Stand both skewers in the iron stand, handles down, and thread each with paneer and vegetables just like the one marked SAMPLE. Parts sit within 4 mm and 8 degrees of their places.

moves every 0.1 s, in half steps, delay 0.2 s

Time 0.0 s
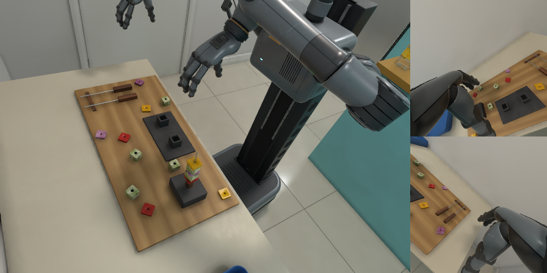C549 R462632491500600500421501439096t517487622i529606624m506607625r482607621e549561556 L518615396501600500579500561096t517513622i529394623m506393625r482393621e604580352

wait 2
Rr501490501
Rr504458495
Rr505436468
Rr504447448
Rr501474453
hold
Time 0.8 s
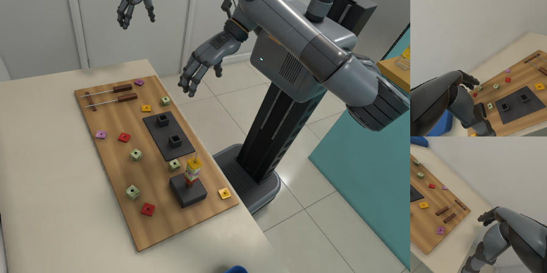C549 R462632491501600500421501439096t517487622i529606624m506607625r486566615e549561556 L518615396501600500579500561096t517513622i529394623m506393625r482393621e604580352

Rr500500492
Rr500500497
R500500498
R498500488498496502500
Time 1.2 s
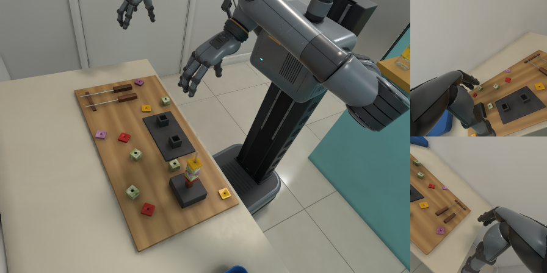C549 R462632491500600500421501439096t517487622i529606624m506607625r487540569e549561556 L518615396501600500579500561096t517513622i529394623m506393625r482393621e604580352

R498500470495488505500e486508502
R495498450489480510500e478510503
R493496434486476514500e470516504
R493494420482472519500e464522503
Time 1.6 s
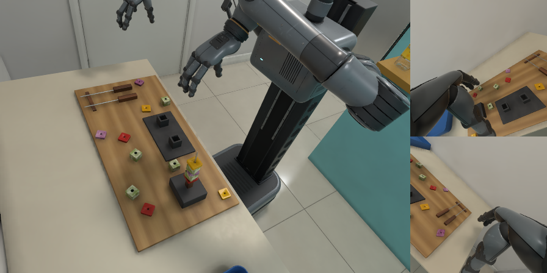C549 R462632488499600498423498436096t517487622i529606624m506607625r487540567e548562556 L518615396500600500579500561096t517513622i529394623m506393625r482393621e604580352

R491492410481470521500e456528502
R488488405477472525500e450536503
R488484403476476530500e448542503
R487482405476480532500e446548502
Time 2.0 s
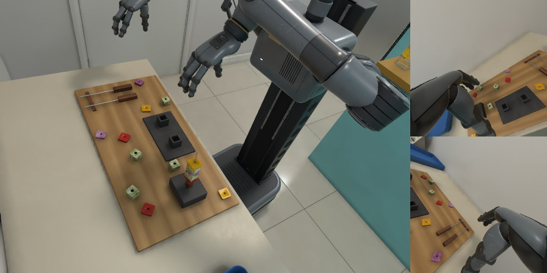C549 R460631470488598485440480423096t517487622i529606623m506607625r487540567e539566557 L518615396501600500579500561096t517513622i529394623m506393625r482393621e604580352

R483480409478486533500e443554498
R481486420480494533500e443560496
R478492430486500528500
R478502443493504525500
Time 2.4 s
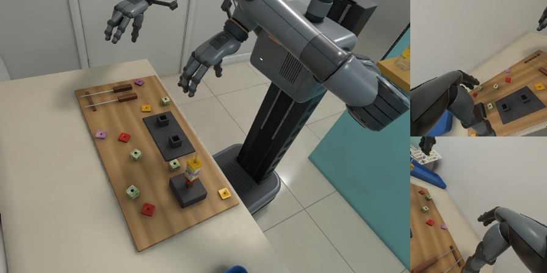C549 R456627449470589466459456420096t517487622i529606623m506607625r487540567e528576556 L518615396500600500579500561096t517513622i529394623m506393625r482393621e604581352

R479518454501510520500e452574487
R487528464508510515500e457576484
R492540475515510508500e463574481
R499548482519508503500e469570478
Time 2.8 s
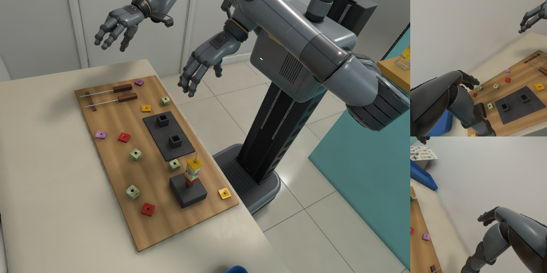C549 R451627438455580461467444424096t517487622i529606623m506607625r487540567e516591554 L518615396501600500579500561096t517513622i529394623m506393625r482393621e604580352

R508554487522504501500e475566483
R517554490524498497500e479560481
R523552493525496494500e485548482
R525544494523494495500e490544483
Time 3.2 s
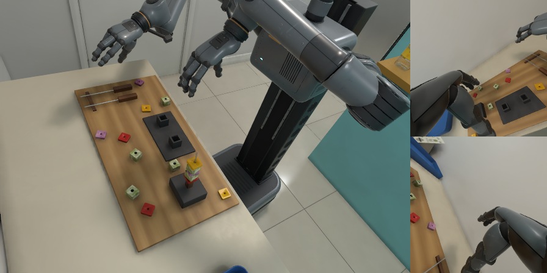C549 R450638433449583475465454418096t517487622i529606623m506607625r487540567e510606550 L518615396501600500579500561096t517513622i529394623m506393625r482393621e604580352

R523536495520492495500e492534485
R520528497514494496500e497526492
R516520500510496497500e497516492
R508510499506498497500e497508494
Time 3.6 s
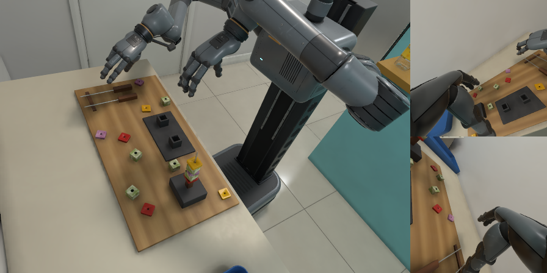C549 R455648432454588488467470410096t517487622i529606623m506607625r487540567e507615547 L518615396500600500579500561096t517513622i529394623m506393625r482393621e604580352

Re500506500
hold
hold
hold
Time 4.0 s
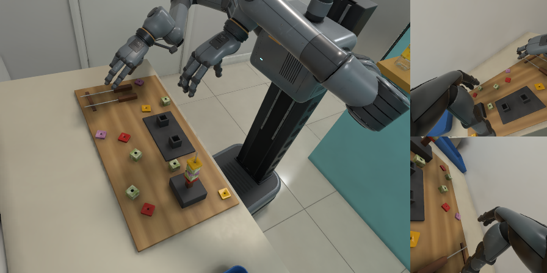C549 R457651431455589491469475408096t517487622i529606623m506607625r487540567e507618546 L518615396501600500579500561096t517513622i529394623m506393625r482393621e604580352

R498504500501494496500t500504501i500496501m500496500 L506496483502500502500
R496510503505486491500t500510502i499491501m500490500 L511490462507498505500
R499514504507480489500t500511501i499489501m500488500 L516486441513498508500
R499516506508476485500t500511501i499488500m500488500 L521484422518498510500
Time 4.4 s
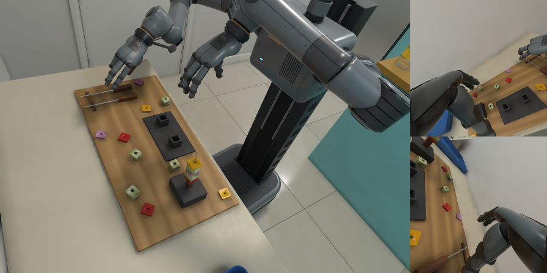C549 R457652432458590491471477407096t517489623i529604624m506605625r487540567e507618546 L519614394499600501579500561096t517513622i529394623m506393625r482393621e605581351

R499520508510472482500t500512500i499488500m500488500 L524480414518498512500
R499520508510470482500t500512500i499488500m500488500 L524480412518496512500
R499520508510470482500t500512500i499488500m500488500 L522480412520496511500
R499518508510470482500t500511500i499488500m500488500 L522480414520498511500
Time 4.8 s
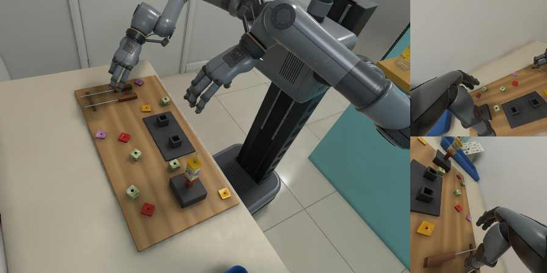C549 R457656433470595490488486402069t517504624i527588625m506590625r487540567e506612545 L523610377491599514578498562096t517513622i529394623m506393625r482393621e621585346

R501520508512470482500t500511500i499489500m500488500 L522480414520498511500
R501520508511470480500t500509500i500495500m500495500 L522480414518496512500
R501520506509472480500t500502500i500497500m500496500 L518482427516496510500
R499518506510472482500t500502500m500498500 L514486445511498507500
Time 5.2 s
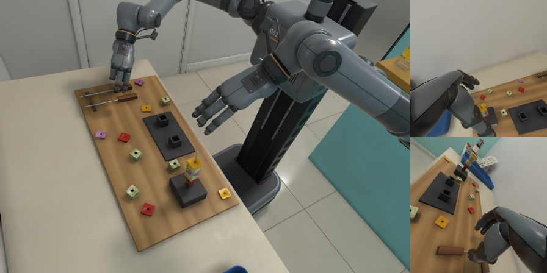C549 R457661435485599492509494401041t517517624i526574625m506575625r487540567e503612541 L528605359482594528577495563096t517513622i529394623m506393625r482393621e637589345

R499520508512470482500i500498500 L508492471
R499522508512470482500t500507499i500495499m500496499r500501498
R499524508510472482500t500502500i500499500m500499500r500501500
R501524508510474484500i500501500
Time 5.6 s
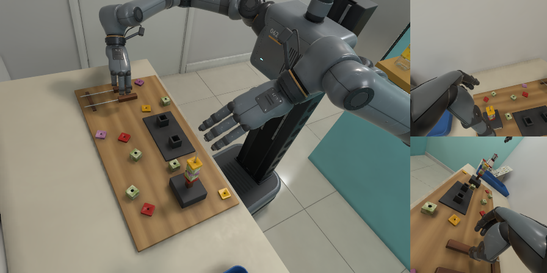C549 R458665437499600497528498404036t517520624i526572625m506572625r487540567e499617533 L530603349478591534577494564096t517513622i529394623m506393625r482393621e643590345

R503520506508478487500m500502500r500500501
R503514504505486491500m500501500
R500508502503494495500
R500504502
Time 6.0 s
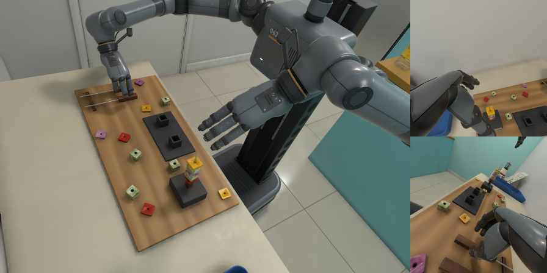C549 R458670439511599505548499412033t517522624i526572625m506572624r487541567e496621523 L530603349478592534577495564096t517513622i529394623m506393625r482393621e643590345

R500502502500498500500
hold
hold
R495506497
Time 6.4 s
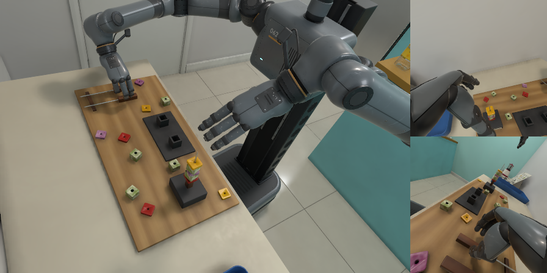C549 R458671439512599506550499413034t517522624i526572625m506572624r487541567e496622521 L530603349478592534577495564096t517513622i529394623m506393625r482393621e643590345

R491514495
R491522495500498500500
R493526495
R495526497
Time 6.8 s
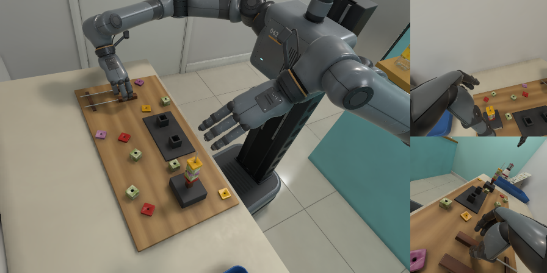C549 R457673438512599506550499413034t517522624i526572625m506572624r487541567e496623520 L530603349478592534577495564096t517513622i529394623m506393625r482393621e643590345

R498524498
R500516498
R500508500
R500504502
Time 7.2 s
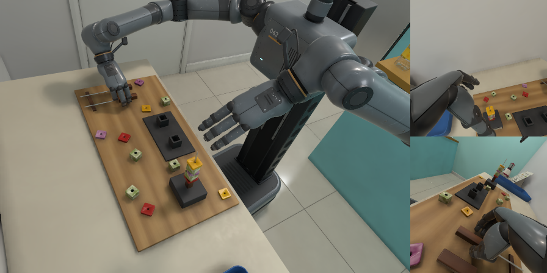C549 R456679438513599506551499414034t517522624i526572625m506572624r487541567e496625517 L530603349478592534577495564096t517513622i529394623m506393625r482393621e643590345

hold
hold
R500500502502500500500t500506500i500495500m500496501
R500498502e498492500
Ri500495500m500496500e498492500 L500500500
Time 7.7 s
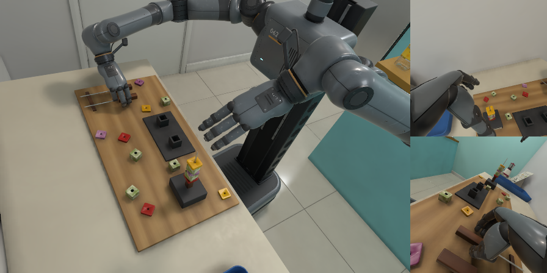C549 R456679437512599506551499414033t517522624i526572625m506572624r487541567e496626517 L530603349478592534577495564096t517513622i529394623m506393625r482393621e643590345

Rt500505500i500495500m500494500
Rt500504500i500495500
Rt500504500i500495500m500495500
Rt500505500i500495500m500495500
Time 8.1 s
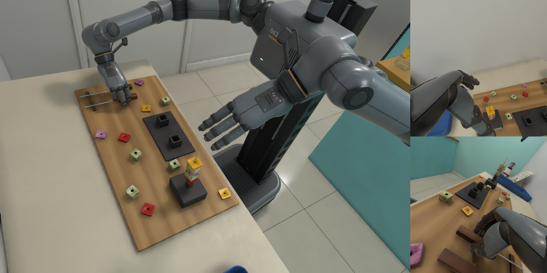C549 R456679438512599507551500414020t517529624i525565625m506566625r487541567e495624517 L530603349478592534577495564096t517513622i529394623m506393625r482393621e643590345

Rt499500500i500499500m500495500
Rt500503499i500498499m500499499
Rt501507498i500497499m500498499r500500498
Rt501512497i500495499m500497498r500500497
Rt501510497
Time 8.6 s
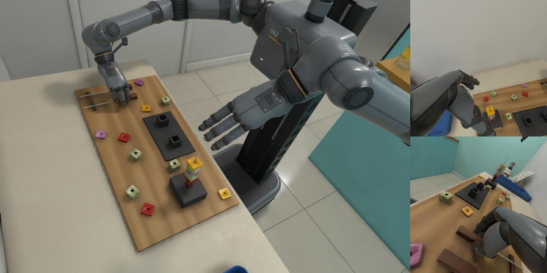C549 R457679438512599507551500414016t517530624i525562625m506562625r487541567e495624517 L530603349478592534577495564096t517513622i529394623m506393625r482393621e643590345

Rt501510497m500495498r500500497
Ri500494498r500500497
R500498500
R500490498r500500497
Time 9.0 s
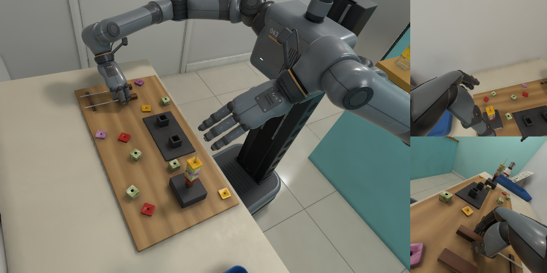C549 R456679438512599507551500414014t517532623i525562625m506562625r487541564e495624517 L530603349478592534577495564096t517513622i529394623m506393625r482393621e643590345

R499480494499500504500
R506470483492500513500
R512464472487500522500r500501497
R519466461486500526500
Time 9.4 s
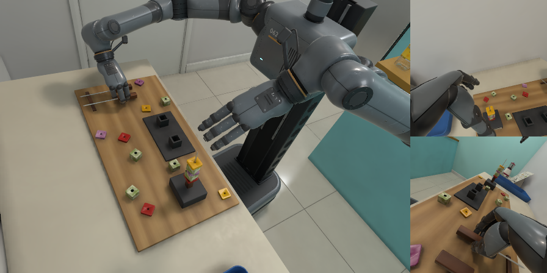C549 R456676437510599506551500414014t517532623i525562625m506562624r487541560e495624517 L530603349478592534577494564096t517513622i529394623m506393625r482393621e643590345

R527472450482500531500
R533480445480500531500
R537484444480500531500r500501499
R540488444482502531500e504496516
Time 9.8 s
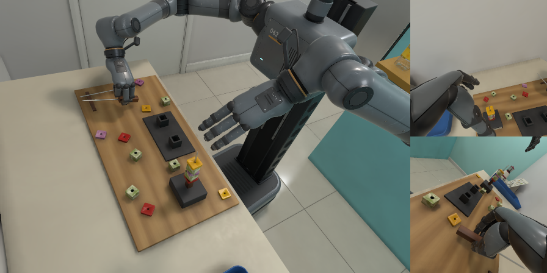C549 R460669426488599493551500414014t517532623i525562625m506562624r487542557e496622523 L530603349478592534577494564096t517513622i529394623m506393625r482393621e643590345

R543488445482502533500
R543488447480500533500
R545490449480500533500
R548488451480500531500
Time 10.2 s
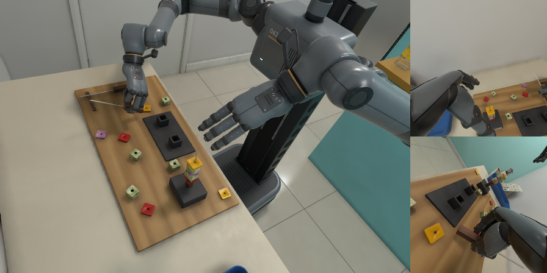C549 R467666415468593482550501413014t517532623i525562625m506562624r486543557e498622527 L530603349478592534577494564096t517513622i529394623m506393625r482393621e643590345

R550486453480498531500
R548486457480500533500
R551486460480500533500
R551484462480500533500
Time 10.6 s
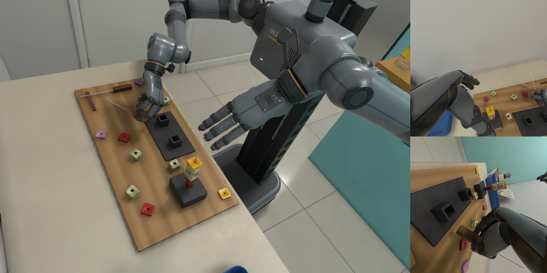C549 R477663404447579469550500413014t517532623i525562625m506562624r486543557e499628526 L530603349478592534577494564096t517513622i529394623m506393625r482393621e643590345

R550484467480500533500
R552486470482500533500
R553486476483502535500
R554486482481500535500
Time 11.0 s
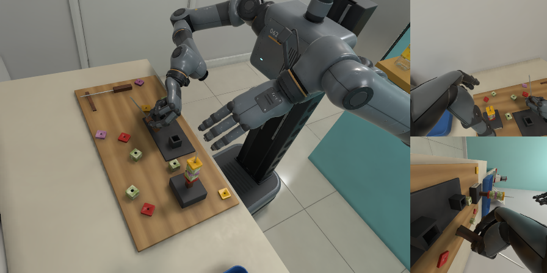C549 R489659394428556458550499413014t517532623i525562625m506562624r486543557e503641522 L530603349478592534577494564096t517513622i529394623m506393625r482393621e643590345

R555492486480500533500
R554500494480500533500
R551506503482500531500
R537512507489500522500
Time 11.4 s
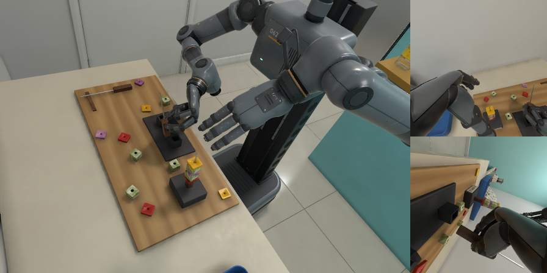C549 R501655390417530452550499413014t517532623i525562625m506562624r486543557e512656518 L530603349478592534577494564096t517513622i529394623m506393625r482393621e643590345

R523514507494500513500
R511510505
R505506503
hold
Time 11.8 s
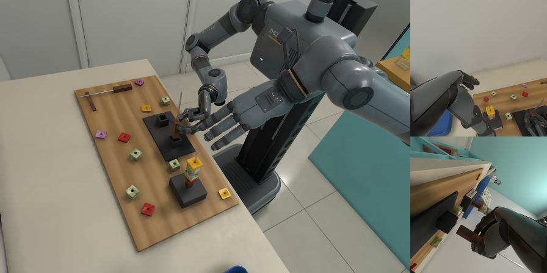C549 R508657391414515451550499413014t517532623i525562625m506562624r486543557e522665520 L530603349478592534577494564096t517513622i529394623m506393625r482393621e643590345

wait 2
R500502502t501509498i500495499m500496499
R501506504500502500500t501508498m500497499
R501508506t501507498i500496499
R501510506502502500500
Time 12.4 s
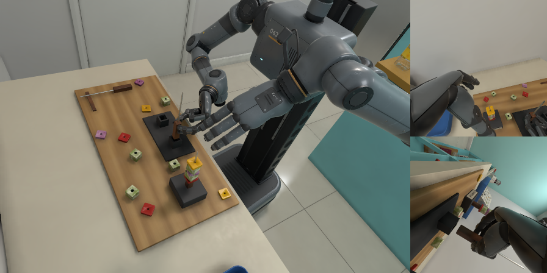C549 R509658392414514451550500413014t517532623i525562625m506562624r486543557e523665521 L530603349478592534577494564096t517513622i529394623m506393625r482393621e643590345

R501510504r500500501
R500510500
R502512500t501507499
R502512500
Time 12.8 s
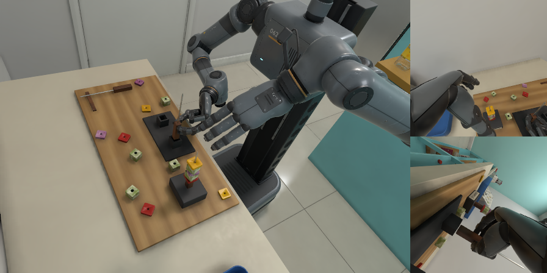C549 R509660393414515452549500413014t517531623i525562625m506562625r486543557e524666522 L530603349478592534577495564096t517513622i529394623m506393625r482393621e643590345

R500510500r500499501
R500510500501500496500
R500510500503500492500
R500508500505500491500
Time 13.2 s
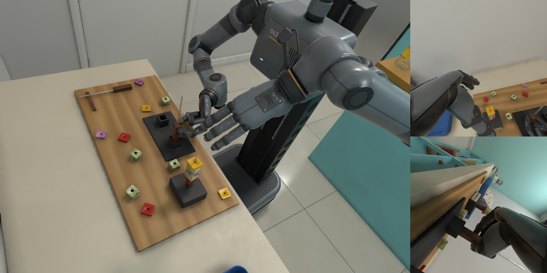C549 R509662393414515452549500413014t517531624i525562625m506562625r486542558e525667522 L530603349478592534577495564096t517513622i529394623m506393625r482393621e643590345

R500508500505500491500
R500510500505500491500
R500510500505500493500
R500508500505500493500
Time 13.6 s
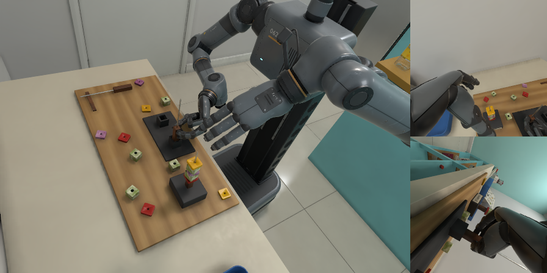C549 R509665393415522453549500413014t517531624i525562625m506562624r487542558e524666521 L530603349478592534577494564096t517513622i529394623m506393625r482393621e643590345

R500510502505500491500
R500510502503500493500
R500508500
R500506500
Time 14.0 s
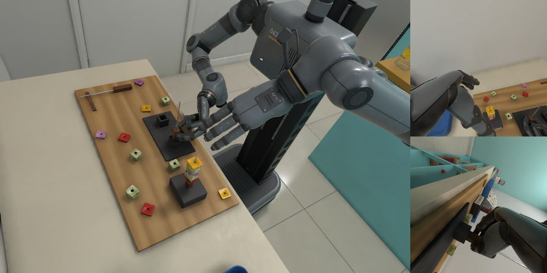C549 R509667393416529454549500413014t517531624i525562625m506562624r487542558e523665521 L530603349478592534577494564096t517513622i529394623m506393625r482393621e643590345

hold
R498500500
hold
hold
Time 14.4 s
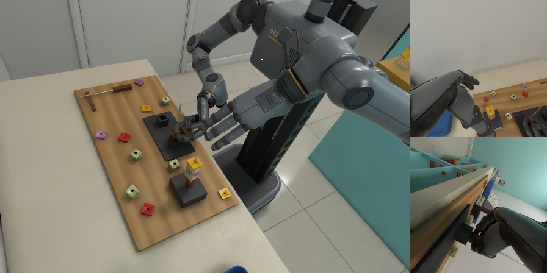C549 R509668393416529453549500413014t516531624i525562625m506562624r487542558e523666521 L530603349478592534577495564096t517513622i529394623m506393625r482393621e643590345

R500500500
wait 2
Rt501504499i500498499m500499500
Rt500501500i500499500m500499500
Rt500499500i500501500m500501500
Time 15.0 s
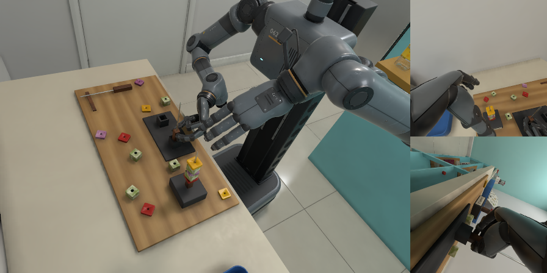C549 R509668393416530454549500413014t517531624i525562625m506562624r487542558e523665521 L530603349478592534577495564096t517513622i529394623m506393625r482393621e643590345

Rt500498500i500502500m500502500
Rt500498500i500502500m500503500
Rt500497500i500503500m500503500
Rt500493500i501507500m500507500r500499503
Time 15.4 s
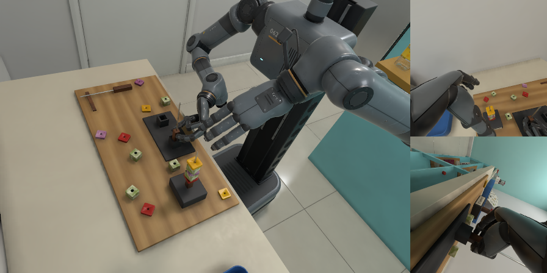C549 R509668393416530454549500413018t516529624i525563625m506563625r487542558e523665521 L530603349478592534577495564096t517513622i529394623m506393625r482393621e643590345

Rt500492500i501508500m500507500r500499505
Rt500494500r500499506
Rr500499505
hold
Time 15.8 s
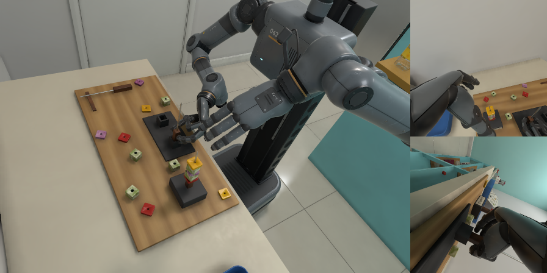C549 R509668393416530454549500413032t516522624i526571625m506570625r487541562e523665521 L530603349478592534577495564096t517513622i529394623m506393625r482393621e643590345

Rt500500499r500500502
hold
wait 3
R513488508503500493500
R527474516506500487500
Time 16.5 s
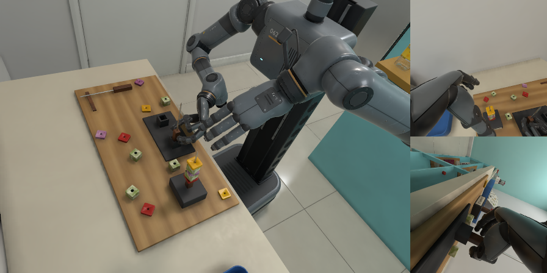C549 R509668393416530454549500413034t516521623i526572625m506572625r487540566e523665521 L530603349478592534577495564096t517513622i529394623m506393625r482393621e643590345

R527468522511500478500
R520466527516500471500
R503470532518500469500
R484478533518500467500
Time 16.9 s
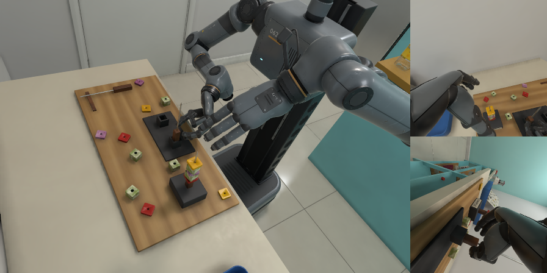C549 R513664396420540455549499413035t516521623i526572625m506572625r487540566e520663521 L530603349478592534577495564096t517513622i529394623m506393625r482393621e643590345

R470486532520500467500
R460490534520500467500
R451494537518500467500
R445498538518500467500
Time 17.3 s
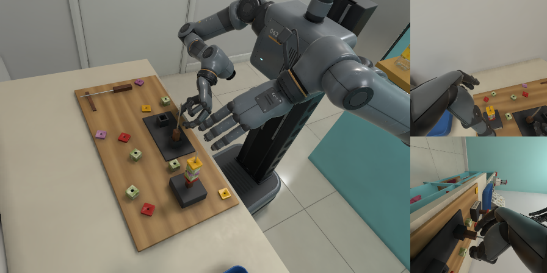C549 R511660403432563462549500413035t516521623i526572625m506572625r487540566e512654523 L530603349478592534577495564096t517513622i529394623m506393625r482393621e643590345

R439500541520500467500
R433502542520500467500
R428504545518500467500e491462520
R426508547517500465500e492470511
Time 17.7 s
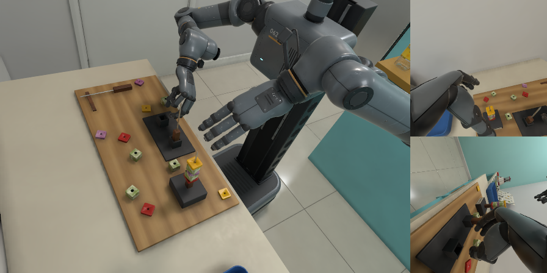C549 R501660411448580471549500413035t516521623i526572625m506572625r487540566e506641531 L530603349478592534577495564096t517513622i529394623m506393625r482393621e643590345

R422510549519500465500e488472500
R420510552520500467500
R419514554518500467500
R417516558518502467500
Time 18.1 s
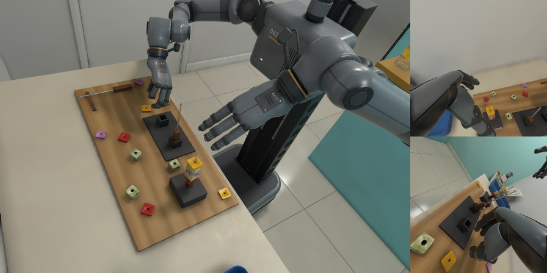C549 R484662423473595485549500413035t516521623i526572625m506572625r487540566e504633534 L530603349478592534577495564096t517513622i529394623m506393625r482393621e643590345

R416518560520502467500
R418520562518500469500
R424522565515500476500
R434524564512500482500
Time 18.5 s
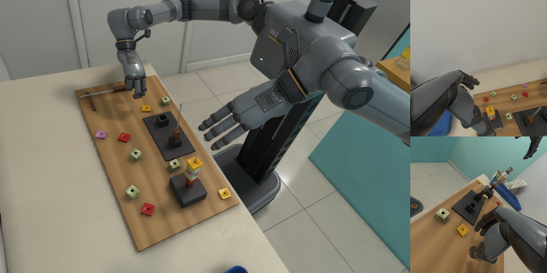C549 R466665436498600498549500413035t516521623i526572625m506572625r487540566e501631529 L530603349478592534577495564096t517513622i529394623m506393625r482393621e643590345

R458520548507500489500
R484514527504500497500
R494506513
R497502507
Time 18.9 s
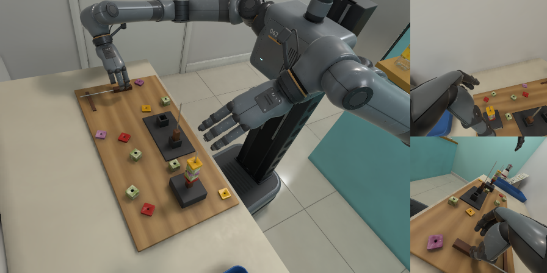C549 R453670449513599506549498413035t516521623i526572625m506572625r487540566e498630523 L530603349478592534577495564096t517513622i529394623m506393625r482393621e643590345

hold
hold
hold
R496508499
R491514495
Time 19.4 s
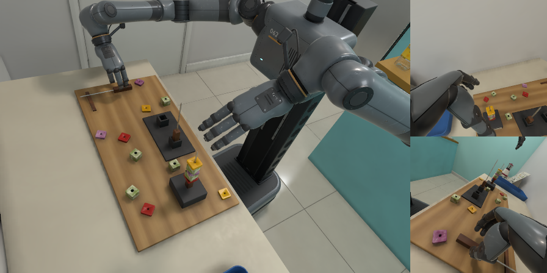C549 R452671451513599507549500413035t516521623i526572625m506572625r487540566e498629523 L530603349478592534577494564096t517513622i529394623m506393625r482393621e643590345

R489520495
R489526495
R493528497
R498524500
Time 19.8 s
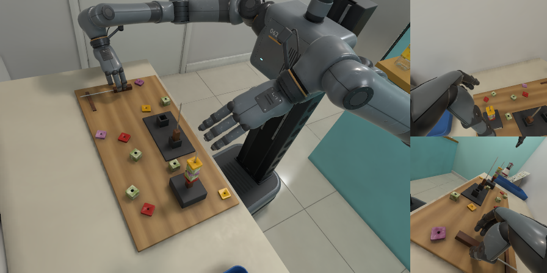C549 R450674450513599507549500413035t516521623i526572625m506572625r487540566e498630521 L530603349478592534577495564096t517513622i529394623m506393625r482393621e643590345

R500516500
R502508500
R500504500
Rm500501500
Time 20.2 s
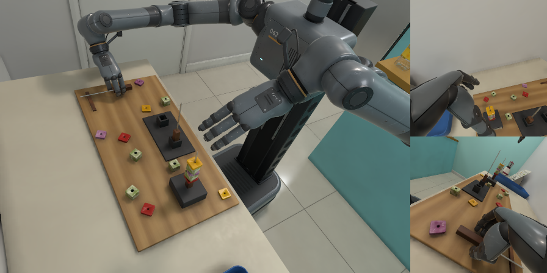C549 R449679450513599507549500413034t516521623i526572625m506572625r487540566e498632519 L530603349478592534577495564096t517513622i529394623m506393625r482393621e643590345

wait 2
Rt500504501i499494500m500496501
hold
Rt500505500i499493499
Rt500506500i499493500m500495500
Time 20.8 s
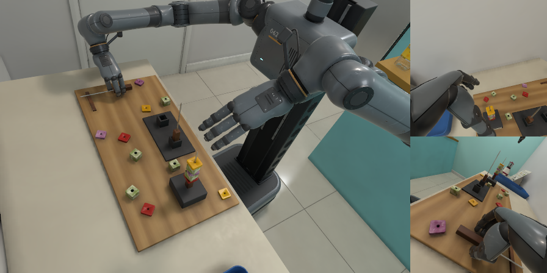C549 R449679450512599506549500413031t516523624i526570625m506571624r487540566e498632519 L530603349478592534577495564096t517513622i529394623m506393625r482393621e643590345

Rt500506500i499494500m500494500
Ri500495500
R500504502t500506500i499493500m500495500
Rt500501500i500498500m500495500
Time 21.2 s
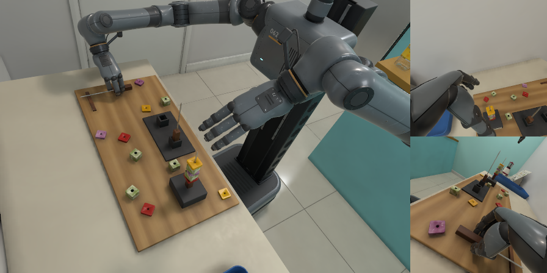C549 R449679450512599506549499413018t516529624i525562625m506565625r487540566e498632519 L530603349478592534577495564096t517513622i529394623m506393625r482393621e643590345

Rm500495500
Rt501503499i500497499m500499500
Rt501509498i499493498m500499499
Rt501513497i499492498m500498499r500500497
Rt501514497i499492498m500496499
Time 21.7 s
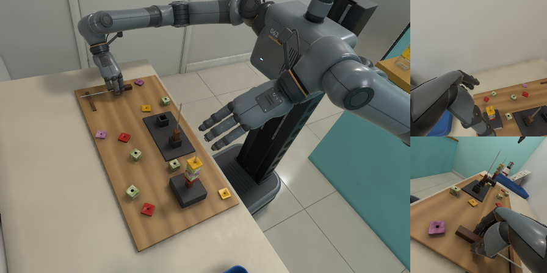C549 R449679450512599506549500413016t516529624i525561625m506561625r487540566e498632519 L530603349478592534577495564096t517513622i529394623m506393625r482393621e643590345

Rm500496499r500500497
Rr500500497
Ri499491497m500496498r500500497
hold
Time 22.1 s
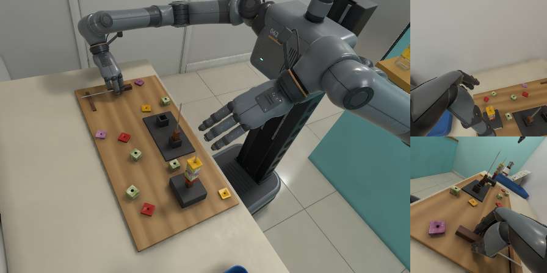C549 R449679450512599506549500413014t516531624i525560626m506561625r487540563e498632519 L530603349478592534577495564096t517513622i529394623m506393625r482393621e643590345

Rr500500497
R500502502t502510497i499493498
R500484502t501504499i500497499m500499500r500500499
R500462502t500499500i500501500m500501500r500500502
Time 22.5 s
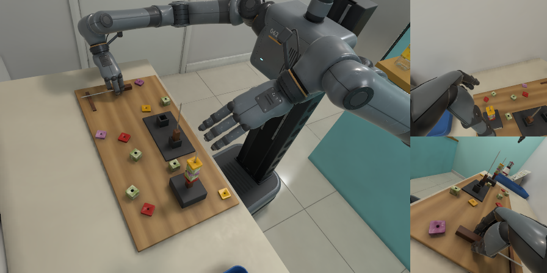C549 R449679450512599507549500413013t516531624i525560626m506561624r487540560e498632519 L530603349478592534577495564096t517513622i529394623m506393625r482393621e643590345

R500464500t500499500
R500484500t500499500i500502500m500502500
R500496500t500498500i500502500m500503500
Rt500496500i500505500m500505500
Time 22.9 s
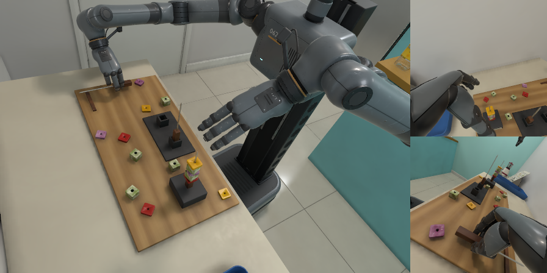C549 R449674450512599507549500413016t516529624i525561626m506562625r487540560e498630520 L530603349478592534577494564096t517513622i529394623m506393625r482393621e643590345

Rt501492499i501511499m500510500r500500503
Rr500500504
Rt501496499i501506499m500504500r500500504
Rr500500503
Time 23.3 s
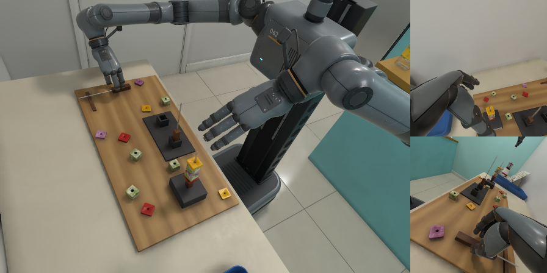C549 R449673450512599507549500413023t516526624i525564626m506566624r487540561e498630520 L530603349478592534577494564096t517513622i529394623m506393625r482393621e643590345

R500498500500498500500
R504488499
R506480499500498500500
R506484501500494500500
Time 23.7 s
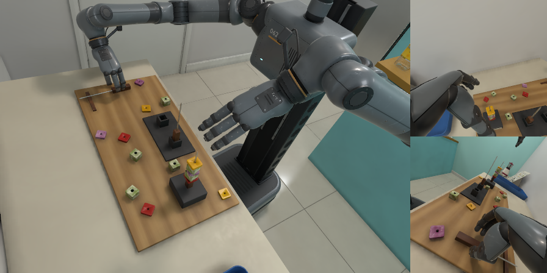C549 R449673450512599507549500413034t517521623i526572625m506572624r487540566e498630520 L530603349478592534577495564096t517513622i529394623m506393625r482393621e643590345

R504492501500490500500
R502502502
R500508502500498500500
hold
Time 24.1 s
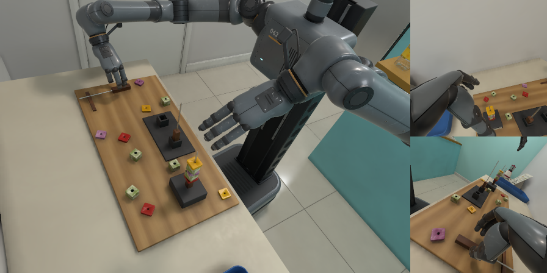C549 R450670450512599507554500416034t517521623i526572625m506572624r487540566e497629519 L530603349478592534577495564096t517513622i529394623m506393625r482393621e643590345

R500502502
hold
hold
hold
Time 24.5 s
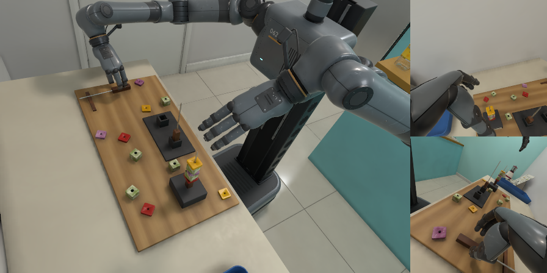C549 R450671450512599508554500416034t517521623i526572625m506572624r487540566e497630519 L530603349478592534577494564096t517513622i529394623m506393625r482393621e643590345

R495506497
R493514495
R493520493
R493524493
R495524495
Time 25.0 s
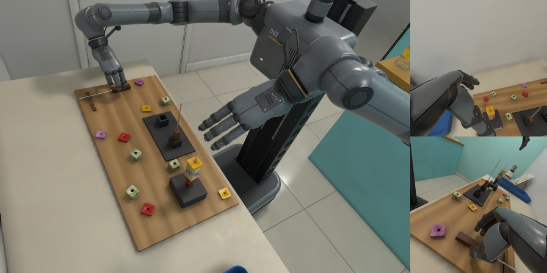C549 R449673450512599508554500416034t517521623i526572625m506572624r487540566e497630518 L530603349478592534577495564096t517513622i529394623m506393625r482393621e643590345

R500524498
R500516500
R500508502
hold
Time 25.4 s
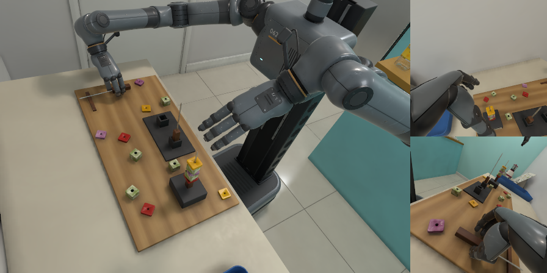C549 R449678449512599508554500416034t517521623i526572625m506572624r487540566e497632516 L530603349478592534577494564096t517513622i529394623m506393625r482393621e643590345

hold
Rt500502500i500497500m500498500
Rt500505500i500495500m500496500
Rm500496500
Rt500504500i500495500m500496500
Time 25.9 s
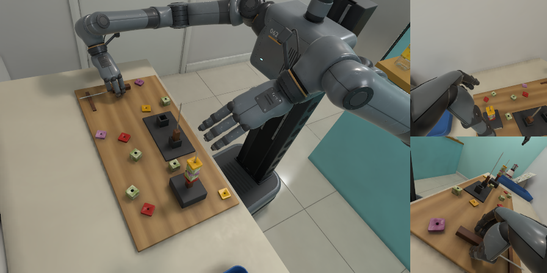C549 R449679449512599507554500416033t517522623i526571625m506571624r487540566e497632516 L530603349478592534577495564096t517513622i529394623m506393625r482393621e643590345

Rt500503500i500495500m500496500
Rt500503500i500495500m500496500
Rt500503500i500495500m500496500
Rt500504500i500495500m500496500
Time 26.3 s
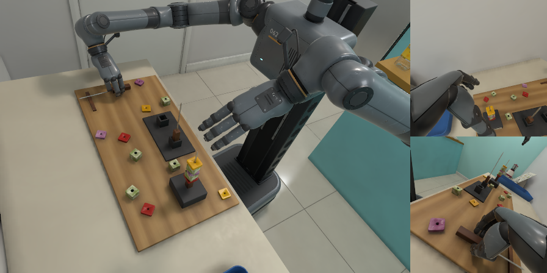C549 R449679449512599507554500416023t517526623i525566625m506566624r487540566e497632516 L530603349478592534577494564096t517513622i529394623m506393625r482393621e643590345

Rt500504500i500495500m500496500
Rt500499500i500499500m500496500
Rm500498500
Rt500505499i500497499
Rt501510498i500495499m500499499r500500498
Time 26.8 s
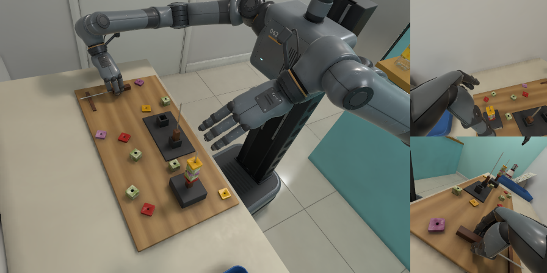C549 R449679449512599507554500416016t517528624i525561625m506561625r487540566e497632516 L530603349478592534577495564096t517513622i529394623m506393625r482393621e643590345

Rt501512497i500494498m500498498r500500497
Rm500497498
Ri499494498r500500497
Rt501509498m500496499r500500497
hold
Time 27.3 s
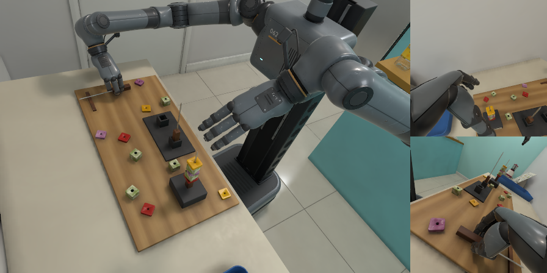C549 R449679449512599508554500416014t517530623i525560625m506561624r487540563e497632516 L530603349478592534577494564096t517513622i529394623m506393625r482393621e643590345

Rr500500497
hold
R500492498e498490502
R501484496498500502500r500501498
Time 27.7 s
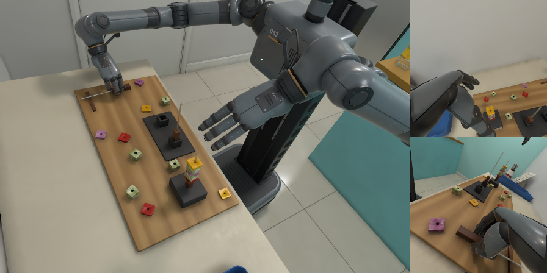C549 R449679449512599508554500416014t517530623i525560625m506561624r487540560e497632516 L530603349478592534577495564096t517513622i529394623m506393625r482393621e643590345

R504474487495500509500
R511468476492500513500
R517466465487502522500r500501499
R522472456482502529500
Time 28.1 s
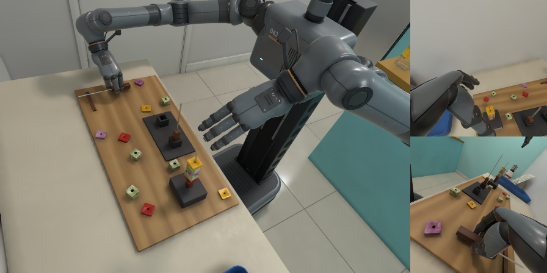C549 R449676447509599506554500416014t517530623i525560625m506561624r487541558e497631517 L530603349478592534577494564096t517513622i529394623m506393625r482393621e643590345

R526476454480502531500
R527480452480502531500
R527484450482500531500
R527486450482500531500
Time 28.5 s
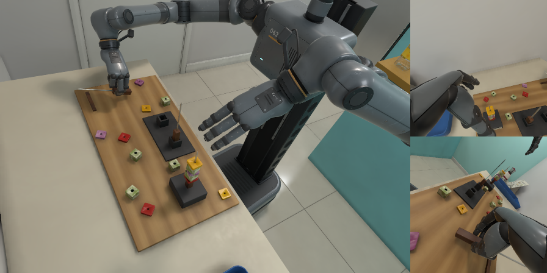C549 R453669438489599494553501415014t517530623i525560625m506561624r487542557e500632525 L530603349478592534577494564096t517513622i529394623m506393625r482393621e643590345

R529488449480500531500
R529490451480500531500
R530490455480502529500
R530490457480502529500
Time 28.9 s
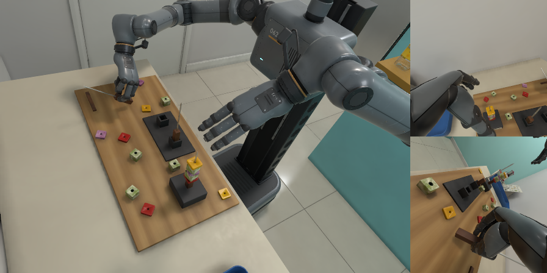C549 R459666425463590479552502415014t517530623i525560625m506561624r487542557e503635530 L530603349478592534577494564096t517513622i529394623m506393625r482393621e643590345

R532492457480500531500
R533492459482500533500
R533492463482500531500
R535490465480502531500
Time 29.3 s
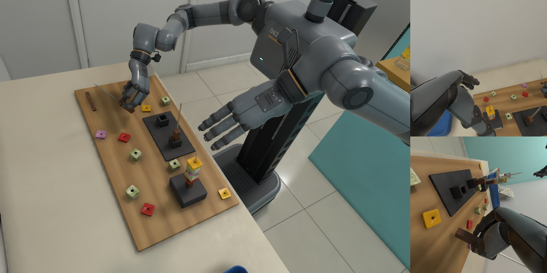C549 R465663415443576467551501414014t517530623i525560625m506561624r487542557e506640532 L530603349478592534577494564096t517513622i529394623m506393625r482393621e643590345

R536490469480502531500
R537492475480500533500
R540492480480500533500
R542492486480502531500
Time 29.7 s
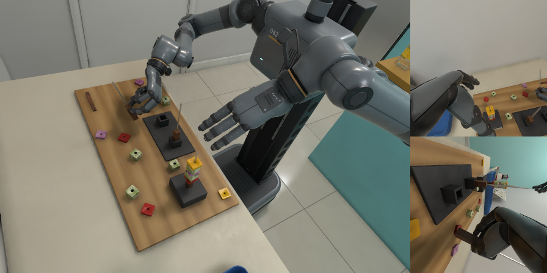C549 R471660408429558459550501414014t517530623i525560625m506561624r487542557e512650531 L530603349478592534577494564096t517513622i529394623m506393625r482393621e643590345

R546494496482502531500
R553496507482502533500
R562498524484502529500
R568502537487500522500
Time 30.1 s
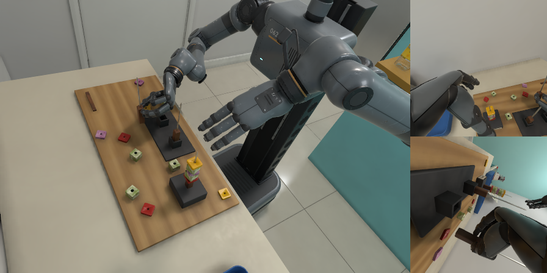C549 R482657404417530452550500413014t517530623i525560625m506561624r487542557e524663530 L530603349478592534577494564096t517513622i529394623m506393625r482393621e643590345

R554502537492500513500
R534504529
R517504518
R507504507
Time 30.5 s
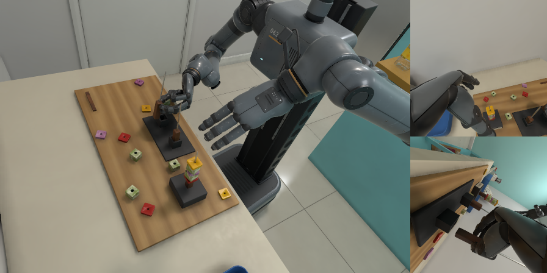C549 R494657412414514451549499413014t517530623i525560625m506561624r487542557e544671536 L530603349478592534577495564096t517513622i529394623m506393625r482393621e643590345

hold
hold
hold
R500500502t502508498m500497499r500501499
R505502505499498496500
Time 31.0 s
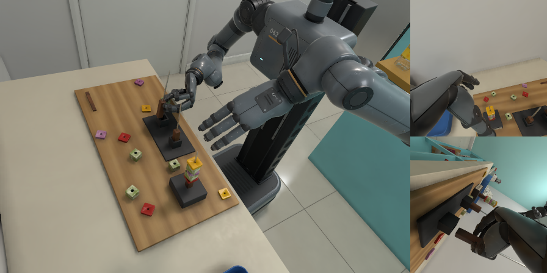C549 R496658413414515451549499413014t517530623i525560625m506561624r487542557e547671539 L530603349478592534577494564096t517513622i529394623m506393625r482393621e643590345

R507504507499496494500
R507506507501496492500t501507499i500495499m500498499r500500501
R505506505
R502508502500500498500
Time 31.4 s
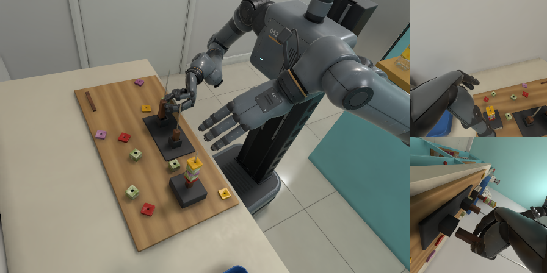C549 R497658414415517449551498414014t517530623i525560625m506561624r486543556e547670540 L530603349478592534577494564096t517513622i529394623m506393625r482393621e643590345

R502512500r500499501
R502512500t501507498
R500512500
R498500500
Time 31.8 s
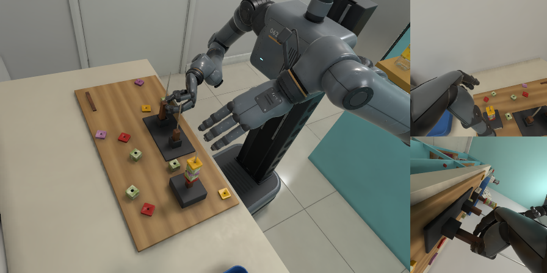C549 R498660414416519449551497414014t517530624i525560625m506561624r486543557e548670541 L530603349478592534577494564096t517513622i529394623m506393625r482393621e643590345

hold
hold
hold
hold
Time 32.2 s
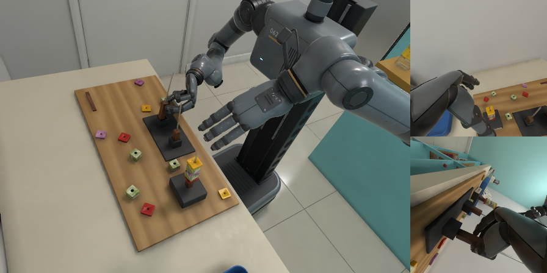C549 R498661414416519449551497414014t517530624i525560625m506561624r487542558e548670541 L530603349478592534577494564096t517513622i529394623m506393625r482393621e643590345

hold
R498492500
R498486500
R500482500
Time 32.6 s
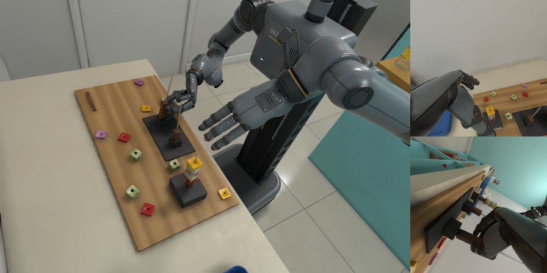C549 R498660414416519449551497414014t517530624i525560625m506561624r487542558e548670541 L530603349478592534577495564096t517513622i529394623m506393625r482393621e643590345

R502484500
R502490500
R500496500
hold
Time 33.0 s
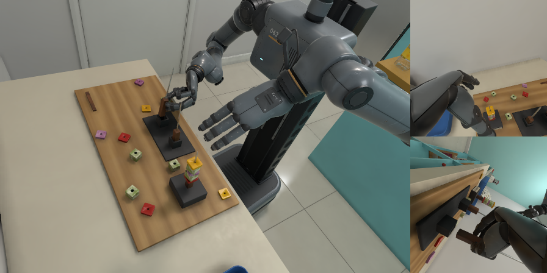C549 R498657414416519449551497414014t517530624i525560625m506561624r487542558e546669541 L530603349478592534577495564096t517513622i529394623m506393625r482393621e643590345

hold
R500500500500500498500
R500502498503502493500
R500502498508504487500
R500502498510506484500
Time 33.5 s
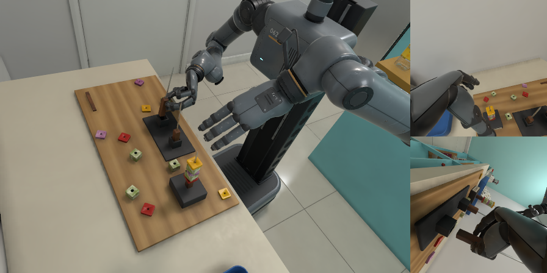C549 R498657414416519449551496414014t517530624i525560625m506561624r487542558e545669541 L530603349478592534577494564096t517513622i529394623m506393625r482393621e643590345

R500504498510508484500
R500506498507504489500
R500506498
R500508500
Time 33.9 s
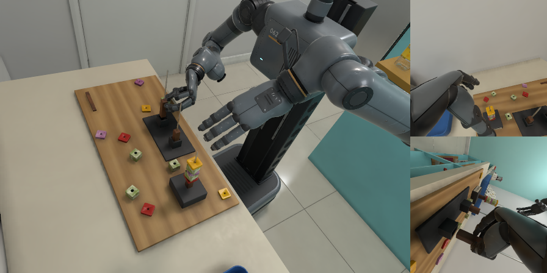C549 R497658414416531455547497412014t517530624i525560625m506561624r487542558e541669538 L530603349478592534577494564096t517513622i529394623m506393625r482393621e643590345

R500510500
R500512500
R500512502
R502510502
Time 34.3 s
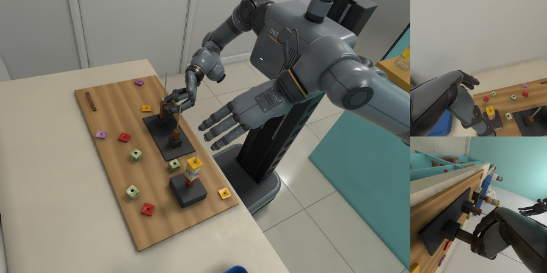C549 R497660414417533455547497412014t517530624i525560625m506561624r487542558e541669538 L530603349478592534577495564096t517513622i529394623m506393625r482393621e643590345

R500510500
R500510500
R500512500
R500512500
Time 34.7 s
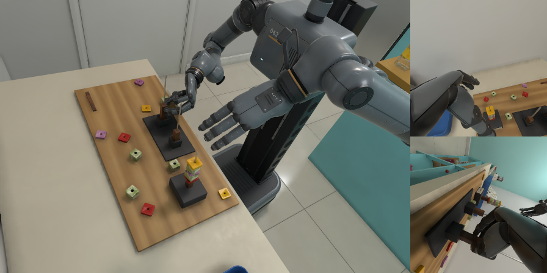C549 R497663414417533455547497412014t517530624i525560625m506561624r487542558e542669539 L530603349478592534577495564096t517513622i529394623m506393625r482393621e643590345

R500510500
R500510500
R500512500
R500512500
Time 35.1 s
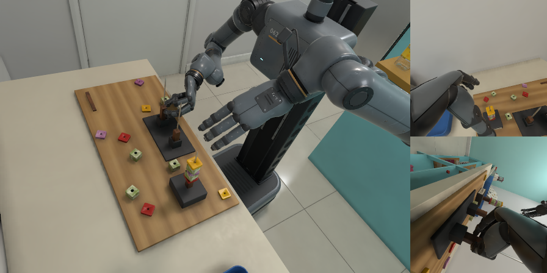C549 R498665414417533455547497412014t517530624i525560625m506561624r487542558e544670539 L530603349478592534577495564096t517513622i529394623m506393625r482393621e643590345

R500510500
R500510500
R500508500
R500504500
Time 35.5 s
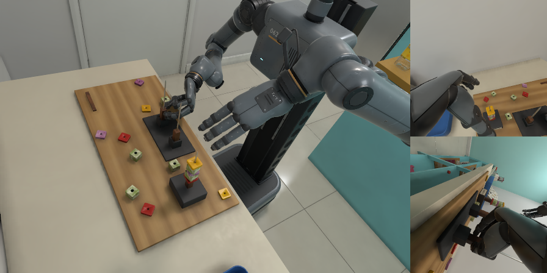C549 R498667414417533455547497412014t517530624i525560625m506561624r487542558e545670539 L530603349478592534577495564096t517513622i529394623m506393625r482393621e643590345

Rm500499500r500500501
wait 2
Rt501503499i500498499m500499500
Rt501500500i500499500m500500499r500500499
R498502498t500499500i500501500m500501500
Rt500499500i500502500m500502500
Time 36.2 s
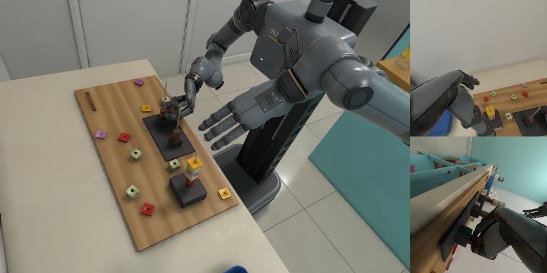C549 R498668414417533455547497412015t517529624i525560625m506561625r487542559e546670539 L530603349478592534577495564096t517513622i529394623m506393625r482393621e643590345

R500500500t500498500i500503500m500503500
Rt500497500i500503500m500503500
Rt500492500i501511500m500508500r500499503
Rt500494500m500508501r500499505
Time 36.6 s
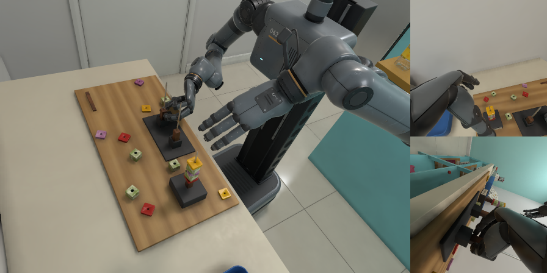C549 R497669414417533455547497412019t517527624i525562625m506563624r487542558e546670539 L530603349478592534577494564096t517513622i529394623m506393625r482393621e643590345

Rt500497500r500499505
Rm500503500r500499505
Rr500499504
hold
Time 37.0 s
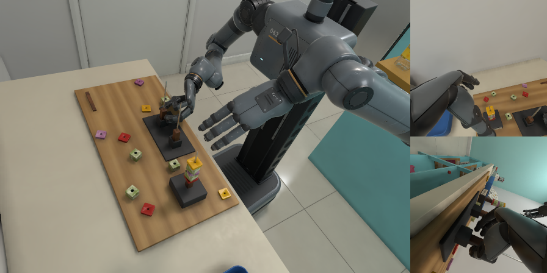C549 R498668414417533455547497412034t517521624i526572625m506571625r487541563e546670539 L530603349478592534577495564096t517513622i529394623m506393625r482393621e643590345

Ri500499500r500500502
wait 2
Lm500501500
Lm500515500r501508501
Lm500547486r503537497
Li500501500m500556466r505563472
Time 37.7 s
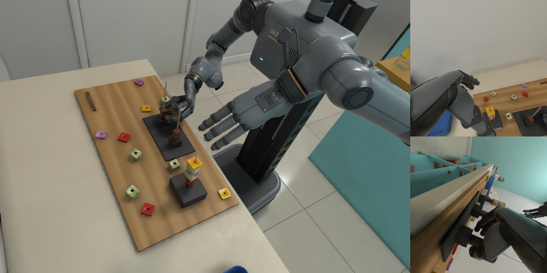C549 R498668414417533455547497412034t517522624i526572625m506572625r487540567e546670539 L530603349478592534577494564096t517513622i529394623m506393625r482393621e643590345

Lm500544454r504556453
Lm500520463r502530451
hold
Lr500500489
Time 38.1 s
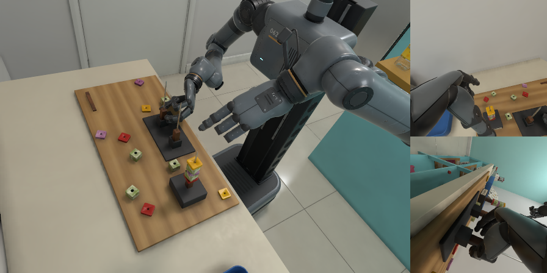C549 R498668414417533455547497412034t517522624i526572625m506572625r487540567e546670539 L530603349478592534577494564076t517513622i529395624m506445603r486444608e643590345

Lr500500496
R507500503 L493506505500502500500t500495502i499510502
R520498511 L479520511498504500500t500489502i498516500
R527496520 L462538519496508499500i499515498
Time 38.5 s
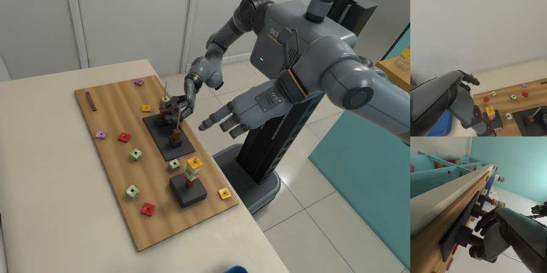C549 R498668414417533455547497412034t517522624i526572625m506572625r487540567e546670539 L530603349478592534577495564071t517513622i529395624m506456575r487460568e643590345

R527500533 L446556530494512499500t500490500i499512492
R508502545 L434566536494514499500t500491496i499511486
R482504557 L431572538494514499500t500490491i499510487
R456506563499504496500 L431572540494514499500t500487485i500504493
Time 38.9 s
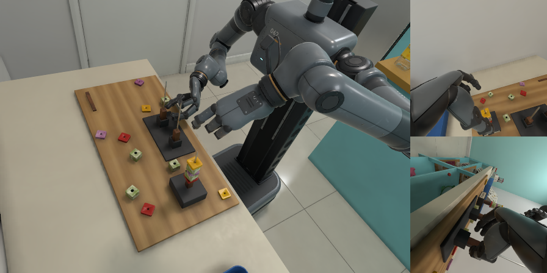C549 R503668418417533455547497412034t517522624i526572625m506572625r487540567e551669544 L522611353481593533580496559050t517502624i527413622m506456575r487460567e636593344

R436504564498508488500 L431574540492514499500t500489491i500501500
R424498559495512480500 L433574538492514499500t500491500i499507497m500500498r500499498
R415492555495516477500 L433574540494514499500t500499497i500501499m500499500r500499500
R412486549494518475500 L433572540494514499500t500498499i500502500m500500499r500500499
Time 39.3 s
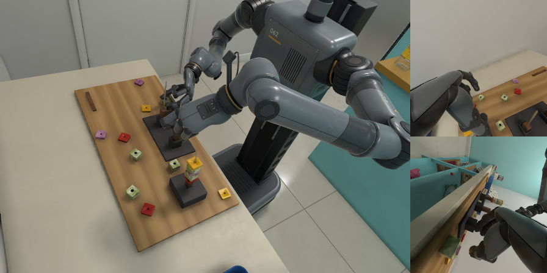C549 R494669432417536457544495411034t517522624i526572625m506572625r487540567e551660556 L507627362486594530587497550031t517487611i527422610m506456575r487460567e621600343

R411480545494518475500e460460514 L433572540492516499500t501492493i500506498m500500497r500500498
R411474541496518472500e455456510 L433574540492516501500t500501497i500498500m500500501r500500501
R414468536496518472500e450448507 L433574540494514501500
R418466534494520473500e450442507 L433574540494512499500
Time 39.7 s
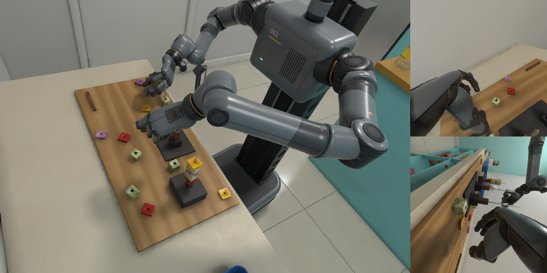C549 R475667443421550465531483406034t517522624i526572625m506572625r487540567e543649562 L492644370491596526592498539024t517482610i526426609m506456574r487460565e606607347

R422462531494520471500e452442503 L435576540492512499500t500502500
R425456529494518471500 L436576535492514501500
R433452526494518471500 L438576533494512501500
R443450524494520473500 L449566525496508501500
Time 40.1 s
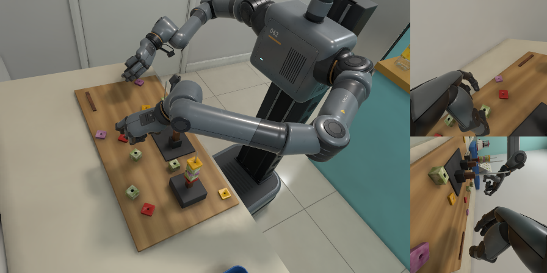C549 R457660451430566473513475404034t517522624i526572625m506572625r487540567e532637563 L478660379495597522596498529028t517484608i527423609m506456575r487459567e590614355

R452446521494520473500 L466546515496506501500
R468442519494518471500 L481528507
R484440518494516473500 L490514503
R502450516497514478500 L498504500500500502500
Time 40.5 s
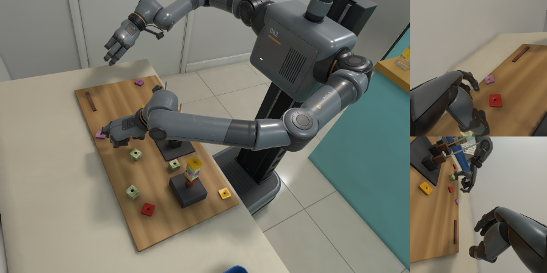C549 R445651456441578479495470405034t517522624i526572625m506572625r487540567e524623562 L467674385497598519598498522028t517484608i527423609m506456575r487459567e579620366

R516464514498510484500 L500500500
R516478510499506492500
hold
R502500500
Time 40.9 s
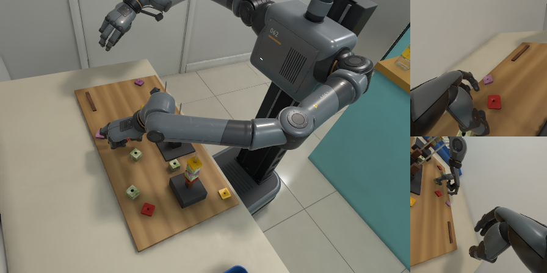C549 R443640460454587482478469408034t517522624i526572625m506572625r487540567e523617562 L466676386497598519598499521028t517484608i527423609m506456575r487459567e578621367

R500500498500500500500
R500500500
L499502506
L499508520
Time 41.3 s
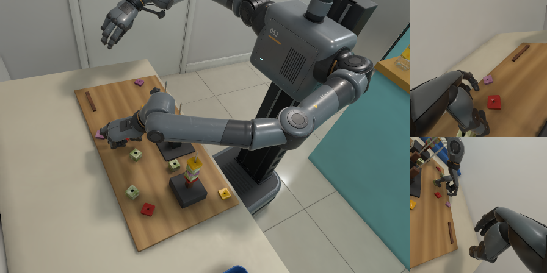C549 R445638461456588482476469408034t517522624i526572625m506572625r487540567e523617563 L465676386497598519598499521028t517484608i527423609m506456575r487459567e578621367

L500514528
L502518526500502500500
L501522518
L501524510
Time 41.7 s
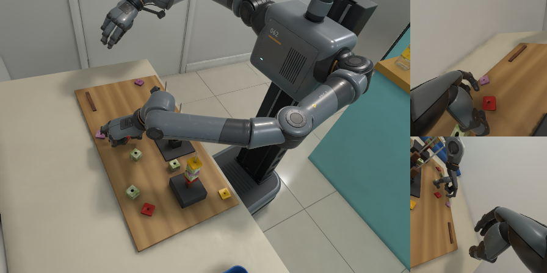C549 R445638461456588482476469408034t517522624i526572625m506572625r487540567e523617563 L465678389497598519598499521028t517484608i527423609m506456575r487459567e577621368

L501520504
L500514500
L500510500
hold
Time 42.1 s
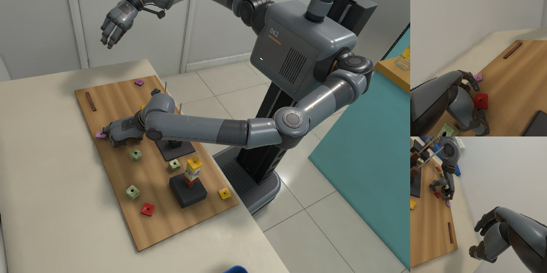C549 R445638461456588482476469408034t517522624i526572625m506572625r487540567e523617563 L465683392497598519598499520028t517484608i527423609m506456575r487459567e577623369

hold
hold
Lt500495500i500505500
hold
Li500505500
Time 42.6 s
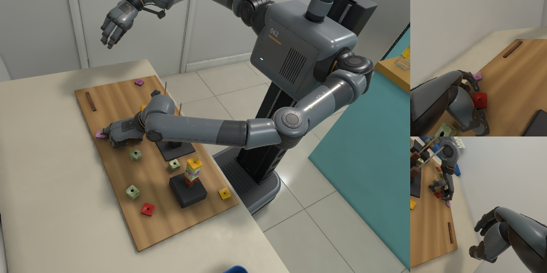C549 R445638461456588482476469408034t517522624i526572625m506572625r487540567e523617563 L465684392497598519598499520028t517484607i527423609m506456575r487459567e577624370

Lt500497500i500505500
Li500505500
Lt500498500i500505500
Lt500497500i500505500
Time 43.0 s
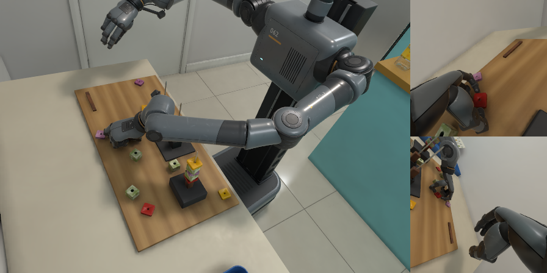C549 R445638461456588482476469408034t517522624i526572625m506572625r487540567e523617563 L465684392497598519598499520020t518479607i526429609m506456575r487459567e577624370

Lt500501500i500501499m500500499r500500499
Lt500498500i500503499m500500497r500500497
Lt500497499i500503498
Lt500495500i500504499m500500497r500500497
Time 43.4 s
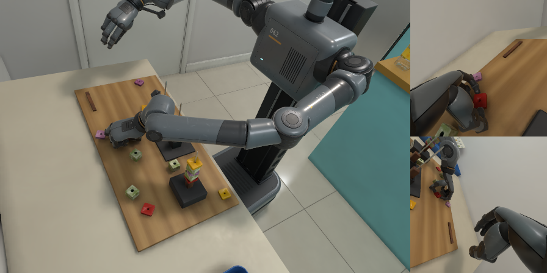C549 R445638461456588482476469408034t517522624i526572625m506572625r487540567e523617563 L465684392497598519598499520018t518479607i526432609m506456575r487459567e577624370

Lt500496499i500505498m500500497r500500497
Lt500496499m500500497r500500497
Lm500500497r500500497
Lm500500497r500500497
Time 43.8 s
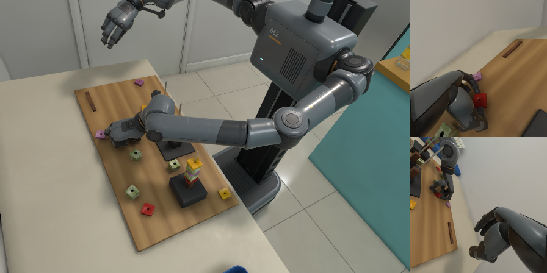C549 R445638461456588482476469408034t517522624i526572625m506572625r487540567e523617563 L465684392497598519598499520017t518477607i526432609m506456571r487459563e577624370

L498498498
L493488497m500500497r500499497
L491468495500498500500i500505499m500500497
L491442495500494500500t500499499i500503499r500499499
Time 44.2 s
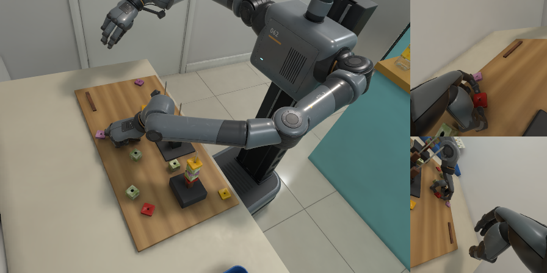C549 R445638461456588482476469408034t517522624i526572625m506572625r487540567e523617563 L465684392497598519598499520016t518477608i526432609m506456568r487459559e577624370

L496422499500488500500m500500501r500500501
L505408503500484500500i500503499r500500502
L516404510500480500500m500500503r500500502
L522406515500478500500
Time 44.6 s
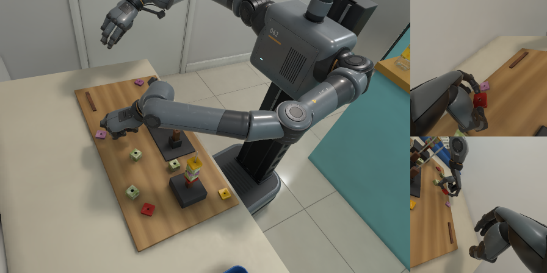C549 R445638461456588482476469408034t517522624i526572625m506572625r487540567e523617563 L464670391496598519596499527016t517477607i526432609m506456566r487458558e576618369

L531410520500476500500t500498499i500504499
L538412525500474498500m500500499
L544418528500472498500t500497499i500505499m500500498r500500499
L551424535500470498500m500500497r500499498
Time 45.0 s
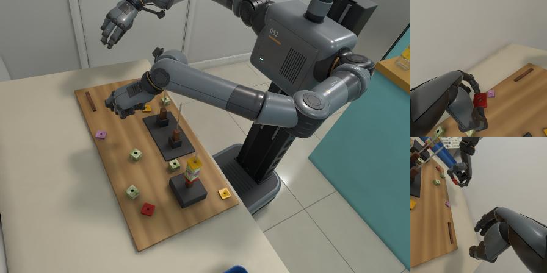C549 R445638461456588482476469408034t517522624i526572625m506572625r487540567e523617563 L469649395492598518590500544016t517477607i526432609m506456568r487458560e578605364

L558434538500468498500m500500497
L562446542500466498500r500499498
L565464543500468498500m500499498e503468506
L567482543500468498500
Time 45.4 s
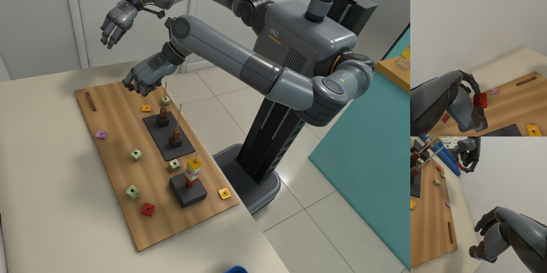C549 R445638461456588482476469408034t517522624i526572625m506572625r487540567e523617563 L481633402488598515577500564016t517477608i526432609m506456565r486457558e582592363

L556498537500476498500
L536506525500488498500
L520510513500494498500
L509508507
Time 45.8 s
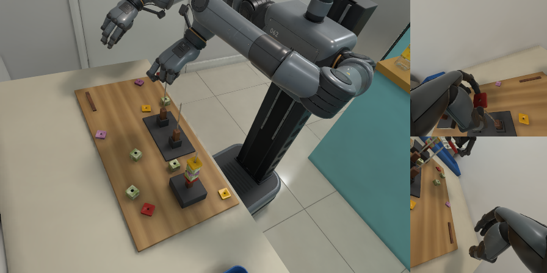C549 R445638461456588482476469408034t517522624i526572625m506572625r487540567e523617563 L493630410485598512563500578017t517477608i526432609m506455563r486457557e583586363

Lt501499499i500503499m500501502r500501501
Lm500501503r500501502
Lt500499499m500501504r500501503
hold
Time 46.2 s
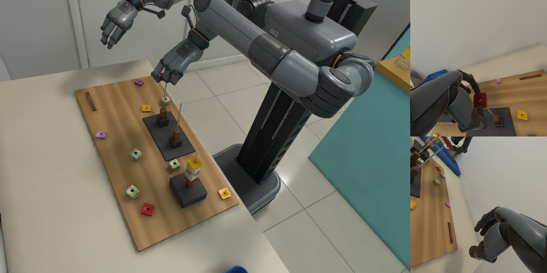C549 R445638461456588482476469408034t517522624i526572625m506572625r487540567e523617563 L495631412485598512561500579016t517477608i526432609m506455564r486457557e582586364

hold
L502504502
L502510502
L500512502
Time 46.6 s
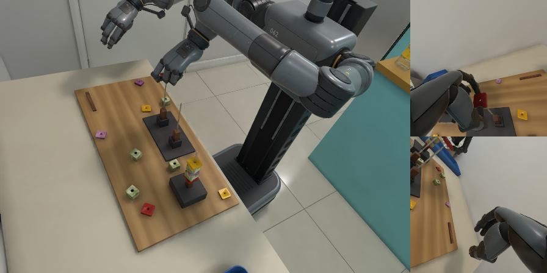C549 R445638461456588482476469408034t517522624i526572625m506572625r487540567e523617563 L495631412485598512561500579016t517477608i526432609m506456567r487458560e582586364

L500514500
L502516500
L502518500
L500522500
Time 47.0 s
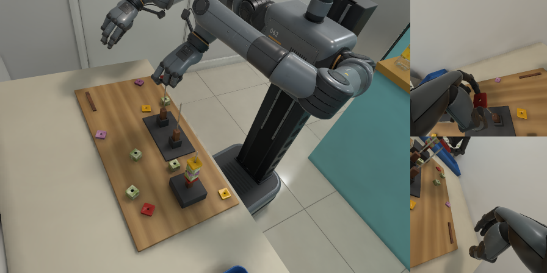C549 R445638461456588482476469408034t517522624i526572625m506572625r487540567e523617563 L495634412485598512561500579016t517477608i526432609m506456567r487458560e582587364

L500526500
L502530498509500507500
L502536498516500514500
L502540498518500516500
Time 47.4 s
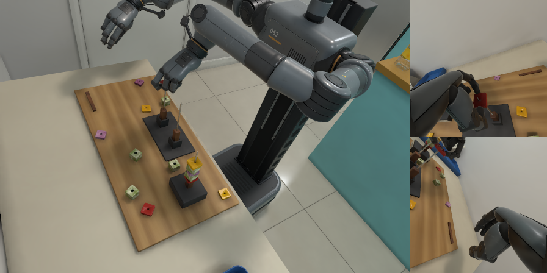C549 R445638461456588482476469408034t517522624i526572625m506572625r487540567e523617563 L495640412485598513561499579016t517477608i526432609m506456567r487458560e582589363

L501542496518500514500
L502552498511500508500
R500500500 L500562500
L500566502
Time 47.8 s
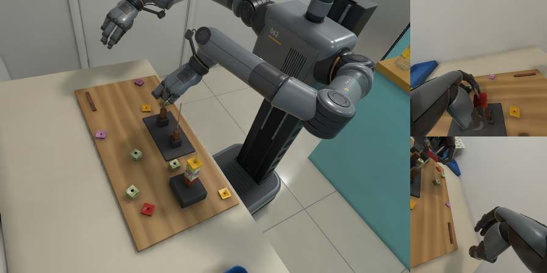C549 R445638461456588482476469408034t517522624i526572625m506572625r487540567e523617563 L495649412475593525562495579016t517477608i526432609m506456567r487458560e587596358

L500562500
L500542498
L502522500
L502508500
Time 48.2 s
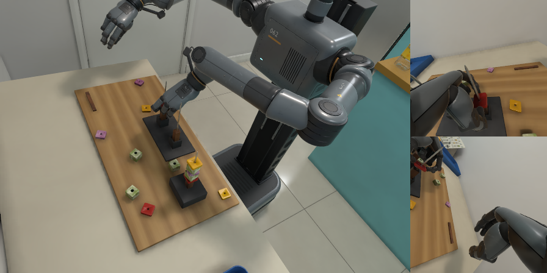C549 R445638461456588482476469408034t517522624i526572625m506572625r487540567e523617563 L495662412474593526562495579016t517477608i526432609m506456567r487458560e587603357

hold
L500500500
hold
Li500502499m500500501r500500501
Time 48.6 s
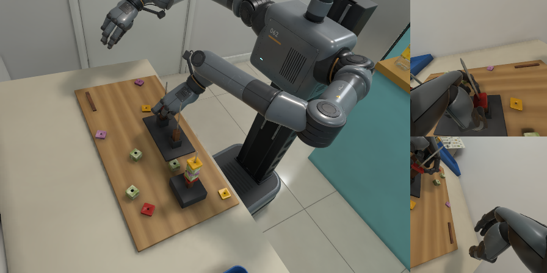C549 R445638461456588482476469408034t517522624i526572625m506572625r487540567e523617563 L495664412474593526562495579016t517477608i526432609m506456567r487458560e586604357

L500500500t500499500i500501500
Lt500501500i500499500m500500499r500500499
Lt500502500i500499500m500500499r500500499
Lt500503500i500498500
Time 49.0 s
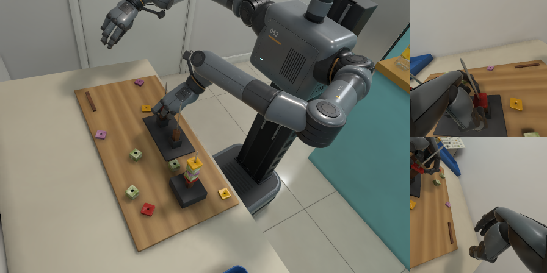C549 R445638461456588482476469408034t517522624i526572625m506572625r487540567e523617563 L495664412474593526562495579016t517477608i526432610m506456568r487458561e586604357

Lt500503500i500498500
Lt500504500i500496500
Lt500502500i500496500m500500504r500501503
Lm500500505r500501505
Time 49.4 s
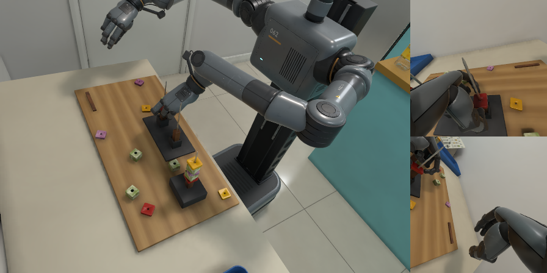C549 R445638461456588482476469408034t517522624i526572625m506572625r487540567e523617563 L495664412474593526562495579021t517480608i526429610m506456567r487458560e586604357

Li500499499m500500506r500501505
Lm500500504r500501504
hold
hold
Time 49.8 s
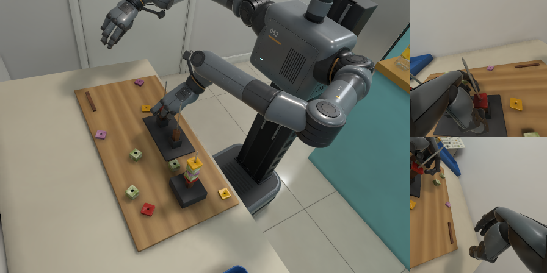C549 R445638461456588482476469408034t517522624i526572625m506572625r487540567e523617563 L495664412474593526562495579024t517482608i526426609m506456572r487459564e586604357

L516488500t500499500i500501500m500500501r500500501
L533474501
L552460509
L565458515
L558474524500500500500
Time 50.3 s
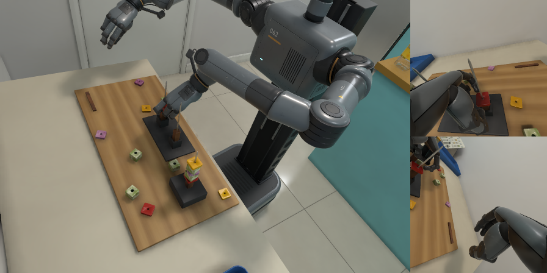C549 R445638461456588482476469408034t517522624i526572625m506572625r487540567e523617563 L499662412474593526562495579023t517481608i526427609m506456575r487460567e588603356

L542494537500502500500
L521518551502506500500
L503538564502506500500
L484548573502506500500
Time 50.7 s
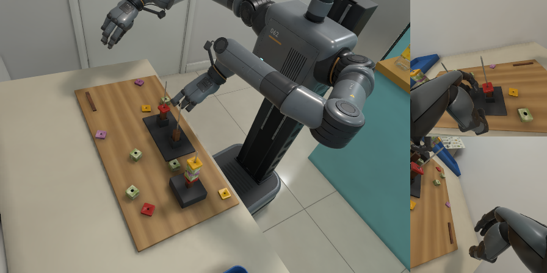C549 R445638461456588482476469408034t517522624i526572625m506572625r487540567e523617563 L511656418473593526562496578023t517481608i526427609m506456575r487460567e592599354

L465552570500508500500e442538547
L456550549500506500500
L455544527500504502500
L465532507500504502500
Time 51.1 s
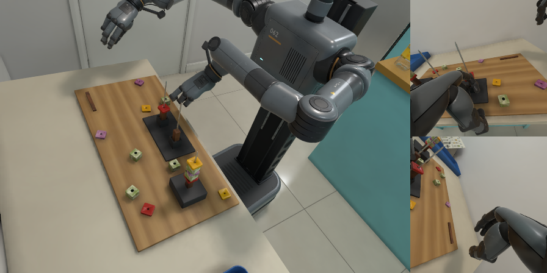C549 R445638461456588482476469408034t517522624i526572625m506572625r487540567e523617563 L508665433475593528566495575023t517481608i526427609m506456575r487460567e581605362

L477522495
L487512492
L493504495
hold
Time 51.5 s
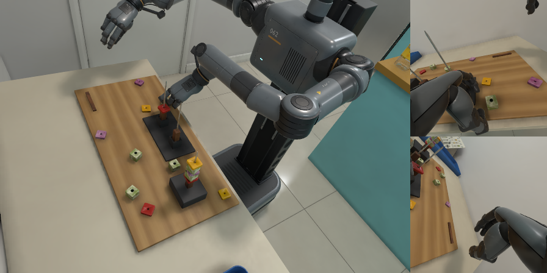C549 R445638461456588482476469408034t517522624i526572625m506572625r487540567e523617563 L500673436476593529568495573023t517481608i526427609m506456575r487460567e576610367

hold
L500500500
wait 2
L493506511
L487512522
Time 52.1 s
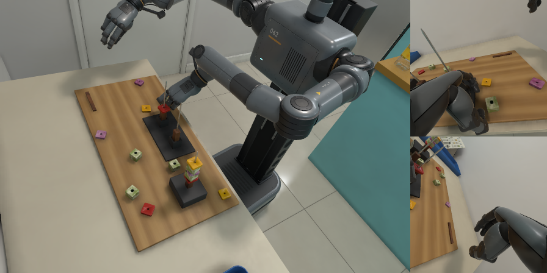C549 R445638461456588482476469408034t517522624i526572625m506572625r487540567e523617563 L499674435475592529568495573023t517481608i526427609m506456575r487460567e576610367

L485518524
L487522520
L492524511
L499522504
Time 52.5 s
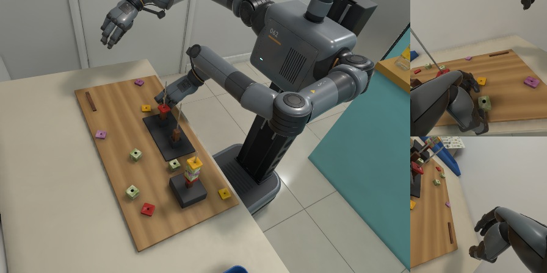C549 R445638461456588482476469408034t517522624i526572625m506572625r487540567e523617563 L497676439475592529568495573023t517481608i526427609m506456575r487460567e574612370

L500514500
L500508500
hold
hold
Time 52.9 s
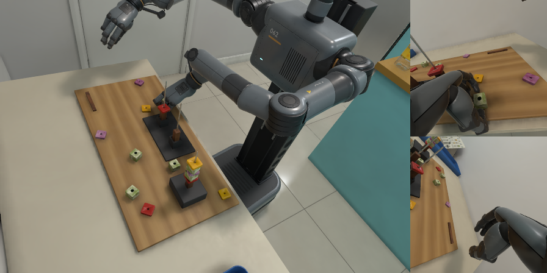C549 R445638461456588482476469408034t517522624i526572625m506572625r487540567e523617563 L495681441475592529568495573023t517481608i526427609m506456575r487460567e572614372

hold
Lt500495500i499505500
hold
hold
Lt500498500i499505500
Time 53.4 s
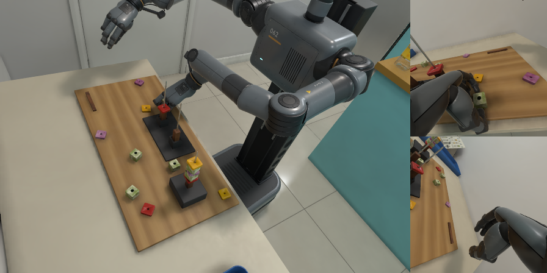C549 R445638461456588482476469408034t517522624i526572625m506572625r487540567e523617563 L495681441475592529568495573019t517479608i526429609m506456575r487460567e572614373

Lt500498500
Lt500498500i499505500
Lt500501500i500501500
Lt501499499i500502499m500500498r500500498
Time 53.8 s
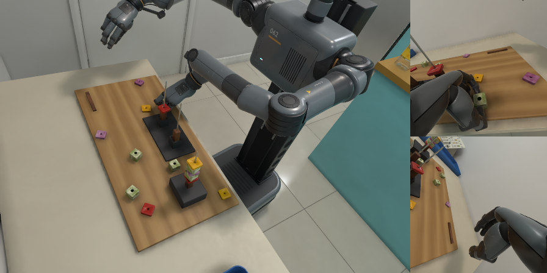C549 R445638461456588482476469408034t517522624i526572625m506572625r487540567e523617563 L495681441475592529568495573014t517476608i526434609m506456575r487460567e572614373

Lt501497498i500503498m500500497r500500497
hold
Lt500495499i500505499m500500497r500500497
Lm500500497r500500497
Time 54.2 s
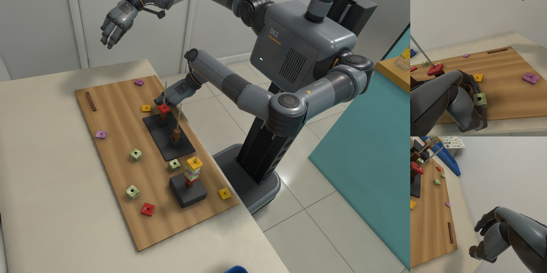C549 R445638461456588482476469408034t517522624i526572625m506572625r487540567e523617563 L495681441475592529568495573012t518475607i526435609m506456573r487460565e572614373

Lm500500497
Li500505498m500500497r500500497
hold
L502494502m500500497r500500497
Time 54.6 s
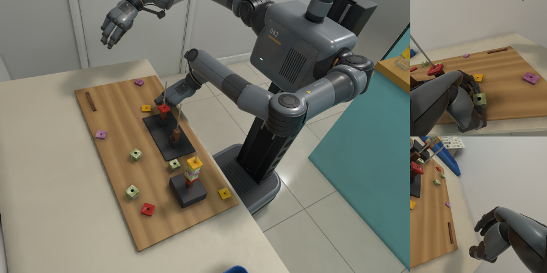C549 R445638461456588482476469408034t517522624i526572625m506572625r487540567e523617563 L495681441475592529568495573011t517474607i525436609m506456570r487460562e572614373

L504480501
L508458501m500500497r500499498
L514436498
L517418490502502500500
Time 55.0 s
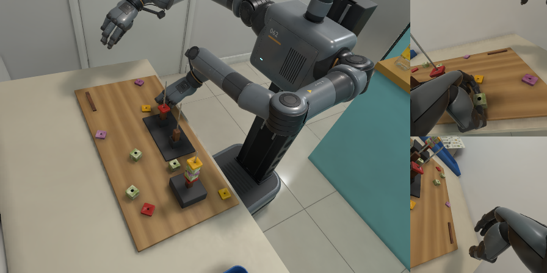C549 R445638461456588482476469408034t517522624i526572625m506572625r487540567e523617563 L496679441475592529568495573011t517473608i525436609m506456566r487460559e572613372

L516404484m500499498r500499499e520460471
L515400476500502500500e524458472
L514400470500504500500e528456472
L509402464
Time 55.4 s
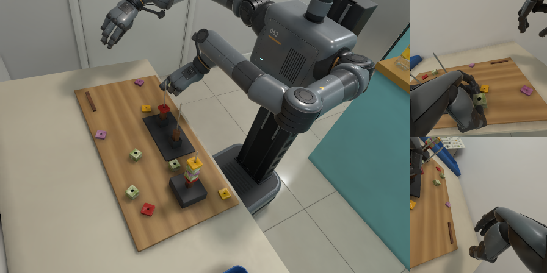C549 R445638461456588482476469408034t517522624i526572625m506572625r487540567e523617563 L499659438475592530569495572011t517473608i526436609m506455564r487459557e575605368

L502406457500504498500
L494412446500506498500
L485422437500506500500
L479444434500506500500
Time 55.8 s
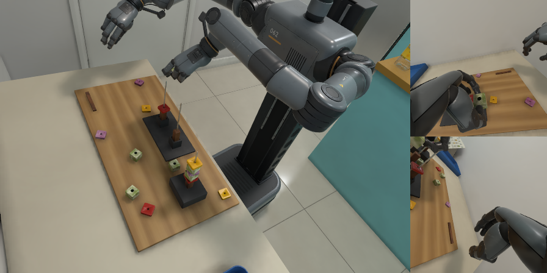C549 R445638461456588482476469408034t517522624i526572625m506572625r487540567e523617563 L501641431476592531570495571011t517473608i526436609m506455563r487458557e582596361

L477470437500504500500
L481492448500502500500
L485504468500502500500
L494508483
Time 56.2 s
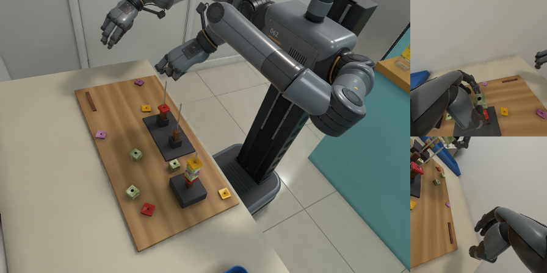C549 R445638461456588482476469408034t517522624i526572625m506572625r487540567e523617563 L496628416478592531573495568011t517473608i526436609m506455563r487458557e590592356

L499506492
L499502496
hold
hold
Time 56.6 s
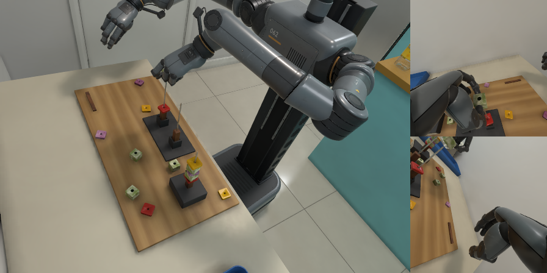C549 R445638461456588482476469408034t517522624i526572625m506572625r487540567e523617563 L495629412478592532574495567011t517473608i525436609m506455563r487458557e591594355

hold
L500506502
L501510504500498500500
L500512502
L500512500
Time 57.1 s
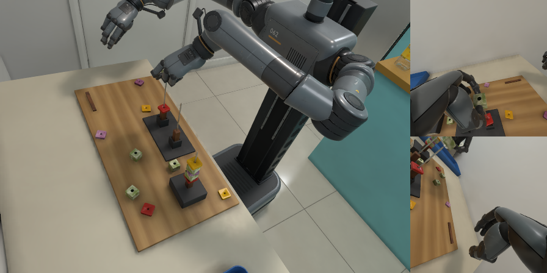C549 R445638461456588482476469408034t517522624i526572625m506572625r487540567e523617563 L495630412478592532574495567011t517473608i526436609m506455563r487458557e591594355

L500516500
L500520500
L502530500
L502542500
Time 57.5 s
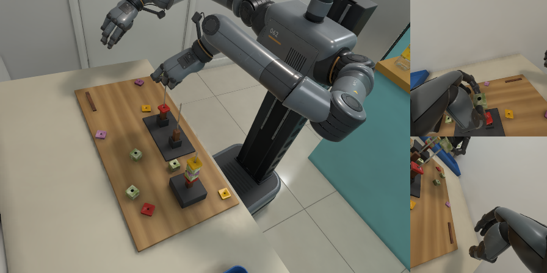C549 R445638461456588482476469408034t517522624i526572625m506572625r487540567e523617563 L495633412478592531573495568011t517473608i526436609m506455563r487458557e591595355

L500560500500498502500
L500578500
L500586500500500500500
L500580498
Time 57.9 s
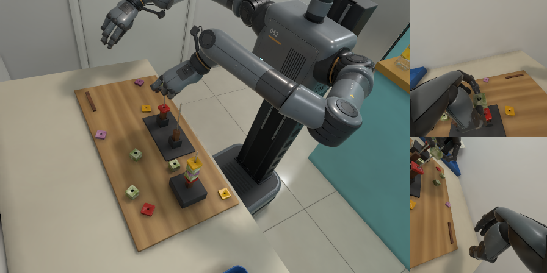C549 R445638461456588482476469408034t517522624i526572625m506572625r487540567e523617563 L495645412477592531573495568011t517473608i526436609m506455563r487458557e591599354

L502554498
L502526500
hold
L500502500
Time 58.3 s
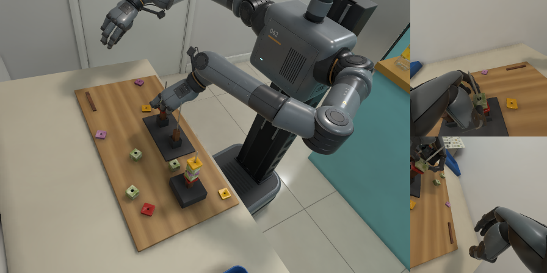C549 R445638461456588482476469408034t517522624i526572625m506572625r487540567e523617563 L495659412477592531573495568011t517473608i525436609m506455563r487458557e591606354

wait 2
Lt501498499i500504498r500499500
Lt500499500i500501500
Lt500501500i500499500r500501500
Lt500502500i500499500r500501500
L500502500t500503500i500498500
Lt500503501i500498500
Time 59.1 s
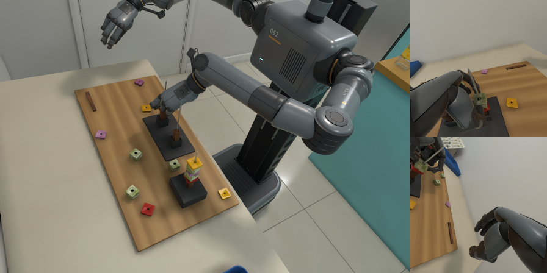C549 R445638461456588482476469408034t517522624i526572625m506572625r487540567e523617563 L495660412477592531573495568012t517473608i526435609m506455563r486458557e591606354

Lt500506501i501493500m500500502r500500502
Lt500505500m500501506r500501505
Lt500502499m500500506r500501505
Li500499500m500500506r500501506
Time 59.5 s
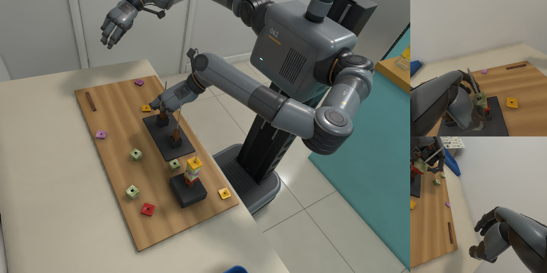C549 R445638461456588482476469408034t517522624i526572625m506572625r487540567e523617563 L495660412477592531573495568018t517478608i526432609m506455563r487459557e591606354

Lm500500506r500500505
Lr500500504
Lm500501504
Lr500500501
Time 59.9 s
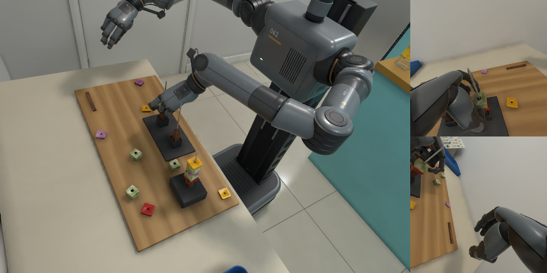C549 R445638461456588482476469408034t517522624i526572625m506572625r487540567e523617563 L495660412477592531573495568022t517480608i526428609m506456571r487460564e591606354

Lm500500501
Ri500501500
Rt500496501i500505501m500496498
Rt500486502i501516502m500483487
Rt500475500i502526500m500474470
Rt501473498i503526498m500476461
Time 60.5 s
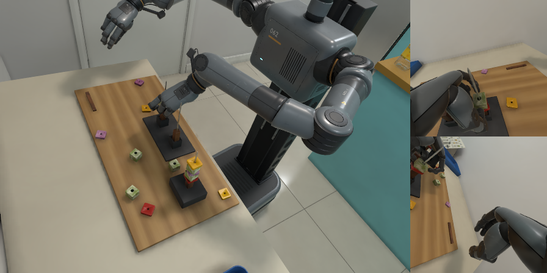C549 R445638461456588482476469408035t517521624i526573625m506571624r487540567e523617563 L495660412477592531573495568021t517480607i526428609m506456575r487460566e591606354

Rt501478496i502518496m500489468
Rt500487497m500497482
Rm500499492
Rm500500495
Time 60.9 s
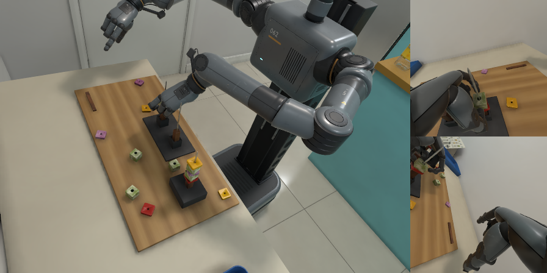C549 R445638461456588482476469408064t517493623i529603625m506544585r487540567e523617563 L495660412477592531573495568021t517480607i526428609m506456575r487460566e591606354

Rm500500496
hold
hold
hold
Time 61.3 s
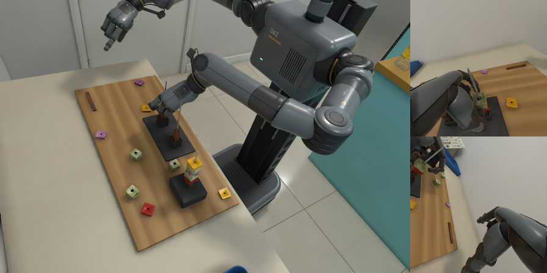C549 R445638461456588482476469408069t517487622i529601625m506544576r487540567e523617563 L495660412477592531573495568021t517480607i526428609m506456575r487460566e591606354

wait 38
R504508501499502492500t500510502i500499500 L502480502
R509520505500504486500t500516502i499493500 L502456502
R513532508499508478500t500517498i499491500 L506432497
R518540510498510472500t500512494i499492499 L509416491
R517546508497510468500t500511487i499493494 L517410477
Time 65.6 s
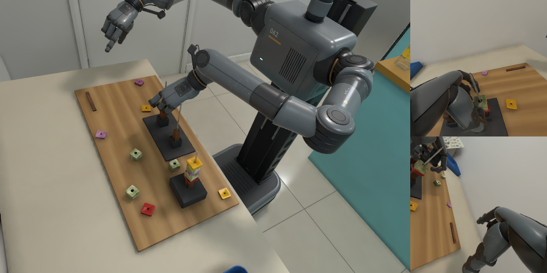C549 R446640461460590483473470408059t517495624i528598626m506544575r487540567e523617563 L495655412477592531573495568021t517480607i526428609m506456575r487460566e591604354

R517548508497510468500t500511486i499491488 L523410462
R517546508499510468500t500510490i499489485 L527420448500502500500
R518546510499512466500t500504495i499490488 L532430439
R518548510499512466500t500503498i500497494 L537438430502502500500
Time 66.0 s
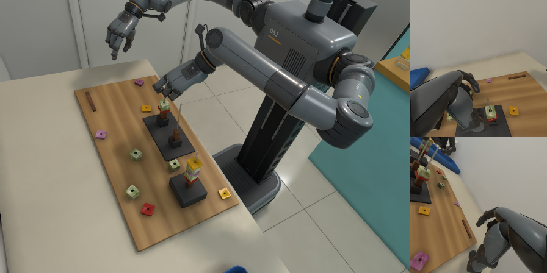C549 R450651463481597483459476412036t517512612i527585620m506544575r487540567e523619563 L498636407477592531573495568021t517480607i526428609m506456575r487460566e596596352

R518548510497510468500i500497498 L538446426502502500500
R516546510497510468500t500503500i500499500 L539452422
R516546510497510468500t501504500i500497500m500500497r500500497 L541456419500504500500
R516546510499510468500t500499500i500499500m500501500r500501500e497508496 L543460417
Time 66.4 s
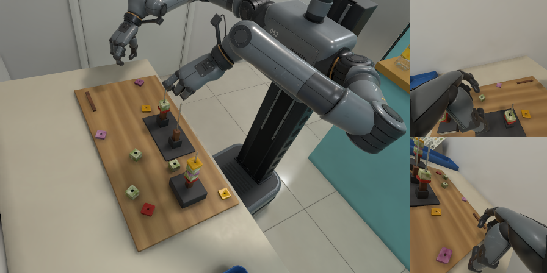C549 R455661465505598483447488416026t517518607i527577609m506544575r487540567e523621562 L506622392477592532574495567021t517480607i526428609m506456575r487460566e610592347

R515546508500510470500t500501500i500497500m500500499r500500499e497508496 L543462417
R513536506499508478500t500498500i500499500m500500502r500500502 L545464417502502500500
R509524505498506484500i500500501 L545464419
R505514503i500501500r500500501 L547466419500502500500
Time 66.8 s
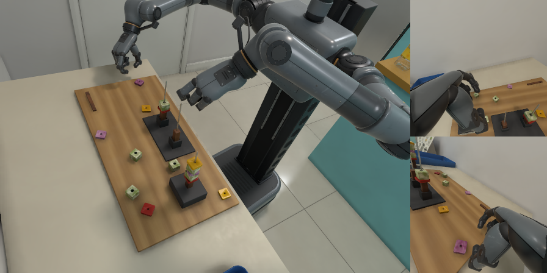C549 R459672467527594480439501420024t517519607i526574609m506544574r487541566e522623561 L515613374477592532575495566021t517480607i526428609m506456575r487460566e626591344

R502506502501500496500 L547468421500502500500
L541474432
R500500500500500500500 L531484447500502498500
L516492471
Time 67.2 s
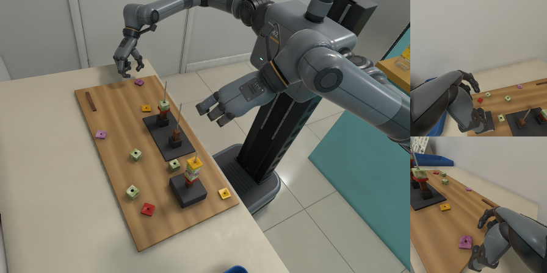C549 R461675468534592479438505422024t517518607i526574609m506544575r487540567e522625560 L526605356477592533576495565021t517480607i526428609m506456575r487460566e639590345

hold
L500500502
hold
R502500500
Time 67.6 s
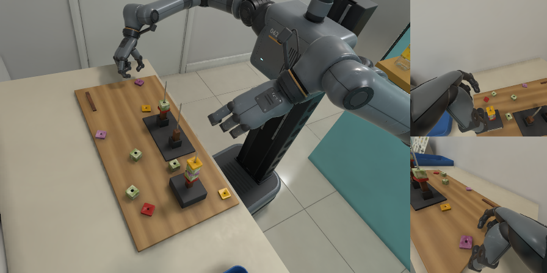C549 R461675468534592479438505422024t517518607i526574609m506544575r487540567e522625560 L530603349478592534577495564021t517480607i526428609m506456575r487460566e643590345

R512504496
R521512493
R523520493
R519526493
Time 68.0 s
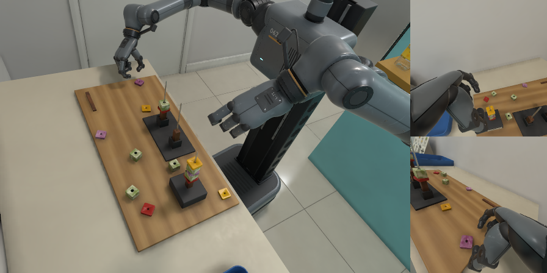C549 R462676468534592479438505422024t517518607i526574609m506544575r487540567e523625561 L530603349479592534577495564021t517480607i526428609m506456575r487460566e643590345

R513528494
R506526497
R500518498
R500512500
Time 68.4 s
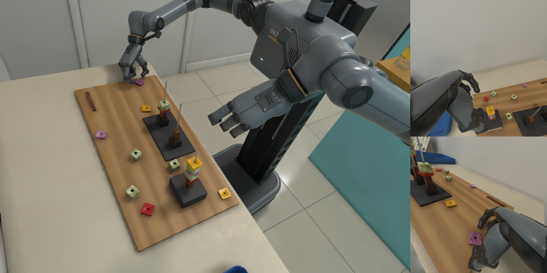C549 R466681466534592479438505422024t518518607i526574609m506544575r487540567e524627561 L530603349479592534577495564021t517480607i526428609m506456575r487460566e643590345

R500506500
hold
hold
hold
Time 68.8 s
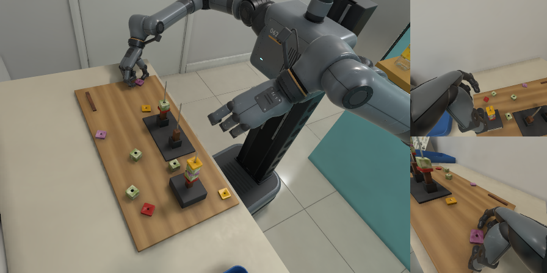C549 R466684466534592479438505422024t518518607i526574609m506544575r487540567e524628561 L530603349479592533577495564021t517480607i526428609m506456575r487460566e643590345

Rt500505500i500495500
hold
hold
Ri499495500
hold
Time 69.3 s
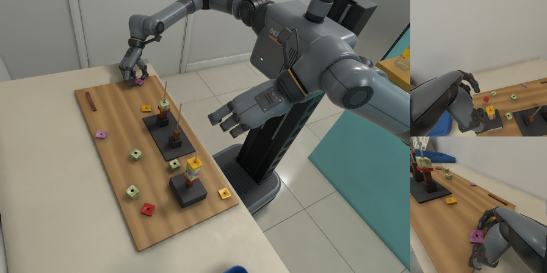C549 R466684466534592479438505422019t518521607i526570609m506544575r487540567e524628561 L530603349478592534577495564021t517480607i526428609m506456575r487460566e643590345

Rt499502500i499495500
Rt499499500i500499500
Rt500501500i500498499m500500499r500500499
Rt500503499i500497498m500500497r500500497
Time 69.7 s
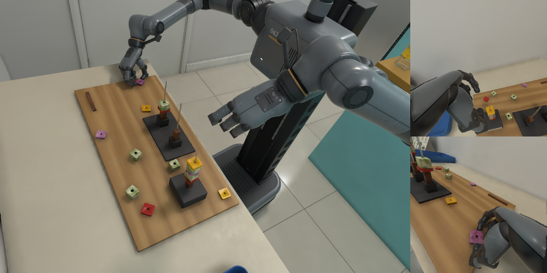C549 R466684466534592479438505422016t518522607i526566609m506544575r487540567e524628561 L530603349478592534577495564021t517480607i526428609m506456575r487460566e643590345

hold
Rt500504500i500496499m500500497r500500497
Rm500500497r500500497
Ri500495499m500500497r500500497
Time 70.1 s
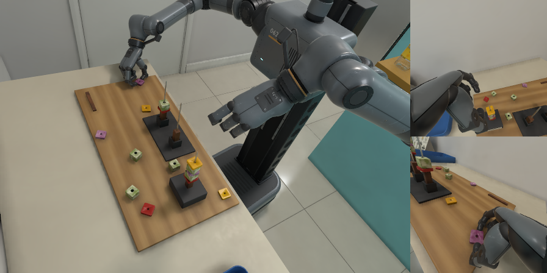C549 R466684466534592479438505422015t518524607i526566608m506544572r487540564e524628561 L530603349478592533577495564021t517480607i526428609m506456575r487460566e643590345

Rm500500497r500500497
hold
R502498500m500500497r500500497
R502488498500498500500
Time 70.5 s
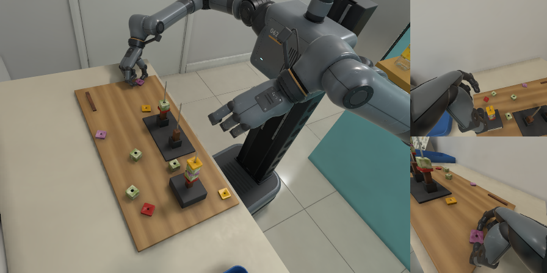C549 R466684466534592479438505422014t518525607i526566609m506544569r487540561e524628561 L530603349478592533577495564021t517480607i526428609m506456575r487460566e643590345

R505470489500492500500i500496498m500500497r500501498
R509448479500484500500t500500499i500497499
R515434464500476500500m500501500r500501501
R519426449500470500500m500500502r500500502
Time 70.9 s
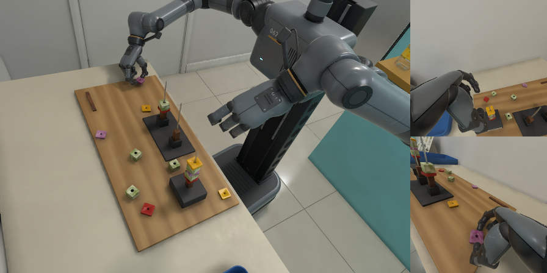C549 R467679464535592481441505419014t518525608i526566609m506544566r487541558e523627561 L530603349479592533577495564021t517480607i526428609m506456575r487460566e643590345

R524428442500468500500
R526430438500468500500
R527430436500470500500
R529430435498470500500
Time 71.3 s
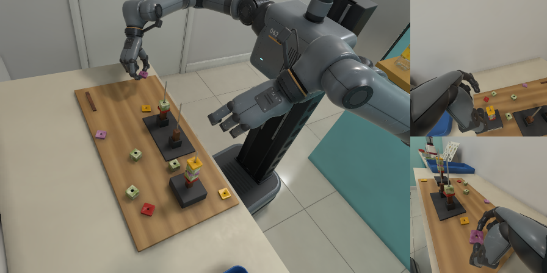C549 R471664453538592489461505408015t518524607i526566609m506544567r487541560e516625554 L530603349479592533577495564021t517480607i526428609m506456575r487460566e643590345

R529430435498468498500
R529430435500468498500
R529432435500468500500m500500501r500500501
R531434435500468500500
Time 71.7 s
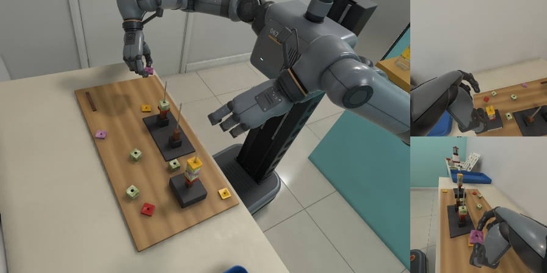C549 R478648439540592498484505401015t518524607i526566609m506544567r487541560e506626541 L530603349479592533577495564021t517480607i526428609m506456575r487460566e643590345

R535438434500468500500
R539442434498468500500
R539456436498470500500
R538476440500472500500
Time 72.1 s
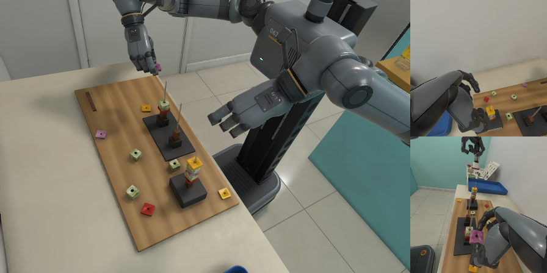C549 R485634425539592508509505401015t518524607i526566609m506544568r487541561e497624523 L530603349479592533577495564021t517480607i526428609m506456575r487460566e643590345

R532492453500480500500
R522504471498488500500
R512508486498494500500
R507504495
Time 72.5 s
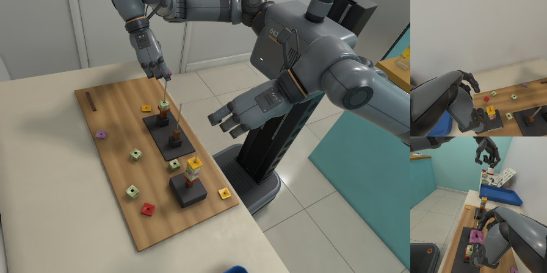C549 R492629414536592515527505404015t518524607i526566609m506544568r487541561e493622506 L530603349479592534577495564021t517480607i526428609m506456575r487460566e643590345

R504502497
R500502498500500500500
hold
hold
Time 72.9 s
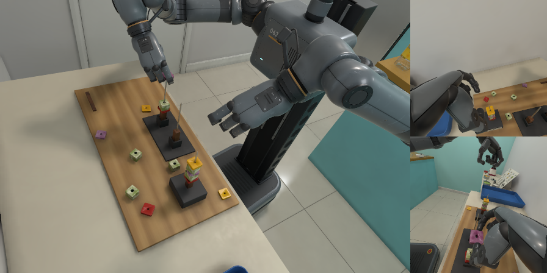C549 R494630412536592515529504404015t518524607i526566609m506544568r487541561e493623504 L530603349479592533577495564021t517480607i526428609m506456575r487460566e643590345

hold
R500508502500504500500
R498518502500508500500
R496518501500506500500
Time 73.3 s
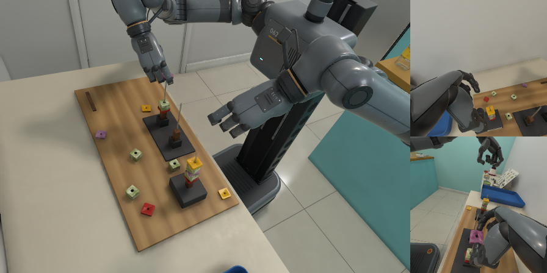C549 R494631412536592515528505404015t518524607i526566609m506544568r487541561e493623504 L530603349479592534577495564021t517480607i526428609m506456575r487460566e643590345

R498514500
R502516500
R502520500
R500530500
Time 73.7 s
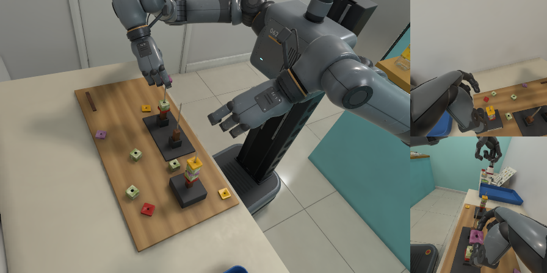C549 R493635412537592514525505403015t518524607i526566609m506544568r487541561e494624506 L530603349479592534577495564021t517480607i526428609m506456575r487460566e643590345

R500540500e504510512
R500550500
R500554500
R500558500
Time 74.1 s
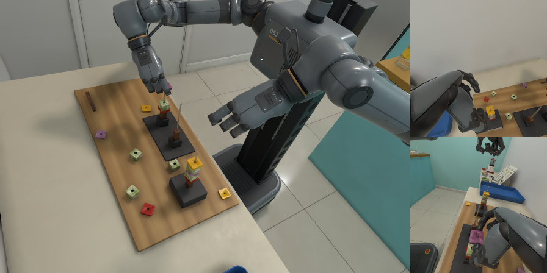C549 R493642412537592514525505403015t518524607i526566609m506544568r487541561e495627507 L530603349479592534577495564021t517480607i526428609m506456575r487460566e643590345

R500556500
R500540502
R500522500
R500508500
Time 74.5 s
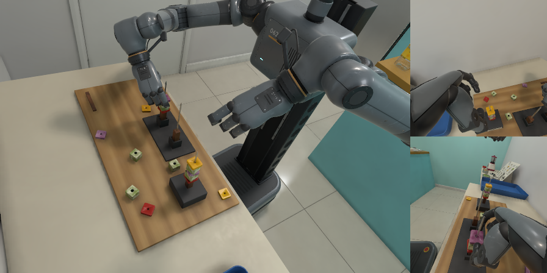C549 R493654412537592514525505403015t518524607i526566609m506544568r487541561e496632509 L530603349479592534577495564021t517480607i526428609m506456575r487460566e643590345

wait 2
Ri500498500
Ri500499500
Rt500499500i500501500
R500502500t500498500
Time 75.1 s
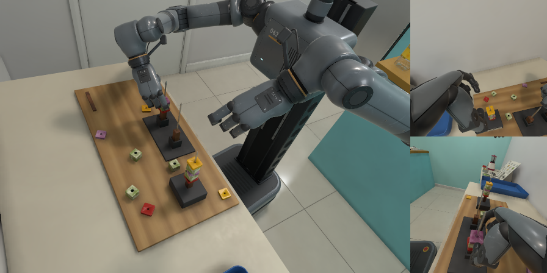C549 R493656412537592514525505403015t518524607i526566609m506544568r487541561e497633509 L530603349479592534577495564021t517480607i526428609m506456575r487460566e643590345

Rt500497500i500502499
Rt500497500i500503500
Rt500496500i500505500
Rt500498500i501505500m500500502r500500502
Rm500500504r500499504
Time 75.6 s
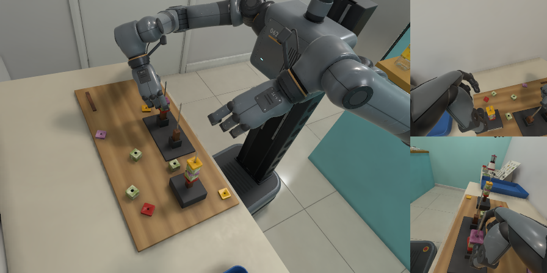C549 R493656412537592514525505403019t518521607i526568609m506544568r487541561e497633509 L530603349479592534577495564021t517480607i526428609m506456575r487460566e643590345

Rm500500505r500499505
Rm500500504
Rm500500503r500500502
Rr500500501
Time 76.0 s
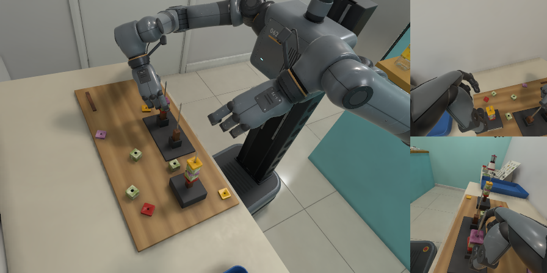C549 R493656412537592514525505403023t518519607i526573609m506544572r487540564e497633509 L530603349479592534577495564021t517480607i526428609m506456575r487460566e643590345

hold
hold
R494484499500504500500 L488512504t500504500i500496500
R484466498500508500500 L473528508
R470456502500512500500 L456550514500498500500
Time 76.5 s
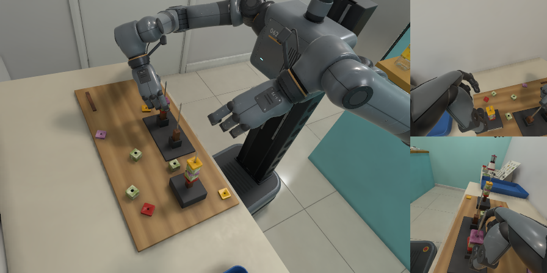C549 R493656412537592514525505403023t518519607i526573609m506544575r487540566e497633509 L530603349479592534577495564021t517480607i526428609m506456575r487460566e643590345

R459454510500518500500 L444568520
R449464525500524498500 L441576525500496500500
R441474543500528498500 L441580527
R437482557500530500500 L441580527498496500500
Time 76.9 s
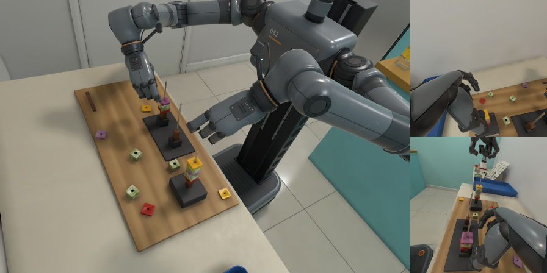C549 R486647413538592510514505401023t518519607i526573609m506544575r487540566e496629510 L519616353479592533576494565027t517483607i527424609m506456575r487460566e636594344

R437486566500530500500 L443578526
R437486570500530500500 L443578526500496502500
R439484571500528500500e512478557 L443580526500494502500
R443482571502528500500e514474555 L443580524498494500500
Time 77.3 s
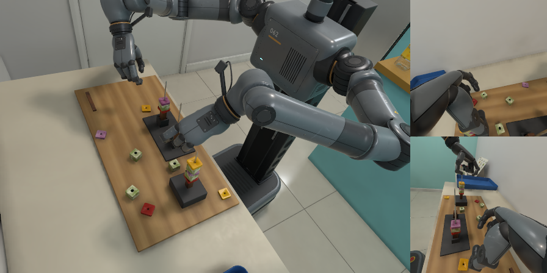C549 R472643426540592500491504401023t518519607i526573609m506544575r487540566e497626521 L506633358478592533574494567027t517483607i527424609m506456575r487460566e624600343

R445482568500526500500e515478546 L445582526498496500500
R456486557500520500500 L445582526498496500500
R467492541500516500500 L447582524
R483496521 L450584521500496502500
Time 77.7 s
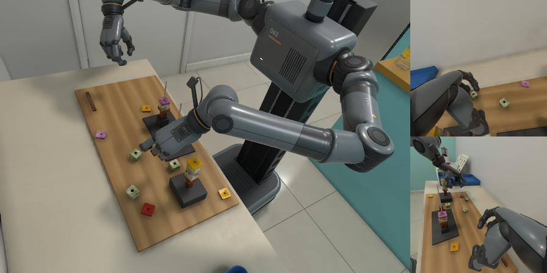C549 R461639439539592493472504404023t518519607i526573609m506544575r487540566e500622533 L495649364477592532572494569027t517483607i527424609m506456575r487460566e612607345

R497498505502502500500 L456582518500496502500
R502500500 L467562511
R502500500500500500500 L480542505498498500500
L490522501
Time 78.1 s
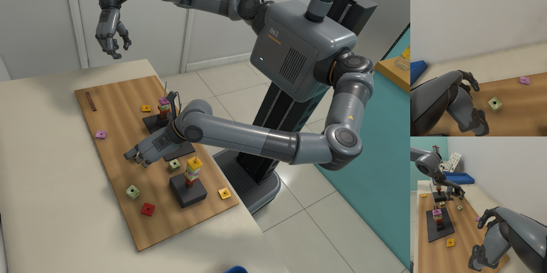C549 R456638445539592490465505406023t518519607i526573609m506544575r487540566e501620536 L484669369477592531571494570027t517483607i527424609m506456575r487460566e600615350

L496510501
hold
hold
hold
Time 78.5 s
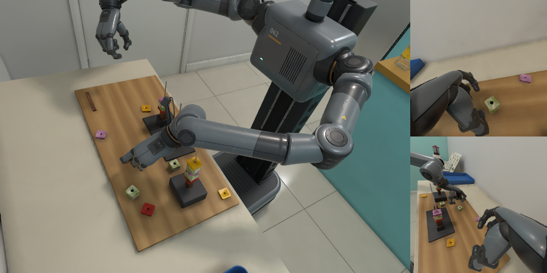C549 R456638445539592490465505406023t518519607i526573609m506544575r487540566e501620536 L481674370476592530570495571027t517483607i527424609m506456575r487460566e597618352

L493506511
L487512524500502500500
L486518526
L487522522500502500500
L492524513
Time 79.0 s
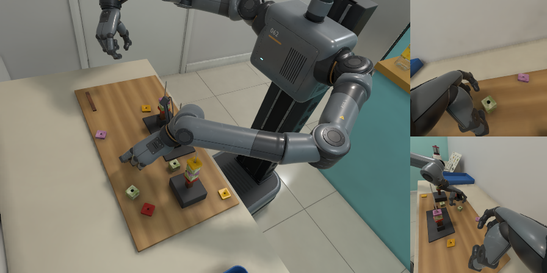C549 R456638445539592490465505406023t518519607i526573609m506544575r487540566e501620536 L480675372477592530571495570027t517483607i527424609m506456575r487460566e595618353

L499524504
L502516502
L500508500
hold
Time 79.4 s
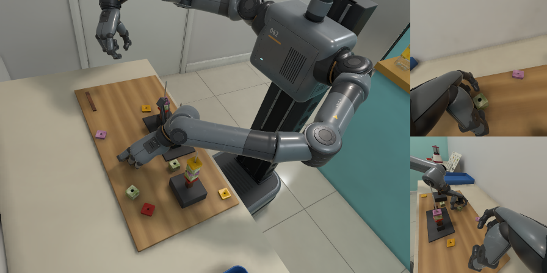C549 R456638445539592490465505406023t518519607i526573609m506544575r487540566e501620536 L478680375477592531571495570027t517483607i527424609m506456575r487460566e593621355

hold
hold
L502500500
Lt500495500i499505500
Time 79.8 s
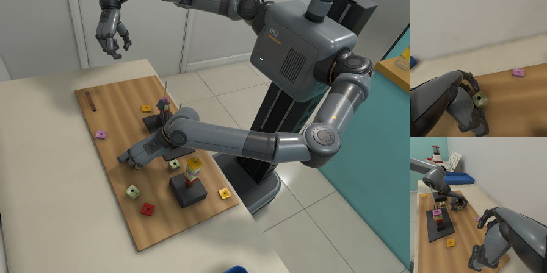C549 R456638445539592490465505406023t518519607i526573609m506544575r487540566e501620536 L478681375477592531571495570027t517483607i527424609m506456575r487460566e593621355

hold
Li499505500
Lt500497500i499505500
Li499505500
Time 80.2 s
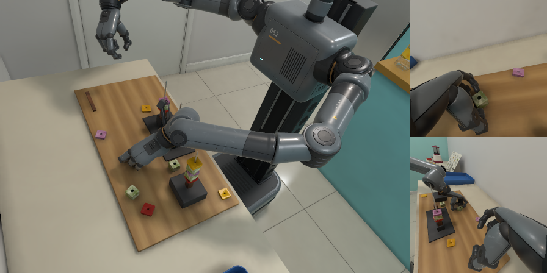C549 R456638445539592490465505406023t518519607i526573609m506544575r487540566e501620536 L478681375477592531571495570021t517480607i526428609m506456575r487460566e593621355

Lt500498500i499505500
Lt500498500i499506499
Lt500501500i500501499
Lt501499499i500502498m500500499
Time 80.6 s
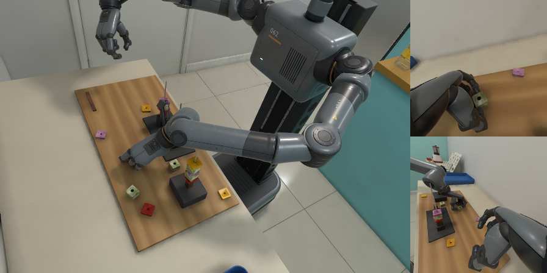C549 R456638445539592490465505406023t518519607i526573609m506544575r487540566e501620536 L478681375477592531571495570016t517477608i526433610m506456575r487460566e593621355

Lt501496499i500503498m500500497r500500497
hold
Li500504499m500500497r500500497
Lt500496499i499505499m500500497r500500497
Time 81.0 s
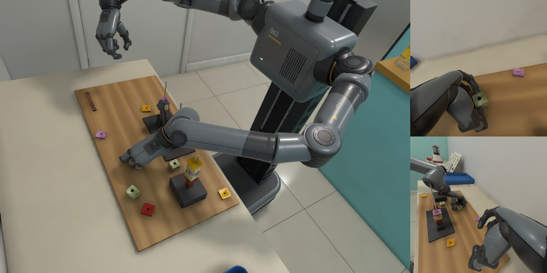C549 R456638445539592490465505406023t518519607i526573609m506544575r487540566e501620536 L478681375477592531571495570014t517476607i526435608m506456573r487460565e593621355

Lm500500497r500500497
Li500506498m500500497
L502494502t501497499m500500497r500500497
L506482501
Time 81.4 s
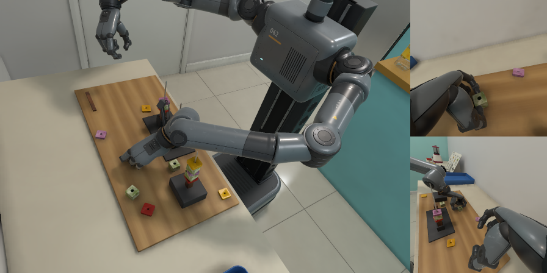C549 R456638445539592490465505406023t518519607i526573609m506544575r487540566e501620536 L478681375477592531571495570012t517474607i526435609m506456569r487460561e593621355

L513464504500502500500m500500497r500499497
L520444509500504500500
L523428517500508500500
L520416525500510500500m500499498r500499499
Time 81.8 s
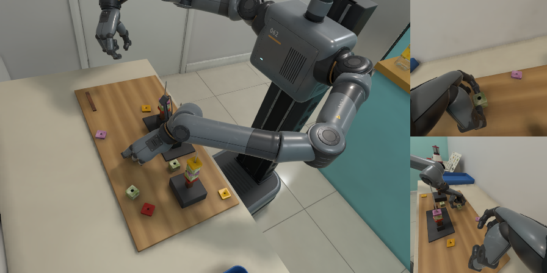C549 R456638445539592490465505406023t518519607i526573609m506544575r487540566e501620536 L480676376477592531572495569011t517474607i526435609m506456566r487459558e594619354

L519414534500512500500
L516416542502512500500
L515420546502514498500
L513422551500514498500
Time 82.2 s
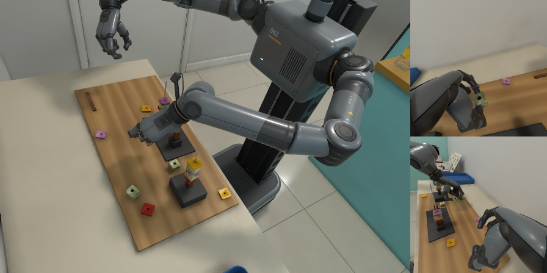C549 R456638445539592490465505406023t518519607i526573609m506544575r487540566e501620536 L485658382479592532577495563012t517473607i526435609m506455564r487458557e598612351

L514424555500514500500
L514426559500516500500
L517430562500516500500
L519438566500516500500
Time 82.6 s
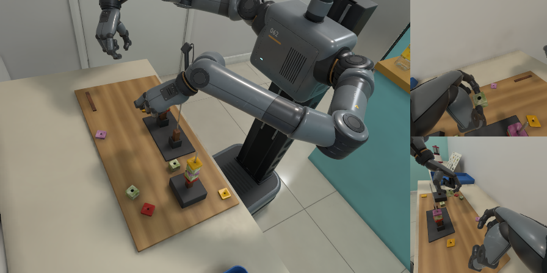C549 R456638445539592490465505406023t518519607i526573609m506544575r487540566e501620536 L488641394483592535583495555012t517473607i526435609m506455564r487458557e597605351

L521452562500514500500
L522472553502510500500
L518492538502506498500
L511504521
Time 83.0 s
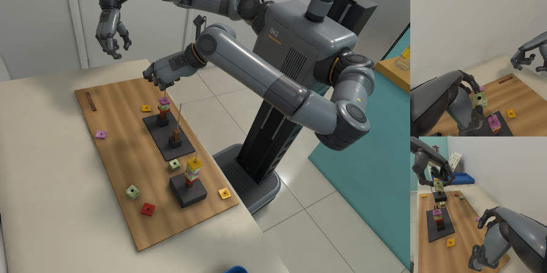C549 R456638445539592490465505406023t518519607i526573609m506544575r487540566e501620536 L492628408486592536589495546012t517473607i526435609m506455564r487458557e595599352

L506508511500502500500
hold
L502502502
hold
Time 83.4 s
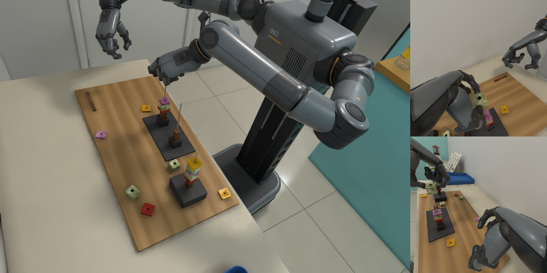C549 R456638445539592490465505406023t518519607i526573609m506544575r487540566e501620536 L494629412488592537590495544012t517473607i526435609m506455564r487458557e594598353

hold
L500500500
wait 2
L502504500500494500500
L502510500500490500500
L500512500
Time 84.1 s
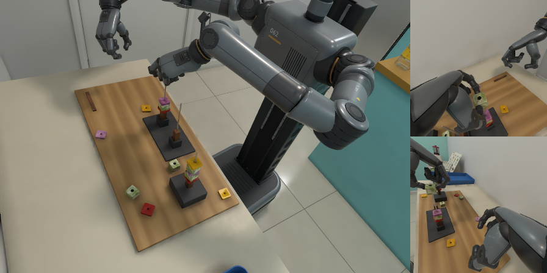C549 R456638445539592490465505406023t518519607i526573609m506544575r487540566e501620536 L494629412488592537590495543012t517473607i526435609m506455564r487458557e594599353

L500512500
L500516500
L500520500
L502528500
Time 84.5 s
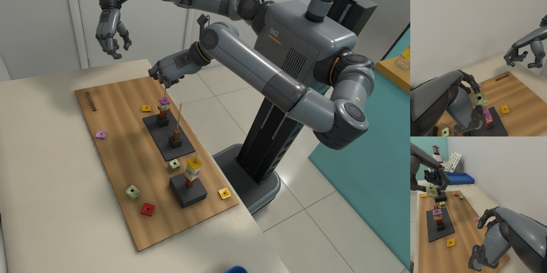C549 R456638445539592490465505406023t518519607i526573609m506544575r487540566e501620536 L494632412486592536588495547012t517473607i526435609m506455564r487458557e594599353

L502542500
L500564500
L500578500
L500560500
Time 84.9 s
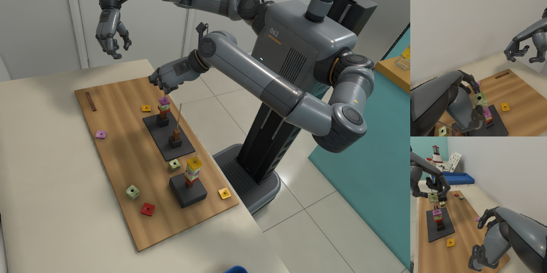C549 R456638445539592490465505406023t518519607i526573609m506544575r487540566e501620536 L495639412486592536588495547012t517473607i526435609m506455564r487458557e594602352

L500530500
L502510500
hold
hold
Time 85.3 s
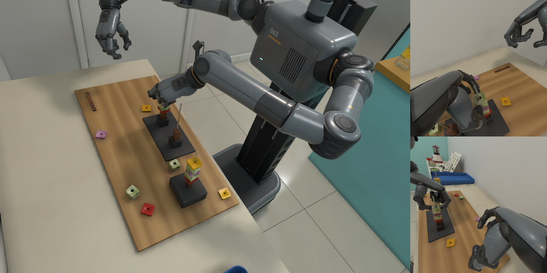C549 R456638445539592490465505406023t518519607i526573609m506544575r487540566e501620536 L494651412486592536588495547012t517473607i526435609m506455564r487458557e595607352

hold
Li500504499
Lt500499500i500501500
Lt500501500i500499500
Lt500502500
Lt500503500i500499499
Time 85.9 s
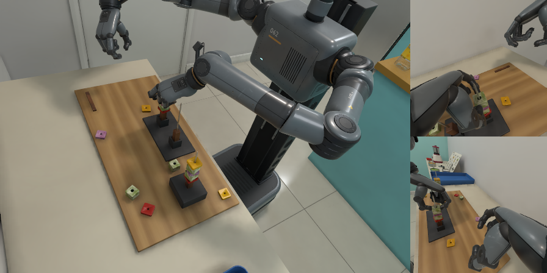C549 R456638445539592490465505406023t518519607i526573609m506544575r487540566e501620536 L495651412486592536588495547012t517473607i526434610m506455564r487458557e595607352

Lt500503500i500498499
Lt500506502i500494500m500500502r500501502
L500500500t501505500m500501505r500501505
Lt501502500m500502507r500501505
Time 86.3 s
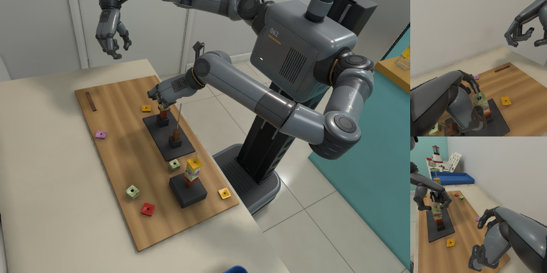C549 R456638445539592490465505406023t518519607i526573609m506544575r487540566e501620536 L495651412486592536588495547017t516477607i526432609m506455564r487458557e595607352

Li500499500m500501508r500501506
Lr500501505
Lm500499504
Lr500500502
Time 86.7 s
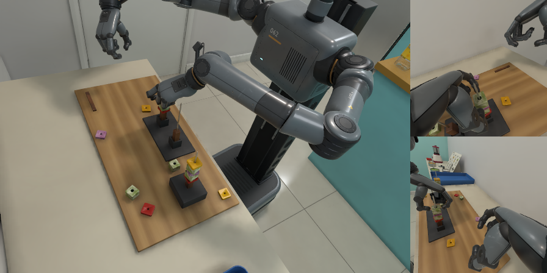C549 R456638445539592490465505406023t518519607i526573609m506544575r487540566e501620536 L495651412486592536588495547021t517480608i526428609m506457571r487459562e595607352

Lr500500501
Lr500500501
L502496500t500503500i500497500
L504480497500496500500
L507460495500492500500
L513440490500482500500
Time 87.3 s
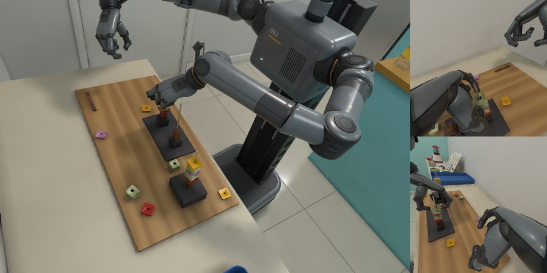C549 R456638445539592490465505406023t518519607i526573609m506544575r487540566e501620536 L495651412486592536588495547022t517480608i526427609m506456574r487460566e595607352

L516430482500470500500
L519436475500466500500
L522452469500464500500
L523466464500464500500
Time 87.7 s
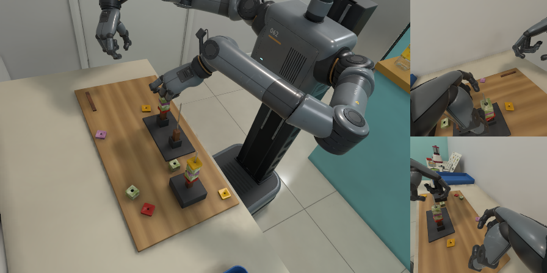C549 R456638445539592490465505406023t518519607i526573609m506544575r487540566e501620536 L497639409481592534580495559026t517482608i527425609m506456575r487460567e596600351

L525478462500464500500
L527490462500464498500
L531500461500464498500
L535508461498464500500
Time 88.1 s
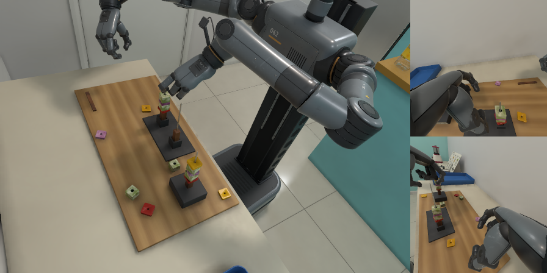C549 R456638445539592490465505406023t518519607i526573609m506544575r487540566e501620536 L502631402472592528561495579026t517482608i527425609m506456575r487460567e599594351

L538514456498464500500e519504491
L540520456500466498500
L544526455500466498500
L546534457500464500500
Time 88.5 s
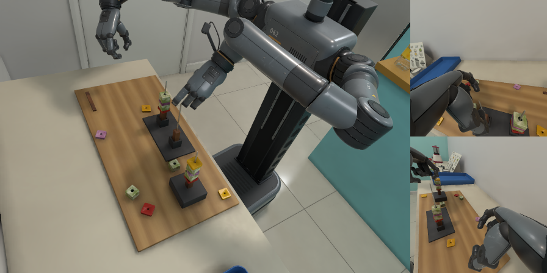C549 R456638445539592490465505406023t518519607i526573609m506544575r487540566e501620536 L509632392465592518537495593026t517482608i527425609m506456575r487460567e603593349

L548538457500464500500
L552542456500464498500
L556548456500464498500
L558554453500464498500
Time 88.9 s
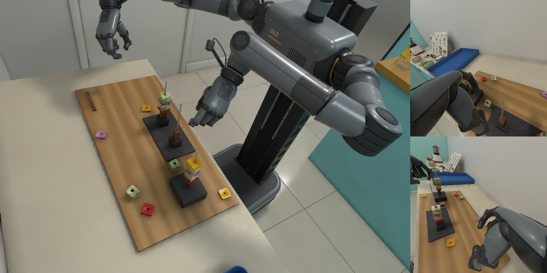C549 R456638445539592490465505406023t518519607i526573609m506544575r487540566e501620536 L518638383462592510514495599026t517482608i527425609m506456575r487460567e609595347

L558556453498464500500
L560560453498464500500
L562564453500464498500
L562566453500464498500
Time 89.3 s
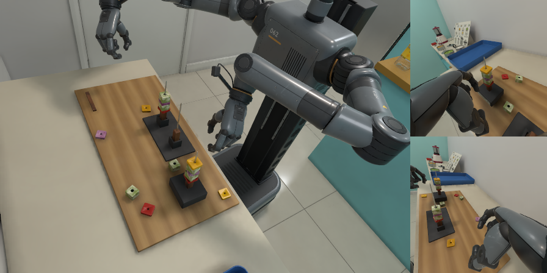C549 R456638445539592490465505406023t518519607i526573609m506544575r487540566e501620536 L532651371461592498483495598026t517482608i527425609m506456575r487460567e616599344

L560566453500464500500
L556566454500466500500
L550560456500468500500
L536544467500474498500
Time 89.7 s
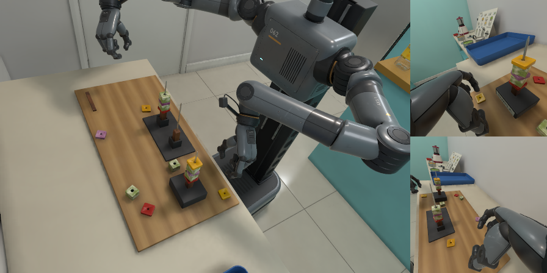C549 R456638445539592490465505406023t518519607i526573609m506544575r487540566e501620536 L545665361463592487457495590026t517482608i527425609m506456575r487460567e624604343

L519526477500482498500
L508514487500490500500
L503506493
L502502498
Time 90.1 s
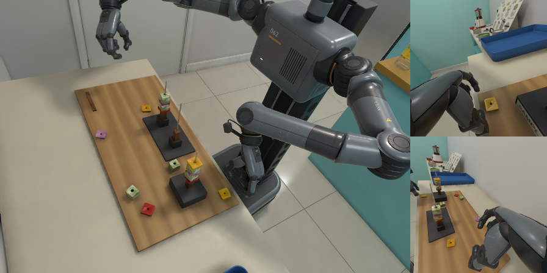C549 R456638445539592490465505406023t518519607i526573609m506544575r487540566e501620536 L554675353466592480440495580026t517482608i527425609m506456575r487460567e628608342

hold
hold
hold
L487504496
L477512491
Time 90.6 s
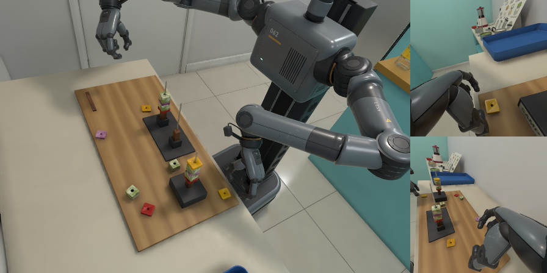C549 R456638445539592490465505406023t518519607i526573609m506544575r487540566e501620536 L554676352467592480439495579026t517482608i527425609m506456575r487460567e628608342

L474518490
L479522491
L487524496
L496522499
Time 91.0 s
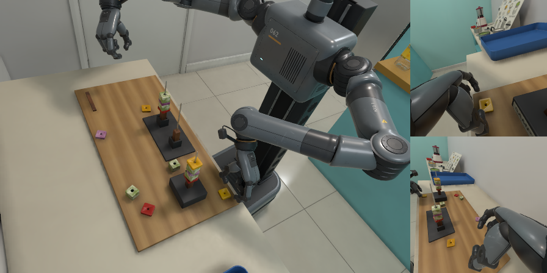C549 R456638445539592490465505406023t518519607i526573609m506544575r487540566e501620536 L550678350467592480439495579026t517482608i527425609m506456575r487460567e625610343

L500518500
L500514500
L500508500
hold
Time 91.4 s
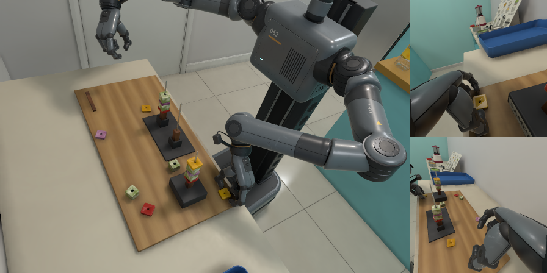C549 R456638445539592490465505406023t518519607i526573609m506544575r487540566e501620536 L548683350467592480439495579026t517482608i527425609m506456575r487460567e623612343

hold
Lt500495500i500505500
hold
hold
Li500505500
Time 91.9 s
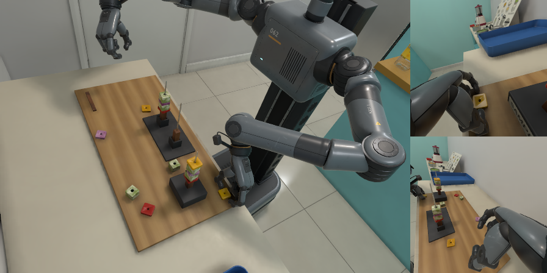C549 R456638445539592490465505406023t518519607i526573609m506544575r487540566e501620536 L548684350466592480439495579023t517481607i526427609m506456575r487460567e623613343

Li500505500
Lt500498500
Lt499500500i500500501
Lt500499500i500501499r500500499
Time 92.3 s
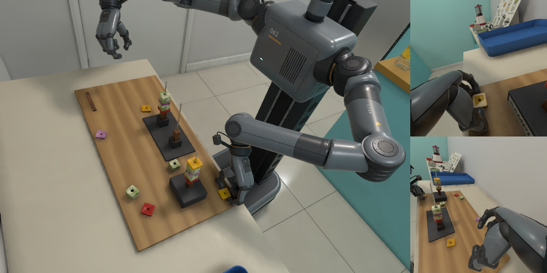C549 R456638445539592490465505406023t518519607i526573609m506544575r487540566e501620536 L548684350466592480439495579018t518478607i526433609m506456575r487460567e623613343

Lt500497499i500503498m500500497r500500497
hold
Lt500496500i500505499m500500497r500500497
Lm500500497r500500497
Lm500500497r500500497
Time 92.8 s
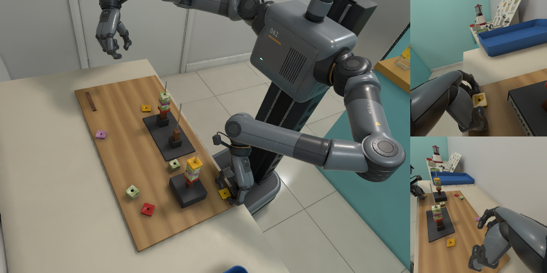C549 R456638445539592490465505406023t518519607i526573609m506544575r487540566e501620536 L548684350466592480439495579016t518477607i526433608m506456572r487460564e623613343

Lm500500497r500500497
hold
L502498498m500500497r500499497
L500488500
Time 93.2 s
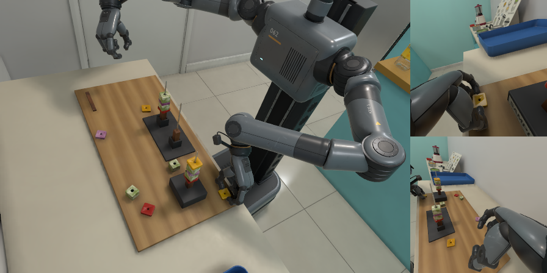C549 R456638445539592490465505406023t518519607i526573609m506544575r487540566e501620536 L548684350466592480439495579015t518476607i526433609m506456569r487460560e623613343

L495468505500506500500m500500497
L488442514500516500500t500500499i500503499r500499499
L481424525500526500500m500500501r500499501
L472416532500532500500r500500502
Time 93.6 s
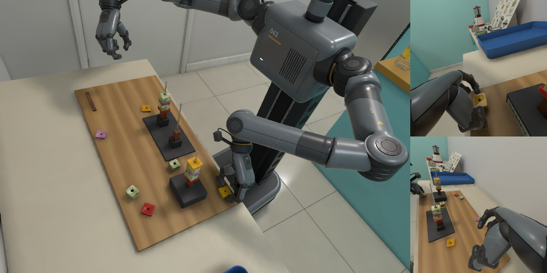C549 R456638444539592490465505406023t518519607i526573609m506544575r487540566e501620536 L548679351466592481442495581015t518476608i526433609m506456566r487459558e624611343

L467416537500534498500m500500503
L461418542500534500500
L458424546500534500500
L458428548500536500500
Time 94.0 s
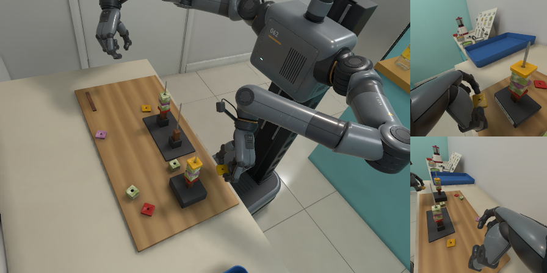C549 R456638445539592490465505406023t518519607i526573609m506544575r487540566e501620536 L541661358463592490463496593016t517477607i526433609m506456567r487459560e624603343

L456432549500536500500
L455438551500536500500
L453444551500536500500r500500501
L453450551500534500500
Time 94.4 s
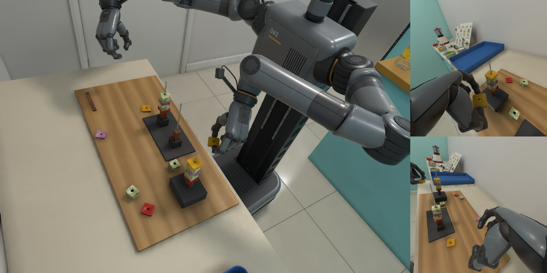C549 R456638445539592490465505406023t518519607i526573609m506544575r487540566e501620536 L531645369462592500489496599016t517477607i526433609m506456568r487459560e620596344

L453456553502534500500
L451460555502536502500
L451466555500536502500
L451472555500534500500
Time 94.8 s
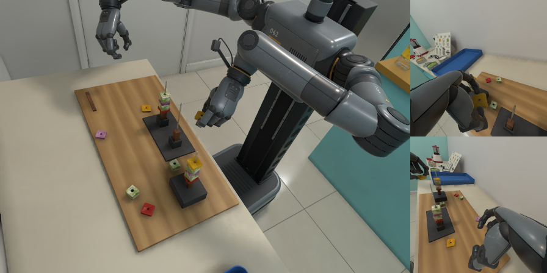C549 R456638445539592490465505406023t518519607i526573609m506544575r487540566e501620536 L520634381463593510516495599016t517477607i526433609m506456568r487459561e613593346

L451478555500534500500t500498500
L451484555500536502500t500498499i500504498m500500499r500500499
L451492553502536502500t500497499m500500498r500499498
L453498553502536502500i500505498m500500497
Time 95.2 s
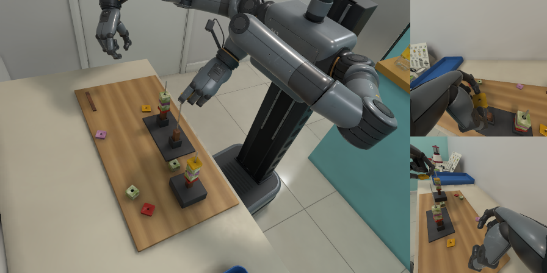C549 R456638445539592490465505406023t518519607i526573609m506544575r487540566e501620536 L510629394468593520542495591016t517477608i526433609m506456568r487459561e604592349

L455506553500534502500m500500497r500499498
L457514551500534500500r500499498
L465516541502528500500
L478516527502518502500
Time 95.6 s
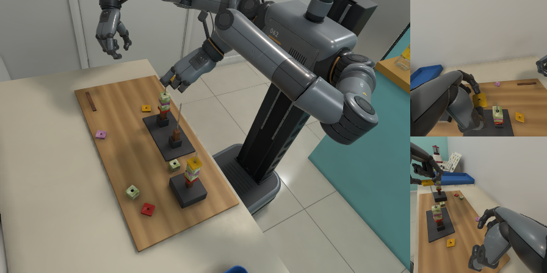C549 R456638445539592490465505406023t518519607i526573609m506544575r487540566e501620536 L501628405473592527562495578015t517476608i526433609m506456565r487458559e596593352

L490512516500508502500
L497506507500504502500i500504499m500499499
Lt501500499i500503499m500500501r500501501
Lm500500502r500501502
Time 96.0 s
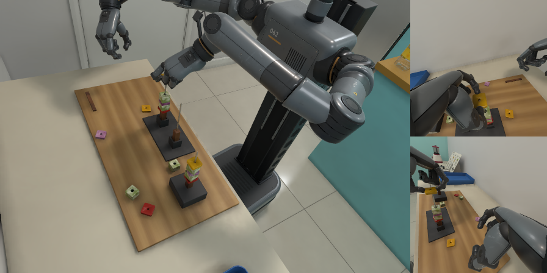C549 R456638445539592490465505406023t518519607i526573609m506544575r487540566e501620536 L495632412478592531574495567015t517476608i526433609m506456564r486457557e591596355

L500500500m500501503r500501503
Lm500500503
hold
hold
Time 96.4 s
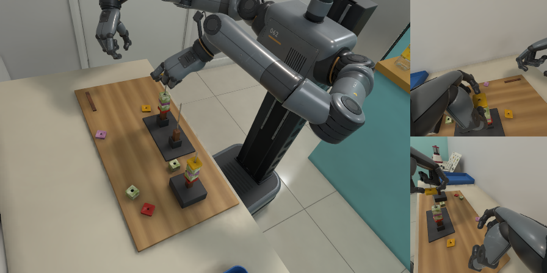C549 R456638445539592490465505406023t518519607i526573609m506544575r487540566e501620536 L495632412478592532574495567016t518477607i526433609m506456566r487458559e591596355

L498504500
L498508500
L498510500
L500512500
L500516500
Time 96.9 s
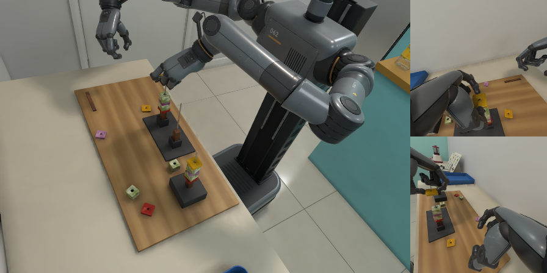C549 R456638445539592490465505406023t518519607i526573609m506544575r487540566e501620536 L495633413477592532574495567016t518477607i526433609m506455568r487458560e591597355

L502520500
L502528500
L500538498
L500542498
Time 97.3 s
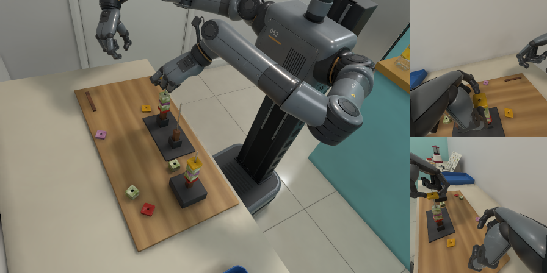C549 R456638445539592490465505406023t518519607i526573609m506544575r487540566e501620536 L495636413478592532574495567016t518477607i526433609m506455568r487458560e591598355

L500538500
L500530500
L502520500
hold
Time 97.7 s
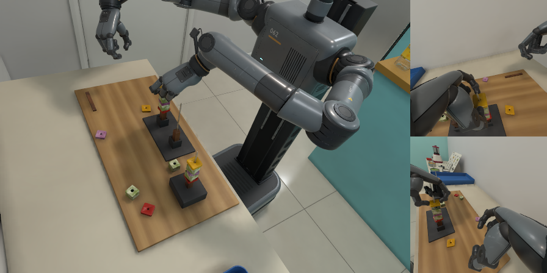C549 R456638445539592490465505406023t518519607i526573609m506544575r487540566e501620536 L494645412477592532574495567016t518477607i526433609m506455568r487458560e591602354

hold
hold
L500500500i500501500
Lt499500500i500501500
Lt500501500i500499500
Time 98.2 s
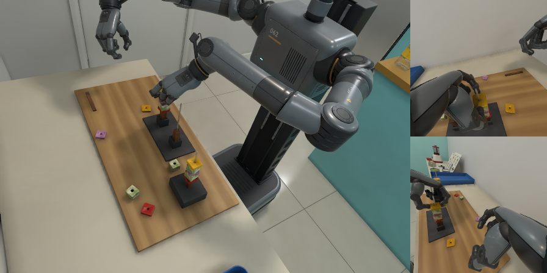C549 R456638445539592490465505406023t518519607i526573609m506544575r487540566e501620536 L495647412477592532574495567016t518477607i526433609m506455568r487458560e591603354

Lt500502500i500498500
Lt500503500i500498499
Lt500504501i500497500
Lt500504500i500495500m500500501r500500501
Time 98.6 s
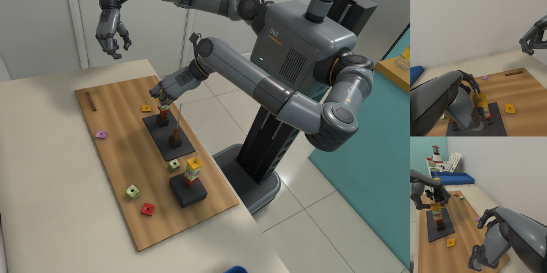C549 R456638445539592490465505406023t518519607i526573609m506544575r487540566e501620536 L495647412477592532574495567018t517478607i526432609m506455568r487458560e591603354

Lt500502500m500501504r500501503
Lm500501505r500501505
Lm500500505
Lm500500503r500501503
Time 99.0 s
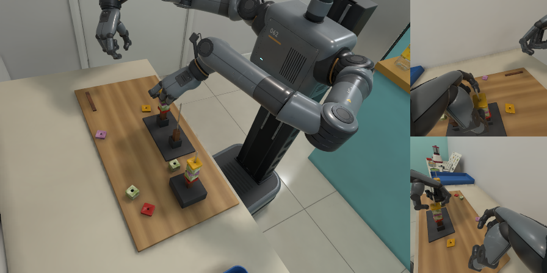C549 R456638445539592490465505406023t518519607i526573609m506544575r487540566e501620536 L495647412477592532574495567024t517482608i526427609m506456569r487458561e591603354

Lm500500502r500501502
hold
Lr500500501
hold
L504492499t500502500i500497500
L510476497
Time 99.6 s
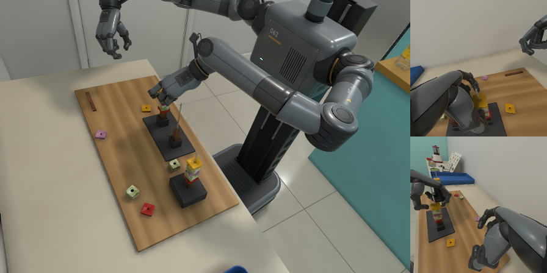C549 R456638445539592490465505406023t518519607i526573609m506544575r487540566e501620536 L495647412477592532574495567024t517482608i526426609m506456575r487460566e591603354

L512458486498496498500
L510446472495486495500
L504446455495476491500
L495456434494470489500
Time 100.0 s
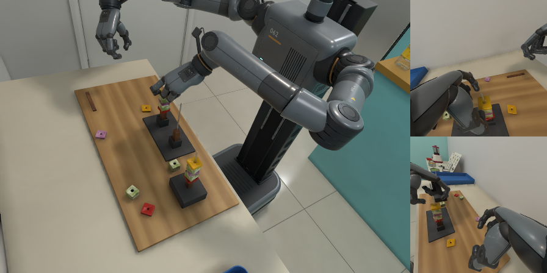C549 R456638445539592490465505406023t518519607i526573609m506544575r487540566e501620536 L496641410478593530572495569027t517484608i527423609m506456575r487460567e593600353

L488476419492468487500
L485498409492468487500
L485514405490468487500
L485528405490468487500
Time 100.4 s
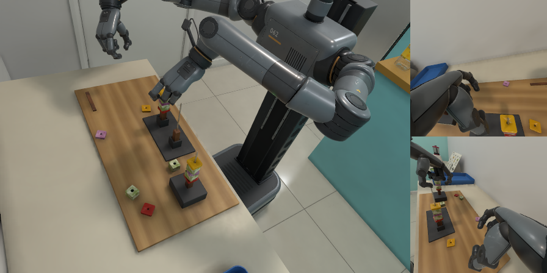C549 R456638445539592490465505406023t518519607i526573609m506544575r487540566e501620536 L495633394480596520554493584027t517484608i527423609m506456575r487460567e592594354

L487540407492470489500
L489550409492472489500
L494554412493472491500
L496558416493474491500
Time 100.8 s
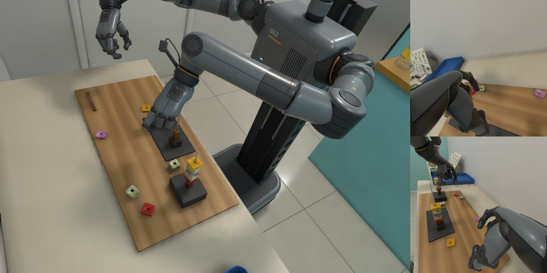C549 R456638445539592490465505406023t518519607i526573609m506544575r487540566e501620536 L492641373485598511532495595027t517484608i527423609m506456575r487460567e590594356

L499564419493476491500
L503566419491476493500
L507568422493476493500
L513570423493476493500
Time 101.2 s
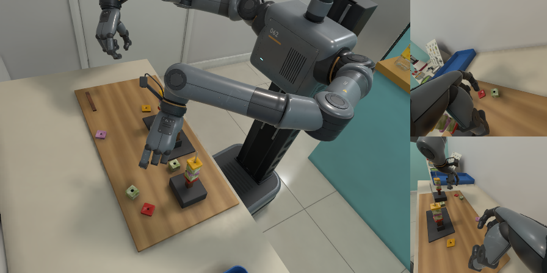C549 R456638445539592490465505406023t518519607i526573609m506544575r487540566e501620536 L492654354492600503513498599027t517484608i527423609m506456575r487460567e587598357

L520570430493478493500
L529568435495478493500
L529552447495484495500
L524530468495492497500
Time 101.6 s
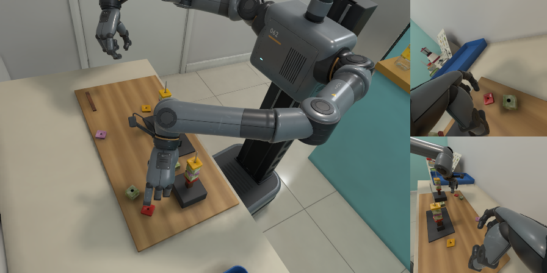C549 R456638445539592490465505406023t518519607i526573609m506544575r487540566e501620536 L495670338498600498495502600027t517484608i527423609m506456575r487460567e584605359

L516512488
L510504497500500500500
L504500497
L502500498
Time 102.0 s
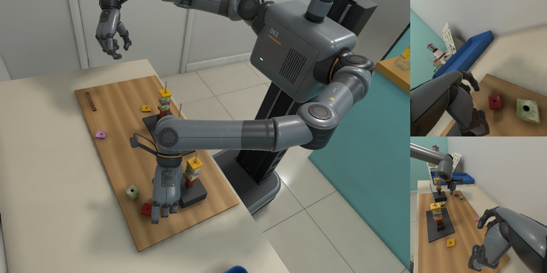C549 R456638445539592490465505406023t518519607i526573609m506544575r487540566e501620536 L500676331500600495489505599027t517484608i527423609m506456575r487460567e585608359

hold
hold
hold
L488504504
L476512503500502500500
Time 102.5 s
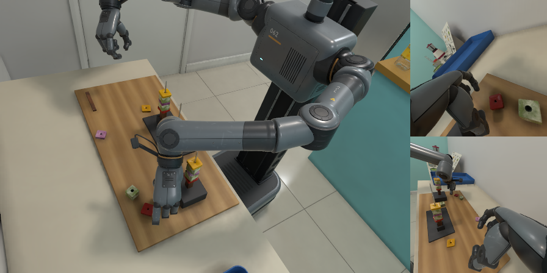C549 R456638445539592490465505406023t518519607i526573609m506544575r487540566e501620536 L501676331500600496489504599027t517484608i527423609m506456575r487460567e585608358

L474518504
L478520503500502500500
L488522502
L496522501
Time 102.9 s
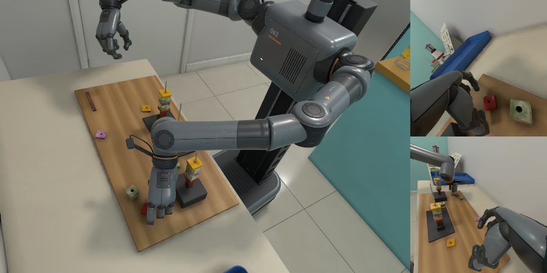C549 R456638445539592490465505406023t518519607i526573609m506544575r487540566e501620536 L497678331500600496490504599027t517484608i527423609m506456575r487460567e581610362

L500518500
L500514500
hold
hold
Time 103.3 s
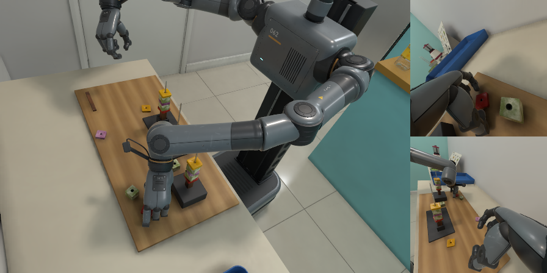C549 R456638445539592490465505406023t518519607i526573609m506544575r487540566e501620536 L495683332500600496491504600027t517484608i527423609m506456575r487460567e579612364

hold
Lt500497501i500503500
Lt500495501i499505500
Lt500495500
Li499505500
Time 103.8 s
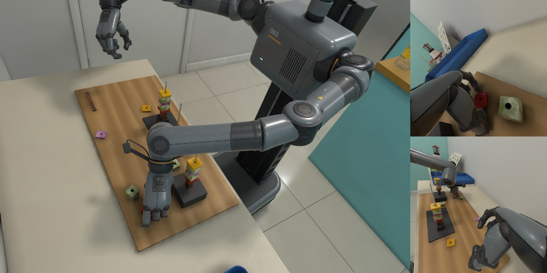C549 R456638445539592490465505406023t518519607i526573609m506544575r487540566e501620536 L495683332500600496491504600027t517484607i527424609m506456575r487460567e579613364

Lt500497500i499505500
Li499505500
Li499505500
Li500503500
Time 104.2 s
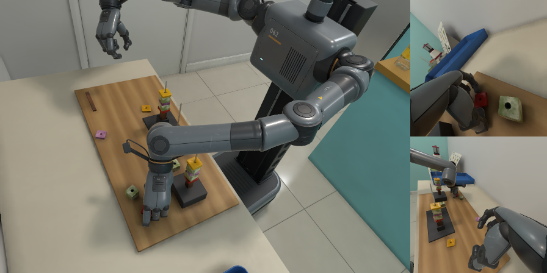C549 R456638445539592490465505406023t518519607i526573609m506544575r487540566e501620536 L495684332500600496491504600019t517479607i526430609m506456575r487460567e579613364

Li500502499
Lt501497499i500503498m500500497r500500497
Li500504498
Lt500495499i499506498m500500497r500500497
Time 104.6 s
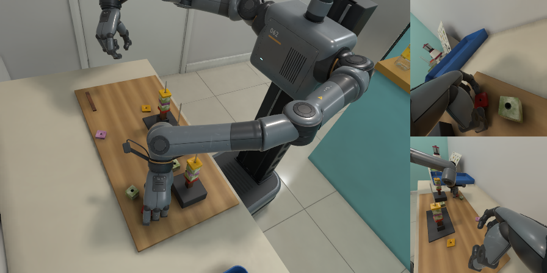C549 R456638445539592490465505406023t518519607i526573609m506544575r487540566e501620536 L495683332500600496491504600017t517478608i526433610m506456575r487460567e579613364

L500502500t500496499m500500497r500500497
Lm500500497r500500497
Lm500500497r500500497
L500500500m500500497r500500497
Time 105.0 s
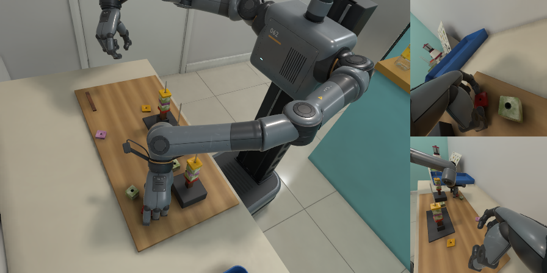C549 R456638445539592490465505406023t518519607i526573609m506544575r487540566e501620536 L495684332500600496491504600015t517476607i526433609m506456570r487460563e579613364

L500490502
L499474506500502500500m500500497r500499497
L501448518500510500500
L503428534500518500500e528468472
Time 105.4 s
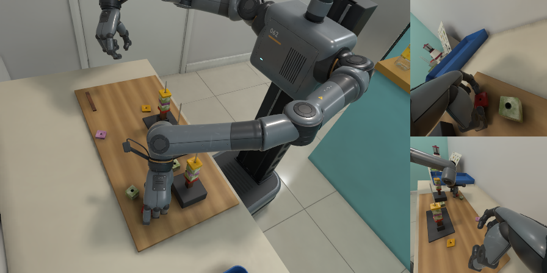C549 R456638445539592490465505406023t518519607i526573609m506544575r487540566e501620536 L495682332500600496491504600015t517476608i526433609m506456567r487460559e579612364

L507416548500524500500m500499498r500499499
L510414557500528500500
L513414565500528500500
L516416570500528500500
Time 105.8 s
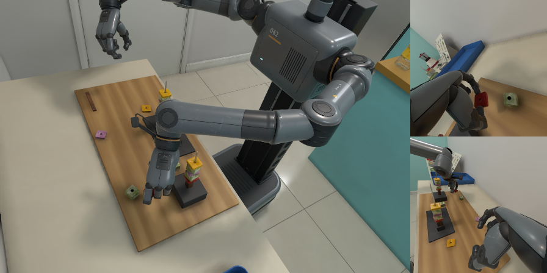C549 R456638445539592490465505406023t518519607i526573609m506544575r487540566e501620536 L496666340499600496506504600015t517476608i526433609m506456565r487458557e585605359

L517420574502530498500
L517424576502532498500
L517426578502532498500
L518430582502532500500
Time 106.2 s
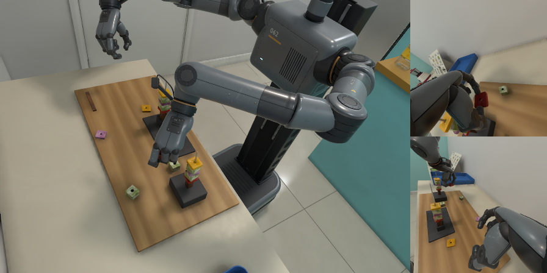C549 R456638445539592490465505406023t518519607i526573609m506544575r487540566e501620536 L499648356498600496528505596015t517476608i526433609m506455564r487458557e592595354

L520436586500534500500
L523446590500534498500
L522462586502534498500
L521482576502530498500
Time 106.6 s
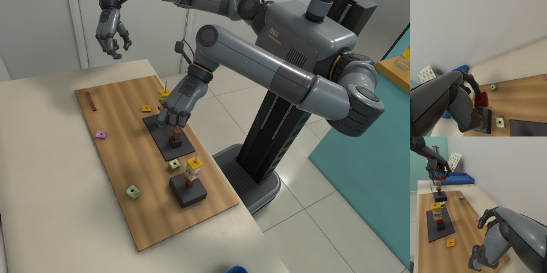C549 R456638445539592490465505406023t518519607i526573609m506544575r487540566e501620536 L503635372497600496549505587015t517476608i526433609m506455564r487458557e596588353

L517498552502520500500
L512506529500510500500
L506506513
L503504506502502500500
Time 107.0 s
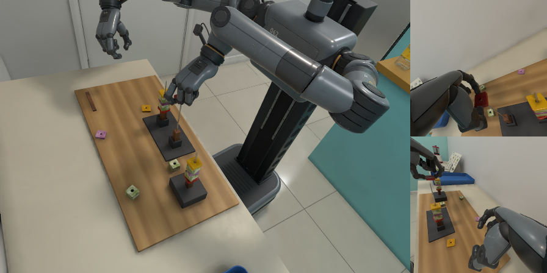C549 R456638445539592490465505406023t518519607i526573609m506544575r487540566e501620536 L507630389497600497567504574015t517476608i526433609m506455564r487458557e597585354

hold
hold
hold
L500506498
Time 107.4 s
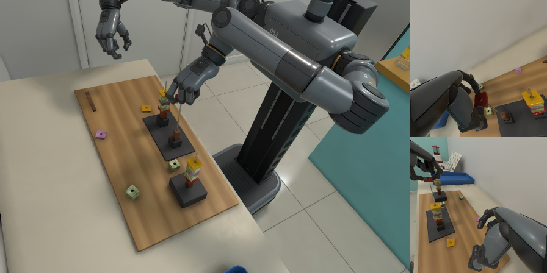C549 R456638445539592490465505406023t518519607i526573609m506544575r487540566e501620536 L508631390497600497568504573015t517476608i526433609m506455564r487458557e597586353

L500512498
L500514498
L500512500
L500516500
L500518500
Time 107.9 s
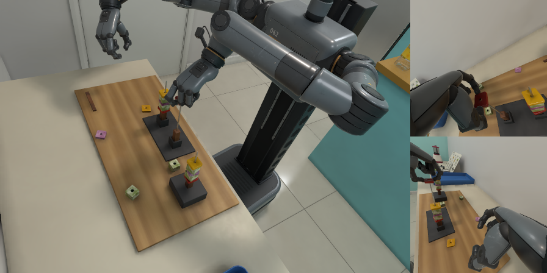C549 R456638445539592490465505406023t518519607i526573609m506544575r487540566e501620536 L508633390497600498568504573015t517476608i526433609m506455564r487458557e597587353

L502522500
L502524500502500502500
L500526498511500508500
L502526498520500515500
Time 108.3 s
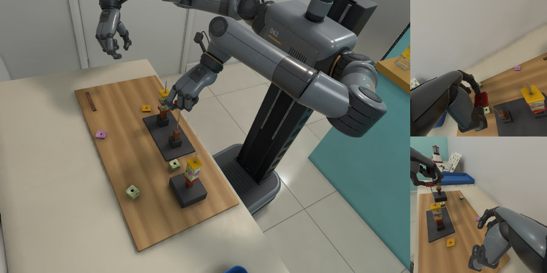C549 R456638445539592490465505406023t518519607i526573609m506544575r487540566e501620536 L508637390497600497568504573015t517476608i526433609m506455564r487458557e597588353

L504526497527500518500
L503526495529500520500
L501528496527500518500
L502530498525500517500
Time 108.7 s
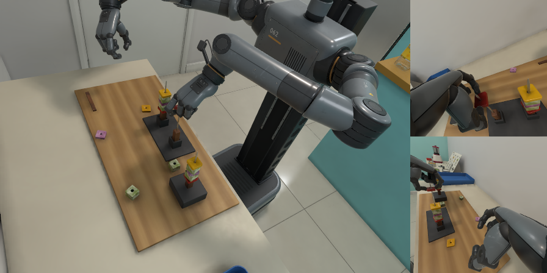C549 R456638445539592490465505406023t518519607i526573609m506544575r487540566e501620536 L508643390488599511568500574015t517476608i526433609m506455564r487458557e603594349

L500544500516500512500
L500558500
L500566500
L500566500
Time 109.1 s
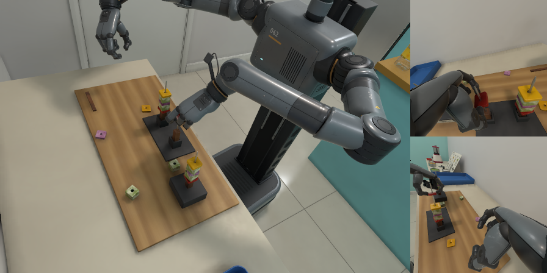C549 R456638445539592490465505406023t518519607i526573609m506544575r487540566e501620536 L508650390476593528568496573015t517476608i526433609m506455564r487458557e611601345

L500546500
L502526500
L500510500
L500504500
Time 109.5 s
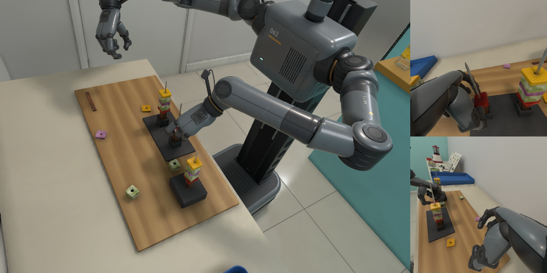C549 R456638445539592490465505406023t518519607i526573609m506544575r487540566e501620536 L508663390476593528568496573015t517476608i526433609m506455564r487458557e610606345

hold
hold
Lt500499499i500503499
Lt500500501i500501500
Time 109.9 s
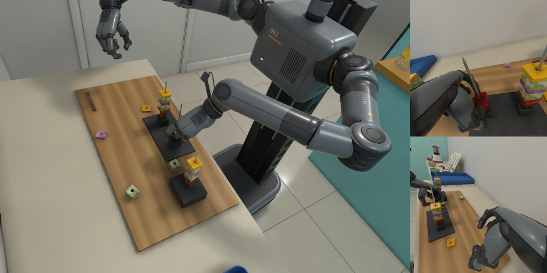C549 R456638445539592490465505406023t518519607i526573609m506544575r487540566e501620536 L508664390476593528568496573015t517476608i526433609m506455564r487458557e610607345

Lt500501500i500499500
Lt500502500i500498500
Lt500503500i500498500
Lt500504501i500497500
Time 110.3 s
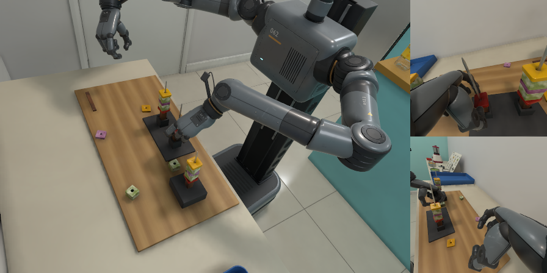C549 R456638445539592490465505406023t518519607i526573609m506544575r487540566e501620536 L508664390476593528568496573016t517476608i526432610m506455564r487458557e610607345

L500500500t500505500i500494500m500501504r500501504
Lt500503499i500496499m500501507r500501505
Lt500501499m500501507r500501505
Lm500500506r500501506
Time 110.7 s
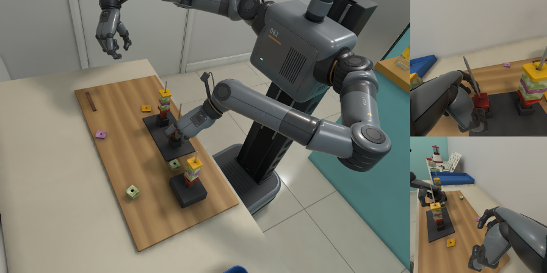C549 R456638445539592490465505406023t518519607i526573609m506544575r487540566e501620536 L508664390476593528568496573022t517481608i526428610m506456564r487458557e610607345

Lm500500504
Lm500500503r500500504
hold
Lm500500501r500500501
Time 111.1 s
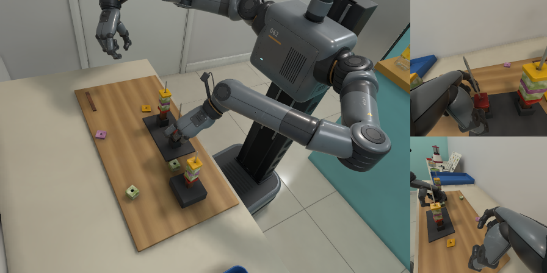C549 R456638445539592490465505406023t518519607i526573609m506544575r487540566e501620536 L508665390476593528568496573024t517482607i526426609m506457573r487460565e610607345

hold
R505500489500502500500 L504490497
R512502472502506502500 L509474495
R521502451503510506500 L518454483502502500500
R532504427505516507500 L528434468502504500500
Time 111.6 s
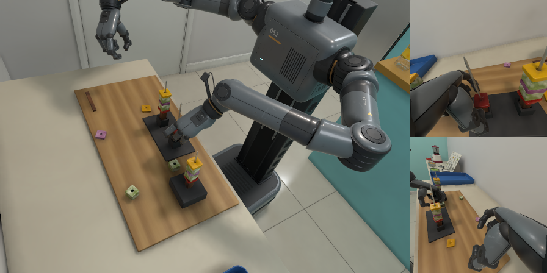C549 R457638444539592490465505407023t518519607i526573609m506544575r487540566e501620536 L508664390476593528568496573024t517482607i526426609m506457574r487460567e611606345

R542506413505520509500 L532424455502506500500
R545506407505522509500 L531422449502506502500
R545506407505522509500 L529422445
R545508407505522509500 L528424441500504500500
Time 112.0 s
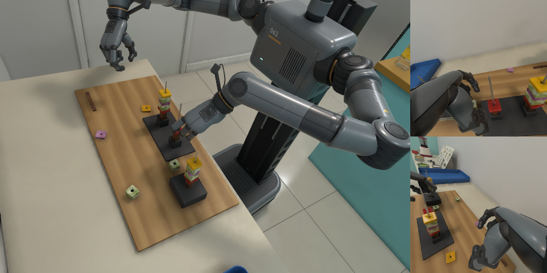C549 R463640429533594490454506411023t518519607i526573609m506544575r487540566e499621531 L513651383477593529570495572024t517482607i526426609m506457574r487460567e620600343

R546512409504522512500 L526424442502506500500
R548514408504522512500 L526424442502506500500
R550514408506524511500 L528422441502506500500
R550516410506524511500 L526422444502506500500
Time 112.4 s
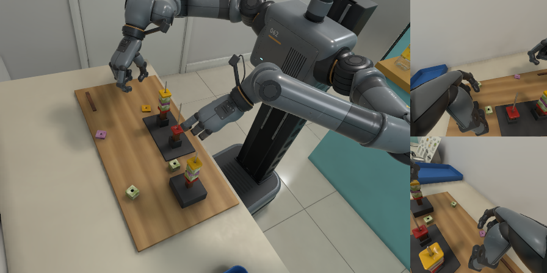C549 R472642409525596489440506420023t518519607i526573609m506544575r487540566e495623518 L519633371477592531572495569024t517482607i526426609m506457574r487460567e633594343

R550520412506524511500 L526422444502506500500
R550524414508524511500 L527422446
R553530416508526511500e514498401 L526428452500504502500
R555538419506526511500 L523442460500504502500
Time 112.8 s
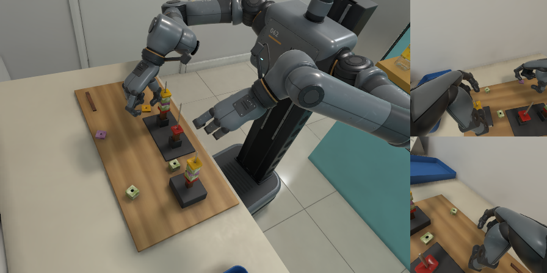C549 R483645389515598490426504433023t518519607i526573609m506544575r487540566e494625498 L525616358478592533575494566024t517482607i526426609m506457574r487460567e641590345

R557548433506526513500 L514462474
R555558450508526513500 L505484489
R549566473506524511500
R540570498503520510500
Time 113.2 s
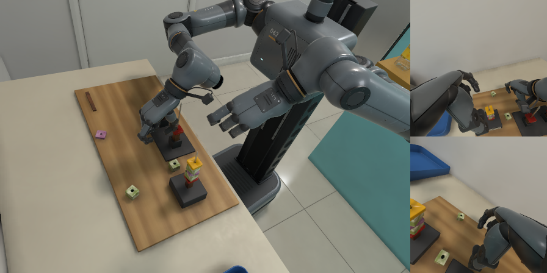C549 R495654372505600494414501449023t518519607i526573609m506544575r487540566e499626476 L530603349478592534576495564024t517482607i526426609m506457574r487460567e644588346

R531564516503514506500e513526494 L500500502
R519548520
R508530517
R503514510
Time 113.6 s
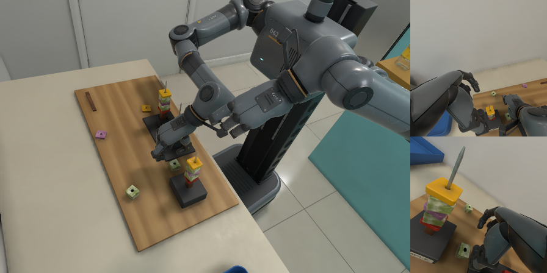C549 R504668370497600497407496463023t518519607i526573609m506544575r487540566e505631468 L530603349478592534576495564024t517482607i526426609m506457574r487460567e644588346

R501506504
hold
hold
hold
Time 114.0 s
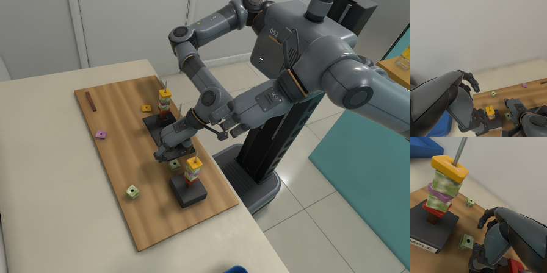C549 R505672372497600497407496463023t518519607i526573609m506544575r487540566e505633470 L530603349478592534576495564024t517482607i526426609m506457574r487460567e644588346

R504506499
R508514497
R510520497
R508524499
R504526499
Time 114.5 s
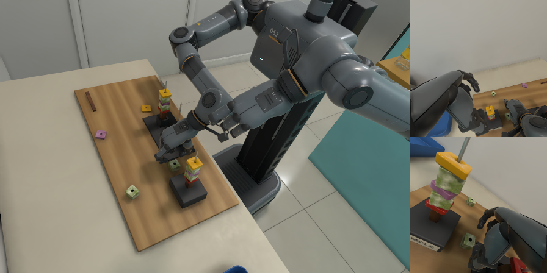C549 R506674372497600497407496463023t518519607i526573609m506544575r487540566e505634470 L530603349478592534576495564024t517482607i526426609m506457574r487460567e644588346

R502524500
R500518500
R500510500
hold
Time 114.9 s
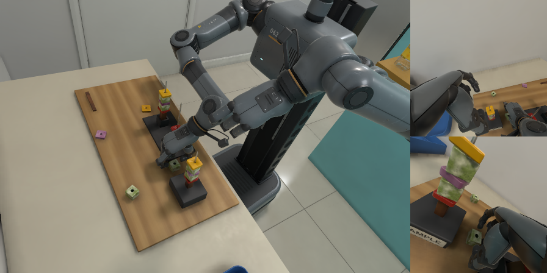C549 R507679371497600497407496463023t518519607i526573609m506544575r487540566e506636470 L530603349478592534576495564024t517482607i526426609m506457574r487460567e644588346

hold
hold
Rt500505500i500495500
hold
Ri500495500
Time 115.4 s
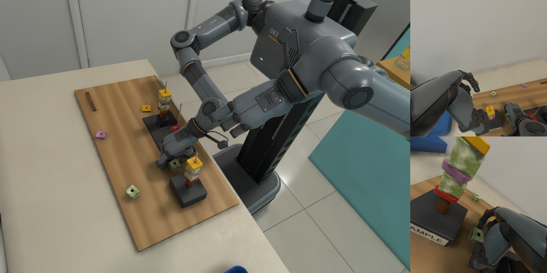C549 R507681371497600497407496463023t518519607i526573609m506544575r487540566e507637470 L530603349478592534576495564024t517482607i526426609m506457574r487460567e644588346

Ri500495500
Rt500501500i500495500
Rt500502500i500495500
Rt500499500i500499500
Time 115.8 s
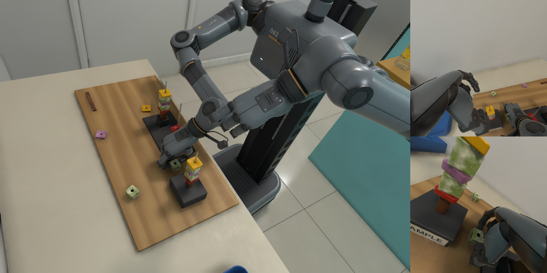C549 R507681371497600497407496463015t518524607i526567609m506544575r487540566e507637470 L530603349478592534576495564024t517482607i526426609m506457574r487460567e644588346

Rt500501500i500498499m500500499r500500499
Rt500503499i500497498m500500497r500500497
hold
Rt500505499i499495499m500500497r500500497
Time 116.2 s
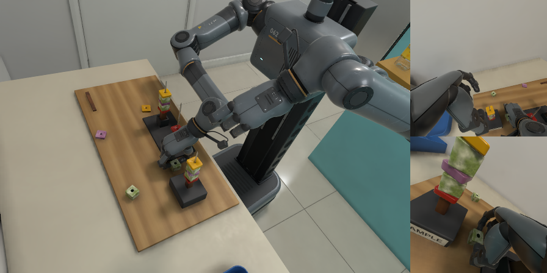C549 R507681371497600497407496463014t518524607i526565609m506544574r487540566e507637470 L530603349478592534576495564024t517482607i526426609m506457574r487460567e644588346

Rm500500497r500500497
Ri500495498m500500497
Rt501504499i500495498m500500497r500500497
Rm500500497r500500497
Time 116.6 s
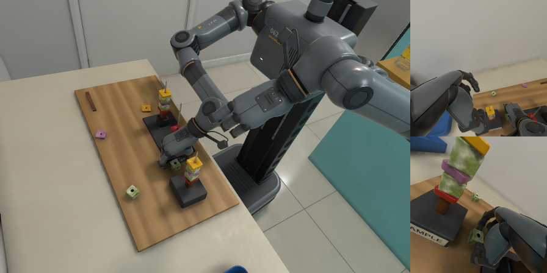C549 R507681371497600497407496463012t517526607i525564609m506544570r487540562e507637470 L530603349478592534576495564024t517482607i526426609m506457574r487460567e644588346

R502494498
R503484495500496500500m500500497r500501498
R505468493500488500500
R509452495500478500500e484472504
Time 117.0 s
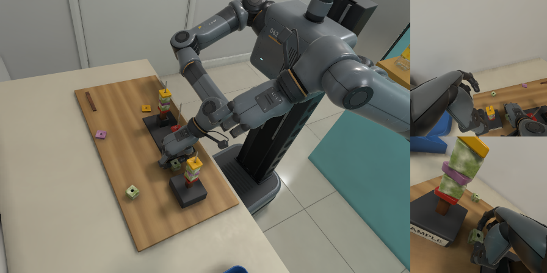C549 R507680371497600497407496462011t517527608i525564609m506544567r487540559e507637470 L530603349478592534576495564024t517482607i526426609m506457574r487460567e644588346

R514442496500470500500m500501498r500501499
R514436502500466500500
R515436506500464500500
R513436508500462500500
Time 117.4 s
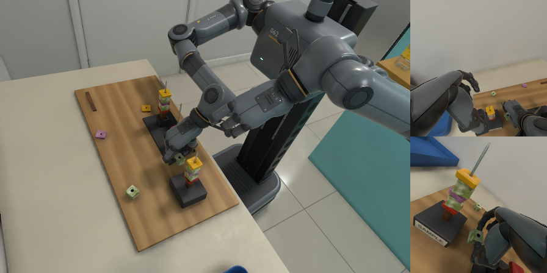C549 R510669370497600497416496446011t517527608i525564609m506545564r487542558e504632471 L530603349478592534576495564024t517482607i526426609m506457574r487460567e644588346

R512438510500462500500
R508442515500464500500e480470527
R506442517500464500500
R503442518500462498500
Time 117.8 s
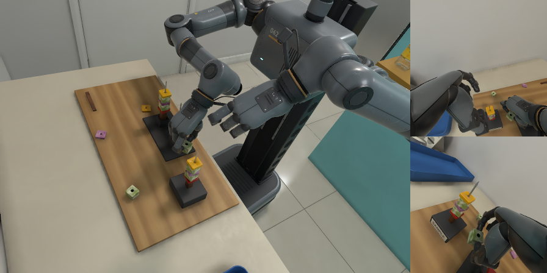C549 R512657371498600496432496427011t517527608i525564609m506545564r487542557e499627476 L530603349478592534576495564024t517482607i526426609m506457574r487460567e644588346

R501446518500462498500
R499450520500462500500
R497450523500462500500
R493452523500464500500
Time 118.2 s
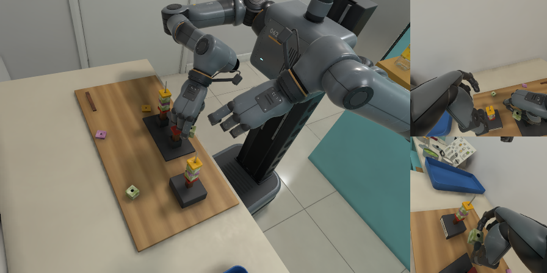C549 R513643376499600495459495409011t517527608i525564609m506545564r487542557e495621483 L530603349478592534576495564024t517482607i526426609m506457574r487460567e644588346

R491454523502464500500
R489458524502462500500
R487464524500462500500
R484468527500464498500
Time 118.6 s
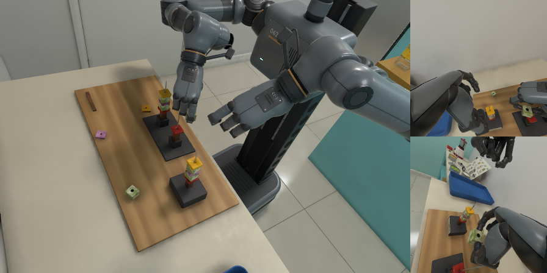C549 R512633381500600496487496401011t517527608i525564609m506545564r487542557e493616489 L530603349478592534576495564024t517482607i526426609m506457574r487460567e644588346

R482476527500464498500
R480488527500464500500
R481500525500470500500
R484508518500480500500
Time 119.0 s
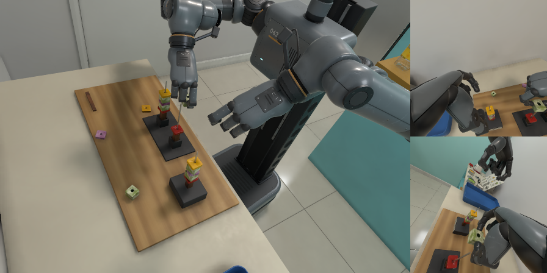C549 R508627387502600495515495401011t517527608i525564609m506545564r487542557e492614494 L530603349478592534576495564024t517482607i526426609m506457574r487460567e644588346

R489508510502490500500
R497506505502496500500
R500502502
R500500500500498500500
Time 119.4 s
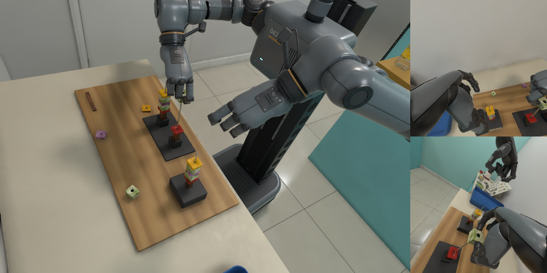C549 R505628390502600496528496404011t517527608i525564609m506545564r487542557e492615497 L530603349478592534576495564024t517482607i526426609m506457574r487460567e644588346

R500500500
hold
hold
R500502502500502500500
R500506502500504500500e499496508
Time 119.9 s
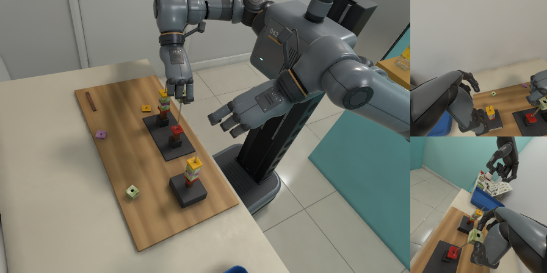C549 R505628390503600496529495405011t517527608i525564609m506545564r487542557e492615497 L530603349478592534576495564024t517482607i526426609m506457574r487460567e644588346

R502510502500504500500
R502510500
R500512500
R500510500
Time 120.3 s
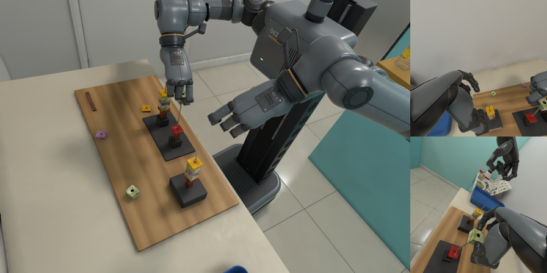C549 R505629390502600496527496404011t517527608i525564609m506545564r487542557e492615498 L530603349478592534576495564024t517482607i526426609m506457574r487460567e644588346

R500510500
R500512502
R500512502
hold
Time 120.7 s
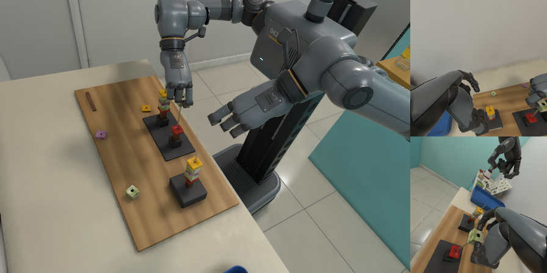C549 R505632390502600496527496404011t517527608i525564609m506545564r487542557e492616498 L530603349478592534576495564024t517482607i526426609m506457574r487460567e644588346

R500502500
hold
hold
R500510500
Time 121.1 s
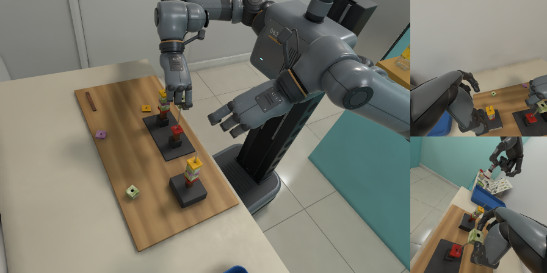C549 R505634391503600496527496404011t517527608i525564609m506545564r487542557e492617499 L530603349478592534576495564024t517482607i526426609m506457574r487460567e644588346

R500520500502500498500
R500526500507500489500
R498526498513500478500
R498528498516500471500
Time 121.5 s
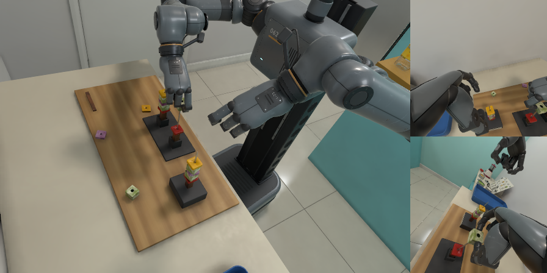C549 R505636391504600497527496404011t517527608i525564609m506545564r487542557e493618499 L530603349478592534576495564024t517482607i526426609m506457574r487460567e644588346

R498528498516500469500
R498528498516500469500
R498530500514500474500
R500540500508500485500
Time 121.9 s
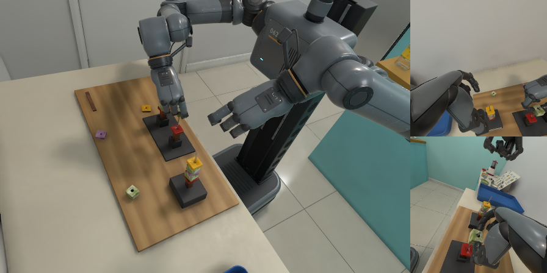C549 R506643391526596509527502404011t517527608i525564609m506545564r487542557e493621495 L530603349478592534576495564024t517482607i526426609m506457574r487460567e644588346

R500550500
R500554502
R500552502500500500500
R500538500
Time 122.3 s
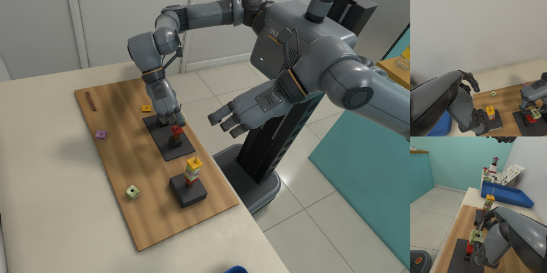C549 R506652391535593514527504404011t517527608i525564609m506545564r487542557e495625492 L530603349478592534576495564024t517482607i526426609m506457574r487460567e644588346

R500522498
R500510500
hold
hold
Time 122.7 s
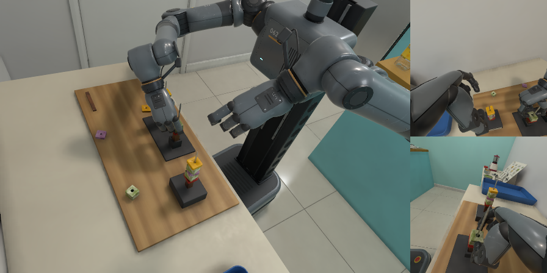C549 R506659391535593514527504404011t517527608i525564609m506545564r487542557e496629493 L530603349478592534576495564024t517482607i526426609m506457574r487460567e644588346

R500502500
Rt501502499i500496499r500501499
Rt500501500i500499500r500501500
Rt500499500i500501500r500499500
Rt500498500i500501500r500499501
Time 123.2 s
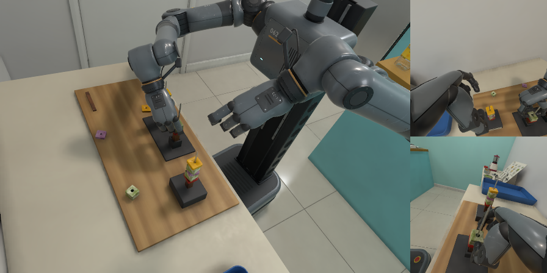C549 R506659391535593514527504404011t518527608i526564609m506545564r486542557e496629493 L530603349478592534576495564024t517482607i526426609m506457574r487460567e644588346

Rt500497500i500502499
Rt500497501i500502500
Rt500494501i501507500m500500502r500500501
Rt500495500m500499505r500499505
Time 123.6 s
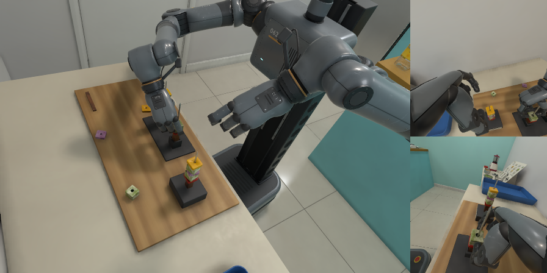C549 R506659391535593514527504404015t517524608i526566609m506545564r487542557e496629493 L530603349478592534576495564024t517482607i526426609m506457574r487460567e644588346

Rt500498499i500504500m500498507r500499505
Rm500499508r500499506
Rr500500505
Rm500501504r500500504
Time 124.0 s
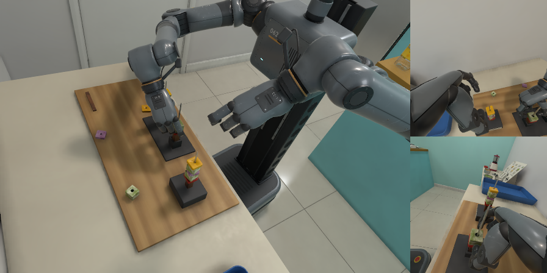C549 R506659391535593514527504404022t517519608i526572609m506544568r487541561e496629493 L530603349478592534576495564024t517482607i526426609m506457574r487460567e644588346

hold
hold
R492484499500504500500t500496500i501504500m500500501
R483468494500506498500
R469460492500510498500e493474493
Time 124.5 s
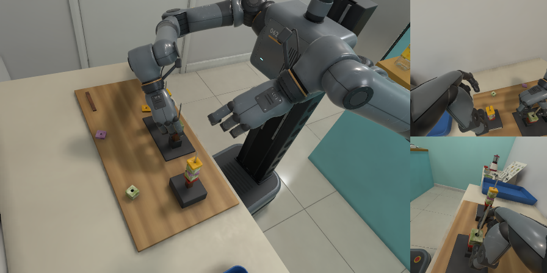C549 R506659391535593514527504404021t518520607i526572609m506544574r487541567e496629493 L530603349478592534576495564024t517482607i526426609m506457574r487460567e644588346

R456462490502516498500
R442478490502520498500
R432500489500524498500
R422522493499528496500
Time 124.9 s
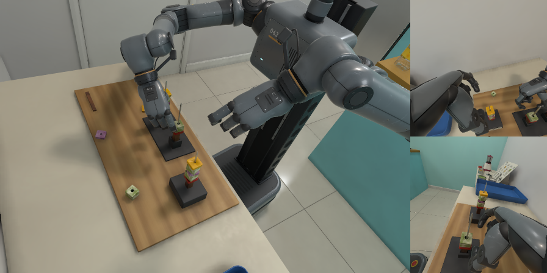C549 R499652389537592511519504402027t517516607i527576609m506544575r487541567e495624492 L530603349478592534576495564024t517482607i526426609m506457574r487460567e644588346

R417538500499530496500
R418548504499530496500
R418550508499530496500
R419550512500530498500
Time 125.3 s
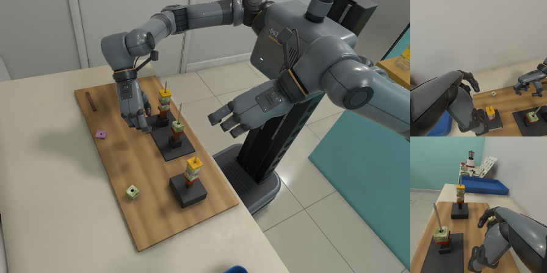C549 R483655387542591504499504400027t517516607i527576609m506544575r487541567e495625491 L530603349478592534576495564024t517482607i526426609m506457574r487460567e644588346

R417548516500530498500
R418544520501530496500
R416540522501530496500
R417534524500530498500
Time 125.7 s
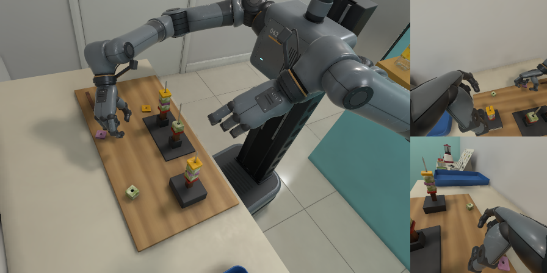C549 R464666389544590494477505403027t517516607i527576609m506544575r487541567e496628491 L530603349478592534576495564024t517482607i526426609m506457574r487460567e644588346

R420528523500528498500
R440522517500518500500
R461514508500510500500
R478506503
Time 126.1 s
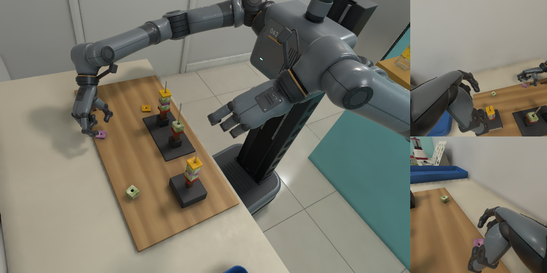C549 R446674394545588484456507411027t517516607i527576609m506544575r487541567e496628488 L530603349478592534576495564024t517482607i526426609m506457574r487460567e644588346

R490502501500502502500
hold
hold
hold
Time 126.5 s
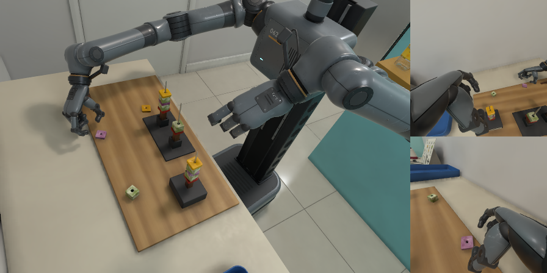C549 R440676395544588482452507413027t517516607i527576609m506544575r487541567e497626483 L530603349478592534576495564024t517482607i526426609m506457574r487460567e644588346

hold
R512504496
R523510495e498510527
R528518496
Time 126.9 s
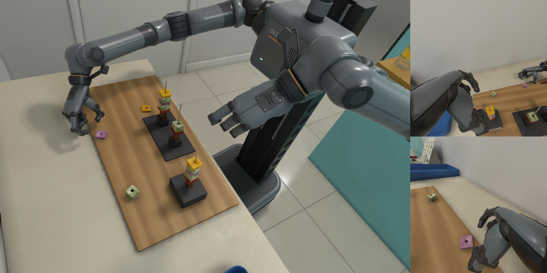C549 R440676395544588482452507413027t517516607i527576609m506544575r487541567e497627483 L530603349478592534576495564024t517482607i526426609m506457574r487460567e644588346

R522522497
R514524498
R506522499
R502518500
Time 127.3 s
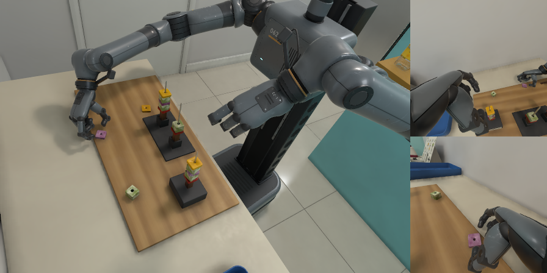C549 R445680394544588482452507413027t517516607i527576609m506544575r487541567e497629488 L530603349478592534576495564024t517482607i526426609m506457574r487460567e644588346

R500512500
R500506500
hold
hold
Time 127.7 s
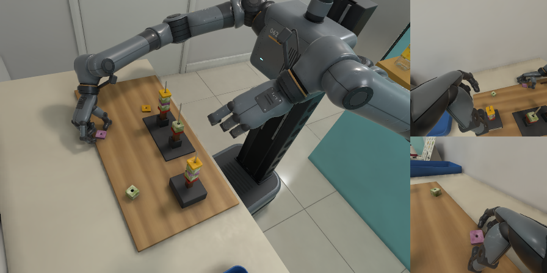C549 R446684394544588482451506413027t517516607i527576609m506544575r487541567e497631488 L530603349478592534576495564024t517482607i526426609m506457574r487460567e644588346

hold
Rt500505500i500495500
hold
hold
Rt499503500i499495500
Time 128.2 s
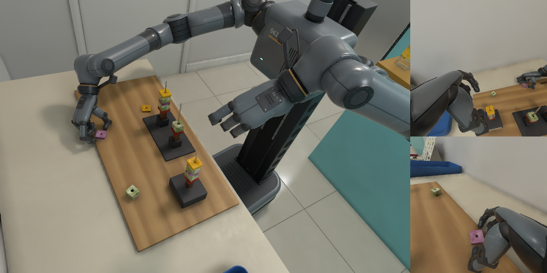C549 R446684394544588482452506413026t518517607i527576609m506544575r487541567e497631488 L530603349478592534576495564024t517482607i526426609m506457574r487460567e644588346

Ri499495500
hold
Rt499503500i499495500
Rt499504500i499495500
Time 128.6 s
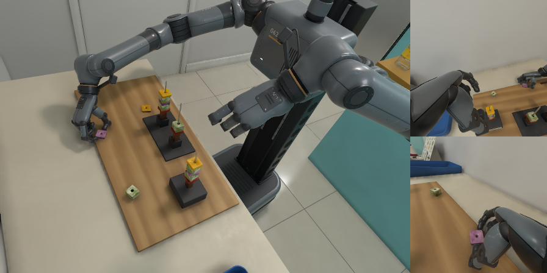C549 R446684394544588482451506413019t518521607i526569609m506544575r487541567e497631488 L530603349478592534576495564024t517482607i526426609m506457574r487460567e644588346

Rt500501500i500499499m500500499
Rt500503499i500498498m500500497r500500497
Ri500497498
Rt500504500i500495499m500500497r500500497
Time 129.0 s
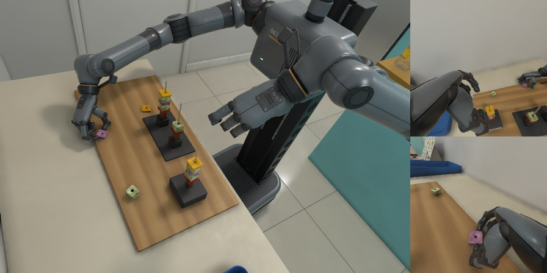C549 R446684394544588482451507413016t518522607i526565609m506544575r487541567e497631488 L530603349478592534576495564024t517482607i526426609m506457574r487460567e644588346

Rm500500497r500500497
Rm500500497r500500497
Rt499503499m500500497
R504500499m500500497r500500497
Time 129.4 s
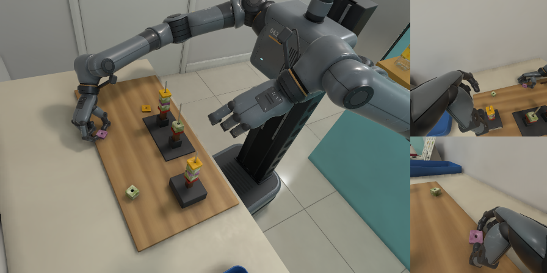C549 R446684394544588482451507413015t518524607i526566609m506544571r487541563e497631488 L530603349478592534576495564024t517482607i526426609m506457574r487460567e644588346

R506492499
R512474498500494500500t500502499m500500497r500501497
R524452497500488500500t501500499i500497499
R542436494500484500500m500500499r500501500
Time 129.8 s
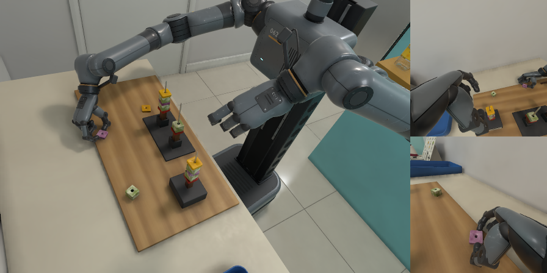C549 R446683394544588482452507413014t517525608i526566609m506544567r487541559e497631489 L530603349478592534576495564024t517482607i526426609m506457574r487460567e644588346

R557432492500482500500m500500502r500500502
R566432493500480500500e489480522
R570432492500478498500t500502499
R572432492500478498500i500496498
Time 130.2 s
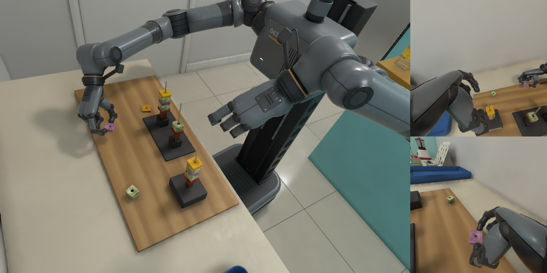C549 R455671393545588487461507408015t518524607i526566609m506544566r487542559e496629493 L530603349478592534576495564024t517482607i526426609m506457574r487460567e644588346

R570432492500478498500m500500499r500500499
R568432494500478500500t500503499i500495498m500500498r500501498
R570432494500478500500m500500497
R570430494500478498500r500501498
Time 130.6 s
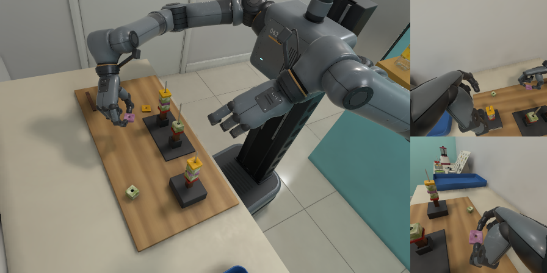C549 R471656391547588495477506403014t518524608i526566609m506544568r487541560e494624496 L530603349478592534576495564024t517482607i526426609m506457574r487460567e644588346

R568430496502480498500m500501498
R570434498502478500500e497472490
R572438498500476500500e498476488
R570452498500478498500e499482490
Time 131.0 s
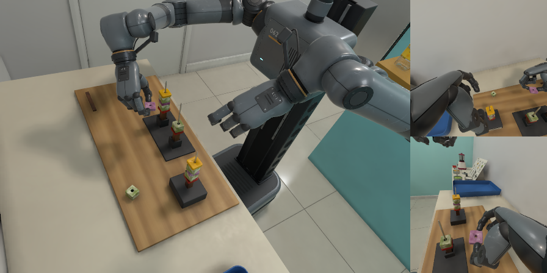C549 R486641391547588502493507400014t517525608i526566609m506544565r486543557e493620495 L530603349478592534576495564024t517482607i526426609m506457574r487460567e644588346

R564472499500482498500e500494488
R546490499500486500500e501500494
R530504500500492500500i500496499e501506496
R516508502500496498500t500500499i500497499m500499501r500500501e502510498
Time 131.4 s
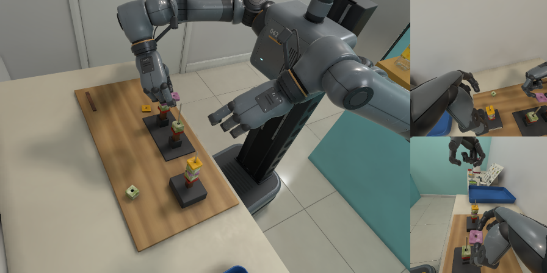C549 R501630391546588510509507401014t517525608i526566609m506545564r486543557e493616493 L530603349478592534576495564024t517482607i526426609m506457574r487460567e644588346

R508504501500498498500m500499502r500499502e500502500
Rm500499503r500499503
Rm500500503
R500500500
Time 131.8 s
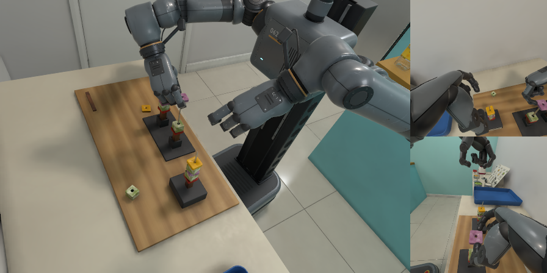C549 R506631391546588512513506401015t517524608i526566609m506545564r486543557e493617492 L530603349478592534576495564024t517482607i526426609m506457574r487460567e644588346

hold
hold
hold
R500506498500490500500
R500512498500484500500
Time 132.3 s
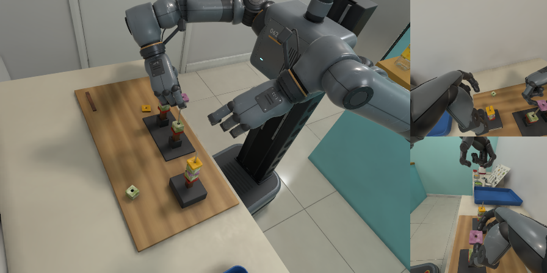C549 R506631391546588512513506401015t517524607i526566609m506544568r487542560e493617492 L530603349478592534576495564024t517482607i526426609m506457574r487460567e644588346

R500514498500488500500
R500514498
R500516500
R500520502
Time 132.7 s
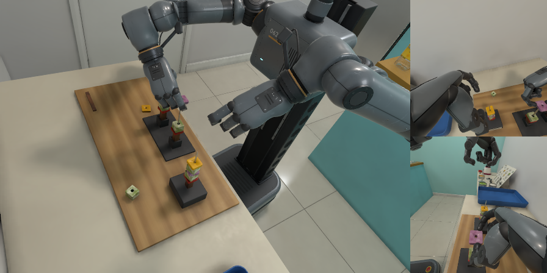C549 R506633390545588515521506402015t517524607i526566609m506544568r487542560e494618490 L530603349478592534576495564024t517482607i526426609m506457574r487460567e644588346

R500530502
R500540500
R500548498
R500554500
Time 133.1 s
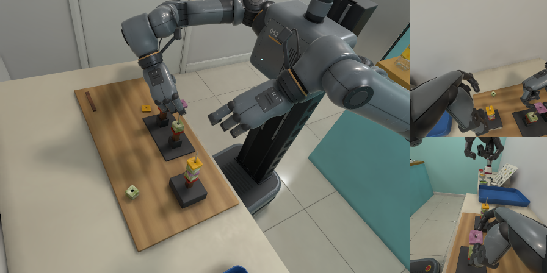C549 R506638391545588516521506403015t517524607i526566609m506544568r487542560e494620490 L530603349478592534576495564024t517482607i526426609m506457574r487460567e644588346

R500558500
R500556500
R500540500
R500522500
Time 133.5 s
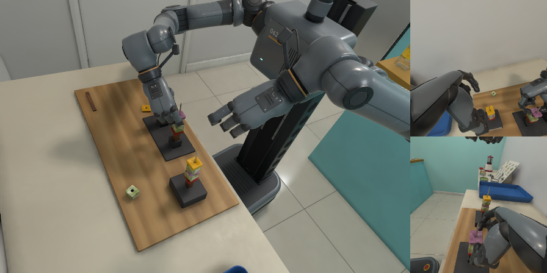C549 R506650390545588516521506403015t517524607i526566609m506544568r487542560e495626492 L530603349478592534576495564024t517482607i526426609m506457574r487460567e644588346

hold
R500502502
hold
hold
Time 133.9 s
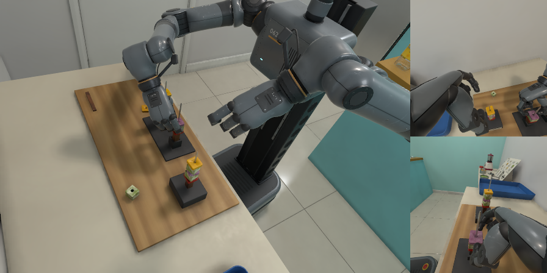C549 R506656390545588515521506402015t517524607i526566609m506544568r487542560e496628492 L530603349478592534576495564024t517482607i526426609m506457574r487460567e644588346

Ri500498500m500500501r500500501
Ri500499500
R500502500t500499500i500501500m500500499r500500499
Rt500498500i500501500m500500499r500500499
Rt500497500i500502500
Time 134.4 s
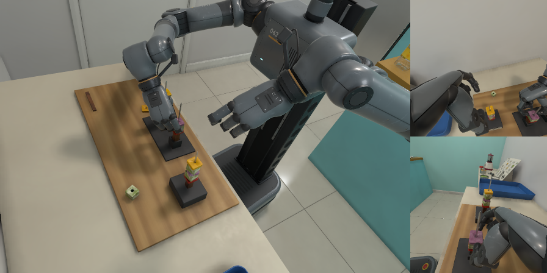C549 R506656391545588515521506402015t517524607i526566609m506544568r487542561e496628492 L530603349478592534576495564024t517482607i526426609m506457574r487460567e644588346

Rt500497500i500503500
Rt500496500i500504500
Rt500498500i500505499m500500503r500499503
Rm500499505r500499505
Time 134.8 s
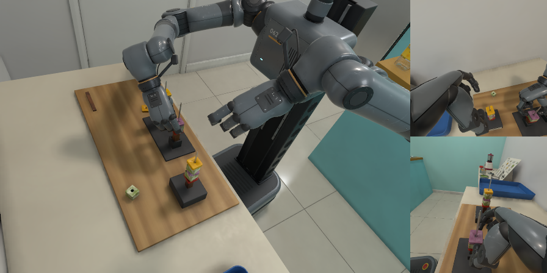C549 R506656390545588516521506402019t517521607i526568609m506544567r487542560e496628492 L530603349478592534576495564024t517482607i526426609m506457574r487460567e644588346

Ri500502500m500500505r500499505
Rm500500504r500500504
Rm500500503
hold
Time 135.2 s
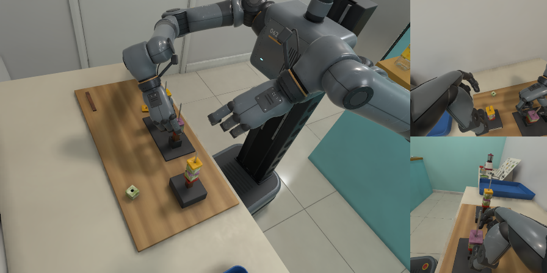C549 R506656390545588515521506402023t517519607i526573609m506544572r487540564e496628492 L530603349478592534576495564024t517482607i526426609m506457574r487460567e644588346

hold
R492482499 L490514497500496498500t500501500i500499500
R481464497 L475532495497490496500
R467448499500506500500 L461552495495482497500
R454442506500512500500 L451568495495476495500
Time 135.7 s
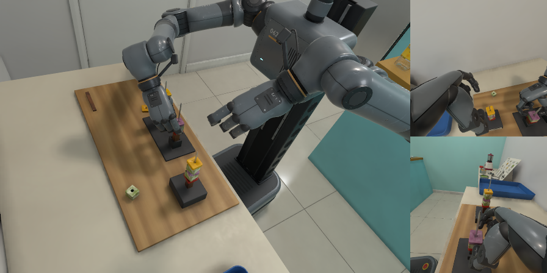C549 R506656391545588516521506402023t517519607i526573609m506544575r487541566e495628492 L530603349478592534576495565024t517482607i526426609m506457574r487460567e643588346

R443450524500516502500e489468522 L447574497495474495500
R437464539500520502500e489474540 L445576498493474495500
R435480556500524502500 L445578496493474495500
R435490568500524500500 L445578496493474495500
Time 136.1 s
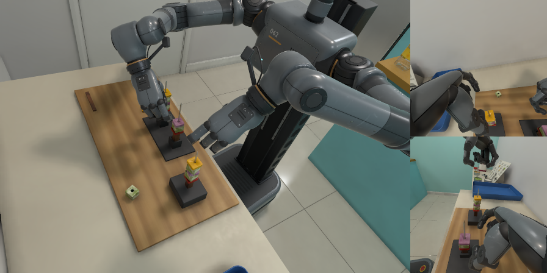C549 R497645391545588513515506401023t517519607i526573609m506544575r487541566e494622493 L521616348477593528566493575025t517483607i527425609m506457574r487460567e634591344

R436496576500524500500 L445578494493474495500
R441498579502522502500 L444578492493474495500
R443498581502520502500 L446582491493474495500
R447496580500520500500e512482573 L450582489493474495500
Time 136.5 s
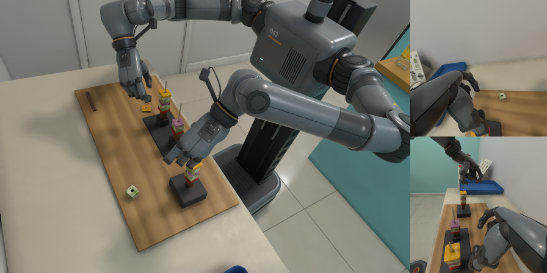C549 R481641406546589503495506400023t517519607i526573609m506544575r487541566e493620508 L507635346477596518548495588025t517483607i527425609m506457574r487460567e619595344

R447494582500520500500e514480567 L452582489495474495500
R449492584500518502500e517484562 L454582488495474495500
R451494584500518502500e518480558 L460584488493476495500
R451494582502518500500 L466582487493478497500
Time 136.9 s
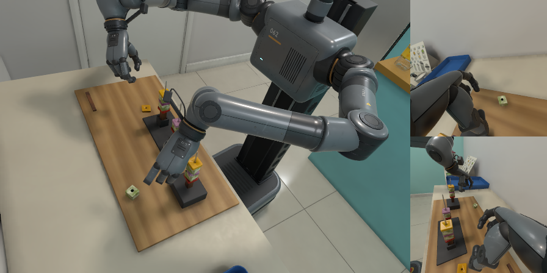C549 R469640424545589496479507402023t517519607i526573609m506544575r487541566e496617524 L496654344479597510530496595025t517483607i527425609m506457574r487460567e602601348

R459494570502514500500 L476564489496484499500
R471496553500512500500 L489544493498490498500
R486498528 L495524497498494498500
L500510498
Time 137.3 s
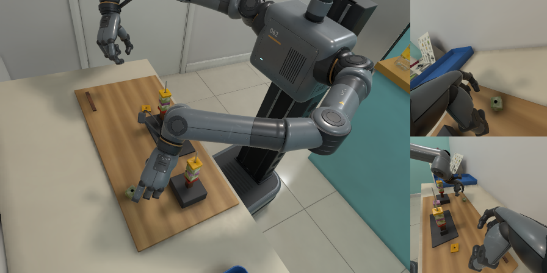C549 R458639441544590491466507406023t517519607i526573609m506544575r487541566e500613536 L488670341481598504515499599025t517483607i527425609m506457574r487460567e589608355

L500504498
hold
hold
hold
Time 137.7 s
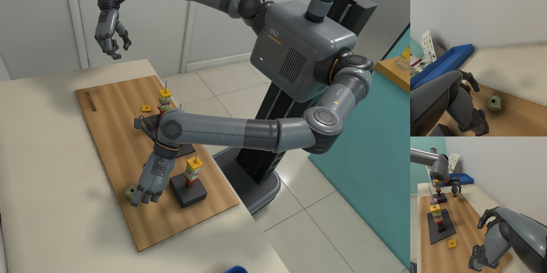C549 R456638445543589489464507407023t517519607i526573609m506544575r487541566e501612538 L488674340481598502512500599025t517483607i527425609m506457574r487460567e588609357

hold
hold
L489504506
L475512512
L473518512500502500500
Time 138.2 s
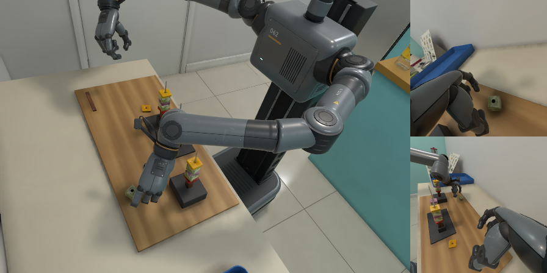C549 R456638445543589490464507407023t517519607i526573609m506544575r487541566e501612538 L488674340481598502512500599025t517483607i527425609m506457574r487460567e588609357

L479520509
L489522506
L496520503
L500514500
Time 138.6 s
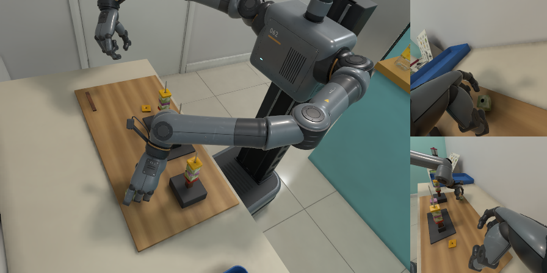C549 R456638445543589490464507407023t517519607i526573609m506544575r487541566e501612538 L482678343482598503513500599025t517483607i527425609m506457574r487460567e583611361

L500508500
L500504500
hold
hold
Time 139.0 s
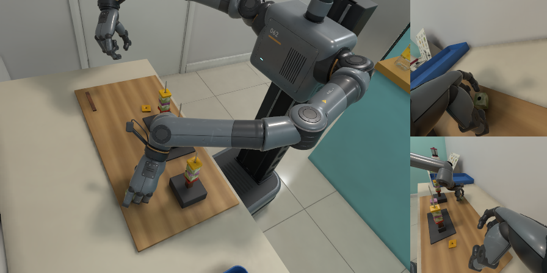C549 R456638445543589490464507407023t517519607i526573609m506544575r487541566e501612538 L482681343481598502513500599025t517483607i527425609m506457574r487460567e582613362

Lt501497500i500503500
Lt500495500i499505500
hold
Li500505500
Lt500498500i499505500
Lt500498500
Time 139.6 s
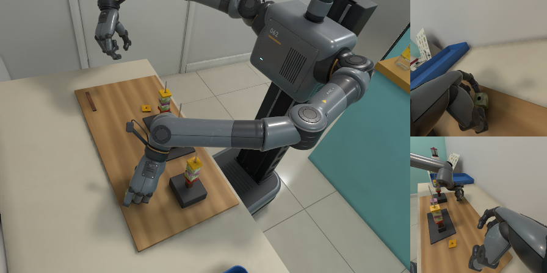C549 R456638445543589490464507407023t517519607i526573609m506544575r487541566e501612538 L482681343481598502513500599019t517478607i526430609m506457574r487460567e582613362

Lt500498500i499505500
Lt500499500i500501500
Li500502499r500500499
Lt501497499i500503498m500500497r500500497
hold
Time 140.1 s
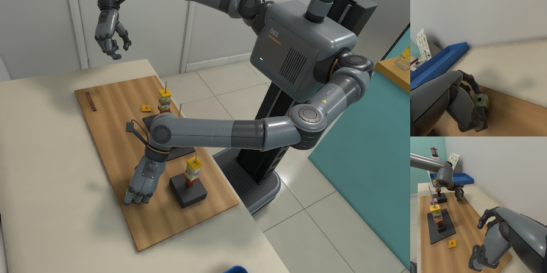C549 R456638445543589490464507407023t517519607i526573609m506544575r487541566e501612538 L482681343481598502513500599015t517477608i526435609m506457574r487460567e582613362

Lt501495499i500505499m500500497r500500497
Lt500496499m500500497r500500497
Lm500500497r500500497
Li500505498m500500497r500500497
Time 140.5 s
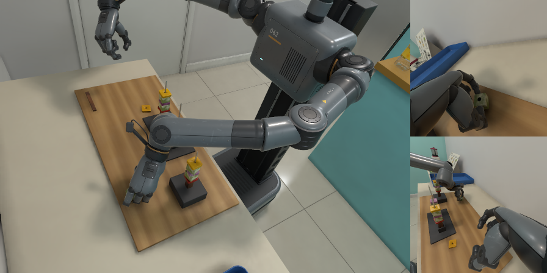C549 R456638445543589490464507407023t517519607i526573609m506544575r487541566e501612538 L482681343481598502513500599013t518475608i526435608m506457572r487460564e582613362

L500498502m500500497r500500497
L501488506500502500500
L503474510500504500500m500500497r500499497
L513452520500508500500
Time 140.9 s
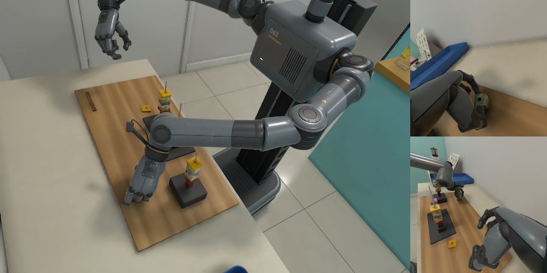C549 R456638445543589490464507407023t517519607i526573609m506544575r487541566e501612538 L482681343481598502513500599012t517475608i526435609m506456568r487460560e582613362

L523434531500512500500
L530424542500518500500m500499498r500499499
L535422550500520500500
L538420553502520500500
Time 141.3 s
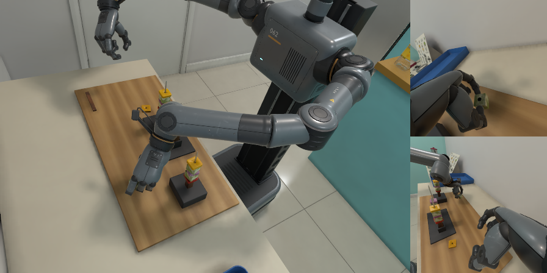C549 R456638445544589490464507407023t517519607i526573609m506544575r487541566e501612538 L484671347481598503519500598012t517474608i526435609m506456565r487459557e586608358

L538422555502522498500
L539422559500522498500
L539422561500522498500
L537424561502522498500
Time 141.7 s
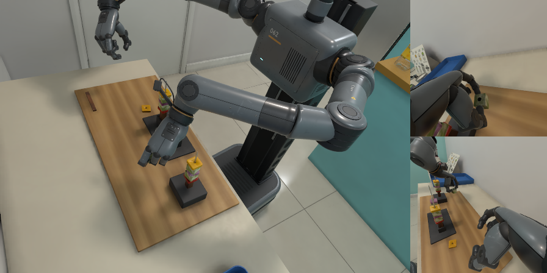C549 R456638444544589490464507407023t517519607i526573609m506544575r487541566e501612538 L492654359482598506534500594013t517474608i526435609m506455564r487458557e595599352

L533426564502520500500
L534430568502520500500
L532438572500522498500
L528458567500520498500
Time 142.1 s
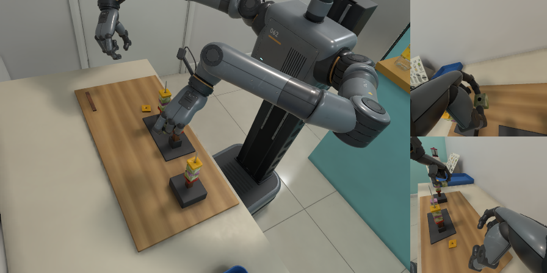C549 R456638445543589490464507407023t517519607i526573609m506544575r487541566e501612538 L500638373483598509549500587013t517474608i526435609m506455564r487458557e601591350

L522480557502516498500
L515498536
L509506519
L503508510
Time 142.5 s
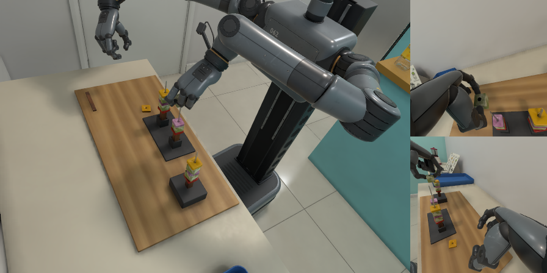C549 R456638445543589490464507407023t517519607i526573609m506544575r487541566e501612538 L507628387485598511561500580013t517474608i526435609m506455564r487458557e603587350

L501504506
hold
hold
L502500500
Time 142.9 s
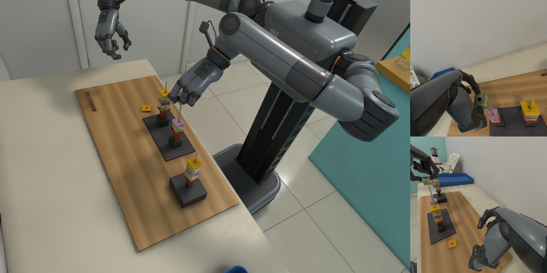C549 R456638444543589490464507407023t517519607i526573609m506544575r487541566e501612538 L508629390486598512561499579013t517474608i526435609m506455564r487458557e602587351

hold
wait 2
L498502498
L498506498
L500510498
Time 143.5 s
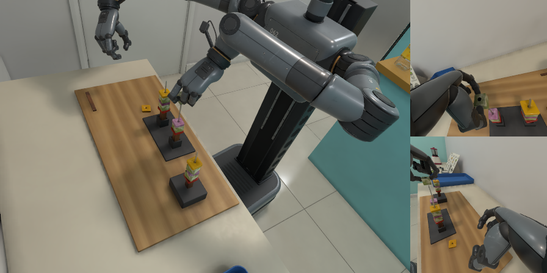C549 R456638445543589490464507407023t517519607i526573609m506544575r487541566e501612538 L508629390486598512561499579013t517474608i526435609m506455564r487458557e602587350

L500512500
L500514500
L502520500
L502530500
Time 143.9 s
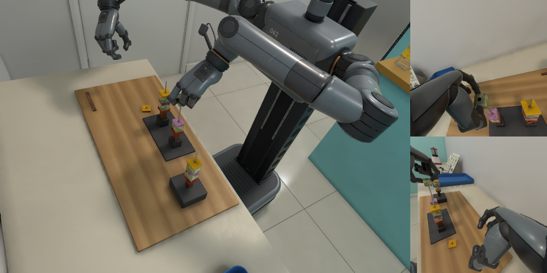C549 R456638445543589490464507407023t517519607i526573609m506544575r487541566e501612538 L508631390486598512561499579013t517474608i526435609m506455564r487458557e602588350

L500542498
L500564500
L500580500
L500560500
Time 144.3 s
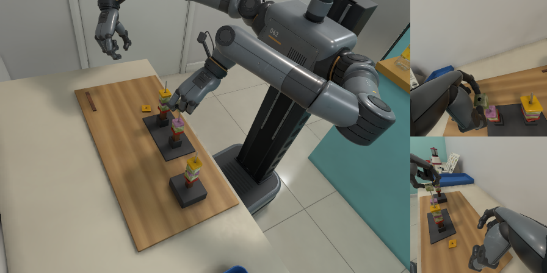C549 R456638445543589490464507407023t517519607i526573609m506544575r487541566e501612538 L508638390486598512561499579013t517474608i526435609m506455564r487458557e602591350

L500528500
L502510502
hold
hold
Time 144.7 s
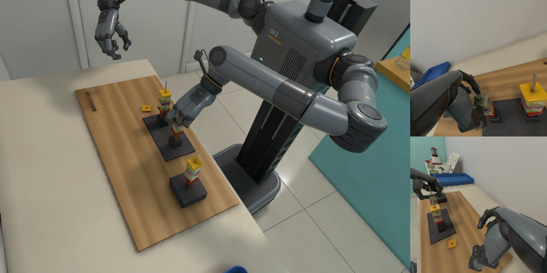C549 R456638444543589490464507407023t517519607i526573609m506544575r487541566e501612538 L507650390486598512561499579012t517474608i526435609m506455564r487458557e601596349

hold
Lt500498499i500504499r500499500
Lt500499500i500501500r500499500
L500502500t500501500i500499500r500501500
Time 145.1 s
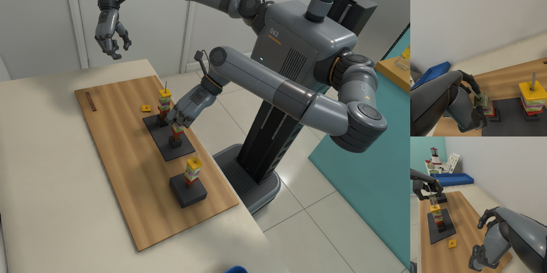C549 R456638445543590490464507407023t517519607i526573609m506544575r487541566e501612538 L508651390486598512561499579012t517474608i526435609m506455564r487458557e601596349

Lt500502500r500501500
Lt500503500i500498500
Lt500503501i500498500
Lt500505500i501494500m500500502r500500502
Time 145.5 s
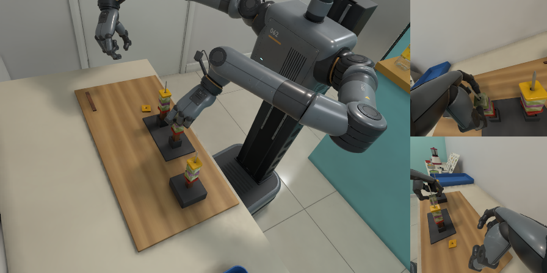C549 R456638445543589490464507407023t517519607i526573609m506544575r487541566e501612538 L508651390486598512561499579014t517476608i526434609m506455564r487458557e601596349

Lt500503500m500501506r500501505
Lm500500506r500501505
Lm500500506r500501506
Lm500500506r500501505
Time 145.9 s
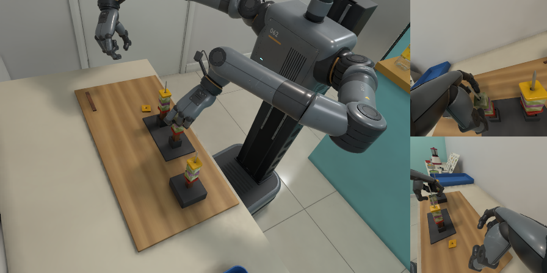C549 R456638445543589490464507407023t517519607i526573609m506544575r487541566e501612538 L508651390486598512561499579021t517480608i526428609m506456567r487459560e601596349

Lr500500504
hold
Lr500500501
Lr500500501
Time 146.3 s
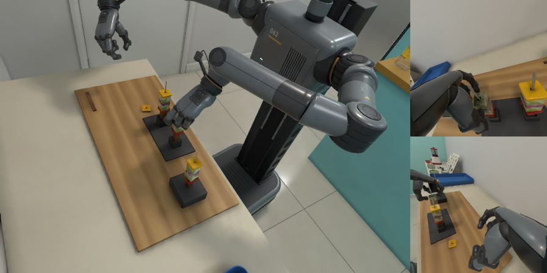C549 R456638445543589490464507407023t517519607i526573609m506544575r487541566e501612538 L508651390486598512561499579021t517480608i526428609m506456574r487460566e601596349

R502502500t500497501i500503500 L502496498
R507518495500502500500t500496501i500504500 L508484497500500502500
R514536488500504500500 L517468492
R523558479500504498500t500498500i500502500 L528452472502502502500
R532576471500506498500 L536440453504504501500
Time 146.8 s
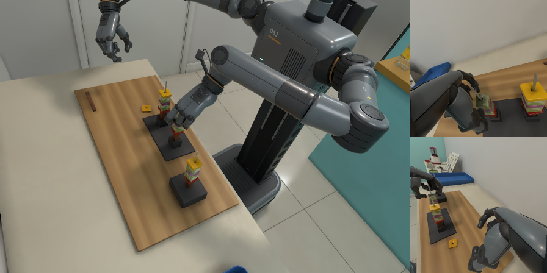C549 R457641444543589489463507407027t517516608i527576609m506544575r487541566e501613538 L509648389485598512561500579022t517480608i526428609m506456574r487460567e602595349

R536586469498506498500 L539442432504506501500
R538588468498506498500 L539448418505506503500
R536590469498506498500 L538452414507506503500
R532584471e503528495 L538454414507506503500
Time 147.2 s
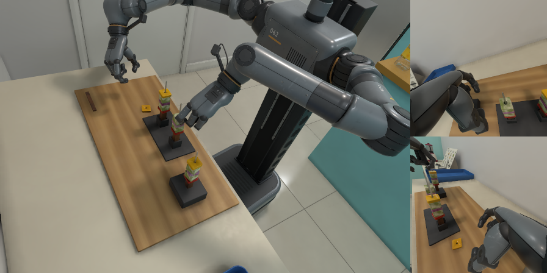C549 R463656439544589487460507409029t517515608i527577609m506544575r487541566e503618539 L515638380484598515563499577022t517480608i526428609m506456574r487460567e616591345

R525564478500502498500 L540452413507506503500
R516540486500502500500 L541454417505506503500
R509522493 L537460432505506503500
R504510497 L531470449
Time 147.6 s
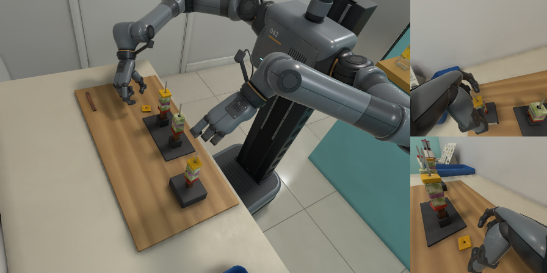C549 R470673432545588485457507410029t517515608i527577609m506544575r487541566e504625539 L524627361482596520567497574022t517480608i526428609m506456574r487460567e635589344

L516484471
hold
L498502500500500500500
R500500500
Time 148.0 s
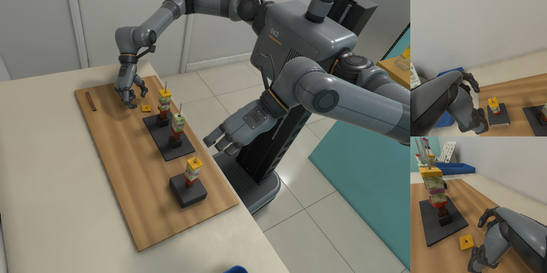C549 R471676431545588485457507410029t517515608i527577609m506544575r487541566e504626538 L530620349481596522569497572022t517480608i526428609m506456574r487460567e644588346

L502500500
hold
hold
hold
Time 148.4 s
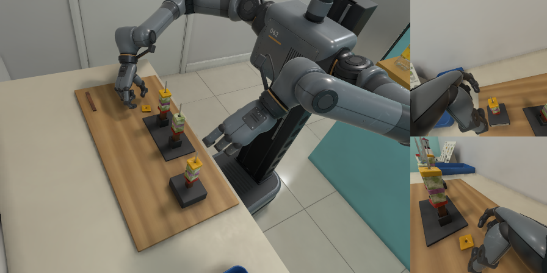C549 R471676431545588485457507410029t517515608i527577609m506544575r487541566e504626538 L530620349481596522569497572022t517480608i526428609m506456574r487460567e644588346

R514506498
R528512496
R527516494
R523520495
R516524498
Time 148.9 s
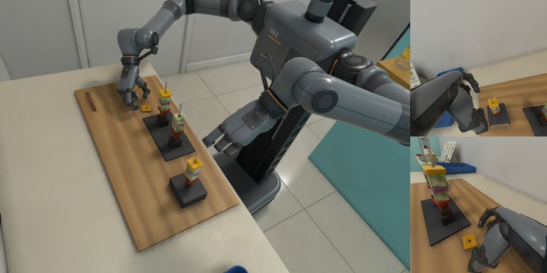C549 R474678431545588485457507410029t517515608i527577609m506544575r487541566e504626539 L530620349481596522569497572022t517480608i526428609m506456574r487460567e644588346

R506524499
R502518500
R500512500
R500508500
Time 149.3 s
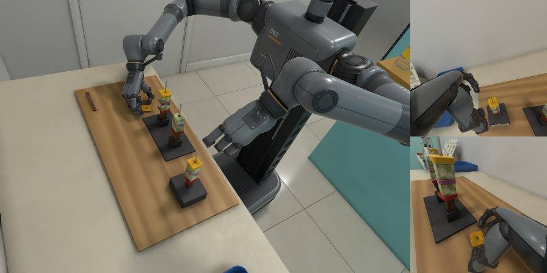C549 R478683430545588485457507410029t517515608i527577609m506544575r487541566e505628539 L530620349481596522569497572022t517480608i526428609m506456574r487460567e644588346

hold
Ri500501500
hold
R500506500t500503500i500497500
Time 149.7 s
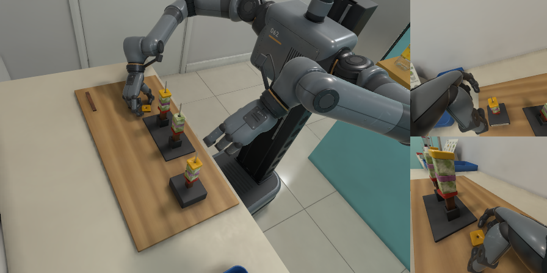C549 R478684430545588485457507410029t518515608i527577609m506544575r487541566e505629539 L530620349481596522569497572022t517480608i526428609m506456574r487460567e644588346

R500504500t499505500i499495500
R500500500
Rt499505500i499495500
Ri500495500
Ri500495500
Rt500502500i500495500
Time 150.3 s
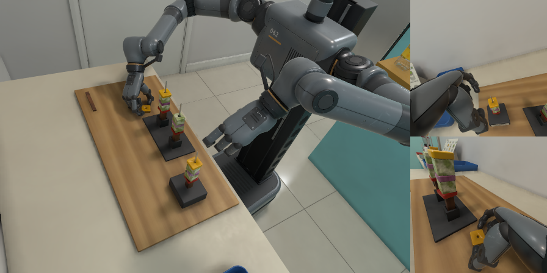C549 R478684430545588485457507410022t517519608i526572609m506544575r487541566e505629539 L530620349481596522569497572022t517480608i526428609m506456574r487460567e644588346

Rt501500500i500499500
Rt500501499i500499499m500500499
Rt500503499i500497498m500500497r500500497
hold
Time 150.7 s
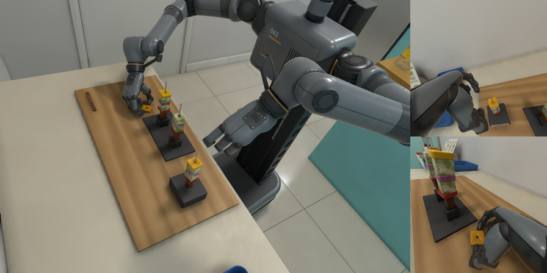C549 R478684430545588485457507410018t517521608i526568609m506544575r487541566e505629539 L530620349481596522569497572022t517480608i526428609m506456574r487460567e644588346

Ri500497500m500500497
Rt500501500m500500497r500500497
Rm500500497
hold
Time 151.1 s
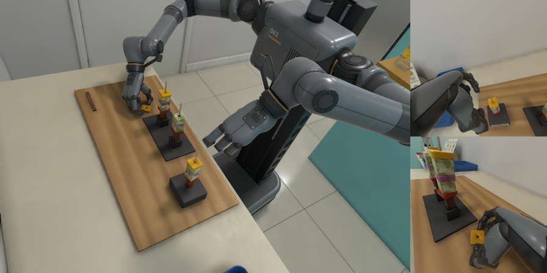C549 R478684430545588485457507410017t517523607i526568608m506544572r487541563e505629539 L530620349481596522569497572022t517480608i526428609m506456574r487460567e644588346

R500498500
R500490498500498500500
R499478494500496500500
R495456482500492500500
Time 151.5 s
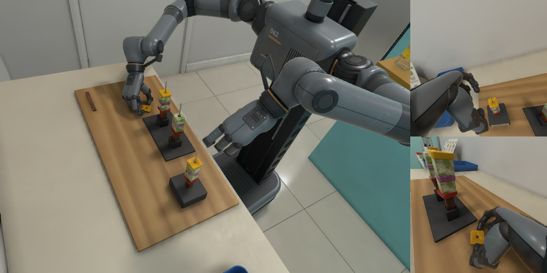C549 R478683430545588485457507410017t517522608i526568609m506544569r487541561e505629539 L530620349481596522569497572022t517480608i526428609m506456574r487460567e644588346

R496436468500488500500
R497424454500484500500 L500500500
R502418441500480500500
R507418436500480500500t500502499i500497499
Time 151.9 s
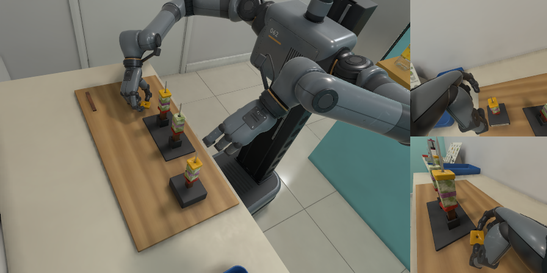C549 R477674426546588488462507408017t517522608i526567609m506544569r487541561e503627535 L530620349481596522569497572022t517480608i526428609m506456574r487460567e644588346

R513418436500480500500t500502499i500497499
R520422441500482500500t500502500i500499500m500500506r500499506
R515452464500490500500t500504501i500496501
R507486489t500504501
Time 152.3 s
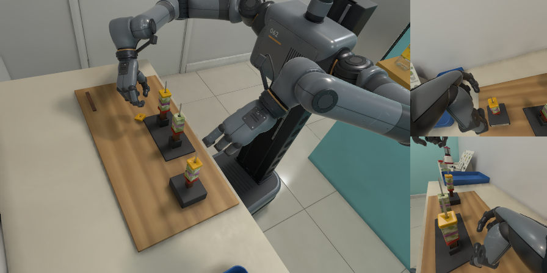C549 R478656413547588495477507403013t517524607i526564608m506544569r487541561e496625520 L530620349481596522569497572022t517480608i526428609m506456574r487460567e644588346

Rt500504500i500496500
Rt500504500i500495500
Rt500504500i500495500
Ri500495500
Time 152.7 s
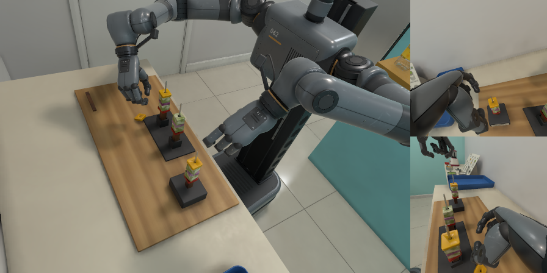C549 R480650408547588497481507402007t518528608i525560609m506544575r487540567e495624515 L530620349481596522569497572022t517480608i526428609m506456574r487460567e644588346

Rt500503500i500495500
Rt500504500i500495500
R500490502t500497500i501509500
R500468500t500491500i502516500
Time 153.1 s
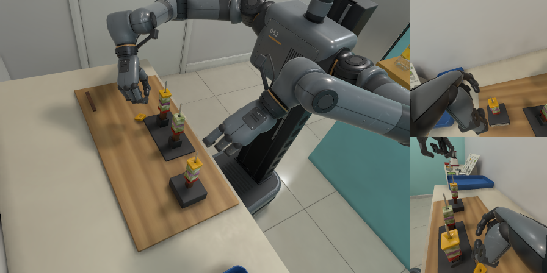C549 R480650408547588497481507402000t518532608i525554609m506544575r487540567e495624515 L530620349481596523569497572022t517480608i526428609m506456574r487460567e644588346

R500458500t500487500i502520500
R502474500t500486501i502517500
Rt500490501
Rt500493500
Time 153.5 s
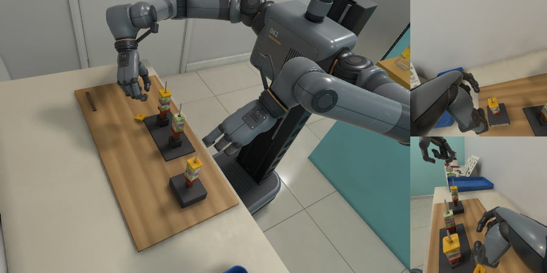C549 R480645408547588497481507402013t518526608i526567609m506544575r487540567e494622515 L530620349481596522569497572022t517480608i526428609m506456574r487460567e644588346

hold
R498506502500502500500t500501499i500498500
R493518507500508500500i500498500
R486536514500516498500
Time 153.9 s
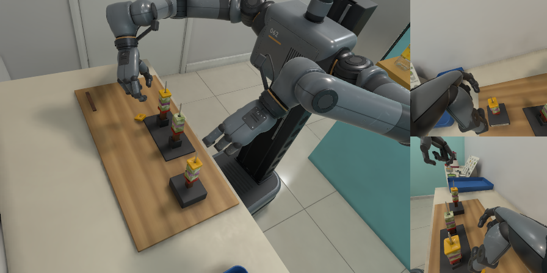C549 R480644408547588497481507402028t517516608i527577609m506544575r487540567e494622514 L530620349481596522569497572022t517480608i526428609m506456574r487460567e644588346

R479556523500524498500
R476566528500530498500
R474572530500532498500
R474572530500532498500
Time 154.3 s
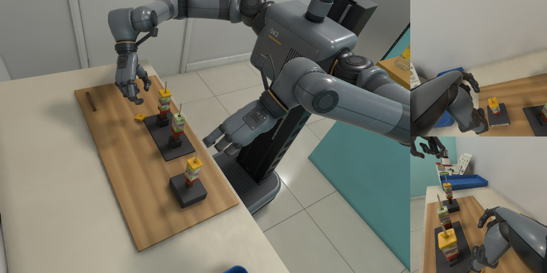C549 R478652411547588492470507405026t518517608i527576609m506544575r487540567e496624520 L530620349481596523569497572022t517480608i526428609m506456574r487460567e644588346

R476570528500532498500
R477562523500528500500
R482546519500520500500e511504523
R492530511500512500500
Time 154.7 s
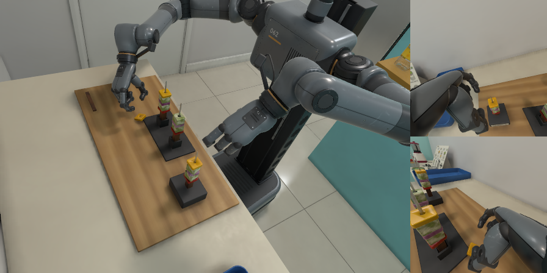C549 R472668417546587480448508415026t518517608i527575609m506544575r487540567e500628529 L530620349481596523569497572022t517480608i526428609m506456574r487460567e644588346

R495516505500508500500
R498508502
R500502502
hold
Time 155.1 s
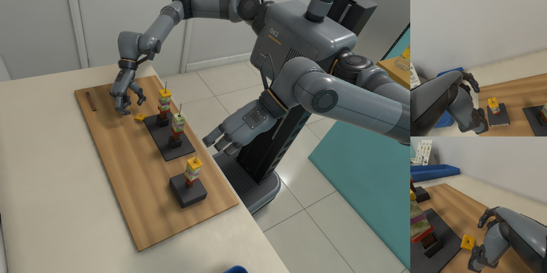C549 R469675420543587475438508422026t518517608i527575609m506544575r487540567e502629533 L530620349481596522569497572022t517480608i526428609m506456574r487460567e644588346

hold
R511506494
R521512489
R525518488
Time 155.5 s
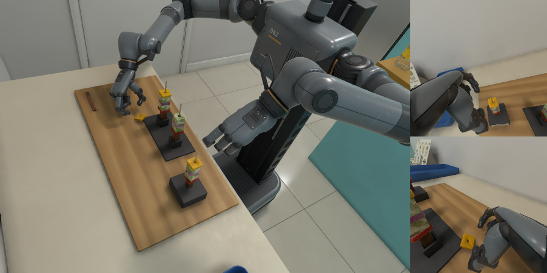C549 R469675420543587475438508422026t518517608i527575609m506544575r487540567e502629533 L530620349481596522569497572022t517480608i526428609m506456574r487460567e644588346

R521522491
R514526496
R506524499
R500516500
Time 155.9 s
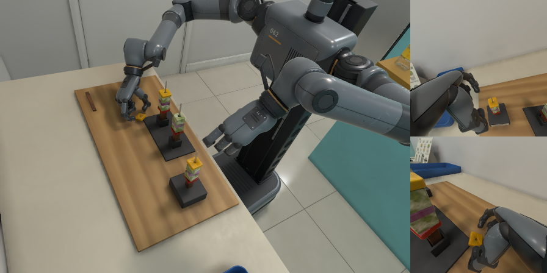C549 R474680417543587475438508422026t518517608i527575609m506544575r487540567e503632532 L530620349481596522569497572022t517480608i526428609m506456574r487460567e644588346

R500508500
R500504500
hold
hold
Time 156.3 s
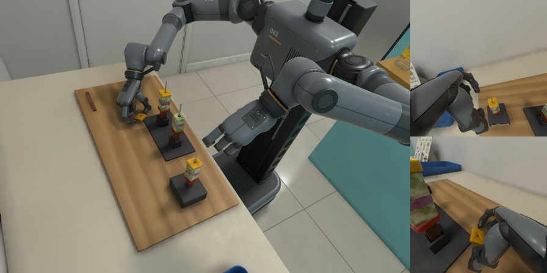C549 R474683417543587475438508422026t518517608i527575609m506544575r487540567e503633532 L530620349481596522569497572022t517480608i526428609m506456574r487460567e644588346

hold
Rt500504500i500495500
hold
Rt500504500i500495500
Rt500503500i500495500
Ri500495500
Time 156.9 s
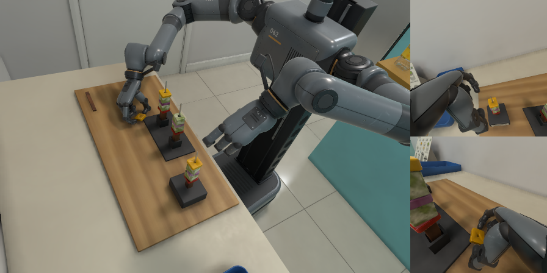C549 R474683417543587475438508422021t518520608i526571609m506544575r487540567e503633532 L530620349481596522569497572022t517480608i526428609m506456574r487460567e644588346

Rt500502500i500495500
Rt500499500i500499500
Rt500501499i500498499m500500499r500501498
Rt500503499i500497498m500500497r500500497
hold
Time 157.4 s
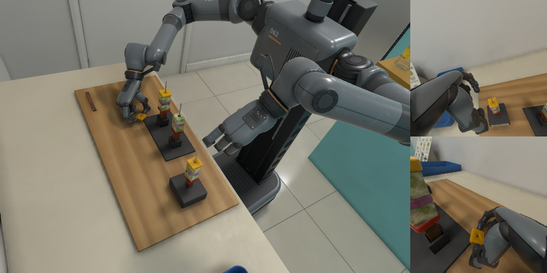C549 R474683417543587475438508422017t518522608i526567609m506544575r487540567e503633532 L530620349481596522569497572022t517480608i526428609m506456574r487460567e644588346

Rt500505499i499495498m500500497r500500497
Rm500500497r500500497
Rm500500497r500500497
Rm500500497r500500497
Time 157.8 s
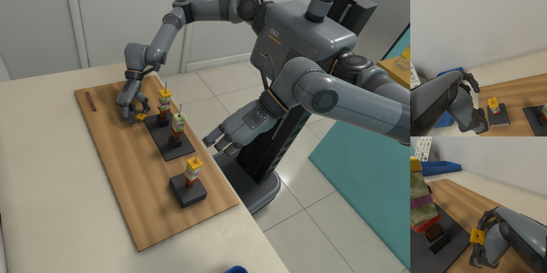C549 R474683417543587475438508422015t517523608i526567609m506544572r487540564e503633532 L530620349481596522569497572022t517480608i526428609m506456574r487460567e644588346

Rm500500497r500500497
R498494498
R495484497500502502500m500500497r500501497
R493466491503506504500
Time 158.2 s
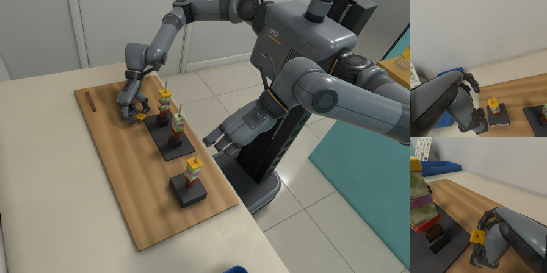C549 R474683417543587475438508422015t517524608i526567609m506544568r487540560e503633532 L530620349481596522569497572022t517480608i526428609m506456574r487460567e644588346

R489446481505510505500
R490428471507514507500m500501498r500501499
R496418460509518509500
R506414455511520508500
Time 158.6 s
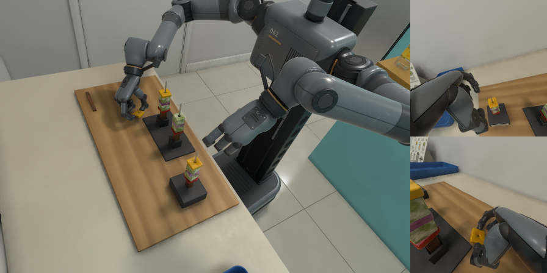C549 R472676415540588475435508425015t517524608i526567609m506544565r487541557e502631531 L530620349481596522569497572022t517480608i526428609m506456574r487460567e644588346

R515414451512520510500
R526416452512520510500
R536420454512522510500
R547422459512522512500e481462436
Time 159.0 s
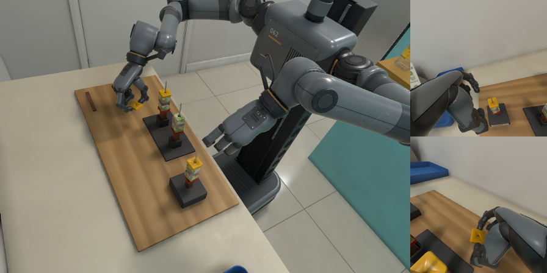C549 R473657406530593477424509436015t517524608i526567609m506545564r487542557e497627521 L530620349481596522569497572022t517480608i526428609m506456574r487460567e644588346

R557426464512522512500e485460434
R566432468512524512500
R577442473514524512500
R582458480514522510500
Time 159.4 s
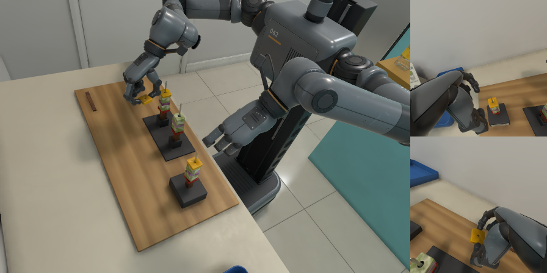C549 R482640397518596481413506451015t517524608i526567609m506545564r487542557e493619506 L530620349481596522569497572022t517480608i526428609m506456574r487460567e644589346

R583476488512520510500e506474428
R570492494509516509500e506466445
R546502497507510505500e504468469
R524506499504504501500e502480486
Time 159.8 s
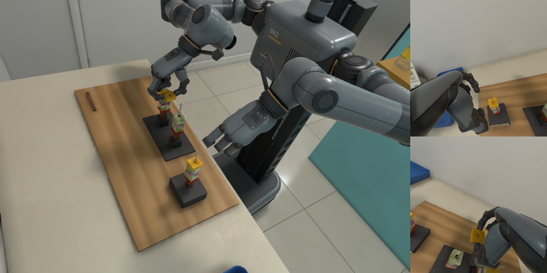C549 R499631392506599488406502467015t517524608i526567609m506545564r487542557e493613489 L530620349481596522569497572022t517480608i526428609m506456574r487460567e644588346

R510506501502502500500e501486494
Re498484500
R502500500e499482504
Re499486504
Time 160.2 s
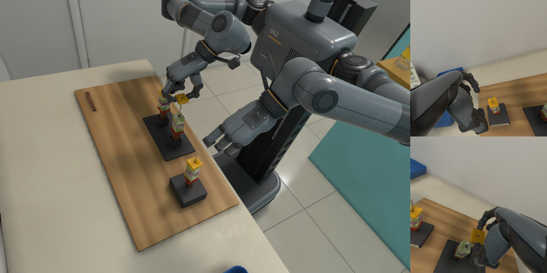C549 R506632392503600491404500472015t517524608i526567609m506545564r487542557e494608485 L530620349481596522569497572022t517480608i526428609m506456574r487460567e644588346

hold
hold
hold
hold
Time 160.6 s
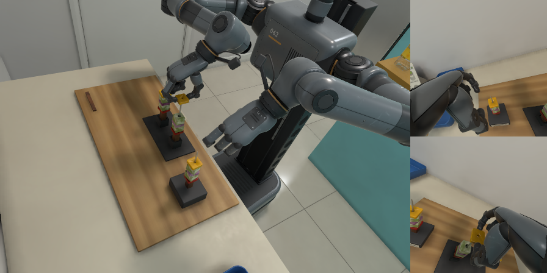C549 R506632392503600491404500472015t517524608i526567609m506545564r487542557e493605486 L530620349481596522569497572022t517480608i526428609m506456574r487460567e644589346

R500508502
R501514504500502500500e497492508
R501514504e497488508
R500512502e499488506
R500516502
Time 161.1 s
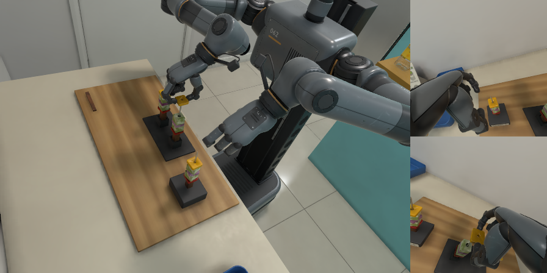C549 R506634393503600491404500473015t517524608i526567609m506545564r487542557e493604486 L530620349481596522569497572022t517480608i526428609m506456574r487460567e644588346

R500518500
R500530500t502503499r500501500
R500538500
R500540500
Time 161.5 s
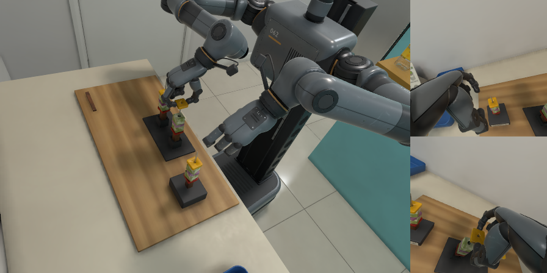C549 R506638393503600491404500473015t517524608i526567609m506545564r487542557e493603487 L530620349481596522569497572022t517480608i526428609m506456574r487460567e644588346

R498540500
R500530500
R500520500
hold
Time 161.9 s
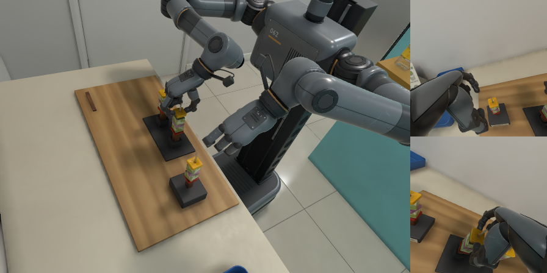C549 R506646393503600491404501473015t518524608i526567609m506545564r486543557e493608488 L530620349481596522569497572022t517480608i526428609m506456574r487460567e644588346

R500502502
hold
R500500500
Rt500503499i499496499
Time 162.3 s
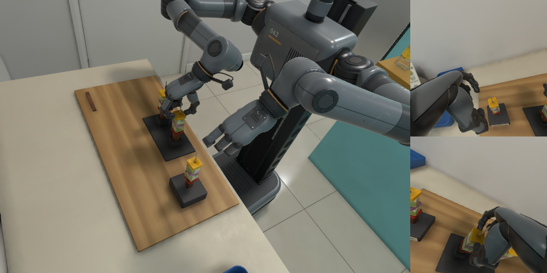C549 R506648393503600491404500473015t518524608i526567609m506545564r486543557e493609488 L530620349481596522569497572022t517480608i526428609m506456574r487460567e644588346

Rt500501500i500499500
Rt500499500i500501500
Rt500498500i500501500
R500502500t500497500i500501500
Rt500497500i500502500
Rt500494501i500506500m500500502r500499501
Rt500496500m500499505r500499505
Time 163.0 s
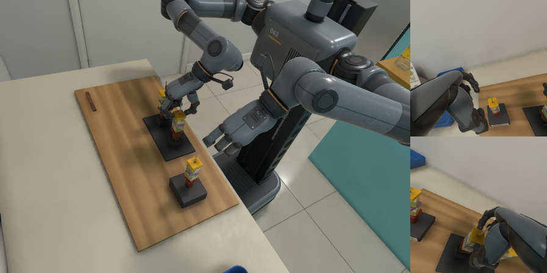C549 R506648393503600491404500473018t518522608i526569609m506545564r486543557e493609488 L530620349481596522569497572022t517480608i526428609m506456574r487460567e644588346

Rt500498500m500498507r500497507
Ri500501500m500499507r500498507
Rm500500506r500499505
Rr500500503
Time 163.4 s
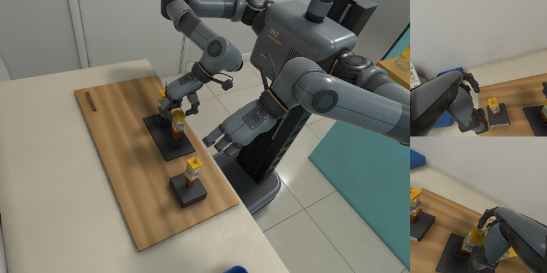C549 R506648393503600491404501473025t518517608i526574609m506544568r487541561e493609488 L530620349481596522569497572022t517480608i526428609m506456574r487460567e644588346

hold
Rm500500501r500500501
Rm500500501
R500496502t499498500i500503500
R495484509t499492506i500508506
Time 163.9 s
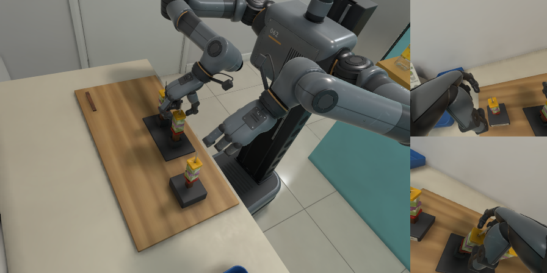C549 R506648393503600491404501473025t518518608i526574609m506544574r487540566e493609488 L530620349481596522569497572022t517480608i526428609m506456574r487460567e644588346

R490468518t500492507i501509508e497478519 Le500500500
R478450529
R465436539t500497503
R452438545
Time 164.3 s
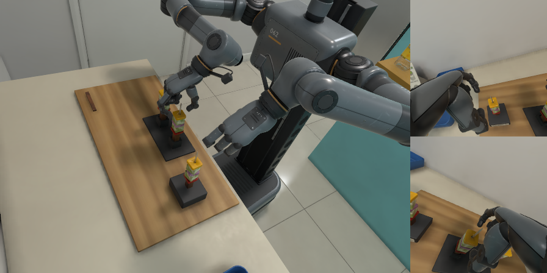C549 R504643395503600491404500473036t517511614i527583616m506544575r487540566e492607490 L530620349481596523569497572022t517480608i526428609m506456574r487460567e644588346

R438448545
R428464545
R424478547
R425492553e509488565
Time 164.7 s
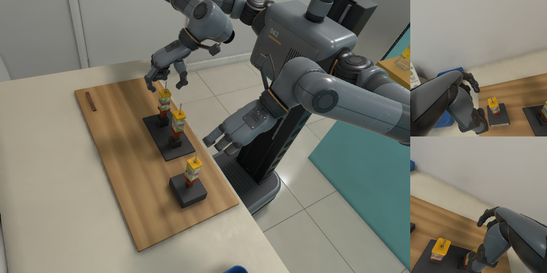C549 R492631405503599490404500473038t517509616i527584617m506544575r487540566e492601502 L530620349481596523569497572022t517480608i526428609m506456574r487460567e644588346

R428506559e512492573
R436522564e517498574
R449534566e521500574
R466536557e521500562
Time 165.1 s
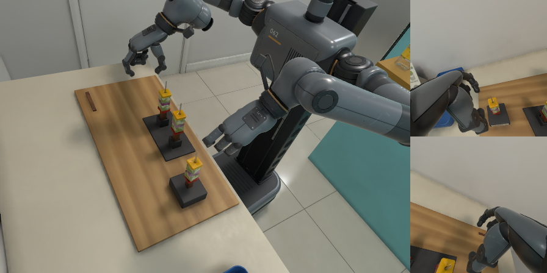C549 R476630417503600491404501473038t517509616i527584617m506544575r487540566e493599517 L530620349481596523569497572022t517480608i526428609m506456574r487460567e644589346

R478532544e518496544
R489520524e511496523
Re503500508
hold
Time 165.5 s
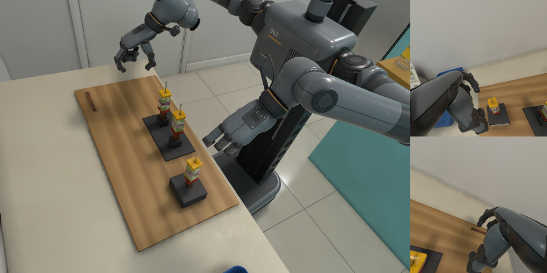C549 R469637428503599491404501473038t517509616i527584617m506544575r487540566e498599530 L530620349481596522569497572022t517480608i526428609m506456574r487460567e644588346

hold
R498502484495500497500t500502496i500498496
R495502466489498493500t500505493i500495493
R492508459482496490500
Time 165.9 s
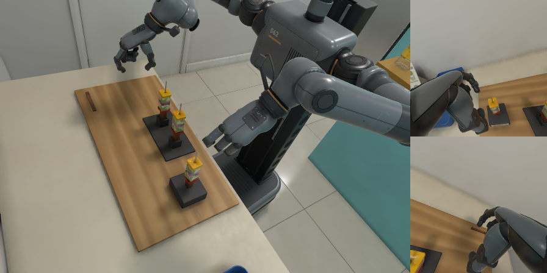C549 R469638428504599490404501473038t517509616i527584617m506544575r487540566e498599531 L530620349481596522569497572022t517480608i526428609m506456574r487460567e644588346

R490516459476494485500t500505495i500496495
R494526471471494484500t500502500i500498500
R499534482471494482500t500501499i500498499
R503542492471492482500t500501500
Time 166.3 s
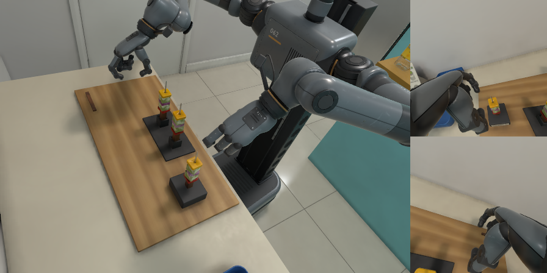C549 R468640420512597479405505470030t517514609i527578610m506544575r487540566e497602529 L530621349481596522569497572022t517480608i526428609m506456574r487460567e644588346

R508548497469492484500t500504499i500497498m500500497r500500498
R516554502469494484500t500501499i500500499m500500501r500500501
R525558507471494482500i500501500m500500501r500500501
R534560509471494482500
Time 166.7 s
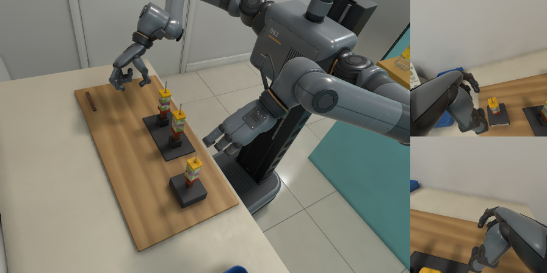C549 R469650416527586457408510462026t517517608i527575608m506544573r487540566e499607535 L530620349481596523569497572022t517480608i526428609m506456574r487460567e644588346

R544558512471494482500t500499500
R557546514476494485500
R561530516480496489500e523508531
R552512511489498492500
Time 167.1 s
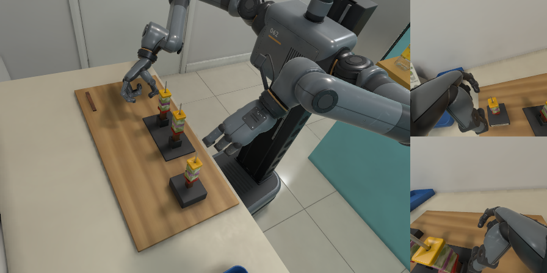C549 R477661417539572443411514456027t517517608i527577609m506544575r487540567e504612543 L530620349481596523569497572022t517480608i526428609m506456574r487460567e644588346

R535502507495498497500
R519498503
R508498503
hold
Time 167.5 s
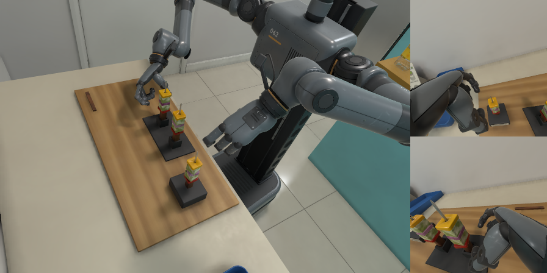C549 R488664420544564438413514453027t517516608i527577609m506544575r487540567e508613548 L530620349481596522569497572022t517480608i526428609m506456574r487460567e644589346

hold
hold
R511504490
R522508481
R523508477
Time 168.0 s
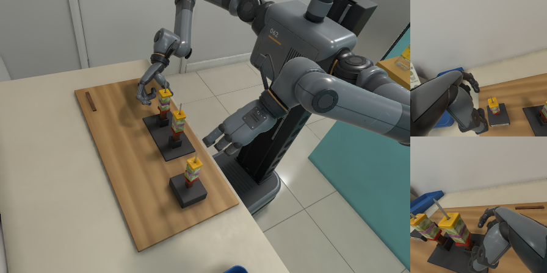C549 R489664420544564438413514453027t517516608i527577609m506544575r487540567e508613549 L530620349481596522569497572022t517480608i526428609m506456574r487460567e644589346

R519506479
R514504484
R508502489
R505500493
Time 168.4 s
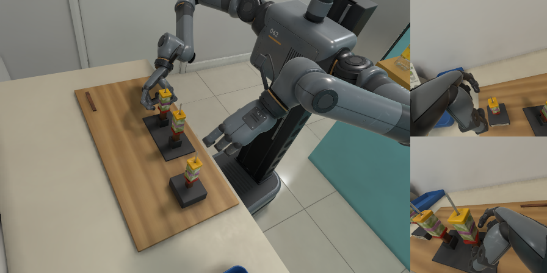C549 R493665416544564438413514453027t517516608i527577609m506544575r487540567e507619546 L530620349481596522569497572022t517480608i526428609m506456574r487460567e644589346

hold
hold
hold
Rt500505500i499495500
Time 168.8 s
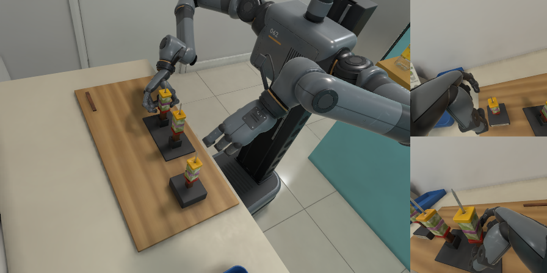C549 R495666414544564438413514453027t517516608i527577609m506544575r487540567e507621545 L530620349481596522569497572022t517480608i526428609m506456574r487460567e644589346

hold
hold
Rt500503500i499495500
Ri499495500
hold
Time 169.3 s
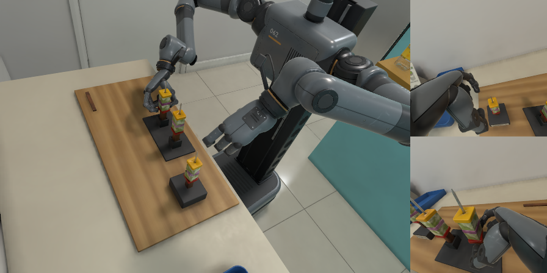C549 R495666414544564438413514453021t517521608i526572609m506544575r487540567e507621545 L530620349481596522569497572022t517480608i526428609m506456574r487460567e644589346

Rt500502500i500495500
Rt500499500i500499500
Rt500501499i500498499m500500498r500500498
Rm500500497r500500497
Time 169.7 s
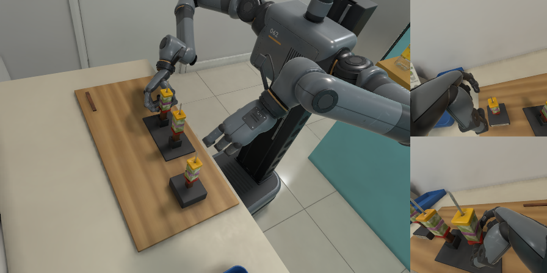C549 R495666414544564438413514453017t517522608i526568609m506544575r487540567e507621545 L530620349481596522569497572022t517480608i526428609m506456574r487460567e644589346

Rt501503499i500497499
Rm500500497r500500497
Rt500502500m500500497r500500497
Ri500497499m500500497
Rm500500497r500501498
R500500500500504500500
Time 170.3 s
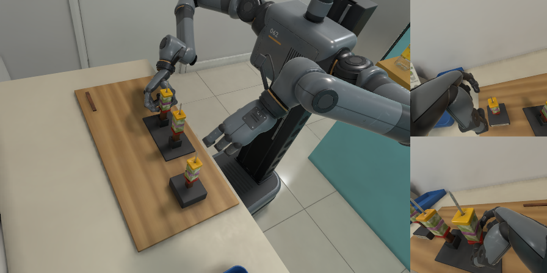C549 R495666414544564438413514453016t518523607i526567609m506544571r487540563e507621545 L530620349481596522569497572022t517480608i526428609m506456574r487460567e644589346

R500500502500510500500r500501499
R500500502500514500500i500496499m500500499r500501499
R500500500500514500500
R500500500500514500500
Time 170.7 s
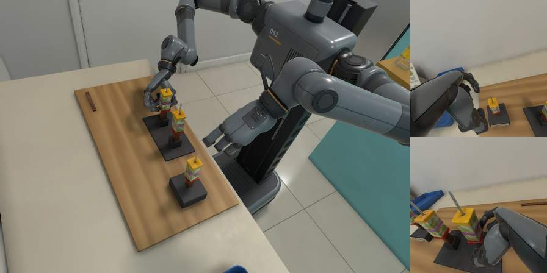C549 R495666414541564436411514457015t517524608i526567609m506544568r487541561e507623545 L530620349481596522569497572022t517480608i526428609m506456574r487460567e644589346

R500500500500516500500
R498500500500512500500
R500500500500506500500
hold
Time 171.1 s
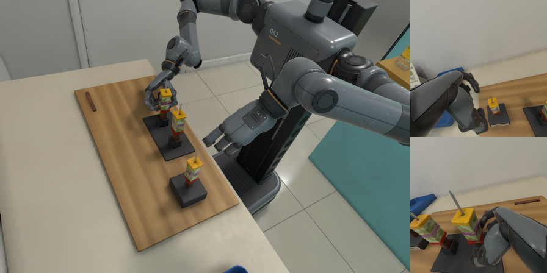C549 R494666414534564431407515468015t517524608i526567609m506544567r487542560e509628545 L530620349481596522569497572022t517480608i526428609m506456574r487460567e644589346

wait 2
Ri500498499
Rt499500500i500499500
Rt500499500i500501500
Rt500498500i500502500
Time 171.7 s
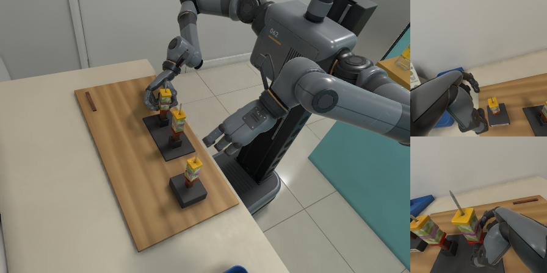C549 R494666414533565431406514469015t517524608i526567609m506544567r487542560e509629545 L530620349481596522569497572022t517480608i526428609m506456574r487460567e644589346

Rt500497500i500502500
Rt500496501i500503500
Rt500495500i500506500m500500503r500499502
Rt500497500m500500505r500499504
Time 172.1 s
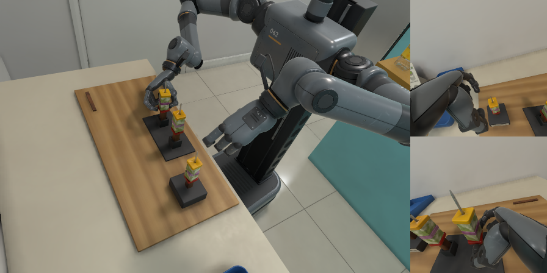C549 R494666414533565431406514469019t517521608i526569609m506544567r487542560e509629545 L530620349481596522569497572022t517480608i526428609m506456574r487460567e644589346

Rm500500506r500499505
Ri500501500r500499504
Rm500500503
Rr500500502
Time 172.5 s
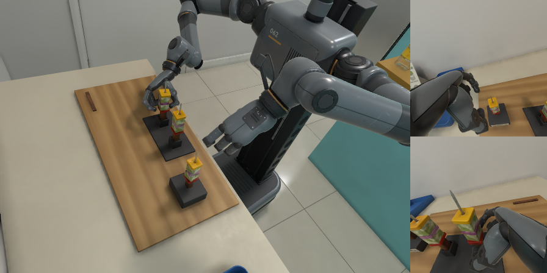C549 R494666414533565431406514469025t517518608i527575609m506544573r487541564e509629545 L530620349481596522569497572022t517480608i526428609m506456574r487460567e644589346

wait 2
R500496500500504500500
R502488500500510500500
R504482499500514500500
R504480499500518500500
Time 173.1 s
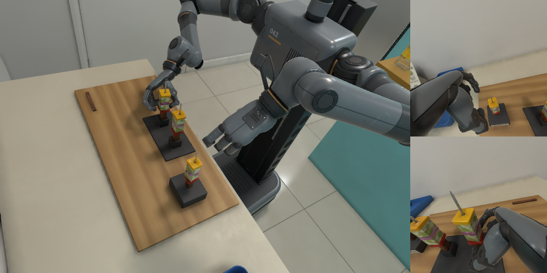C549 R494665414531565430405514471025t517517608i527575609m506544575r487541567e509629545 L530620349481596522569497572022t517480608i526428609m506456574r487460567e644589346

R502484500500514500500
hold
hold
hold
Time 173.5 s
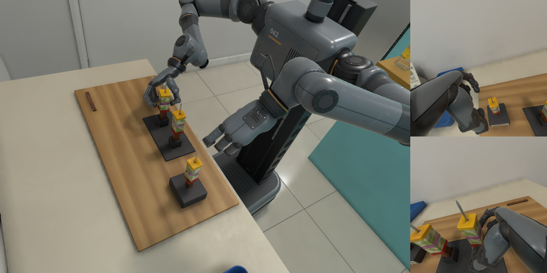C549 R494661414524565427403514481025t517517608i527575609m506544575r487541567e509632544 L530620349481596522569497572022t517480608i526428609m506456574r487460567e644589346

Rt500506500i499495500
hold
Ri499495500
Ri499495499
Ri499495500
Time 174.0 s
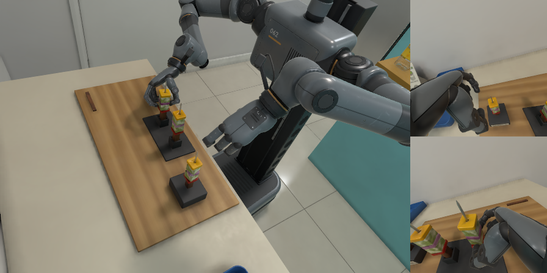C549 R494661414524565427403514481019t517522608i526571609m506544575r487541567e509632544 L530620349481596522569497572022t517480608i526428609m506456574r487460567e644589346

Rt500501500i499495500
Rt500502499i499495500
Ri500499500
Ri500498499m500500499r500500499
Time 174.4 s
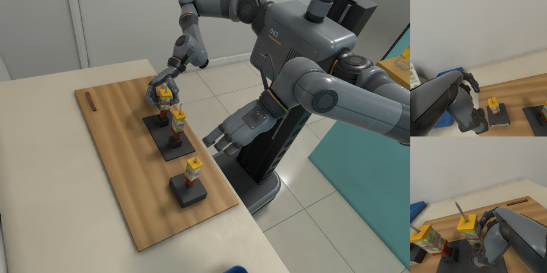C549 R494661414524565427403514481015t517524608i526566609m506544575r487541567e509632544 L530620349481596522569497572022t517480608i526428609m506456574r487460567e644589346

Rt501503499i500497498m500500497r500500497
Rt501502499
Rt501503499i500495498m500500497r500500497
Rm500500497r500500497
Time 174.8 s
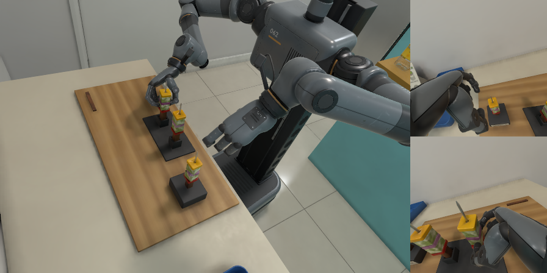C549 R494661414524565427403514481012t517525607i526565609m506544573r487541565e509632544 L530620349481596522569497572022t517480608i526428609m506456574r487460567e644589346

Rm500500497r500500497
Rm500500497r500500497
R500498500
R500494500t500502499m500500497r500501498
R500494500
R500496500
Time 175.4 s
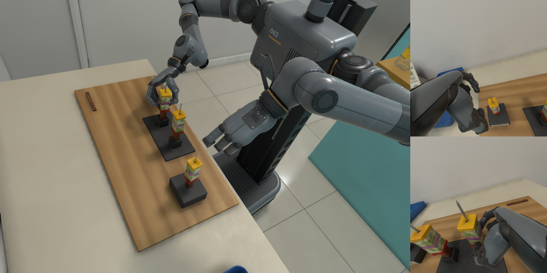C549 R494661414524565427403515481011t517526608i526564609m506544568r487541560e509632544 L530620349481596522569497572022t517480608i526428609m506456574r487460567e644589346

R500498500500496500500m500501498r500501499e496486503
R500498498500488500500
R498498498500482500500
R498500498500480500500
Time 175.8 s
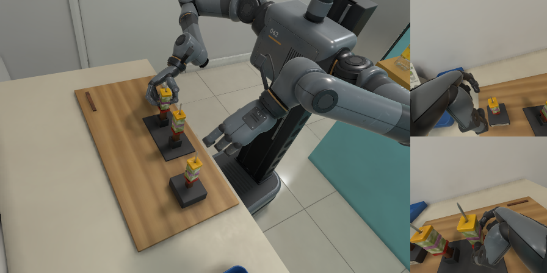C549 R494660414525564428403515480011t517527607i526564609m506544566r487542559e509631544 L530620349481596522569497572022t517480608i526428609m506456574r487460567e644589346

R498500500500484500500
R498498500
R500500500
R500506500
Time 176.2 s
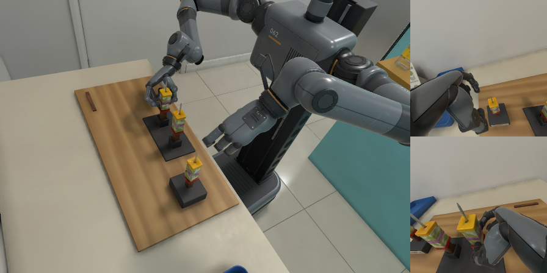C549 R494660413534564432407515467011t517527607i526564609m506545565r487542558e508625545 L530620349481596522569497572022t517480608i526428609m506456574r487460567e644589346

hold
R500502500
hold
hold
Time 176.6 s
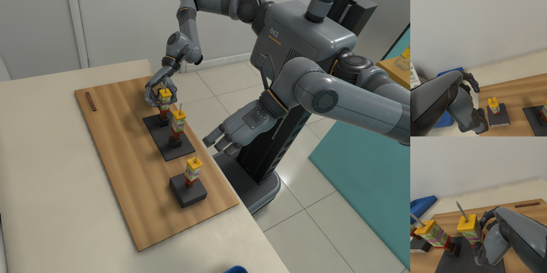C549 R494661413534565432407515467011t517527607i526564609m506545565r487542558e508626545 L530620349481596522569497572022t517480608i526428609m506456574r487460567e644589346

Rt500501499i500498499
Rt499500500i500499500
Rt500499500i500501500
Rt500498500i500502500
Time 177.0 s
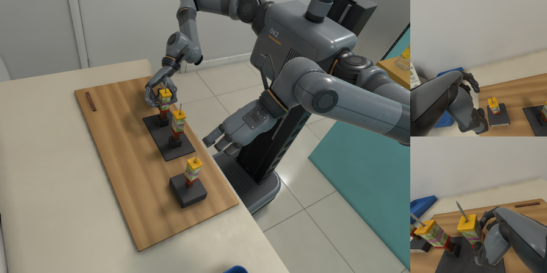C549 R494661413534564432407515467011t517527607i526564609m506545565r487542558e508626545 L530620349481596522569497572022t517480608i526428609m506456574r487460567e644589346

Rt500497500
Rt500496501i500503500
Rt501491500i501509500m500499504r500499503
Rt501489504i501514503m500499507r500499505
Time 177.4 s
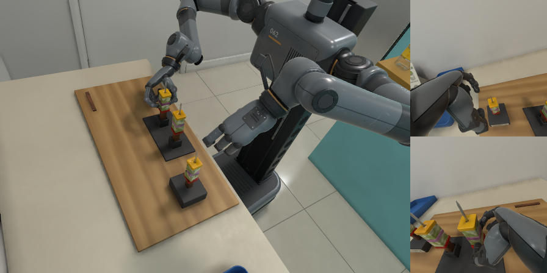C549 R494661413534564432407515467014t516525608i526566609m506545565r487542558e508626545 L530620349481596522569497572022t517480608i526428609m506456574r487460567e644589346

Rt501488507i501514508m500499507r500499505
Ri501510507m500500506r500499505
hold
Rt500498502i500501501r500499503
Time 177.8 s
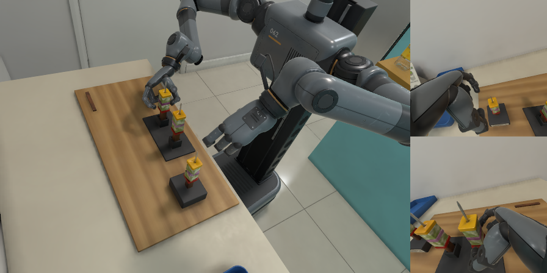C549 R494661413534564432407515467032t517514611i527580613m506544571r487541563e508626545 L530620349481596522569497572022t517480608i526428609m506456574r487460567e644589346

Rt500499501m500500501
Rm500500501
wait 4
R497500507
R492498515
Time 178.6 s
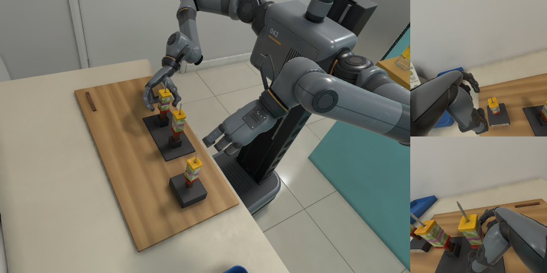C549 R494661413534565432407515467039t517509616i527584617m506544575r487540567e508626545 L530620349481596522569497572022t517480608i526428609m506456574r487460567e644589346

R486494528
R478490542
R470482557
R461470570
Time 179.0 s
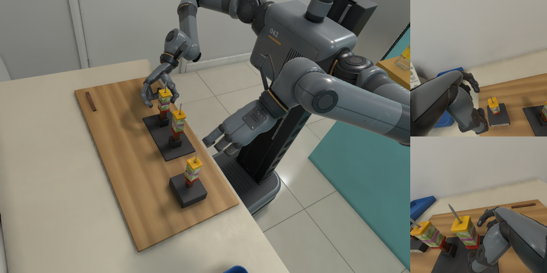C549 R492660418534564432407515467039t517509616i527584617m506544575r487540567e509622548 L530620349481596523569497572022t517480608i526428609m506456574r487460567e644589346

R456458577
R456448577
R460440572500498500500
R465436566
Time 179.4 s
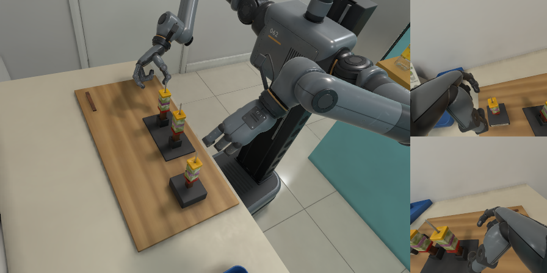C549 R482653434534564431407514467039t517509616i527584617m506544575r487540567e516599556 L530620349481596523569497572022t517480608i526428609m506456574r487460567e644589346

R469438555
R479452539
R487472524
hold
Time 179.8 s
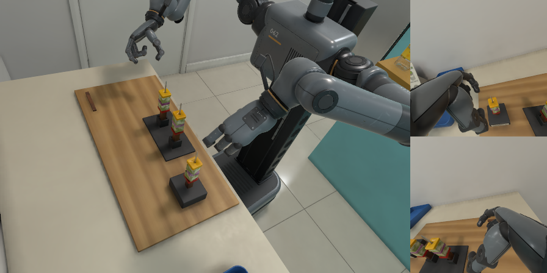C549 R475640447535564432407514467039t517509616i527584617m506544575r487540567e530568552 L530620349481596523569497572022t517480608i526428609m506456574r487460567e644589346

R498498502
hold
R500500500
hold
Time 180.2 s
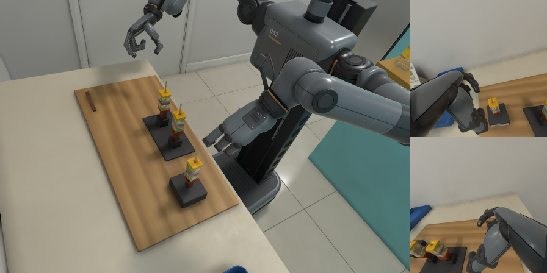C549 R474637449535564432407515466039t517509616i527584617m506544575r487540567e533562549 L530620349481596522569497572022t517480608i526428609m506456574r487460567e644589346

hold
hold
hold
hold
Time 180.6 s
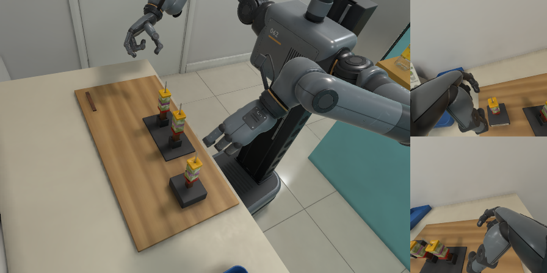C549 R474637449535564432407515466039t517509616i527584617m506544575r487540567e533562549 L530620349481596522569497572022t517480608i526428609m506456574r487460567e644589346

hold
hold
hold
hold
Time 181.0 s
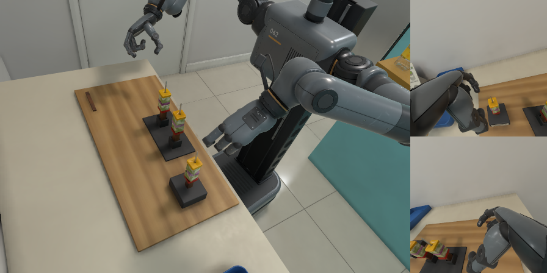C549 R474637449535564432407515466039t517509616i527584617m506544575r487540567e533562549 L530620349481596522569497572022t517480608i526428609m506456574r487460567e644589346

done
